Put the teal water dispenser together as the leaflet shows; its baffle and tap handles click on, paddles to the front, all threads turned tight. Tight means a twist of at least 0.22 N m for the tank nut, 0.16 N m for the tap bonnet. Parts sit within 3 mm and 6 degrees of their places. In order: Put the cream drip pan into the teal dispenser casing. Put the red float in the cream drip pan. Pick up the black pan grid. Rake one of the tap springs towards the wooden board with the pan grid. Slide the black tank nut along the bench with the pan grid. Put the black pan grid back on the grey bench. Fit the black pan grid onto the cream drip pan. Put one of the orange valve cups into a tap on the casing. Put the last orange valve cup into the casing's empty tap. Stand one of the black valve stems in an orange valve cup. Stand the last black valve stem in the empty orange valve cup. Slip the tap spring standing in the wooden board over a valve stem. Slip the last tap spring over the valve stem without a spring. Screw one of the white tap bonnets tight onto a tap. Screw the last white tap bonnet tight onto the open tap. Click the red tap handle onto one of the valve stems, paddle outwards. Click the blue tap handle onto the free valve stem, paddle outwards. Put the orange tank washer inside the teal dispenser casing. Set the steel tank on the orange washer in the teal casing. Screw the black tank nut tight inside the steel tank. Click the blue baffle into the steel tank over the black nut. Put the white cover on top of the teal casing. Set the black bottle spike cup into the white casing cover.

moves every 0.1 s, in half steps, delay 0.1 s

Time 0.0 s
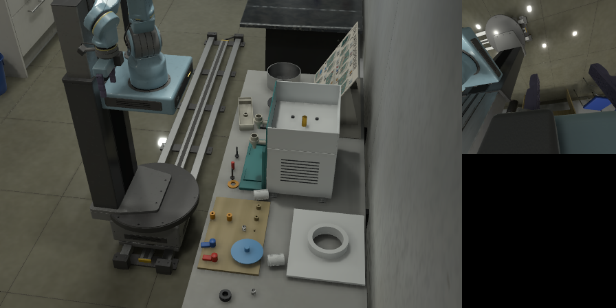C538 R404728630501600500482500402072e417649705

hold
R508500507
R518498516500500497500
R540496537500498494500
R564496557499496492500
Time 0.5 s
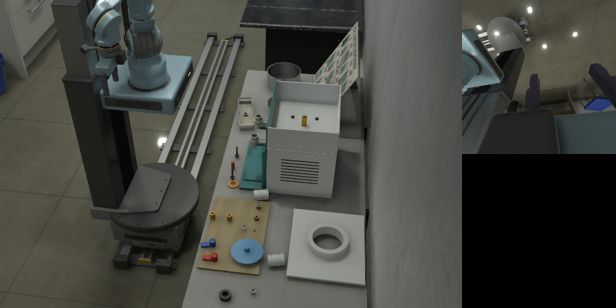C538 R408727634503600500483500402072e417648710

R585496573499494489500
R594496581500494484460
R597494586500494482460
R600494589498494480460
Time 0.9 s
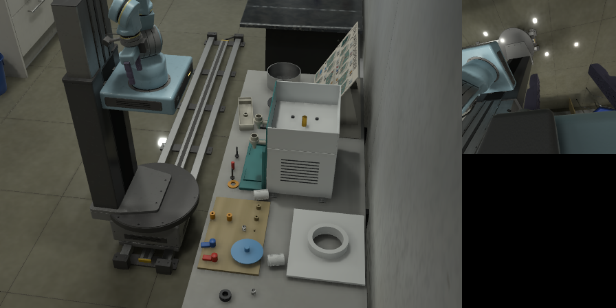C538 R425726648511599500487501401068e413646722

R596494582497494482500
R585494573499494483500
R571494561500496487500
R558496549499498492500
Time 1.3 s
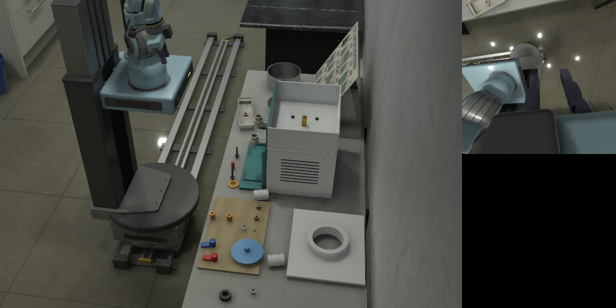C538 R445725666524597499491501400031e406645736

R539498534500498494500
R524498521
R512500510
hold
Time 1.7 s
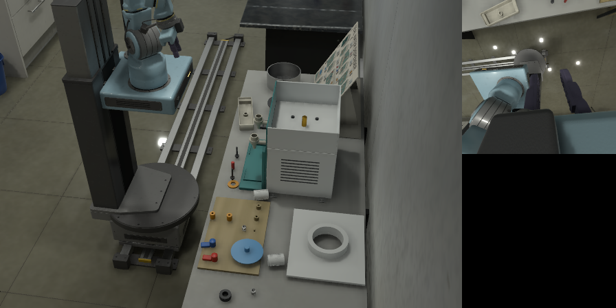C538 R452725673527596499492501400031e404646741

hold
hold
R500502500
R500508500e503508503
R500516500e503516503
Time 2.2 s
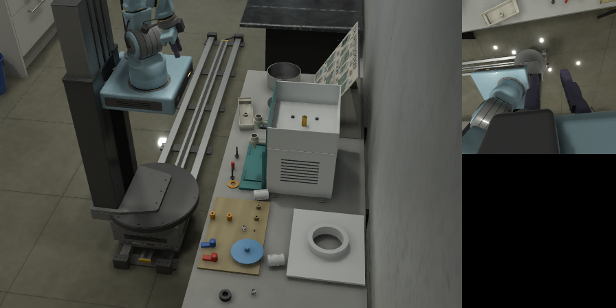C538 R452725673527596499492501400031e404646741

R500522500e500524500
R500530500e500532500
R500538500e500540500
R500544500e500542500
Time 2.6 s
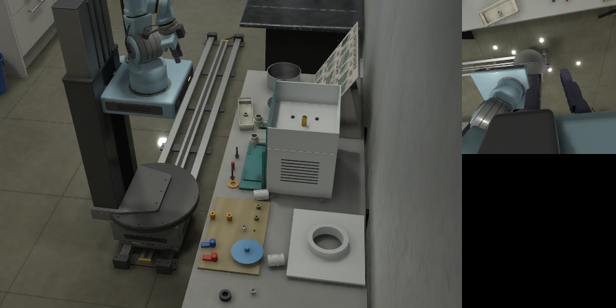C538 R452731673527596499492501400031e404651741

R500550500e503542497
R500550500e503540497
R500544500e501540498
R500540500e500540500
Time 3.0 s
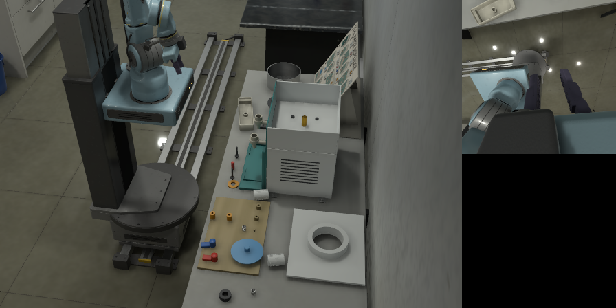C538 R453742673527596499492501400031e404660740

R500540500e500542500
R500540500e500542500
R500540500e500542500
R500540500e500542500
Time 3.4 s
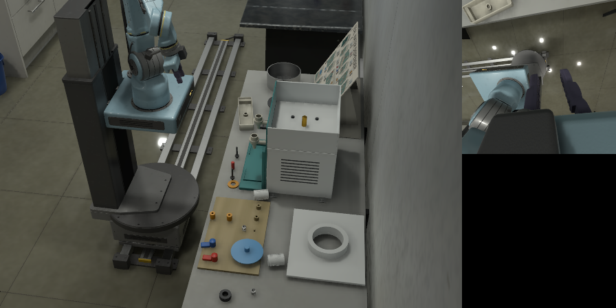C538 R453751673527596499492501400031e404669740

R500542500e498540499
R500542500e498540499
R500538500e500540500
R498538499e502540501
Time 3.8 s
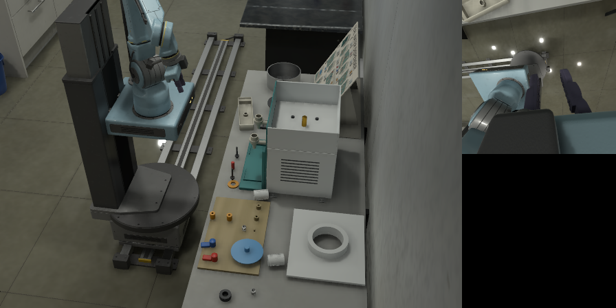C538 R453760673527596499492501400031e404678740

R500538500e500540500
R500542500e500540500
R500542500e500542500
R500538500e499542502
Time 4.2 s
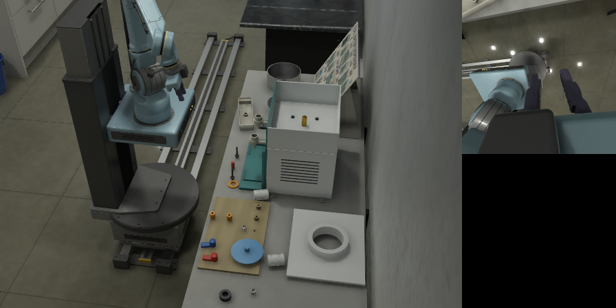C538 R452769673527596499492501400031e404686740

R500540500e500540500
R500540500e500540500
R500540500e500540500
R500538500e499542502
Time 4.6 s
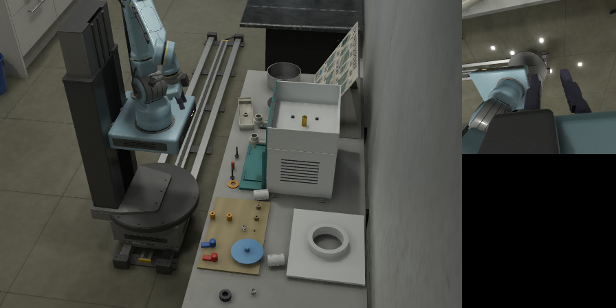C538 R452778673527596499492501400031e404698740

R500542500e500542500
R500542500e500542500
R500540500e500542500
R500540500e500542500
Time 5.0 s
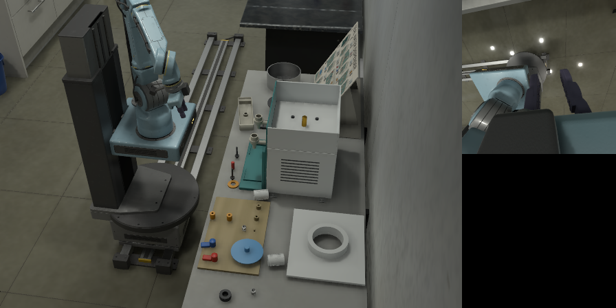C538 R453786673527596499492501400031e404704740

R500540500e500540500
R500544500e501540498
R500540500e500540500
R500542500e500542500
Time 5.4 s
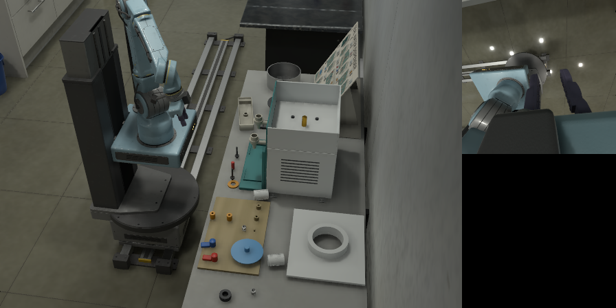C538 R453796673527596499492501400031e404716740

R500538500e499542502
R500532500e497542503
R500526500e496538505
R500518500e499524502
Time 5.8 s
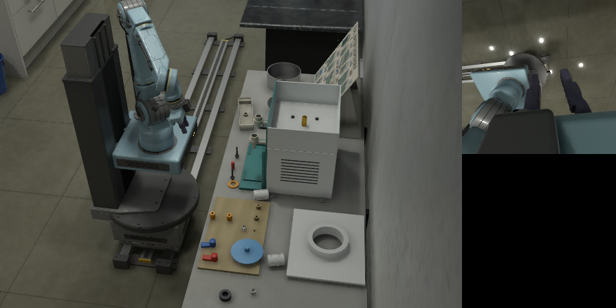C538 R452803673527596499492501400031e404722741

Re500510500
hold
hold
hold
R509502511501500498500
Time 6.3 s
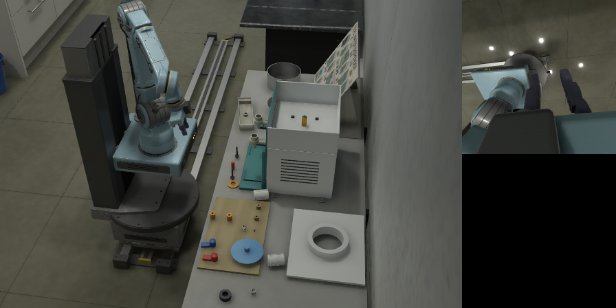C538 R453804673527596499492501400031e404726741

R525500524500500497500
R546496545500498494500
R569494564501496490500
R584494577499494486500
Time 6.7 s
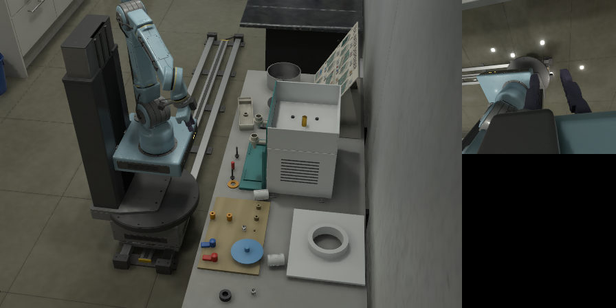C538 R460804680530595500493502400031e402726743

R590496585499494483500
R593496588500494482500
R595498586500494482500
R591500581497494482500
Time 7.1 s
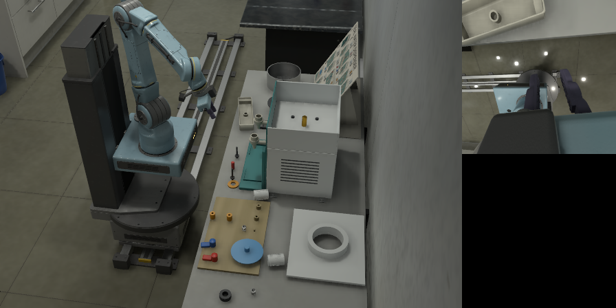C538 R482803701542591501499501400031e400727746

R591504578499494483500
R580512563500496487500
R565518548499496492500
R545526528500498494500
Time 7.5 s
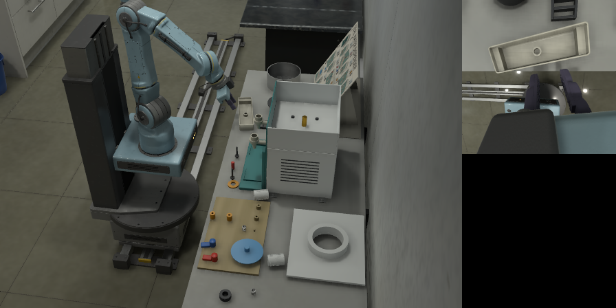C538 R497805714550587502502501400031e403726743

R529530509
R516522500
R507508501
hold
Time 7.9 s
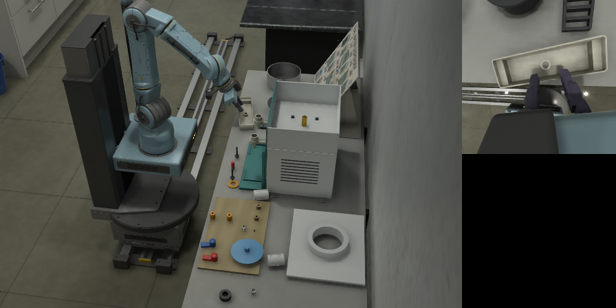C538 R503810716551586502503501400031e410725739

R500502500
hold
hold
R501506498
R504512498
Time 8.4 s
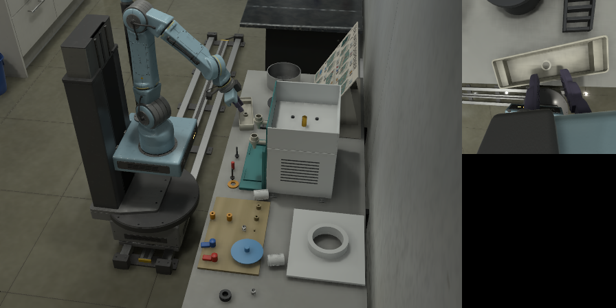C538 R503810716551586502503500400031e410725739

R508520499
R511524499
R514526499
R516524500
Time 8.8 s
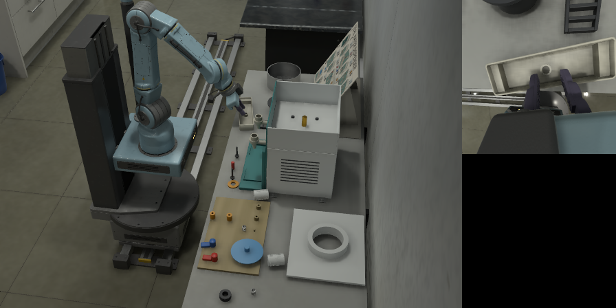C538 R505814716551586502503501400031e413725736

R513518500
R507512501
R503506497
R501502496500500500485
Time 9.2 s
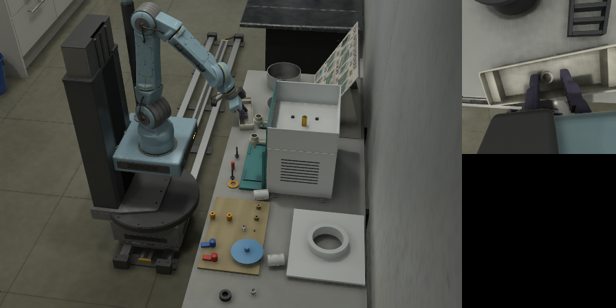C538 R507818716551586502503501400031e418725733

R501500496
hold
hold
R500498500500500500495
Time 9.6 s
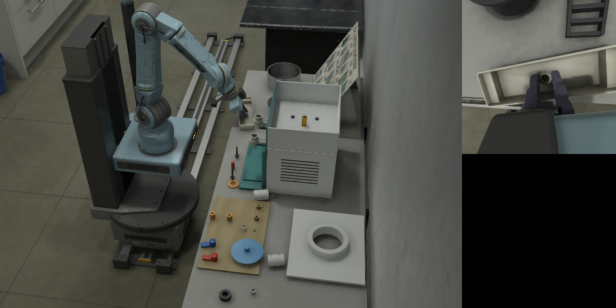C538 R507818715551586502503501400019e418725732

R500486500
R497472497
R481460489
R462450473
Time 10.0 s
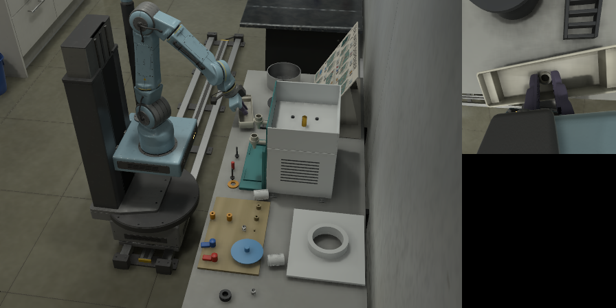C538 R507814715551586502503501400018e416725734

R450446444
R450450417e472502521
R457456397e496500502
R469464389e514498480
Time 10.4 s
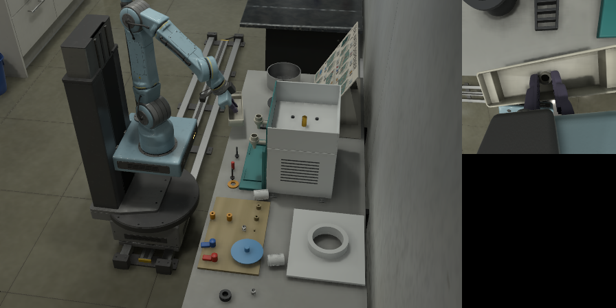C538 R496802701552586502503501400018e407725740

R481474384500504500500
R490478383500508500500
R499484378499510502500
R512490379499512502500
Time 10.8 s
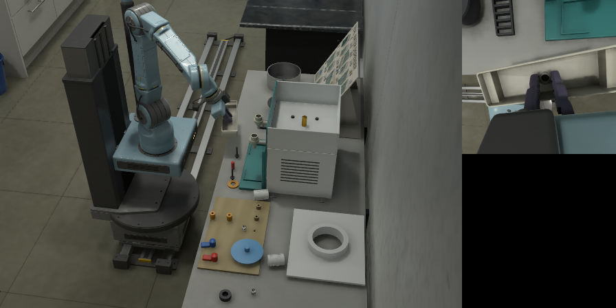C538 R493797675551586500499501400018e413725733

R531502384500514500500
R549516394498514499500
R565530408498514499500
R575538430498512499500
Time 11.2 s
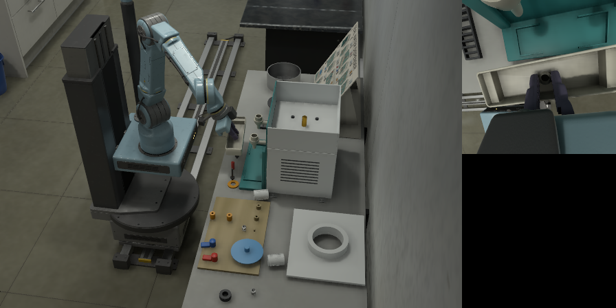C538 R502799649551586495488500401018e429728712

R574540453498508499500
R562540471498506499500
R540538487
R522534495
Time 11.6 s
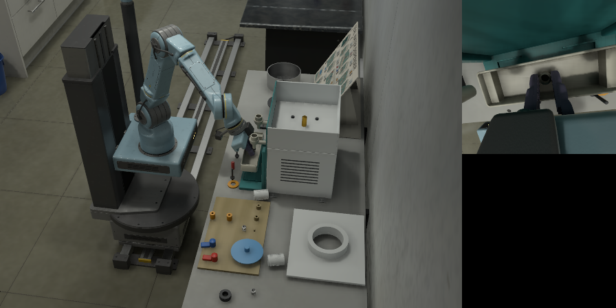C538 R515808641551586492484500401018e440733703

R508522499
R502510501
hold
hold
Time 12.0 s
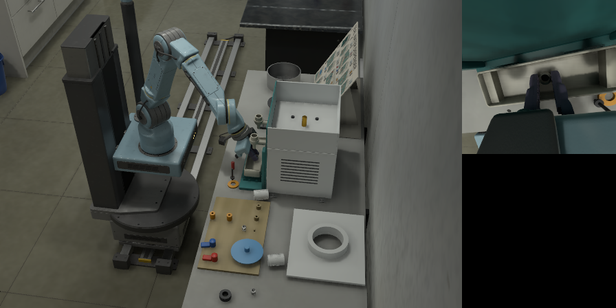C538 R516811641551586492484500401018e441734701

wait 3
R500502500
R503506500
R503510500
R502510501
R500508500
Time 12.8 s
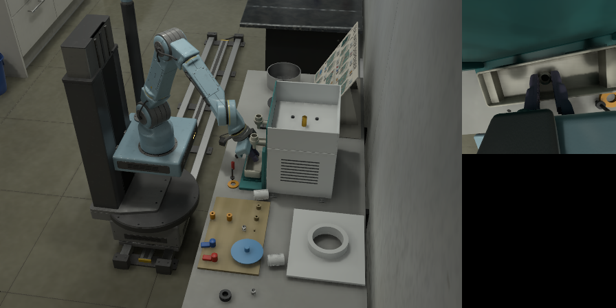C538 R516813641551586492484500401018e441734701

R500508500
R500508500
R500508500
R500508500
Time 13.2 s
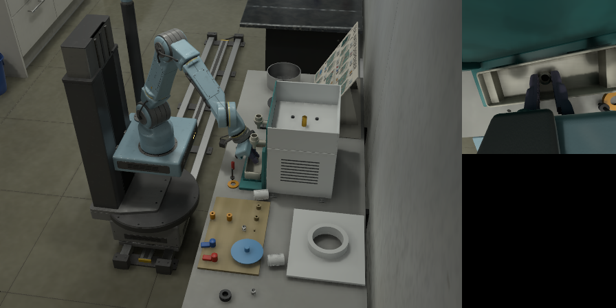C538 R516814641551586492484500401018e442735700

hold
R500502500
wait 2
R500502500500502500510
R500500500500502500509
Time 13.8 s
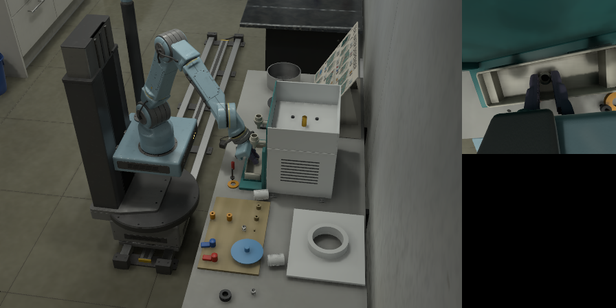C538 R516815641551586492484500401018e442735700

R499498502500500500500
R497492503
R492484503
R483474504
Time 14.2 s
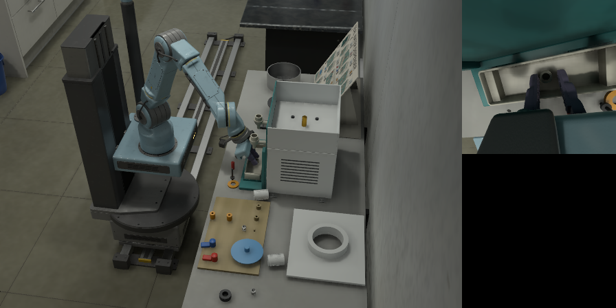C538 R516813642551586492483500401027e441734701

R465458504500500494500
R446448501498500490500
R422454496497502482500
R410470491497502476500
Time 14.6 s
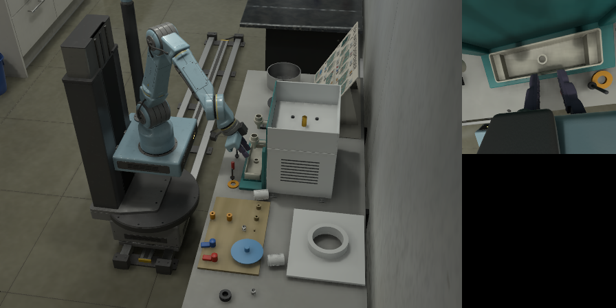C538 R507805642556583490483500401027e434731705

R411486487495502478500
R429502487497500482500
R448516487498500487500
R474524488498500493500
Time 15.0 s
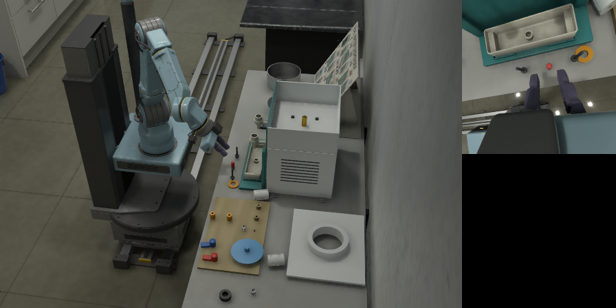C538 R489803639568572487482500402027e423728711

R499526492
R514524493501500498500
R515518497
R508508499
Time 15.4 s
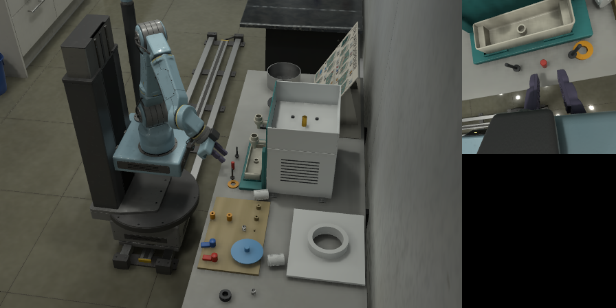C538 R489808637570571488482500402027e424729707

hold
hold
hold
R506502500
R510504498
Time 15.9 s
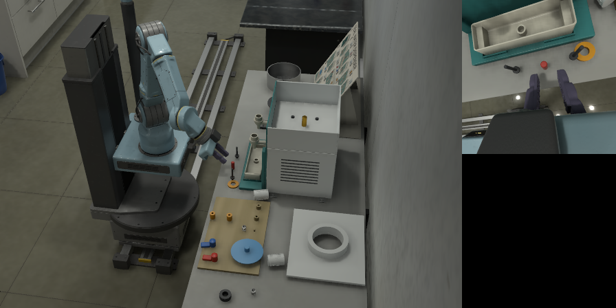C538 R490808637570571487482500402027e424729706

R513506498
R514508499
R517516499
R521522497
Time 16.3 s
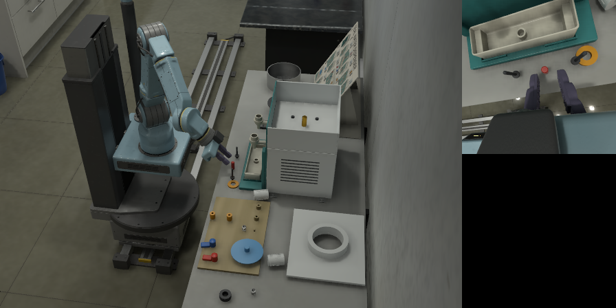C538 R493810637570571487482500402027e426730705

R520520496
R514514496
R508508497
R503502497
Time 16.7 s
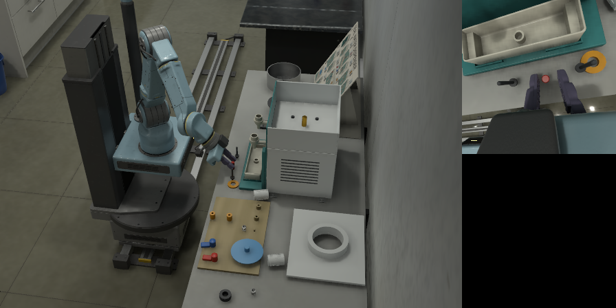C538 R497814636570571488482500402027e429731701

R498500496
hold
hold
R500500500500500500483
hold
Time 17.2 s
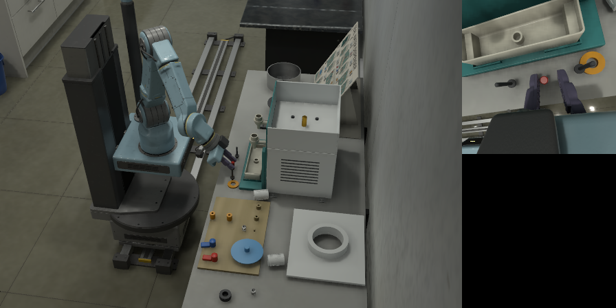C538 R497814636570571488482500402027e429731701

hold
hold
hold
R500500500500500500497
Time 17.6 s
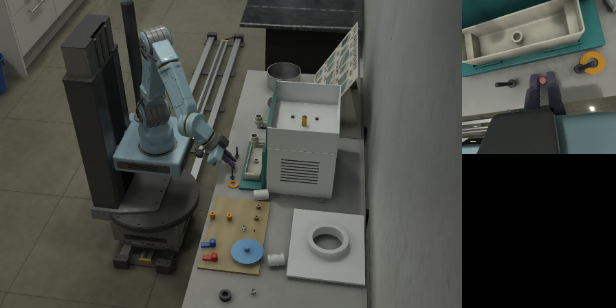C538 R497814636570571488482500402011e429731701

hold
hold
R500498500
R500486500
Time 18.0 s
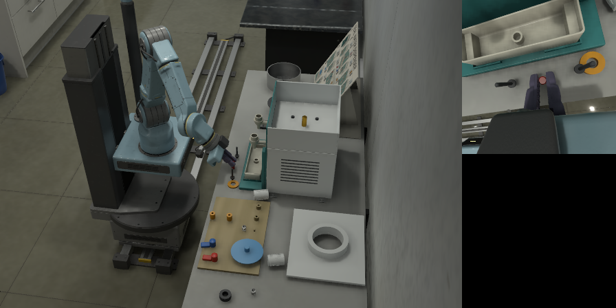C538 R497814636570571488482500402011e429731701

R502470501
R517448504
R538434508
R563442512500498500500
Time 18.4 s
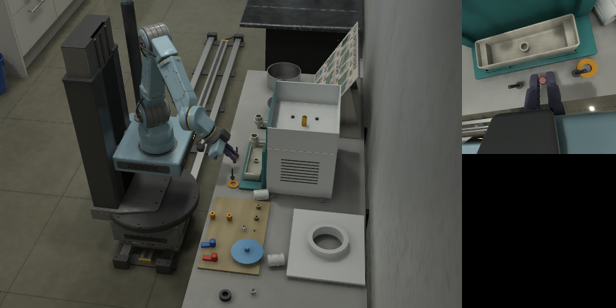C538 R499806636570571487482500402011e428730704

R581458516
R575488517498498499500
R556514514498498499500
R532532506
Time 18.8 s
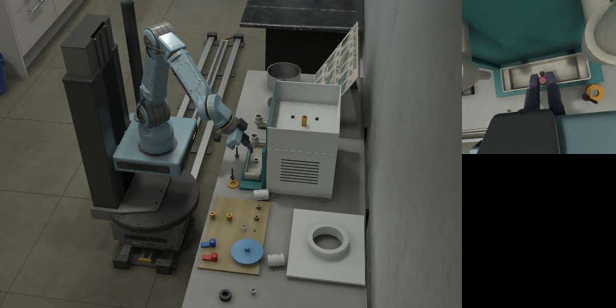C538 R514799640570570488484500401011e432731705

R511534502
R500524500
R500512500
hold
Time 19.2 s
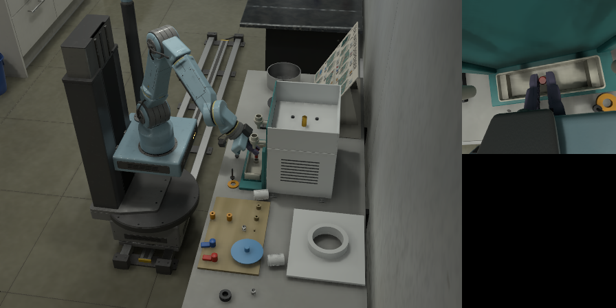C538 R517805640570570488484500401011e435732702

R500502500
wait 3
R500502500
R498506499502500501500
R498510499
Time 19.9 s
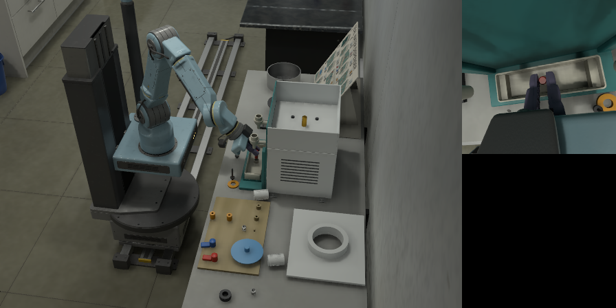C538 R517806640570570488484500401011e435732702

R498512499
R500512500
R500512500
R500510500
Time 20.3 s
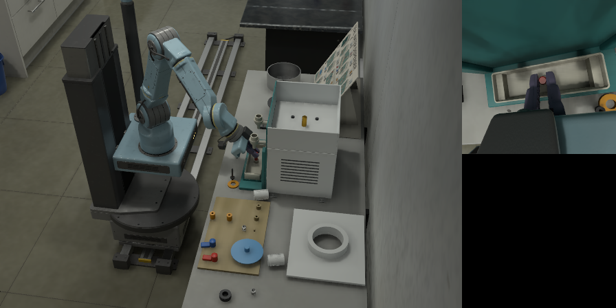C538 R517808640570571489484500401011e436733701

R500510500
R500508500
hold
hold
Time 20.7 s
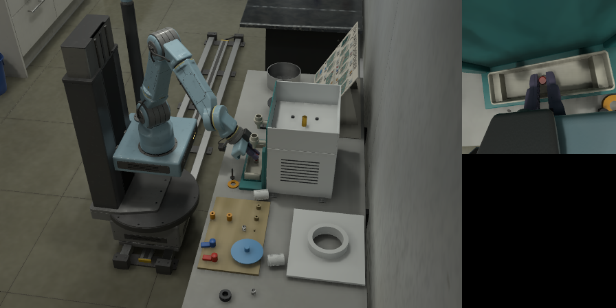C538 R517810640570571489484501401011e436733700

R500502500500500500509
R500500500
R499496502
R496492505
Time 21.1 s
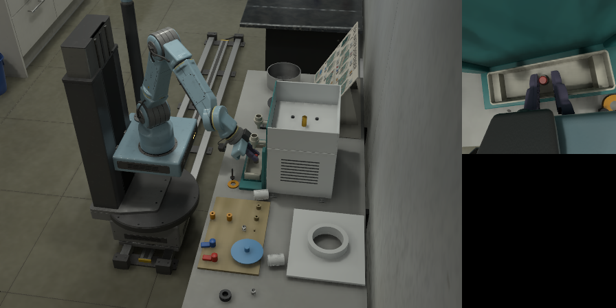C538 R517810640570571489484501401020e436733700

R488488505
R479480509
R474470528500500503500
R473464556
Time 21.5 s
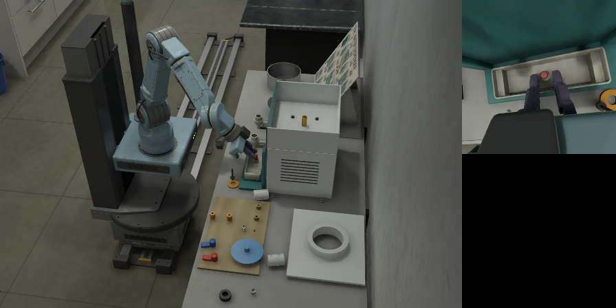C538 R514807641570571489484501401020e434732703

R481464587501500508500
R490472610503500515539
R501482625503498521500
R508492623505498522500
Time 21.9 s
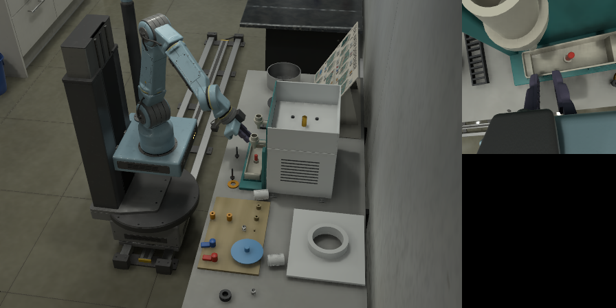C538 R510800659565575489484500401022e426727717

R514500625503500524500
R518506623503500524500
R523512615504500520500
R528520603504500514500
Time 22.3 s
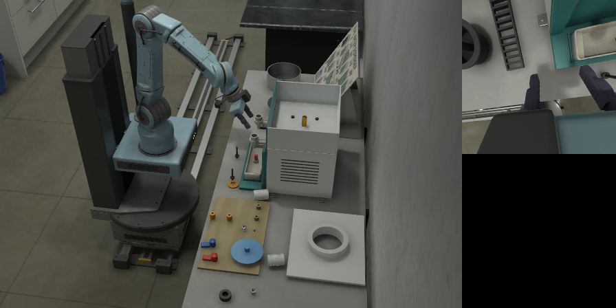C538 R513800689550586492484500401059e421725728

R531530584502500507500
R530536557500500503500
R526538531
R521534510
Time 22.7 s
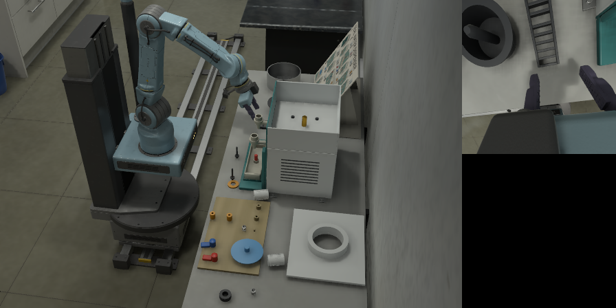C538 R519807705545589492484500401059e426726727

R510522501
R504510498
hold
hold
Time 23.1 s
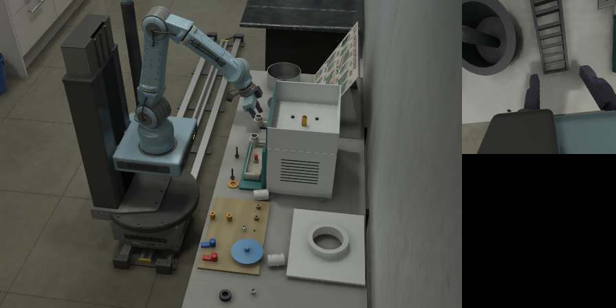C538 R521811705545589492484500401059e429726726

hold
R498504499
R498508496502500501500
R501512496503500500500
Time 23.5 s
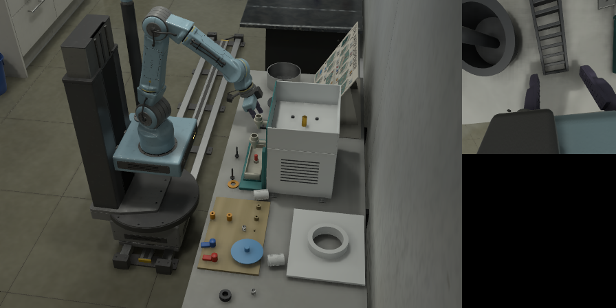C538 R521811705545589492484500401059e429726726

R504514495
R508522497
R513526498
R514526499
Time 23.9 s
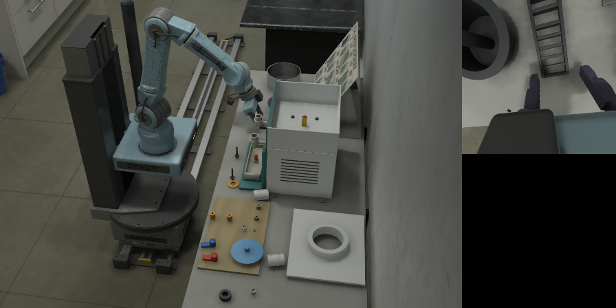C538 R522815704545589494484501401059e431727724

R508520499
R504512498
R501502496
hold
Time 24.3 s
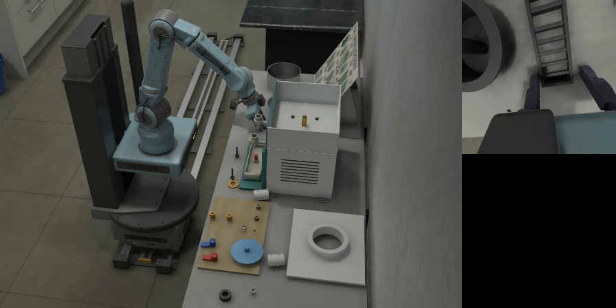C538 R524819704545589494484501401059e435728723

hold
R500500500
R500500500500500500485
hold
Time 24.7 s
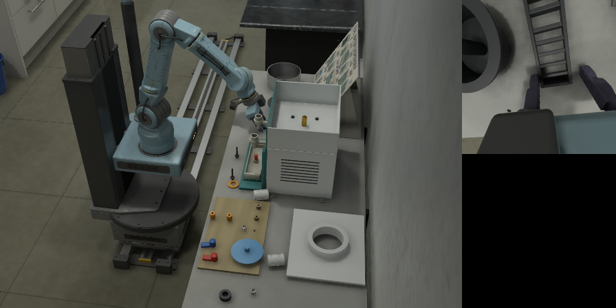C538 R524819703545589494484501401056e435728722

hold
hold
R500494500500500500495
R500482500
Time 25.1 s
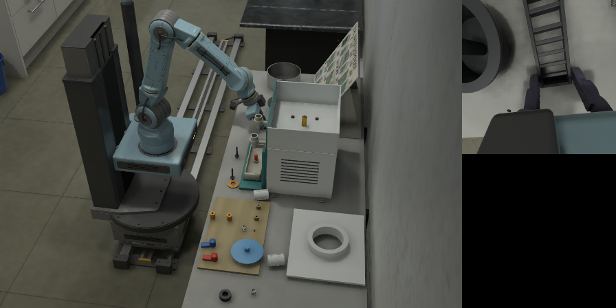C538 R524819703545589494484501401046e435728723

R500462500
R500438500
R500416500
R500402497
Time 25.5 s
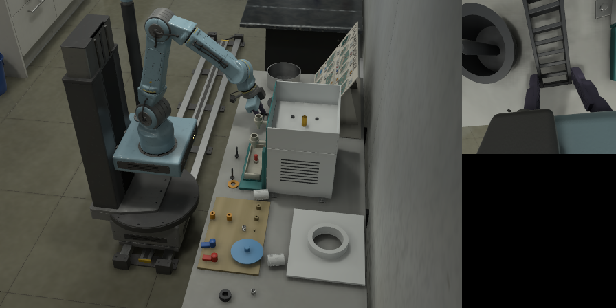C538 R524809703545589494484501401046e431727725

R500400497
R501410498
R502428501
R500444500
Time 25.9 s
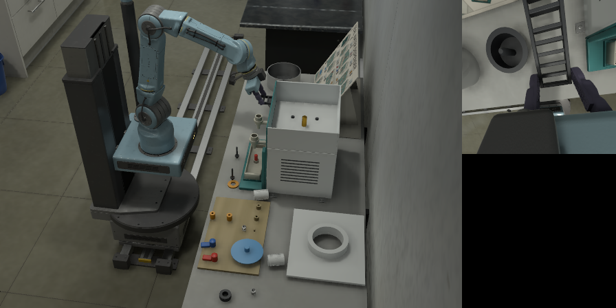C538 R524788703545589494484501401046e425726728

R500460500
R501474498
R501486498
hold
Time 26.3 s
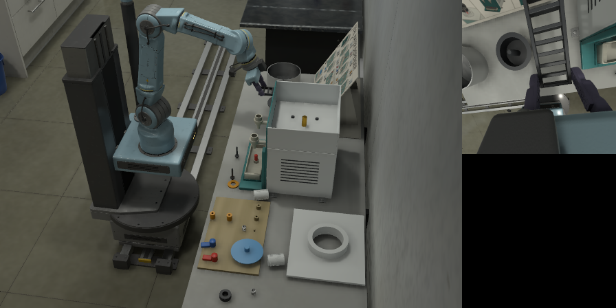C538 R524780703545589494484501401046e423726729

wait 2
R500498500
R500488500e500488500
R500474500e500474500
R500462500e500462500
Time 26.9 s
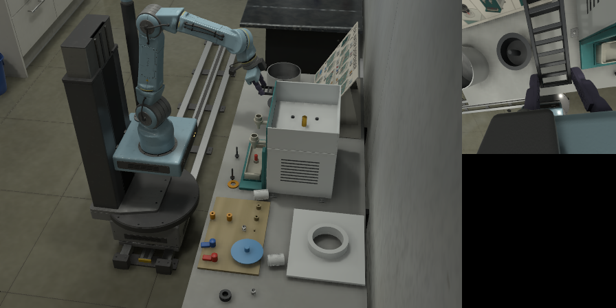C538 R524779703545589494484501401046e423725729

R500454500e500458500
R500448500e500458500
R500452500e500458500
R500460500e500458500
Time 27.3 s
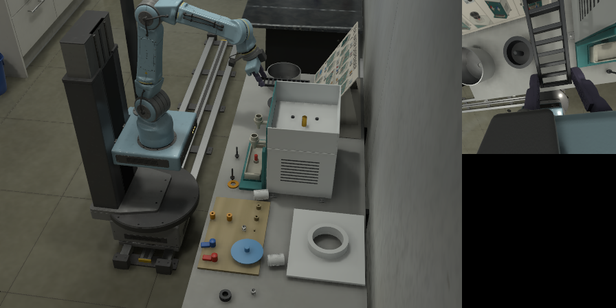C538 R524769703545589494484501401046e423716729

R502458501e500458500
R500458500e500460500
R500462500e500460500
R500460500e500460500
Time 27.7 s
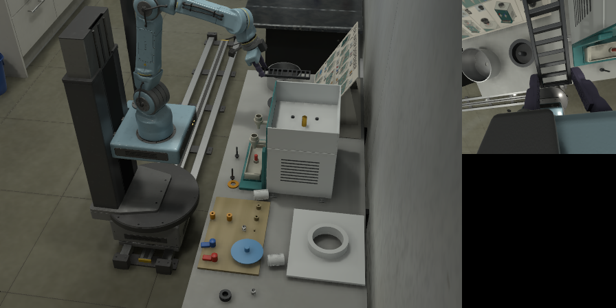C538 R524758703545589494484501401046e423705729

R500460500e500460500
R500460500e500460500
R500462500e500460500
R500460500e500458500
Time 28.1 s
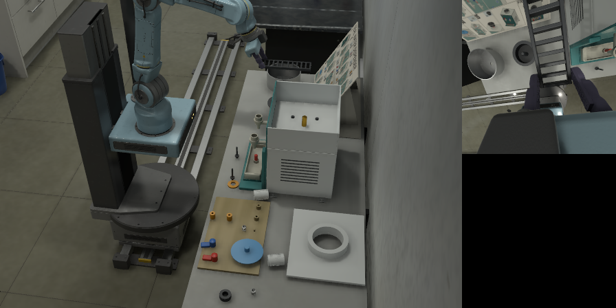C538 R524750703545589494484501401046e423696729

R500464500e500458500
R500474500e501460498
R500488500
R500496500
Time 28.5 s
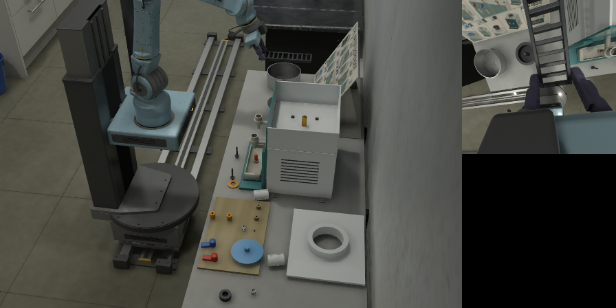C538 R524743703545589494484501401046e423689729

hold
R500498500
hold
hold
B500494500
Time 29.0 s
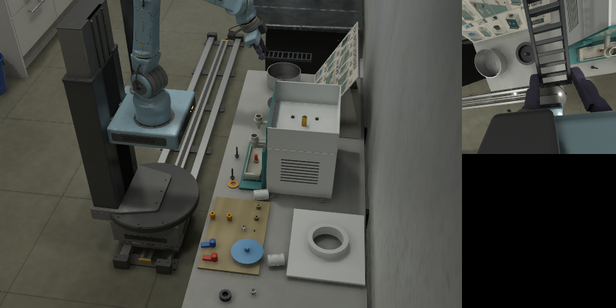C538 R524743703545589494484501401046e423689729

B500482500
B501470500
B501467500
B500479499
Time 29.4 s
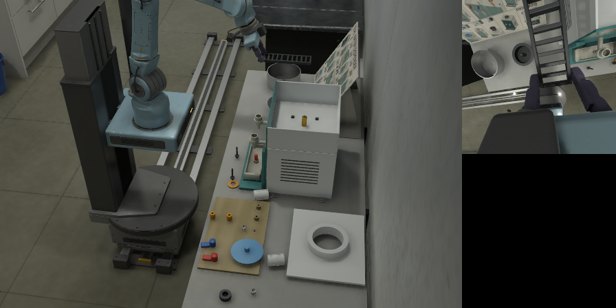C538 R523743696545589494484501401046e422689722

B500493498
B500501492
B500502483
B500501472
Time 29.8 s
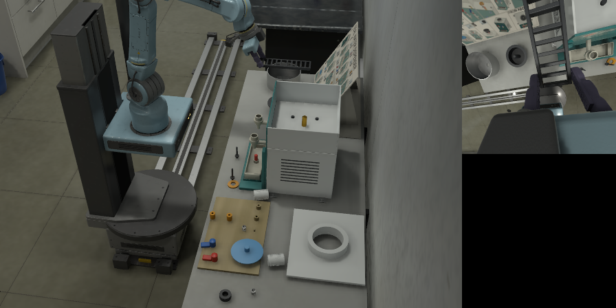C538 R522743690545589493483501401046e421689716

B500500462
B500500453
B500500444
B500500437
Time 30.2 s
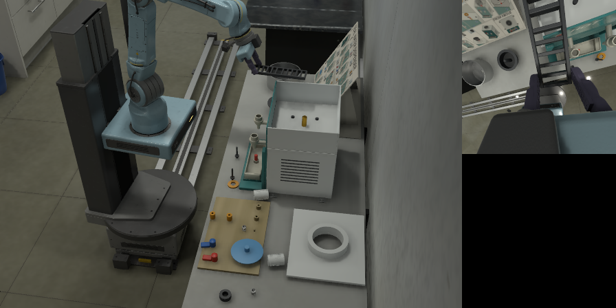C538 R516743673544589487470501405046e420689713

B500500431
B500500426
B500500422
B500500421
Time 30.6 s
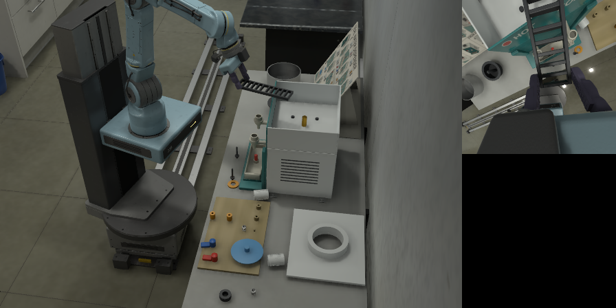C538 R505743652541589480453501412046e418689709

B500500420
B500500421
B500500423
B500500427
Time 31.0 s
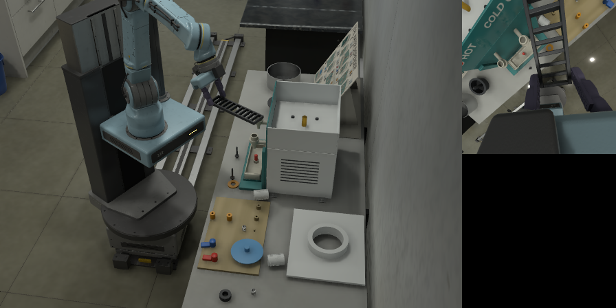C538 R485743628535589471434501425046e414689704

B500500433
B500500439
B500500446
B500500455
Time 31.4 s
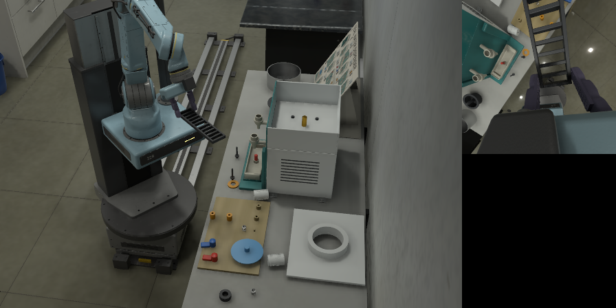C538 R461743611527589463418501442046e409689700

B500500464
B500500474
B500500485
hold
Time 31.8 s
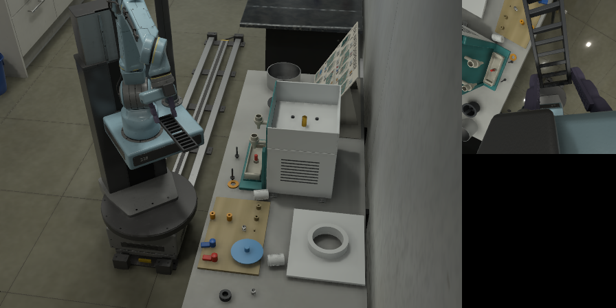C538 R450743605524589461413501450046e407689700

hold
R487500494500504497500 B500500500
R472502487499510492500
R454506468502518483500
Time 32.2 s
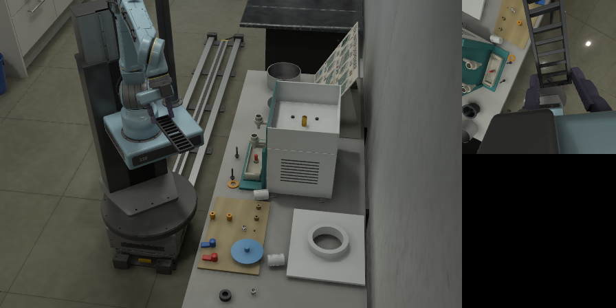C538 R448743604523589460412502452046e406689699

R445510448501528474500
R453518426502536467500
R469522413504542459500
R492526408507544456500
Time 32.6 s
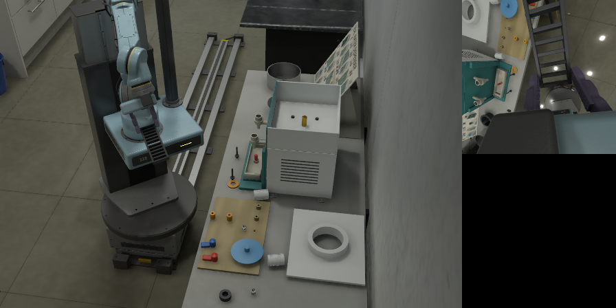C538 R438745593531584456406519470046e405689694

R506526413508544454500
R520526415509544450500
R528524418510542448500
R537522423513540448500
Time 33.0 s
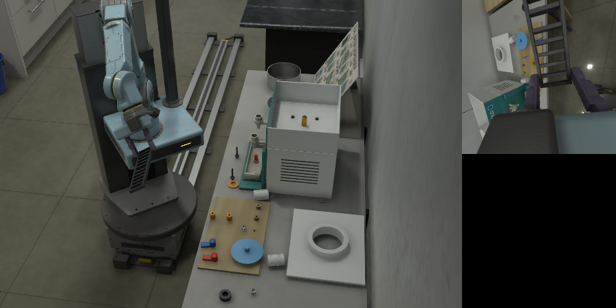C538 R439751574543574449415552503046e404693678

R540524426516540445500
R541522430517538443500
R543520431518536442500
R546518434520532443500
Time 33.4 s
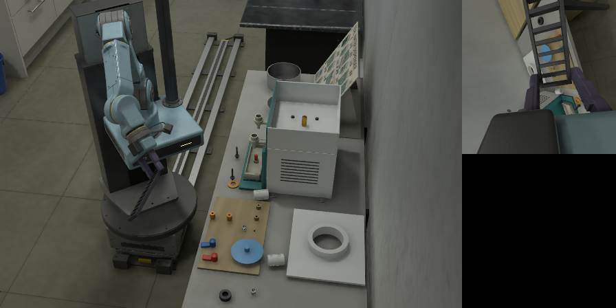C538 R447756557555560442447579532046e403700663

R549518437521530442500
R553518435524528439500
R553516438524524439500
R556516440525520440500
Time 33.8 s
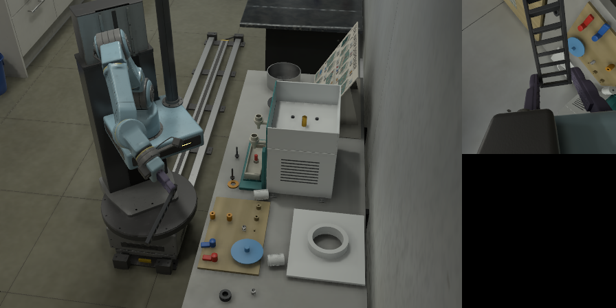C538 R458761541565542437501583556046e402712644

R559516440525518440500
R563516438526516438500
R565518437526514438500e513578432
R570516439528510440500e522586434
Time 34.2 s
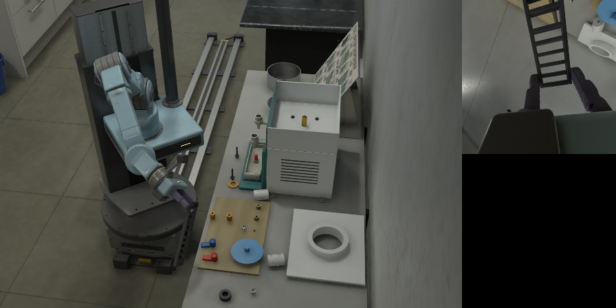C538 R468764529571527434538564567046e404722634

R575516438527508441500e535592438
R579516439526506446500
R576518442523502449500
R570520449518500457500
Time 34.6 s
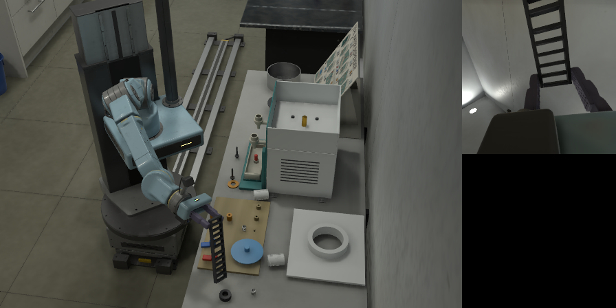C538 R483768515574510433563527573046e411742620

R561520460515500468500
R542522475510500479500
R526526488505500488500
R512518495
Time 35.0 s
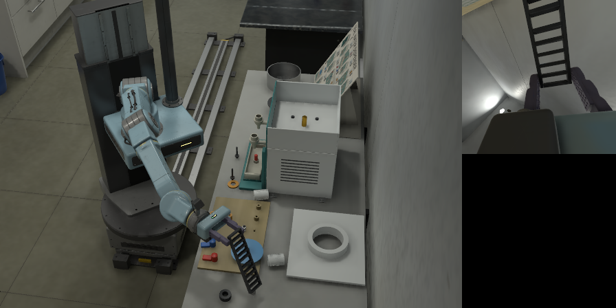C538 R495775506575499433567501575046e424764614

R506508500500498497500
hold
hold
hold
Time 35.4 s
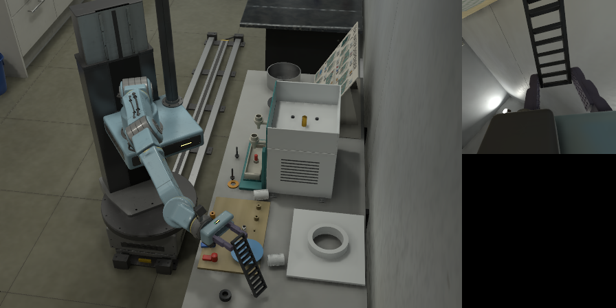C538 R496777506575498434566500575046e425766613

hold
hold
R503508500
R503516500502500501500
R504522498
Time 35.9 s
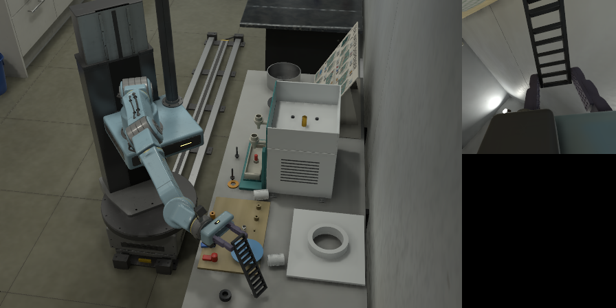C538 R497778506575499434566500575046e425767613

R501520498
R501518498
R499510502
R493504505
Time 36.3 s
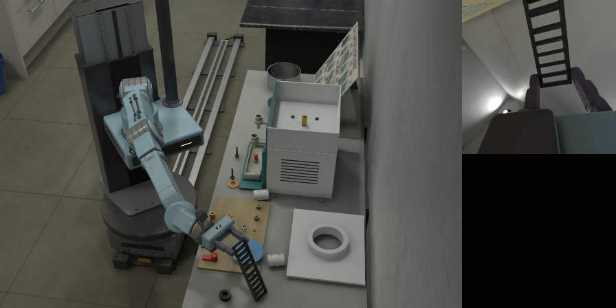C538 R497782505575499434566500575046e425769613

R489500509
R487500510500498500500
R485500511500496500500
R479500509500492500500
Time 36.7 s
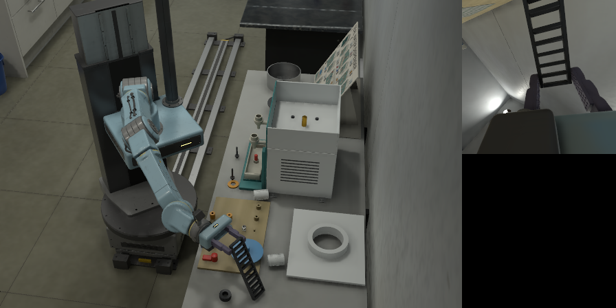C538 R495782507576499435565500576046e422766613

R474500509500486500500
R469502508500482500500
R468498510500482500500
R465500507503482500500
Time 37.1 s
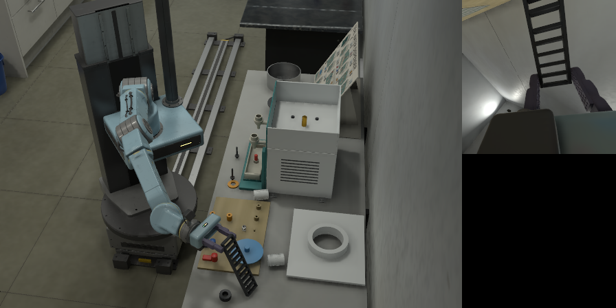C538 R489782509582499443557500582046e417764612

R461500506500482500500
R462502507500482500500
R462500507500482500500
R461500506500486500500
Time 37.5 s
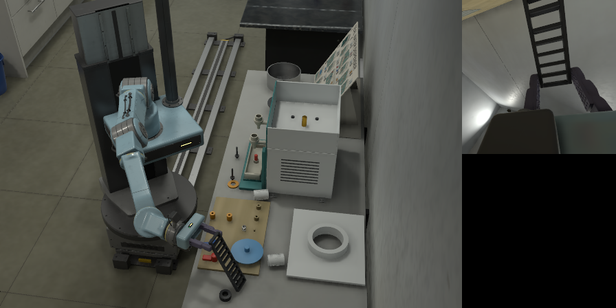C538 R481782511589499455545499589046e413766611

R461500506500488500500
R461498506500490500500
R464500506500492500500
R464500506498494499500
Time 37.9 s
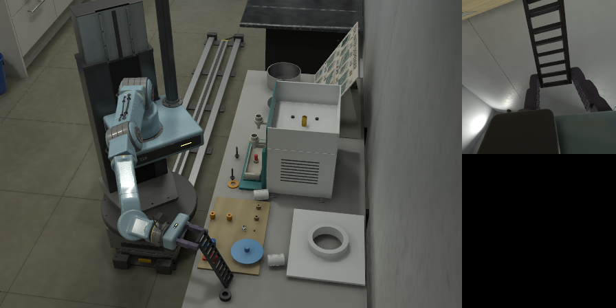C538 R472782512593500463537499593046e409769610

R466500505498494499500
R472500505500496500500
R476500503
R480500504500498500500
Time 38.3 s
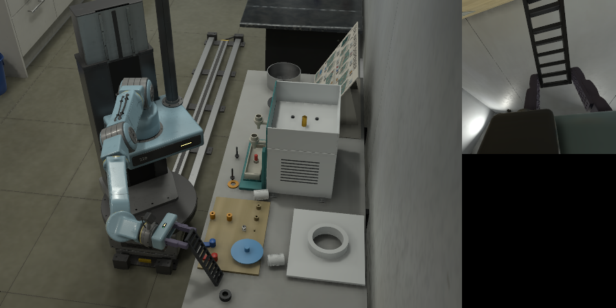C538 R465782513594499466534500594046e405769610

R485500503
R489500501500498500500
hold
R504498498
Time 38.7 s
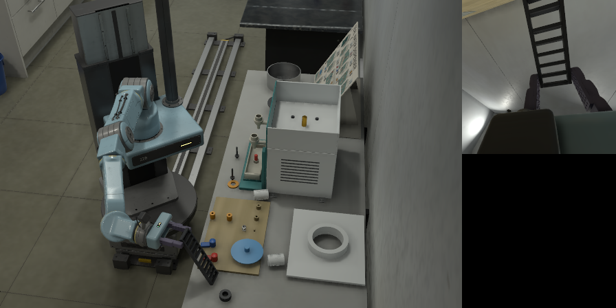C538 R462782514594499467533500594046e402768610

R508494497
R512486495
R514478493
R519472490500506500500
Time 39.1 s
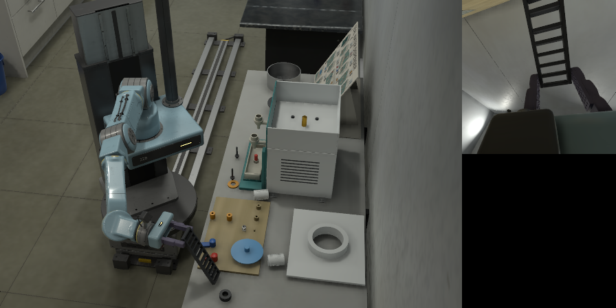C538 R464779513594499467533500594046e405770610

R524472484500512500500
R530480478500518500500
R533498470500526500500
R539502467498530499500
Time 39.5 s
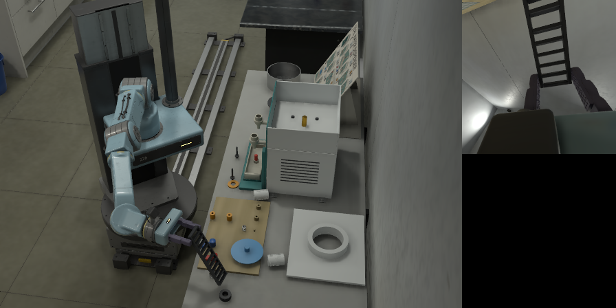C538 R471775508589499455545500589046e409767611

R536502467500530500500
R533504470500528500500
R527506478500522500500
R516514485500514500500
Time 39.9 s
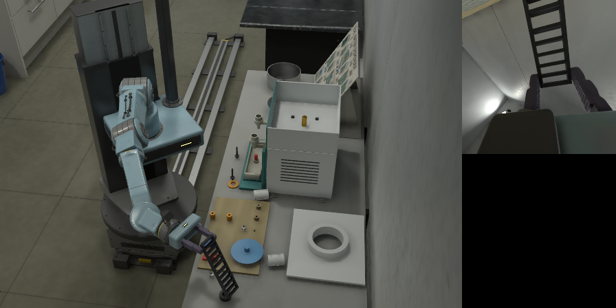C538 R477776503580499440560500580046e414766611

R508520491500508500500
R503522497
R500522500
R500516500
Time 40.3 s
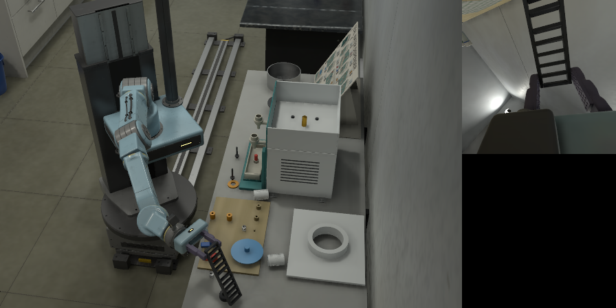C538 R479781501576499435565500576046e416769611

R500508500
R495502506
R488502511
R483500514500498500500
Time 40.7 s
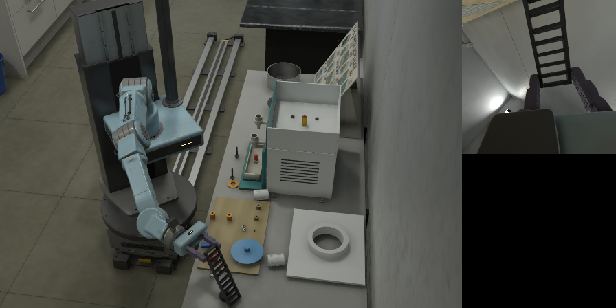C538 R478782502576499435565500576046e413767611

R481500513500494500500
R475498513500492500500
R473500513502490501500
R474500512500490500500
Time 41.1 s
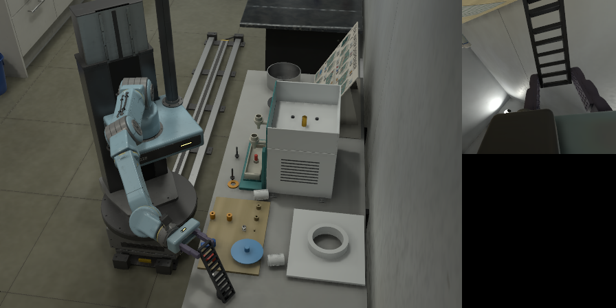C538 R473782505580499439561500580046e408764612

R477500512500490500500
R479500509500492500500
R485498505500494500500
R492500503500496500500
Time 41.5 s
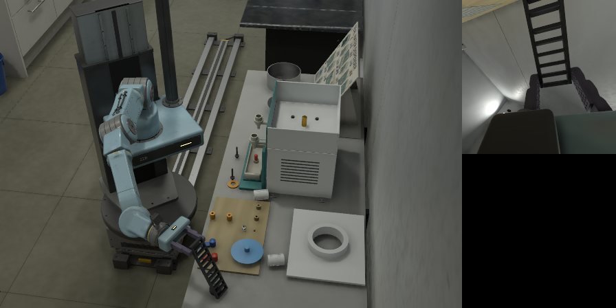C538 R469782507583499444556500583046e405763612

hold
R501498498
R507496495
R508486494
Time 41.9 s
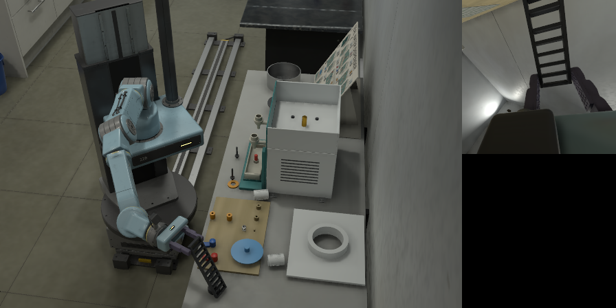C538 R468782507584499445555500584046e404763612

R508476494
R505470497
R504470498
R501474498
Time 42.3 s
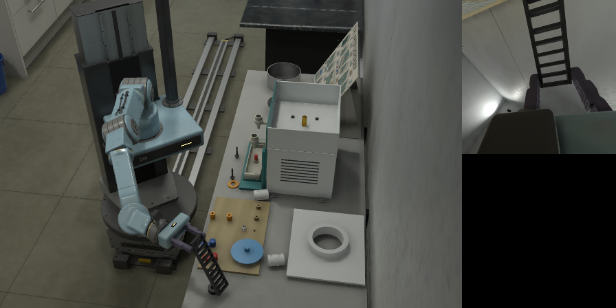C538 R470777506584499445555500584046e407763612

R500486500
R500494500
hold
R500500500
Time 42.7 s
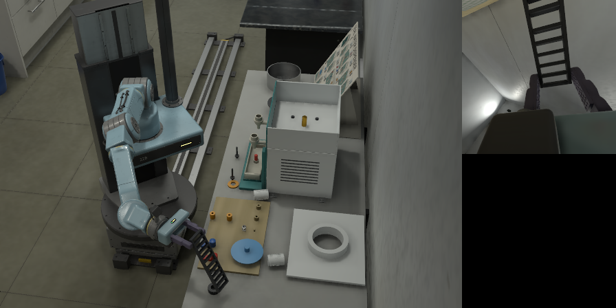C538 R470774506584499445555500584046e408761612

hold
R500498500
R499486504499500502500
R497474510496500505500
R490472531488498514500
R486478554482496524500
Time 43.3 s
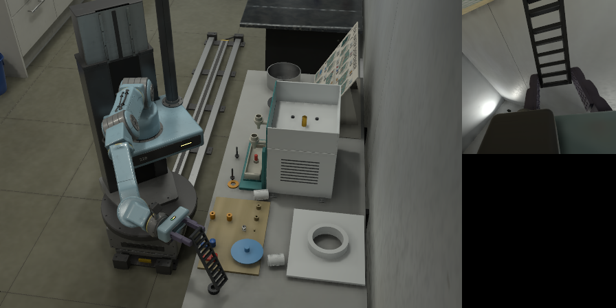C538 R469770508584500445555504584046e405754614

R482488574478494531500
R483504588472492539500
R482514592467490545500
R483516593464486548500
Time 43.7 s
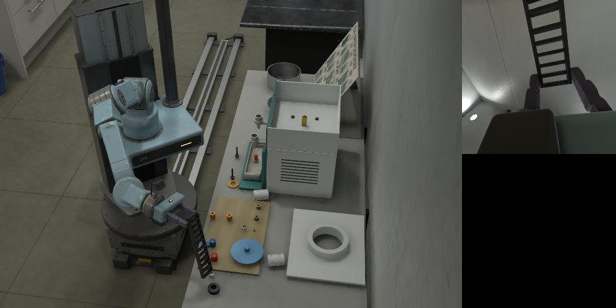C538 R466768522584509447549529583046e397739622

R485518595461482548500
R487522589461480548500
R488524585460476550500
R490522586459472551500
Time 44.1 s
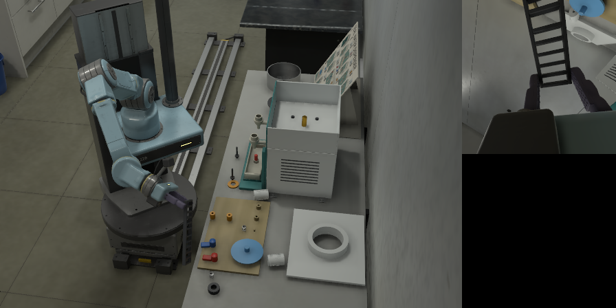C538 R462773541584525452523564573046e391723634

R492522583460470550500
R495522580461468548500
R493522579460464547500
R495520577462462544500
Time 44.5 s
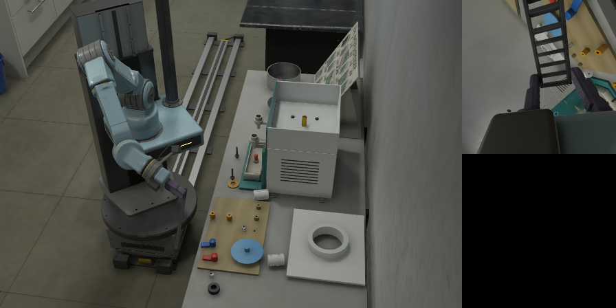C538 R461777560581542459480585549046e390713644

R497520577464458543500
R499520578462454541500
R500520574463454540500
R502520575465450538500
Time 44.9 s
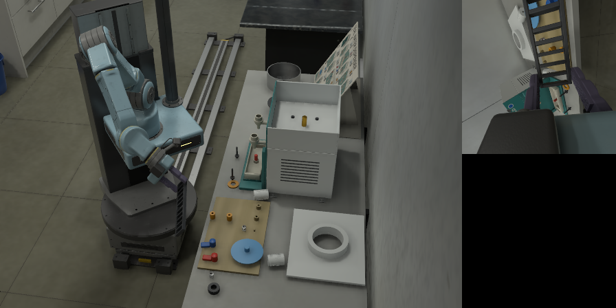C538 R460782577576557469444582512046e391706653

R504518575467448535500
R504518575469446534500
R507518575468444531500
R509518576470442529500
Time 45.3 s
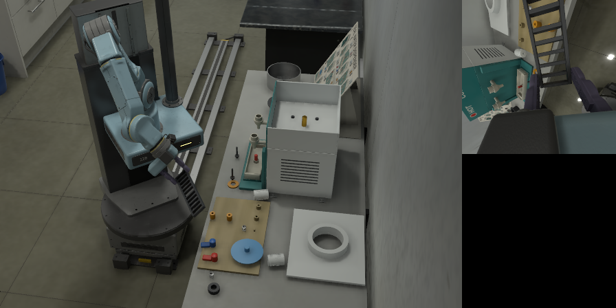C538 R460787595567572482428558461046e395700662

R510518577472440526500
R513516574476438525500
R516516574478436523500
R517514575479436519500
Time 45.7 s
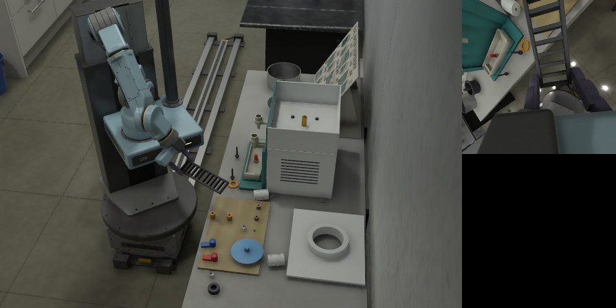C538 R463790610559580493443535426046e397698666

R520516578480434514500
R521516576483434514500
R523514575485434511500
R526514577487432510500
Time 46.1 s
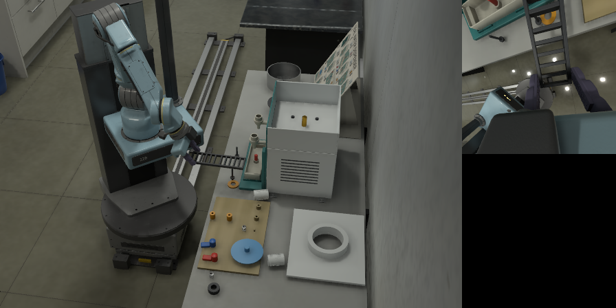C538 R467794626548587507483517403046e401696670

R529514580488432505500
R530514579490434502500
R533514578494434500500
R538514582496434499500
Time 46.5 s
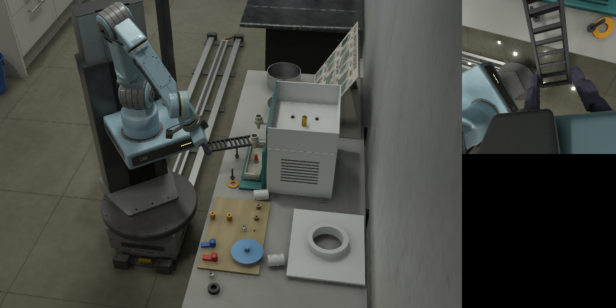C538 R472797644537591520533507406046e404696669

R541514585497436497500
R543516585500438494500
R549518587501438493500
R552518590502444491500
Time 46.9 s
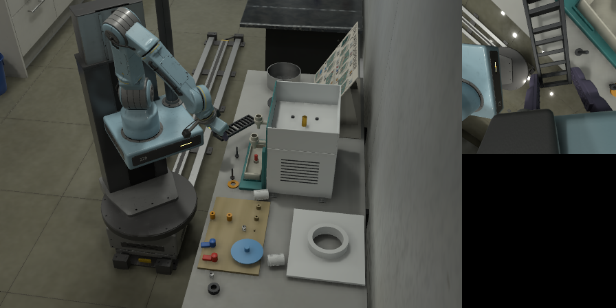C538 R481800662525591534574504433046e410699664

R557522591504456493500
R561526589504470493500
R557534578501484496500
R546542560
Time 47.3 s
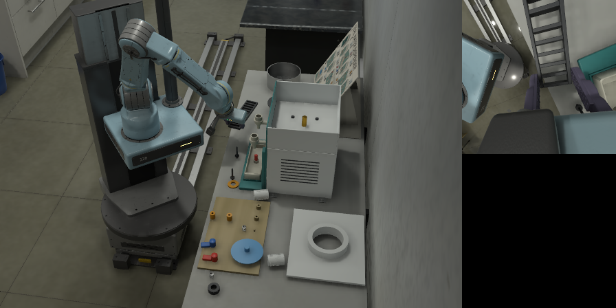C538 R493805682517589543593501463046e424706657

R530546539
R511542515
R502530501501500498500
R501516498
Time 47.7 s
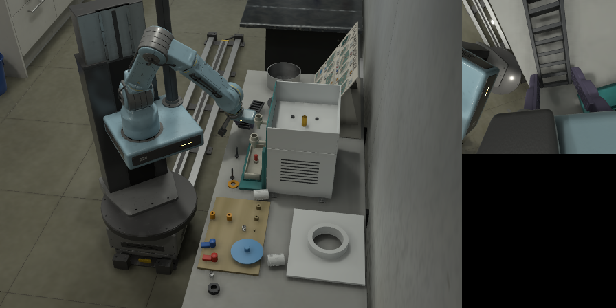C538 R500815691516589543594500465046e437712654

R500506500
hold
hold
hold
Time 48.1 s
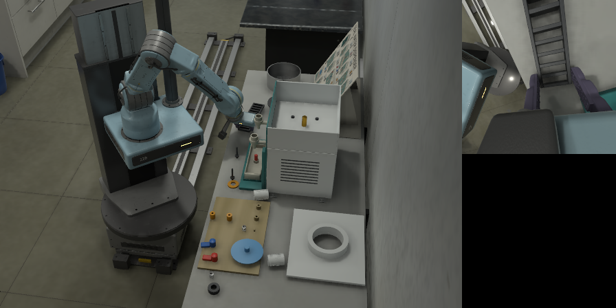C538 R500817691516589543594500465046e438712654

hold
R500506500
R500512500
R500512500
R500508500
R500504500
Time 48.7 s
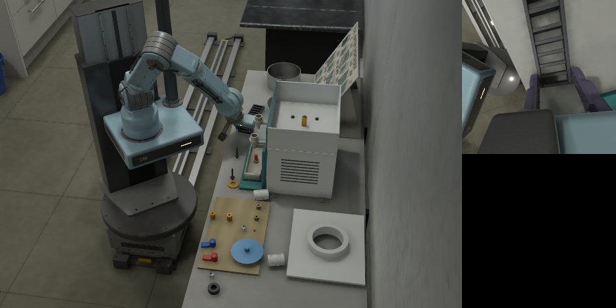C538 R500819691516589543594500465046e439713653

R500502500500500500513
hold
R500502500
hold
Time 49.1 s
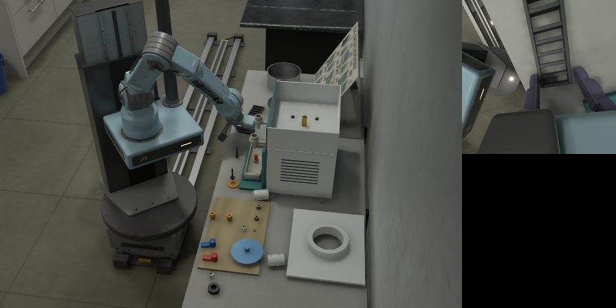C538 R500819691516589543594500465056e439714653

hold
R497498500
R494494498
R495484493
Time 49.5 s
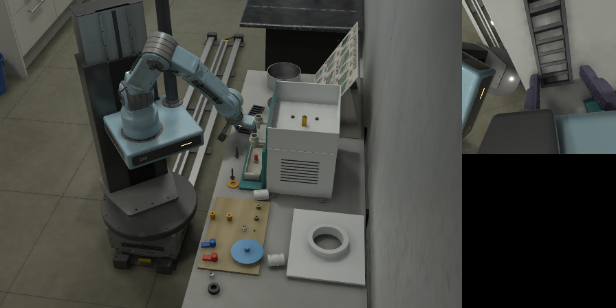C538 R500819691516589543594500465059e439714653

R495474490497500500500
R497458495490500502500
R502446507482500506500
R511444533471500512500e503450595
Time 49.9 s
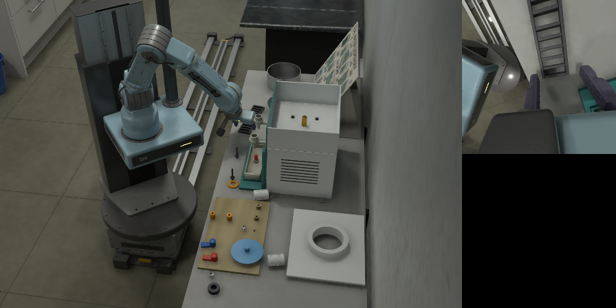C538 R499810690515592537594499465059e434706661

R520450557463500516500e520460599
R525464569460498516500e535476591
R525484566463500513500e546494569
R521510552470500511500e552508547
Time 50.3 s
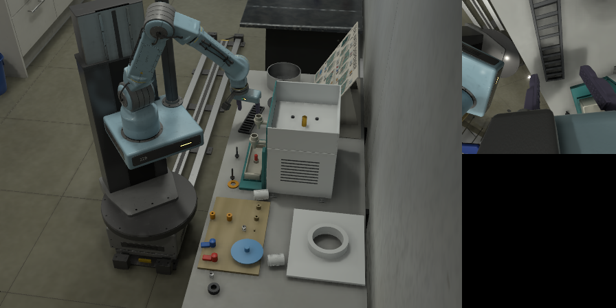C538 R503803702505599513594500465059e438700677

R514528536481500507500e552514531
R507536519490500505500
R501534508
R500524500
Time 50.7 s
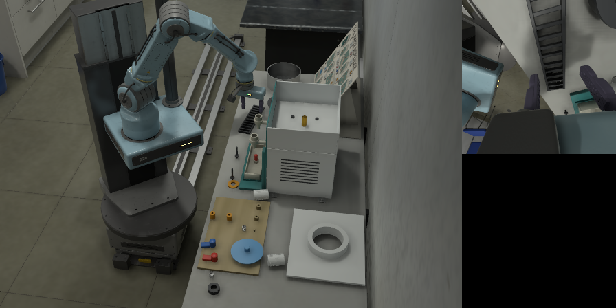C538 R506809709500600500594500465059e450704684

R498512499
hold
hold
hold
R500508500
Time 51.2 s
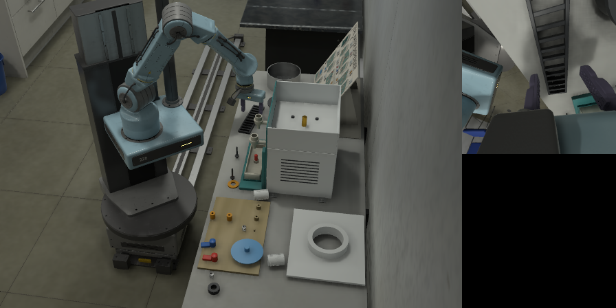C538 R505811708500600500594500465059e451704684

R501518498
R501528498
R500530500
R499528502
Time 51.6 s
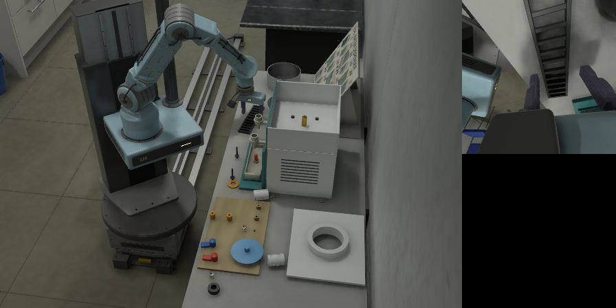C538 R506814708500600500594500465059e453706683

R500522500
R501512498
R504504498500500500485
hold
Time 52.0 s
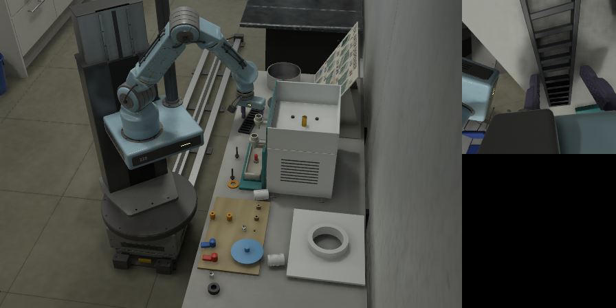C538 R506819708500600500594500465059e457708683

hold
hold
R500500500500500500495
hold
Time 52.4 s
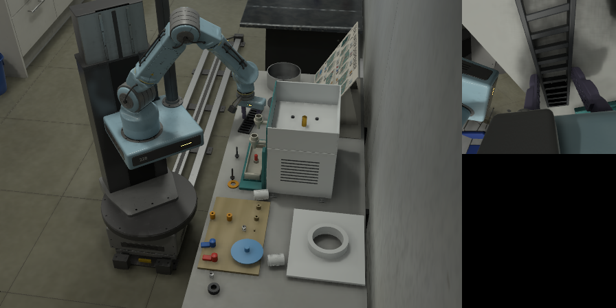C538 R506819708500600500594500465046e457708683

R500498500
R500486500
R497472497
R479460490
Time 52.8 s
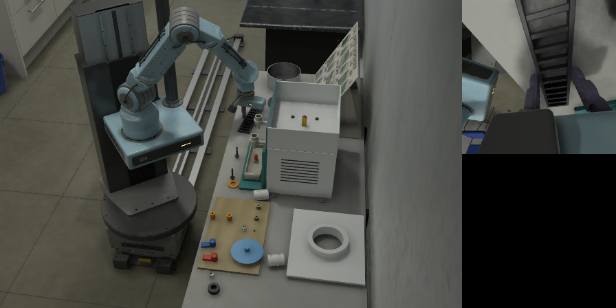C538 R506817708500600500594500465046e454706683

R459450480
R434442467
R418440454
R416446441e390452540
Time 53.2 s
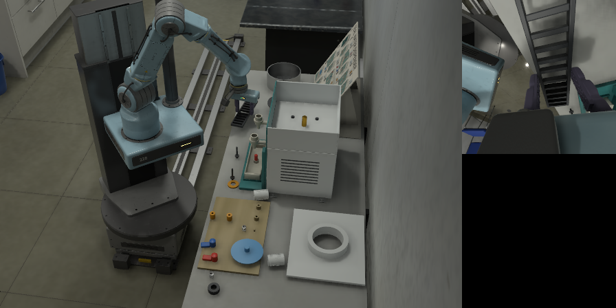C538 R498807704500600500594500465046e442700684

R418450430e398460555
R431458415e417472548
R447468402498496499500
R472480392498486487500
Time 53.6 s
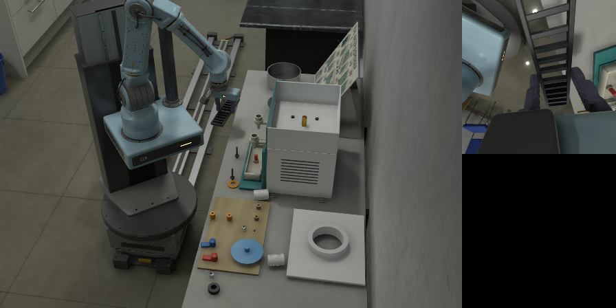C538 R479796686501600501594500465046e417690695

R496490388494476476500
R518500387492474475500
R534508390493480481500
R554512394496488489500
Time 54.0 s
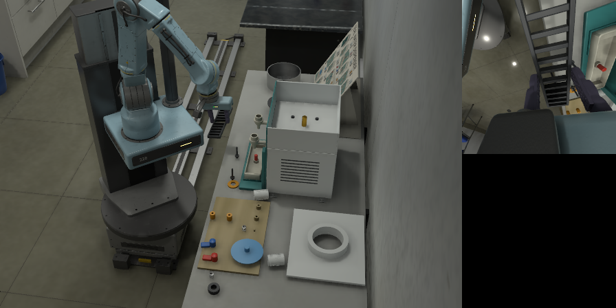C538 R479794665514599498597486479046e415691691

R571516405
R587518427
R594520449498500499500
R587524472
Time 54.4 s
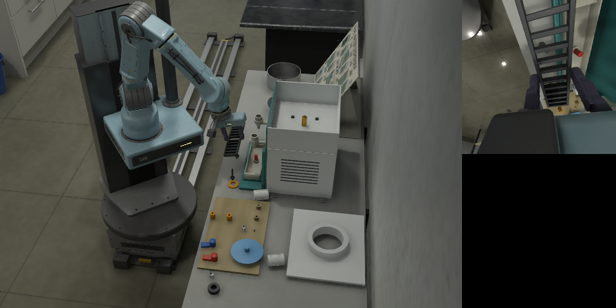C538 R493797644519598498597481484046e423698670

R575528486
R548530496
R523532501
R507524504
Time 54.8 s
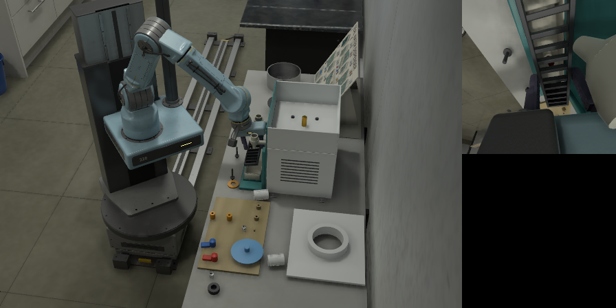C538 R508803640519598498597481484046e434706661

R503512503
R500504500
hold
hold
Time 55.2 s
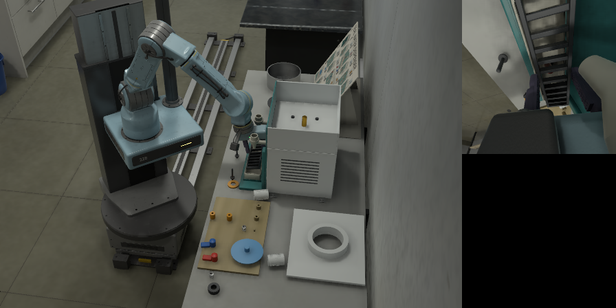C538 R509806640519598497597480484046e436708660

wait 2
R500502500
R497506500
R496510499500500503500
R496510499
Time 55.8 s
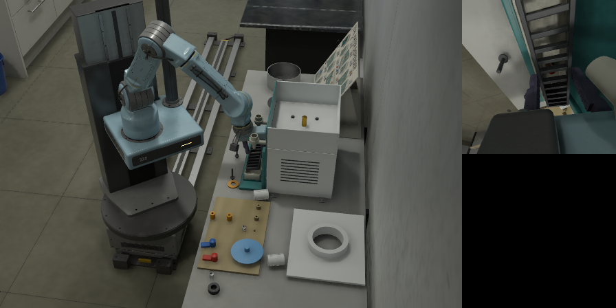C538 R509807640519598497597481484046e436708660

R500510500
R501508498
R501510498
hold
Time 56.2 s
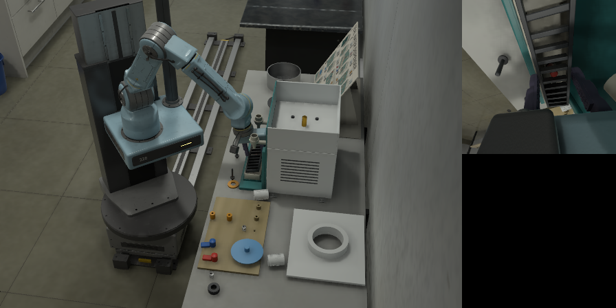C538 R509809640518598498597482484046e437709659

hold
R502500501
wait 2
R498500499
R497500500500502500510
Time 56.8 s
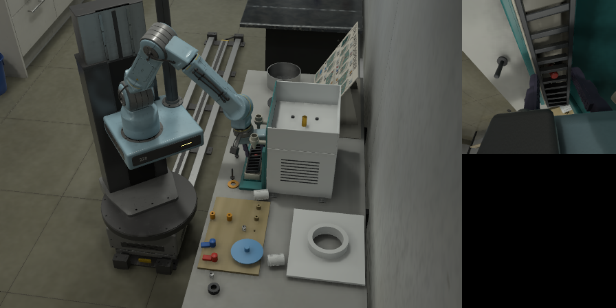C538 R509810640518598498597482484046e438709659

R497500500500502500506
R499498502500500500500
hold
R500500500
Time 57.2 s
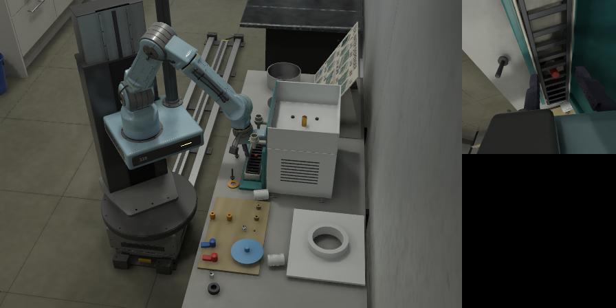C538 R509810640518598497597482484052e438709659

R498500499
R494496500
R493486502
R493474502
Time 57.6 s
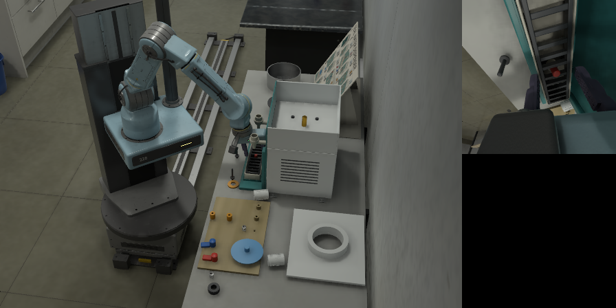C538 R508809640518598497597482484052e437709659

R479456503
R455434509500504500500
R428430507504516498500
R406438496505530497482
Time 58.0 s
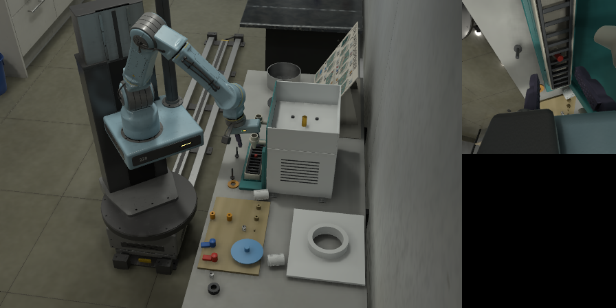C538 R501798641519598497596481481052e430703664

R400460472508544497500
R411480447510550498500
R428498425513556498500
R444508412512558495500
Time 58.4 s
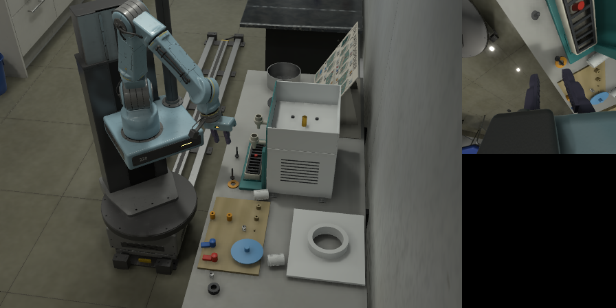C538 R480791631520598497581481445034e415696673

R460516405512560495500
R471520402511560496500
R484522399511560496500
R494522400512558495500
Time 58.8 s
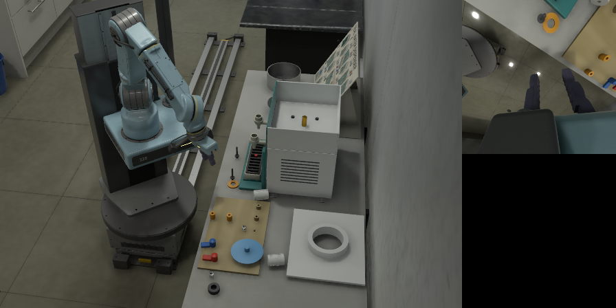C538 R473794612522597496553485416034e414699665

R506520400512558495500
R518518399512556495500
R535516401511552496500
R550512408511548496500
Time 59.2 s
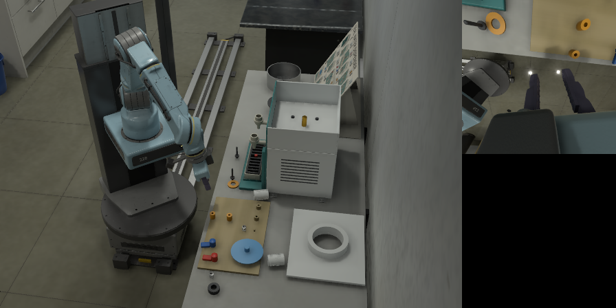C538 R476798588524597496507494400034e420711648

R559512425508540497500
R558514444505530497500
R548520465503518497500
R531530482501508498500
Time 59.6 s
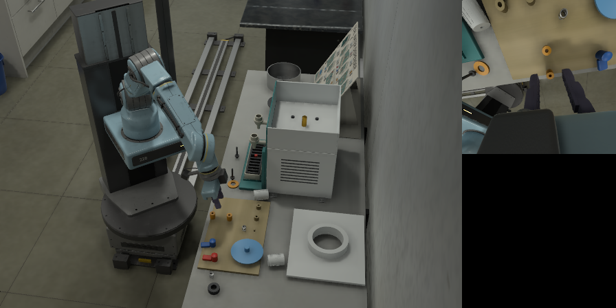C538 R487801575526597496484500401034e429721640

R514528493500504500500
R506516500
R502504501
hold
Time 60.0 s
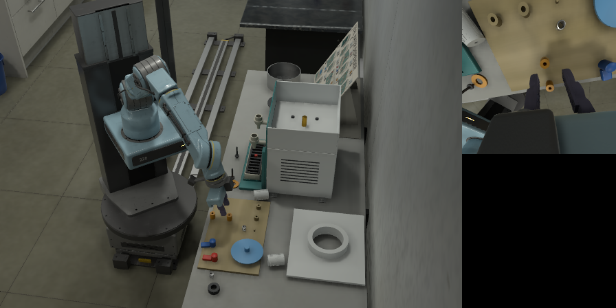C538 R490806574526597495482500402034e433725637

R500500500
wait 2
R503502500
R506506500
R507510501
R507512501
R508518499
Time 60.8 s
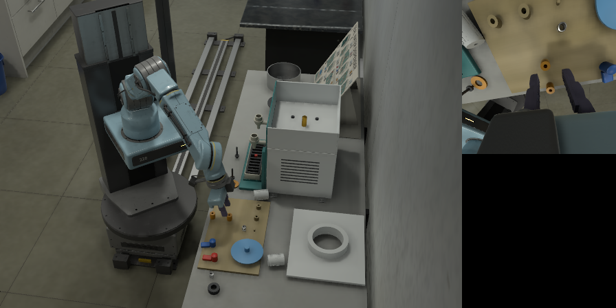C538 R491807574526597495482500402034e433726637

R508528499
R508530499
R507524498
R503514497
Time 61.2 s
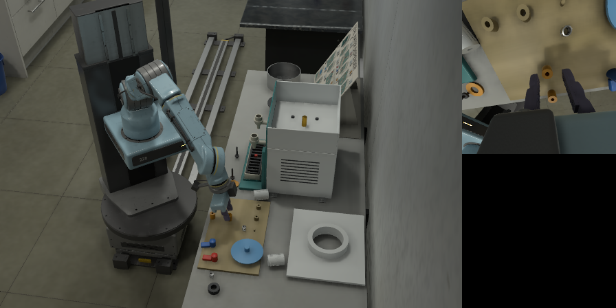C538 R493812574526597496482500402034e435729635

R501506496500500500481
R498500496
hold
hold
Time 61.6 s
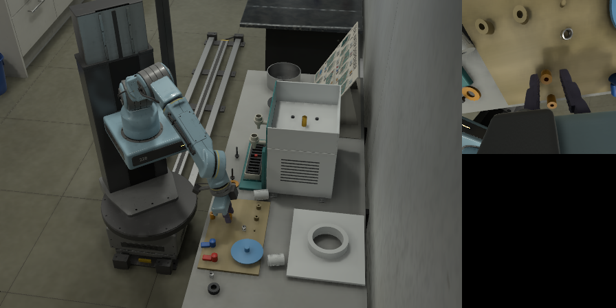C538 R493814573525597496482500402019e435730634

hold
R500490500
R502476501
R503456515
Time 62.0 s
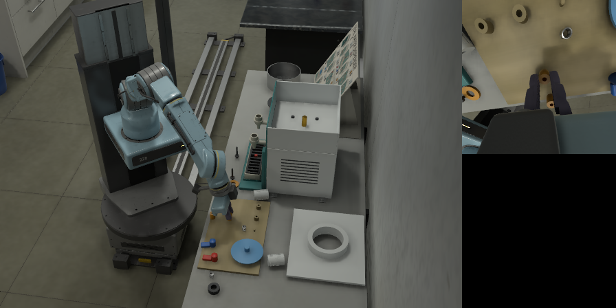C538 R493813573525597496482500402016e435730634

R506436536
R508422562
R511416583
R513418593
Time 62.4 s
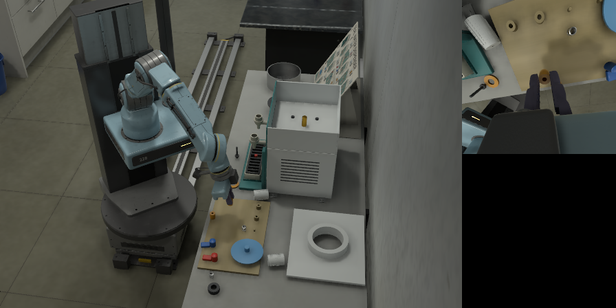C538 R494800581526597495482500402016e434720642

R516422595
R519426598
R521430602
R525436603502498501500
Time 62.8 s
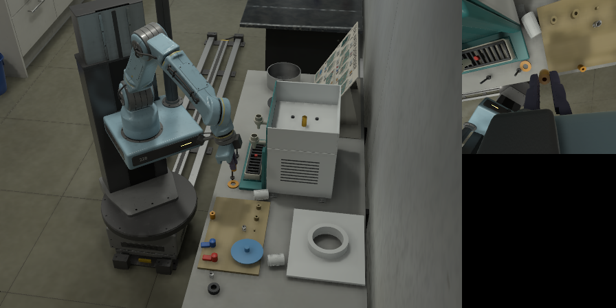C538 R498783602526597495482500402016e431706659

R530438607
R534446605502498501500
R538452612
R545466607
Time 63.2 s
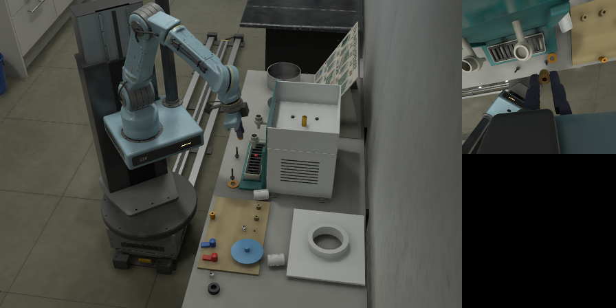C538 R505768628525597496483500401016e429697679

R549478603500498500500
R549492590
R546506576
R534520550
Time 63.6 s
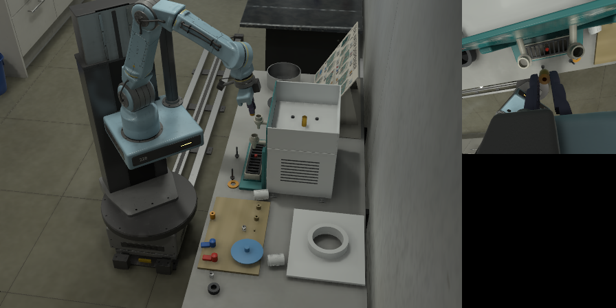C538 R515765649525597496484500401016e431695686

R519528527
R508526509
R502516501
R500508500
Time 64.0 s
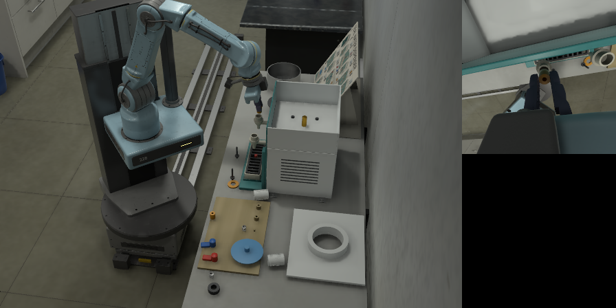C538 R519769654525597496484500401016e433696686

R498502499
hold
hold
hold
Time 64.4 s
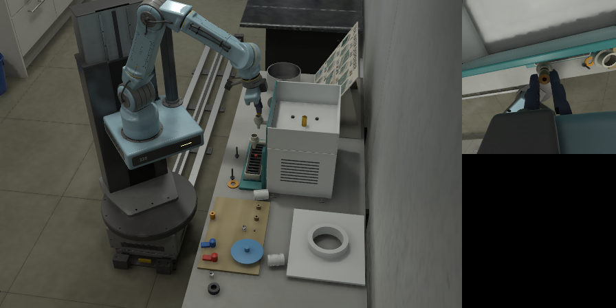C538 R518770654525597496484500401016e434696685

hold
R499504502
R497508500
R497510500
R497512500
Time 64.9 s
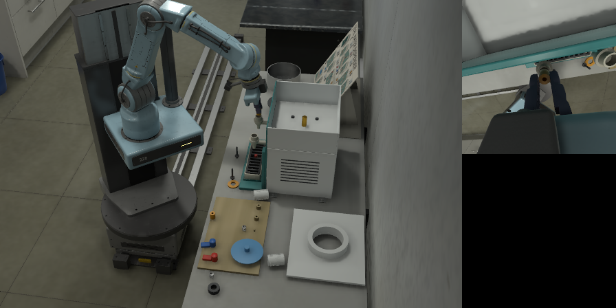C538 R518771655525597496484500401016e433696685

R499512502
R500510500
R500510500
R500512500
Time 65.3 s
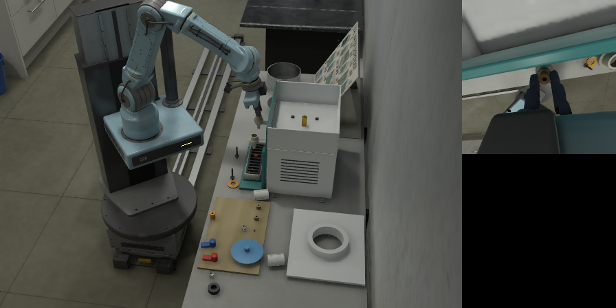C538 R518774655525597496484500401016e434696685

R500512500
R500510500
R500508500
hold
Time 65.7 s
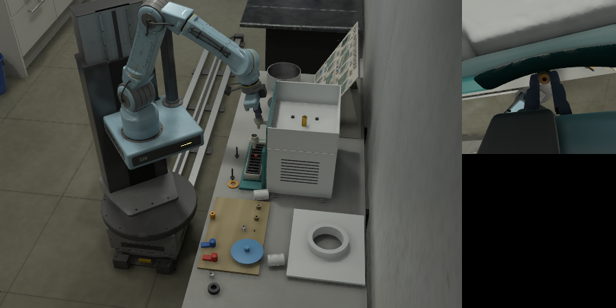C538 R518776655525597496484500401016e434697684

hold
R500502500500500500510
R500500500
R500498503
R500496506
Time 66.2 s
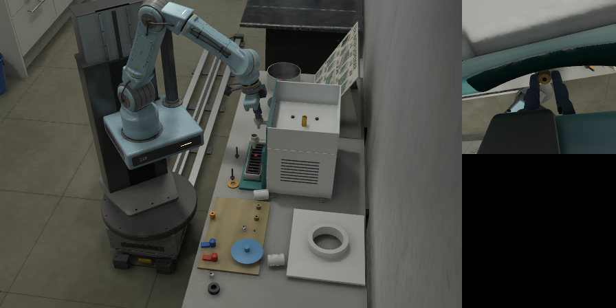C538 R518776655525597496484500401027e434697685

R498484506
R492474501
R479472482
R466478460
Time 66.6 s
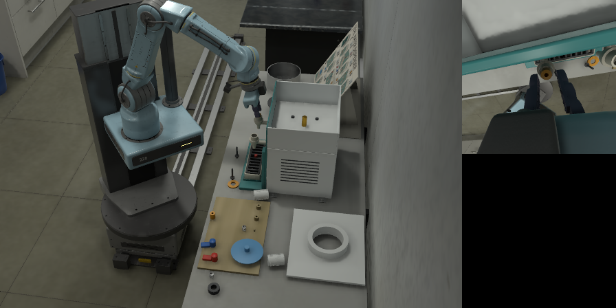C538 R517773655525597496484500401026e433696686

R451496434
R439514414500500500508
R437530401
R438536397
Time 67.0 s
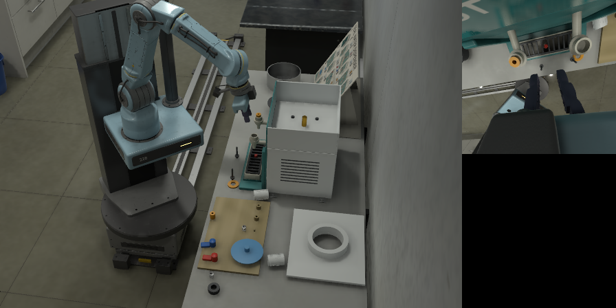C538 R507772642525597496484500401027e428695683

R441540397500502500500
R443542398
R444544397
R448544398
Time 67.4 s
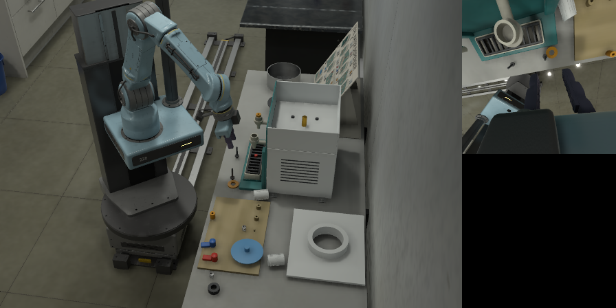C538 R494780619525597496483500401034e426698672

R449544393
R454544397
R458546398498502499500
R464548401
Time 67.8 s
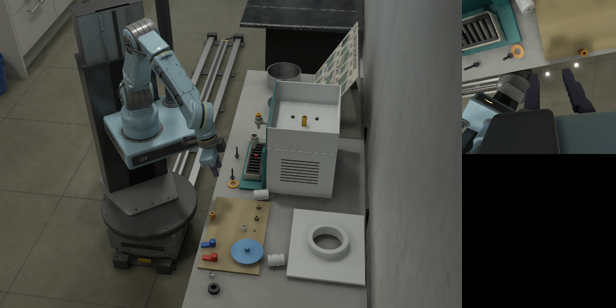C538 R483790597525597496483500401034e425706657

R474546420
R484546439
R496542465
R505536485
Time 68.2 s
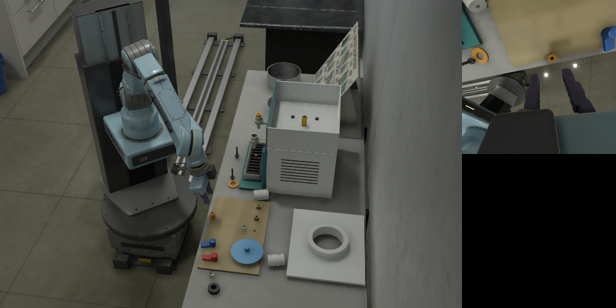C538 R477800579526597496482500402034e424716643

R507524498
R503512500
hold
hold
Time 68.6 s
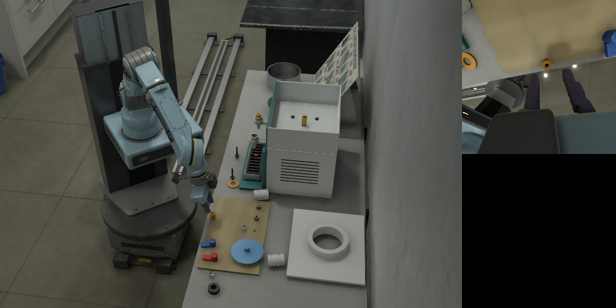C538 R478806577526597495482500402034e425719640

hold
R504508498
R507520495
R510528495
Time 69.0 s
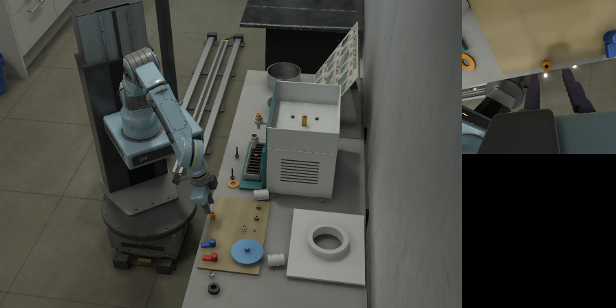C538 R478807576526597495482500402034e425720640

R508530497
R507526498
R506520500
R503510497
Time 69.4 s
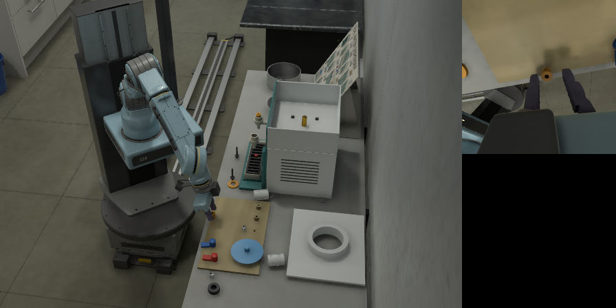C538 R480813576526597495482500402034e427723637

R501504496500500500481
hold
R500500500
hold
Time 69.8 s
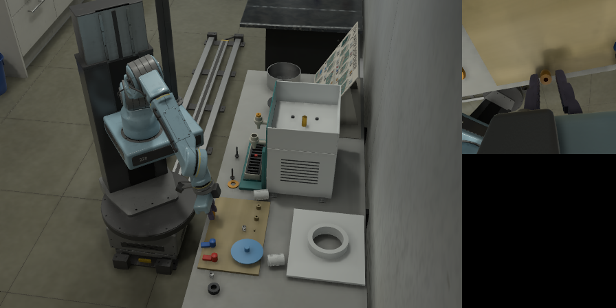C538 R480814575526597495482500402016e427724636

R500498500
R500486500
R502470501
R507446511
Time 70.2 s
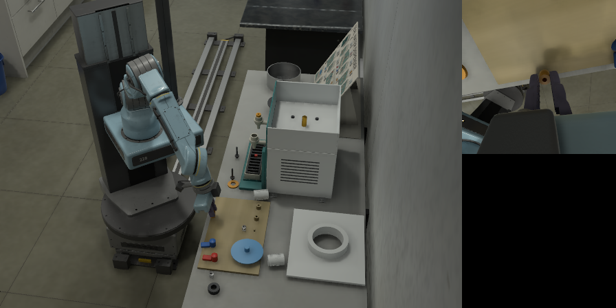C538 R480812575526597495482500402016e427724637

R516426524
R529414546
R540416564
R547420574502498501500
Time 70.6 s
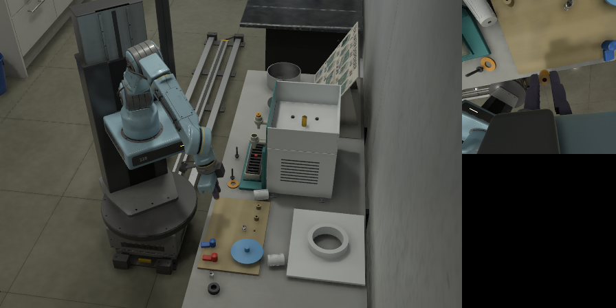C538 R485796583526596495482500402016e427716644

R551426578
R554434581
R556434585
R556440588
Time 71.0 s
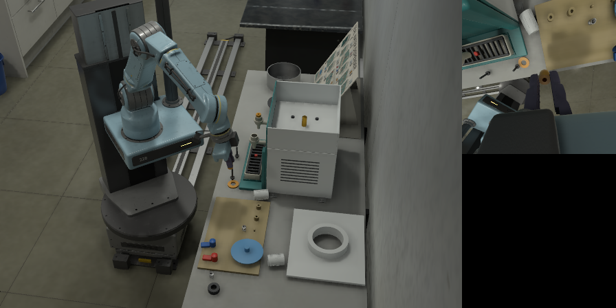C538 R496780600525597496483500401016e430707658

R555448587500498500500
R553456582
R548464573
R539478559
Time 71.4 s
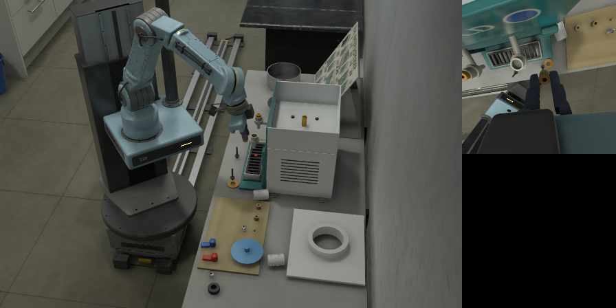C538 R508769619525597496484500401016e433701670

R531490547
R518508528
R511522515
R503520505
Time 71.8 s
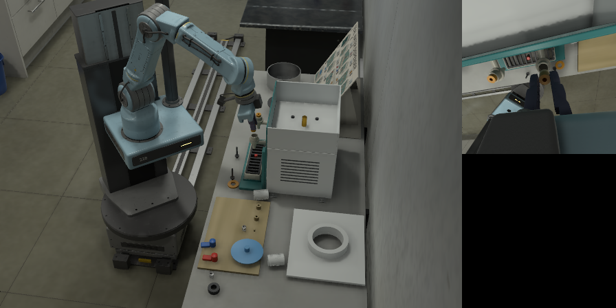C538 R513768627525597496484500401016e435700674

R502510501
R498502499
hold
R500500500
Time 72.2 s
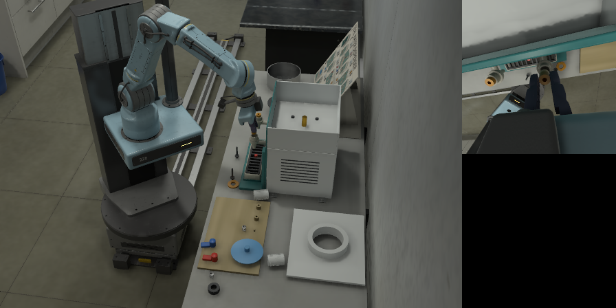C538 R514770628525597496484500401016e435700674

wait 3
R500502500
R501506498
R504510498498500499500
R503512500
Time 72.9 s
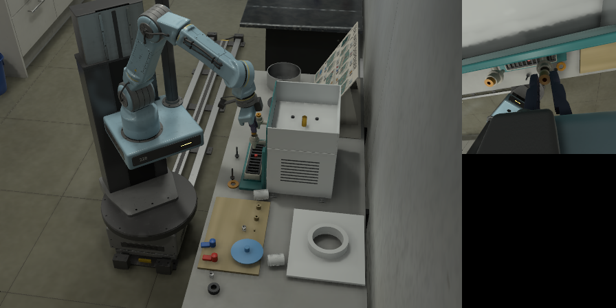C538 R514771628525597496484500401016e436701674

R500510500
R500512500
R500512500
R500510500
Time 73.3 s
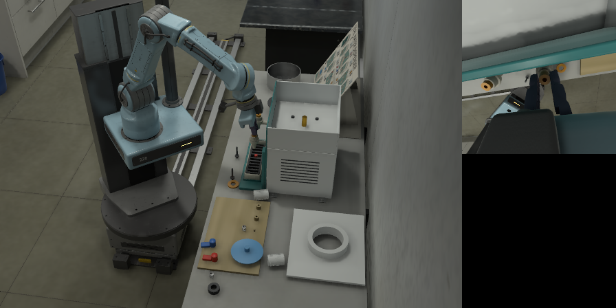C538 R514773627526597495484500401016e436701673

R500510500
R500510500
R500510500
R500506500
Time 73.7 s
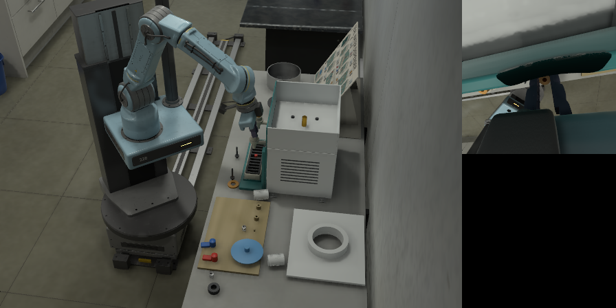C538 R514776627526597495484500401016e436701673

R500504500
hold
hold
R500502500500500500510
R500500500
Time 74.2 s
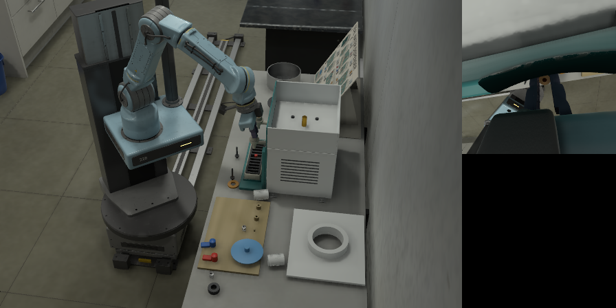C538 R514776627526596495484499401016e436701673

R500498503
R499496507
R496484507
R490474505
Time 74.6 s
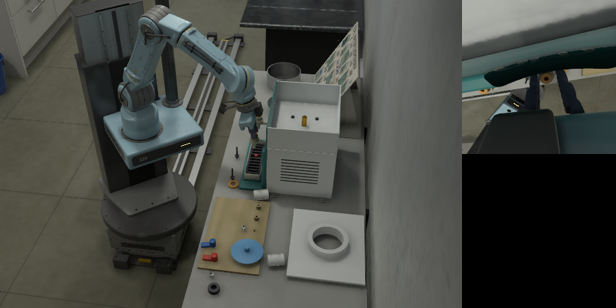C538 R514775628526596495484499401026e436701673

R477478512502500501500
R462496523502500504500
R445526540500500506500
R435556555501502508496
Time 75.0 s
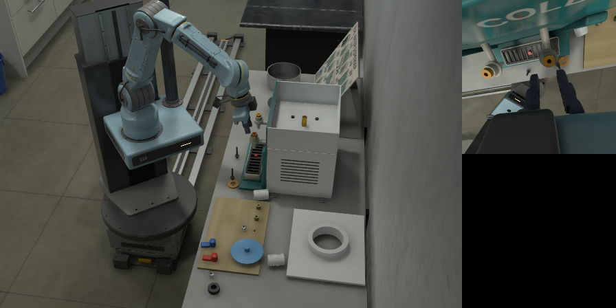C538 R508773632524597496484500401026e432698677

R445578564504502511500
R461588567502502513500
R482582558502500510500
R495572549502500507500
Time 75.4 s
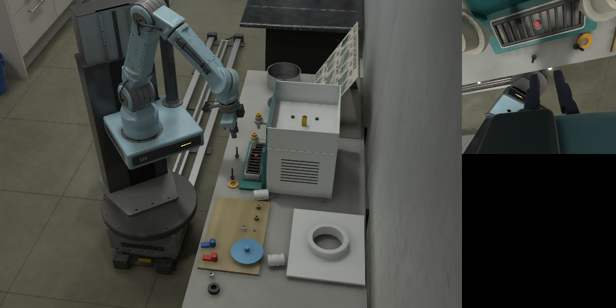C538 R497792647516599497483500402022e430696682

R503558527
R507544511500500503500
R504526501
R503512500
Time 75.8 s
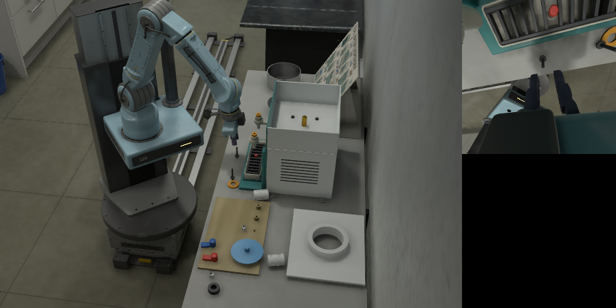C538 R498802651514599498482500402022e435698680

hold
R500502500
hold
hold
R501508498
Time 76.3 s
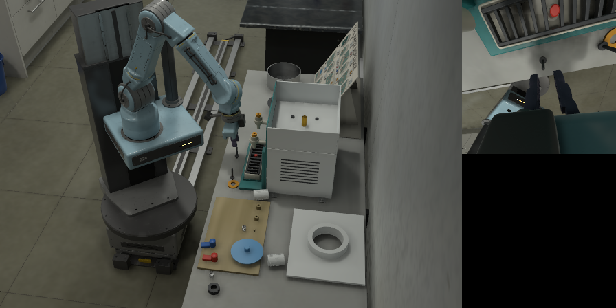C538 R498803651514599498482500402022e436698680

R501518496
R503530497
R504536498
R504534498
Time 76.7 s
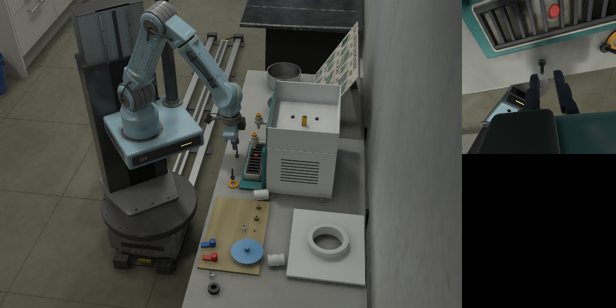C538 R498807650514599498483500402022e439701677

R501524498
R500512497
R500504497500502500484
R500500497
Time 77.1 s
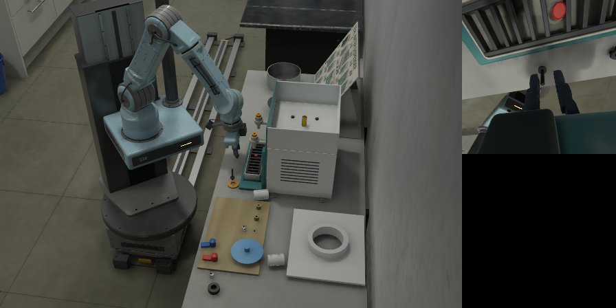C538 R499812650514599498482500402022e441702675

hold
hold
R500498500
R500484500
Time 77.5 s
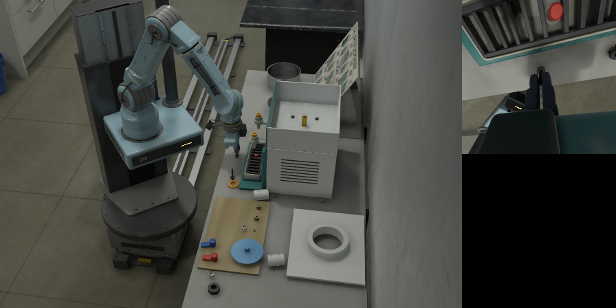C538 R499812650514599498482500402005e441702675

R498464499500500500497
R484432497
R474406496
R477386499500498500500
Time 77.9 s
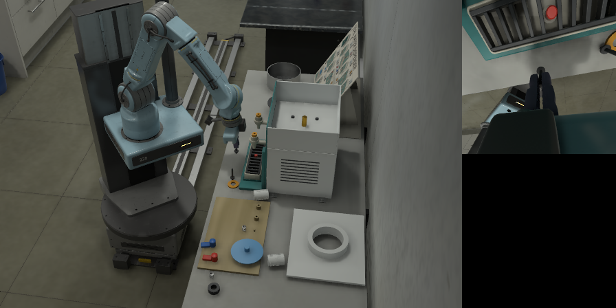C538 R497804649514599498482500402005e436699678

R494378500
R525378505500498500500
R556390511
R578408514502498501500
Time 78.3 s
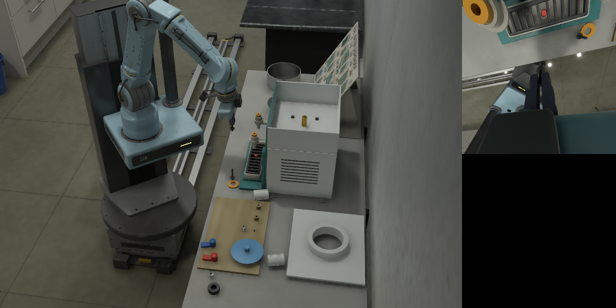C538 R498775650514599497483500401004e426693689

R579428512
R575452511500498500500
R562474511
R540502508
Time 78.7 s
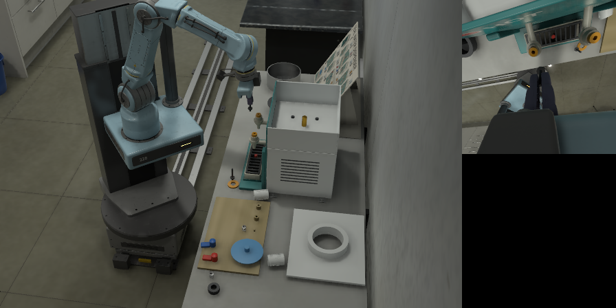C538 R512761652514599498484500401004e432695686

R520524504
R507522501
R503512500
hold
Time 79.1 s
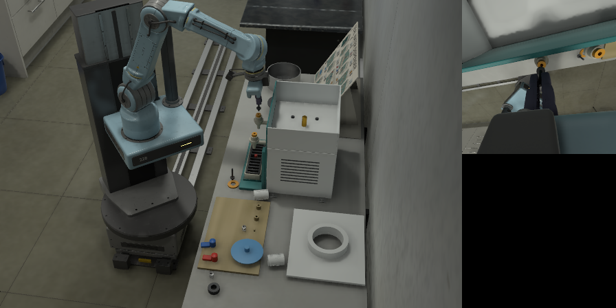C538 R518764654514599498484500401004e436697684

hold
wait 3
R500502500
R498508499501500498500
R497510497
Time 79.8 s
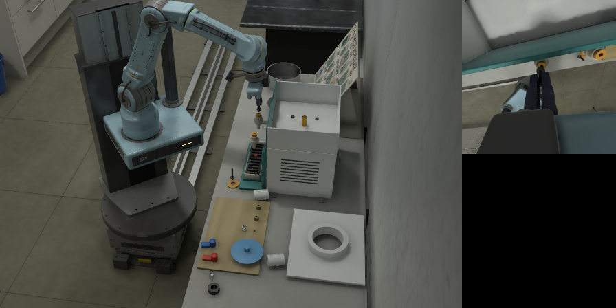C538 R518764654514599498484500401004e436697684

R498510499
R500510500
R500510500
R500510500
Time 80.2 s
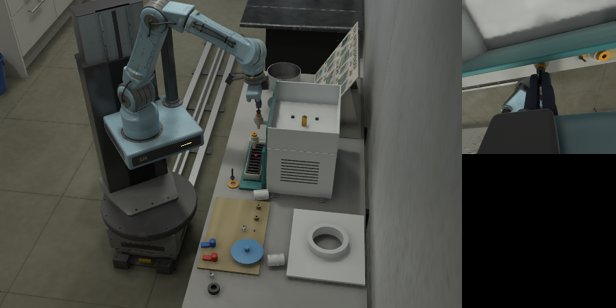C538 R517767653515599499484501401004e436697684

R500510500
R500510500
R500506500
hold
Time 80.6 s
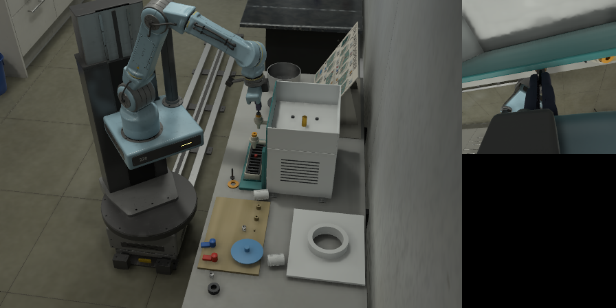C538 R517769653514599498484501401004e437698684

hold
R500500500502500501508
hold
R502498504500500500500
R500494506
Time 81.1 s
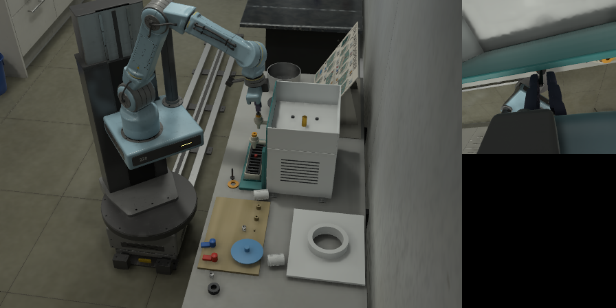C538 R517769653514599499484501401014e437698683

R498484506
R494470500
R490454497
R485450490
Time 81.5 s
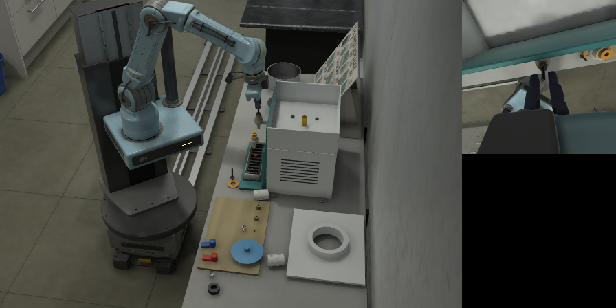C538 R517764654514599499484501401014e435697685

R472474474
R460506455
R451544437500502500500
R448572429499502502508
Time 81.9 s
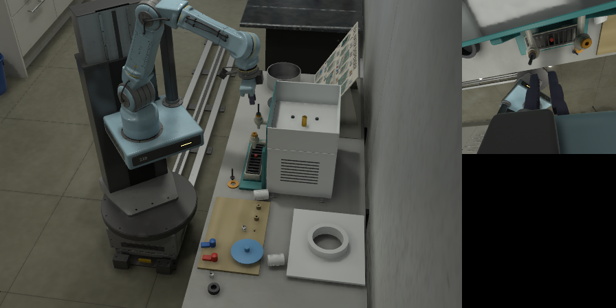C538 R511760648514599499484501401014e432696685

R446588428
R449594430
R457592437
R462592443500502500500
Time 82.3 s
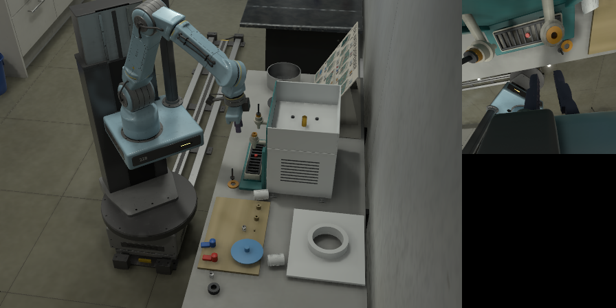C538 R500777633514599498483501401022e431697678

R471582454
R479572466
R490558481
R501544493
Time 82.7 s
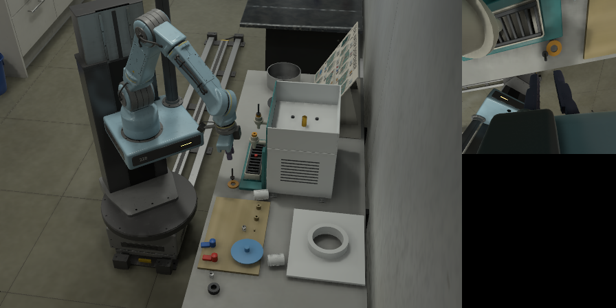C538 R493798622514599498482501402022e434703666

R504526498
R501510498
R500502500
hold
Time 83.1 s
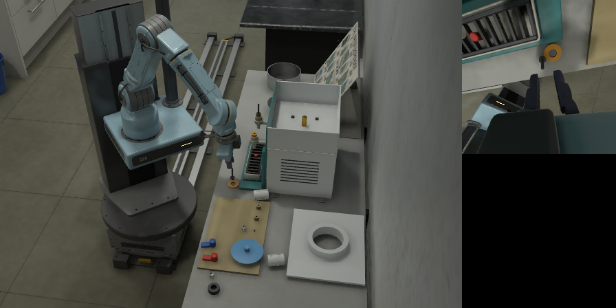C538 R494802622514599498482501402022e435705665

hold
hold
R503510500
R503520500
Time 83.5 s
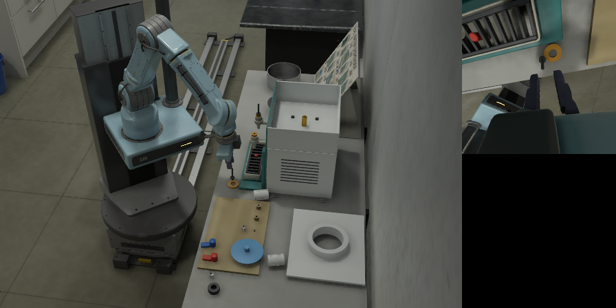C538 R494803621514599498482500402022e435705664

R506530500
R506534500
R506534500
R503524500
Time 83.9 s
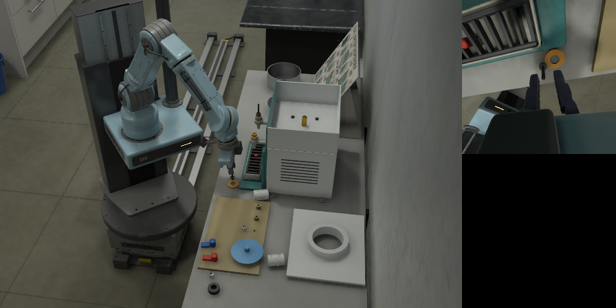C538 R495810621514599498482501402022e438708661

R501512498
R498504496498500499485
R498500496
hold
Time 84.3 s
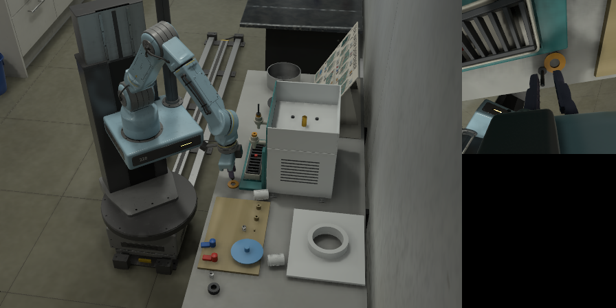C538 R495812621514599497482500402012e439708660

hold
R500498500502500501497
R500484500
R497466500
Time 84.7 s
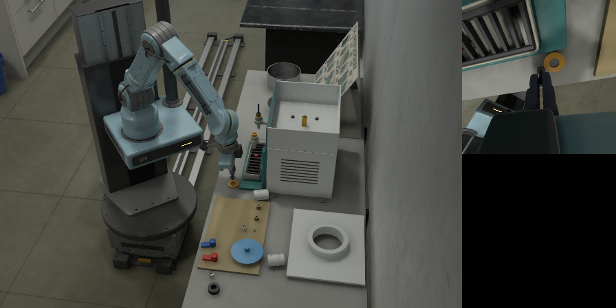C538 R495810621514599498482501402005e438708661

R484434500
R473406498
R475384502
R490376505
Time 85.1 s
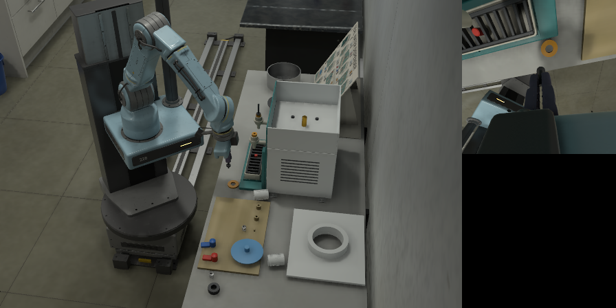C538 R491795621514599498482500402005e433703666

R522380511
R554388514500498500500
R575408517
R578428517
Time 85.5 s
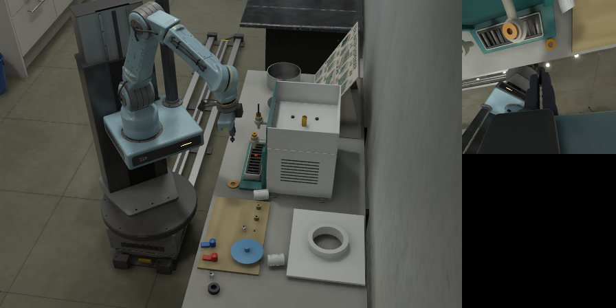C538 R500767624514599498483500401005e430699674

R571454513
R561474512
R539504507
R520522504
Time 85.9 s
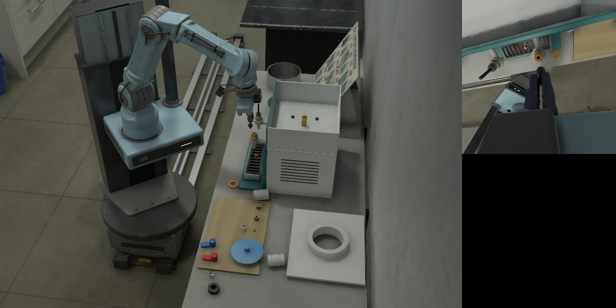C538 R512761626514599498483500401005e438702673

R506522500
R502512501
hold
hold
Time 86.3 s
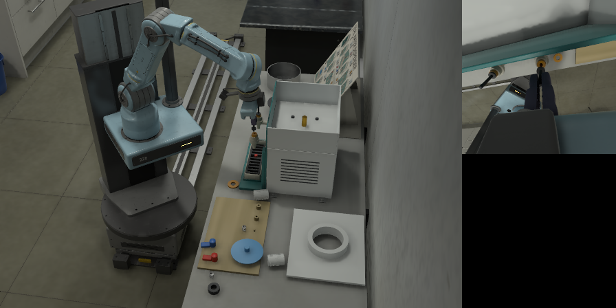C538 R513764627514599498483500401005e438702672

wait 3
R501502498
R503506497501500498500
R505510497
R503510497
R500510500
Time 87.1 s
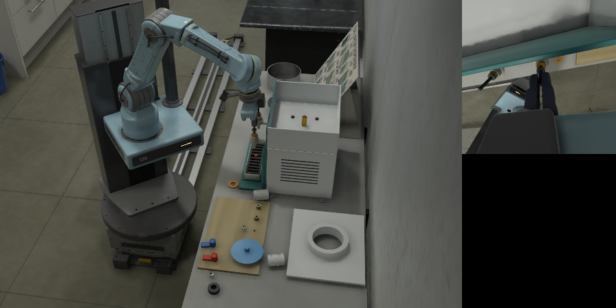C538 R513765626515599499483501401005e439703671

R497510500
R500510500
R500510500
R500510500
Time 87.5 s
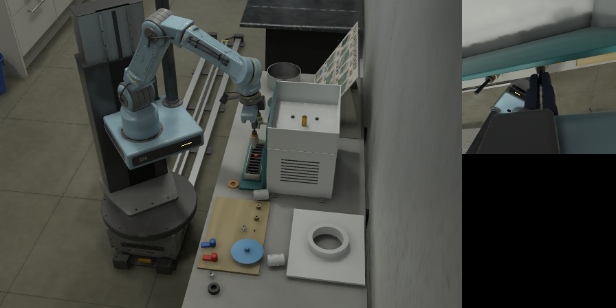C538 R513768626514599499483501401005e439703671

hold
hold
R500502500502500501508
R500500500
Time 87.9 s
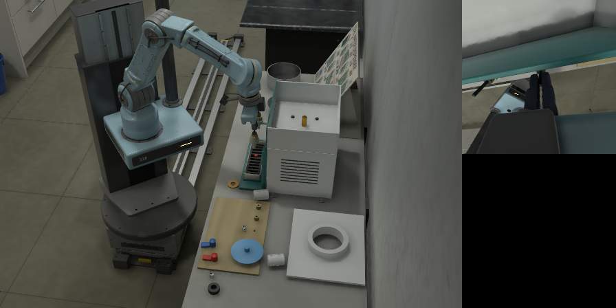C538 R513769626514599499483501401005e439703671

R500498503
R500494506
R499484504
R496472502
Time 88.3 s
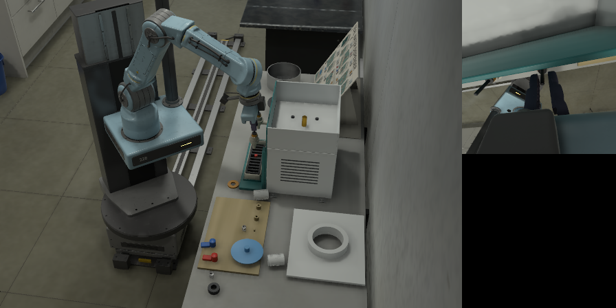C538 R513768627514599499483502401014e439703671

R493458496
R490452487
R486468464498500499500
R481496439500500497500
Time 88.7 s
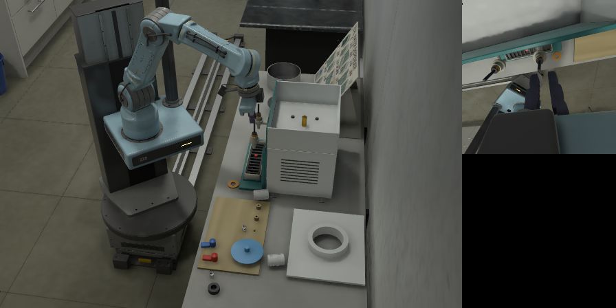C538 R512759625514599499483501401014e438702672

R479526416500500497500
R480548404498502496515
R481562399498502493500
R482568401498500493500
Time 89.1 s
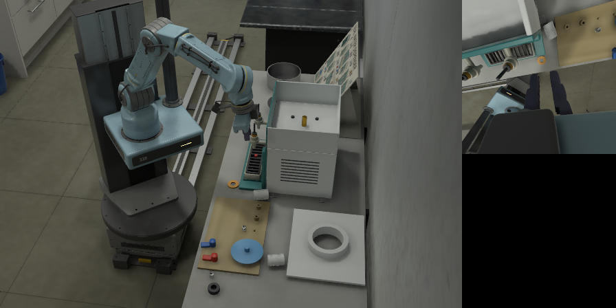C538 R507767603518598498483501402028e438709660

R483572403497500495500
R486576406497500495500
R486578409498502493500
R487580410500502494500
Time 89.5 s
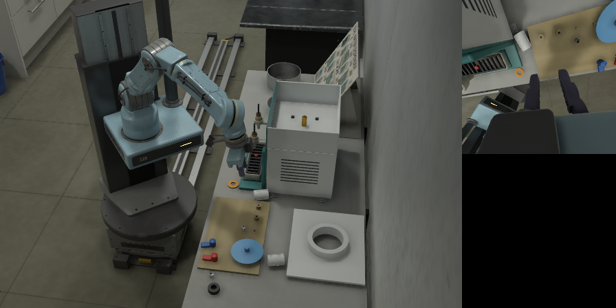C538 R504783583522597497482500402029e439720645

R488578416498500496500
R491574424498500496500
R495566441498500496500
R499560455
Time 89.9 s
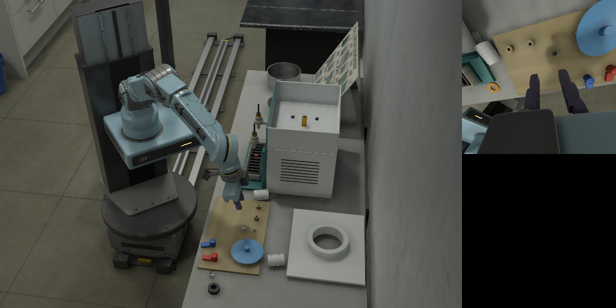C538 R502798568525597496482501402029e440732635

R505548475
R506536490
R506520500
R503510500
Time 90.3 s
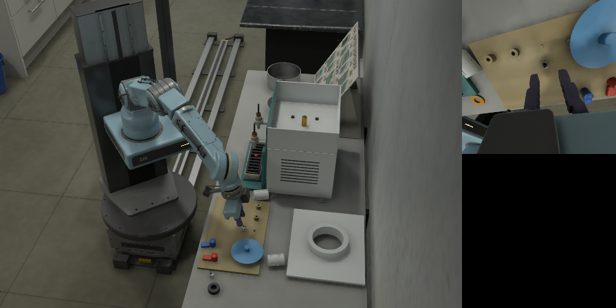C538 R502808563525597496482500402029e442741629

hold
hold
hold
R503510500
R504520498
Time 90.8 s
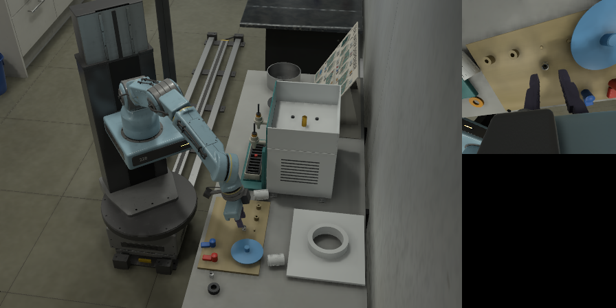C538 R503809563525597496482500402029e442742629

R507528498
R507530498
R507526498
R504520498
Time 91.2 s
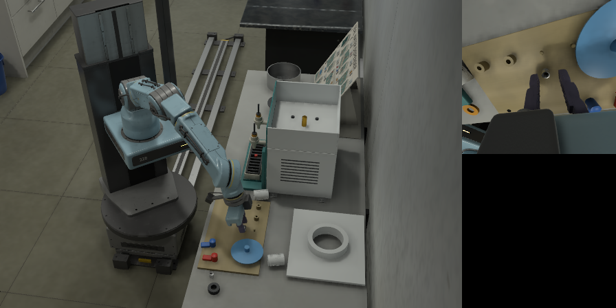C538 R504815562525597496482500402029e443745628

R503510497
R501504496498500499482
R500500497
hold
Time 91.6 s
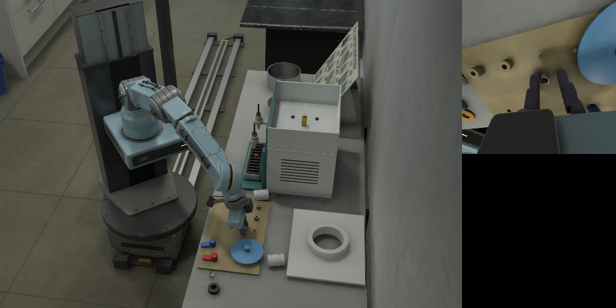C538 R505817562526597495482500402017e444747627

hold
R500498500500500500497
R500486500
R500468503
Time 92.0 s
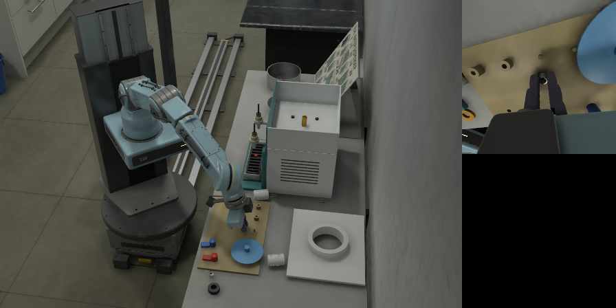C538 R505816562526597495482500402012e444747627

R501440517
R505416534
R510400556
R511402570
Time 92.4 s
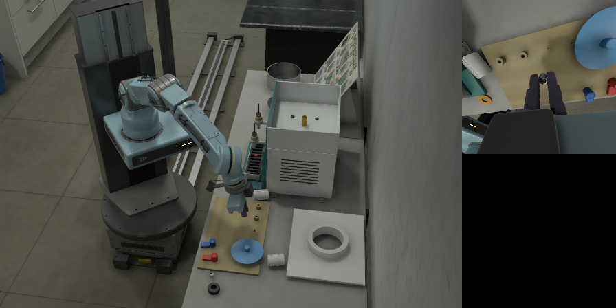C538 R505801567526596495482499402012e443739631

R513404583
R514408588
R513414590
R513416593
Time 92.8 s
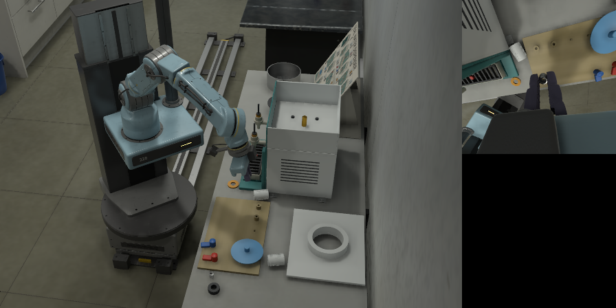C538 R508781585526596495482499402012e440721645

R516422598
R516428604503498500500
R517436609
R516446611
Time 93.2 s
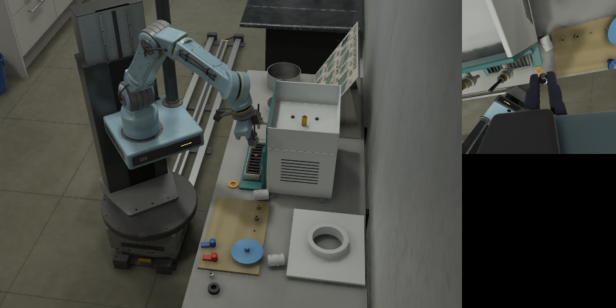C538 R511764607526596496483500401012e437708661

R519456616
R519464619
R518478618500498500500
R517488615
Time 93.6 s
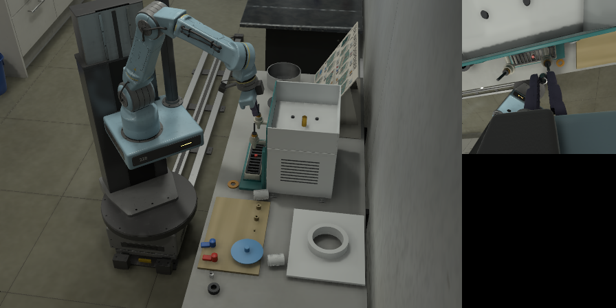C538 R515755633526596496483500401012e434699676

R515500597
R512512579
R508522552
R505528525
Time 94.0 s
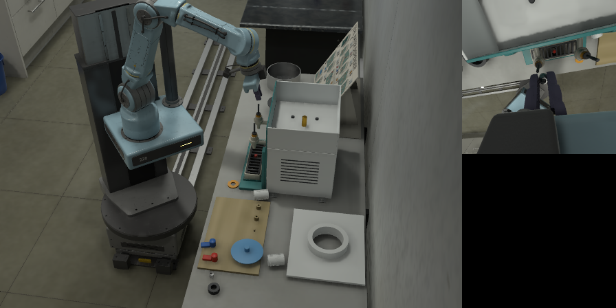C538 R518756653526596496484500401012e431695687

R501522508
R500512503
hold
hold
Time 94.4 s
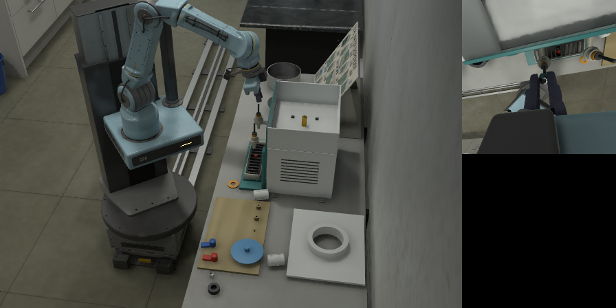C538 R518760654526596496484500401012e431695687

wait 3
R498502499
R497506497
R497510497
R498510499
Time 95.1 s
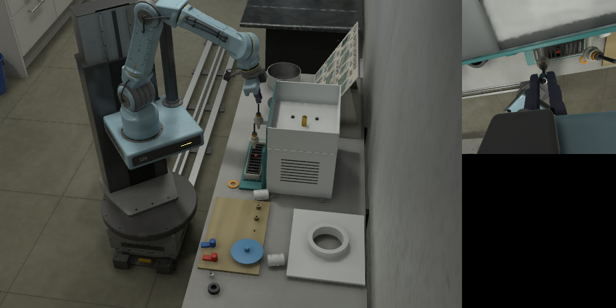C538 R518761654526597496484500401012e431695687

R500510500
R500510500
R500512500
R500512500
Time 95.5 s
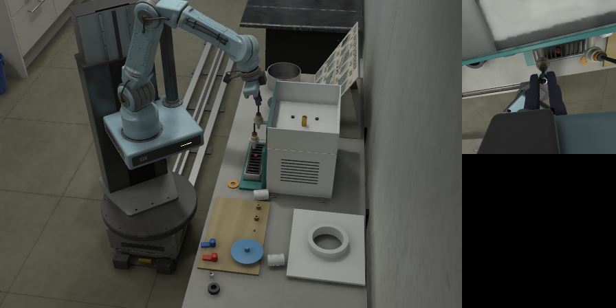C538 R518763654526596496484500401012e431695687

R500510500
R500510500
R500510500
R500510500
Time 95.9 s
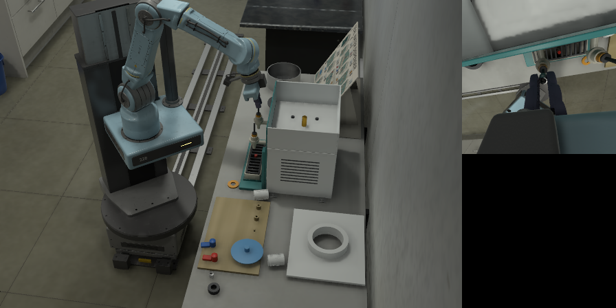C538 R518766654526597496484500401012e432695686

R500510500
R500510500
R499510502
R499512502
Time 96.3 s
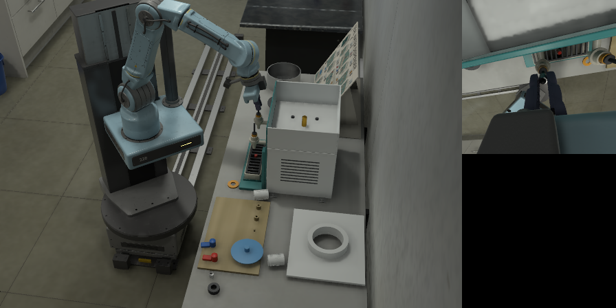C538 R518768654526597496484500401012e432695686

R502510501
R503510500
R500510500
R498512499
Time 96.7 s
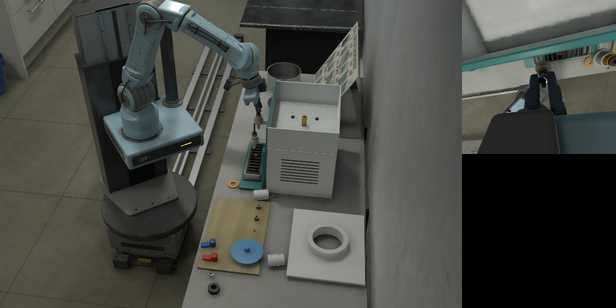C538 R518770654526597496484500401012e433696686

R500510500
R500506500
hold
hold
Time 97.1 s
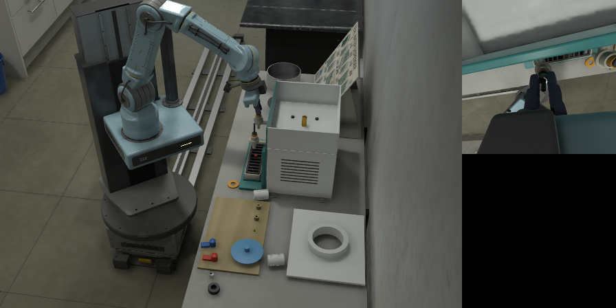C538 R518772654526597496484500401012e433696685

hold
R500500500500500500509
hold
hold
hold
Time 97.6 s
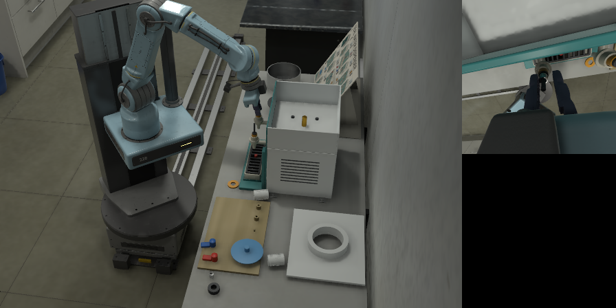C538 R518772654526597496484500401021e433696685

hold
R500498506
R499492507
R495478506
R490462499
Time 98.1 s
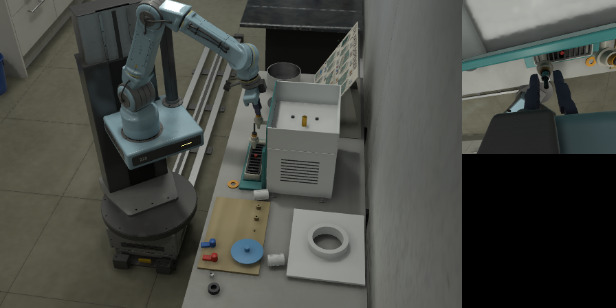C538 R517770655526597496484500401021e432695686

R483446496
R476448479498502499500
R469468450497504497500
R463492421497508495500
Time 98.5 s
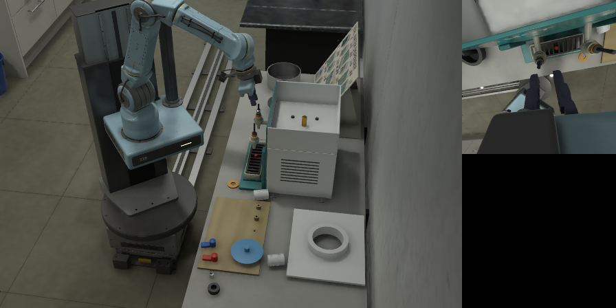C538 R513760652527596495483500401021e428694689

R458512398495510493500
R457524387494512492508
R458534380494514492500
R458538380492514491500
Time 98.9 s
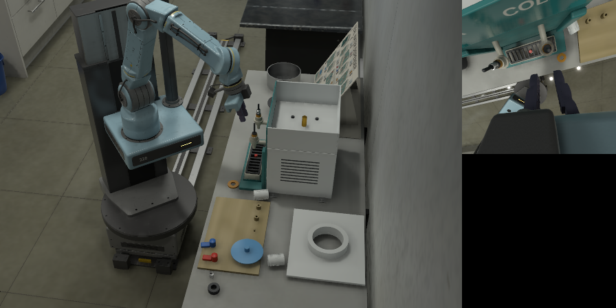C538 R504764629531594489475497403026e426694684

R461540382492514488500
R463542384490516487500
R464542385490518487500
R465544384492518485500
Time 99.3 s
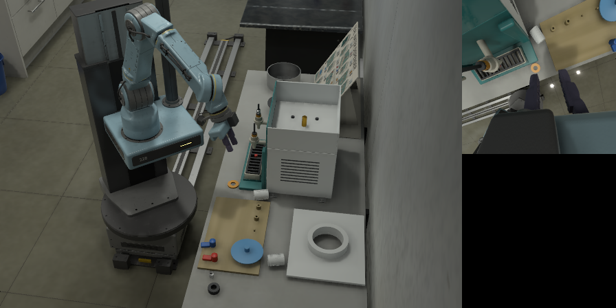C538 R496772604537591480464494407029e425698672

R464546382492518485500
R465548384492516485500
R467548385493516484500
R468550383493516484500
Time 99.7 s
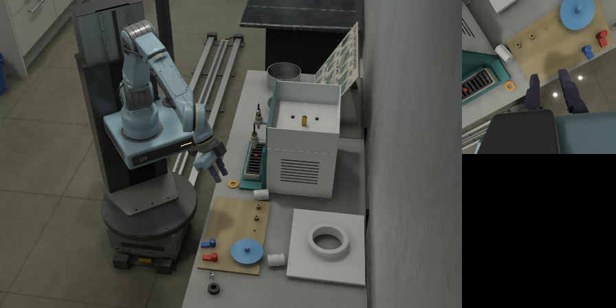C538 R488782578544585470452494413029e424705657

R470550385493514484500
R470552385495514485500
R471552386495514485500
R476552390493512486500
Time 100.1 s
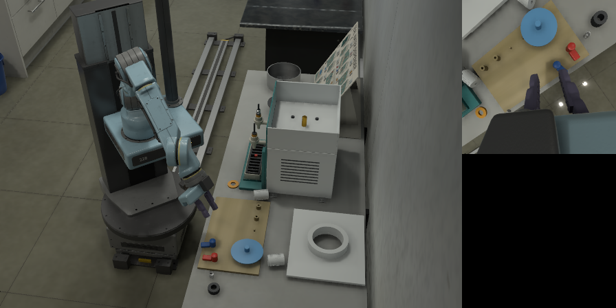C538 R481794553549578462442497419029e419719639

R474554389495510488500
R481550402496508489500
R487546417498506490500
R499540436498504493500
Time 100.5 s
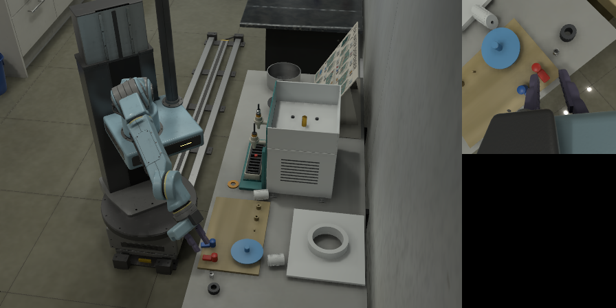C538 R476805530553572456436499423029e416738623

R512532458
R517526477
R512514489
R504504495
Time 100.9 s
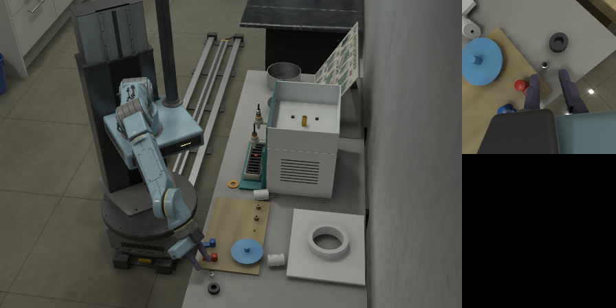C538 R478812522554571455435500424029e418751617

hold
hold
R507506495
R513512490
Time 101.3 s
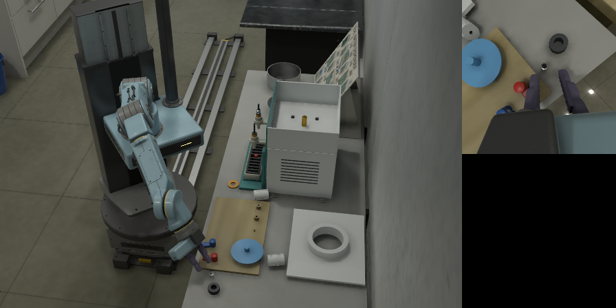C538 R478812521554571454435500424029e419752617

R517520486
R519520484
R515520486
R512516489
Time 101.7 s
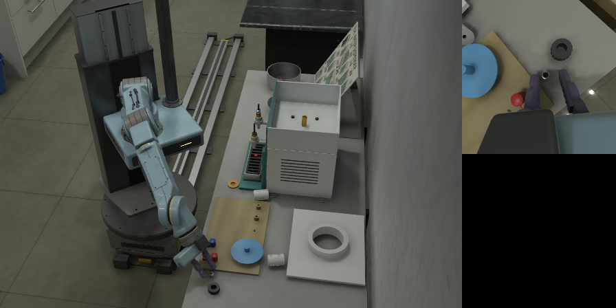C538 R482816518554571455435500424029e423759615

hold
R501502496
R497498497
R498502499500500500482
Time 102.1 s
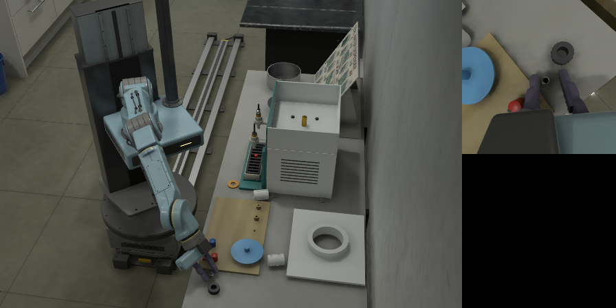C538 R483817517554571454435500424029e425763614

hold
hold
hold
R500500500500500500497
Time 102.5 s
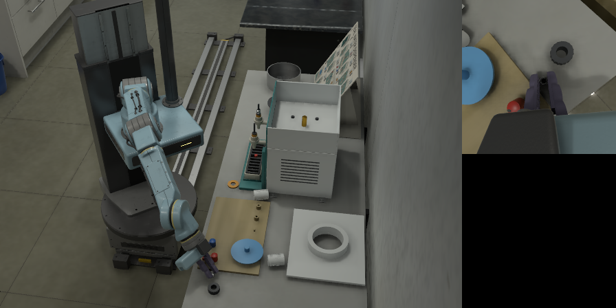C538 R482817517554571454435500424013e425763614

hold
hold
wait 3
R500484500
R502464501
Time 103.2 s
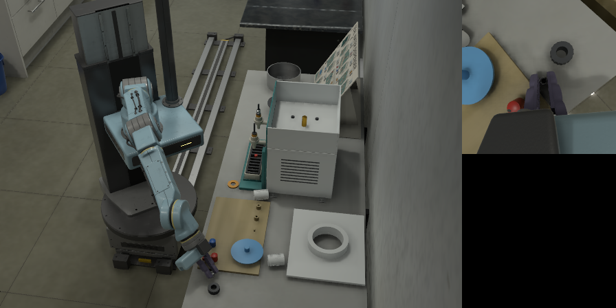C538 R482817517554571455435500424012e425763614

R513436516500496500500
R525416532500492503500
R538402551502486504500
R545404565502482504500
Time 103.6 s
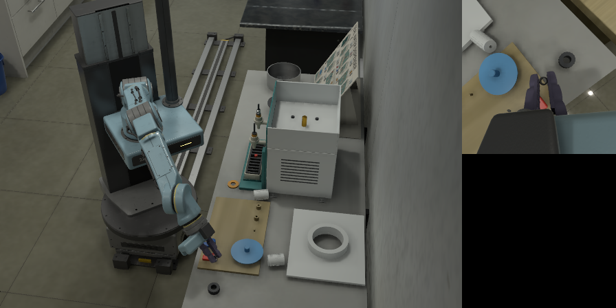C538 R486802522555571457438500421012e425755617

R547406577502480504500
R545412586503478505500
R546420594505474504500
R544426599503472503500
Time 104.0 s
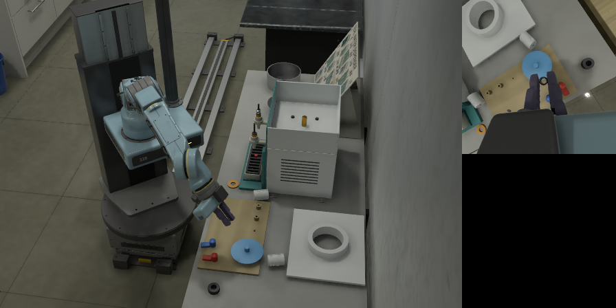C538 R496782539559574467452499412012e427737626

R539432605502472501500
R535438609503472500500
R531444614503470500500
R529452620501470498500
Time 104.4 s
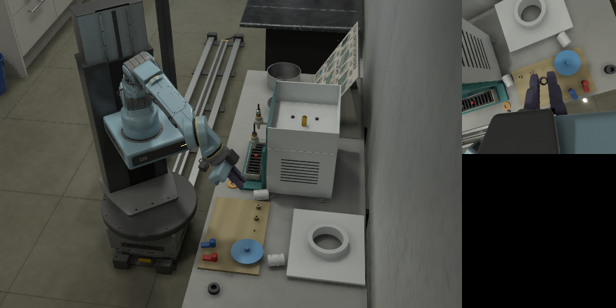C538 R505766566564575483474500403012e424719640

R526458623500472497500
R523462627501472496500
R520470625501474496500
R518474626501476496500
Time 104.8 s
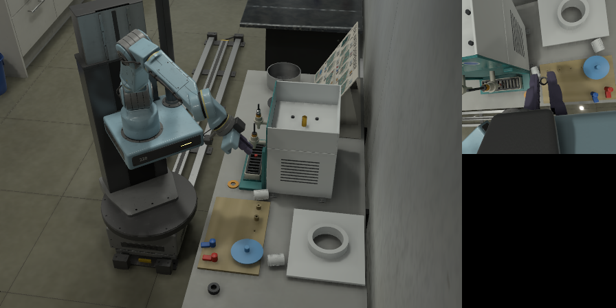C538 R510759590568573495492501400012e420710649

R514478625501478496500
R512484621501482496500
R508496607501488496500
R508506586500492497500e494476550
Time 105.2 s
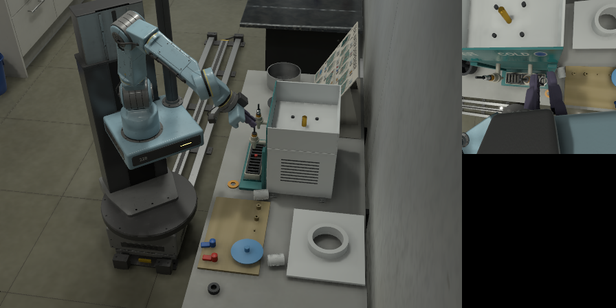C538 R513754617570571505507501400012e416701663

R504518556
R502526531500498500500
R499522507
R500512503
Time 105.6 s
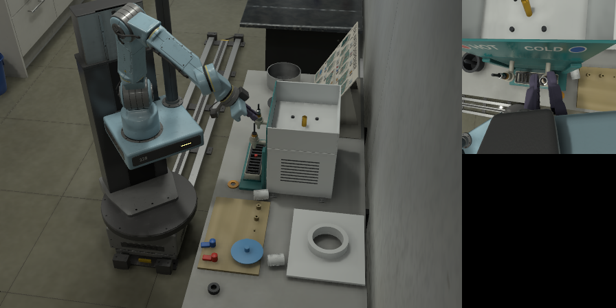C538 R514759628571571507509501400012e415697670

hold
R500502500
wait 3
R501502498
R503506497
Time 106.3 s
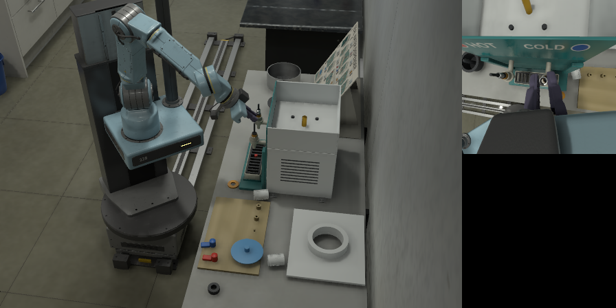C538 R514760628571571507509500400012e415698669

R505508497
R505508497
R501510498
R500510500
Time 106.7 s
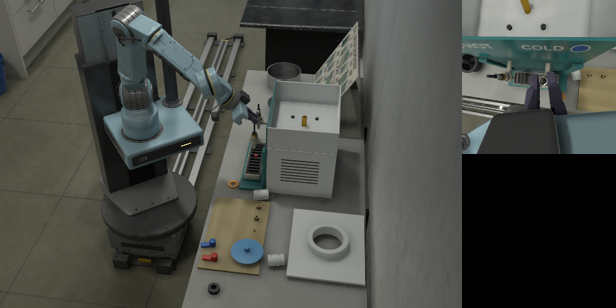C538 R515761627571571507509501400012e415698667

R499510502
R499510502
R500510500
R500510500
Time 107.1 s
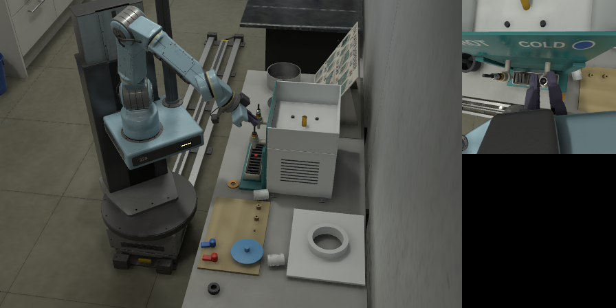C538 R514763627571571507509500400012e415699667

R500510500
R500510500
R500512500
R500510500
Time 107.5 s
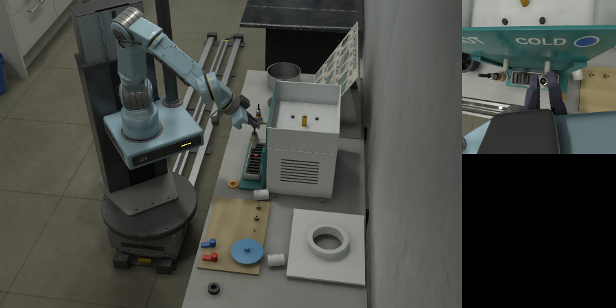C538 R514766627571570507509500400012e415699666

R500510500
R500510500
R500510500
R500510500
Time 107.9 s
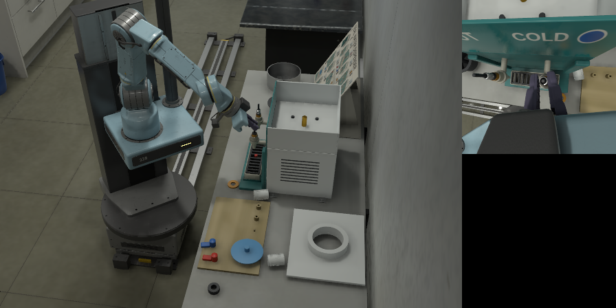C538 R514768627571571507509501400012e415700664

R500510500
R500510500
R500510500
R500508500
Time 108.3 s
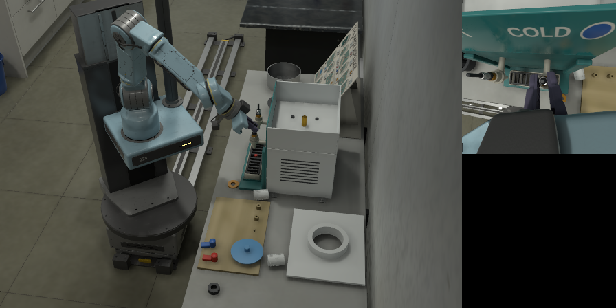C538 R515770627571570507509500400012e416700663

hold
hold
R500502500502500501509
hold
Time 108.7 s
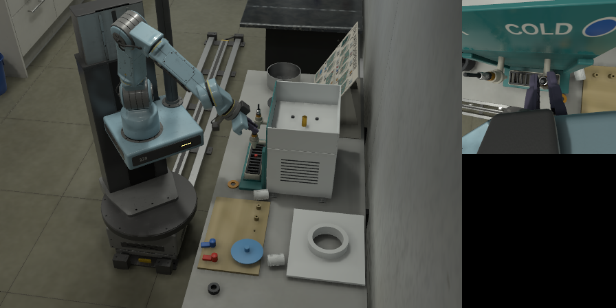C538 R515771627571571507509501400013e416701663

R500500500
hold
hold
R499500504
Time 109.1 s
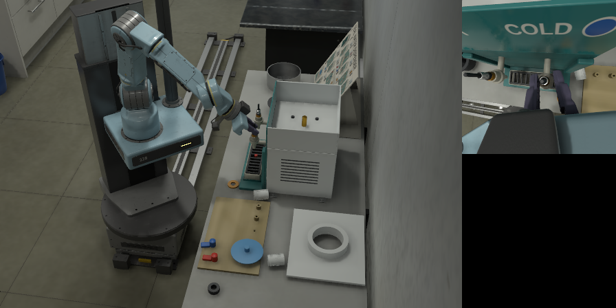C538 R515771627570571507509501400022e416701663

R495496506
R485486503
R476478498
R468476494497500500500
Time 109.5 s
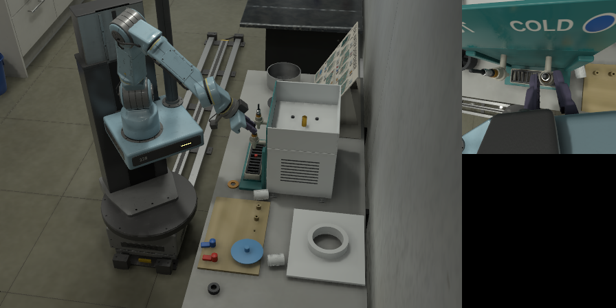C538 R512768628570571507509501400022e414699666

R465490483496500502500
R465524464492500506500
R469562447488502511500
R477590438481502516500
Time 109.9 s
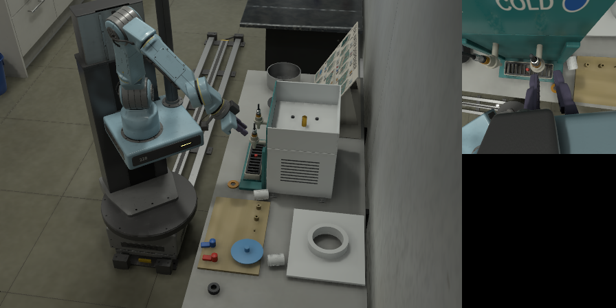C538 R505771622568573504509497400022e411698666

R487606436476502519528
R498610441475502520500
R509604450479502519500
R521590460483502514500
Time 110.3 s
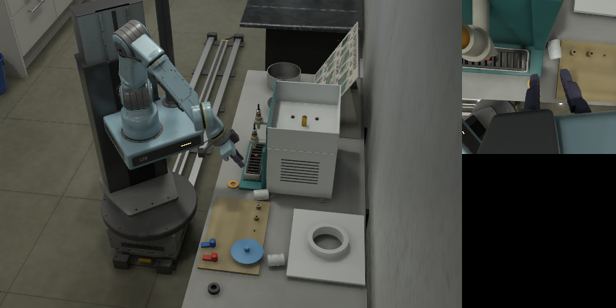C538 R503796608556582489509480402044e421707654

R525574471487502510500
R524556484492502506500
R522538490
R512520495
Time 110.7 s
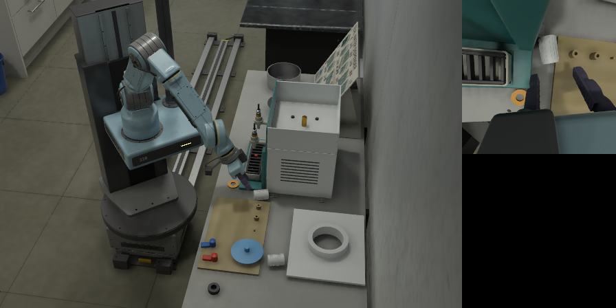C538 R508809603552584483509475404050e431714649

R504508498
hold
hold
hold
R508508497500502500500
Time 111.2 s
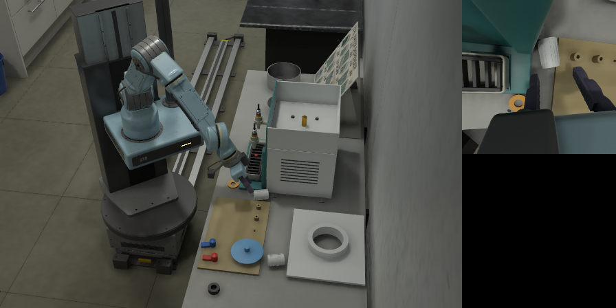C538 R509810603552584483509475404050e432714648

R515516495500504500500
R518522494500504500500
R514522493
R515526495
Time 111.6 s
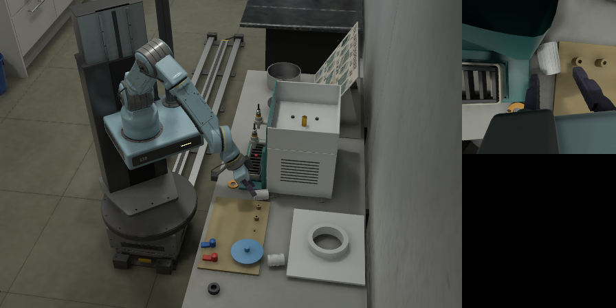C538 R512813602551584482507474404050e435717647

R515526495
R512520495
R507512495
R503504497
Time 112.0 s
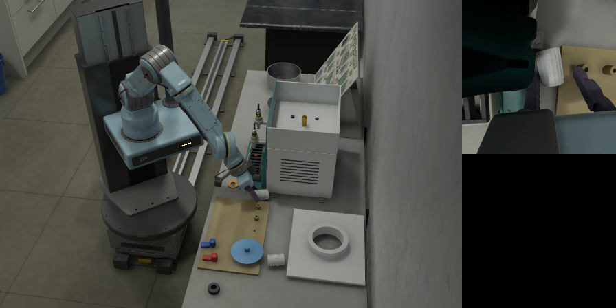C538 R515818601551584482507475404050e438721644

R501500496
hold
hold
R500500500500500500479
hold
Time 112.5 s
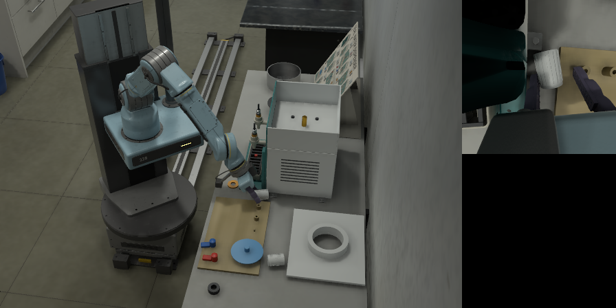C538 R515818600551584482507475404050e439721644

hold
hold
hold
R500500500500500500493
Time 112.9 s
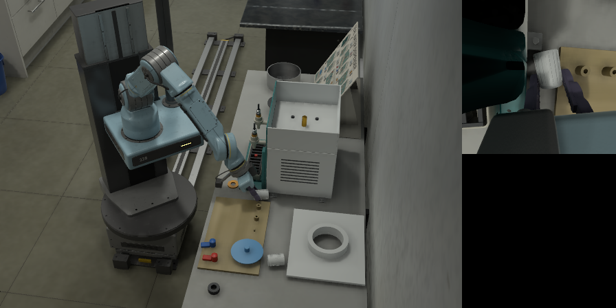C538 R515819600551584482507475404033e439721644

hold
hold
R500486500
R498466499501502498500
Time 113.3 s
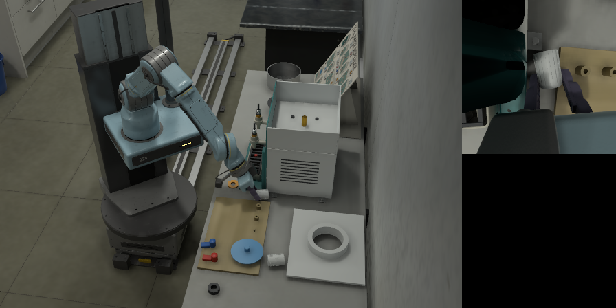C538 R515818600551584482507475404032e439721644

R487444497514512496500
R474428493529524493500
R465418491543534492500
R466416494551540493500e475470523
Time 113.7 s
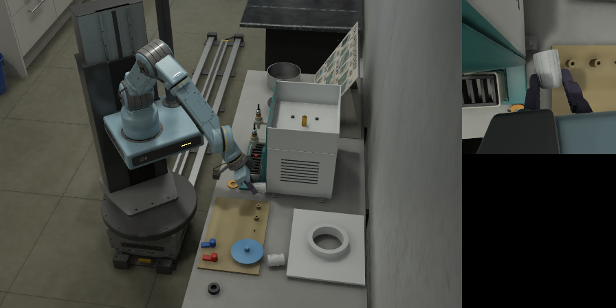C538 R512808599552584486498485401032e434716647

R469422497555542494500e485478521
R473424498556542496500
R474428496558542500500
R476430498558542503500
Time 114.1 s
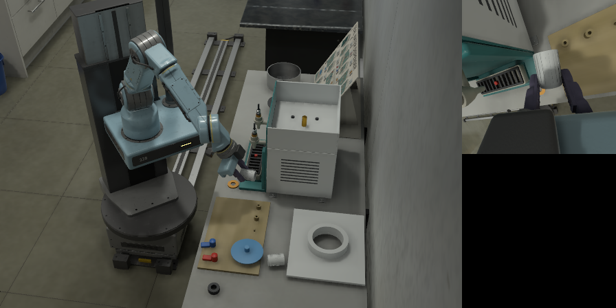C538 R505790598554584503467525409032e429711652

R479432500559544505500
R480432502559544508500
R486432504559542511500
R490432505561542512500
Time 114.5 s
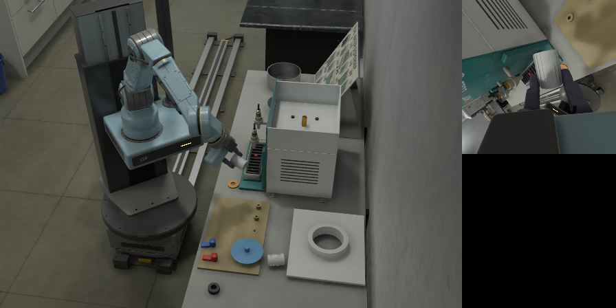C538 R500774598555581522440556443032e428710652

R498432511561540515500
R507432516559538517500
R519436524558536521500
R529440530560536522500
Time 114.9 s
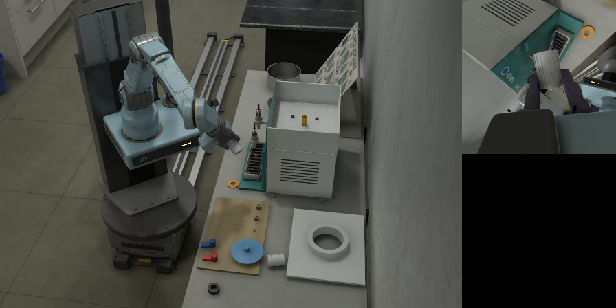C538 R500757601556572541422562498032e431713650

R543452539559534524500
R552462547557532525500
R558476555556530527500
R557490562555528528500
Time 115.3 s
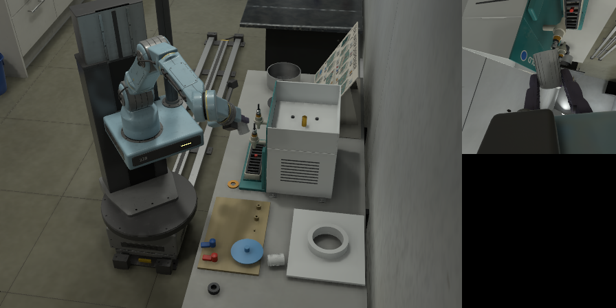C538 R508748609555563555417541537032e436715650

R543514563549524526500
R524538558540518524500
R507556538527510515500
R501568517513506509500
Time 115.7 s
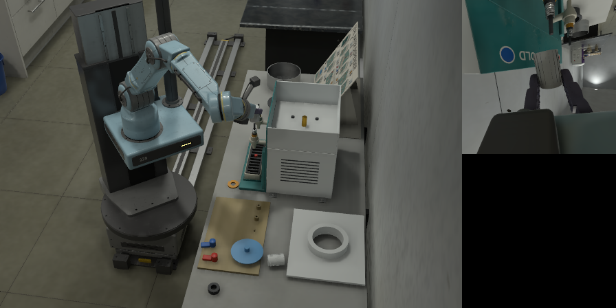C538 R517752623554551567421504561032e442714655

R497562503
R500546500
R500528500
R500512500
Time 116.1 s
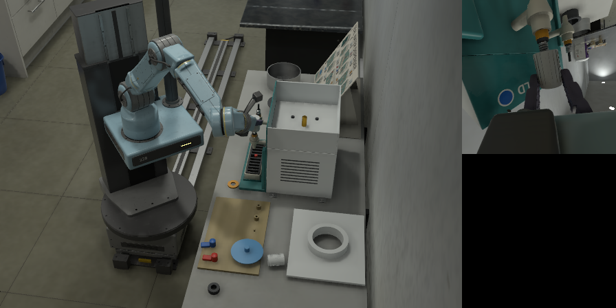C538 R517763624555549568422500563032e444716654

hold
R498502499
hold
R500500500
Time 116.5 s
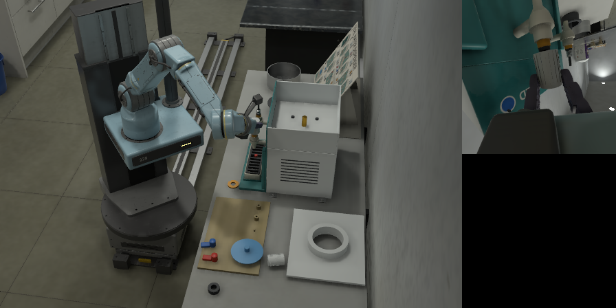C538 R517764624554550568422500563032e444716653

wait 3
R500500500501500498500
R501504498503500497500
R500506497
R501508498
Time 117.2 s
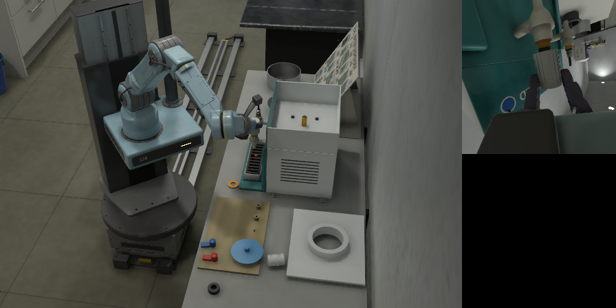C538 R517765624555548568422500563032e444717653

R500510500
R500512500
R499510502
R499510502
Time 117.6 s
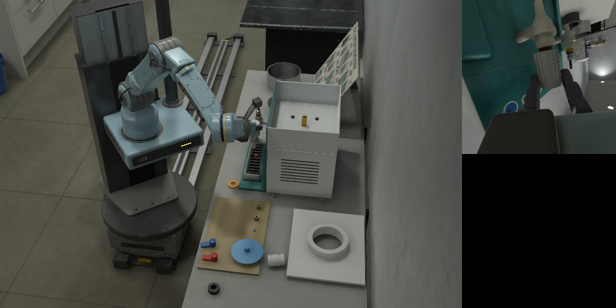C538 R517767624555548568422500563032e444717652

R500510500
R500510500
R500512500
R500500500500500500500
hold
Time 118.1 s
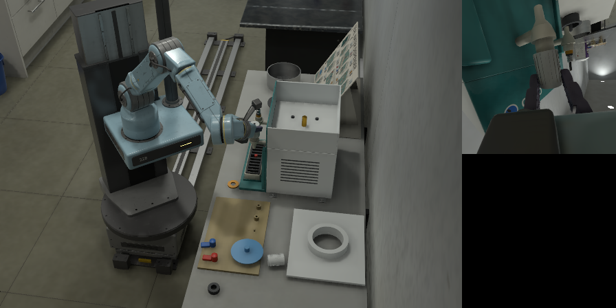C538 R517768624555548568422500563032e444717652

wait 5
R500502500
R499504502
hold
hold
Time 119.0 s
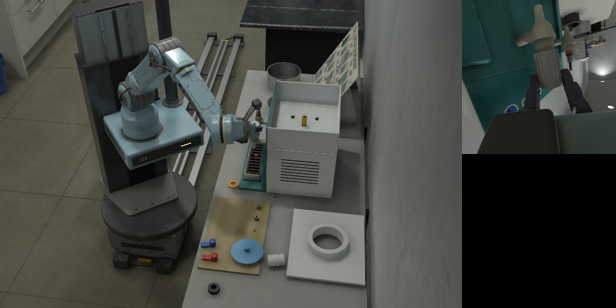C538 R517768624555548568422500563032e444717652

R498504499
R500504497
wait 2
R503504497
hold
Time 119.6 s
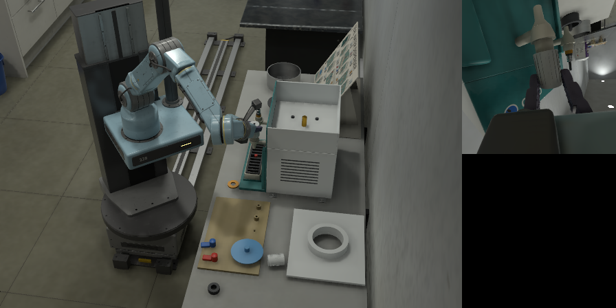C538 R517768624555547569422499563032e444717652

R503504500
hold
R502504501
R500504503
hold
R500506503
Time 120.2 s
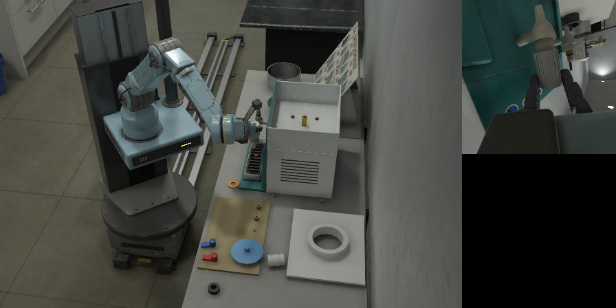C538 R517768624555548568422500563032e444717652

R500510500
R500512500
hold
R500500500500500500500
R502502501
hold
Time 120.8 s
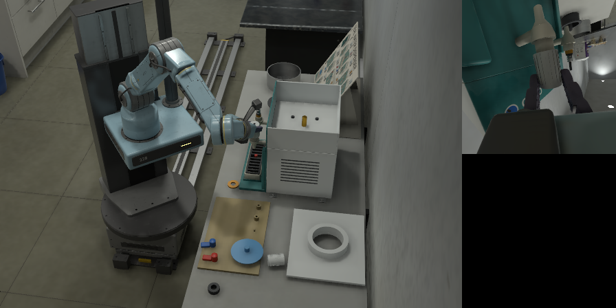C538 R517768624555547569422499563032e444717652

hold
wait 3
R500502503499500502500
R499504504
hold
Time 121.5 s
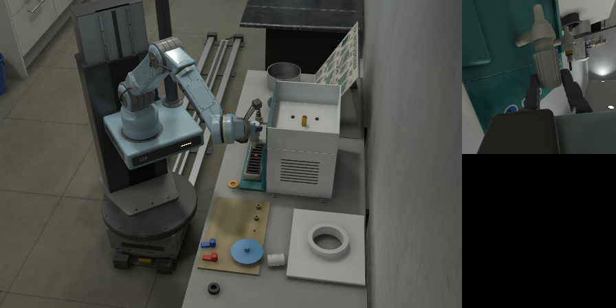C538 R517768625555548568422500563032e444717652

R497504500
hold
R497504497
R498504496
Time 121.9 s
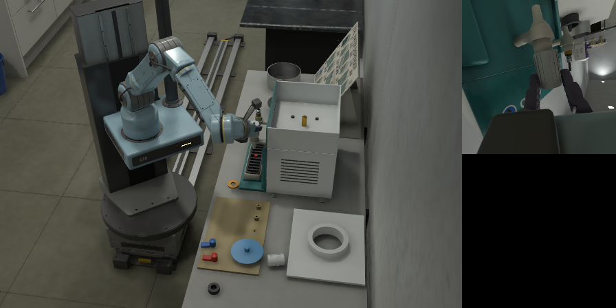C538 R517768625555548568422500563032e444717652

R501504496
hold
R504504498
hold
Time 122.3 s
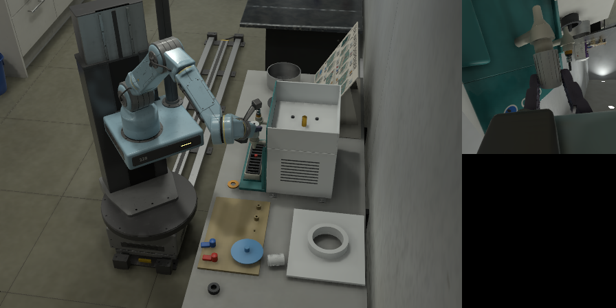C538 R517768624555548568422499563032e444717652

R504504501
hold
R503504503
R500502503
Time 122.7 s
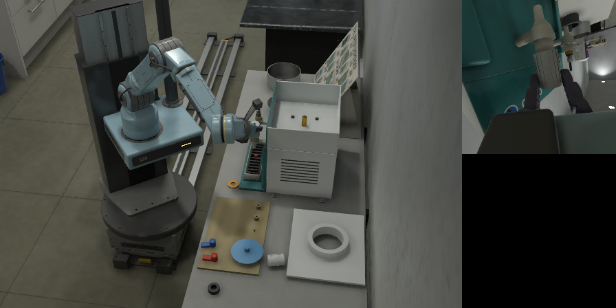C538 R517768624555548568422499563032e444717652

R499504504
R499506502
R498510499
R500512497
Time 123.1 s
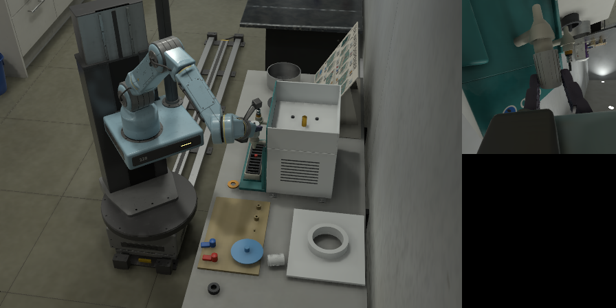C538 R517768625555548568422499563032e444717652

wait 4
R500510497
R498508499
R500506500
R501506498
hold
hold
R501506496
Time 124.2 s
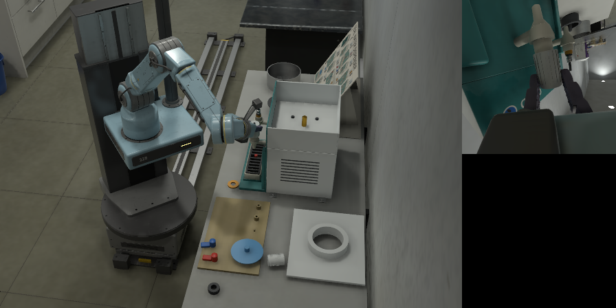C538 R517768625555548569422499563032e444717652

hold
hold
R497506497
hold
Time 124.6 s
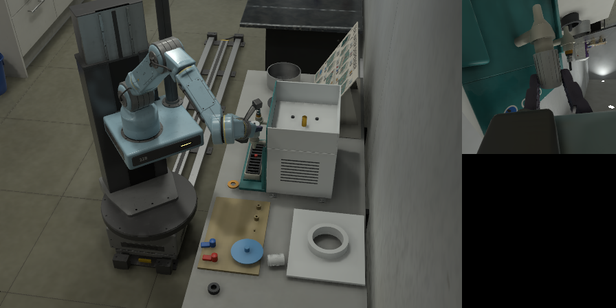C538 R517768625555548569422499563032e444717652

R496506499
R496506502
hold
R500506503
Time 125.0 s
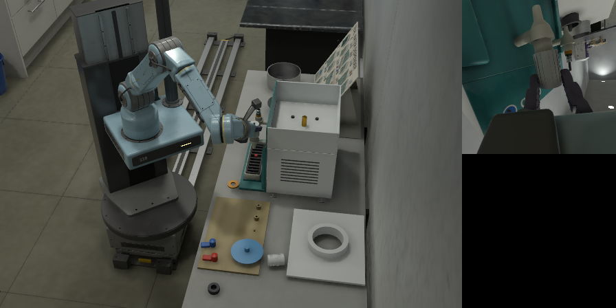C538 R517768625555548568422500563032e444717652

R502506504
R503506505
R506506505
R509506502
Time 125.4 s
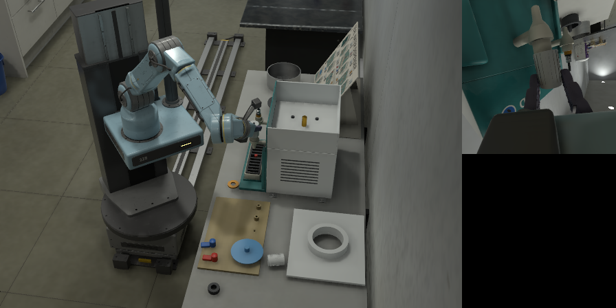C538 R517768625555548568422500563032e444716653

hold
R507506501
R504506498
R504506495
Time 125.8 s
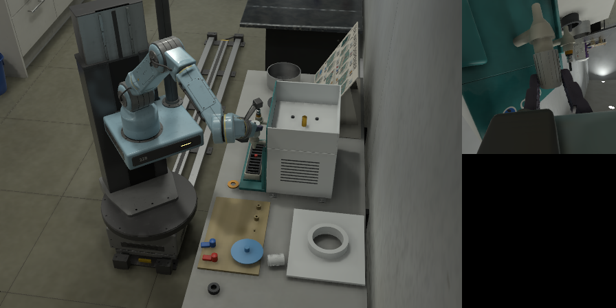C538 R518768625555548569422499563032e445717652

R501506496
R500506494
R498506493
R497506492
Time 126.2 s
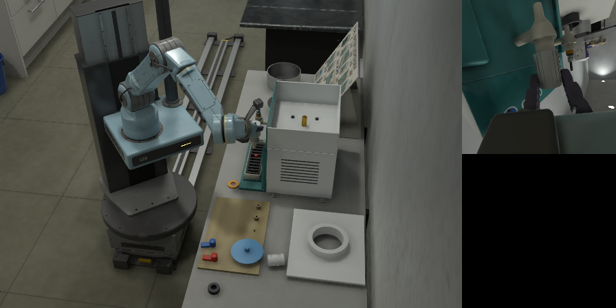C538 R518768625555548569422499563032e445717652

R494506492
R492506493
R494506498
R494506500
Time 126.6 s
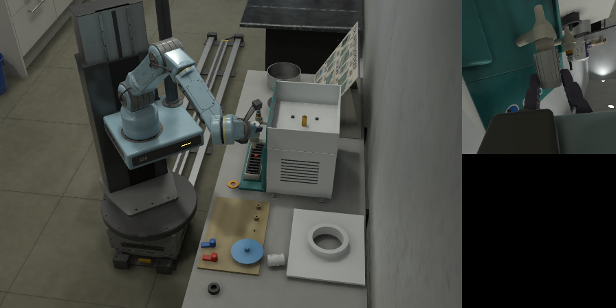C538 R517768624555547569422499563032e444717652

hold
R497506503
R499506504
R500506506
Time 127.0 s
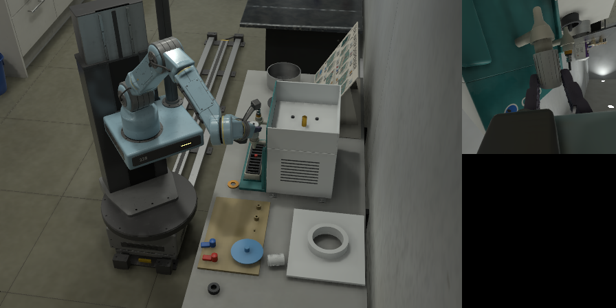C538 R516768624555547568422500563032e444717652

R500506506
R502506507
R502506507
R502506510
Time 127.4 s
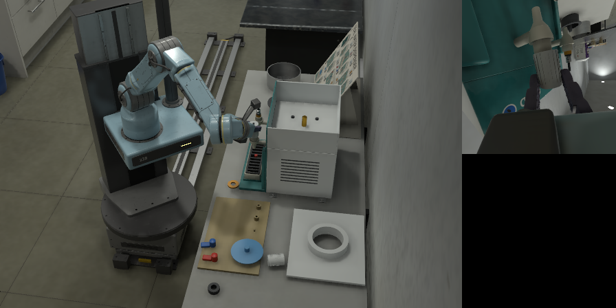C538 R516768624555548568422500563032e443716652

R505506510
R505506507
R506506505
R507506504
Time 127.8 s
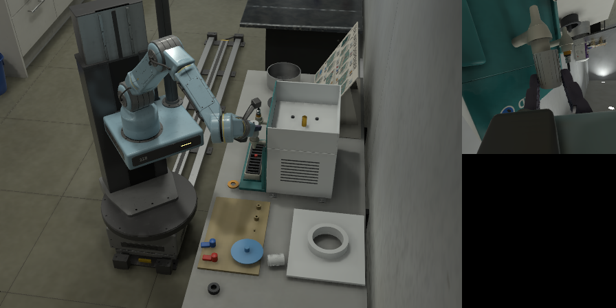C538 R516768625555548568422500563032e444716653

R507506504
R507506504
hold
R507504504
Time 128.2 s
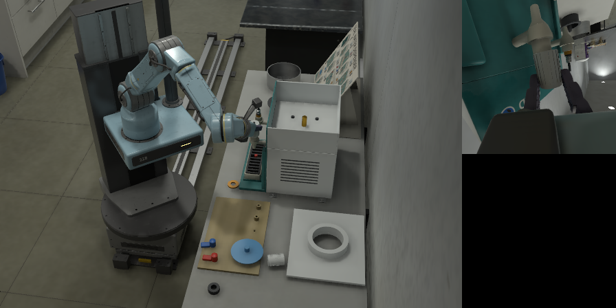C538 R517768625555549568422499563032e444716653

R509506502
R509506502
hold
R506506500
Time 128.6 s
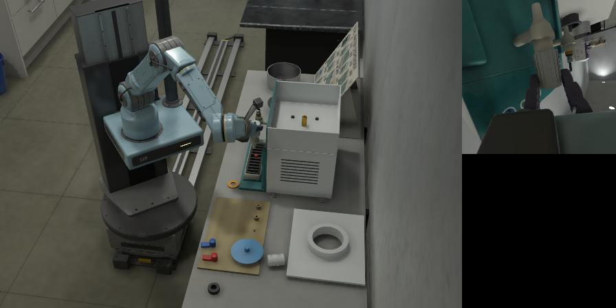C538 R518768625555549568422499563032e445717653

R507506498
hold
R505506497
R503506497
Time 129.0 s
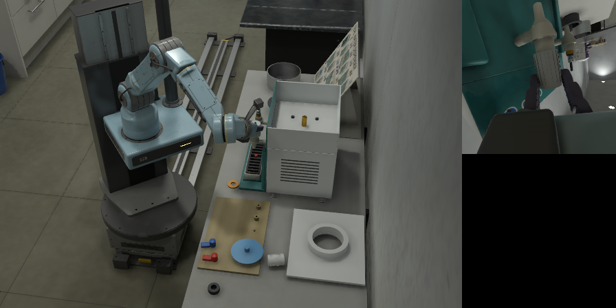C538 R518768625555548569422499563032e445717652

R501506496
R500506494
R497506495498500499500
R495506493
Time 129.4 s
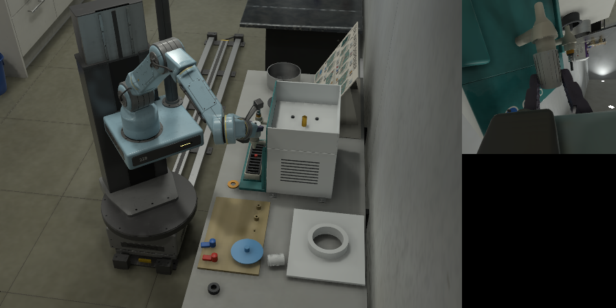C538 R518768625555548569422499563032e445718652

R494506492
R494506495
R493506496
R494506498
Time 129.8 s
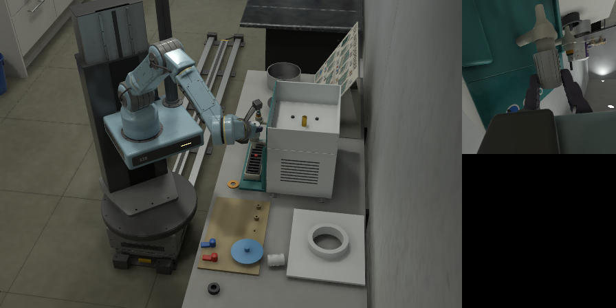C538 R517768624555547569422499563032e444717651

R497506500
R496506502
R497506503
hold
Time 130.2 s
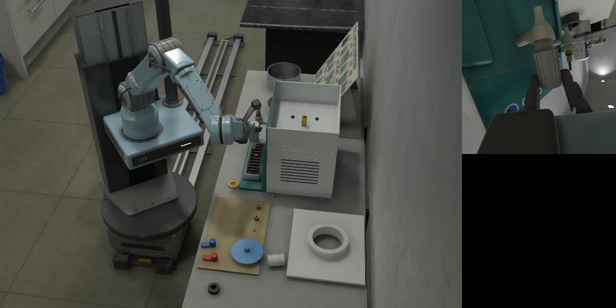C538 R516768624555547569422500563032e444717652

R499506504
R499506507
hold
R502506504
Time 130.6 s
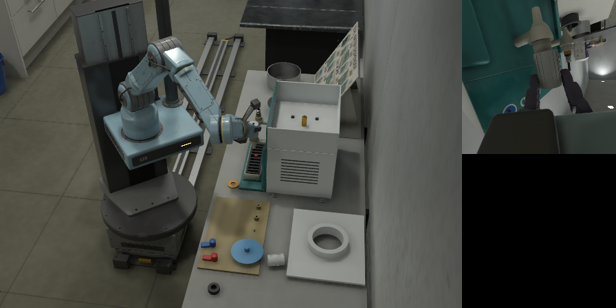C538 R516768624555548568422500563032e443717652

R503506505
hold
R505506507
hold
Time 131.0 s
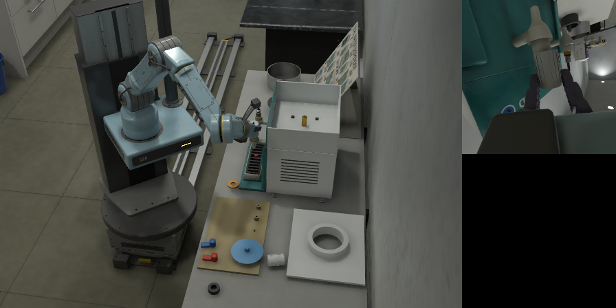C538 R516768625555548568422500563032e443716653

hold
R505506504
R507506504
hold
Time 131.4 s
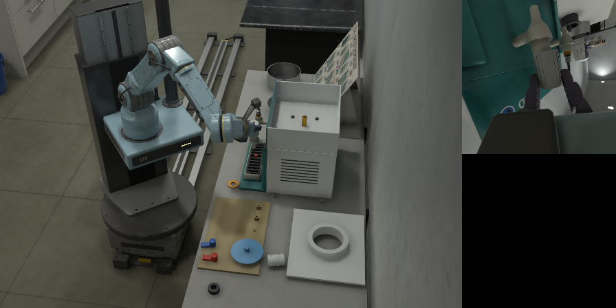C538 R516768625555548568422500563032e444716653

R507506504
R506504502
R506506500
R506506500
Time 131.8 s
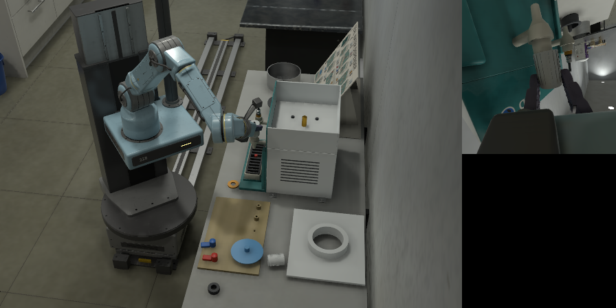C538 R517768625555548568422499563032e444716653

R506506500
R504506498
R504506495
R500506494
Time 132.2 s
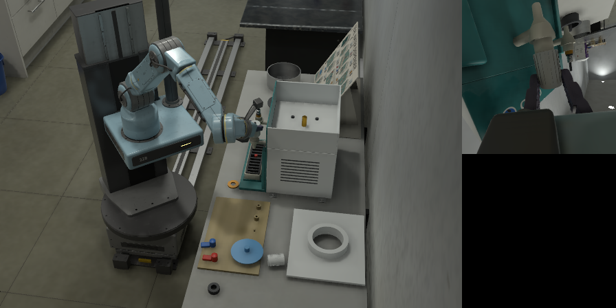C538 R518768625555548569422499563032e445717652

R497506495
R494506495
R494506495
R494506498497502500500
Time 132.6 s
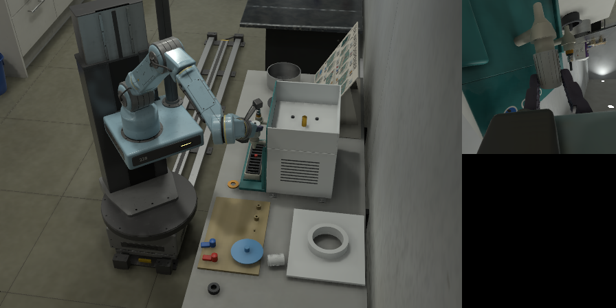C538 R517768625555547569422499563032e444717652

R497506497499504502500
R497506497499500502500
R497506500500496500500
R499506502500492500500
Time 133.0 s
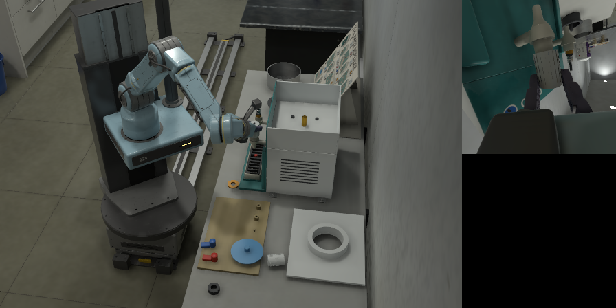C538 R517768624556548568423499564032e444717652

R500506500500496500500
R503506500500504500500
R503506500497508500500
R504506501
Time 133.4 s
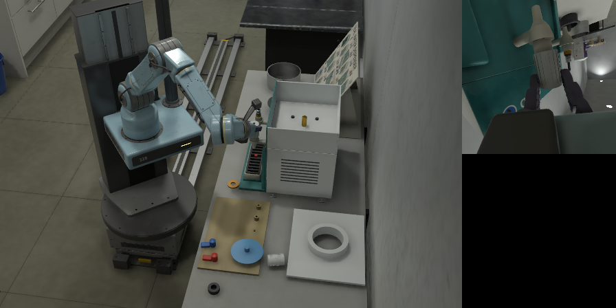C538 R517768625555547569422499563032e444717652

R504506501500498500500
R504506501500492500500
hold
R504506501500502500500
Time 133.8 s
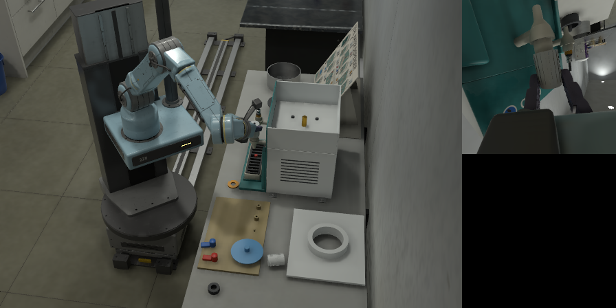C538 R517768625554548569421499562032e444717652

R504506501500506500500
R503506500498506499500
R501506498500500500500
R503506500500494500500
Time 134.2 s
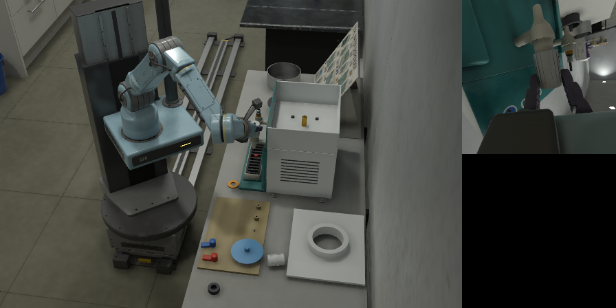C538 R517768625556548568423499564032e444717653

R500506500500494497500
R498506499498500499500
R500506497500506500500
R498506499500506500500
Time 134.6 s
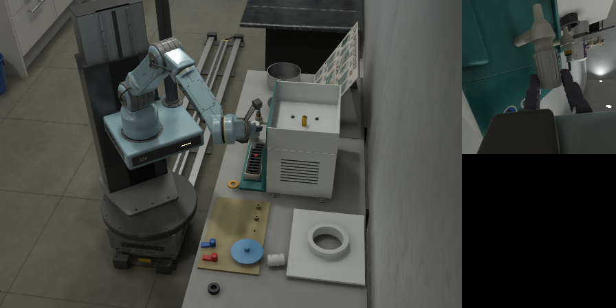C538 R517768625554548569422500562032e444717652

R497506500
R496506502497494500500
R499506502499492502500
R502506501
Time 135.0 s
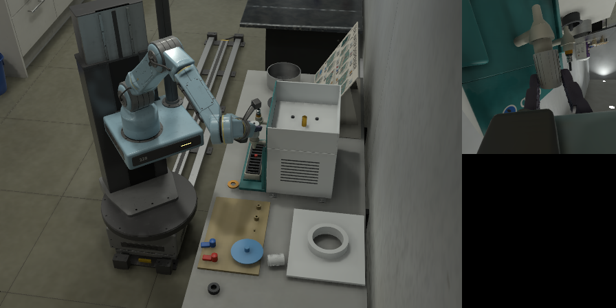C538 R517768625555548568422500563032e444717652

R502506501500504500500
R503506500500508500500
R504506501500504500500
R506506502500496500500
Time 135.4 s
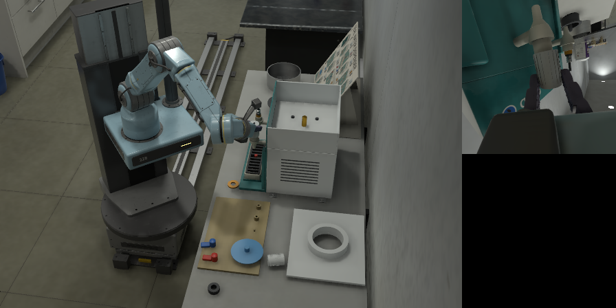C538 R517768625556548568423499564032e444716652

R506506502500492500500
hold
R504506498498504499500
R504506495498508499500
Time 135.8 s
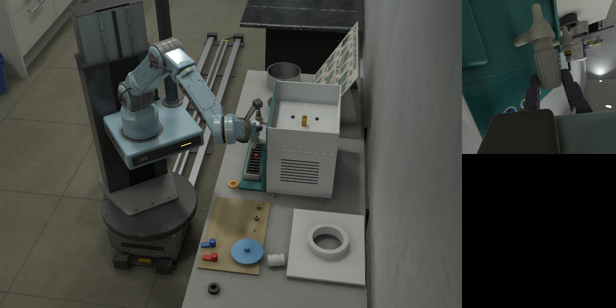C538 R517768625554547570421499562032e444717652

hold
R498506496498498499500
R497506497497494500500
R495506496497494500500
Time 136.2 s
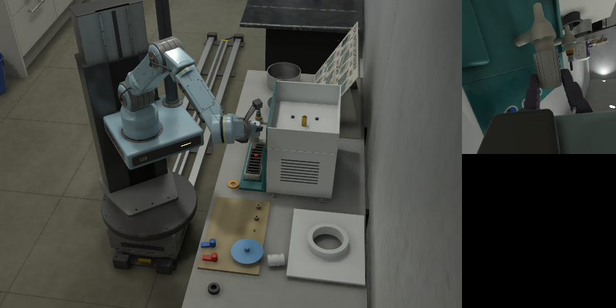C538 R517768625555547569422499563032e444717652

R495506496497500500500
R495506496500506500500
R496506499500506500500
R496506502499500502500
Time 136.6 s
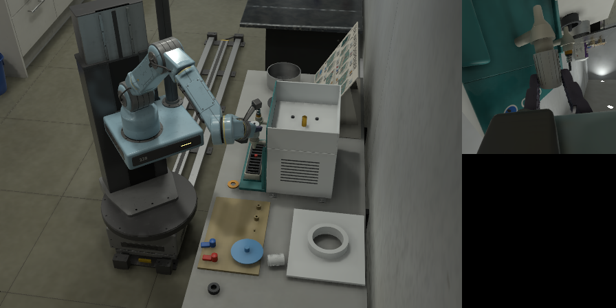C538 R517768624555547568422500563032e444717652

R499502502
R500502500498498499500
R500504500
R500504500495500496500
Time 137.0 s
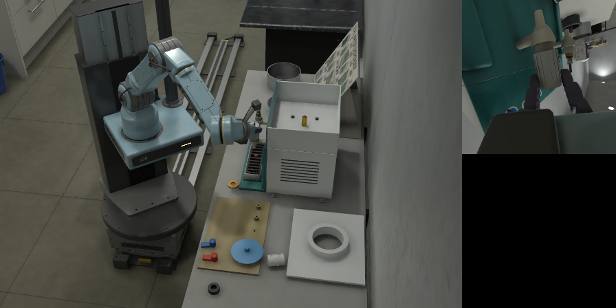C538 R517769624556548568423500563032e444717652

R500506500
R500508500
R501510498
R501510498497500500500
R501508498499500502500
R501508498500500503500
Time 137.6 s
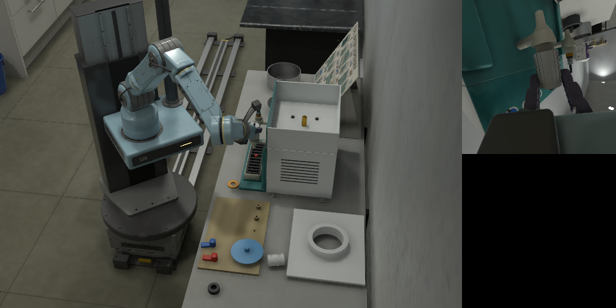C538 R517769624556548568423500563032e444717652

R500506500
hold
R501506498
hold
R503508500
R501506498
R500506497
hold
R500508497
R498508499
R497506500
hold
R499508502
R500506503
hold
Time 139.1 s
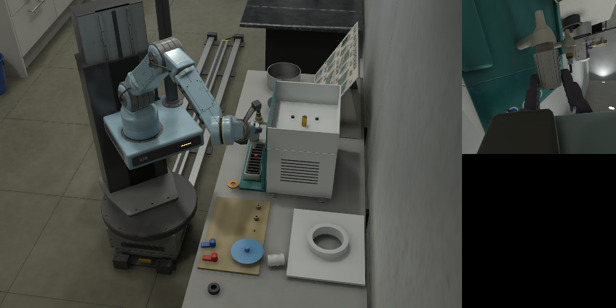C538 R517769624556548568423500563032e444717652

hold
R503506503
hold
R504506501
R506506500
hold
R506506500502500501500
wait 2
R504508498500522500500
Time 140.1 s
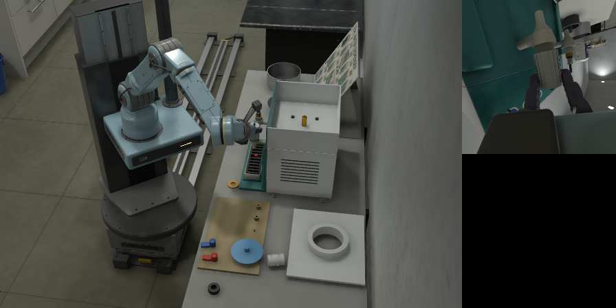C538 R517769624555548568422500563032e444718651

R502508494499544502500
R501508493500554503500
R498508493500554503500
R498508493500554503500
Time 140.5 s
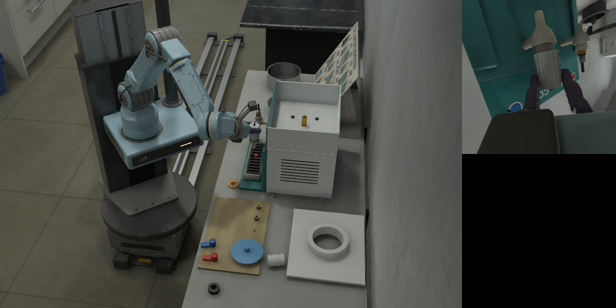C538 R516769623573547549445500584032e441711659

R498508493500548503510
R500508494500532503504
R500506497500514503500
R494500498502518494500
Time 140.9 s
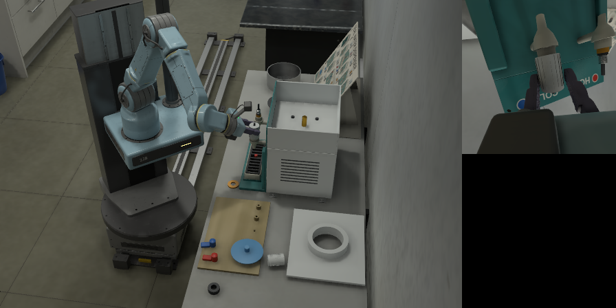C538 R516771622584548526471499596036e438704669

R491502498505526485500
R491504498502520489500
hold
R500500500
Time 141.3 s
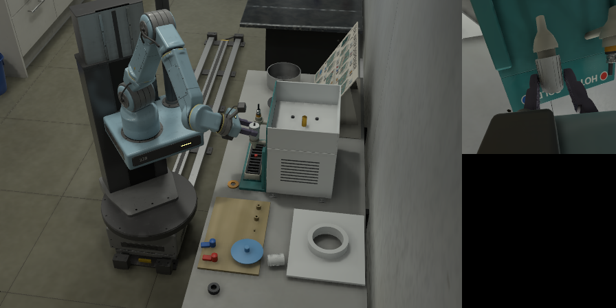C538 R515771621590541515484499599036e436702671

hold
R500500500501502498500
R495502496501516490500
R494504492500526484500
R510504495501520490500
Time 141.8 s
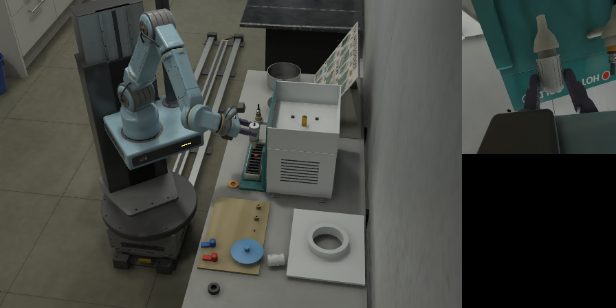C538 R514771621592538510489499599036e436702672

R531502498
R544502498
R540502500
R523502507
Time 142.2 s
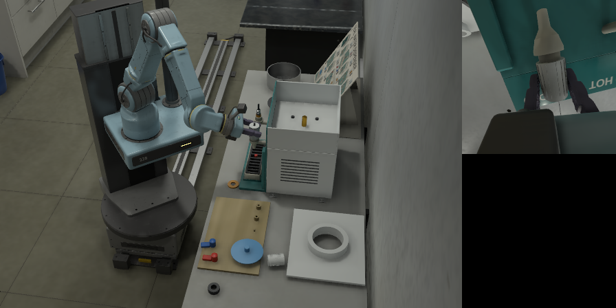C538 R520771620594534502498499600037e439703673

R507500514
R485500511
R468500507
R457500508
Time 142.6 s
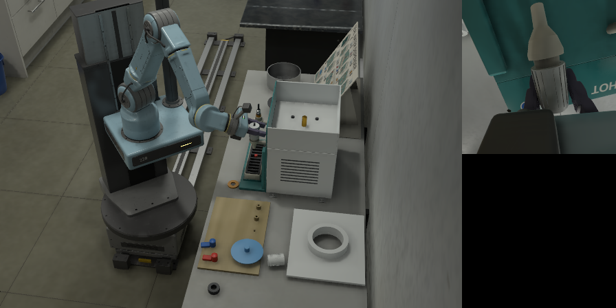C538 R521772621594534502498499600036e439702673

R461500506
R474500499
R492498493
R515500492
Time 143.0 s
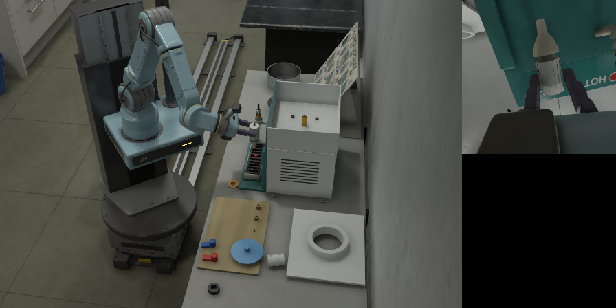C538 R514772621594534502498499600036e435701673

R532502496
R543502500
R540500500
R523500507
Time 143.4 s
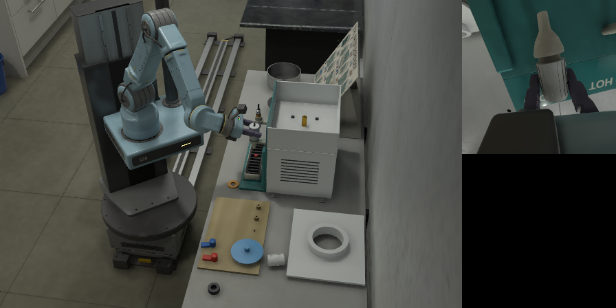C538 R519772621594534503498499600037e438702672

R507500514
R485500511
R465500507
R454500508
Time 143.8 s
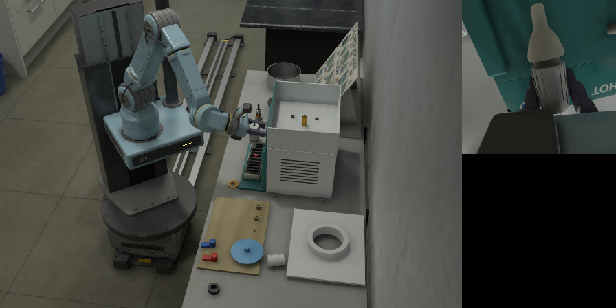C538 R520772621594534502498499600036e438702673

R458500506
R474500499
R492500493
R515500492
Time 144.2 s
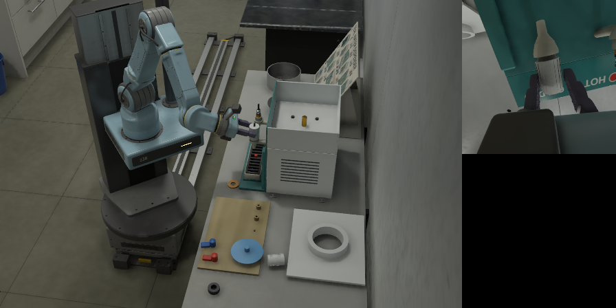C538 R514772621594534502498499600036e435701673

R532500496
R543500500
R540502500
R523502507
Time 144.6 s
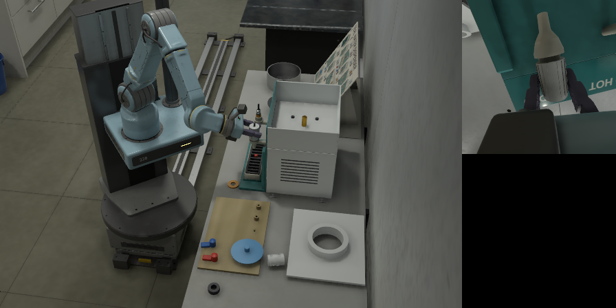C538 R520772621594534503498499600037e439703672

R505500512
R482500511
R465500507
R457500508
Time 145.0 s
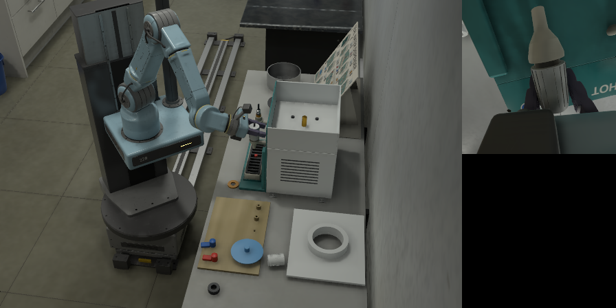C538 R520772621594534502498499600036e438702673

R461500506
R474500499
R492500493
R515500492
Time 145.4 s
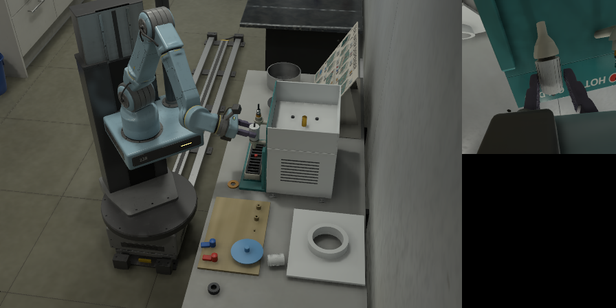C538 R514772621594534502498499600036e435701673

R531500495
R543500500
R540502500
R526500507
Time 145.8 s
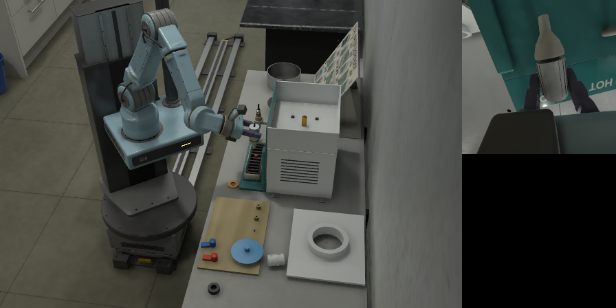C538 R519772621594534503498499600037e438702672

R507500514
R482500511
R467502508
R458502506
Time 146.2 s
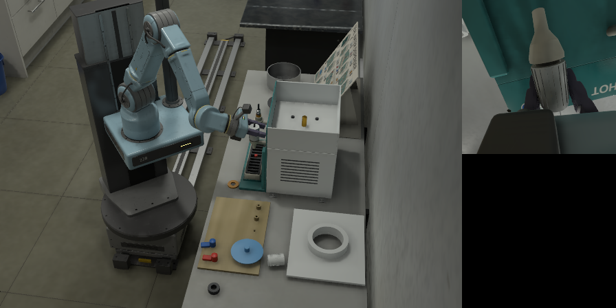C538 R521772621594534502498499600036e439702673

R459502505
R474502499
R494502492
R515502492500500500500
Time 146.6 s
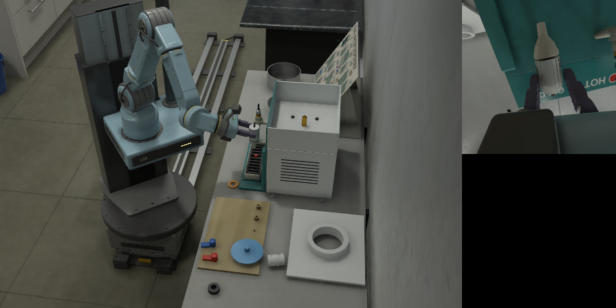C538 R514773621594534502498499600036e435701672

R531500495
R543500500e527510502
R541500501
R525500508
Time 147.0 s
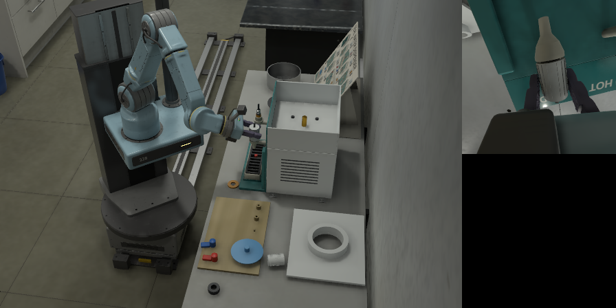C538 R520773621594534502498499600037e440703672

R505500512
R482500511
R467502508
R457502508
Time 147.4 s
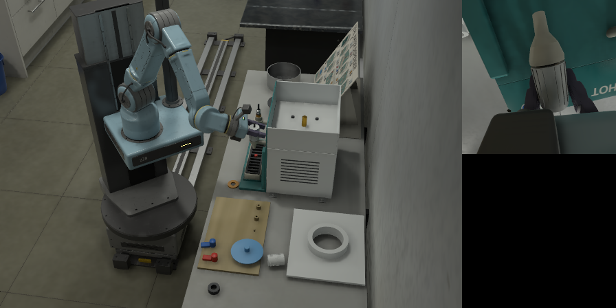C538 R521773621594534502499499600036e440703673

R461502506
R476500500
R494500492
R514500493
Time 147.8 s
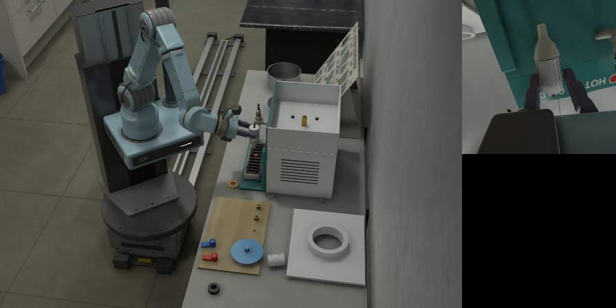C538 R514773621594534502499499600036e436701673

R532502496
R543502500
R538502501
R525500508
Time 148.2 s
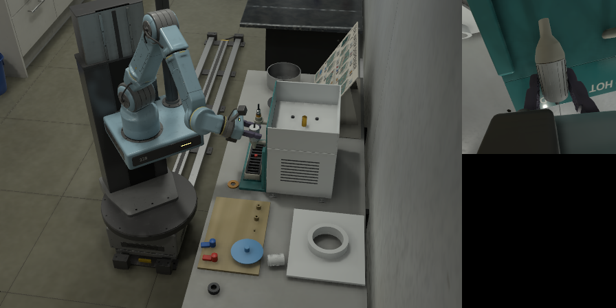C538 R519773620594534502498499600037e439703672

R505500512
R482500511
R467500508
R458500506
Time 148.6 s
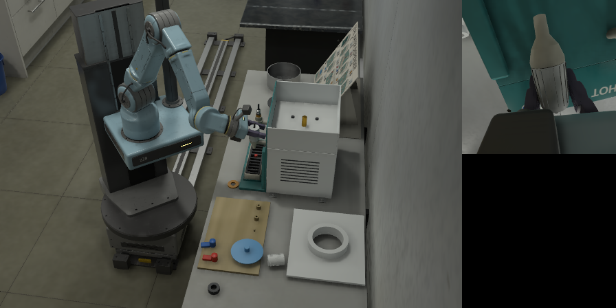C538 R521773621594534502499499600036e440703673

R458500506
R466500500
R484500494
R509500492
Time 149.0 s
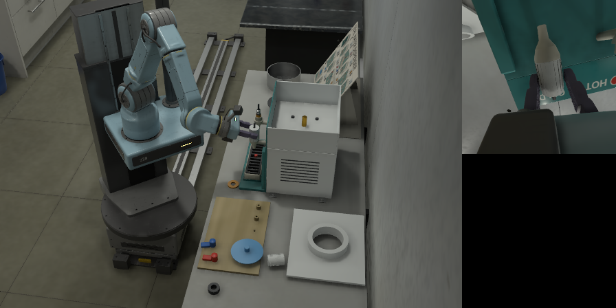C538 R514773621594534502498499600036e436701673

R532500496
R543500500
R535500499500498500500
R500500503500482500500
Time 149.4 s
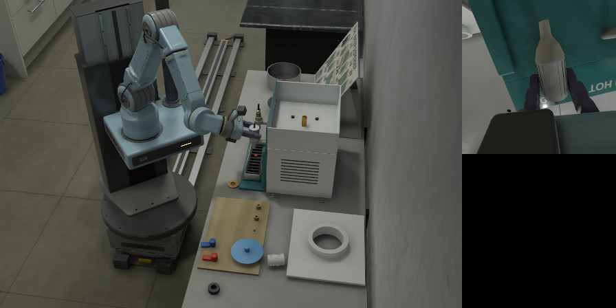C538 R520773621594534503498499600037e440703672

R464502506500466500500
R461500503500474500500
R485500503
hold
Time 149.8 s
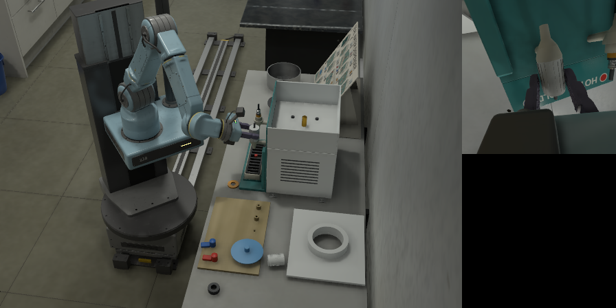C538 R515773621592534517482499598036e438704667

hold
R493498496501518498500
R489496491501534498500
R505496494500526500500
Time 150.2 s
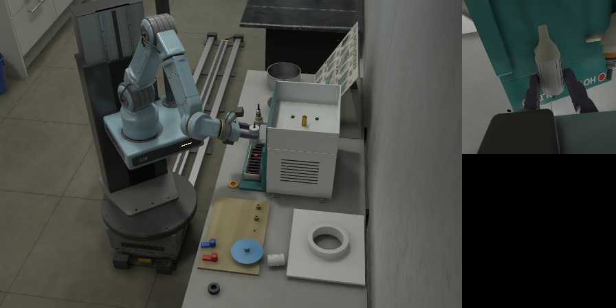C538 R515773621593534514486499599036e437704669

R530500496
R541502498
R541502501500502500500
R526500507
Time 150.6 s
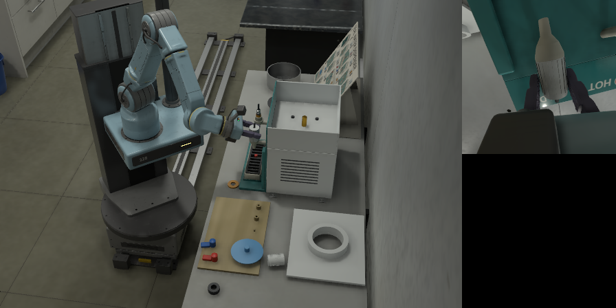C538 R520773621594533503497499600037e439703672

R508500512
R484500510
R467502508
R451500508
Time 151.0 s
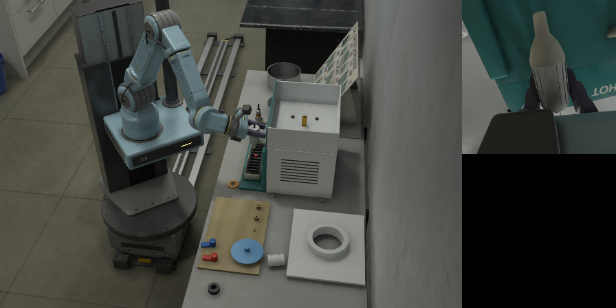C538 R522773621594533502498499600036e439703672

R449500507
R463498500
R482498493
R509500492
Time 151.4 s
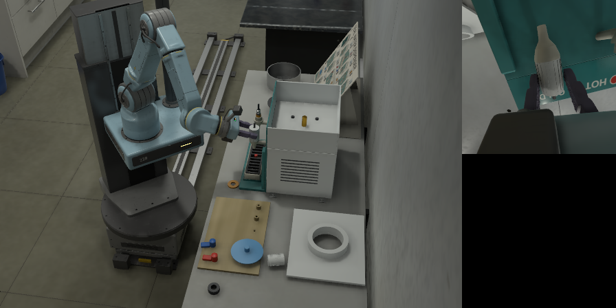C538 R514773621594533502498499600036e436701672

R532502496
R543502500
R541502501
R526500507
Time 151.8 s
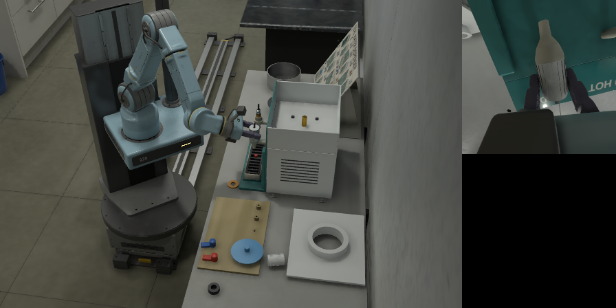C538 R520773621594533503498499600037e439703672

R508500512
R485500511
R467500508
R451500508
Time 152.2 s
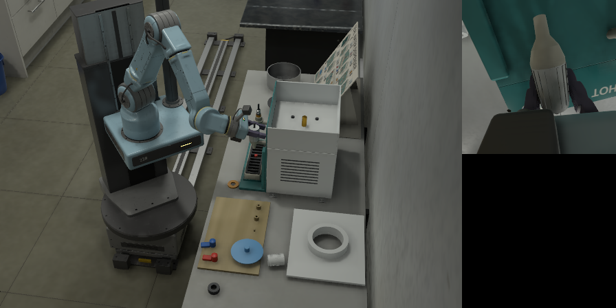C538 R522773621594533502498499600036e439703672

R449498507
R460498500
R484498494
R507498492
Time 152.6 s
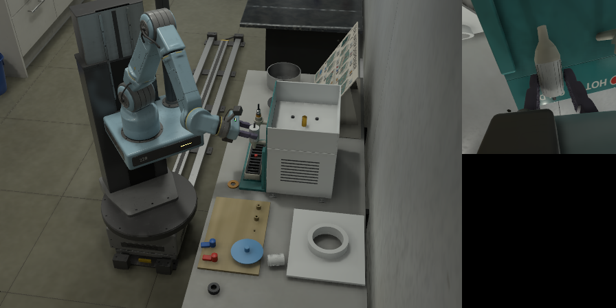C538 R515774621594533502498499600036e436702672

R531500495
R543502500
R543500500
R528500508
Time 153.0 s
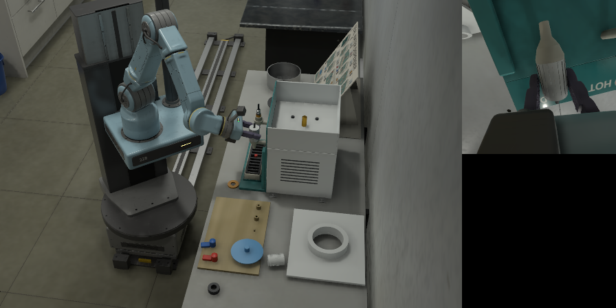C538 R520773621594533503498499600037e439703671

R507500514
R485500511
R467500508
R451500508
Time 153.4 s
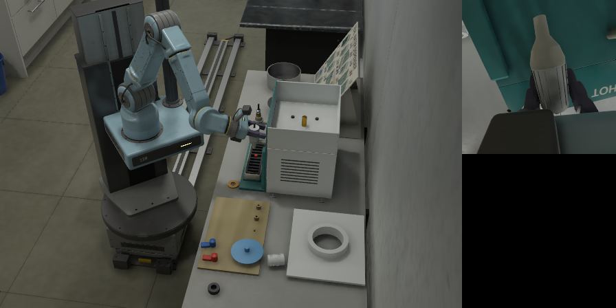C538 R521774621594533502498499600036e439703672

R452498507500496500500
R469496505500480500500
R492498503500466500500
R500498503500474500500
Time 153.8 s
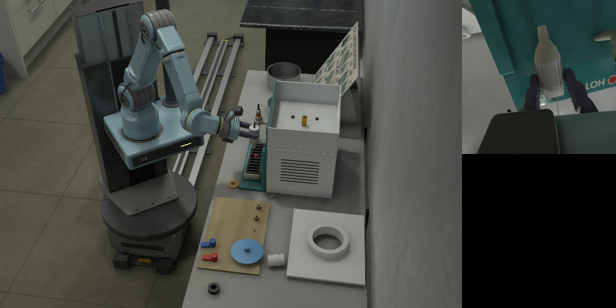C538 R515774621594533508492499600036e436702670

hold
R502500501500498500500
hold
R500498500500504500500
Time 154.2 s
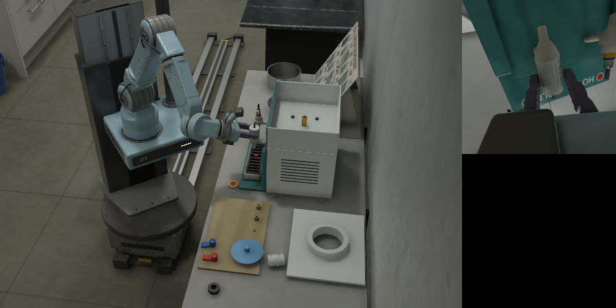C538 R515774621592533519481499598036e437704667

R493496496500520500500
R489494491502532501500
R507496492502524501500
R530500496500510500500e520502514
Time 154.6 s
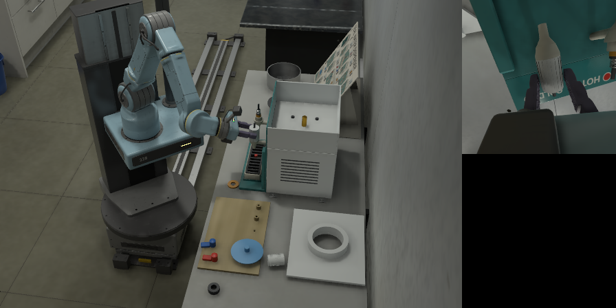C538 R514773620594534505496499600037e436702672

R541502498e527508505
R541502501e523508501
R527502505
R508502512
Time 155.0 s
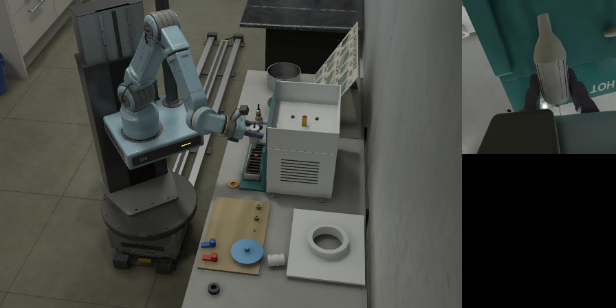C538 R522773621594533503497499600036e441703672

R482500511
R467500508
R452500507
R451500505
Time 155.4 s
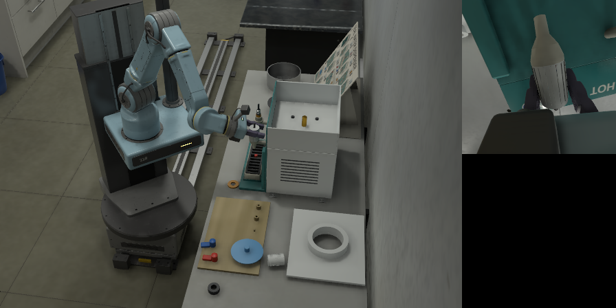C538 R519773621594533502498499600036e438702673

R463498500
R485498493
R509498492
R532502496
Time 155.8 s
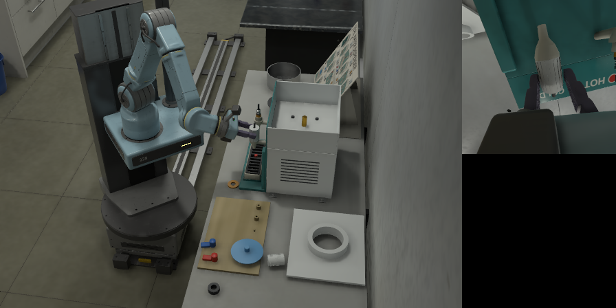C538 R514773621594533503498499600036e436701673

R543502500
R540500500
R526500507
R510502513
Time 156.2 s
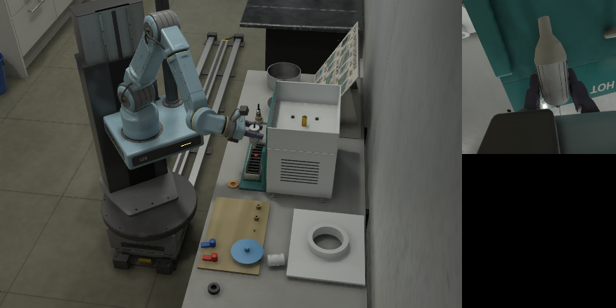C538 R521773621594533503497499600037e440703672

R485502511
R467500508
R452500507
R448500505
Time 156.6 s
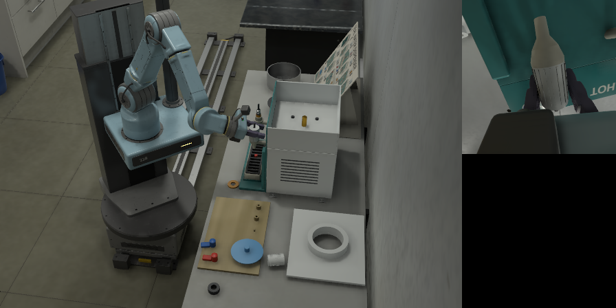C538 R520773621594533503498499600036e439703672

R466500500
R484498494
R509498492
R532500496
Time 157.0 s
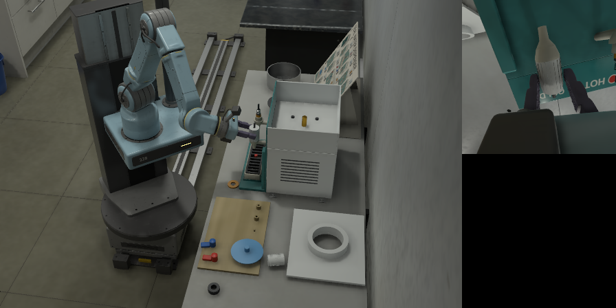C538 R514773621594533502498499600036e436702672

R543502500
R543500500
R526500507
R508500512500502500500
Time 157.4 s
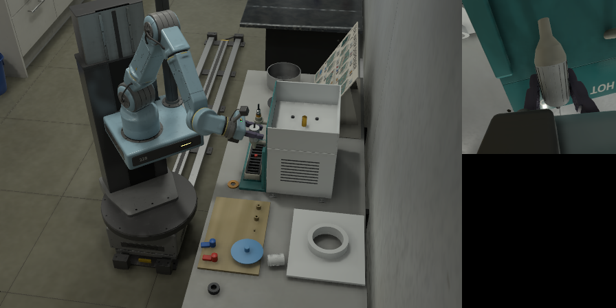C538 R522773621594533503497499600037e440703672

R484500510
R467500508
R454500508
R452500507
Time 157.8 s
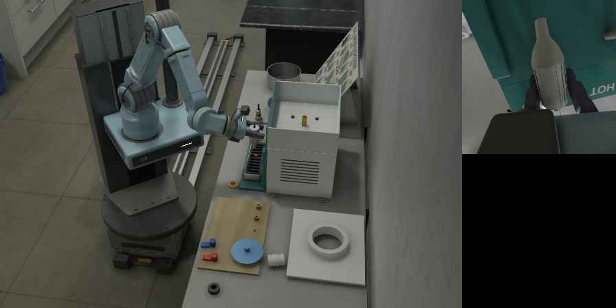C538 R520774621594533502498499600036e439703672

R460498500
R480496493
R511498493
R534500497
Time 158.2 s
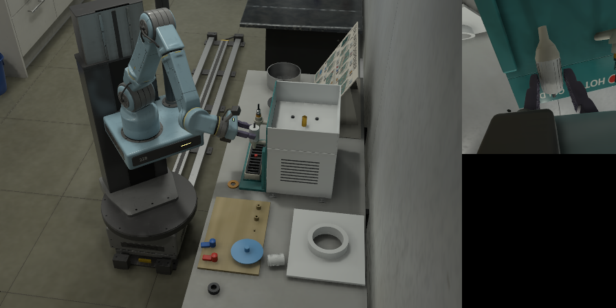C538 R513773621594533502498499600036e436702672

R543500500
R540500500
R526500507
R508502512
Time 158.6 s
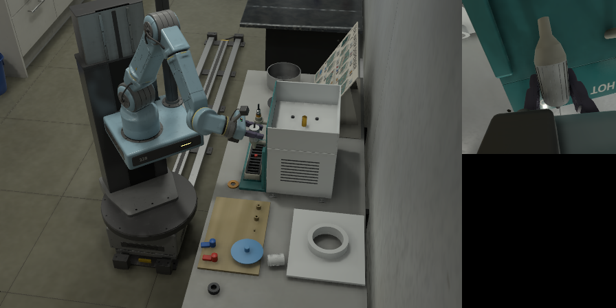C538 R521773621594533503498499600037e440703672

R482500511
R464500508
R451500508
R448500505
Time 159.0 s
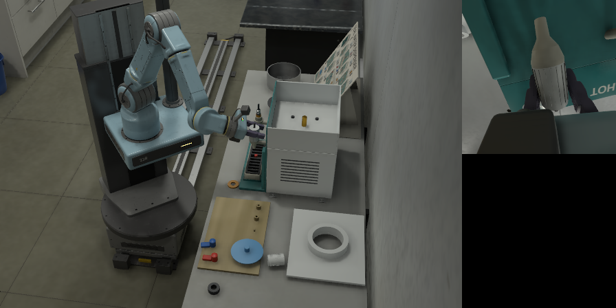C538 R520774621594533502498499600036e439703672

R463498500
R482498493
R511498493
R532500496
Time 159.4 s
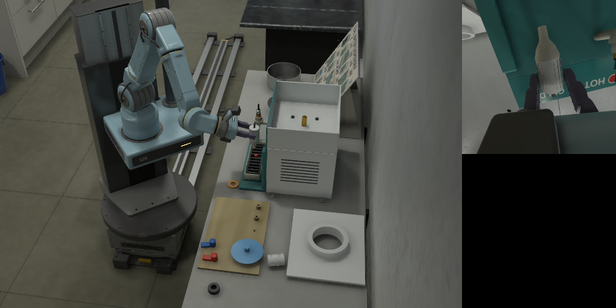C538 R513773621594533502498499600036e436702672

R543500500
R541500501
R526500507
R505500512
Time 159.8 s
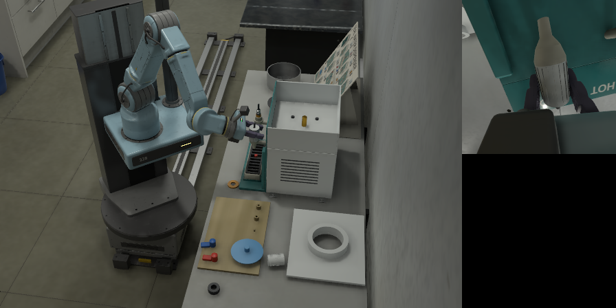C538 R522773621594533503498499600036e440703672

R484500510
R465500507
R451500508
R452498507500496500500
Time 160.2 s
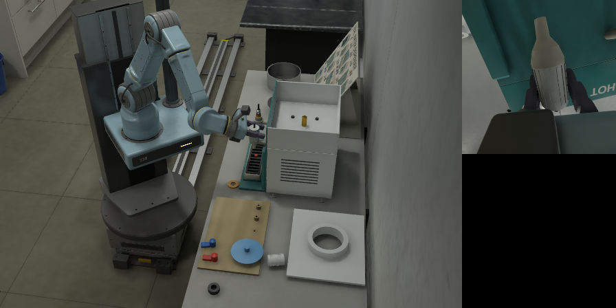C538 R520774621594533502498499600036e439703672

R472498505502480501500
R489498504500466500500
R499498502500474500500
hold
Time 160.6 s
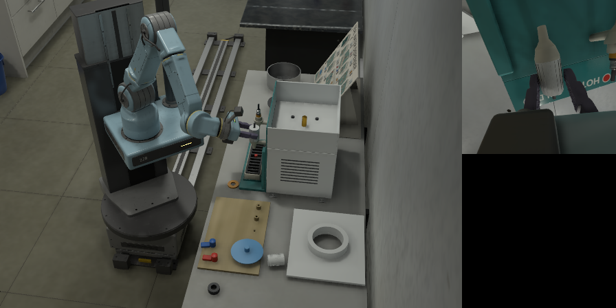C538 R515774621593533514485499599036e437704668

hold
hold
R500500503500500500495
R499500504500502500500
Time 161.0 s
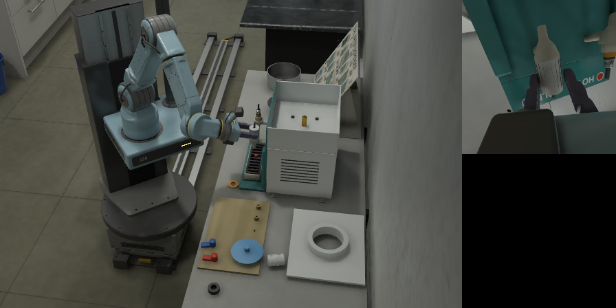C538 R515773621593533518481499598036e437704667

R497500503500514500500
R496500502500528500495
R493500502502536501500
R492500501502538501500
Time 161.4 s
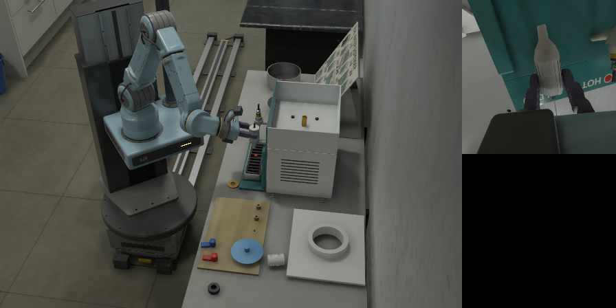C538 R515773621594533505494500600033e437703670

R489500501502540501500
R487500502502536501500
R488500505502526501500
R490500505502516501500
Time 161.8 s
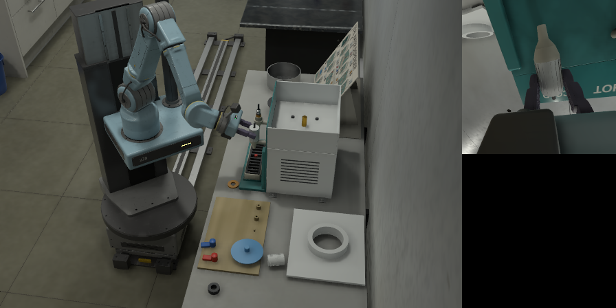C538 R514773621592533481521500598033e436699678

hold
R493500505502504501500
hold
hold
R496500502502502501510
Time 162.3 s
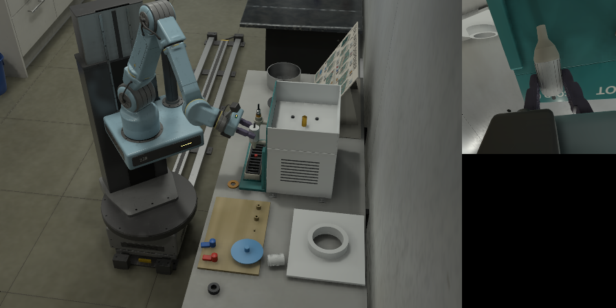C538 R514773621591534477525499597033e435698680

R498500499502502501509
R497500497
R493498499
R483494501
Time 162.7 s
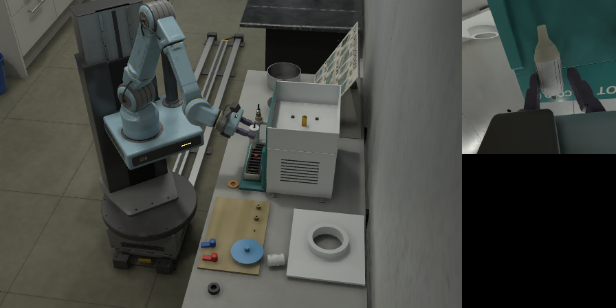C538 R513773621591534477525499597042e435698681

R470490504
R453488499502504501500
R438490486505508504500
R435504452509516511500
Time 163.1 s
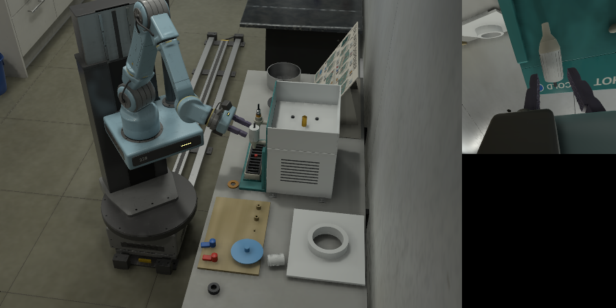C538 R505771621590535475527498596042e431696682

R441522418513524516514
R458536398516530519500
R474542389516536519500
R494546390514542520500e555532460
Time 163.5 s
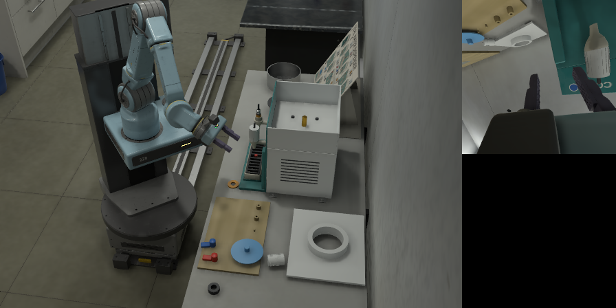C538 R494778599577550461548493587056e432698676

R506546395511546518500
R516546398508548515500
R522548398505550512500
R532548398501552511500
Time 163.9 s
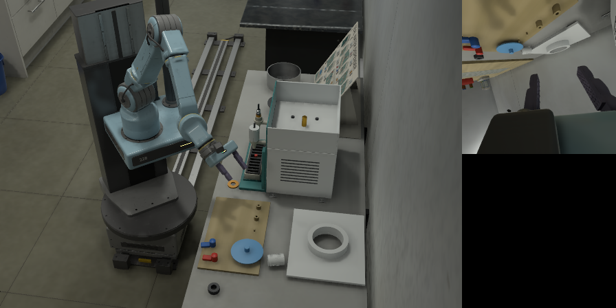C538 R496788577554561442576494565056e446708667

R538546403498550509500
R544542406493548505500
R551540407490548502500
R561538413489542501500
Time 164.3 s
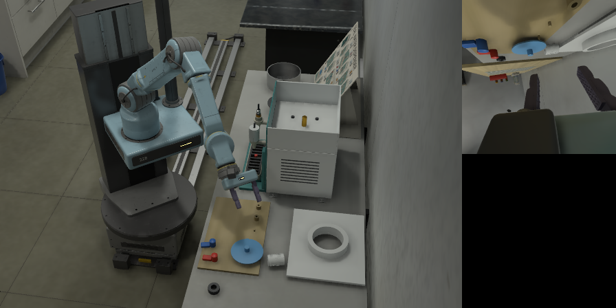C538 R504796558530562427593499537056e456720659

R562534421487534500500
R560532433490526499500
R554530446490520499500
R535524456493512499500
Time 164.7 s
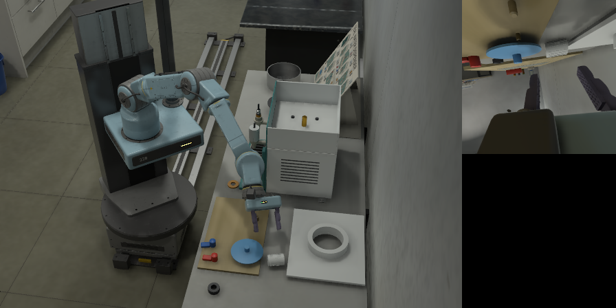C538 R516804542511556418599500514056e467741648

R522522469
R507512477
R505508491
R503504497
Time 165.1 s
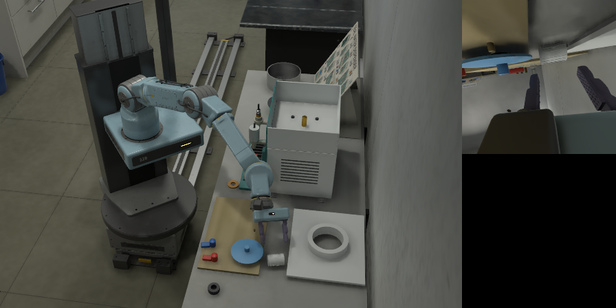C538 R519807536508554417599500510056e469754641

hold
hold
hold
R504504493
R505508485500502500500
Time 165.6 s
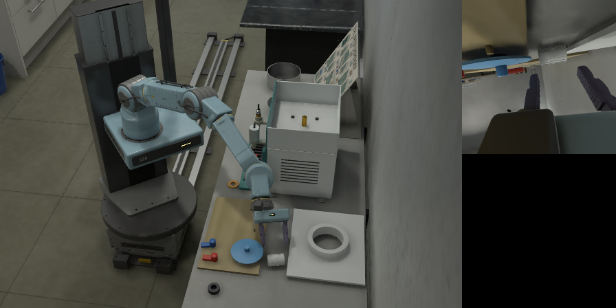C538 R520808535508554416599500510056e469756640

R504514480
R504516477
R504518474
R502518473
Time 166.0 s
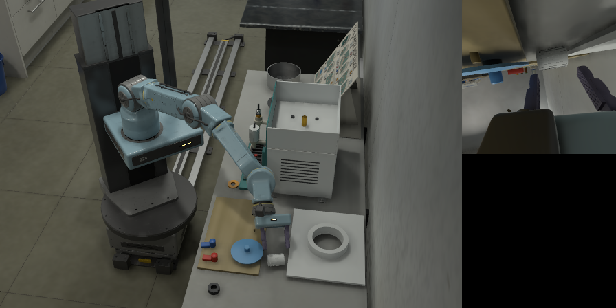C538 R520810532508554416600500509056e468762637

R503512481
R500508487
hold
R504502498
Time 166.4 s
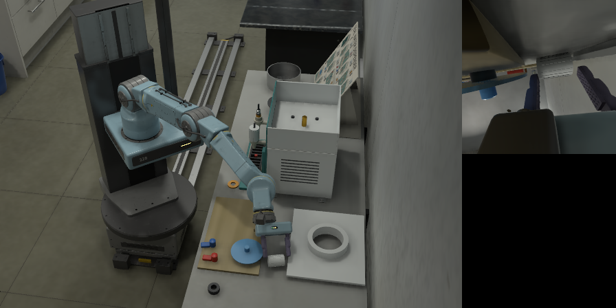C538 R521813527508554416600500509056e467771633

hold
R503500500500500500486
hold
hold
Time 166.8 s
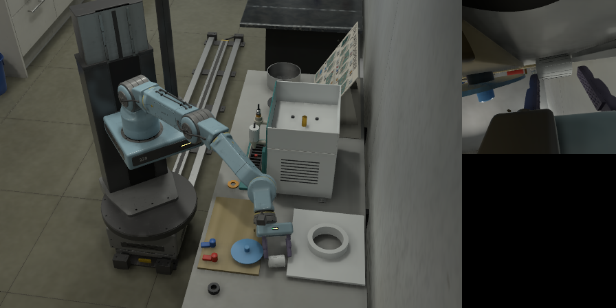C538 R521813527508554416600500509053e467773633

hold
R500502500500500500492
hold
hold
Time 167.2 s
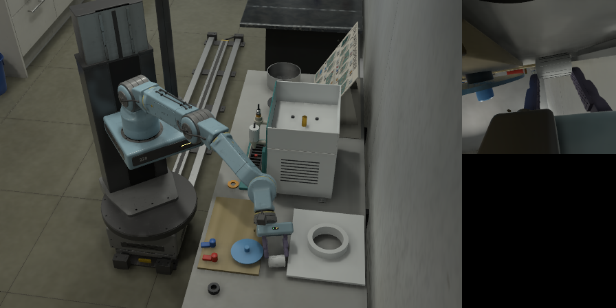C538 R521813527508554416600500509046e467773633

hold
R499488502500500500504
R497470503
R493446515
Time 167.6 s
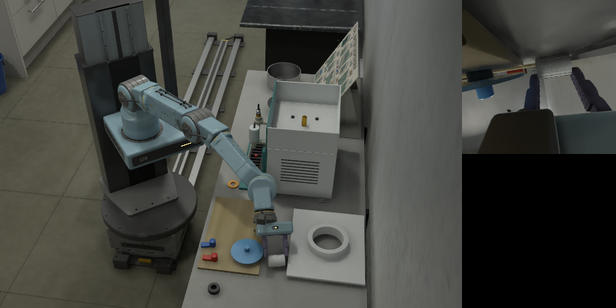C538 R521810527508554416600500509046e467770633

R484436531
R474444549503500500500
R466462558507500501500
R462474562510500501500
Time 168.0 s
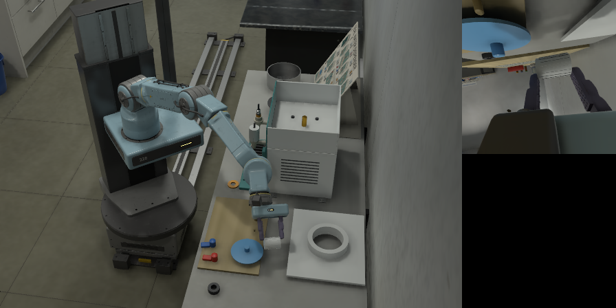C538 R517800535508555417600500510046e466753639

R453486573513500500500
R441498587517500502500
R436510593521502503500
R432518592521502503500
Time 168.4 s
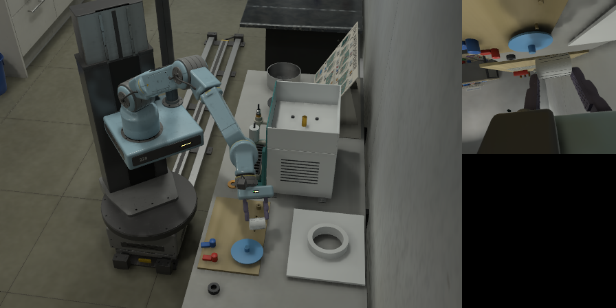C538 R506797552508563423599500510046e461732650

R437526583519500503500
R447528571511500502500e492462543
R465530547e511484536
R481534526502500501500e521502521
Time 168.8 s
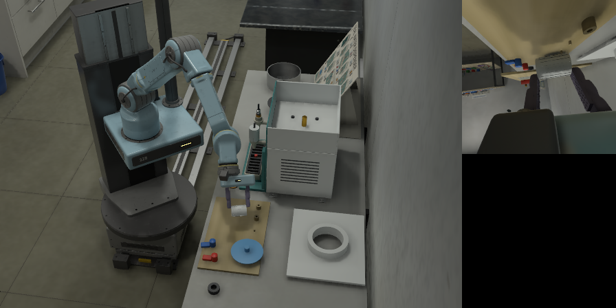C538 R493803569507571430599500510046e457719662

R489530509e522510508
R499518502e516510503
R500506500e507506501
Re500502500
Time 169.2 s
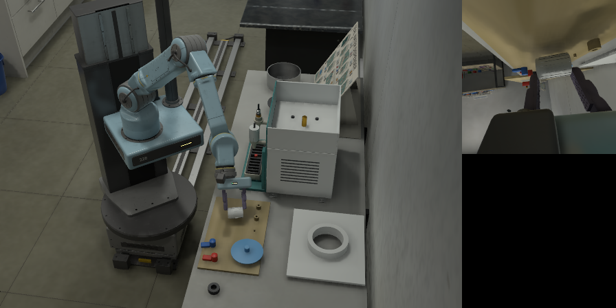C538 R492808571507572431600500510046e460720663

hold
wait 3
R500502500
R500506500
R500508500
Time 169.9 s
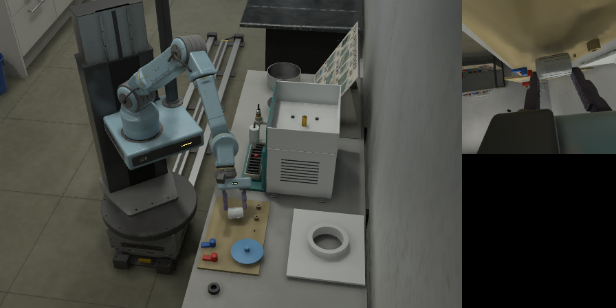C538 R492808571507572431599500510046e461721663

R500510500
R500510500
R500510500
R500508500
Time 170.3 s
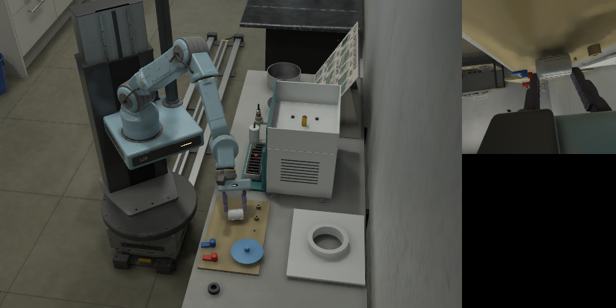C538 R492810571507572431599500510046e462722663

R500508500
R500506500
R500500500
hold
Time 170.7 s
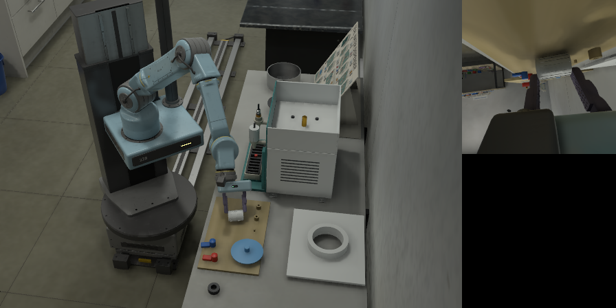C538 R492811571507571430599500510046e463722664

hold
hold
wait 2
R500500500500500500510
R500500500500500500508
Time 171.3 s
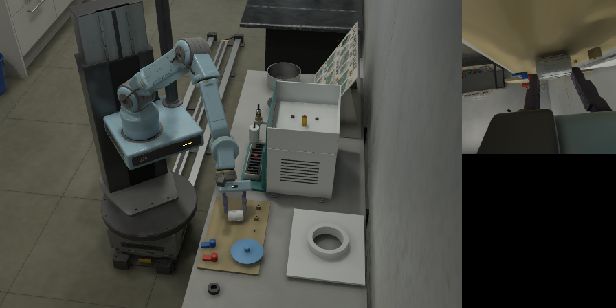C538 R492811571507572431599500510046e463722663

hold
hold
hold
R496498502
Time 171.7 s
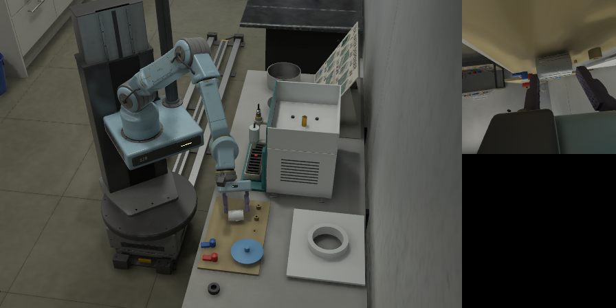C538 R492811571507572431599500510054e463722663

R495492506
R497482516
R499476523501500496500
R498472524505500485500
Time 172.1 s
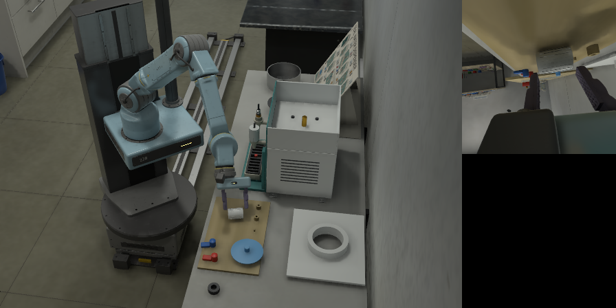C538 R491808573507572431599500510054e462720665

R497462519508502470500
R499454507510502448500
R498446496508498438500
R496438486505488439500
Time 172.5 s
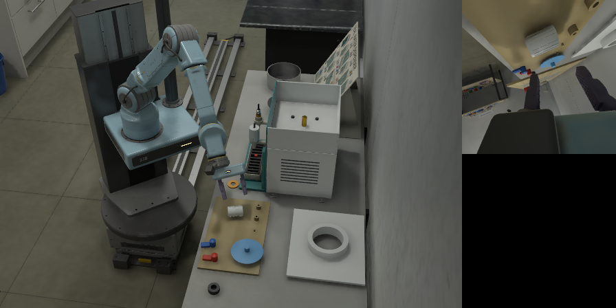C538 R491798575532569435593465509054e451711668

R497440482499472455495
R495446478488450477500
R497452482477434496500
R496456483471430507500
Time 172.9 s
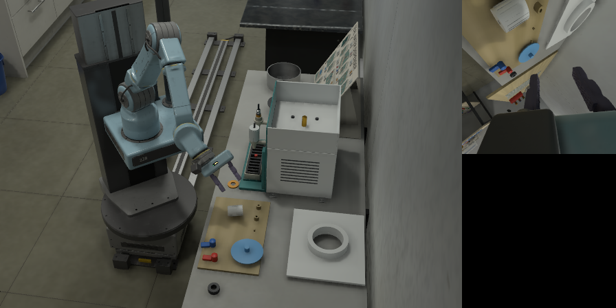C538 R490785572564556447576450541049e438708661

R495460485470430511500
R497462485470428511500
R495464485470430511500
R492464485467432511500
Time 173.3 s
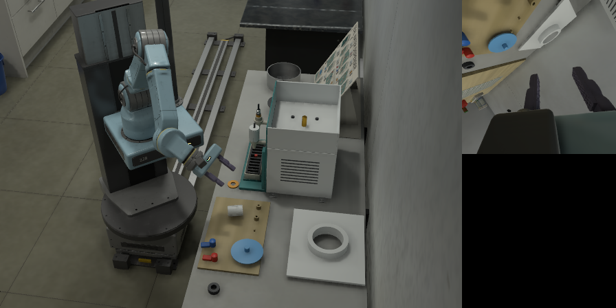C538 R489777569580552470552467579049e432710654

R492466485466434513500
R492470485470440514500
R495476488475450513500
R493480489479460509500
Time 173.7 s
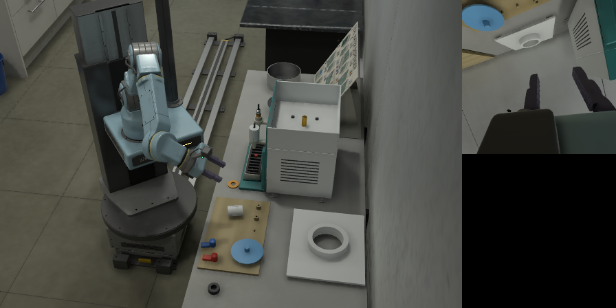C538 R487770566583556496511491599049e427716645

R494484492484470507500
R497490495490482505500
R500496497495490503500
hold
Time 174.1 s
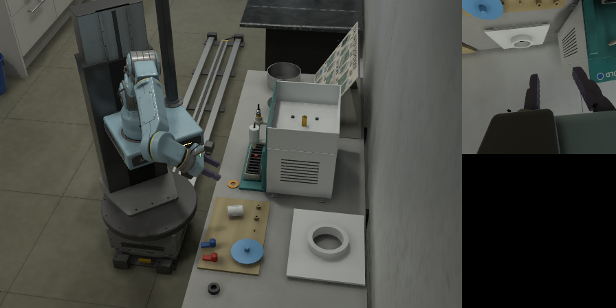C538 R486767565580560506491502600049e426720640

hold
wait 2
R500504500
R500516500e500516500
R500530500e500532500
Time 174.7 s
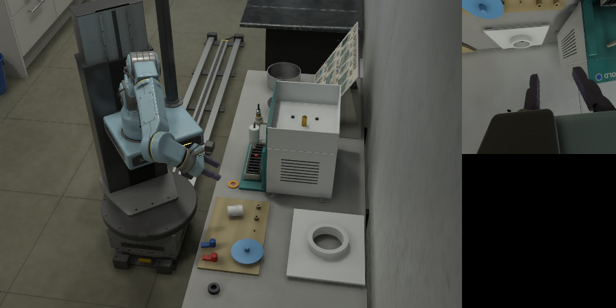C538 R486768565580560506491503600049e426721639

R501542498e500542500
R500548500e500544497
R500550500e498544499
R500546500e500544500
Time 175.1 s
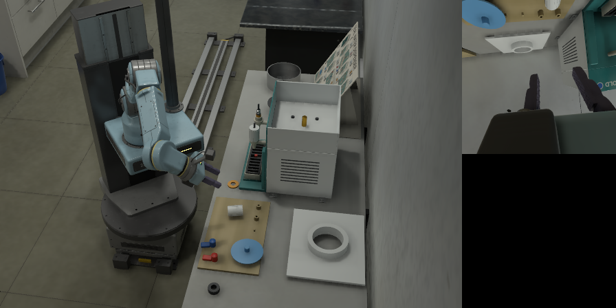C538 R486778565580560506491503600049e426731639

R500542500e500542500
R500542500e500542500
R500540500e500542500
R500542500e500542500
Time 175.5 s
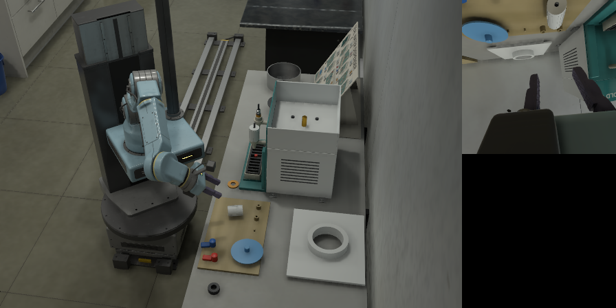C538 R486786565580560506491503600049e426738639

R500540500e500542500
R500540500e500542500
R500544500e500544500
R500544500e500542500
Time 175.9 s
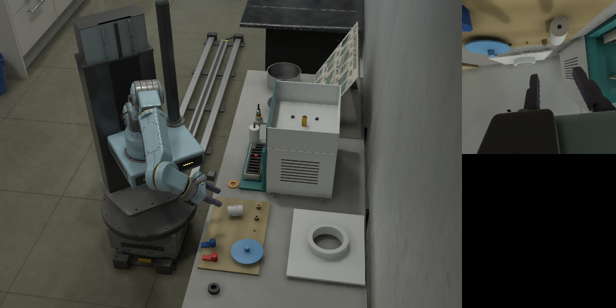C538 R486795565580560506491503600049e426747639

R500538500e500540500
R500526500e500538503
R500514500e500524503
hold
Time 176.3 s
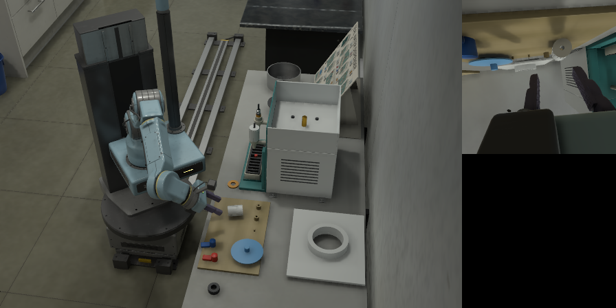C538 R486803565580560506491503600049e426756639

hold
hold
hold
R500502500
R500510500
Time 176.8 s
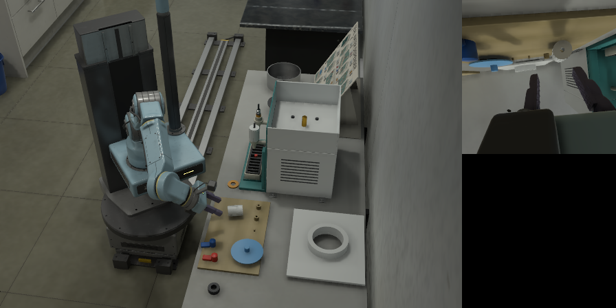C538 R486804565580560506491503600049e426757639

R502520501499500502500
R511522502
R520518501
R517514502
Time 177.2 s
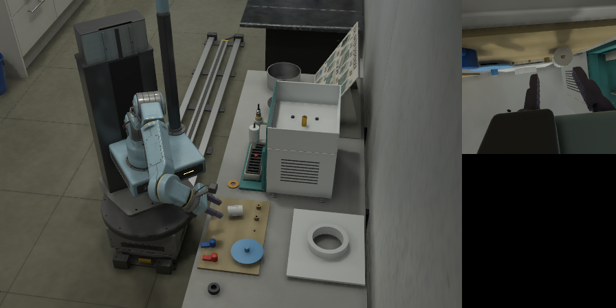C538 R488807565579560506491503600049e428758639

R507508501
hold
hold
hold
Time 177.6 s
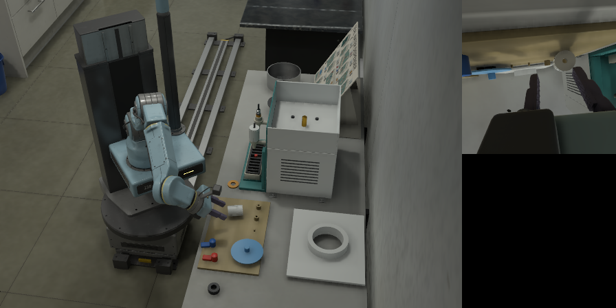C538 R489809565579561506491503600049e428758639

R493494499
R484488500
R481486507501500498500
R483490517503500500500
R492494525504500501500
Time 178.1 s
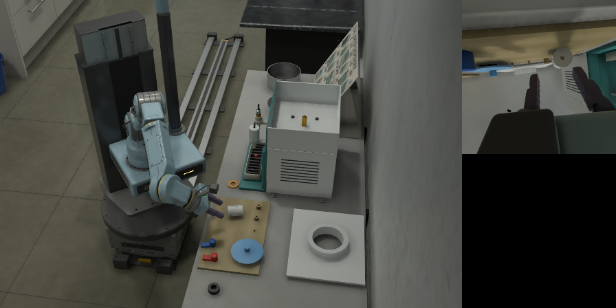C538 R487807566580560506491503600049e427757640

R503502527504500501500
R514512517
R519514508
R514512502
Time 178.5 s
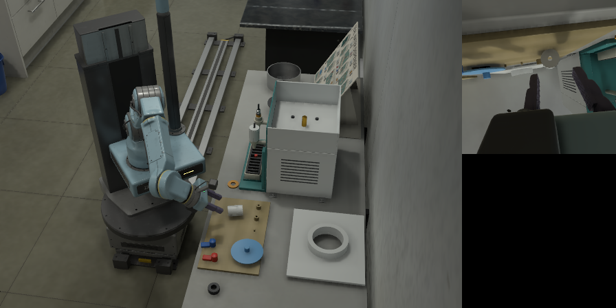C538 R487807571579560507491500600049e426754643

R508506499
R503502500
hold
hold
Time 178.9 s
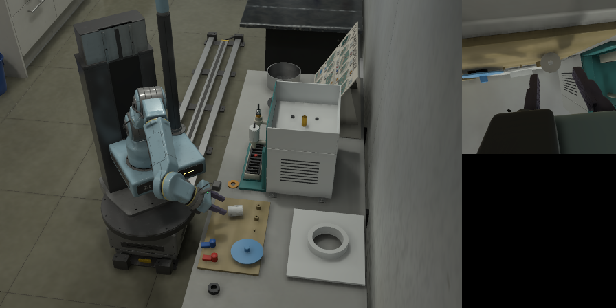C538 R489809571579560507491500600049e428755642

hold
R504506501
R511512502500498500500
R519516503
R521516503
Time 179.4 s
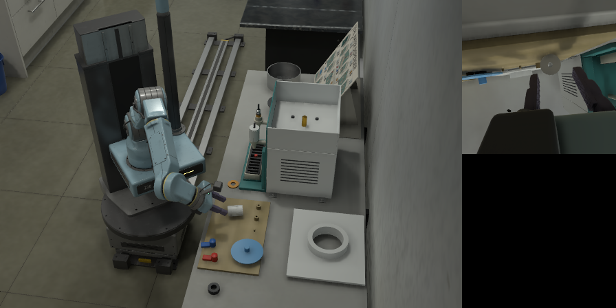C538 R490810571579560508490500600049e428755642

R524518502
R523520501
R519514503
R511508502
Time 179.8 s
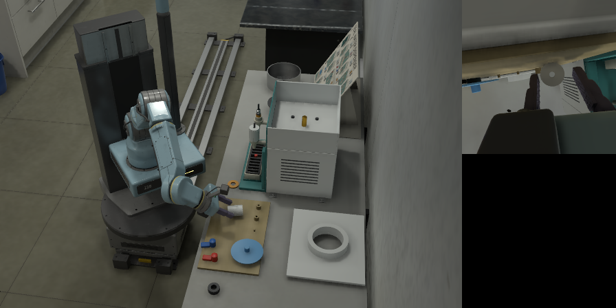C538 R495814572579560508490500599049e431757641

R505504504
R500502506
hold
R499500502
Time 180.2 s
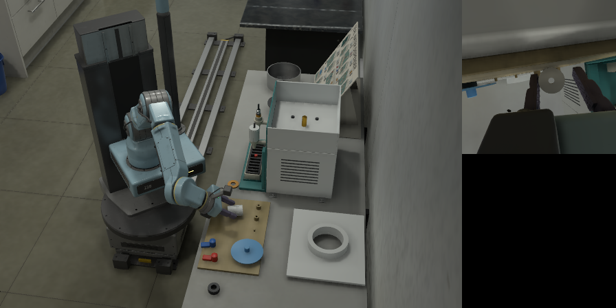C538 R497815572579560508490500599049e432757641

R500500500500500500480
hold
hold
hold
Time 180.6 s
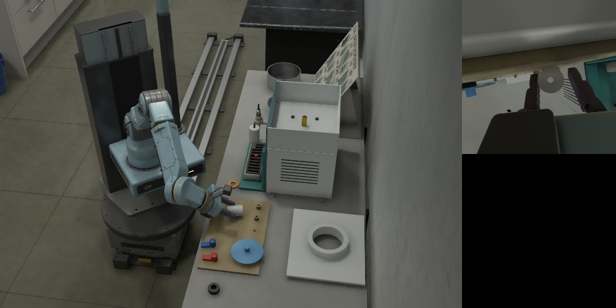C538 R497815573579560508490500599037e432757641

R500500500500500500493
hold
hold
R500484500
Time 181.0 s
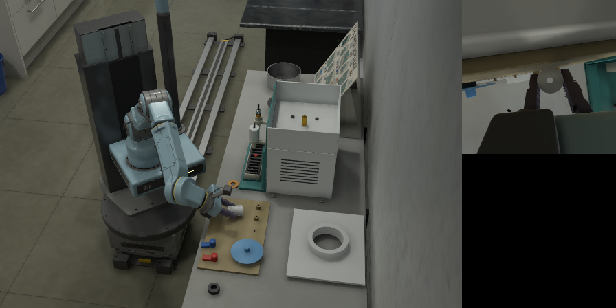C538 R497815573579560508490500599032e432757641

R500466503498500499500
R502442513487492500500
R506422524473482503500
R511410536462476504500
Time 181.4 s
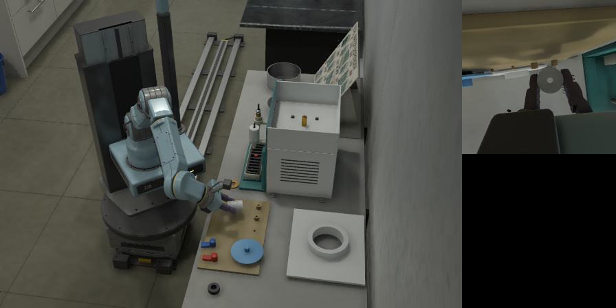C538 R497808574579560508488504599032e431754644

R513408546455470503500
R515414550451466505500
R514420551448464505500
R515428553448464505500
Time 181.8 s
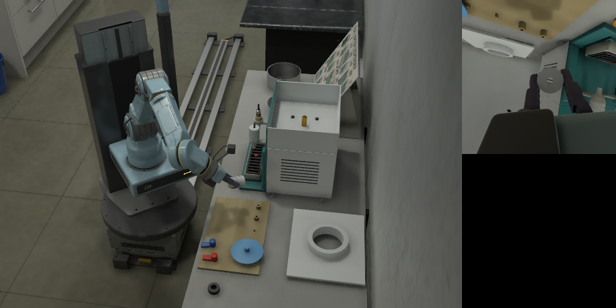C538 R500788583576565503466535587032e429745656

R515428553447462507500
R515434553448460508500
R516436556447458510500
R516440556448460511500
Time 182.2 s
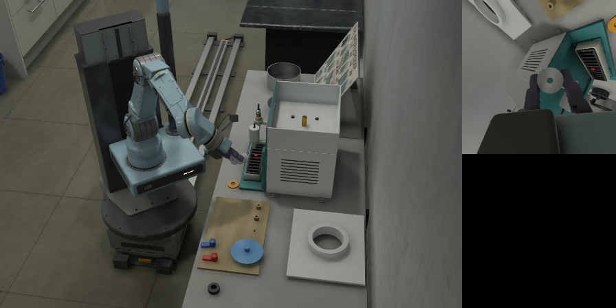C538 R503773595573569498443562554032e426737667

R517440557447458513500
R517444560447456513500
R519448561450456512500
R519452564451456514500
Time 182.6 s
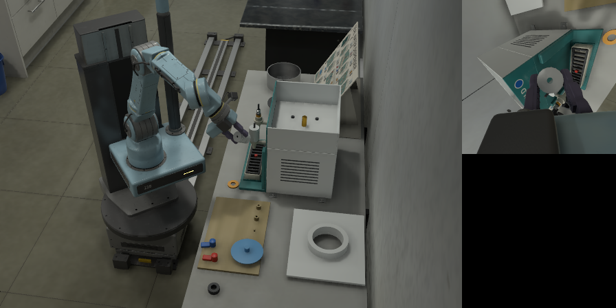C538 R507759609568573491427568500032e424732679

R520454569450456515500
R521462574452456516500
R523468578453456518500
R525474585456456518500
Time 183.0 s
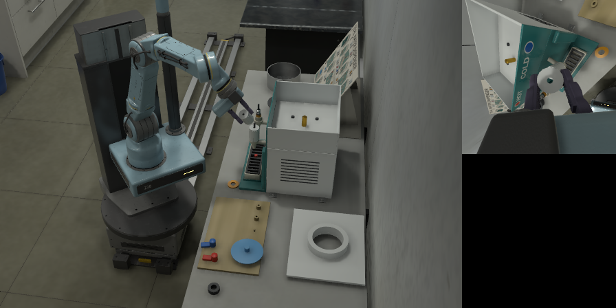C538 R510751622564576486427553458032e422730686

R525482587457458516500
R527496592459458517500
R526508593462460517500
R525528585467464517500
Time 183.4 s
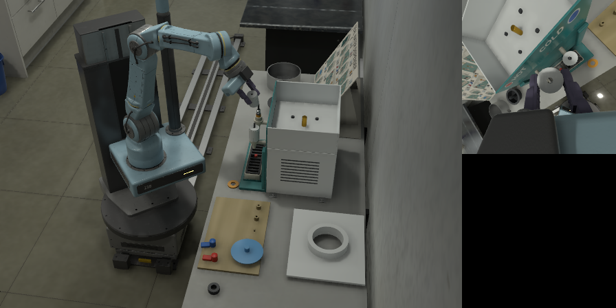C538 R516747644558579480444521420032e419727697

R520544569475472513500
R512562539485484508500
R504566517492492503500
R500562503
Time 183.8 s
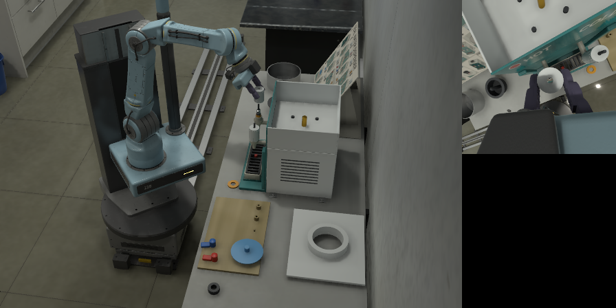C538 R520756656556580477458503409032e418727701

R499544502
R498526499500500500500
R500512500
hold
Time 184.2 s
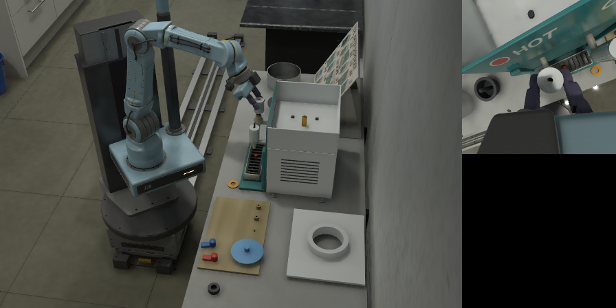C538 R520766656556579476460501409032e417726701

R500500500
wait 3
R498502499
R497506500
R494510500
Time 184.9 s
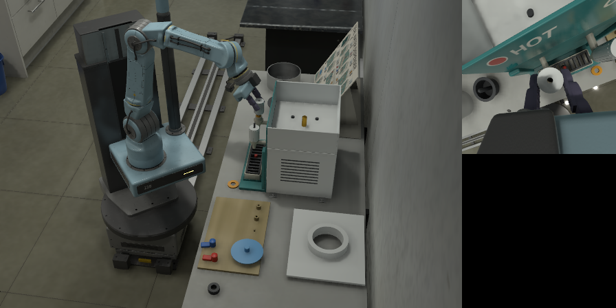C538 R520767656556580476460501409032e417726701

R497510500
R500510500
R502510501
R502510501
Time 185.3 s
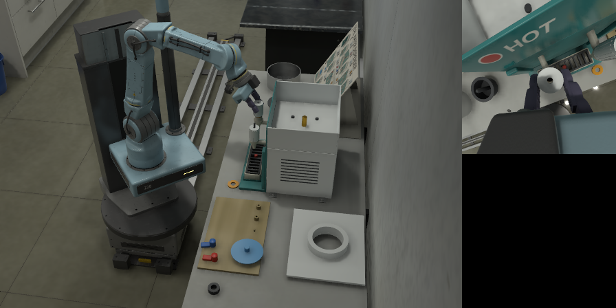C538 R519769656556580476460501409032e417726702

R500510500
R500510500
R500510500
R500508500
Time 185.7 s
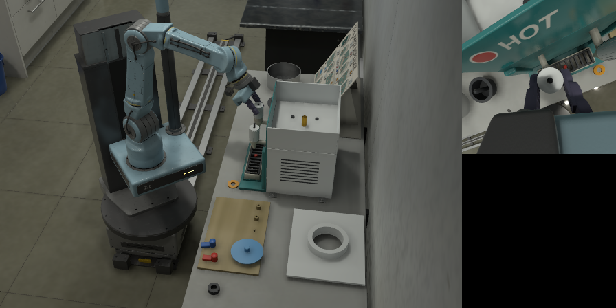C538 R519771656556580476460501409032e417726702

hold
R499504502500500500504
hold
R500500500
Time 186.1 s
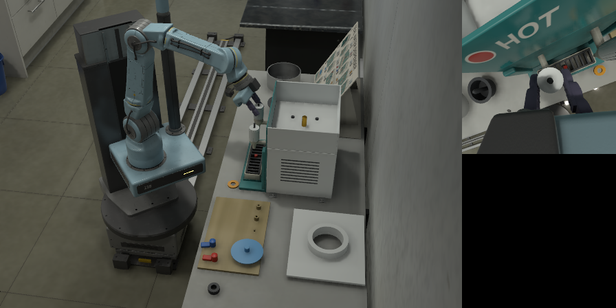C538 R520772656556580476460501408032e417726701

hold
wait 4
R501500498500518500500
R503500497500536500500
R504500495500548500500
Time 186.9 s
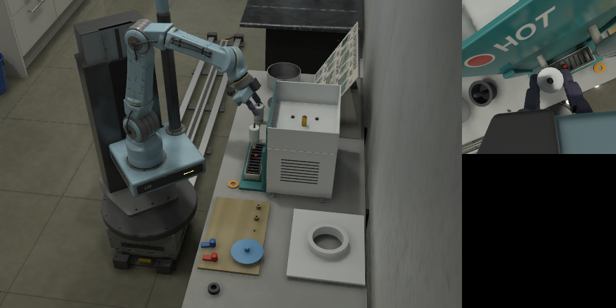C538 R520772656553580471452501412032e417726702

R504502495500554500500
R502502494500556500500
R502502494500556500510
R503500497500536500504
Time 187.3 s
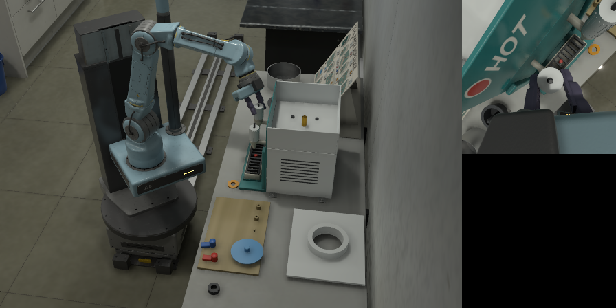C538 R521772654538580453422501438032e422727701

R502500501498508499500
R498500506492476493500
R495502512486454488500
R494502510486448485500
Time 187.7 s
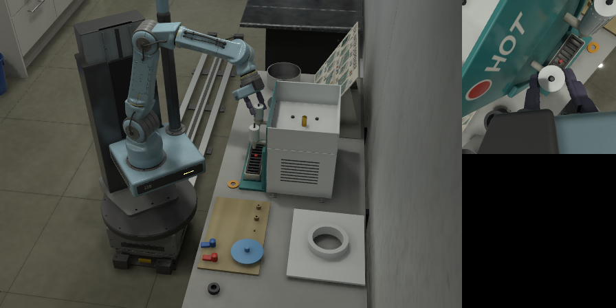C538 R520772655545575452426501432036e419727703

R492502509489448485500
R490502505490456487500
R493500502493470489500
R493502499495476490500
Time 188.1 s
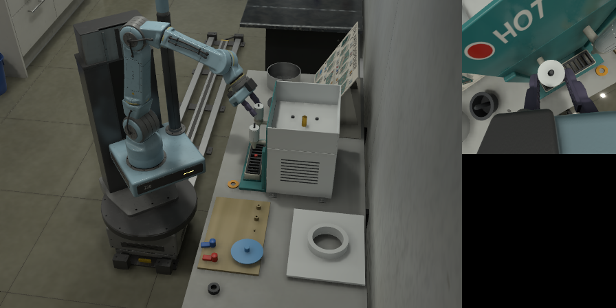C538 R519773657564567463450501414036e412726706

R493500499497476492500
R493502499495476493500
R502502494497482495500
R518500489
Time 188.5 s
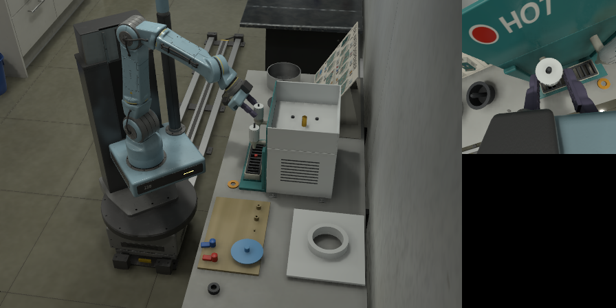C538 R518773657574562474466501406036e409725707

R531502485
R536502483
R530500489
R520500501
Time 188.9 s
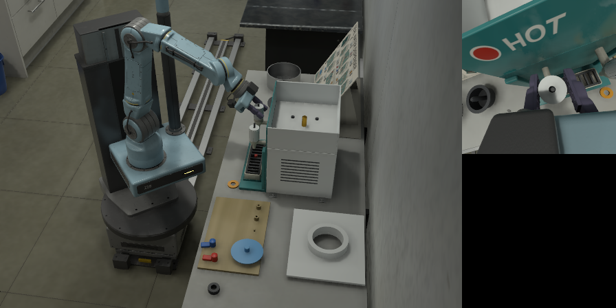C538 R525773655575562475467501405036e415726703

R501500511
R481502516500500500500
R467502517
R464500517
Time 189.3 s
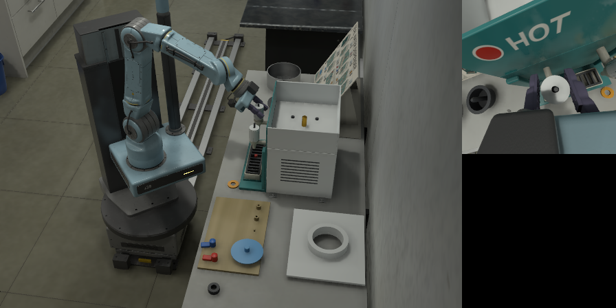C538 R522773657575561474467500406037e412726705

R471500509
R483500498
R501502490
R519502484
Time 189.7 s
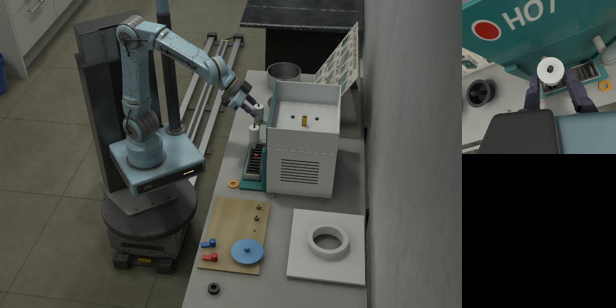C538 R518773657575561475467501405036e409725707

R531502485
R536502483
R527500487
R515500492
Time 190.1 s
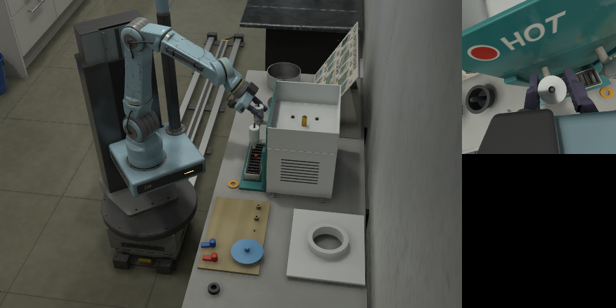C538 R525773655575562475468501405036e415726703

hold
R501500496
hold
R502500501
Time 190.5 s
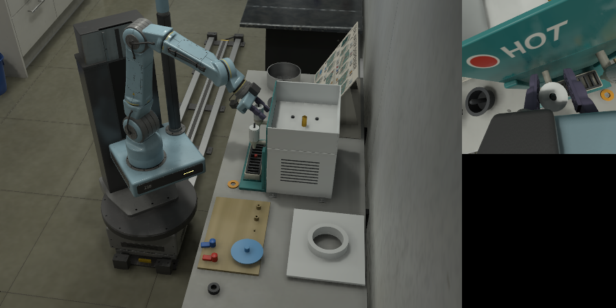C538 R525773654575562475467501405036e415726703

R503500508
R497500513
R483500514
R469500515
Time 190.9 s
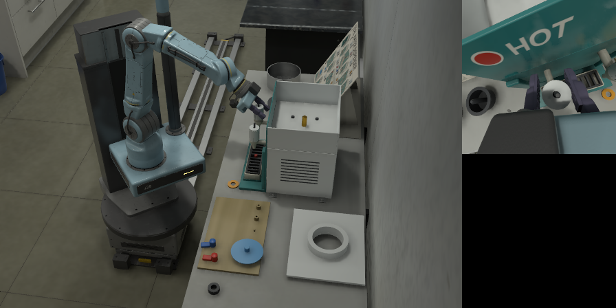C538 R525773656575562474467501406037e415726703

R464500517
R471500509
R481500497
R499500489
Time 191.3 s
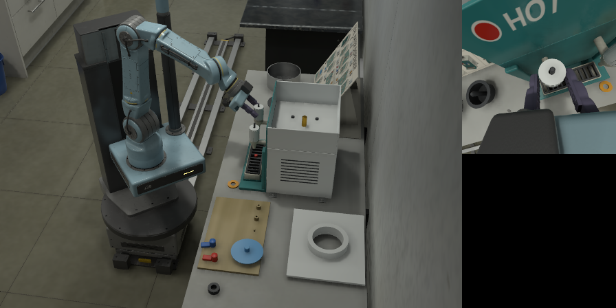C538 R518773658575561475467501405036e410725707

R517500486
R531502485
R536502483
R530502489
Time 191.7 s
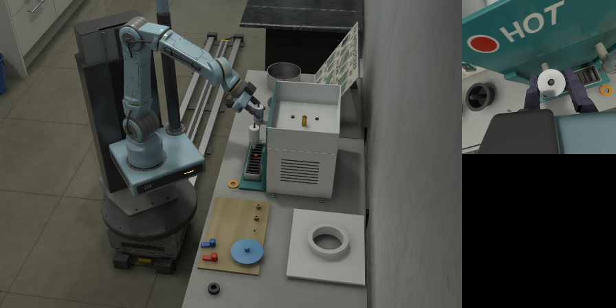C538 R522774655575562475468501405036e412726705

R519500503
R501500511
R481500516
R469500515
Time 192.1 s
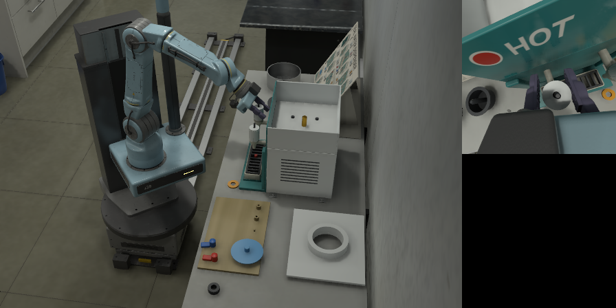C538 R524774656575562474467501406037e414726704

R464500517
R471500509
R481500497
R498500490
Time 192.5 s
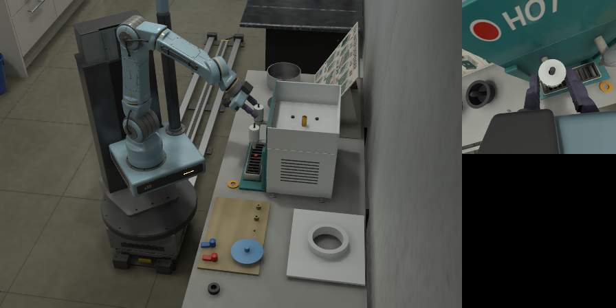C538 R519774657575561475467501405036e410725707

R517500486
R531502485
R536502483
R529502491
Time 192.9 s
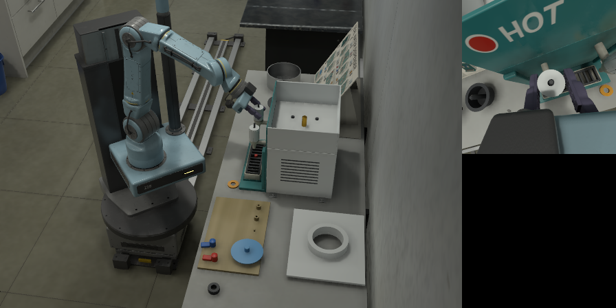C538 R523774655575562475468501405036e414726704

R519500503
R501500511
R481500516
R469500515
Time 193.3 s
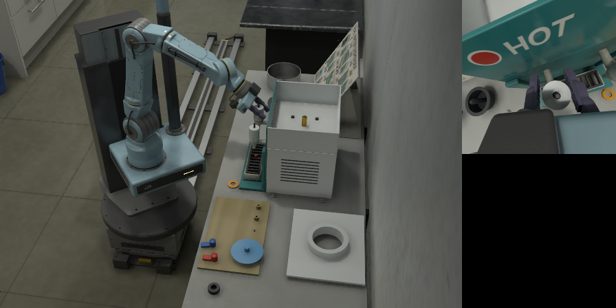C538 R525774656575562474467501406037e415726703

R464500517
R471500509
R480500499
R499502489
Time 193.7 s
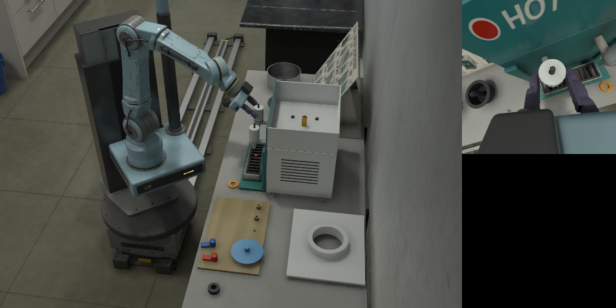C538 R518774657575561475467501406036e410725707

R519500487
R531500485
R536502483
R529502491
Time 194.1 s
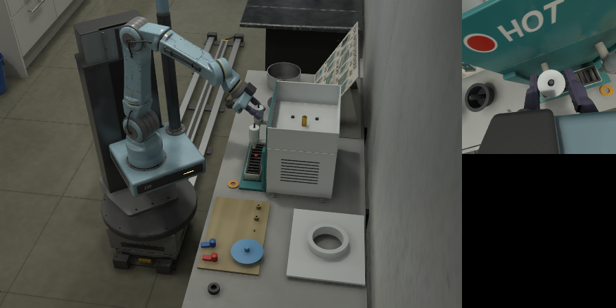C538 R523774655575562475468501405036e412726705

R519500503
R501500511
R481500516
R467500517
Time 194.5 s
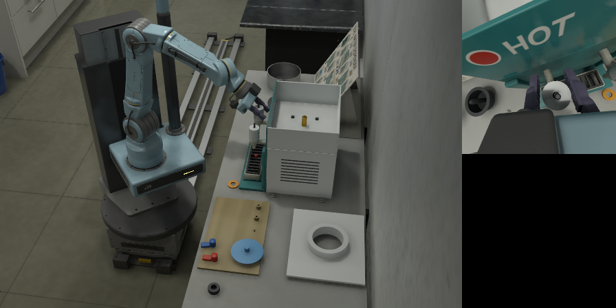C538 R525774655575562474467501406037e415726703

R464500517
R471500509
R481500497
R498500490
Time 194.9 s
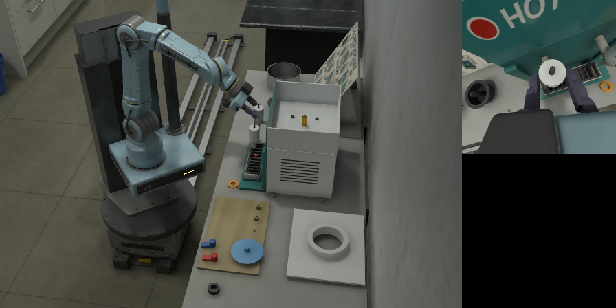C538 R519774657575561475467501406036e410725707

R517500486
R531502485
R536502483
R530502489
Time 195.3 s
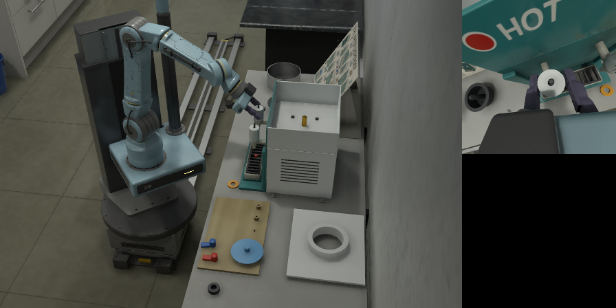C538 R523774655575562475468501405036e414726704

R519500503
R500500513
R481500516
R469500515
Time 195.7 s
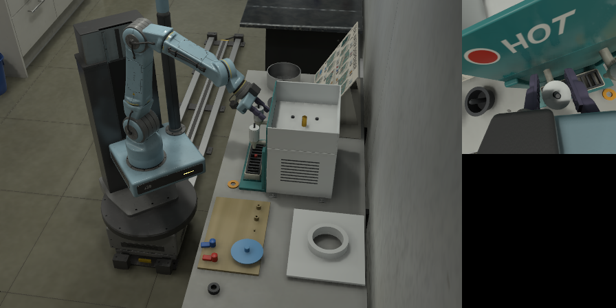C538 R525775656575562475467501406037e415726703

R464500517
R470500511
R481500497
R499500489
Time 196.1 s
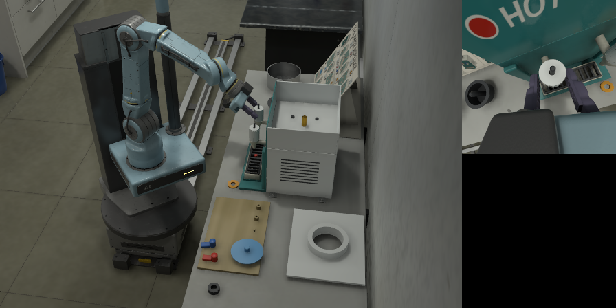C538 R519775657575561475467501405037e410725707

R517500486
R531502485
R536502483
R529502491
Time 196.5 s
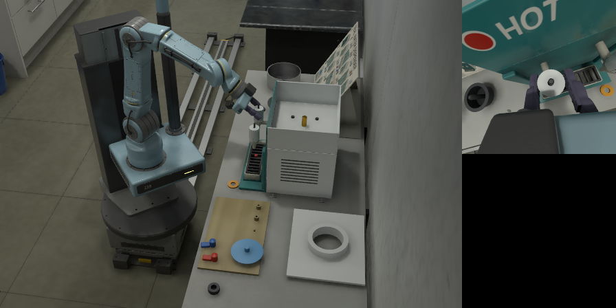C538 R522775655575562475468501405036e413726705

R519502503
R502502513
R481500516
R467500517
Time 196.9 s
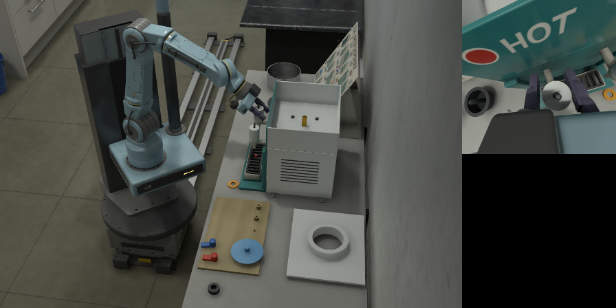C538 R525775656575562474467501406037e415726703

R462500517
R468500510
R481498497
R499500489
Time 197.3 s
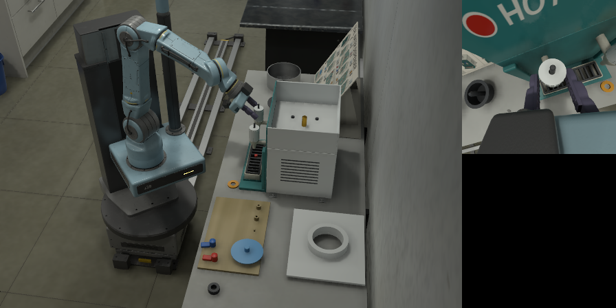C538 R518775658575561475467501405036e410725706

R517500486
R531502485
R537502484
R532502490
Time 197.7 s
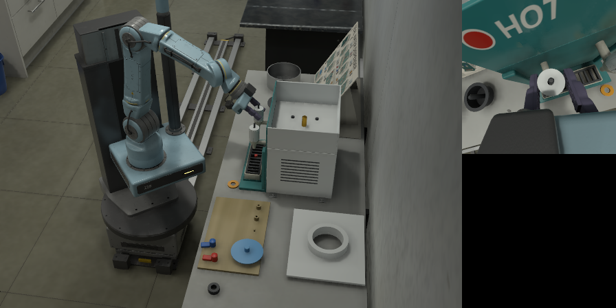C538 R522775655575562475468501405036e412726705

R519502503
R500502513
R481500516
R469500515
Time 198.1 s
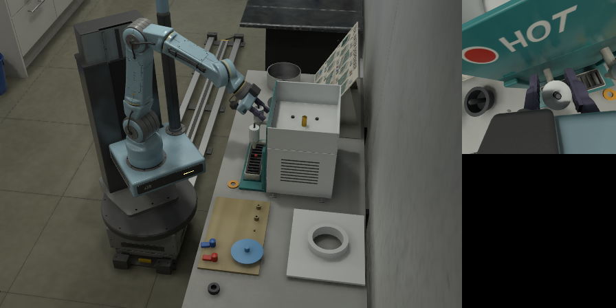C538 R525775656575562475467501406037e415726703

R464498517
R470500514500494500500
R484500507500484500500
R494500500500478500500
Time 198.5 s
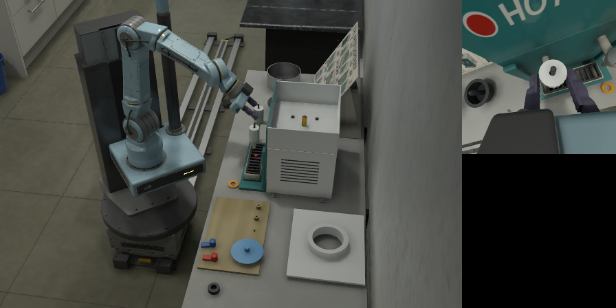C538 R519775658576561477471501404037e410725706

R500500497500476500500
R503500497500484500500
hold
hold
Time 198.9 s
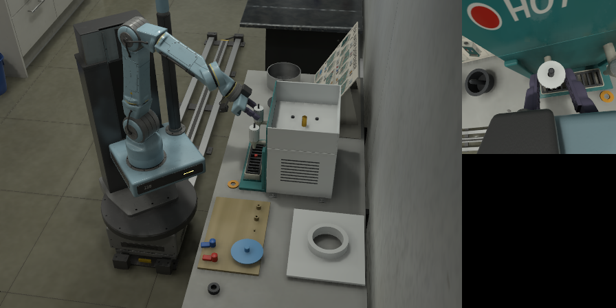C538 R519775657578561488484500401036e411725705

R500498500500500500495
R500500497
R503500497500512500500
R504500498500524500495
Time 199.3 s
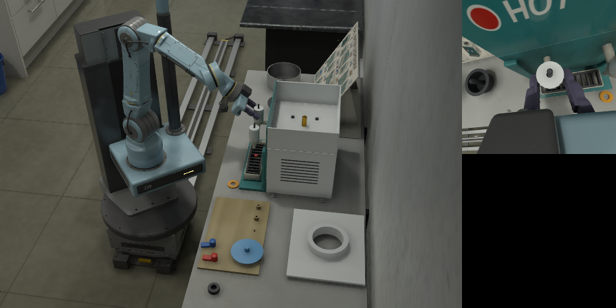C538 R519775657577561485481500402034e411725705

R504500498500528500500
R501500498501526498500
R503500500501524498500
R503500500500524500500
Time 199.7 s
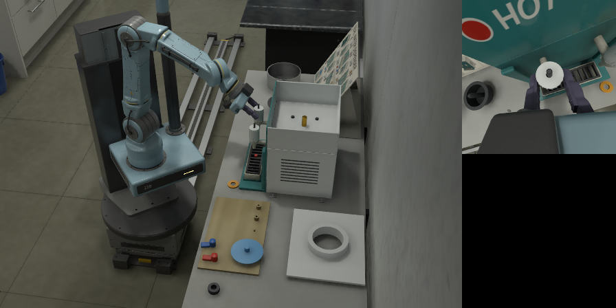C538 R519775656574561472464501407033e411725706

R503500500500524500500
R503500500502524501500
R503500500501522498500
R503500500501520498500
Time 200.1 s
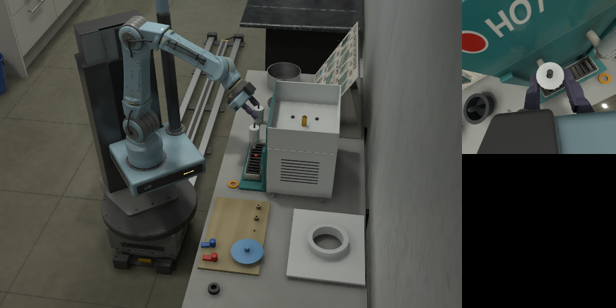C538 R520775656568562461450500414033e412725706

R502500501500514500500
R499500502
hold
hold
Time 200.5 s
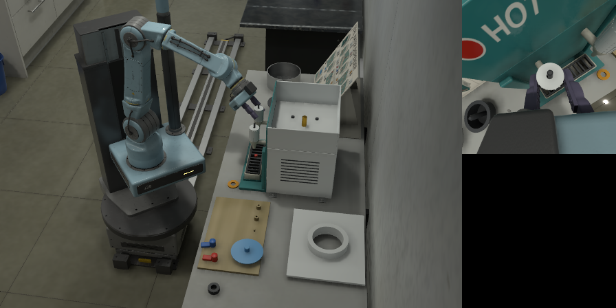C538 R520775655565561456444500417033e412726706

R499500502503504500510
R499500502503504500508
R497498503500502500500
R496494505
R489488509
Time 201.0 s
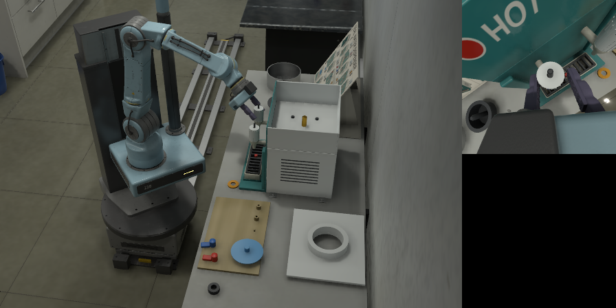C538 R520775656565561455443501418041e412725706

R478480513
R463472513
R449470501
R438480465503504503500
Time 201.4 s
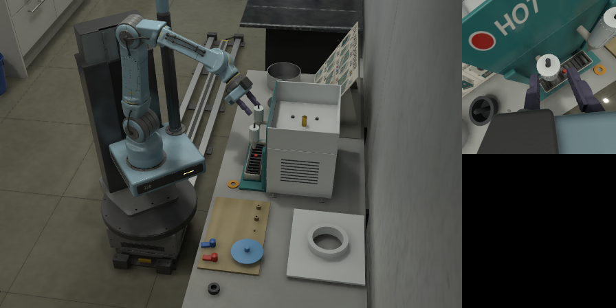C538 R514770658565561455443501418041e404725711

R435496428505508504494
R440512401507512504500
R448522392509514505500
R453530386509516508500
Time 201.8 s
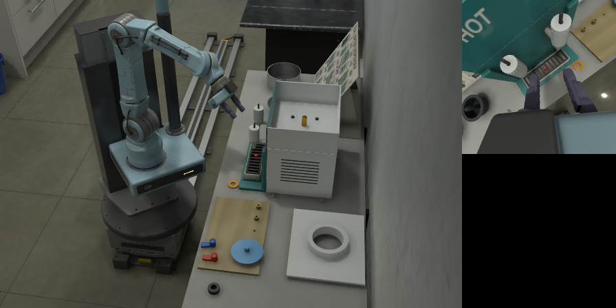C538 R501770642561565454438503422035e403725709

R457532381509518508500
R461536380509522508500
R465536384508522507500
R467540382506522508500
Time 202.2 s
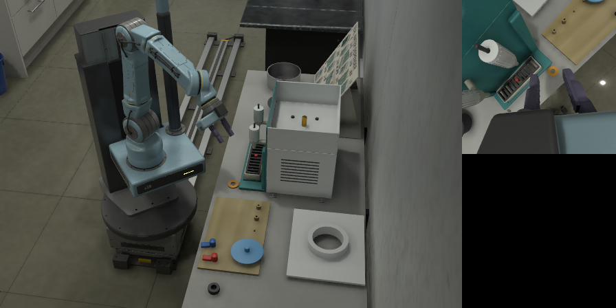C538 R492777616550571451427504432035e414726699

R470540385506522508500
R472540382508524507500e566524433
R475538384506524505500
R478540381505522507500
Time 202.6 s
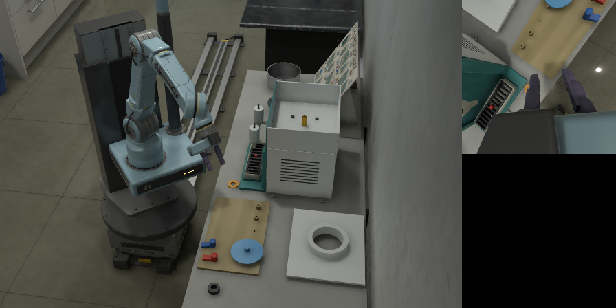C538 R486785594539576448417504444035e424730688

R479540380503522505500
R485540382502520504500
R488540379502518504500
R495538383500512503500
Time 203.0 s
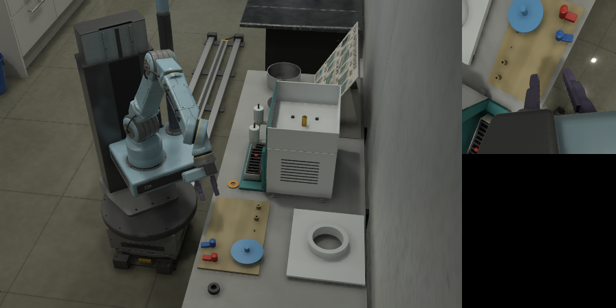C538 R482794568527579445409502458035e436739669

R502536391500508503500
R507532406
R511530423
R513528445
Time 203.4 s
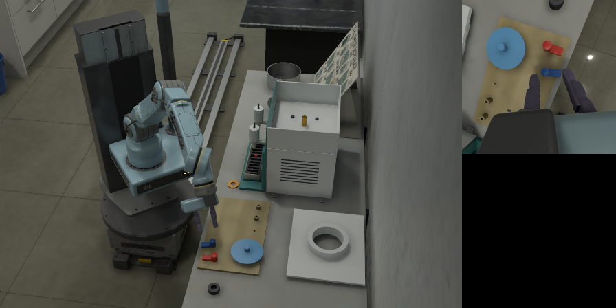C538 R482802544522580445407500464035e443756649

R510528467
R506516484
R504508493
hold
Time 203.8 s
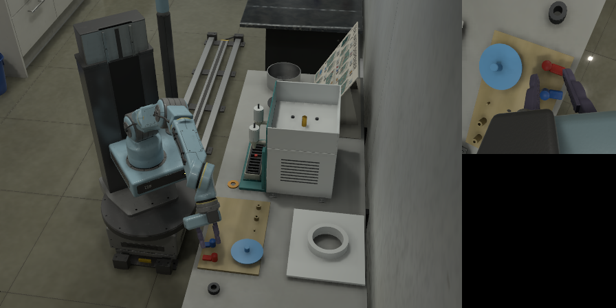C538 R484807535522580444407500464035e445765640

R500502500
hold
hold
R501508496500502500500
R499516492
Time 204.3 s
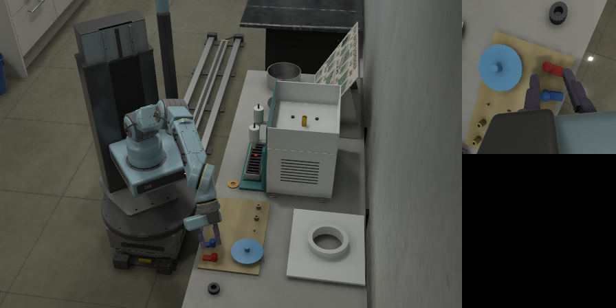C538 R484807535522580444407500464035e445765640

R502524486499502502500
R504524483
R507524482
R503518487
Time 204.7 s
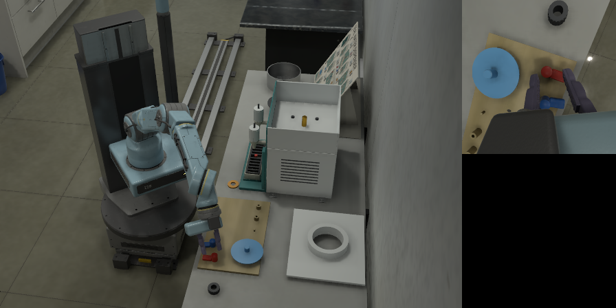C538 R485813532521580444406500465035e446770637

R501510493
R497502497498500499478
R496498499
hold
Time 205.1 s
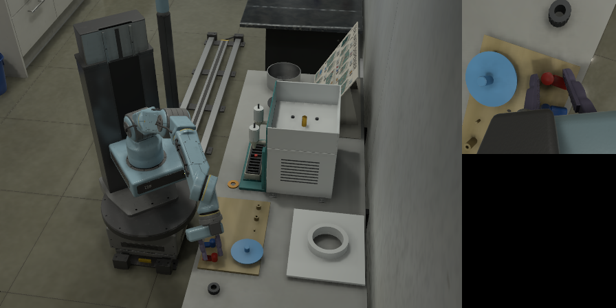C538 R485814531521580443406500465031e446771636

hold
hold
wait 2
R500502500500500500490
hold
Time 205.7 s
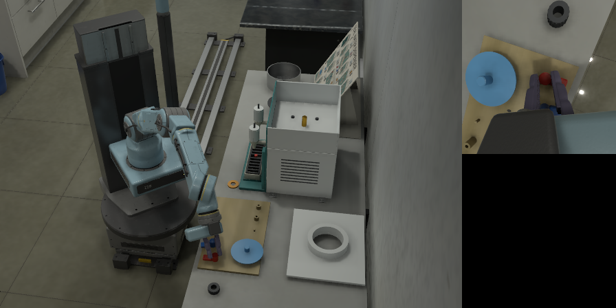C538 R485814531521579443406500465018e446771636

hold
R500500500
R500488500
R500472503
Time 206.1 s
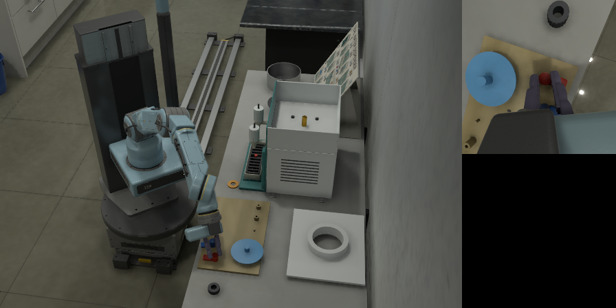C538 R485814531521579443406500465017e446771636

R502454520
R506446542
R510448572
R512460594
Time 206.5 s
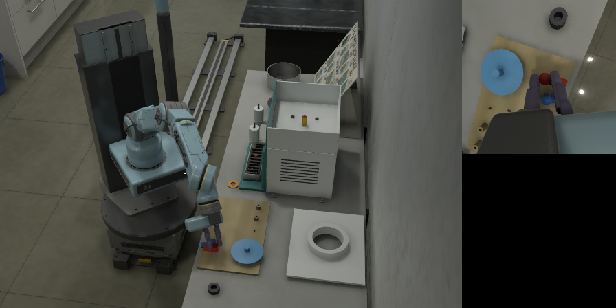C538 R485805535521579443406500465017e445765641

R513468614
R512480618503500500500
R511488620
R511492623
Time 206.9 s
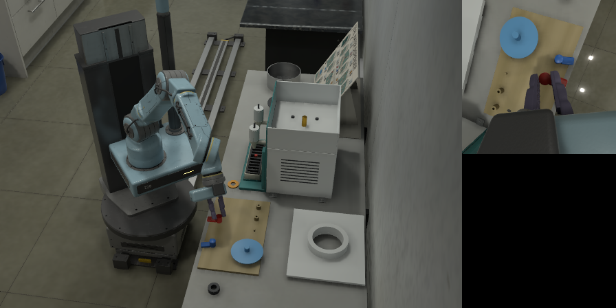C538 R488798558521579443406500465017e445748661

R508498610
R506502600
R503504579502498501500
R502504565
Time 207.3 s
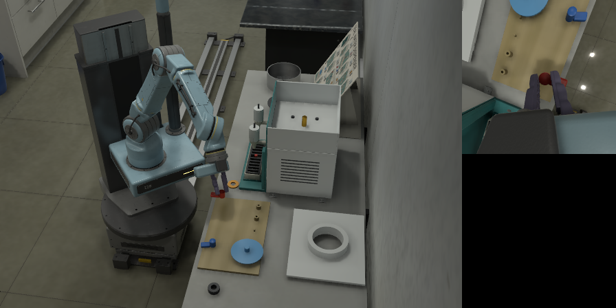C538 R489798582521580443406501465017e441737681

R500504543
R502504528
R502502513
hold
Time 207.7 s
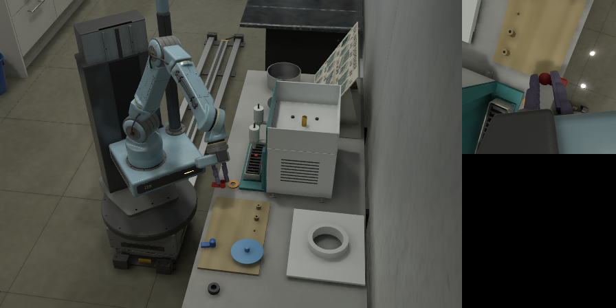C538 R489798593522580444406500465017e438734688

R500500500
hold
hold
R500496500
R500488500e506490505
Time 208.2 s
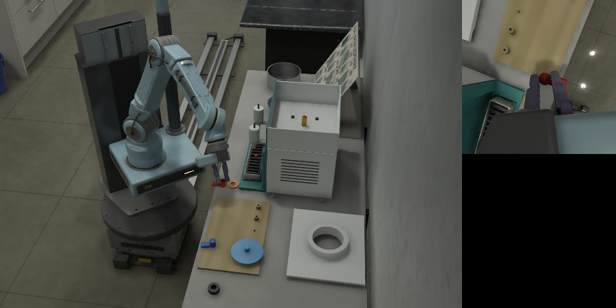C538 R490798594521580444406500465017e438733688

R500476500e507476504
R500466500e503464500
R498458499e500458500
R500450500e497456500
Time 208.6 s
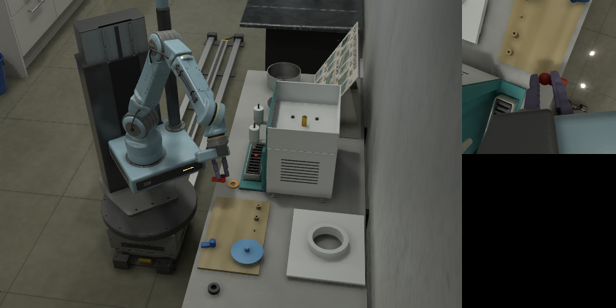C538 R489792594521580444406500465017e438729689

R500448500e496456502
R500454500e499458502
R500460500e500460500
R500462500e500460500
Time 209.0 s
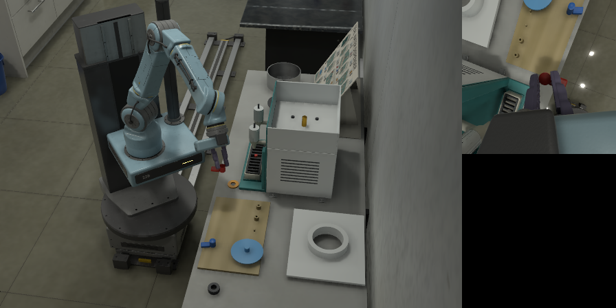C538 R490780594521580444407500465017e438717689

R500462500e500460500
R500458500e500458500
R500460500e500458500
R500460500e500458500
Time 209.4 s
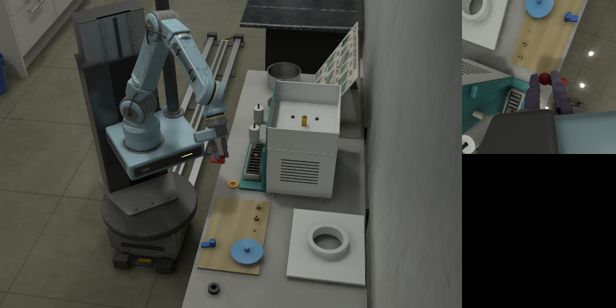C538 R490773594521580444406500465017e438710689

R500458500e500458500
R500456500e500458500
R500460500e500460500
R500462500e500460500
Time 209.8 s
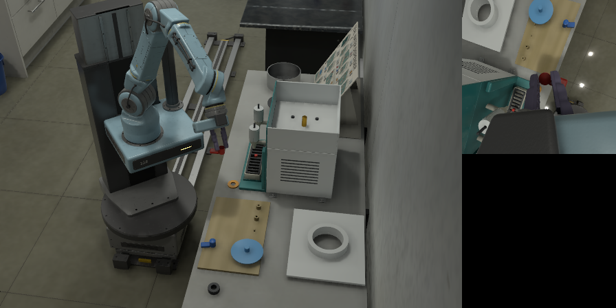C538 R490763594521580444406500465017e438701689

R500460500e500460500
R500460500e502460501
R500462500e500460500
R500460500e500458500
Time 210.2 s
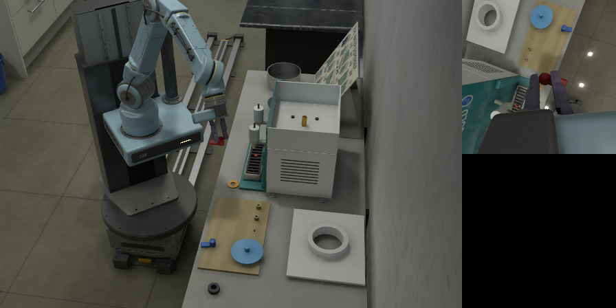C538 R490755594521580444406500465017e438693689

R498462499e500458500
R500470500e503460500
R500480500e504470498
R500488500e501484498
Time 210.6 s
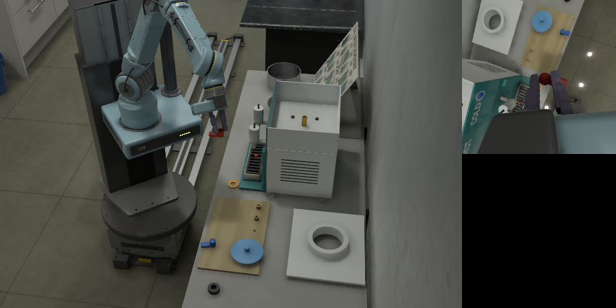C538 R490747594521580444406500465017e438684689

hold
hold
hold
hold
R494492510
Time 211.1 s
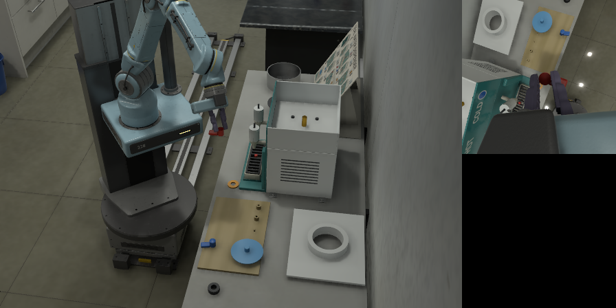C538 R489747594521580444406500465017e438682689

R485486527
R474476554
R474472580
R488474603
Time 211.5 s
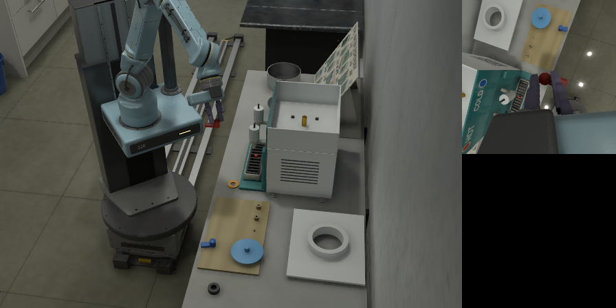C538 R486743602522580444406500465017e433679694

R509482618
R536496618
R557510609
R577524600500498500500
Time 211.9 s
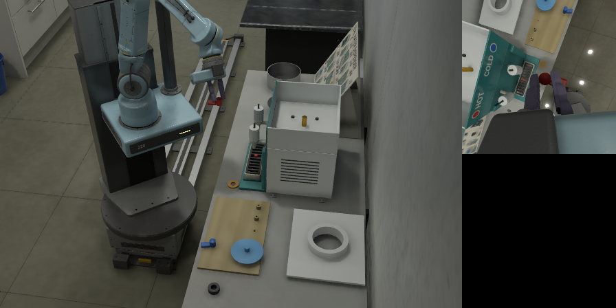C538 R489740626521580444406500465017e419674704

R585530588e541508514
R588536578
R587540567
R578538554
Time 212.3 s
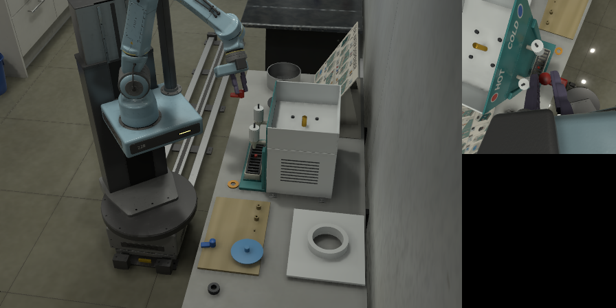C538 R507747645522580444407500464017e427676707

R563538541501500498500
R540536524
R519532511
R506522502
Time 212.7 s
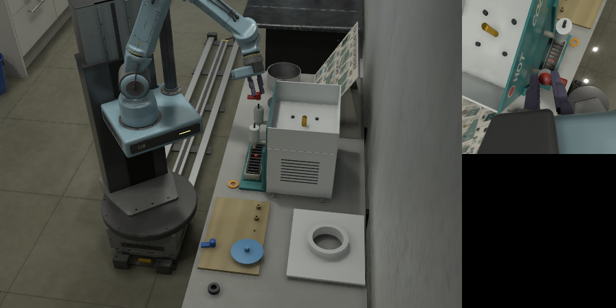C538 R519756653522580444407501464017e440680711

R500512500
hold
hold
hold
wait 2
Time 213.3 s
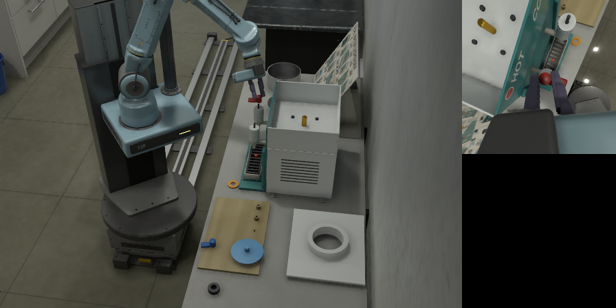C538 R519758653522580444407501464017e442681711

R500502500
R500506497498500499500
R500510497
R500510497
R500510500497500500500
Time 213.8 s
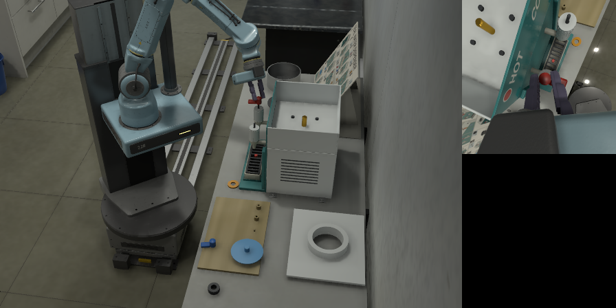C538 R519759652523579444407501464017e442681711

R500510500
R502512501
R502516501
R500500500
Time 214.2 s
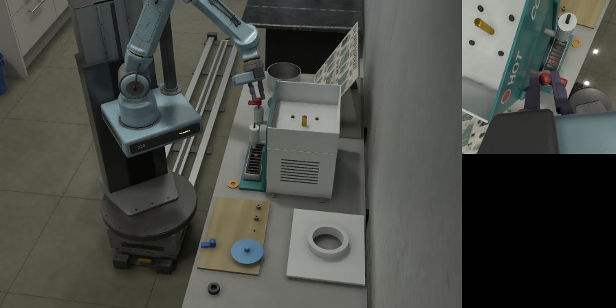C538 R519760652523578442407501464017e443681712

hold
hold
hold
hold
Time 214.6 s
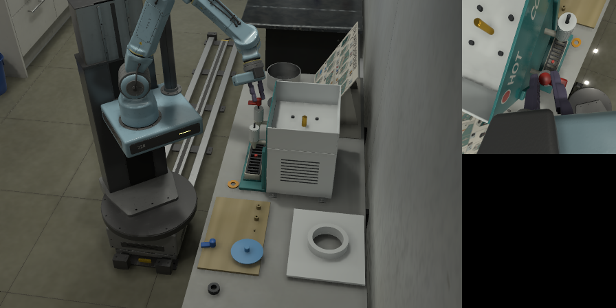C538 R519760652523579443407501464017e443681712

hold
R502500501
R502498501
hold
R500498503501502498500
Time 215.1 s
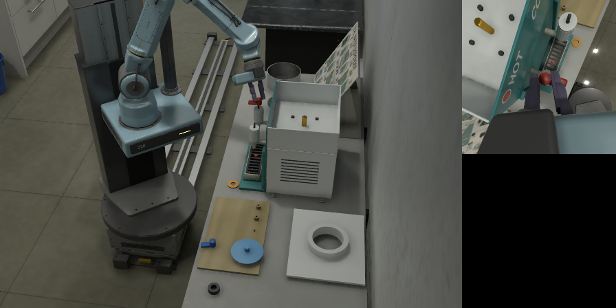C538 R520760652522579443407501464017e443681712

R500500503
R500506503
R500510500
R500512500502500501500
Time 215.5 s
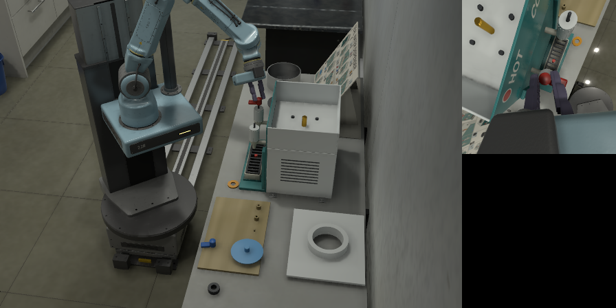C538 R520760653523579443406501465017e443681712

R500500500500500500500
hold
hold
hold
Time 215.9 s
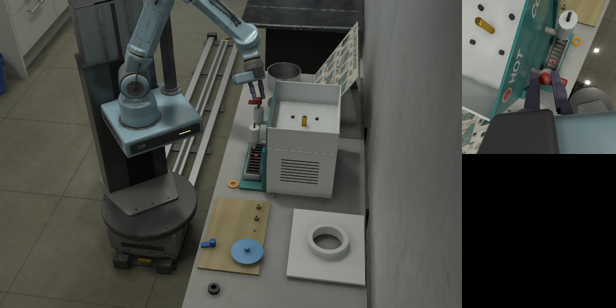C538 R520760653523579443406502465017e443681712

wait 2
R500500500502500501500
R500502500
R501504498
R501504498
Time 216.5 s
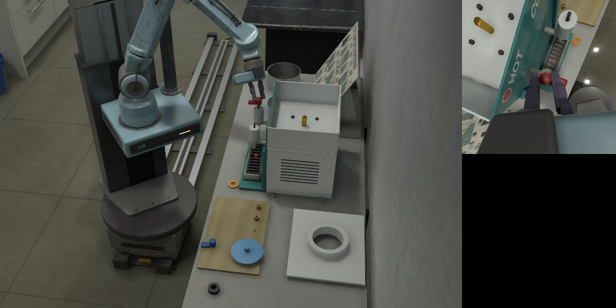C538 R519760653522579443406501465017e443681712

R503502500
hold
R500500503
R500500503
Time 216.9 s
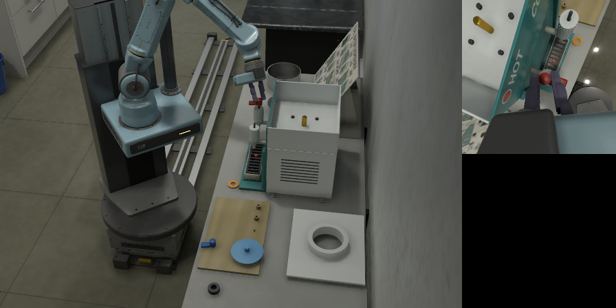C538 R520761652522579443406501465017e444682712

R499500504
R497500503
R497500500
R497500497
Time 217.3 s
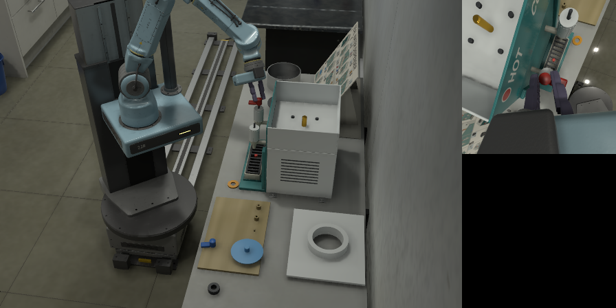C538 R519761653522579443406501465017e443681712

R497500497
hold
R500500497
R501500496
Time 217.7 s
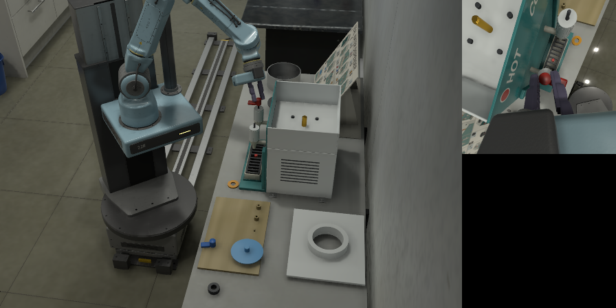C538 R519761653522579443406501465017e443681712

R503500497
R504502501
R502508504
R500510503
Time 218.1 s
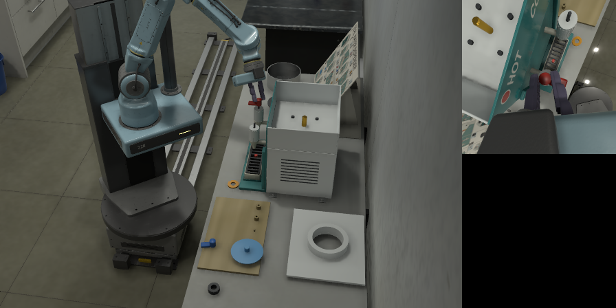C538 R520761652522579443406501465017e443681712

R499510502
R500510500
R500510500
R500510500
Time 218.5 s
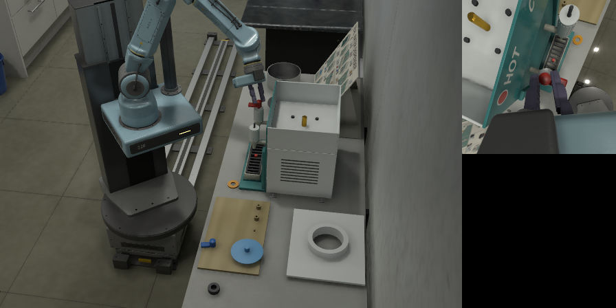C538 R520763653522579443406501465017e444682712

R500510500
R502508501
hold
hold
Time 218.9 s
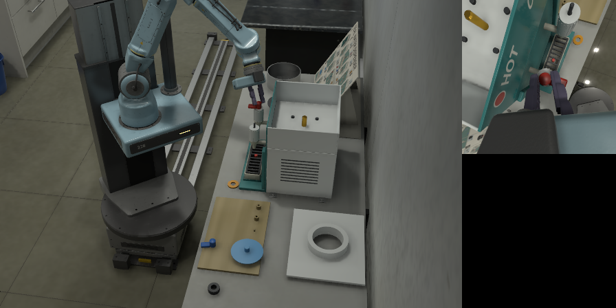C538 R519764653522579443406501465017e445682712

R500516500
R500522500
R500528500
R502532501
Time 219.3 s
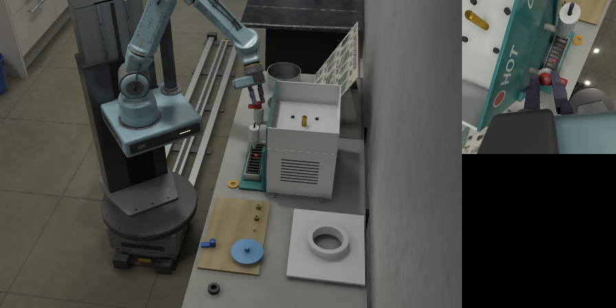C538 R519764653523578442406501465017e445682713

R502536501
R502538501
hold
R502532501
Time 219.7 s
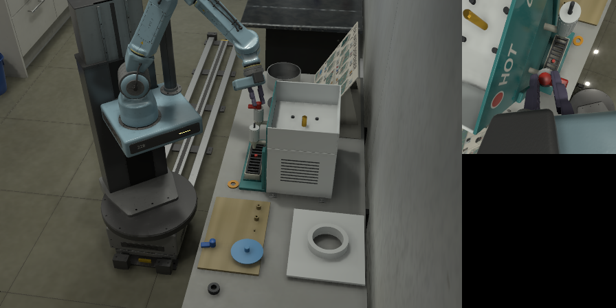C538 R519765653523578441406501465018e446683713

R502522501
R502512501
R502502501
R502494501
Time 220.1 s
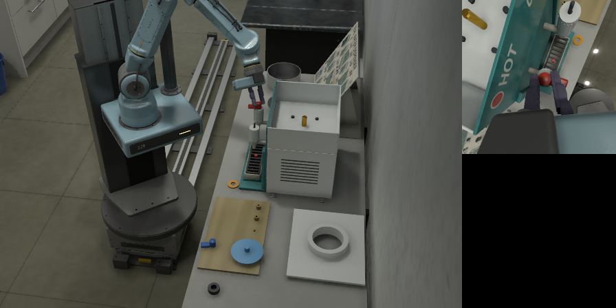C538 R519765653522579442406501465017e446683713

hold
R502492501
hold
hold
R502496501500500500510
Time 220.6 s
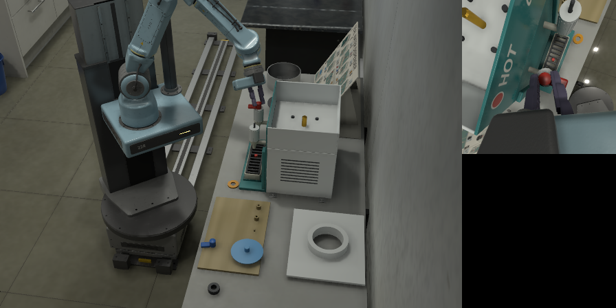C538 R519765653522579443406501465017e445682712

R502500501
R500500503
R500496506
R498486511
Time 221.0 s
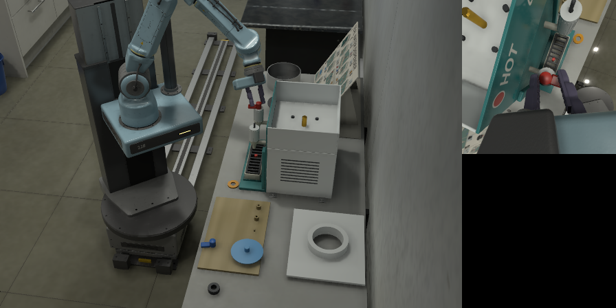C538 R520765653522579443406501465028e446682712

R492478512
R480472493
R469474466
R459484431
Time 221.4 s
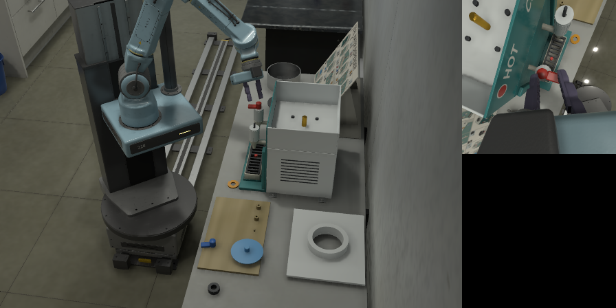C538 R517760653522579443406501465028e441681712

R453496404500498500508
R450508389
R451516385503498503500
R456524389506494505500e517510446
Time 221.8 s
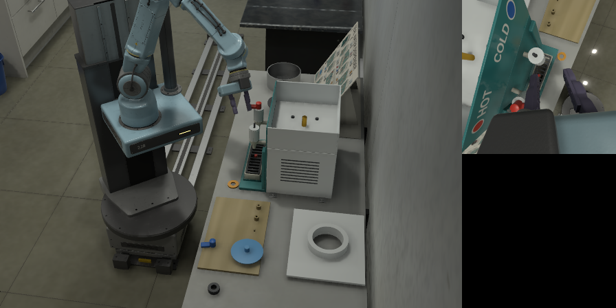C538 R507760632522580444407501464036e438679705

R458526393508488507500e521516444
R461532398508486509500e523520436
R466536405509486511500e521524429
R467540409511484512500e521528423
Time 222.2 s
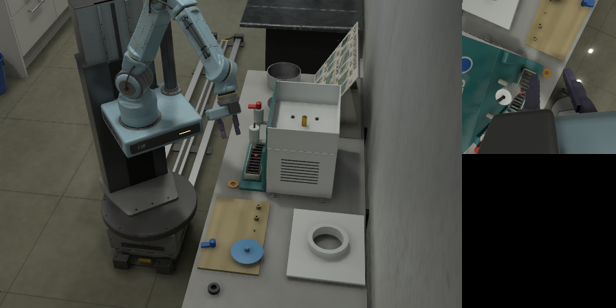C538 R498766608522584451410498457036e442683691

R467546406514480512500e519536416
R467550403514478512500e511542404
R467556400515478510500e500550392
R467562398515476510500
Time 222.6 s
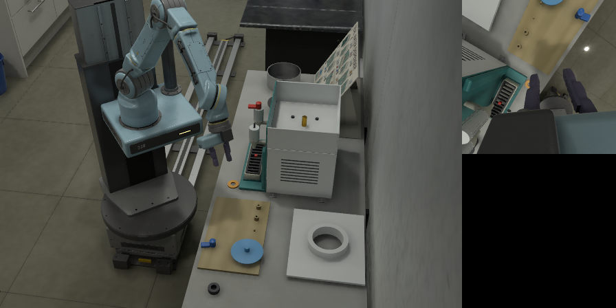C538 R490778585521591465419496442036e446693667

R468566396515476510500
R469566397513478509500
R471568402513480506500
R475568410510482503500
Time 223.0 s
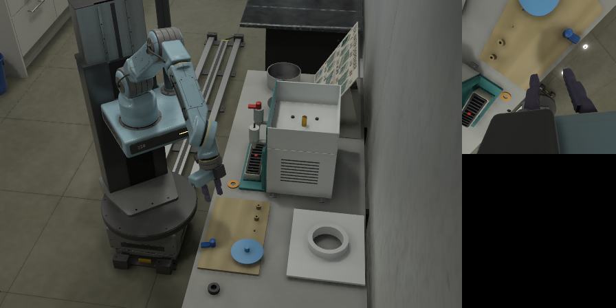C538 R484790565519595477428498430036e444705648

R479564424507486504500
R487554441505490504500
R497546463
R502536483
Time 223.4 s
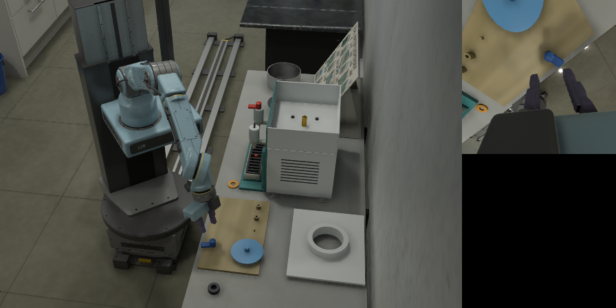C538 R480804550519597484436500424036e442727629

R502520494
R503508497500500500500
R503502500
hold
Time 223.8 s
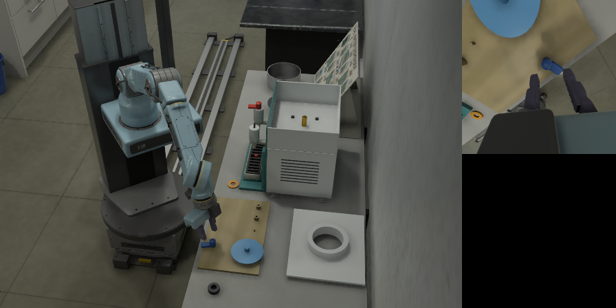C538 R481807549519597484436500424036e443730628

hold
hold
R501504498
R504506495
R504508493498502499500
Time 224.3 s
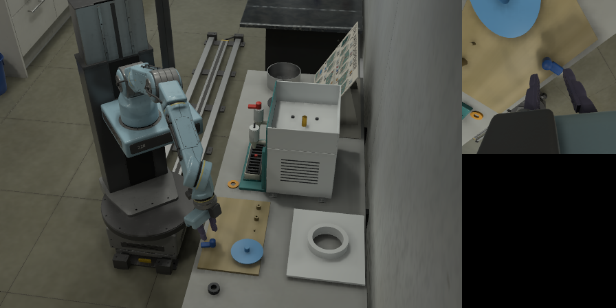C538 R481807549519597484436500424036e443730628

R504510495
R504520495
R507528495
R505528494
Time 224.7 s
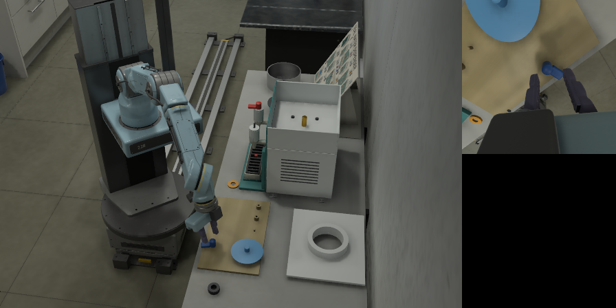C538 R482810547519597483435500424036e443732627

R504522495
R501512496
R498504496500500500477
hold
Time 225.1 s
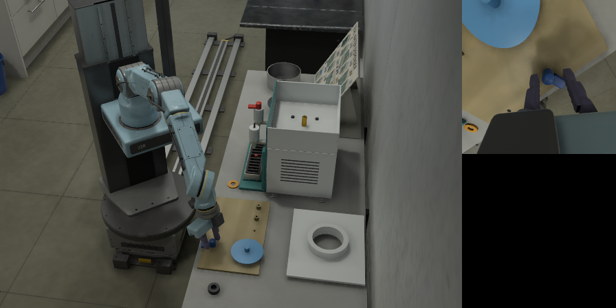C538 R483815546519597483435500424036e444736625

hold
hold
hold
hold
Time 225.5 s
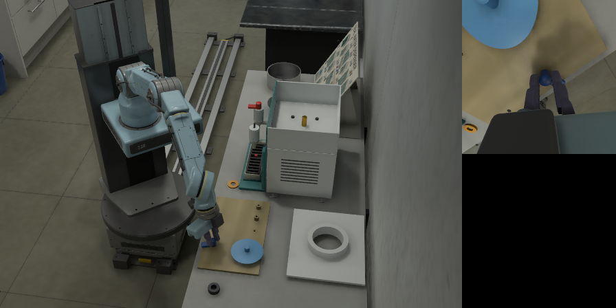C538 R482815546519597483435500424018e444736625

R500496500
R500484500500500500490
R502466504
R509438521500502500500
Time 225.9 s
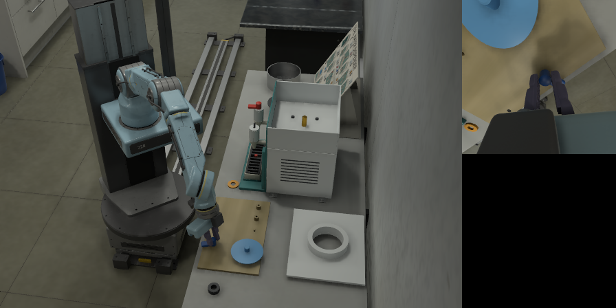C538 R482813546519597483435500424018e444734626

R517418541500504500500
R528408566500506500500
R535410585501508498500
R538416593501508498500
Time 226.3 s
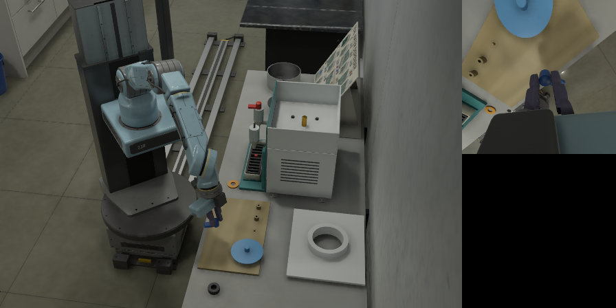C538 R487795557519597482432500427018e446716638

R539424596500510500500
R543428600502510501500
R543428603502510501500
R543434603500510500500
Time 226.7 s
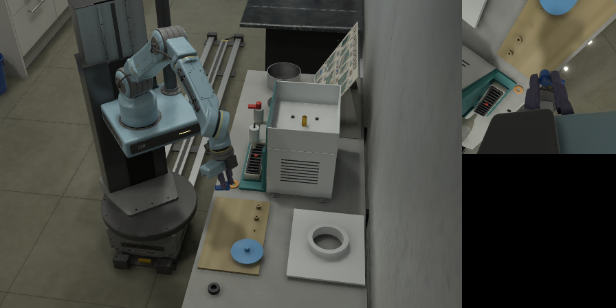C538 R496778578518597481427500432018e448701657

R545436607500510500500
R547438608501510498500
R545442607501510498500
R544446606500510500500
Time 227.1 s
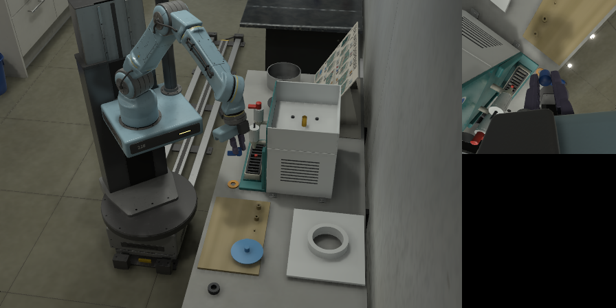C538 R505765602518596480422501438018e448690675

R540454598500508500500
R536468584e500482555
R529480567500504500500
R522502545
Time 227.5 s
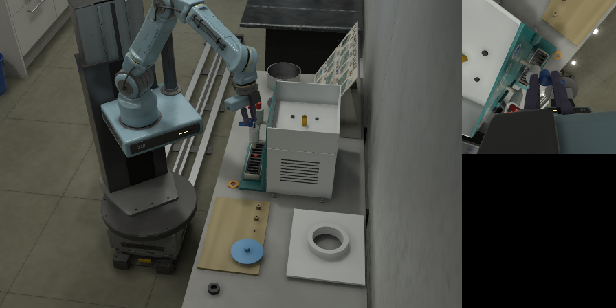C538 R512756620517596479419501441018e447687685

R509518523
R502520507
R502510501
R500504500
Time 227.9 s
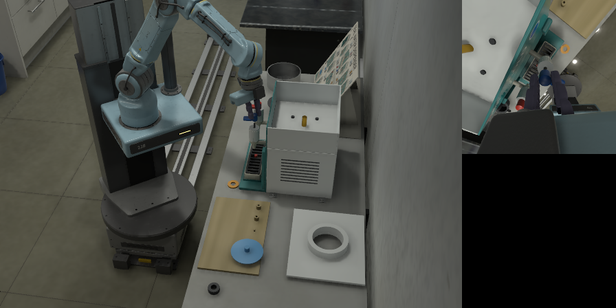C538 R515759627516596479418501443018e448686689

hold
R500500500
hold
hold
hold
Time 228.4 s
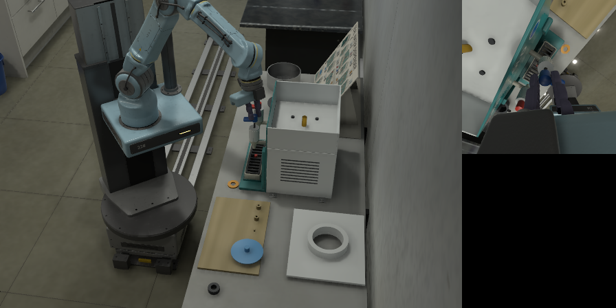C538 R515759626516596479418501443018e448686689

R500502500502502501500
R501508498502504501500
R501510498502506501500
R500510500
R500510500
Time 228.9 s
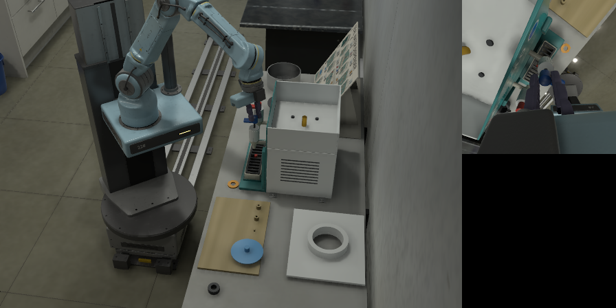C538 R516760626515597479417501445018e449687688

R498512499
R498512499
R500512500
R500510500
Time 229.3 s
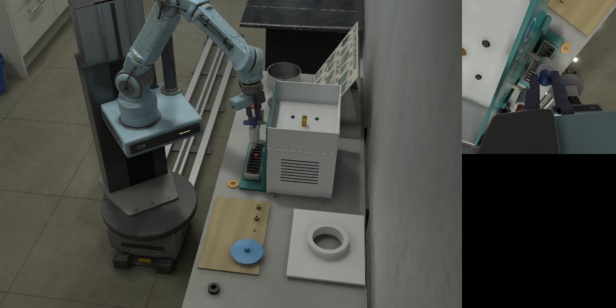C538 R515763626515597479416501445018e450687688

R500510500
R500512500
R500512500
R502510501
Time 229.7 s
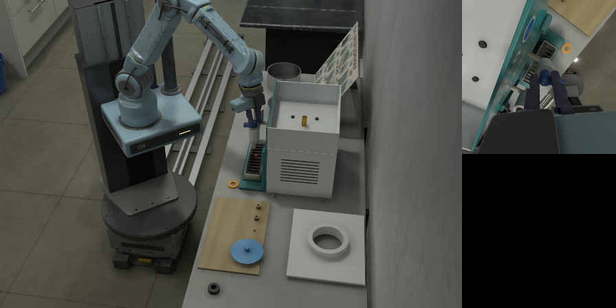C538 R515765626514597479416501445018e451688688

hold
R500500500
hold
hold
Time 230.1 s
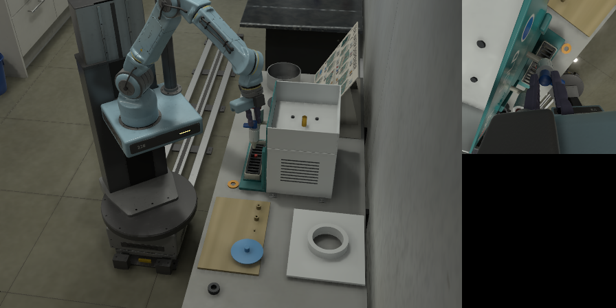C538 R515765626515597479416501445018e451688688

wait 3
R503508500
R502516501
R502524501
R502530501
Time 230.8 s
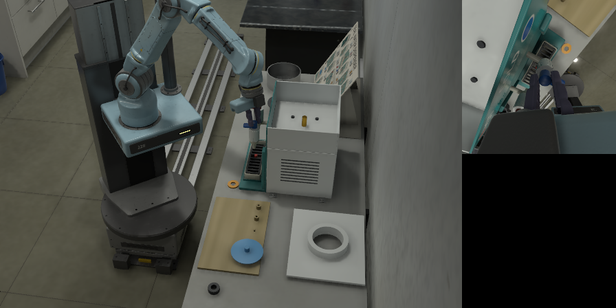C538 R515765626515596478416501445018e451688688

R502536501
R503538500
hold
hold
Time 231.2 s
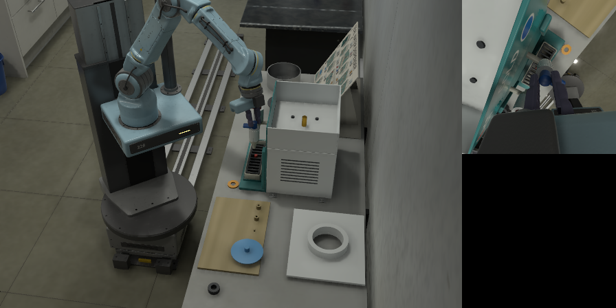C538 R515766626515596477416500445018e451688688

R502526501
R502514501
R502506501
R502498501
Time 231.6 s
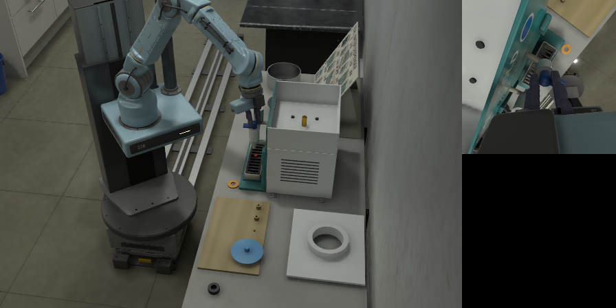C538 R515766626515596478416500445018e451688688

R503496500
hold
hold
R503498500500500500510
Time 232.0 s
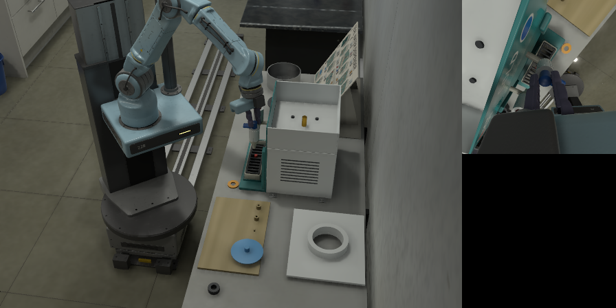C538 R515766626514597479416500446018e451688688

R503500500500500500509
R503498503
R502494504
R500484506
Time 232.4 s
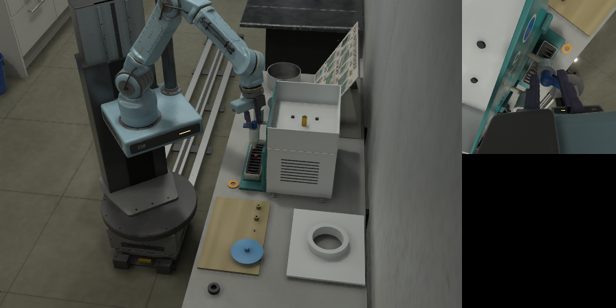C538 R516765627514597479416500445027e451688688

R492474506500498500500
R471468509502490501500
R446468511502482504500
R418486509502470507500
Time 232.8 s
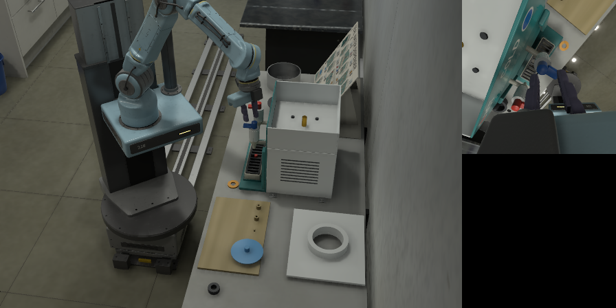C538 R511760628515597480419500441027e447686689

R401508508503458508527
R404536502503452508500
R420560498503448508500
R448582493503446508500
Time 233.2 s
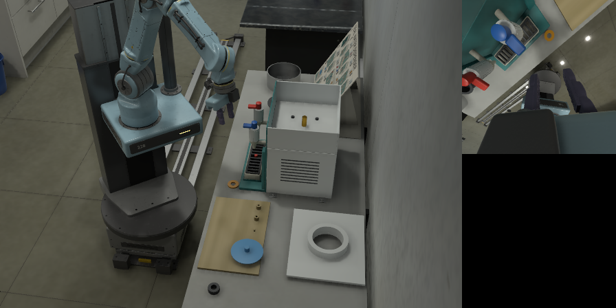C538 R490766629514598488446497416048e433680689

R469594487505446507500
R490600481503446505500
R503604479503446503500
R515602479503452503500
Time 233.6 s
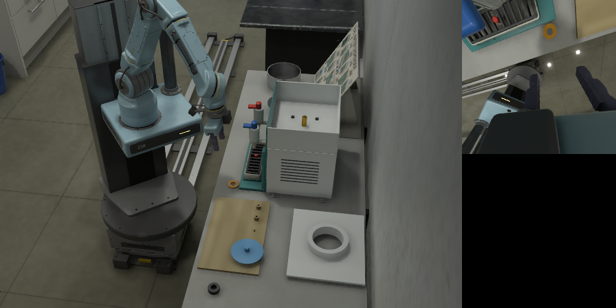C538 R486784626514599495479498402054e436683680

R525596477503460503500
R531584476502470501500
R530566478501482498500e539546454
R522552487e532536472
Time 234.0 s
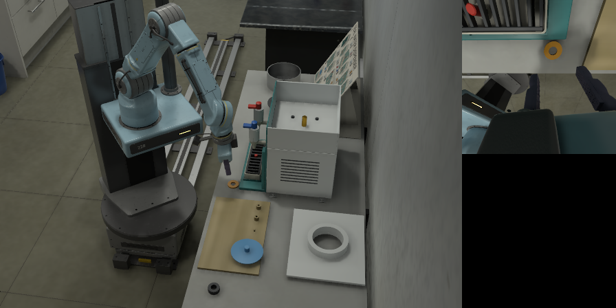C538 R492804621513599501506500400054e445694664

R514542496500498500500e523526480
R506522500
R501510498
hold
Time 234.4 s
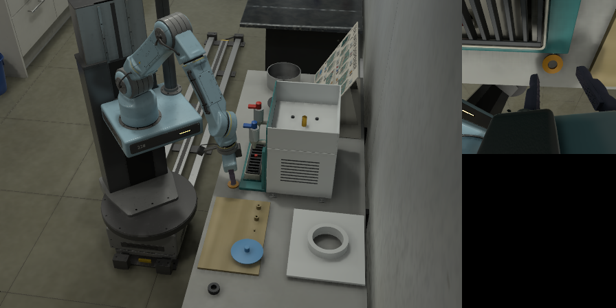C538 R494811620513599502508501400054e450700659

hold
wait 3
R498504499
R497508497
R497512497
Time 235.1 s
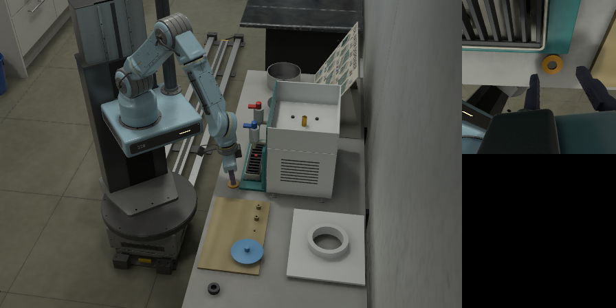C538 R494812620513599501508500400054e450700659

R501514498
R503522500
R503530500
R503528500
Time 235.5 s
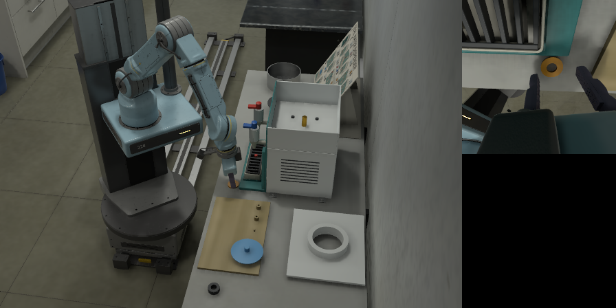C538 R494815619513599501508500400054e451702657

R503522500
R503512500
R501504496500500500481
hold
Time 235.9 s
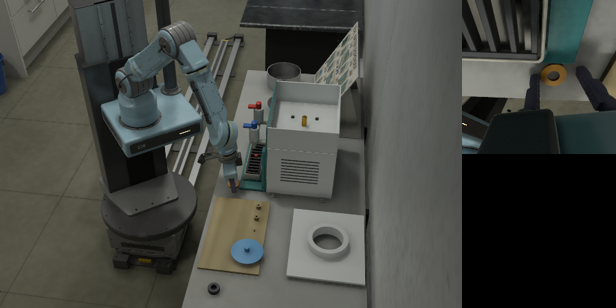C538 R495820619513599502508500400054e453705655

hold
hold
hold
R500500500500500500496
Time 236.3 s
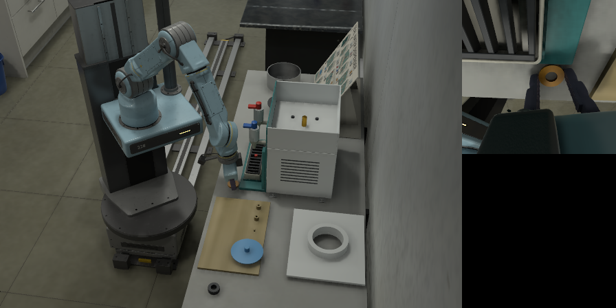C538 R495820619513599501508500400037e453705654

hold
hold
R500496500
R500486500
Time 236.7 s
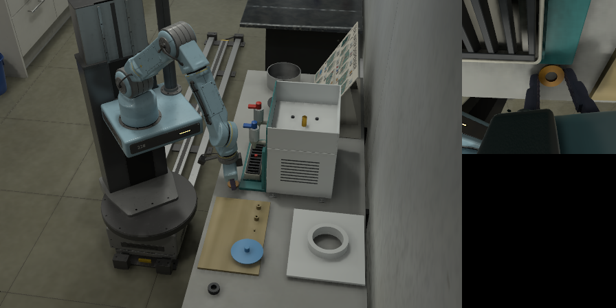C538 R495820619513599502508500400037e453705654

R500470500
R500440494500504500500
R500414487500508500500
R503396481500514500500
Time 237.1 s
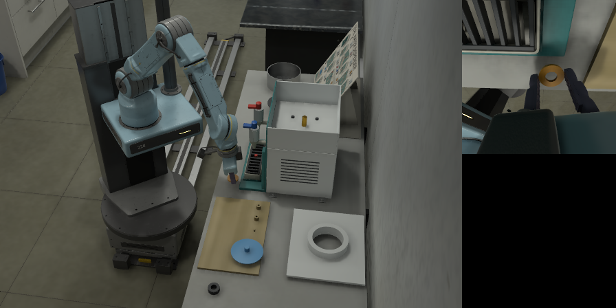C538 R495810618514599501506500400037e450702657

R504384477499518502500
R504378477499520502500
R504380477502522501500
R508382481502524501500
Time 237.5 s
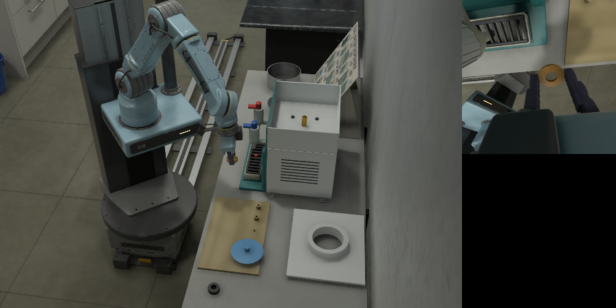C538 R496782612513599499490500401037e443691668

R515382486500524500500
R521384494500524500500
R530386505500526500500
R544406525500526500500
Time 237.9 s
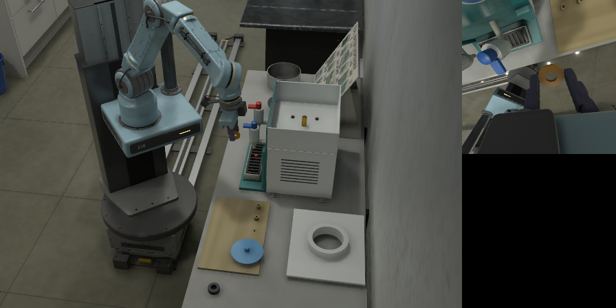C538 R499759611512599497474500404037e442688672

R562426548500526500500
R577456566500524500500e537504537
R588482573500524500500
R596500569501524498500
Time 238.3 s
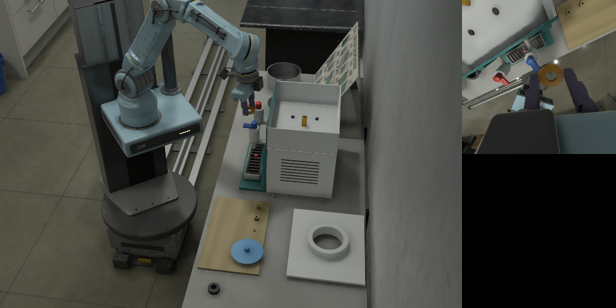C538 R515745624511599494453500412037e449689681

R603510562500522497500
R609512548498520499500
R616512536500518500500
R609518520501514498500
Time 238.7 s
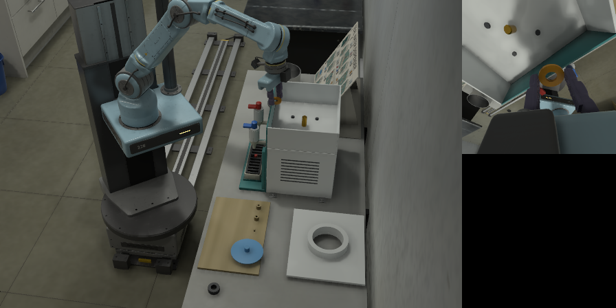C538 R536746635511599492441500419037e459694683

R593522508500508497500
R575532501498504499500
R558550500500502500500
R534552497
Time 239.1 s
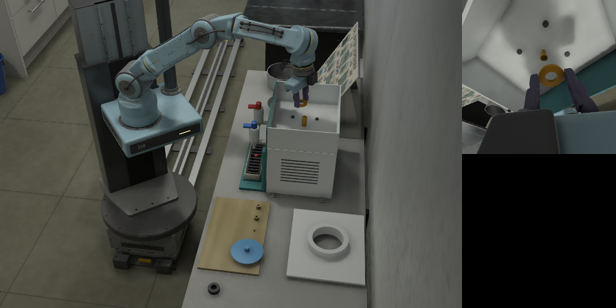C538 R555753637510599491437500423037e477711680

R513546498
R501530498
R500514500
R500506500
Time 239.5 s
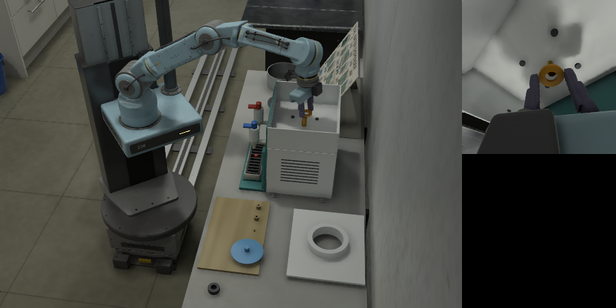C538 R558761636511599491436500423037e480716679

hold
hold
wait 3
R497504500
R494508500
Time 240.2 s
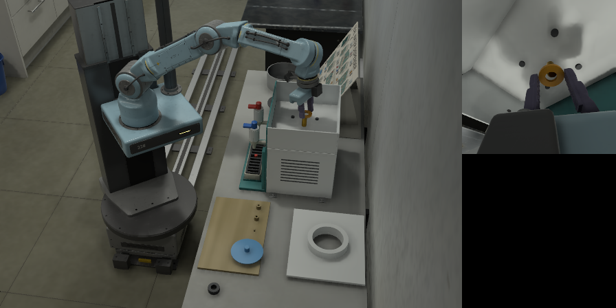C538 R558761636511599491436500423037e480716679

R494510500503500500500
R497510500
R498510499500500500500
R500510500
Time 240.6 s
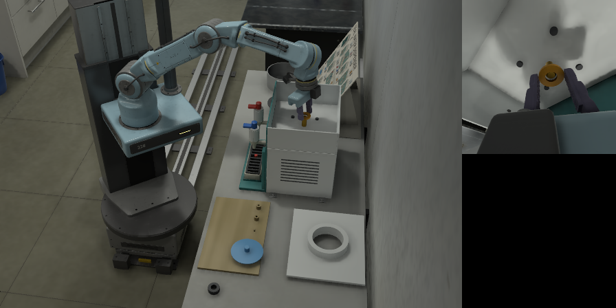C538 R557763636511599493436501423037e479715679

R502510501
R500510500
R500510500
R500510500
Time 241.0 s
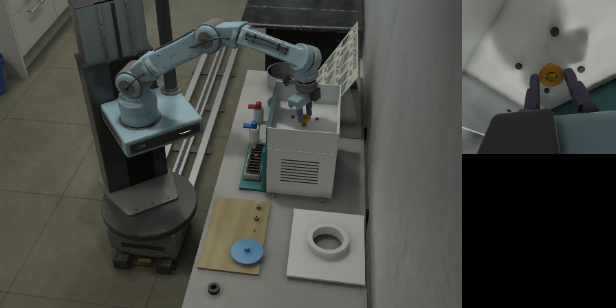C538 R557766636511599492436501423037e479715679

R500510500
R499510502
R500510500
R502510501
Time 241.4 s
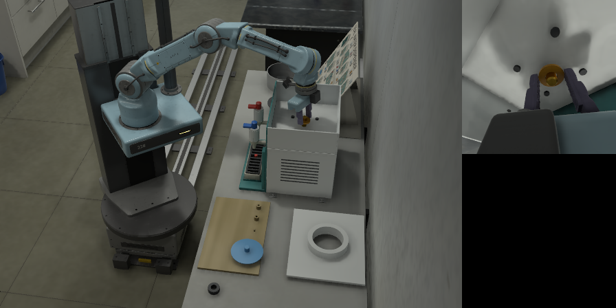C538 R557768636511599492436501423037e479715679

R500510500
R500510500
R500510500
R500510500
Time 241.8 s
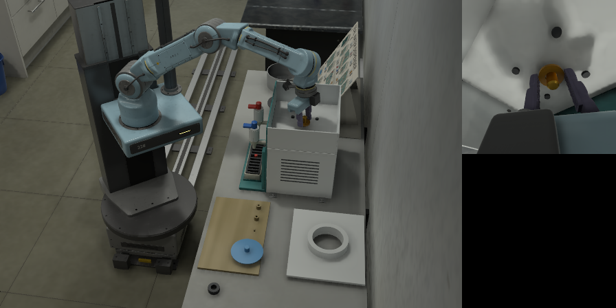C538 R557770637511599492436501423037e480715679

R500508500
R500510500
hold
hold
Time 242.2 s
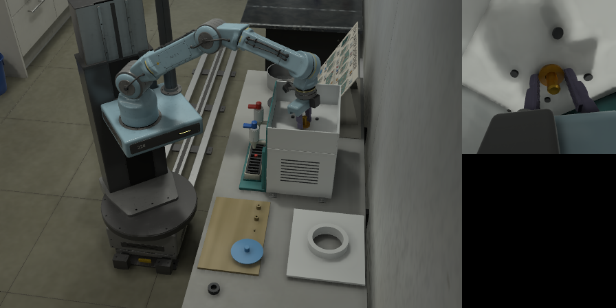C538 R557772637511599492436501423037e480716679

R500502500500500500510
R500502500500500500509
hold
R498502499
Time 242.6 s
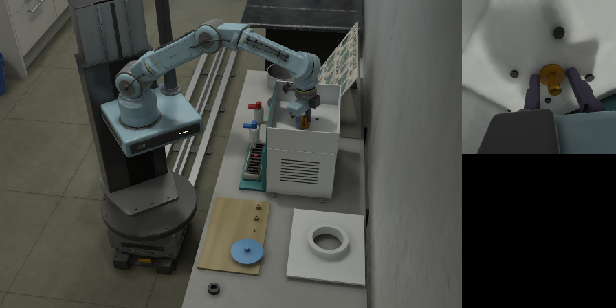C538 R557772637511599492436501423046e480715679

hold
R500500500
R502496501
R500486503
R498472506
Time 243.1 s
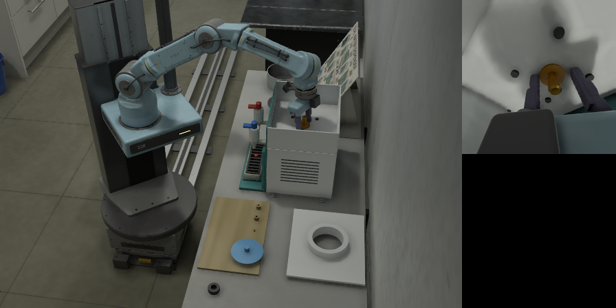C538 R557772637511599492436501423046e480716679

R494446510500496500500
R489420519500492503500
R485404539500490503500
R485402561500486503473
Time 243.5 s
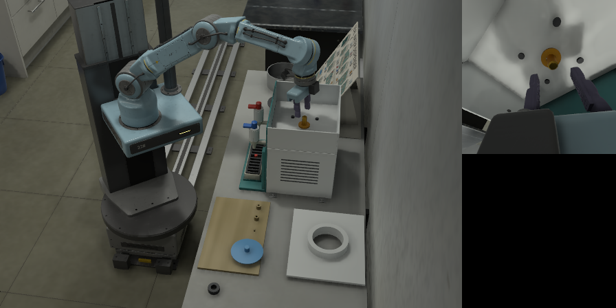C538 R555758640510599493439500420046e478712681

R488416582500484503500
R492432601500482503500
R498458616500480503500
R502478623499480504500
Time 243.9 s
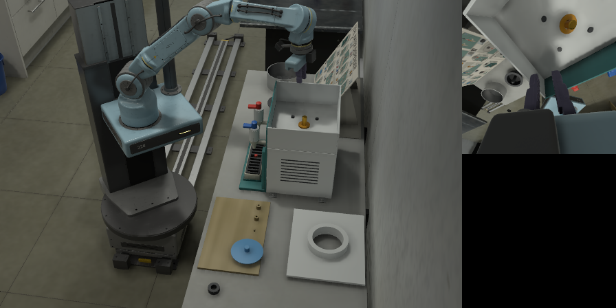C538 R553741660509599494450499414019e473704690

R508498623499478504500
R510508624500476506500
R510516624502476504500
R511524623500478503500
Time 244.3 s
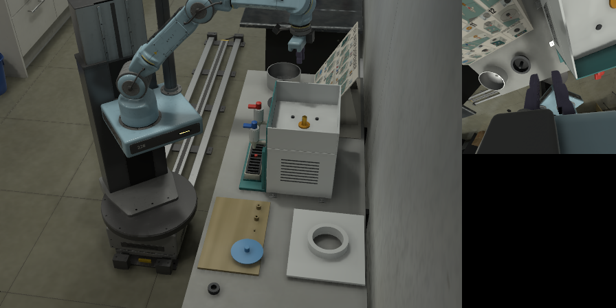C538 R554742690507600495467497405019e471699705

R511528620500476503500e504504556
R509532618502476504500
R508538620502474504500
R506540616500474503500
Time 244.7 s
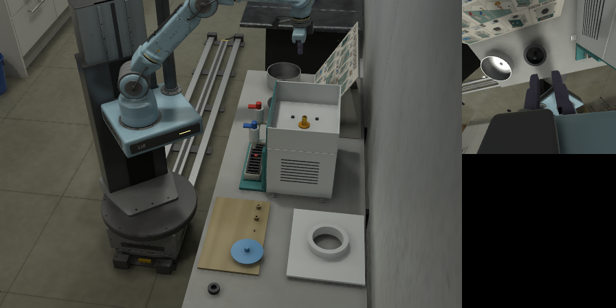C538 R556748713505600496483497402019e472700714

R506542616500476503500
R503546616502476504500
R499552615502476504500
R496554612502478501500
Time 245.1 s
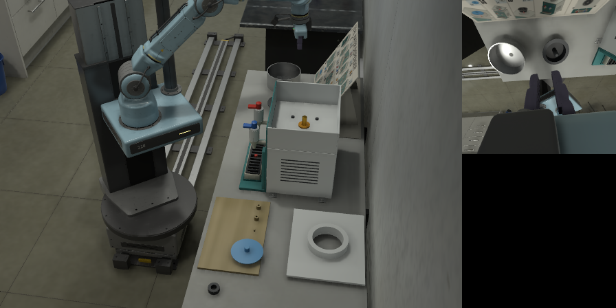C538 R557759742503600498504497400019e475705727

R490556610502478501500
R484562608502478504500
R478566602500480503500
R471572599502482501500
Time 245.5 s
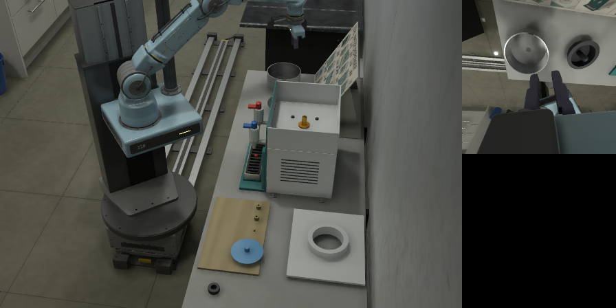C538 R553772765501600498520498402019e477711737

R462574591502484501500
R458576577502486501500
R459570563502488501500
R461562548502490501500
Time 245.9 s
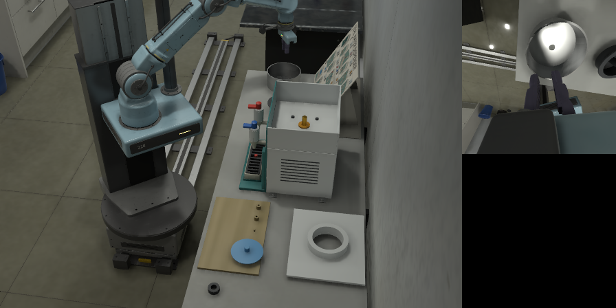C538 R546787781500600499530499405019e476713744

R474552530502494501500
R485544514
R496532502
R500514500
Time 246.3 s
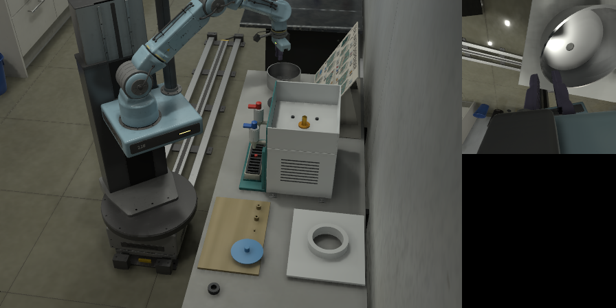C538 R541798787500600500533500406019e477716748

hold
hold
R498512499
R496522499
R496530499
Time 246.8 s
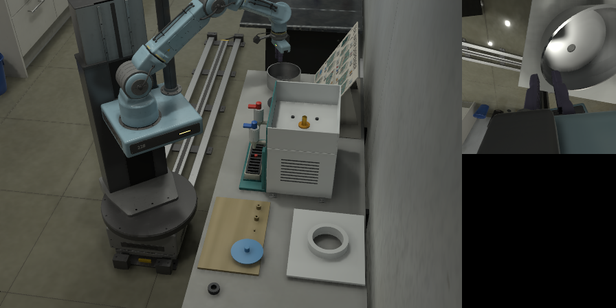C538 R541800787500600500533500406019e477716748

R498532499
R500536500
R500532500
R499526502
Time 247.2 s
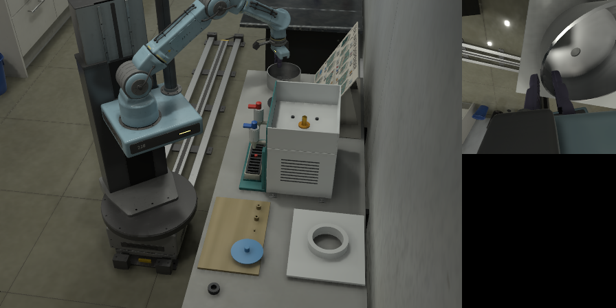C538 R540806786500600500533500406019e478719749

R500516500
R501508496
R502502494503500500481
R501500496
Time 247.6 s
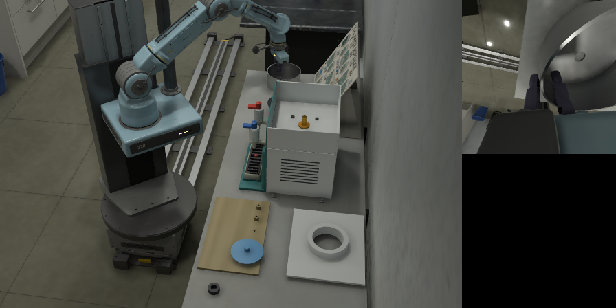C538 R540811786500600500533500406019e480720749

R501498498500500500500
hold
R500500500
hold
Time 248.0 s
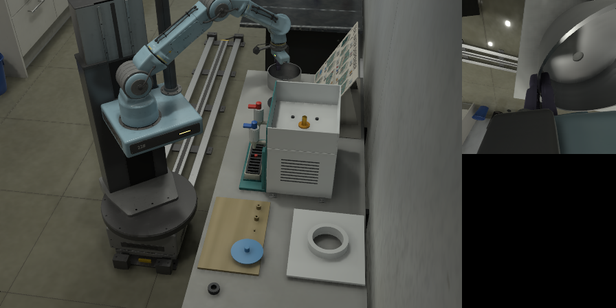C538 R541810786500600501533501406004e480720748

R500498500
R500486500
R500468497
R503446479e482470490
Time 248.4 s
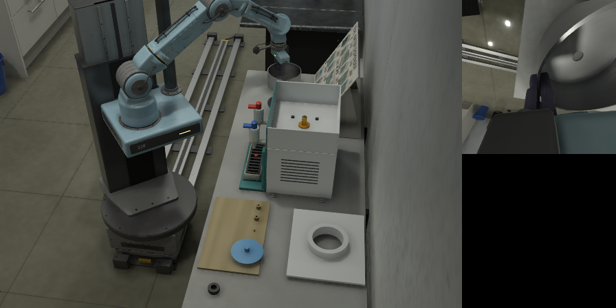C538 R541809786499600501533501406003e479720748

R502430457
R505414436
R505408423
R506406416
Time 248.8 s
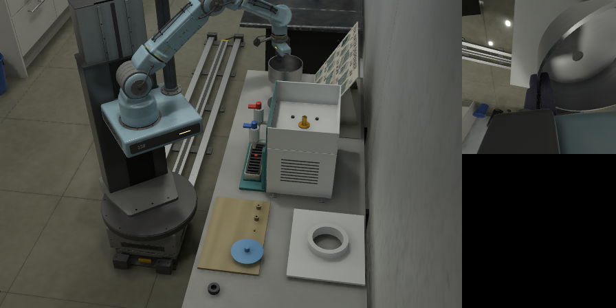C538 R541795777500600501533501406003e475711743

R503408416
R505410415
R505412412
R507414409
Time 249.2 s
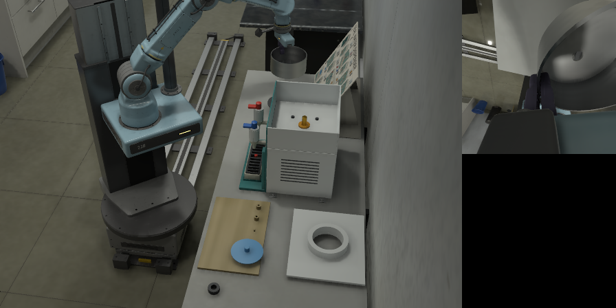C538 R542775759500600501533501406003e469701731

R506418407
R507420403
R506422400
R506428400
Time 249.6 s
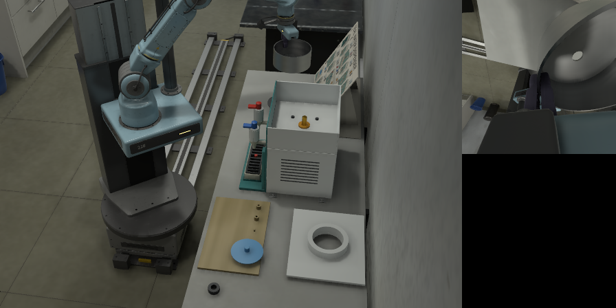C538 R544755736500600501533501406003e464694718

R505432396497498500500
R506440392
R506448389
R505456383500498500500
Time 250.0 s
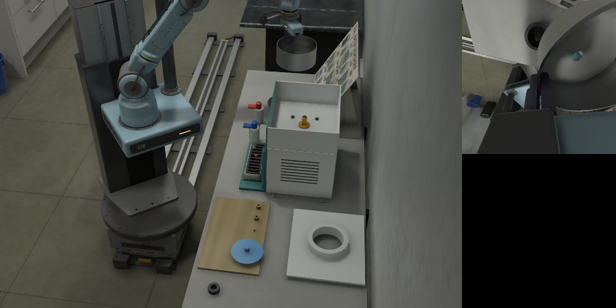C538 R545742716500600501534501406003e464693711

R504466382
R505480380
R505490378
R505502378
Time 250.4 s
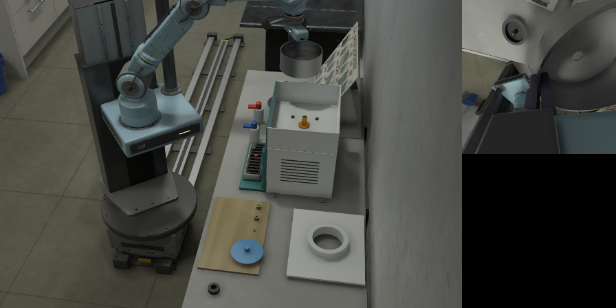C538 R546734690500600501535501406003e466696700

R505514380
R504528388
R502540396
R501546419
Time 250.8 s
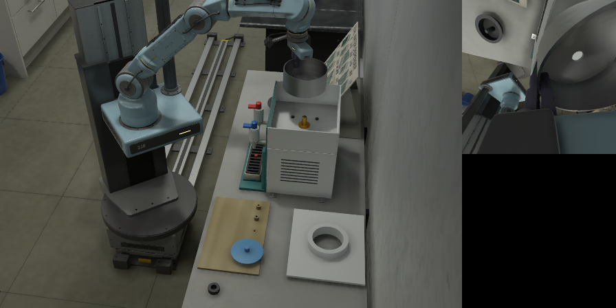C538 R547737664500600501535501406003e471703687

R503550442
R502546470
R500540487
R500524497
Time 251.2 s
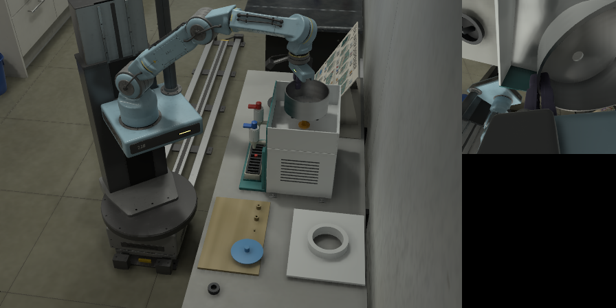C538 R548748650500600501535501406003e473707680

R501508498
R500500500
R500500500
hold
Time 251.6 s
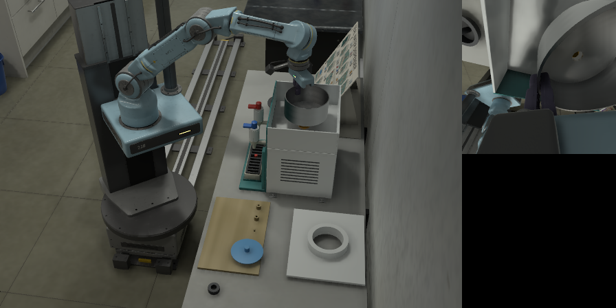C538 R548751650500600501535501406003e472707680

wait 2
R498500499
R496504499498500499500
R496508499
R497510497
R498510499
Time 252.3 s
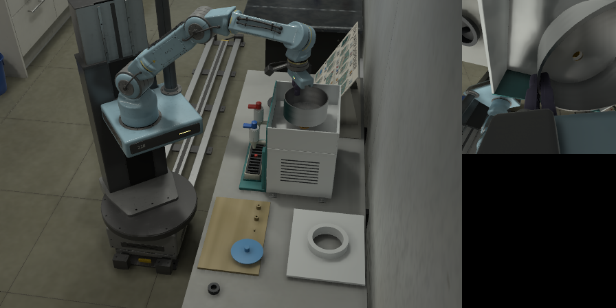C538 R547752649500600501535500406003e472706680

R500510500
R502508501
R500510500
R500510500
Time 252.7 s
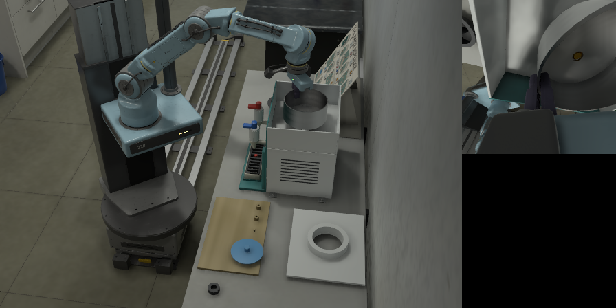C538 R547755649500600501535500406003e471706680

R500508500e502498507
R500508500
R500508500
R498510499
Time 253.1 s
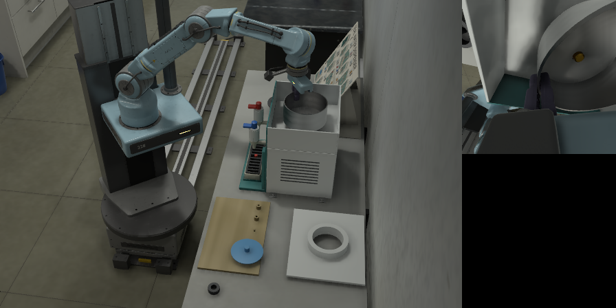C538 R547757649500600501535500406003e472705681

R500510500
R500510500
R500510500
R500508500
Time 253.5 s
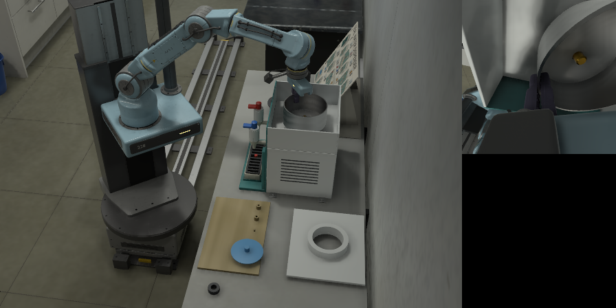C538 R547760649500600500535500406003e472705681

R500508500
R500510500
R500506500
hold
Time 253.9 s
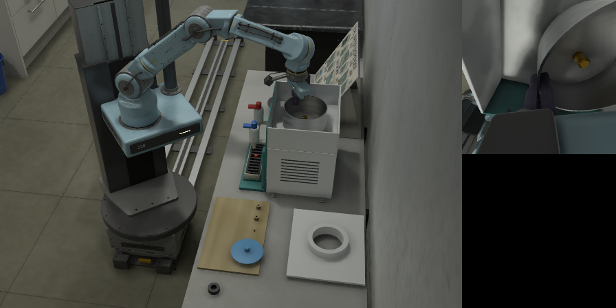C538 R547762649500600500535500406003e472705681

hold
hold
R500502500501500498510
R499500502501500498507
R500496503500500500500
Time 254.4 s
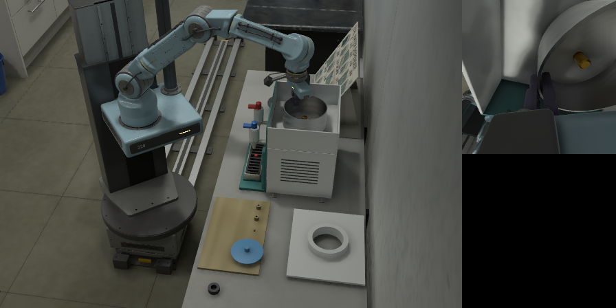C538 R547762649501600501535500406016e471705681

R499490504
R499482502
R497470497
R489456485
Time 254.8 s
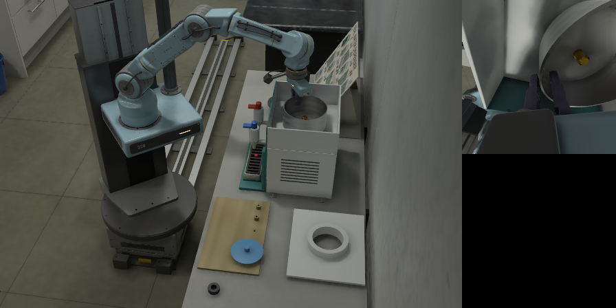C538 R547759650501600501535500406014e471705681

R475448471
R454450443497496500500
R437460420492490501529
R427472403489484501500
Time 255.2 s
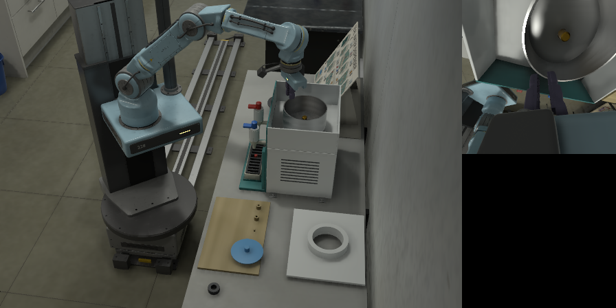C538 R537748638501600497538497408016e465701677

R426484399486480501500
R428496393483476501500
R431504396480474502500
R434514399479474503500
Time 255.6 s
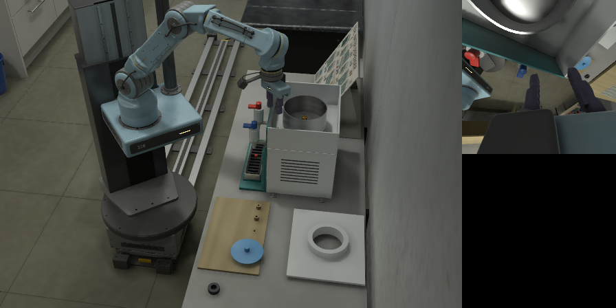C538 R522746615502599485554487417042e455696671

R437522398478472505500
R438530394476470506500
R442536395475470508500
R445544398474470509500
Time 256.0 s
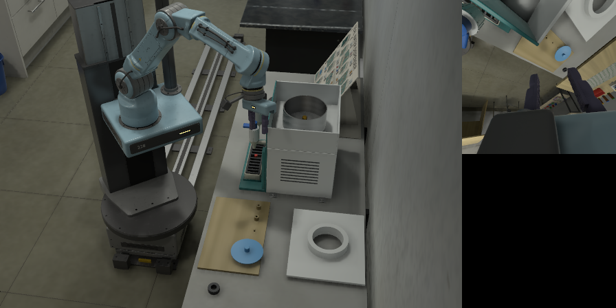C538 R509752593502595469571477434042e449696665

R448550400475470510500
R451556403474470512500
R454558406473470513500
R457562405474470515500
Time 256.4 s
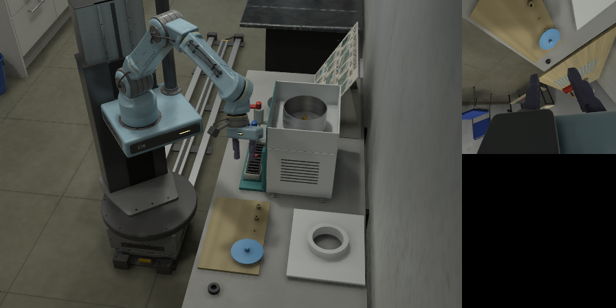C538 R498764571503588452586473457042e446699657

R459562407474472515500
R460566408474474518500
R462568409476476516500
R463572408476476516500
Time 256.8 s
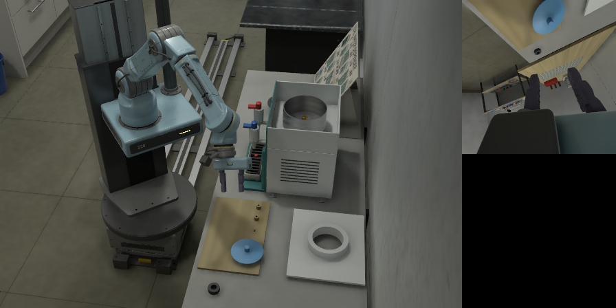C538 R490776553504579439595478477042e446705649

R463572408477478517500
R467576409477480517500
R467578409477482517500
R469578413480484517500
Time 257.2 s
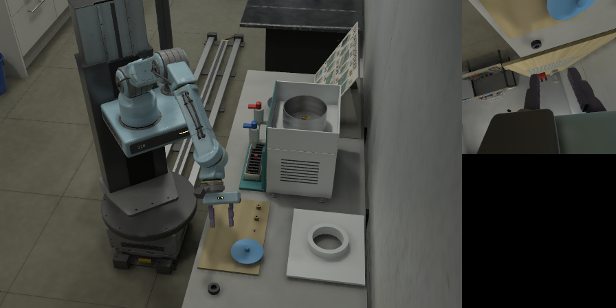C538 R481794531505567426599490497042e449723635

R472574418483488514500
R477562428487490510500
R485554437491492508500
R495540451493496505500
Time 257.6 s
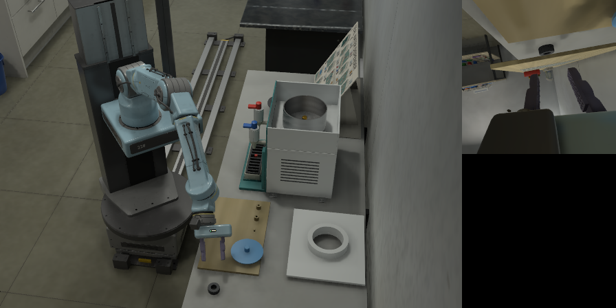C538 R475808515505560420600499506042e449742625

R502530464
R500516479
R499506489
R503500497
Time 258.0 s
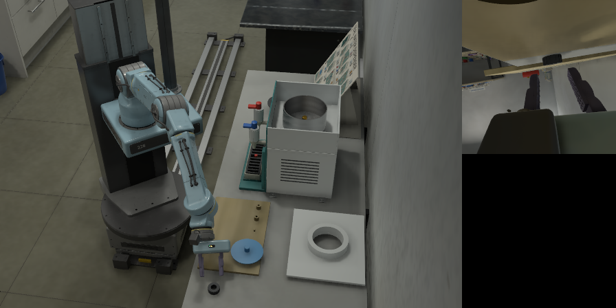C538 R475812510505559419600500506042e446750621

hold
hold
hold
R504502498
R507504495
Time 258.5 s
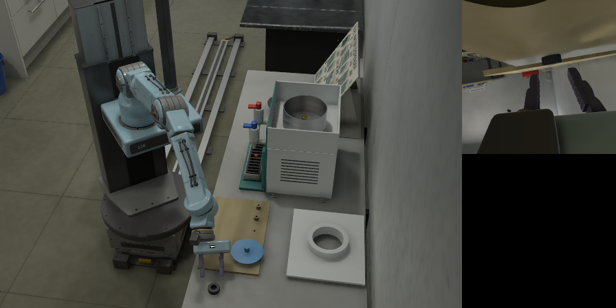C538 R476813510505559419600500506042e446751621

R507506492
R505508488
R506512481
R504518477
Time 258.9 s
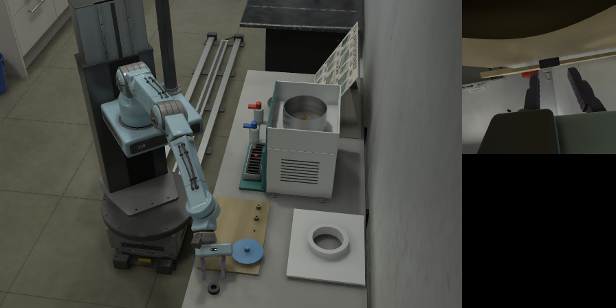C538 R477814507505559419600500506042e445754620

R501518477
R502512483
R503506490
R504502495499500502487
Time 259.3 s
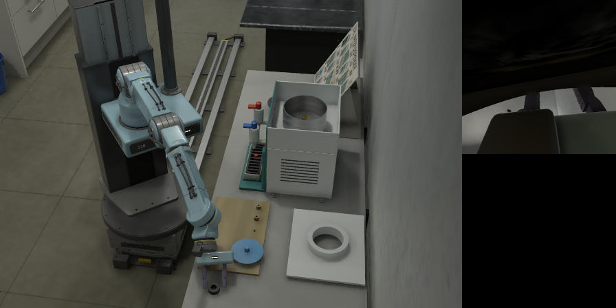C538 R477817503505559419600500506042e443765617

hold
hold
R500500500500500500492
hold
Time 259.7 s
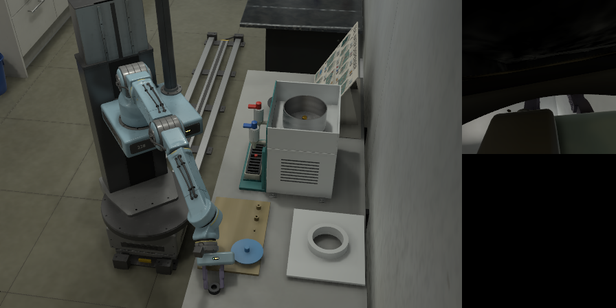C538 R478817503505559419600500506033e443767617

hold
R499498502500500500504
R500486500
R500468503
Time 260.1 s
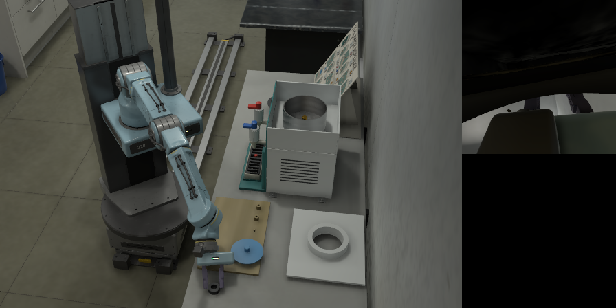C538 R478817503505559419600500506033e443766617

R500448516503510500500
R500436537506520500500
R503446564506530500500
R501462585503538500500e570408566
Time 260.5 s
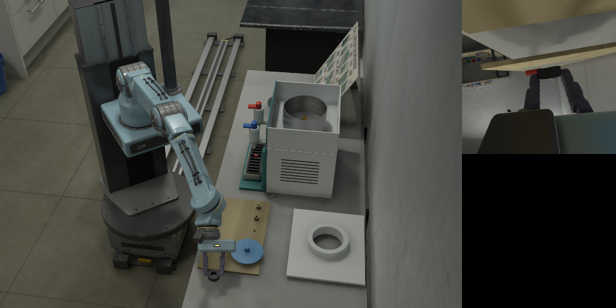C538 R478805511495561421600500493033e448750622

R501478601502544501500e584426580
R497490611499548502500e586444584
R500502613496540502500
R505512615496530502500
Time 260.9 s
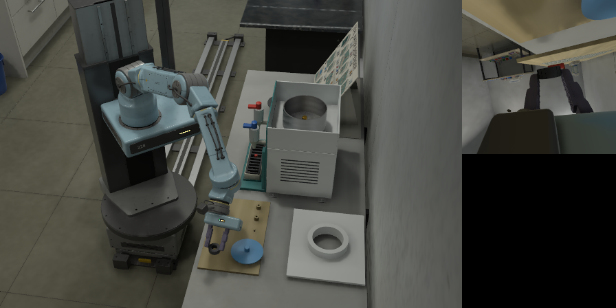C538 R478802531473560425594500466033e462738635

R505522599497518503500
R503532582
R504536554
R502536525
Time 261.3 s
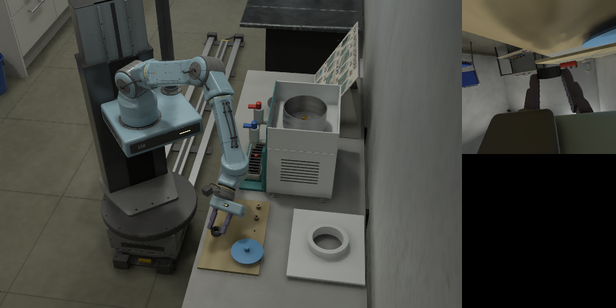C538 R479807550464558427590500456033e474732651

R501532508
R500518503
hold
R500502500
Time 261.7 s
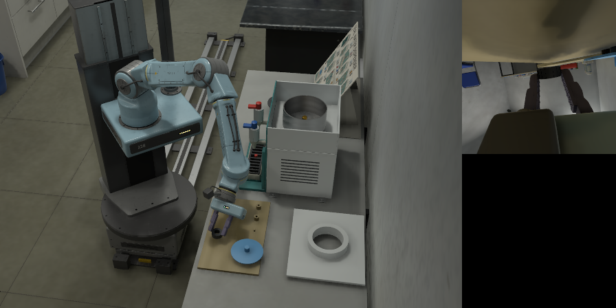C538 R479812552464559427590500456033e477735653

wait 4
R500504500
R500508500
R500510500
R500510500
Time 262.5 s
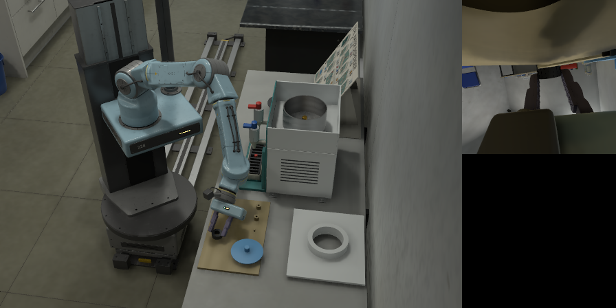C538 R479813552464559427590500456033e478736652

R500510500
R500510500
R500510500
R500510500
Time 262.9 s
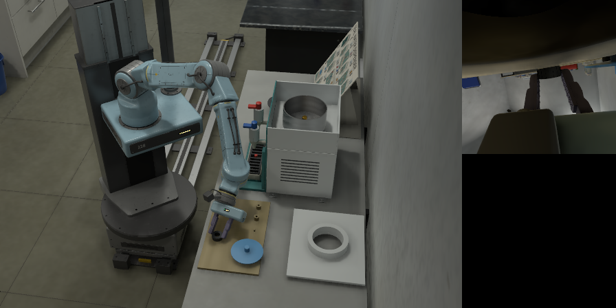C538 R479815552464559427590500456033e478737652

R500500500
hold
hold
hold
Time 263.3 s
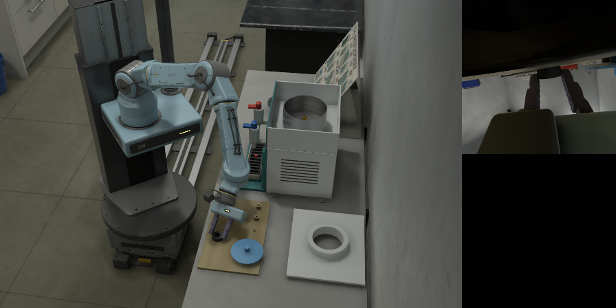C538 R479815552464559427590500456033e478737652

hold
hold
R500500500500500500510
R500500500500500500508
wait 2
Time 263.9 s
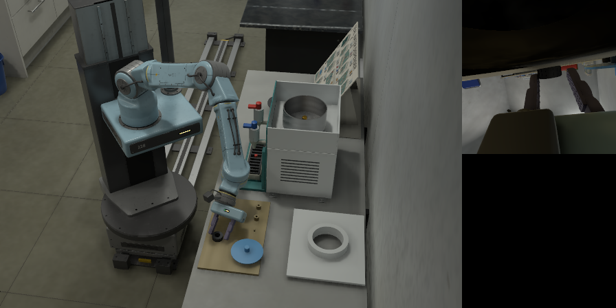C538 R479815552464559427590500456041e478737652

R499500502
R499498504
R499496507
R504490511
R508484518501502498500
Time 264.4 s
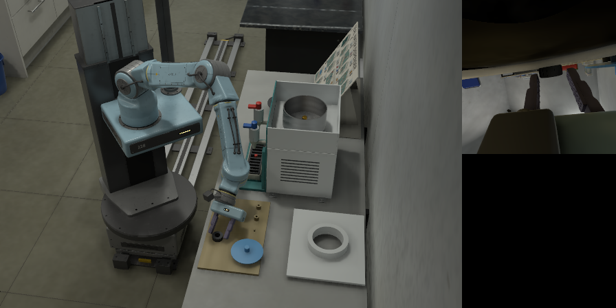C538 R479815553464559427590500456041e478737653

R500480521509506489500
R487478518518510479500
R474478509529516467500
R468476504539522457500
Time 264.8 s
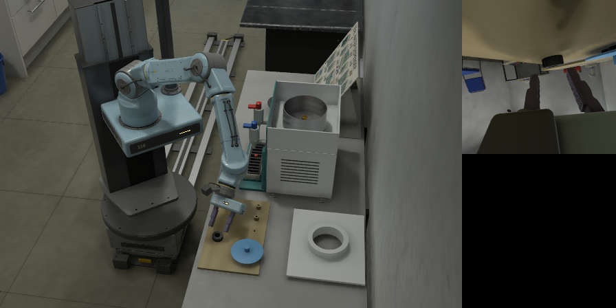C538 R478811557466566433588497452041e474729653

R469470497546526455500
R481468494551530456509
R504472493549530461500
R523478491547528464500
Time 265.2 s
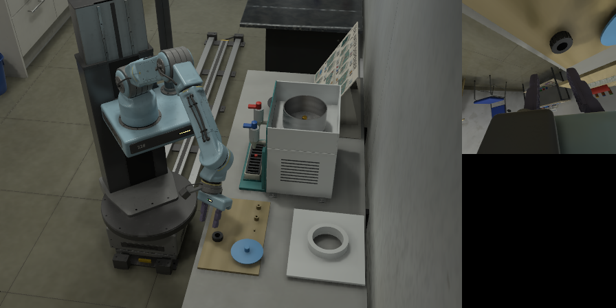C538 R473805557481591464574489434043e449719638

R535496493542526473500
R536512494537522479500
R525528498522514487500
R508532499508506494500
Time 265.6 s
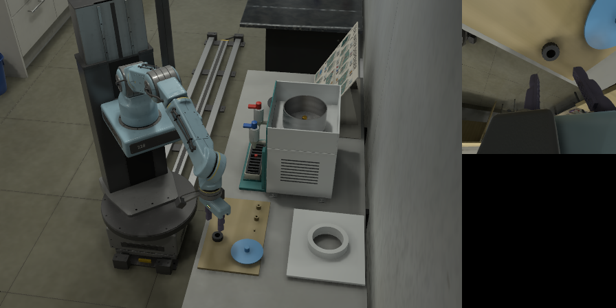C538 R479803556498600496559498419050e442731627

R502524501
R500514500
R500504500
hold
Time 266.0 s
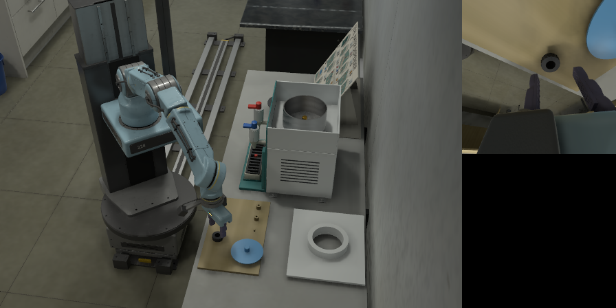C538 R480808556501600500557499418050e442735625

hold
hold
R501508498502500501500
R503518497
R503530497
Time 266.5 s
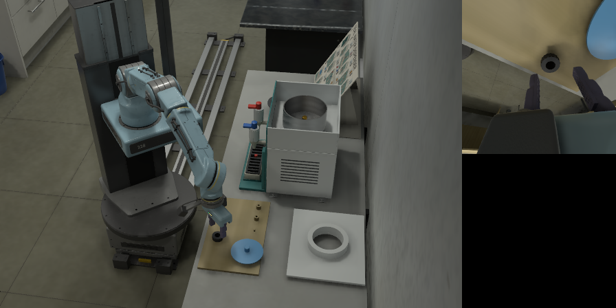C538 R481810556500600500556500417050e443737624

R501532498
R500528500
R500520500
R501510498
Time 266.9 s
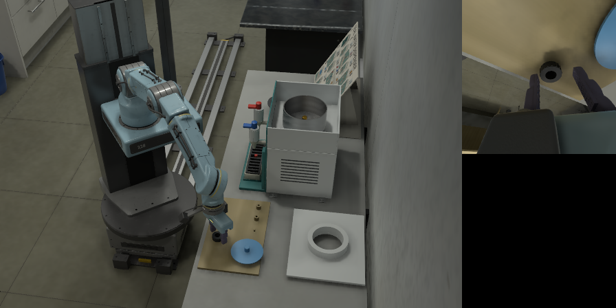C538 R481815555500600501557500418050e443740623

R503504497500500500479
hold
hold
hold
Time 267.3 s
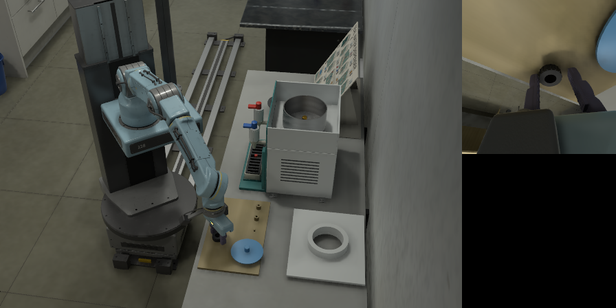C538 R481817555500600500557500418036e443741623

R500500500500500500492
hold
R500498500
R500486500500500500504
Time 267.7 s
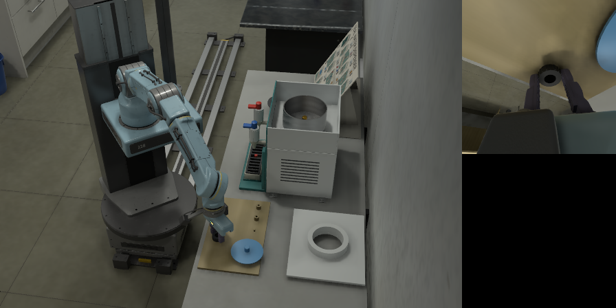C538 R481817555500600500557500418032e443741623

R503468503
R512442513
R523420528
R534404540
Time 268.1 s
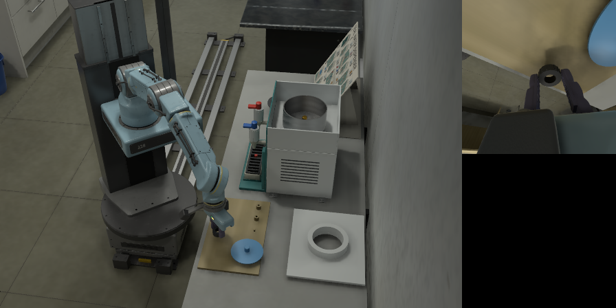C538 R482810556500600500557500418033e444737624

R542398549
R547398553
R548400554
R550404556
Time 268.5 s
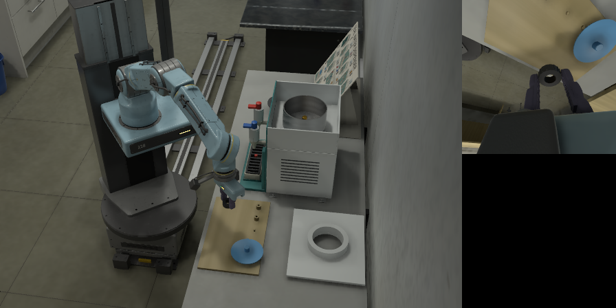C538 R491788566500600500557500418033e447723633

R554404560
R554408562
R559410566500498500500
R561418570
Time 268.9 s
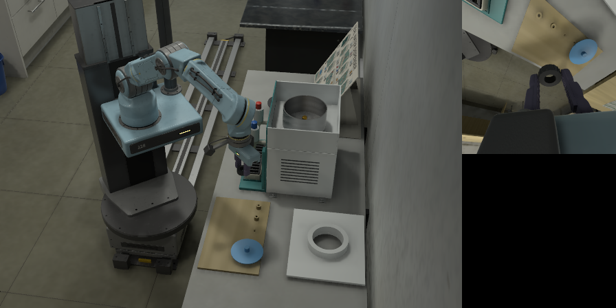C538 R502767579500600500557500418033e451715643

R562424572
R568434577
R572444582
R575460588
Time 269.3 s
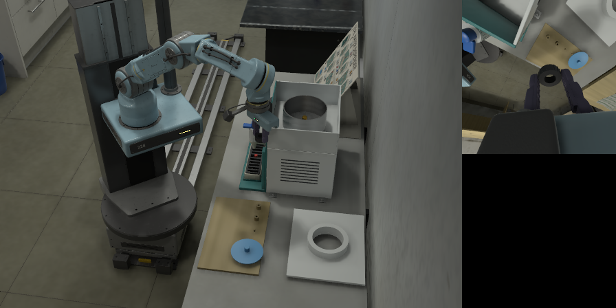C538 R516750595500600500557500418033e459712652

R579474592501498498500
R582494594
R582510594
R576526589
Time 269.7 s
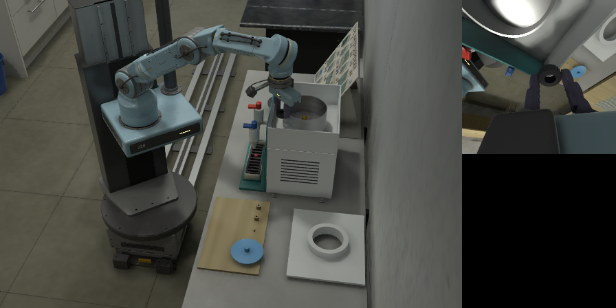C538 R535744618501600501558500419033e471715663

R567538579
R554546562
R542548549
R525546529
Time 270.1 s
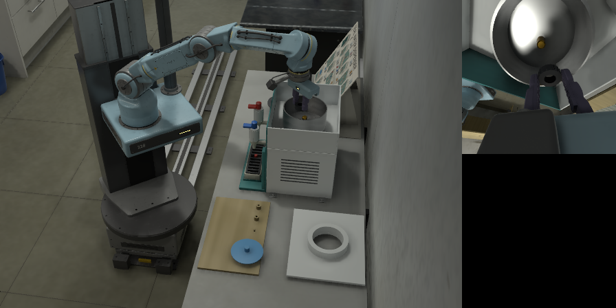C538 R548752632500600501558500419033e477717669

R511536512
R503524503
R500510500
R500502500
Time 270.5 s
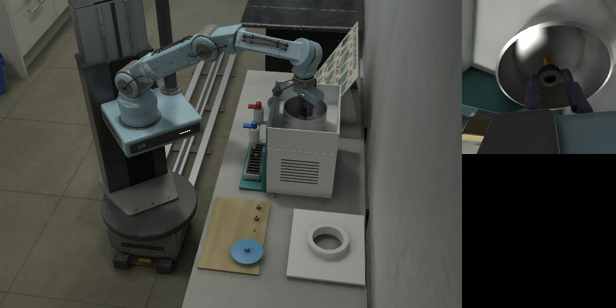C538 R551760637501600501558500419033e477717671

hold
hold
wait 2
R500504500
R500508500
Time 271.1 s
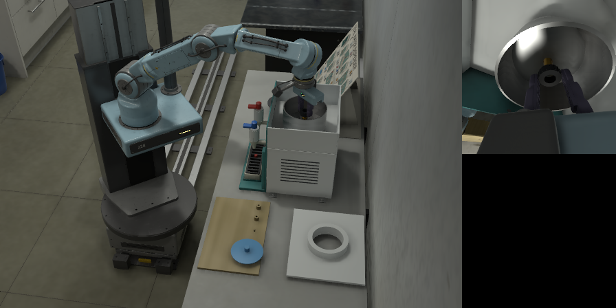C538 R551760637501600501558500419033e477717671

R500510500500500503500
R500510500
R500512500
R500510500
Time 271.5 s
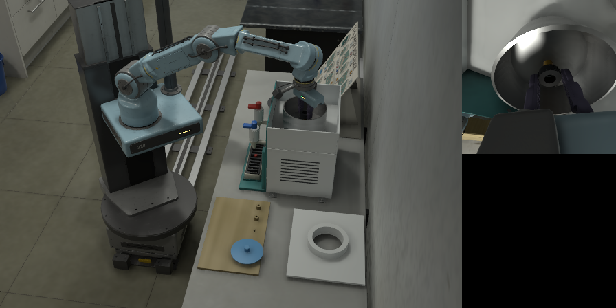C538 R551763637499600501558501419033e478718671

R501508498
R500510500
R500510500
R500510500
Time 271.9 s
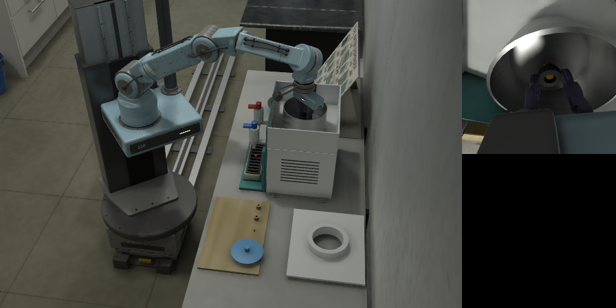C538 R551764637499600501558501419033e478718670

R500510500
R500510500
R500510500
R500510500
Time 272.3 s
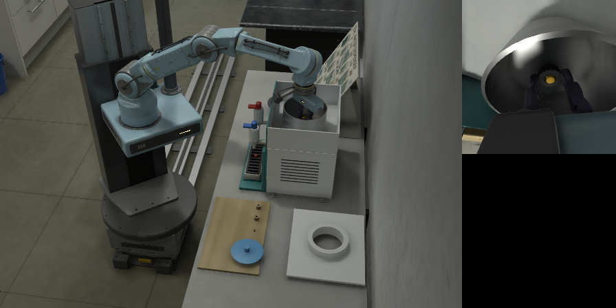C538 R551767636499600501558501419033e478718670

R500508500
hold
hold
R503504503500528500500
R507506504500556500500
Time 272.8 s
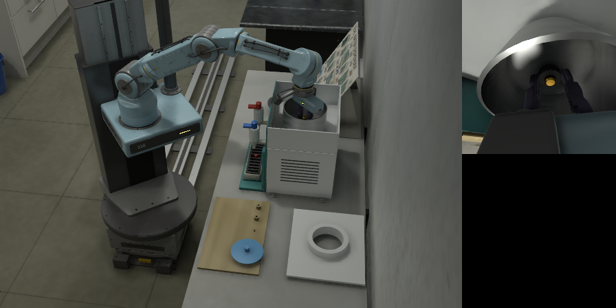C538 R551767636500600501558501419033e477718670

R509506505500568500500
R510506503500572500500
R511506502500576500500
R511506499500574500500
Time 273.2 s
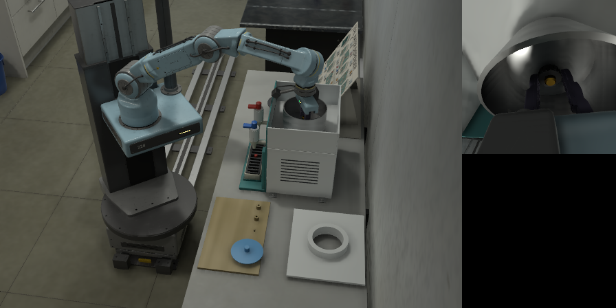C538 R553768637500600501508501400033e480720672

R510506498500574500500
R511506496500574500500
R510506495500570500500
R510504495500566500510
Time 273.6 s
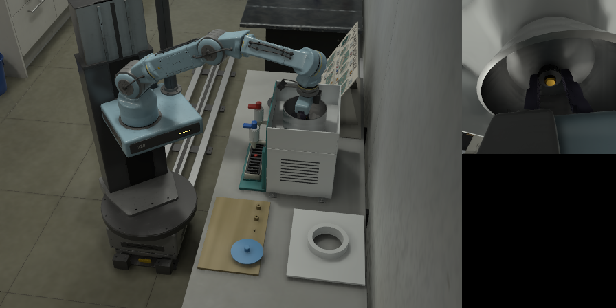C538 R555768637500600501462501408032e482723673

R505504497500540500507
R503502500500510500500
R498498506500470500500
R493498508500440500500
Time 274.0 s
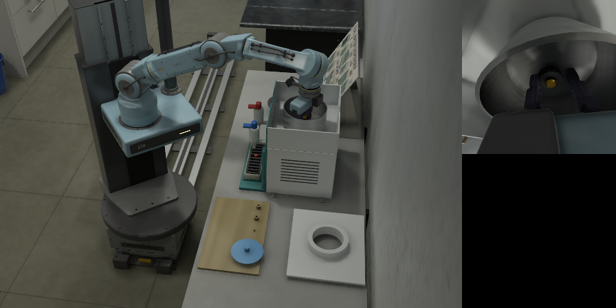C538 R556768637500600501439501421040e484725673

R489498507500428500500
R489498504500424500500
R489500504500424500500
R487500500500424500500
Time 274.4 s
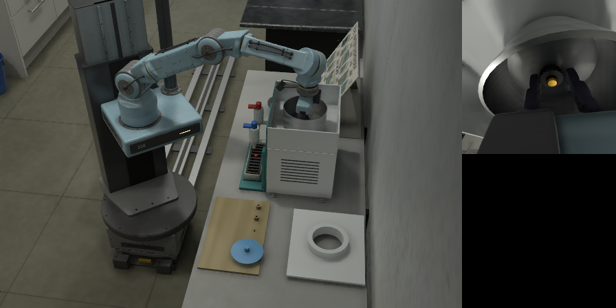C538 R555768638500600501481501402040e481721673

R487498500500426500500
R487498497500424500500
R488498495500426500500
R490500494500426500500
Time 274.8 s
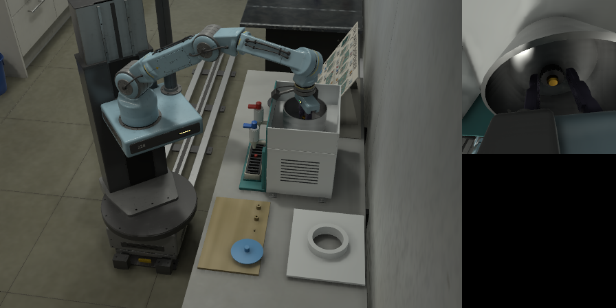C538 R552768638500600501538501407040e478718671

R491498492501426498500
R492500491501426498500
R493500489500424500500
R495500490500424500500
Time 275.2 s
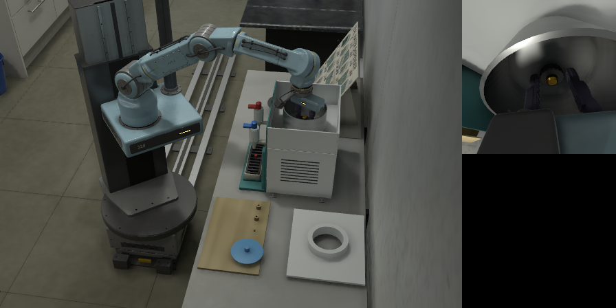C538 R549768636500600501585501447040e475716668

R495498488500424500500
R498498487500426500500
R502500489501426498500
R503500490501430498489
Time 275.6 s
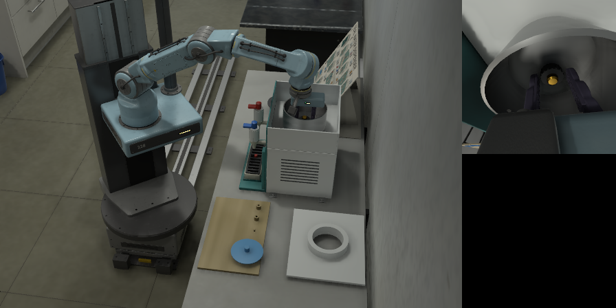C538 R549767633500600501600500494040e474717666

R504500493500458500500
R503500500500490500500
R499502504500530500500
R499502510500564500492
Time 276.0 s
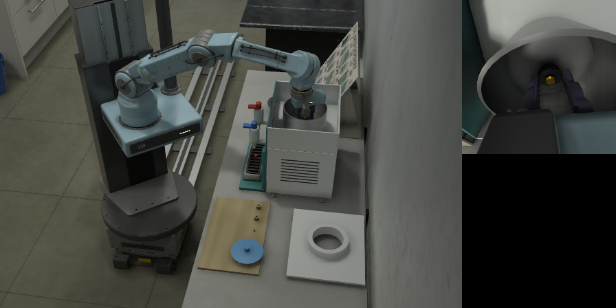C538 R550767632501600501597499524033e474718664

R500502513500582500500
R501502514500588500500
R502500513502592501504
R505500512502596501500
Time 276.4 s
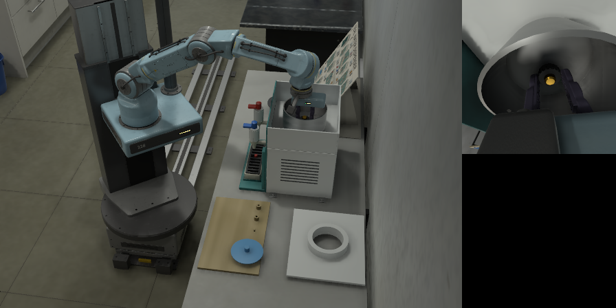C538 R550767634501600501596500473032e475717667

R507502511500596500500
R509502511499596502500
R512500508500598503500
R512500505502598501500
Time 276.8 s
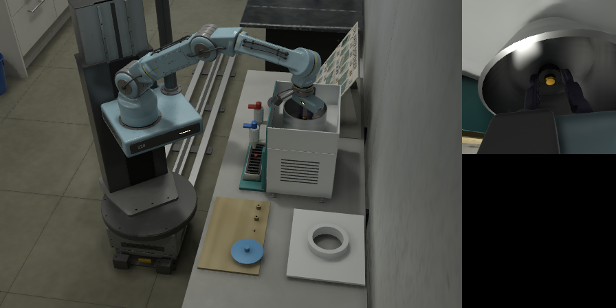C538 R552767637500600500546500411032e478718671

R513500503500600500500
R513500500500596500500
R513500498500592500500
R511500496500584500510
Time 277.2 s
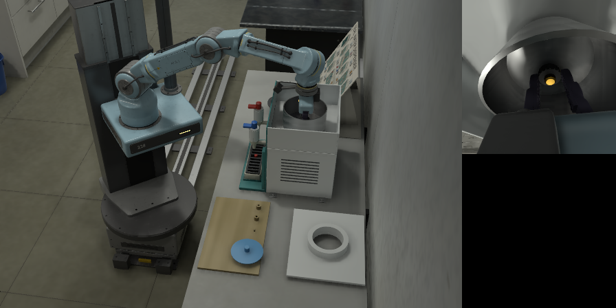C538 R555767637500600501475501403032e482722673

R507500498500554500507
R503500500500512500500
R496502505500466500500
R491502508500430500500
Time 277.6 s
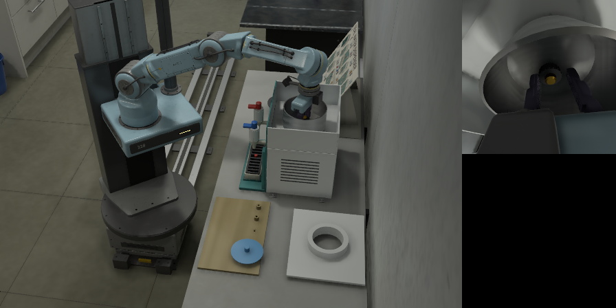C538 R556767637500600501446501416040e483724673

R488498505500412500500
R486500501500408500500
R483500498500404500500
R484498497500404500500
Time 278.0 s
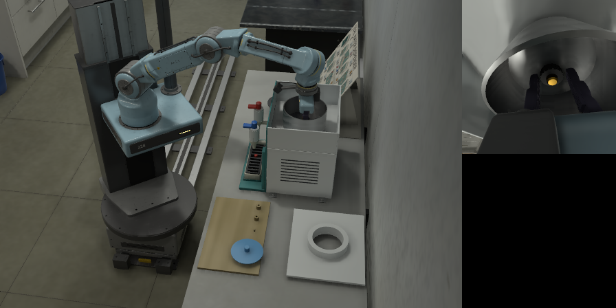C538 R553768638500600501512501401040e479718672

R487500494500402500500
R488500490501402498500
R488498490501404498500
R490500487500404500500
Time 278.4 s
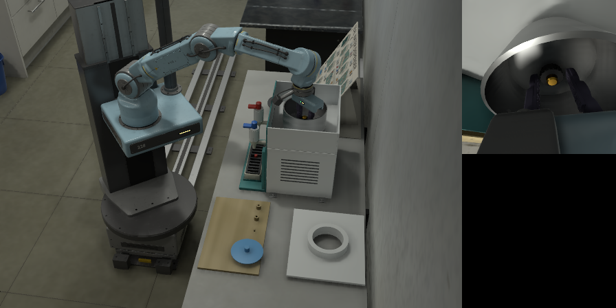C538 R550767636500600501570501428040e476716669

R495502485500406500500
R497502485500408500500
R500500487500412500500
R503500490500422500489
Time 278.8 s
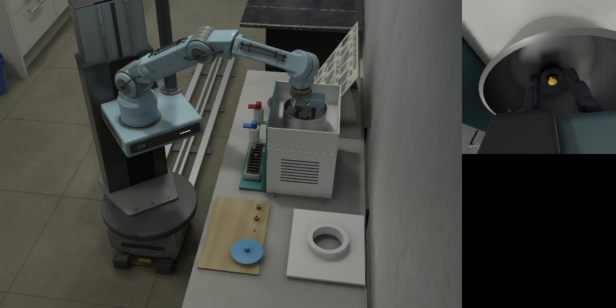C538 R549767633500600501600500499040e474717665

R504500493500452500500
hold
R500500500500498500500
R500500500500500500492
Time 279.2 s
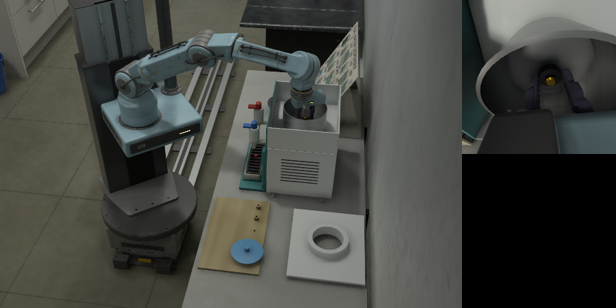C538 R550767632500600501596500528033e474719664

hold
hold
R500500500500502500504
hold
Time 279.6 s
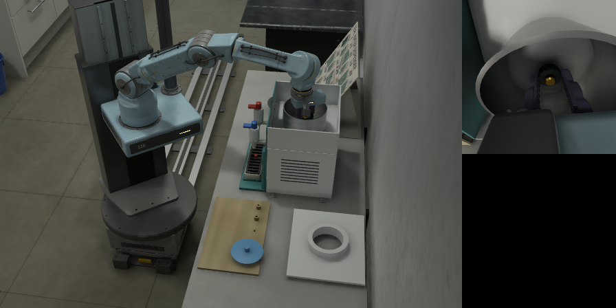C538 R550767632500600501596500528032e475719664

hold
R499500504500532500500
R498500509500568500500
R500500513500584500500
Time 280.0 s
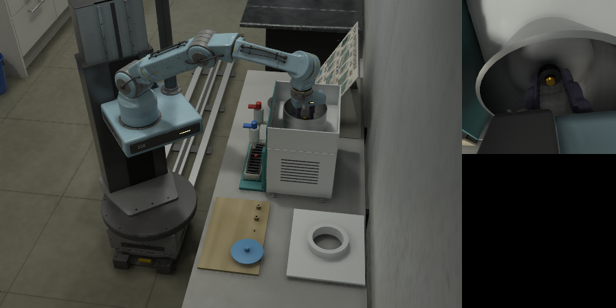C538 R550767632500600501598500519032e474718664

R501500511500586500500
R502500513500590500500
R505500512500592500500
R507500511500596500500
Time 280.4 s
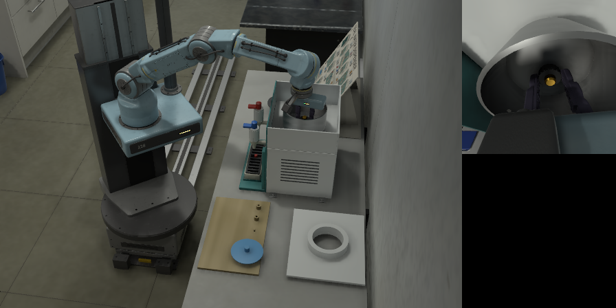C538 R550767635500600501589500455032e475717667

R509500508500596500500
R510500506500598500500
R512500505500600500500
R513500503500600500500
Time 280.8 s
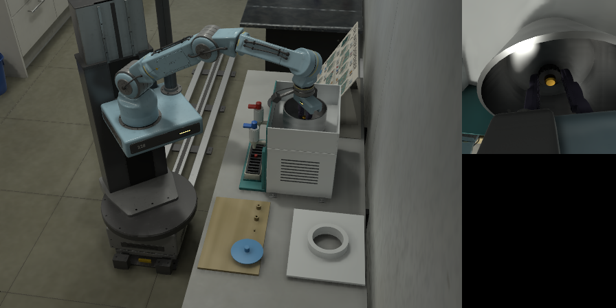C538 R552768637500600501528501404032e479719671

R513500500499596502500
R513500498499594502500
R511498496500586500510
R507498498500552500507
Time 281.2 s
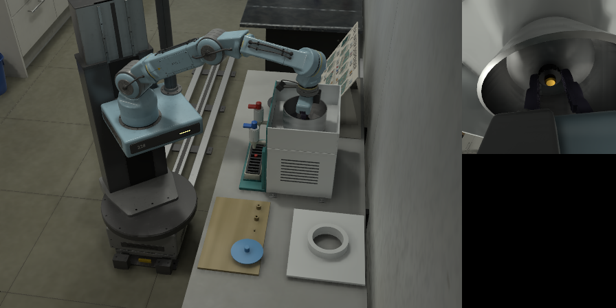C538 R555768637500600501466501406032e482722672

R502498501500512500500
R496502505500466500500
R491502508500430500500
R488500505500412500500
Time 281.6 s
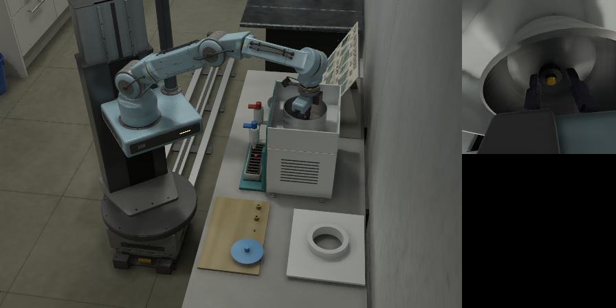C538 R555768637500600501461501408040e482722673

R486498501500408500500e482476503
R483500498500406500500
R484500497498402499500
R485500493500400500500
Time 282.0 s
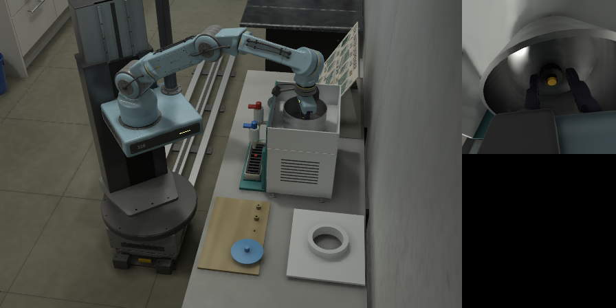C538 R552767638500600501521501402040e479718673

R487500491500402500500
R488500490501402498500
R490500487501404498500
R496500486500406500500
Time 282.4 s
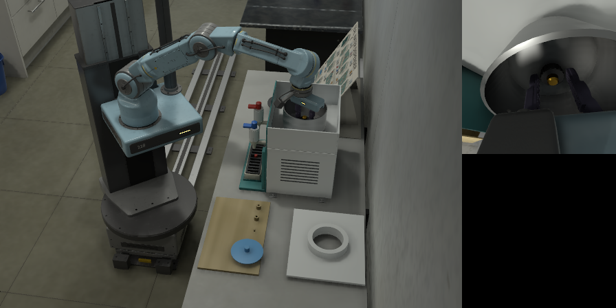C538 R549767636500600501586500450040e474715668

R499500486500408500500
R500500484500412500500
R503500487500424500489
R505500494500452500500
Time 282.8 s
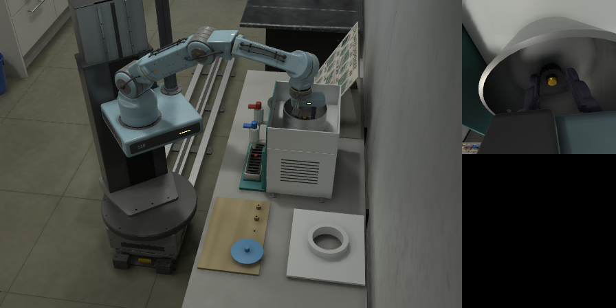C538 R549767632500600501599500515040e474718664

R503500500500490500500
R499500504500532500500
R499500510500564500492
R500500513500582500500
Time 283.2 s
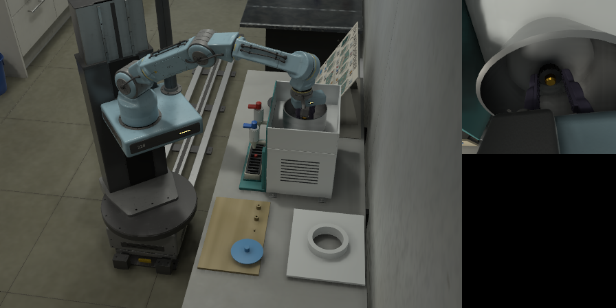C538 R549767632500600501598500518033e475718665

R502500513500588500500
R502500513500592500500
R505500512500592500504
R507500511500594500500
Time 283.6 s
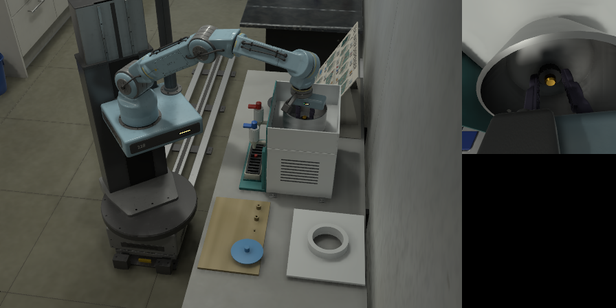C538 R550768635500600501585500448033e476716669

R511500509500598500500
R510500506500598500500
R512500505500598500500
R513500503500598500500
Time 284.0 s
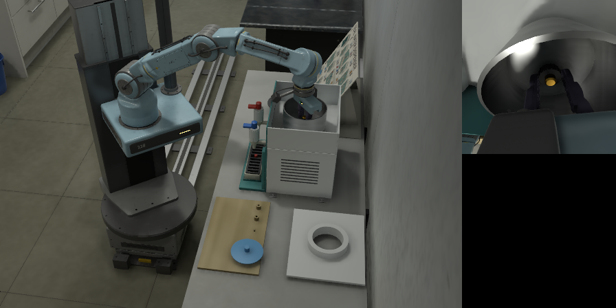C538 R552768637501600501529501404033e479718672

R513500500500598500500
R513500498500596500500
R511500496500588500510
R507500498500552500507
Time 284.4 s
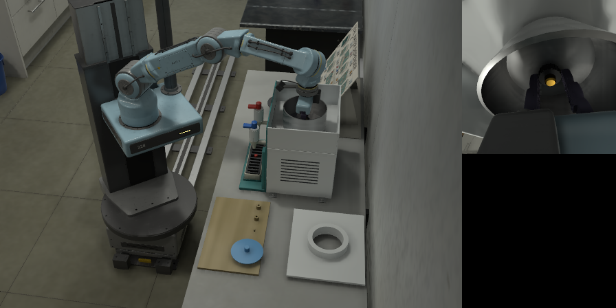C538 R555768637501600501466501406033e482722673

R503500500500512500500
R496502505502466501500
R489500507500430500500
R486500504500412500500
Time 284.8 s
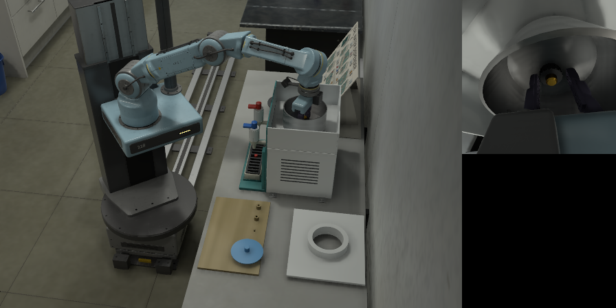C538 R555768637500600501462501408040e482721673

R485498503500408500500
R486502498500406500500
R484498497498402499500
R487500494500402500500
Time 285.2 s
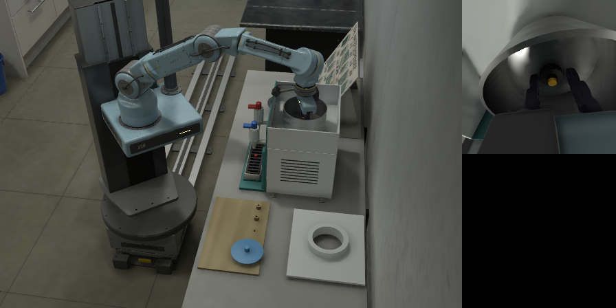C538 R552768638500600501521501402040e479718672

R487500491500402500500
R489500488500402500500
R492498488500404500500
R493500486500406500500
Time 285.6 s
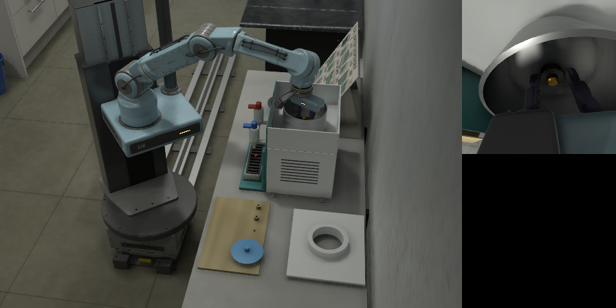C538 R549767636500600500586500450040e475716668

R497502485501408498500
R500502484501414498500
R503502487500420500489
R504498493500452500500
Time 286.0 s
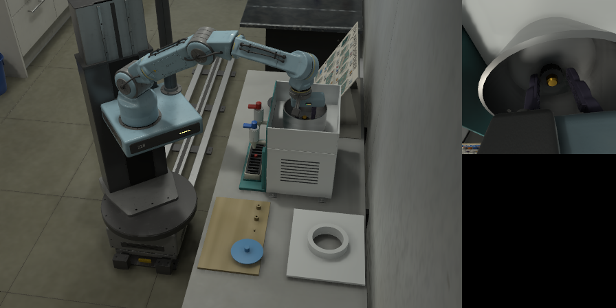C538 R549768633500600501600500507040e474717665

hold
R500500500
R500500500500500500493
hold
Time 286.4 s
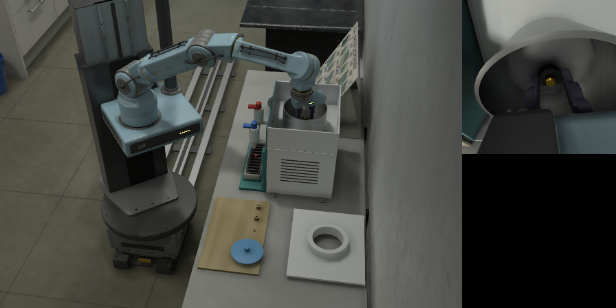C538 R550768632500600501596499528032e474719664

hold
R498500506500534500500
R497500510500570500500
R498500511500584500500
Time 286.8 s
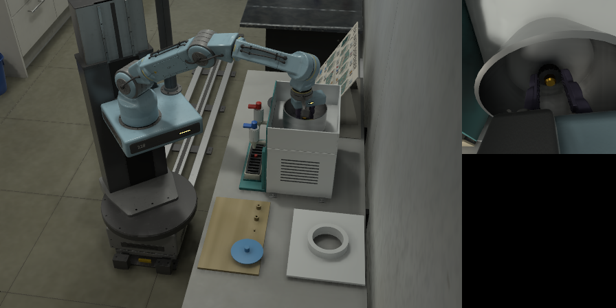C538 R550768632500600501598499520032e474718664

R500500513500588500500
R502500513500594500500
R505500512500596500500
R507500511502598501500
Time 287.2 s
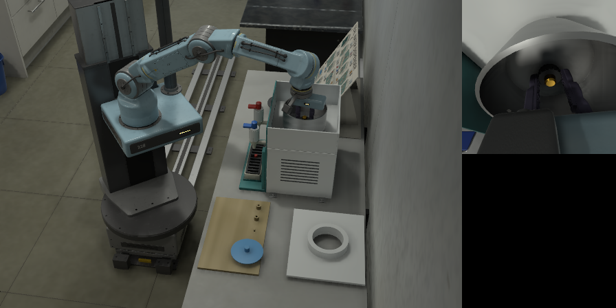C538 R550768635501600501586500448032e475716668

R509500511502600501500
R512500508500602500500
R512500505500598500500
R513500503502598501500
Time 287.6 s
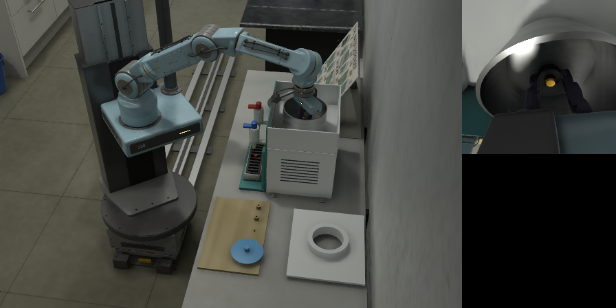C538 R552768637501600501537500407032e478717671

R513500500502598501500
R513500498500596500500
R511500496500586500510
R507500498500552500508
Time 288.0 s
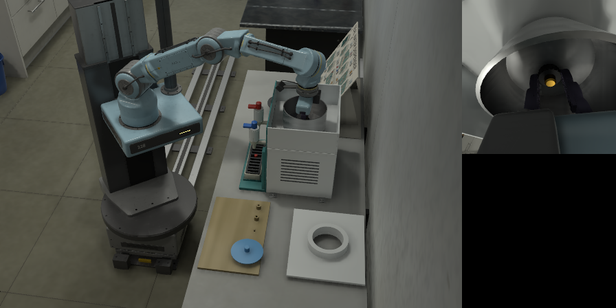C538 R555768637501600500458501409032e483723673

R502500501500512500500
R496500505502466501500
R492500506500430500500
R488500505500412500500
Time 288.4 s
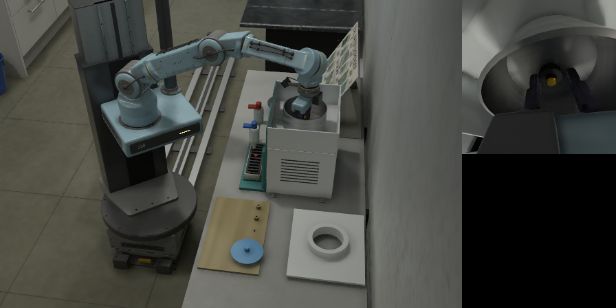C538 R556768637500600501454501411040e483723673

R485498503500408500500
R484500500500406500500
R484500497500404500500
R485500493500402500500
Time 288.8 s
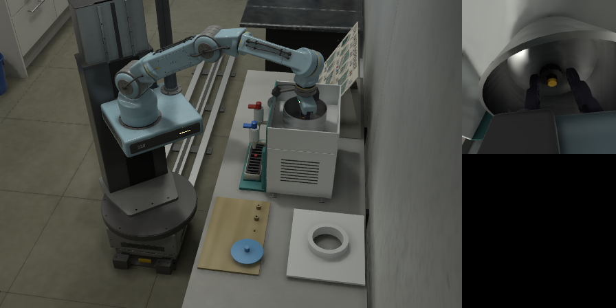C538 R553768638500600501521501402040e479718672

R488500490500402500500
R488498490501402498500
R492500488501402498500
R495502485500408500500
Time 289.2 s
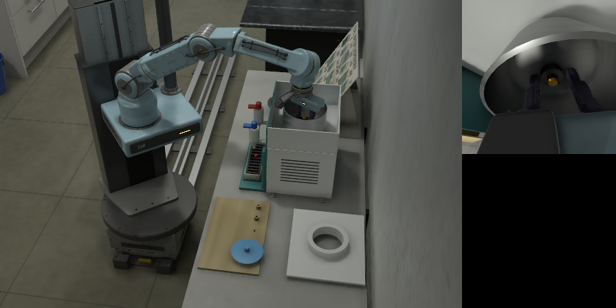C538 R550768636500600501582501443040e475716668

R496502486500408500500
R499500486500414500500
R503498487500422500489
R505500494500452500500
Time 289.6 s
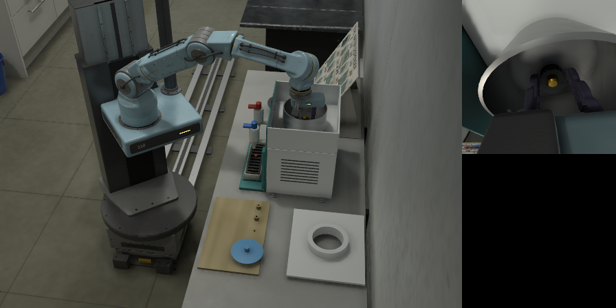C538 R549768633500600501600500507040e474717664

R503502500500488500500
R499500504500532500500
R499500510500564500492
R501500511500582500500
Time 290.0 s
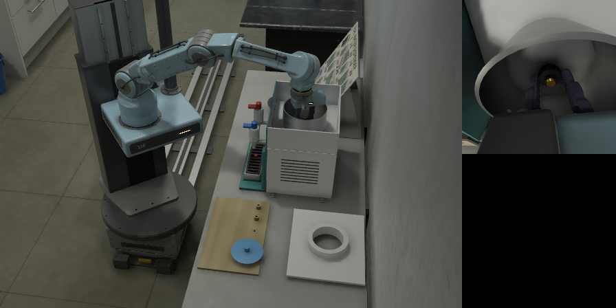C538 R549768632500600501598500518033e474718664

R502500513500588500500
R504500511500592500500
R507500511500592500500
R508500509500594500500
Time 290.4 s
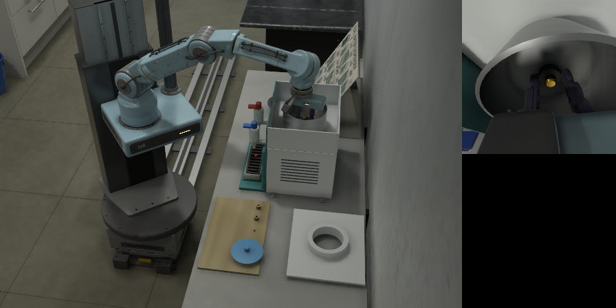C538 R550768635500600501585500448033e476717668

R509500508500598500500
R510500506500598500500
R512500505499598502500
R511500502499598502500
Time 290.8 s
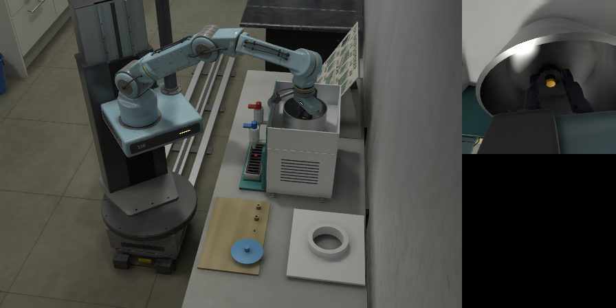C538 R552768637500600501537501407033e478718671

R511500499500596500500
R511500496500596500500
R510500495500586500510
R507500498500554500507
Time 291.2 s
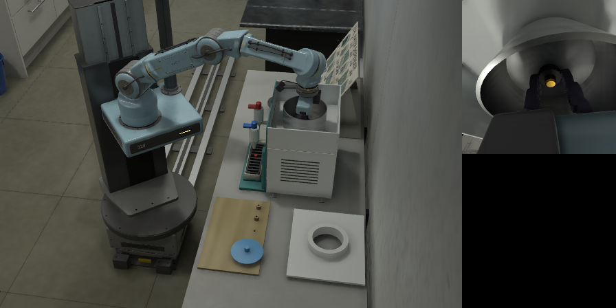C538 R555768637500600501467501406033e482722672

R502500501500514500500
R496500505500466500500
R491500508500430500500
R488500505500412500500
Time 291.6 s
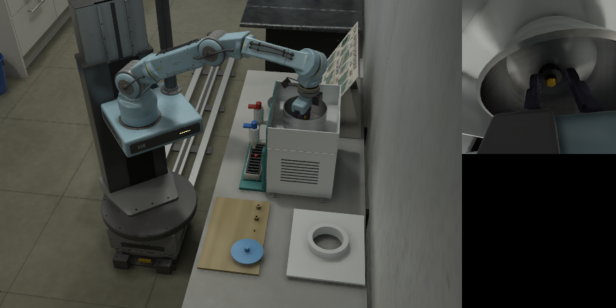C538 R555768637501600501462501408040e481721673

R486500501500408500500
R484500500500406500500
R484498497500404500500
R485500493500404500500
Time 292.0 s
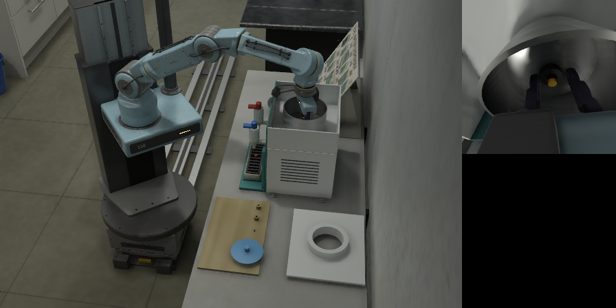C538 R552768638500600501522501402040e478718671

R487500491500402500500
R488500490498404499500
R492500488500402500500
R495500485500406500500
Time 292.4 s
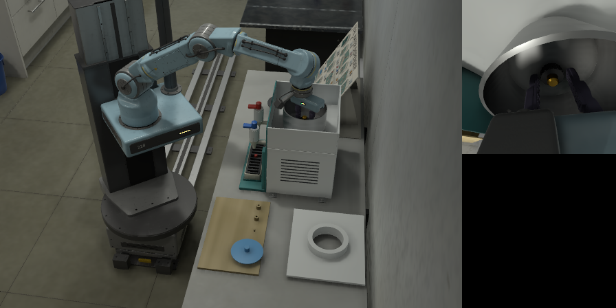C538 R550768636500600500582500442040e475715668

R497502485501408498500
R499500486501412498500
R505500488500422500489
R505500494500452500500
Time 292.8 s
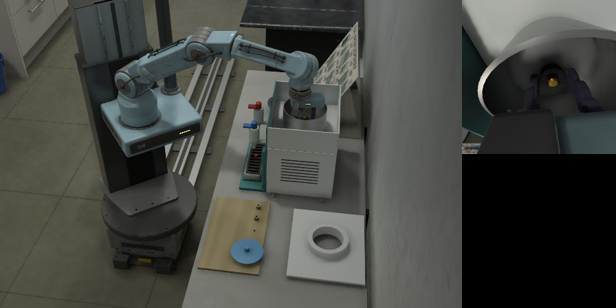C538 R549768633501600501600499507040e473717664

R503500500500484500500
hold
R500500500500500500492
hold
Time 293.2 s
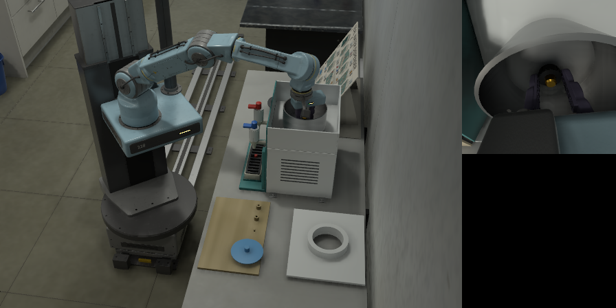C538 R550768632500600501596499528033e474718663

hold
R500500500500500500504
hold
hold
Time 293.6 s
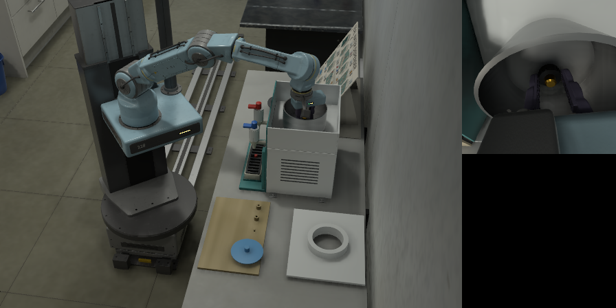C538 R550768632500600501596499528033e474719663

R499500504500534500500
R498500509500568500500
R499500510500582500500
R501500511500586500500
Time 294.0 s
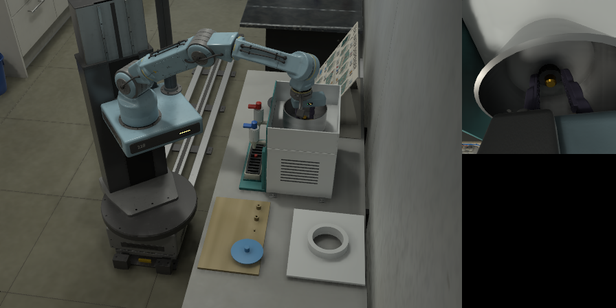C538 R549768633500600501600499504033e474718664

R504500511500590500500
R505500512500594500500
R507500511499598502500
R509500508499596502500
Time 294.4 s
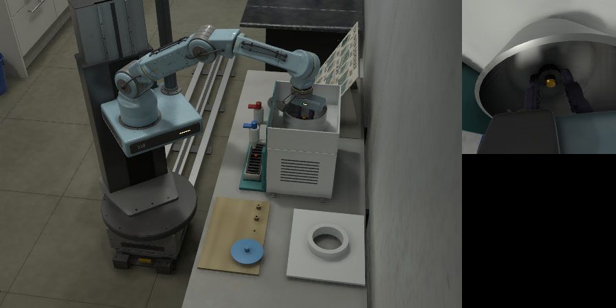C538 R550768636501600501580500440033e475716668

R510500506500600500500
R512500505500600500500
R511500502502598501500
R511500499502598501500
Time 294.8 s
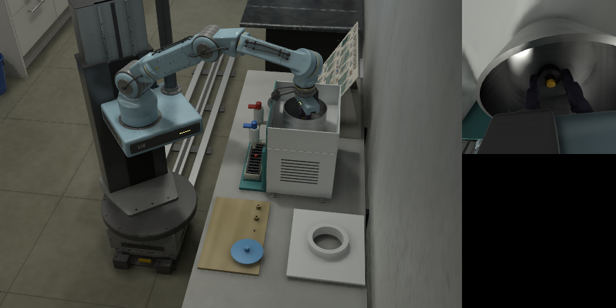C538 R553768637501600501520500402033e479718671

R511500496500596500500
R508500497500586500510
R506500500500552500507
R502500501500512500500
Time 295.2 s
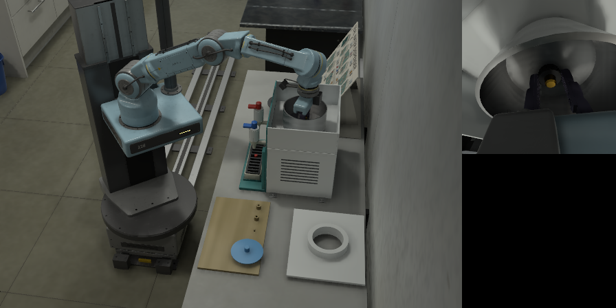C538 R556768637500600501448501415037e483723673

R497500503500466500500
R492500506500430500500
R486498507500414500500
R485500503500408500500
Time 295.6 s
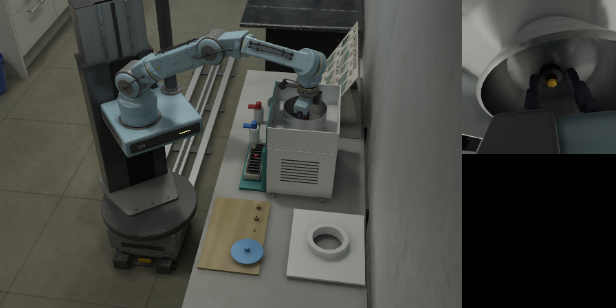C538 R555768637501600501469501405040e481721673

R484500500500406500500
R484500497500402500500
R485500493500402500500
R488500490500402500500
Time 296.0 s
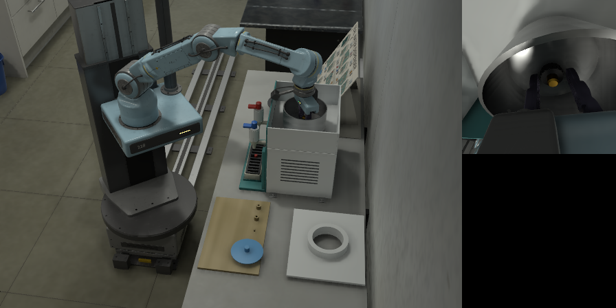C538 R552768638500600501538501408040e477717671

R489500488500402500500
R492500488500404500500
R493500486500406500500
R496502486500408500500
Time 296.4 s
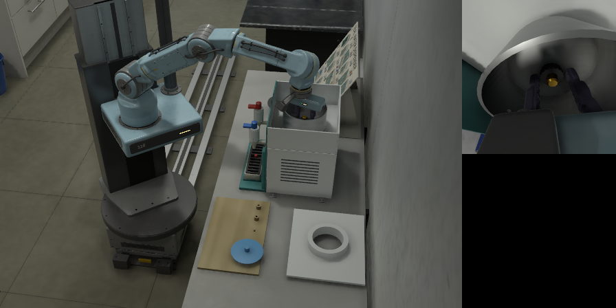C538 R549768635500600501590500457040e474716667

R500500487500414500500
R503500487500420500489
R504500493500452500500
R503500500500490500500
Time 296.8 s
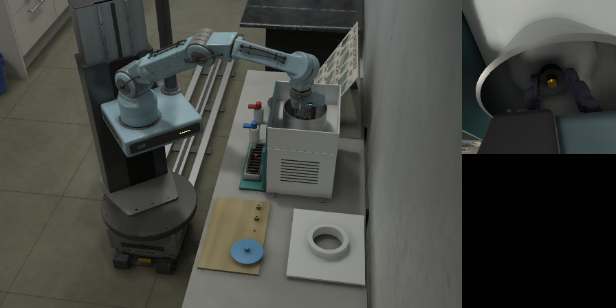C538 R549768632500600500597500526034e474718663

R499500504500532500500
R498500509500566500493
R499500510500582500500
R501500511500588500500
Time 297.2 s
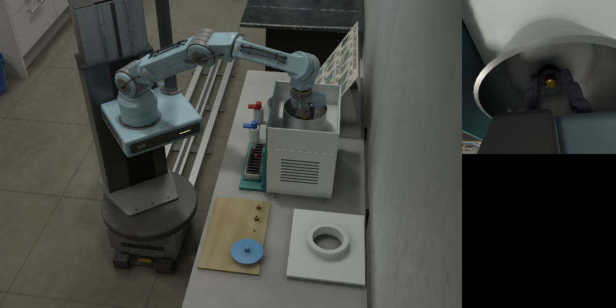C538 R549768633500600500600500504032e474718664

R504500511500592500500
R504500511500596500500
R507500511500598500500
R509500508500598500500
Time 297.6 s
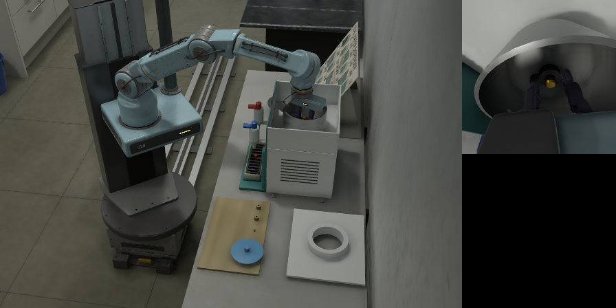C538 R550768636500600501580500440032e475717668

R510500506500600500500
R510500503500598500500
R511500502500598500500
R511500499499600502500
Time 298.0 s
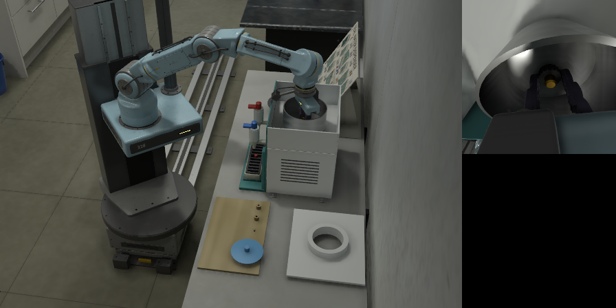C538 R553768637501600501520501402032e478718671

R510500498499596502500
R508500497500584500510
R506500500500554500508
R502500501499512502500
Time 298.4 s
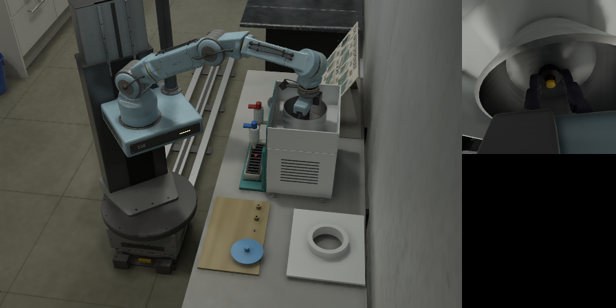C538 R556768637501600501448501415037e483723672

R496500505500468500500
R491500508500430500500
R488498505500412500500
R486500501500406500500
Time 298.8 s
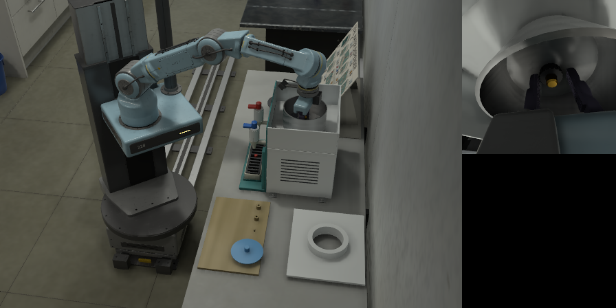C538 R555768638500600501468501405040e481721673

R483500498500404500500
R484498497500404500500e483482496
R487502494500402500500
R488500492500402500500
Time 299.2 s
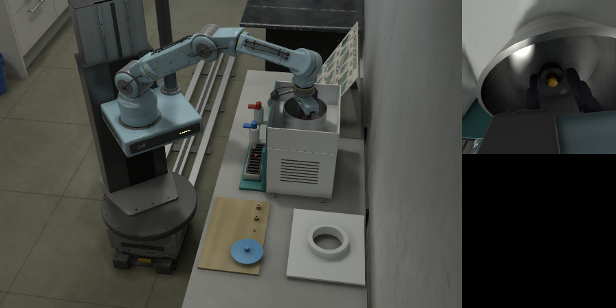C538 R551768637500600501547501412040e477716671

R489498488500402500500
R490500487500404500500
R493502486500406500500
R496500486500408500500
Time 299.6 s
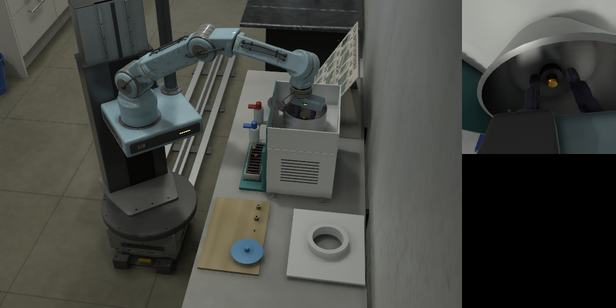C538 R549768635500600500594500465040e474716667

R502502486500412500500
R503502487501422498489
R504500493500454500500
R503498497500484500500
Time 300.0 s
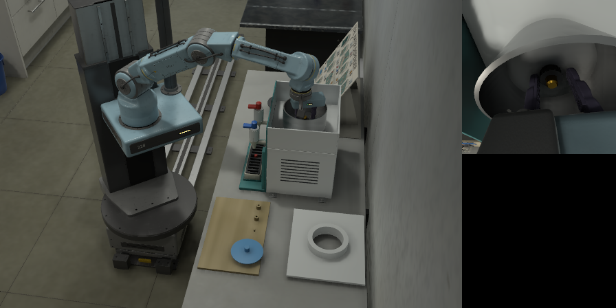C538 R549769632501600501597499525035e474718664

hold
R500500500500500500492
hold
hold
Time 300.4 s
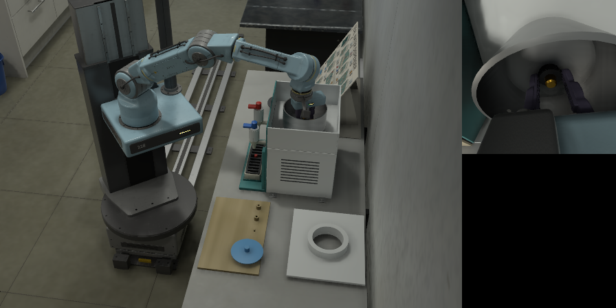C538 R550769632500600501596500528033e474719663

R499500504500530500500
R498500509500560500500
R498500511500572500500
R501500511500576500500
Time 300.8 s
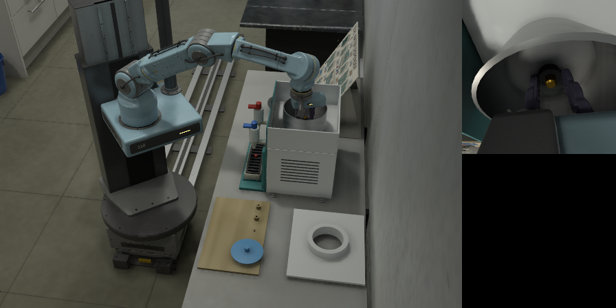C538 R549769633500600501600500500033e474717665

R502500513500578500500
R504500511500576500500
R505500510500576500500
R506498508500572500500
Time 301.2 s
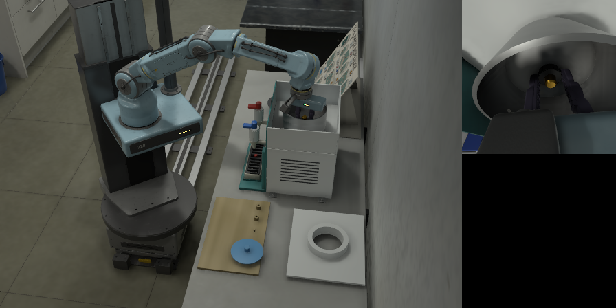C538 R550769635500600501587500451033e475716668

R505498507500558500500
R505498504500546500500
R505498504500538500500
R505498504500536500500
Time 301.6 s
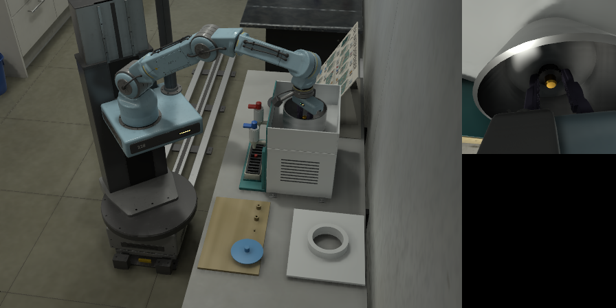C538 R551769636500600501557500418033e477717670

R503498503500536500500
R503498503500536500500
R504498501500538500500
R498500499500492500500
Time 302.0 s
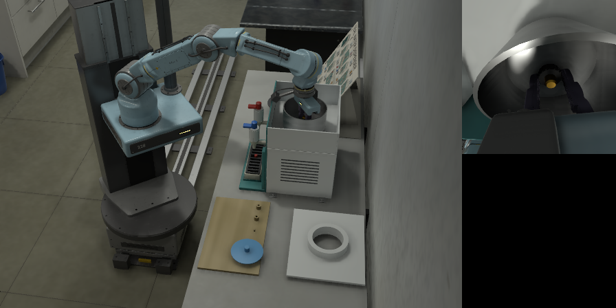C538 R552769637500600501533500406033e478718671

hold
R497500500500488500504
hold
R500500500500500500500
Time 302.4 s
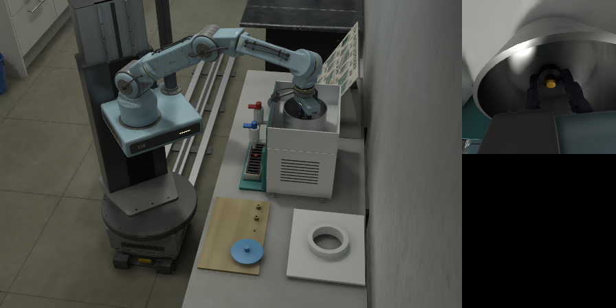C538 R552769637500600501536501407033e478717671

R500500500500502500500
R502500501500512500500
R503500503500524500500
R503500503500528500500
R503500503500530500500
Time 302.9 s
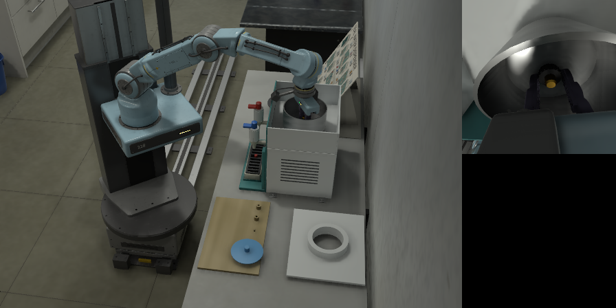C538 R552769637501600501526500403033e478718671

R503500503500528500500
R503500503500526500500
R502498501502518501500
hold
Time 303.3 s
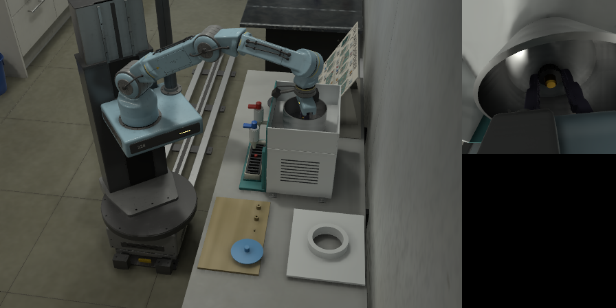C538 R553769637501600500509500400032e479718672

R499500502500504500500
hold
hold
R500500500500510500500
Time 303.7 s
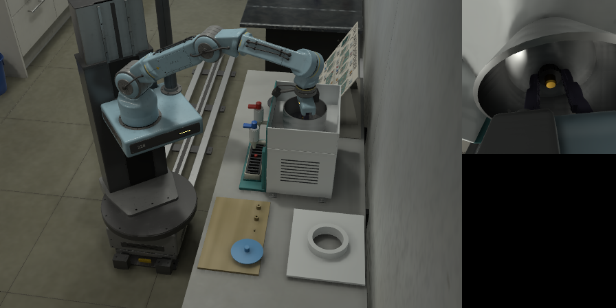C538 R553769637501600501507501400032e479719672

R502500501500516500500
R502500501500514500500
hold
hold
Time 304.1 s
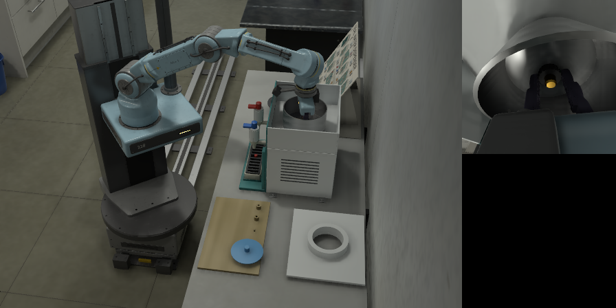C538 R554769637501600500500500400032e480719672

R499500502502504501510
R499500502502502501509
R500498500500502500500
hold
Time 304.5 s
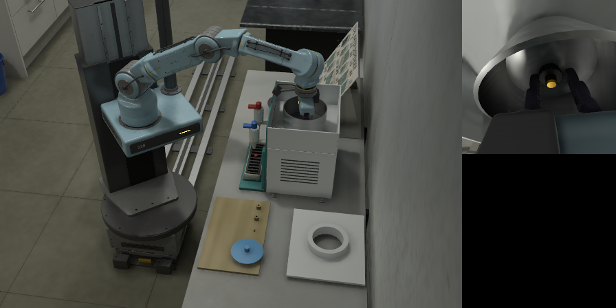C538 R553769637500600501499501400043e480719672

hold
R500498503
R500494503
R500482503
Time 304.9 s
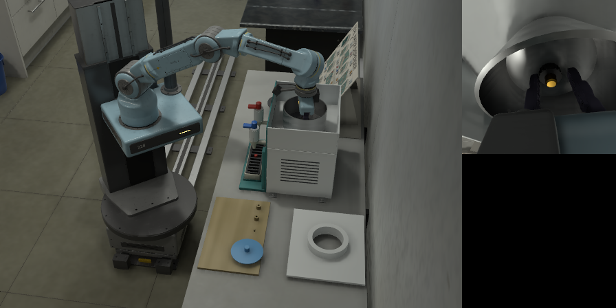C538 R553768638500600501498501400042e480719672

R498468499
R492442488
R481420473498502499500
R465418446496508499500
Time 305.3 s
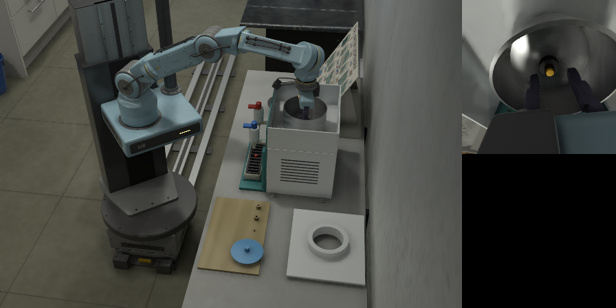C538 R553761637500600501498501400042e480720672

R450430423493514496490
R442454408492520493500
R434470399491524492500
R435494394489526491500
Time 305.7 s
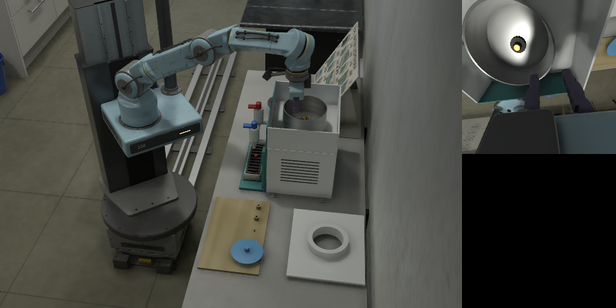C538 R543746622503600496489496401031e475718666

R436512393489528488500
R439526395488530487500
R445540398488532487500
R452550406489532485500
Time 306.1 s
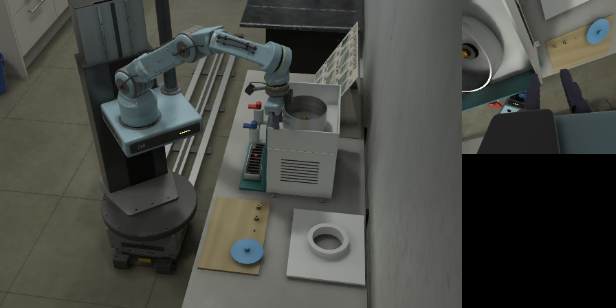C538 R529748599510599487468490406032e464711659

R452560406489532482500
R455568411489532482500
R459572415490530481500
R462580418490530481500
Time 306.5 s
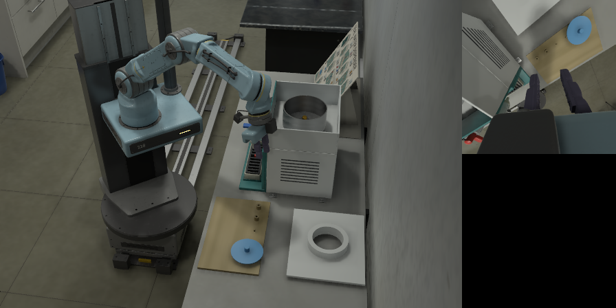C538 R519760578517596476445489417032e457710652

R464584419492528482500
R467588422493526484500
R469590423494524482500
R472588428493520484500
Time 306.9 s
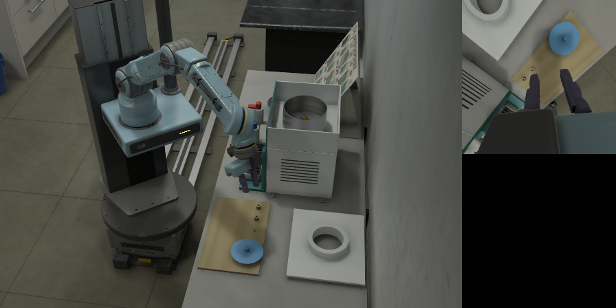C538 R511778560523591466427493432032e453716644

R474588433495518485500
R480576446498512490500
R485566456498508493500
R496552468
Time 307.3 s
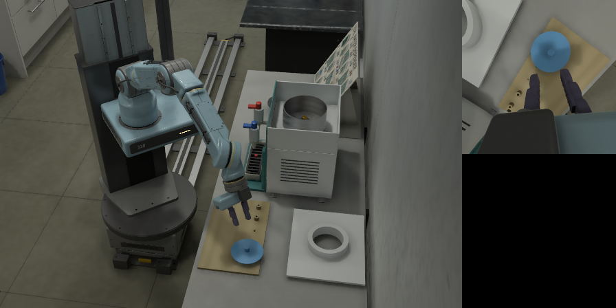C538 R505796546527587460418499442032e451727634

R503540479
R506522490
R504510495
hold
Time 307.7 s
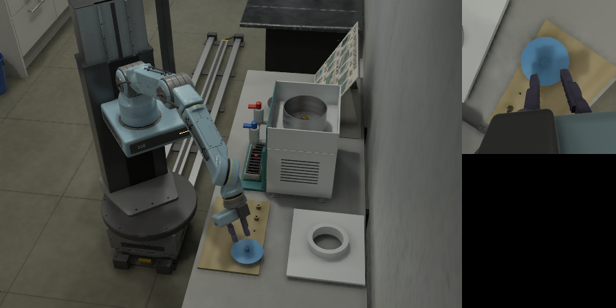C538 R505805541528587459418500443032e452736629

hold
hold
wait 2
R504502498
R507506495
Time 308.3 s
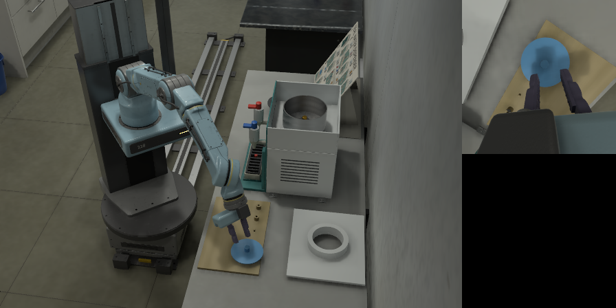C538 R505805541528587459418500443032e452736629

R508512494
R508514494501500498500
R509522489
R509526487
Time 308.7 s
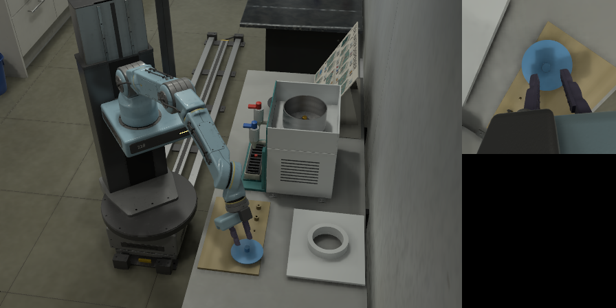C538 R507807540529587459418501443032e453740628

R508526488
R507518492
R501510493
R497502495500498500478
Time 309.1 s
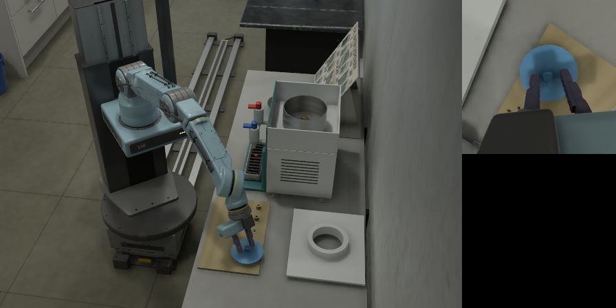C538 R509812537529587459418501443032e454747626

hold
R498500499
hold
hold
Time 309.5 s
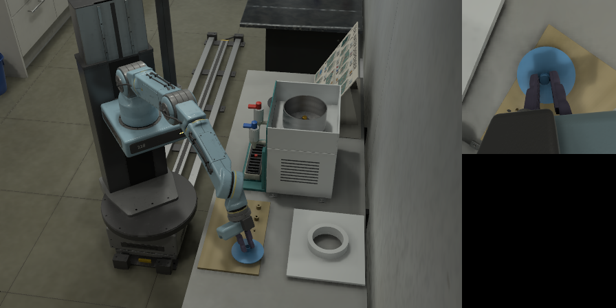C538 R508813536529587460418501443015e453748625

hold
R500498500
R500486500500502500490
R500466503
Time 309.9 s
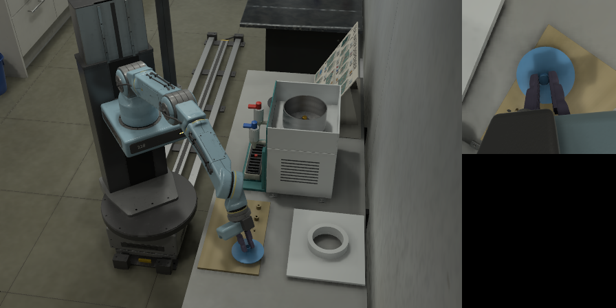C538 R508812536529587460418501443015e453748625

R507438516
R514414530
R522394545
R525390553
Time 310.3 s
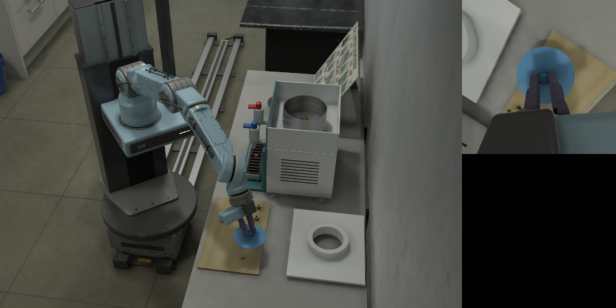C538 R511795542529587459418501443014e454735631

R527390560
R529392562
R532396564500498500500
R534400568
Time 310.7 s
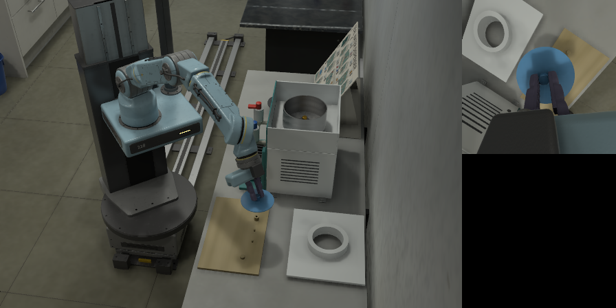C538 R516774554529587459418501443014e455722640

R536404575
R539412581502498501500
R545420589
R548432594500498500500
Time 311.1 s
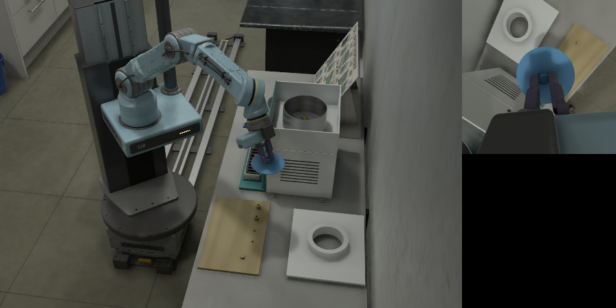C538 R524753571529587460418501442014e457710653

R553448604
R554464609
R557482612
R558490613
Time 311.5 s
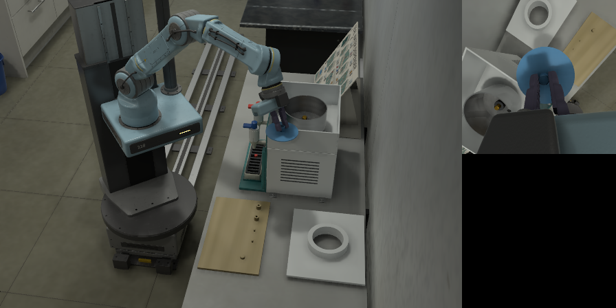C538 R536743594530587460419501442014e460701667

R558496613
R558500613
R557508609
R550520598
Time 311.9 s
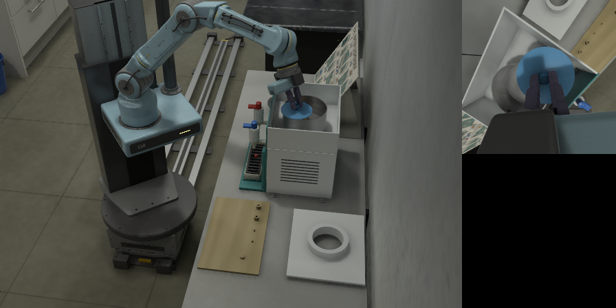C538 R548743619530587460419501442014e464698682

R538538575
R523554546
R511554520
R505546510
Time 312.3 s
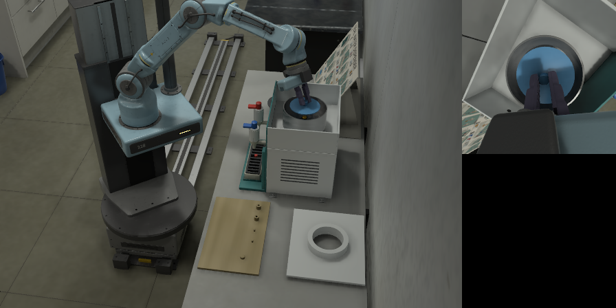C538 R555752633529587460419501442014e468699690

R500528503
R500514500
R500502500
hold
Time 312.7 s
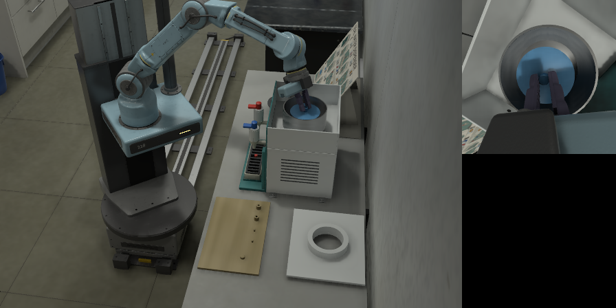C538 R556757634530587460419501442014e469699691

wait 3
R500502500
R500506500
R498508499501500498500
R498510499
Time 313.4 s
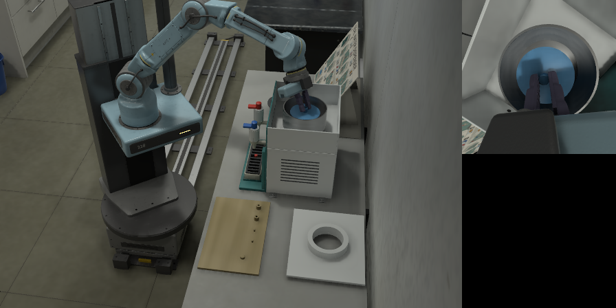C538 R556758634530587460419501442014e469699691

R500510500
R500510500
R500510500
R500510500
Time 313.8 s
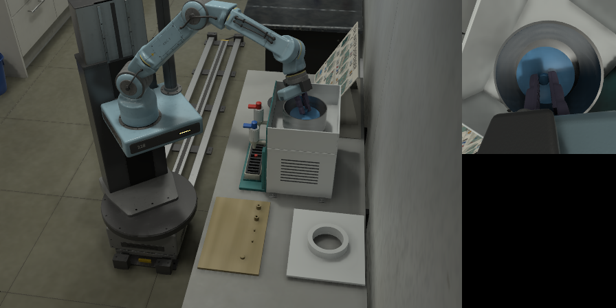C538 R556760633530587461419502442014e469700691

R500508500
hold
hold
R500512500
R500518500
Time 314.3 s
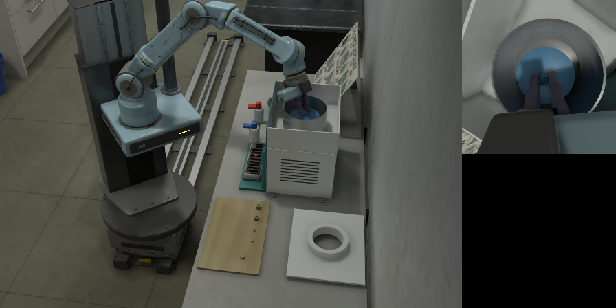C538 R556761633530587461419502442014e469700691

R500526500
R500532500
R500536500
R500538500
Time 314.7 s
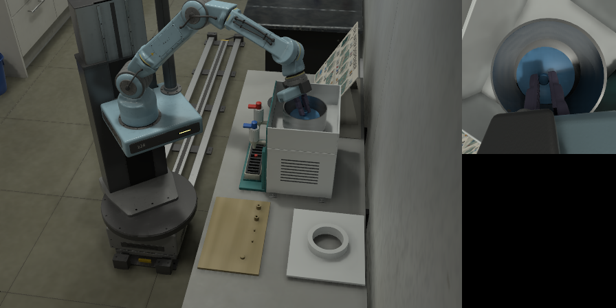C538 R556761633532586459419502441014e469700691

R500540500
R500538500
R500528500
R500518500
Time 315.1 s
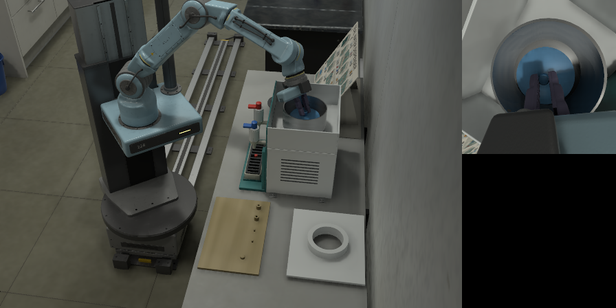C538 R556761633532585459419502441014e469699691

R499508502
R499500502
R499498502
hold
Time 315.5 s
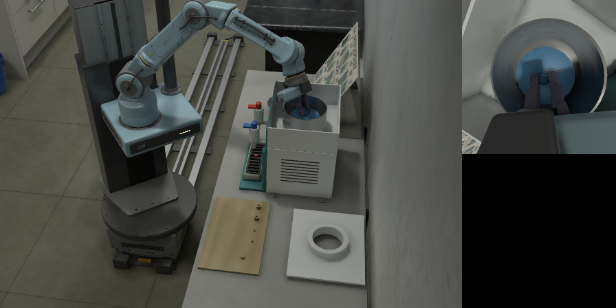C538 R556761633530586460419501441014e469700691

hold
R500498500502500501510
R500500500502500501509
R500500500
hold
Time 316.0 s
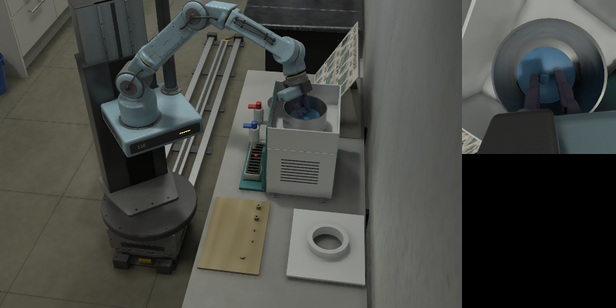C538 R556761634530587461419501441023e469700691

R500500500
R500496503
R499488507
R494478510
R479464506501506496500
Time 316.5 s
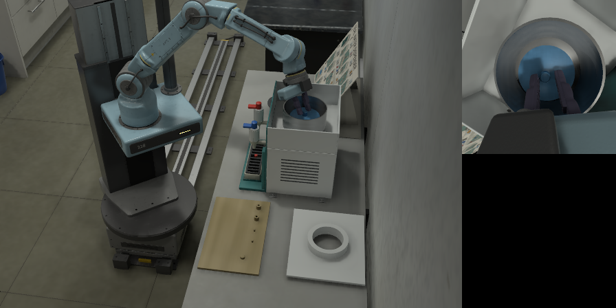C538 R555759634530587461419501441023e469700691

R457450495505516488500
R440444472507526480500
R433450443512536474500
R439464421515540470477
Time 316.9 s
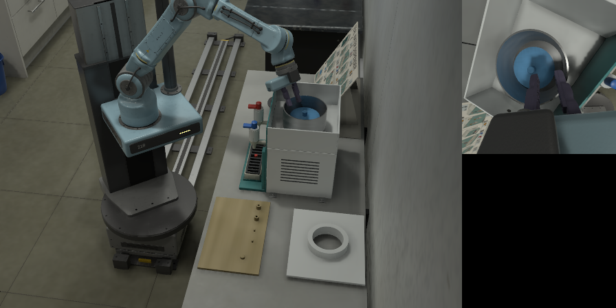C538 R545748631534585459412513454023e461692693

R448476410515542468500
R457482405517544465500
R469490405518544463500
R477496401521546460500
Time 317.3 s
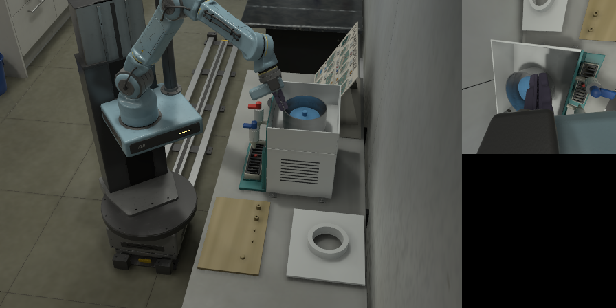C538 R535743611541581458409540488000e453689686

R483500403521544460500
R487504405524544460500
R493508404525544458500
R497512405525544458500
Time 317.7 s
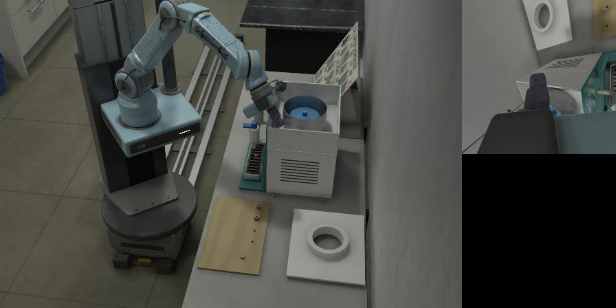C538 R531743590550575456427564526000e453693675

R498514407528544458500
R503520408529542457500
R506526410529540457500
R512532413532538456500
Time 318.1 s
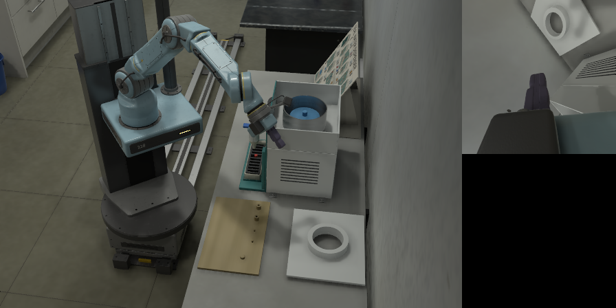C538 R532748567559566453469572562000e456705657

R518540418532536456500
R524550423532536456500
R532560432534534458500
R540570447534532458500
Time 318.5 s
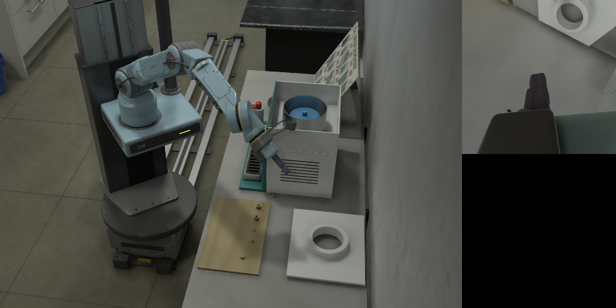C538 R536756552565559452506559580000e458717646

R546580465534530458500
R551588480532528459500
R556596493533526462500
R559596508531522464500
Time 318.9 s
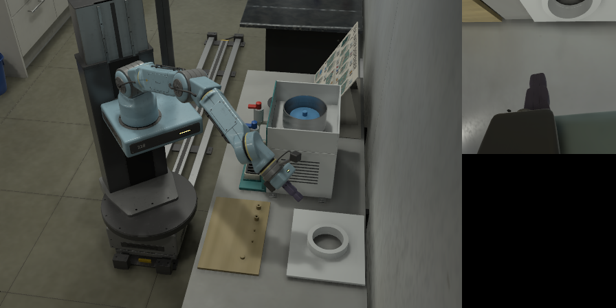C538 R545774545571551451539530587000e463736637

R557596517529520467500
R550588522522516474500
R544578525513508485500
R531564519507504492500
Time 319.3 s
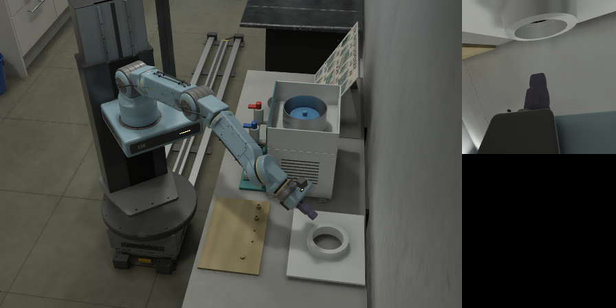C538 R558796549575544451555501584000e468754635

R516552509
R506534505
R500518503
R500508500
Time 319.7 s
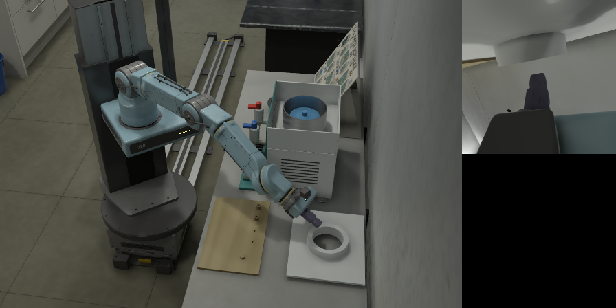C538 R560804550575544450555500583000e469759634

hold
R502500501
hold
hold
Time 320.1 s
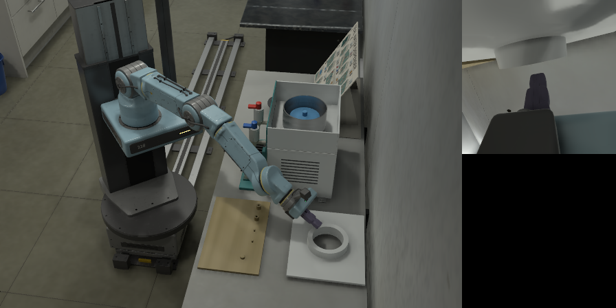C538 R560804550575544450555500583000e469760634

hold
R503510497
R507518495
R508522497
R507518498
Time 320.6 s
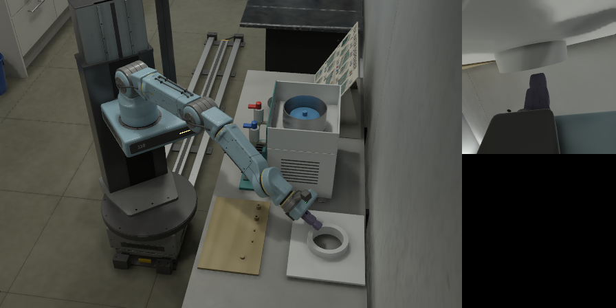C538 R561807550575544451555500583000e470765634

R503514500
R500510500
R496502502502500501500
R496504505502498504500
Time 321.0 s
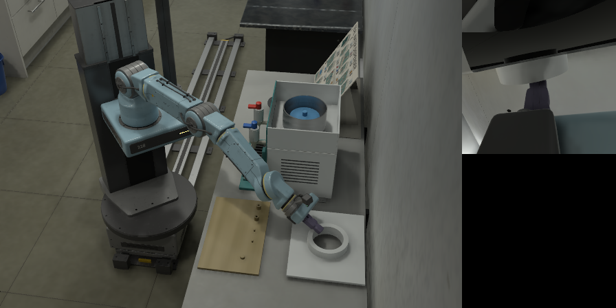C538 R561809549575544451555500583000e471767634

R493500508502498504500
R489502509502498504500
R485502514503496505500
R483502517505496507500
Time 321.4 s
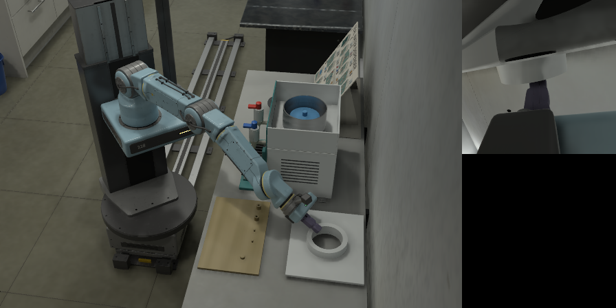C538 R560810551574547452554500584000e470763634

R482502518506496508500e498460506
R480502520505494510500e496460507
R478502523505494510500e493458505
R475504523506494508500e490460502
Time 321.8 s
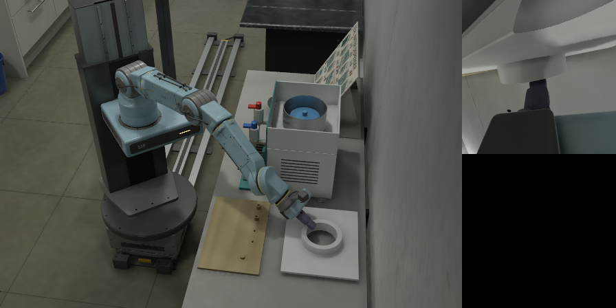C538 R556810556573553457550500586000e468752635

R478504523506492508500
R479504521503494508500
R480504520503494508500
R483504520503494505500
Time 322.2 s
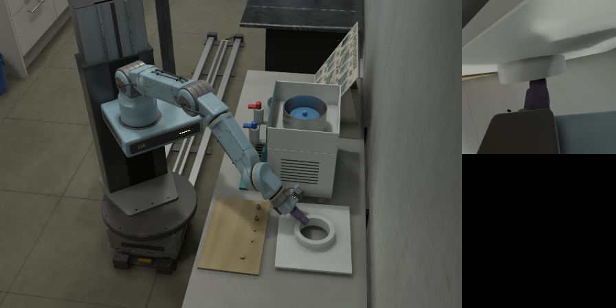C538 R551810560572558462547500588000e466746635

R487504515503496505500
R487504512503498505500
R492504509502498504500
R493500508502498501500
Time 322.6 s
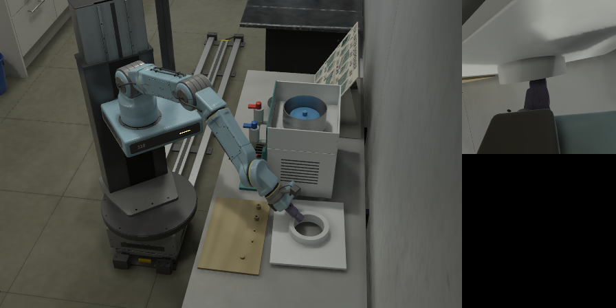C538 R548811563570562466544500590000e465742636

hold
hold
hold
R501488498
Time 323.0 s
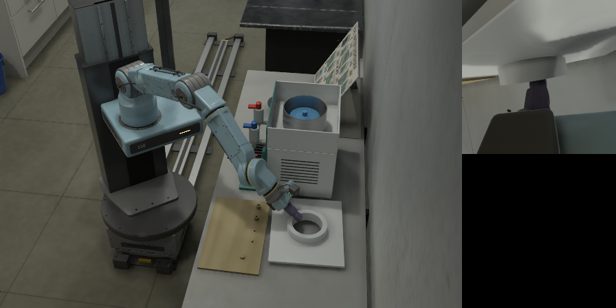C538 R547811564570563467543500590000e465740636

R501476498499498502500
R502470501500492503500
R499476507502482507500
R495484512504470511500
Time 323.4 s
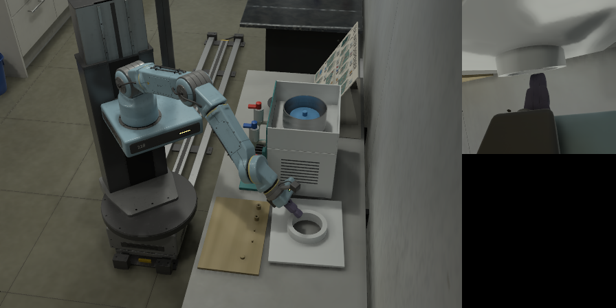C538 R547806564571564469541500591000e465739638

R493490518502464513500
R493498518504466511500
R497502516503472505534
R509512508503484503500
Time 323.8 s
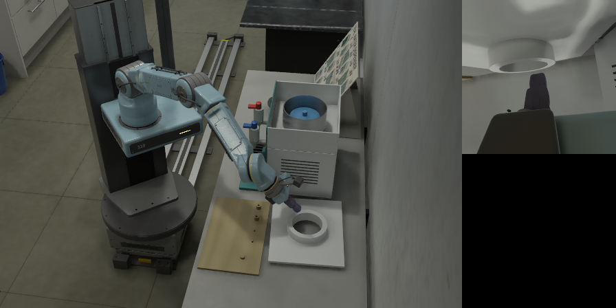C538 R546804568570570487518501598000e465741636

R517518502
R516516500
R506506500
R503500500
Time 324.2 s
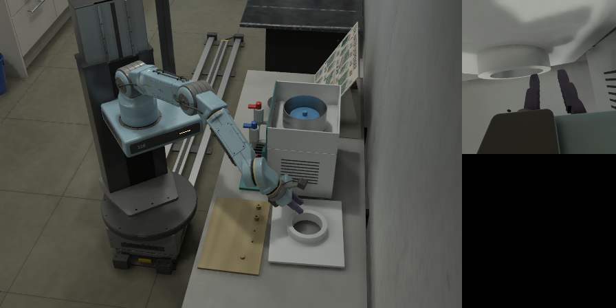C538 R548807569570571493511500599034e466747635

hold
hold
hold
R506508500
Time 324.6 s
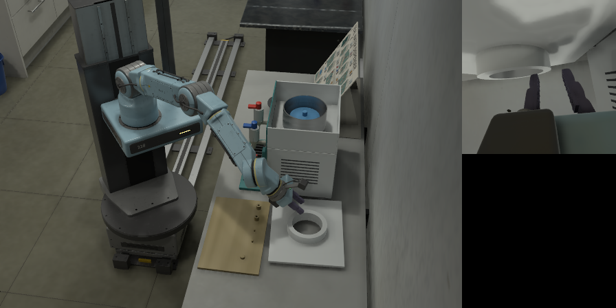C538 R549807569570571493511500599034e466747635

R513514498
R517520499
R520520498
R523522498
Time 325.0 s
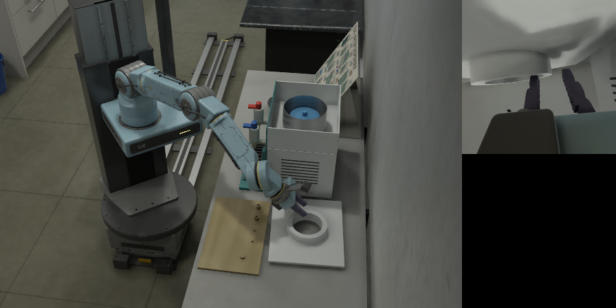C538 R552810568570571493511499599034e468751635

R521522497
R517516499
R513510500
R506504502500498497500
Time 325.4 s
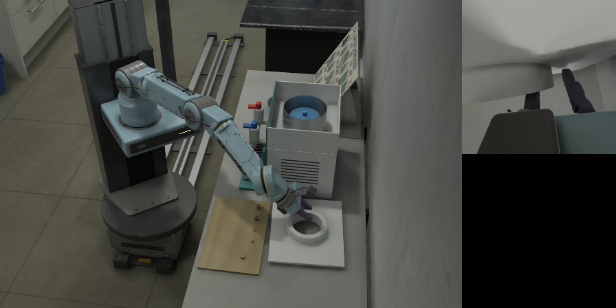C538 R556814568570571493511499599034e470762634

R502500504500498497478
R499500504500500500500
hold
hold
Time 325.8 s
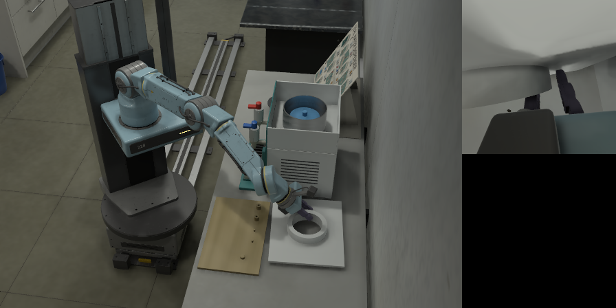C538 R556815569571570493510499599019e470761634

hold
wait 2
R500500500500500500490
hold
hold
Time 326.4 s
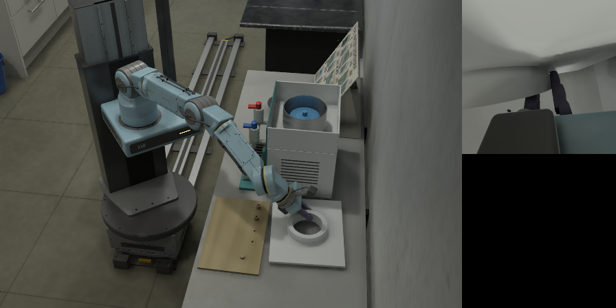C538 R556815569571570493510499599016e470761634

R500498500
R501484498
R498464499
R489430498498502499500
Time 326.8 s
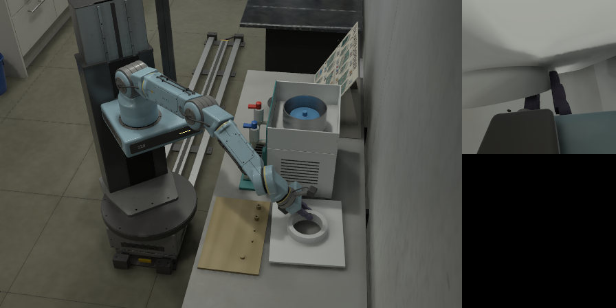C538 R556814569571570493510499599016e470760634

R475402495497506497500
R468380491495506496500
R462374492497506495500
R463374494495506493500
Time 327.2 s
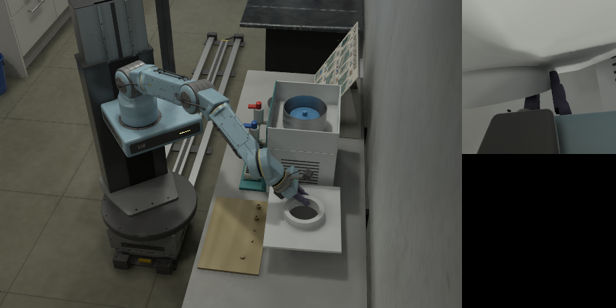C538 R552794568572569490514500599016e467743637

R464370496492506493500
R466370500491506492500
R468372504492504491500
R473368513491504489500
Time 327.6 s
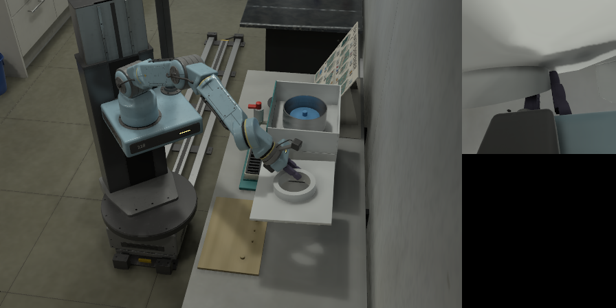C538 R544767567575564484518503598016e460724642

R482374527489502491500
R500392550492504493500
R517416570
R538452593503502503500
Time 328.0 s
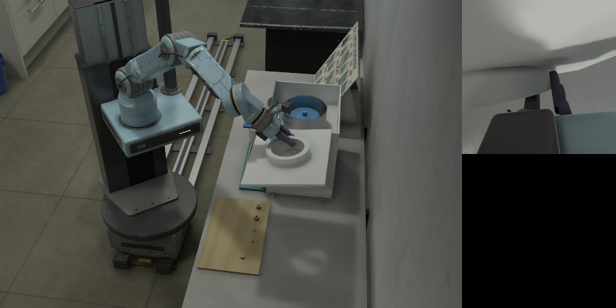C538 R540740573578558478521508597016e454708651

R552484608506500505500
R557508615508498507500
R556518619508496509500
R546520621508496509500
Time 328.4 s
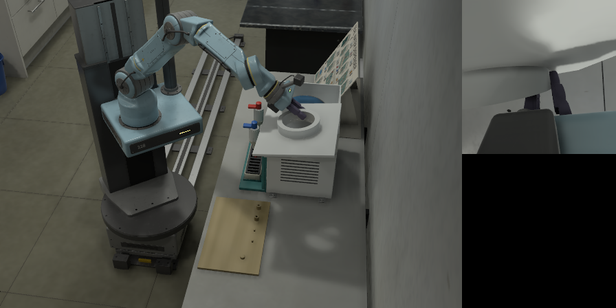C538 R550735596576561480522504598016e457700667

R538518625506496508500
R525512624503496508500
R514506622503496508500
R503502608503496505500
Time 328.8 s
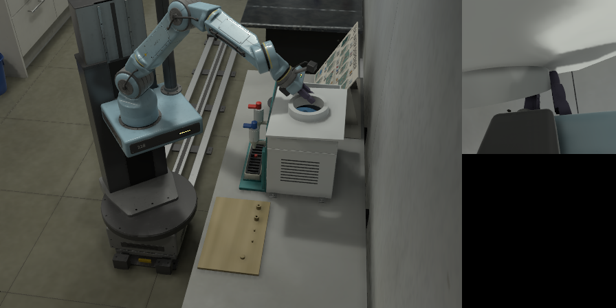C538 R558739622573567486519501598016e459694682

R497506587502496504500
R497516556
R497524531502498504500
R498520511
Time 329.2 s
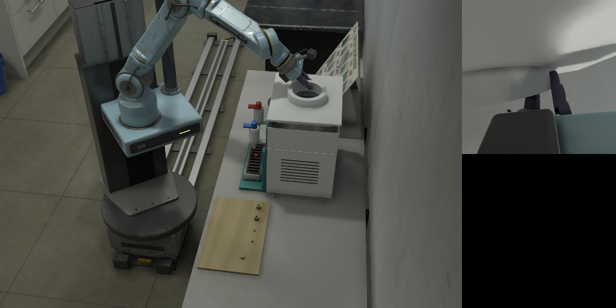C538 R558742642570570489516500599016e456689692

R500510503
R499504502
hold
hold
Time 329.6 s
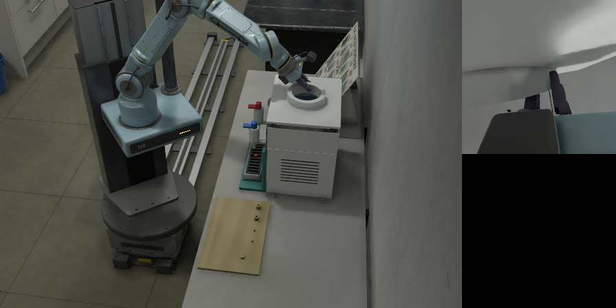C538 R558745643570571489516499599016e456690692

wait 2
R498500499497500500500
R497504500496500505500
R497508500
R500510500
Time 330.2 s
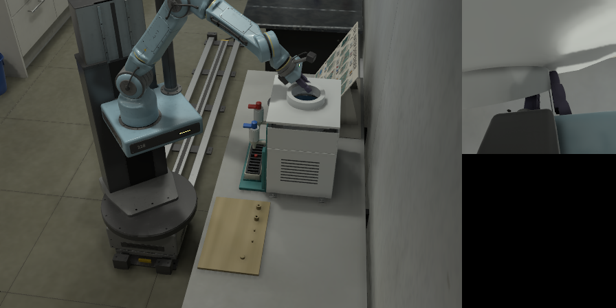C538 R558745643568572489516500599016e457690693

R500508500499502502500
R505504504
R506502505500500500500
R503504503500500497500
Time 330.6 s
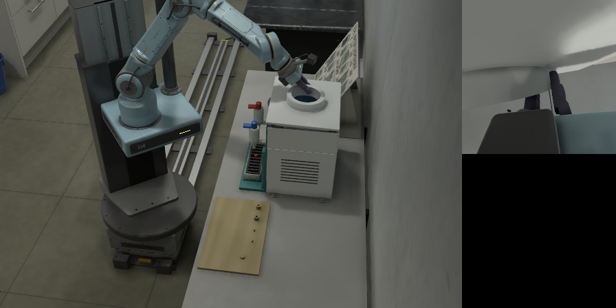C538 R559747644568573488517501599016e458690693

R499506502501500496500
R497506500501500496500
R497506497
R498504499501500498500
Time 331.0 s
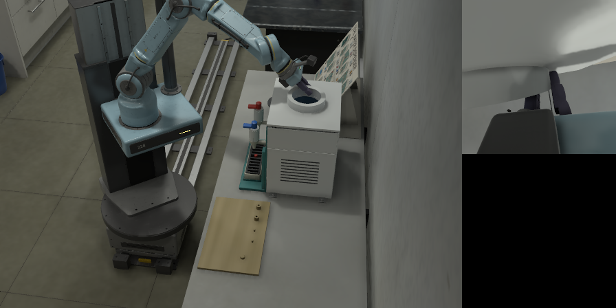C538 R559748644570571489517499599016e457690692

R498502499
R497502500
hold
hold
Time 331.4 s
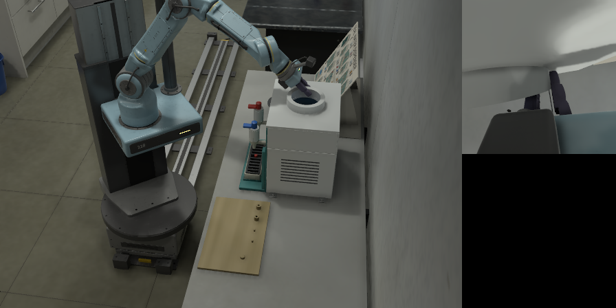C538 R558749644570571489517499599016e457690692

R500500500500500500510
hold
R497498497
R494494498
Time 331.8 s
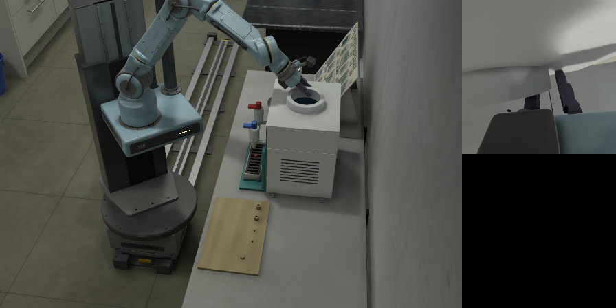C538 R558749643570571489516499599026e457690691

R484486500
R475476505
R459458515492492503500
R445444527481482507500
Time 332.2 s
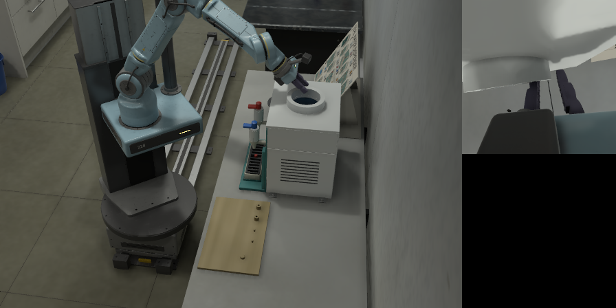C538 R552743644570571489514501599026e451686694

R443446551470472511500
R453460576461466514509
R473482590457460516500
R484500592456458518500
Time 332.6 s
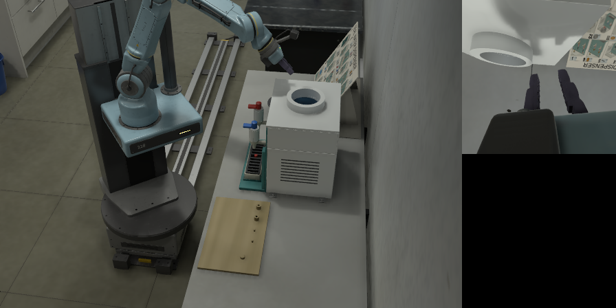C538 R543735657567573486493525597033e440680700

R493518589456456520500
R497526590455452522500
R499536584455452522500
R500540579455452522500
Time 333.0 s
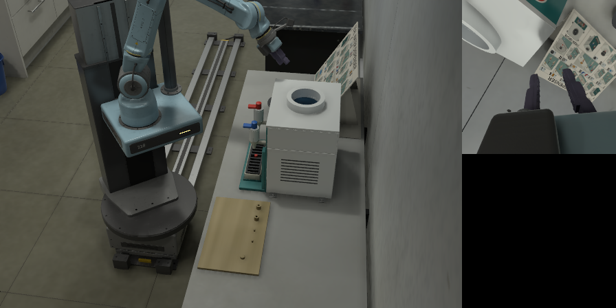C538 R541739676561577483457551574035e435678708

R501544572458452522500
R500548568459450523500
R498554567459448526500
R498556564461450524500
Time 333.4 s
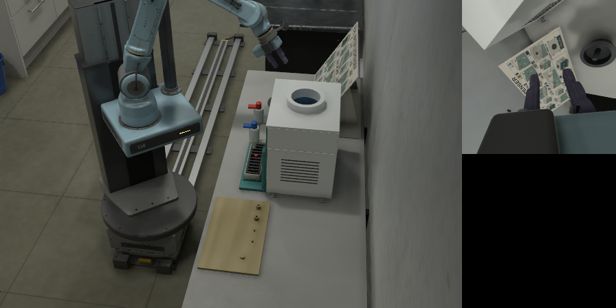C538 R541749692555581478426559533035e437679714

R498560561461450524500
R498562561462448526500
R497564558465450525500
R496570557464450527500
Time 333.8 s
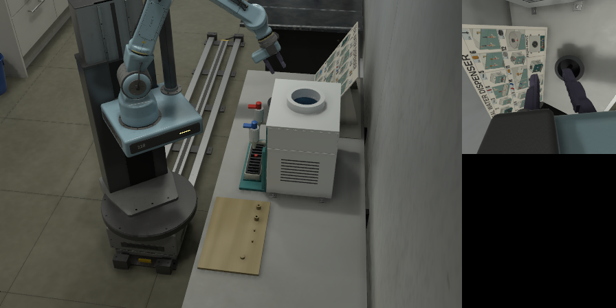C538 R540762705549583474413546485035e442681720

R495572559467450527500
R495576559469450526500
R496578554472454523500
R497584556475458523500
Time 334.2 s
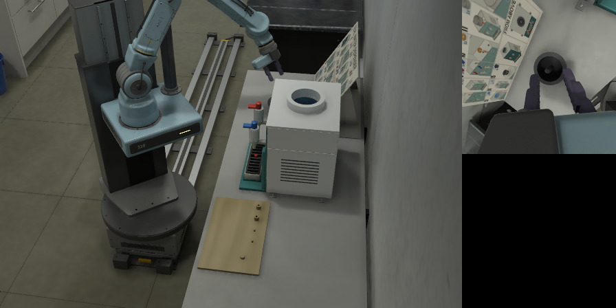C538 R539778717542586470420521444035e450686727

R499578544480466520500
R501568533484474515500
R505552515491484508500
R510540503496492505500
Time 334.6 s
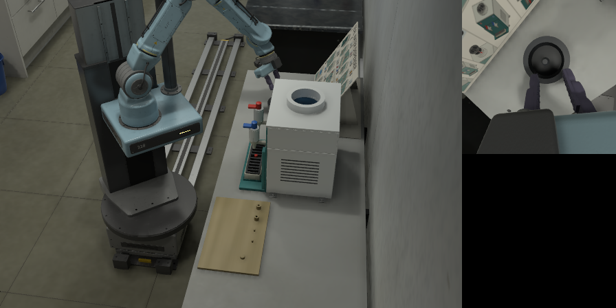C538 R539794726538587468434501425035e460694735

R508524494
R504510495
R501502498
hold
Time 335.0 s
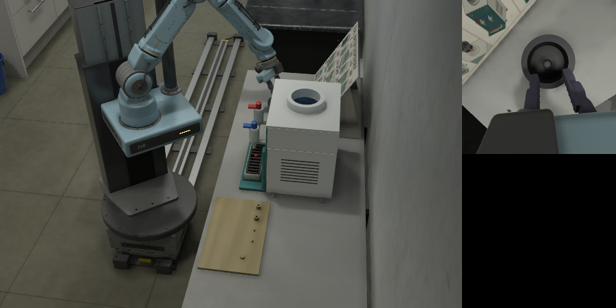C538 R541799726538587468436500424035e464697737

hold
R500504497
R501508496
R502510494501500498500
R502510494
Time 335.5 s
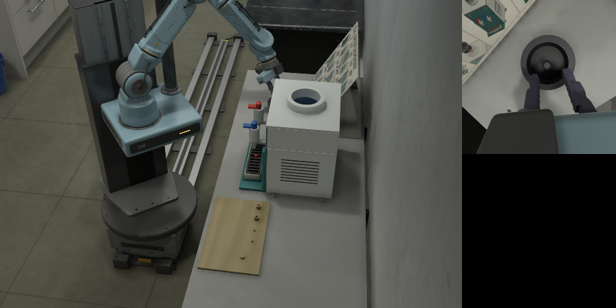C538 R541800725538587468435500424035e464698737

R507516492
R511524491
R512528489
R511526491
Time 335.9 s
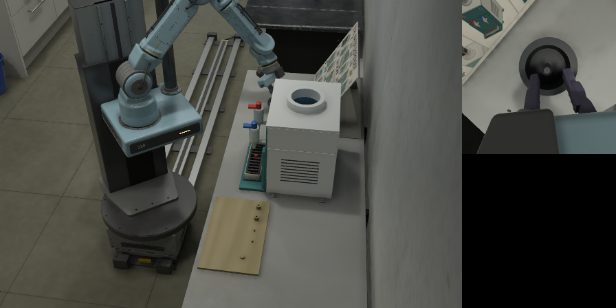C538 R543804723538587468435501424035e468701738

R508520491
R505512494
R500504494
R497502495500500500479
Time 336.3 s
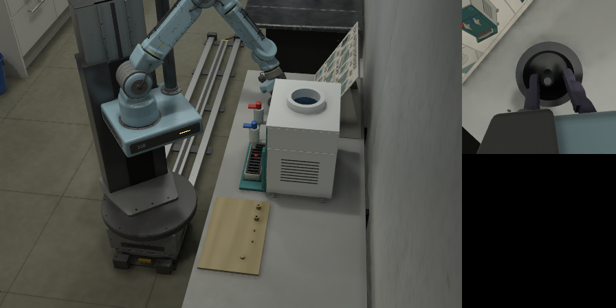C538 R544808722539587468435501424035e470703738

hold
hold
hold
R499498502500500500494
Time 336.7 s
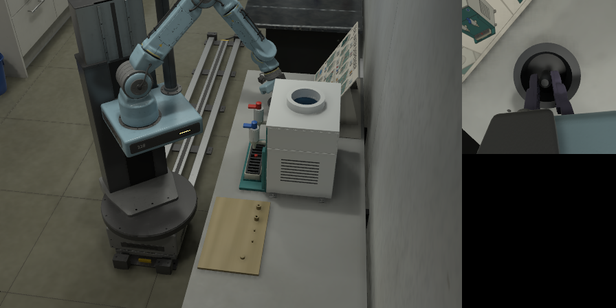C538 R544808721539587468435501424017e470703738

R500484500
R501466498
R503436487
R507412477
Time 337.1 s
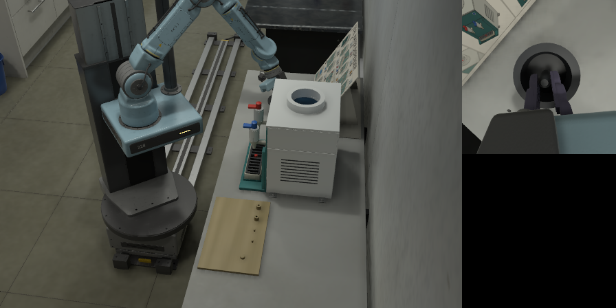C538 R544804721539587468435501424017e468701736

R510392461
R512386452
R514384446500498500500
R516386445500496500500
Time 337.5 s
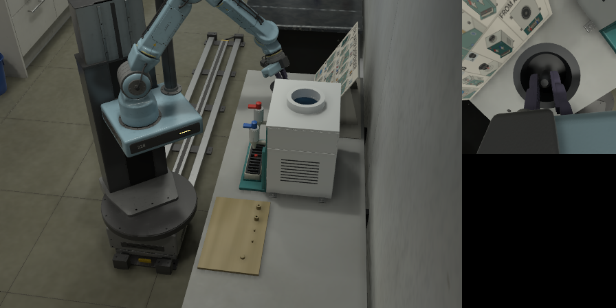C538 R546782713538587468436501424017e460691725

R515388439500492500500
R515390436500490500500
R515390431500490500500
R516398429500488500500
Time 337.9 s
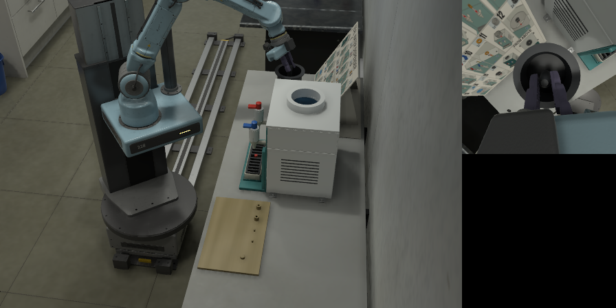C538 R549757700540587471440501420017e452685714

R517398422500488500500
R515406418500488500500
R514414410500486500500
R512426400498488499500
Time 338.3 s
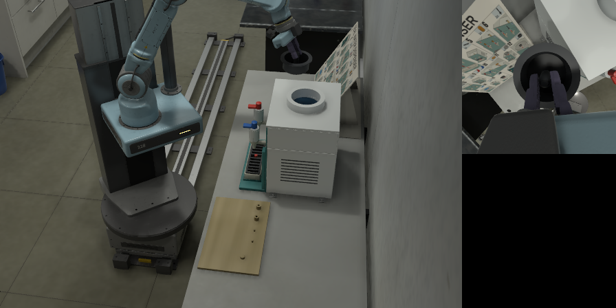C538 R552735684542587475447501415017e450684705

R513444390498488499500
R511458380500488500500
R509484379500490500500
R505502386498492499500
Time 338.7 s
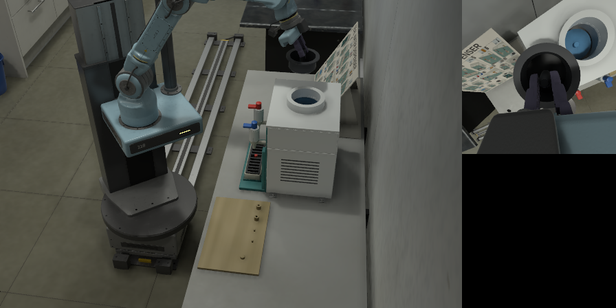C538 R555722660544587479455501411017e454688693

R502518402498494499500
R501528419
R500532448
R499532473
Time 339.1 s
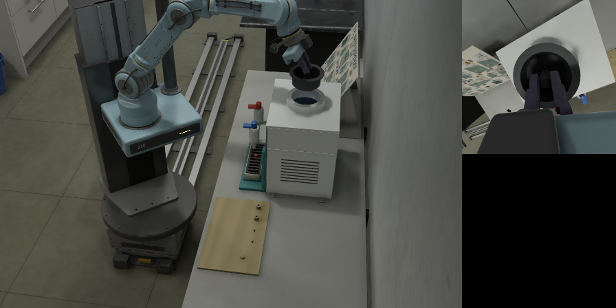C538 R556725639546587480459501409017e459694681

R499522492
R501512498
hold
hold
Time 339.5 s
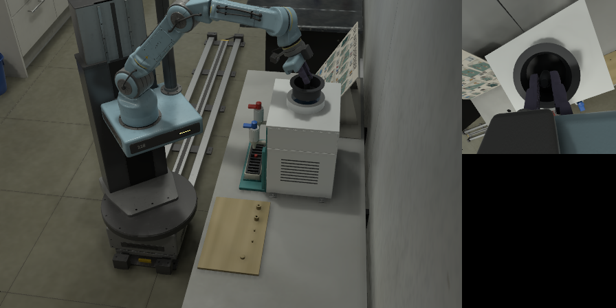C538 R556730635546587480459501409017e459695679

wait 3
R497502500
R497508500
R498510499
R498510499
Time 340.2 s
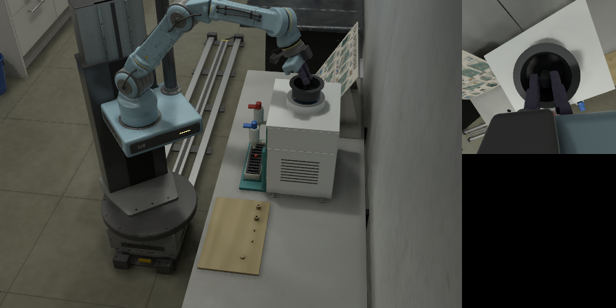C538 R555731635546587480459501409017e458695679

R498510499
R500510500
R500512500
R499510502
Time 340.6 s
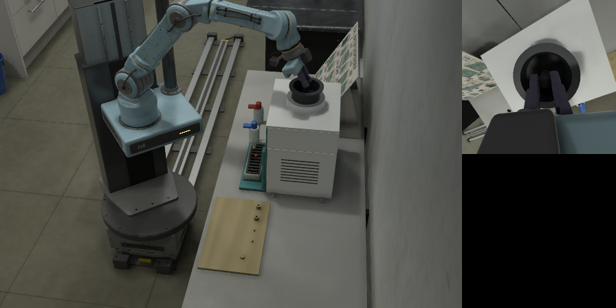C538 R555733635546587480459501409017e458694679

R499510502
R500510500
R500510500
R500510500
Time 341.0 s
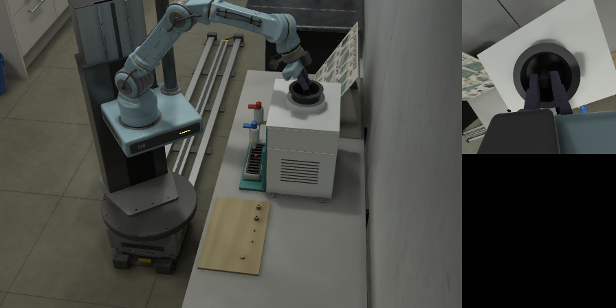C538 R555736635546587480459501409017e458694679

R500512500
R500512500
R500510500
R500510500
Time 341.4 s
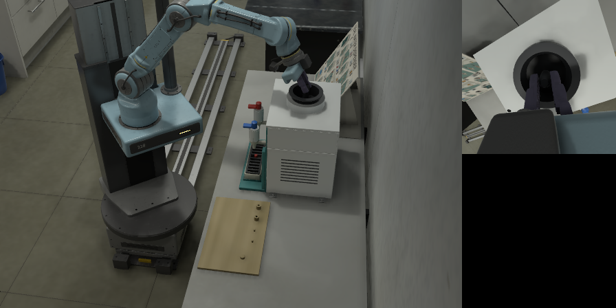C538 R555738635546587480459501409017e458694679

R500510500
R500512500
R500510500
R500510500
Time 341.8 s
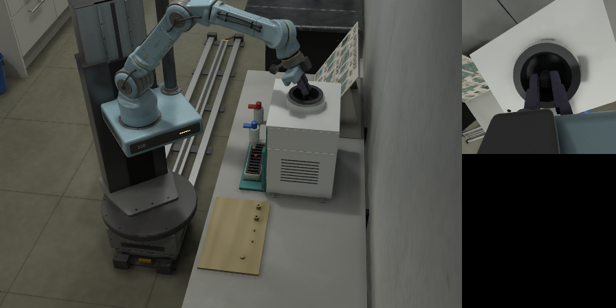C538 R555741635546587480459501409017e458694679

R500508500
hold
hold
R500502500500500500510
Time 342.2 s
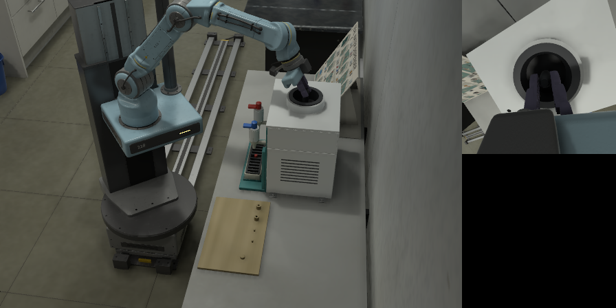C538 R555742635546587480459501409017e458694679

hold
hold
hold
R500498503
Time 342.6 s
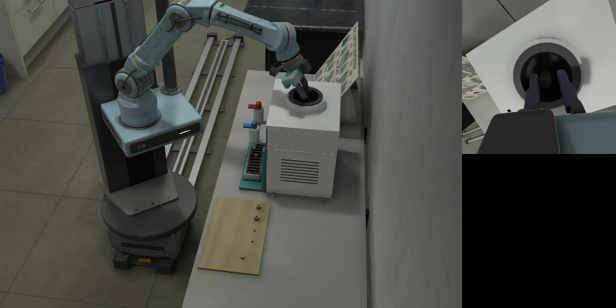C538 R555742635546587480459501409027e458694679

R499496504
R496492505
R490484505
R481468507
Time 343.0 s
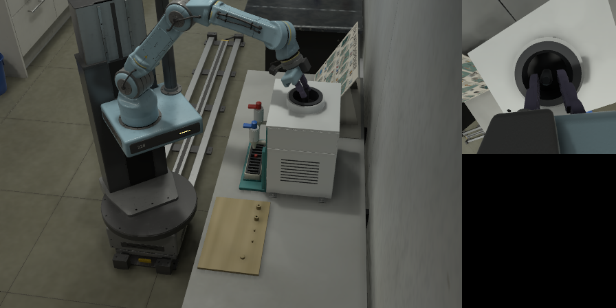C538 R555741636546587480459501409027e457694680

R465450510
R451440511
R434438509
R429448505500500500540
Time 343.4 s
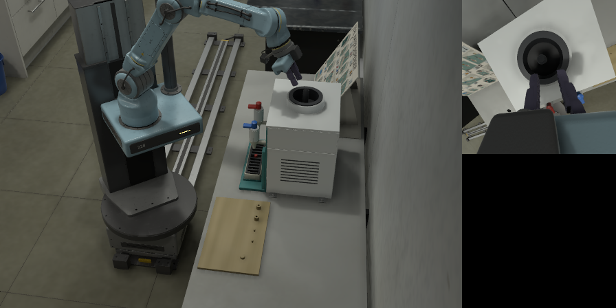C538 R544729638546586480459501409027e447687684

R436456503500500500540
R448466503502500501540
R463478503502500501537
R476486500
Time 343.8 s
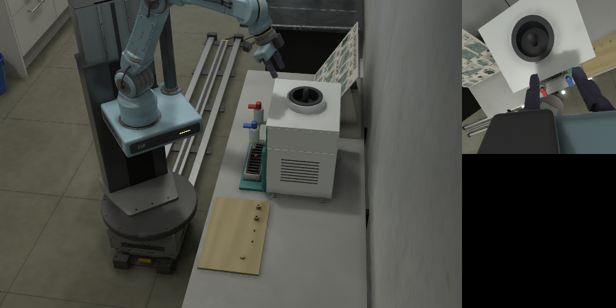C538 R533721639546587480459501409055e439682687

R486492501
hold
hold
hold
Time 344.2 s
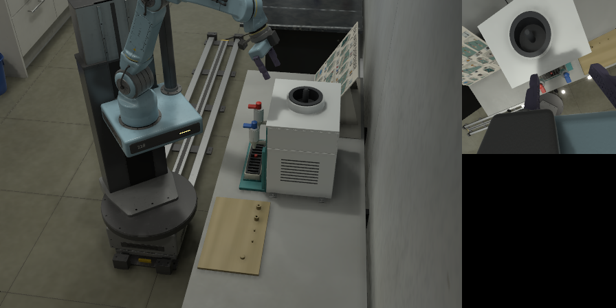C538 R530720639546587480459501409072e436681688

R500500500
hold
hold
hold
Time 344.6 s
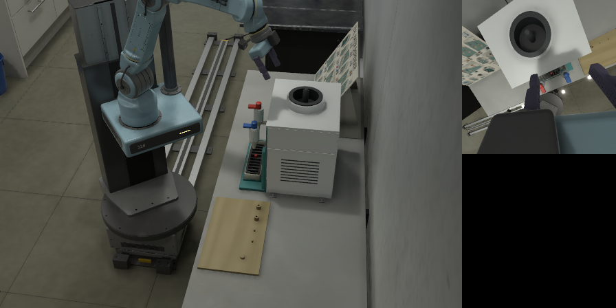C538 R531720639546587480459501409072e436681688

hold
hold
hold
hold
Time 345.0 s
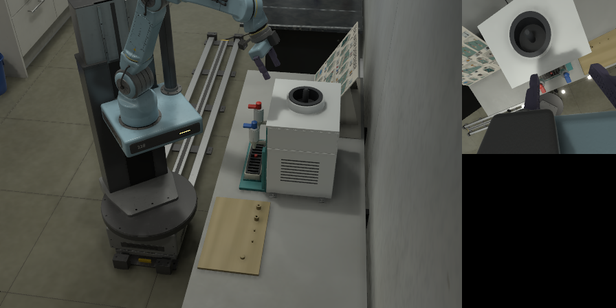C538 R530720639546587480459501409072e436681688

done
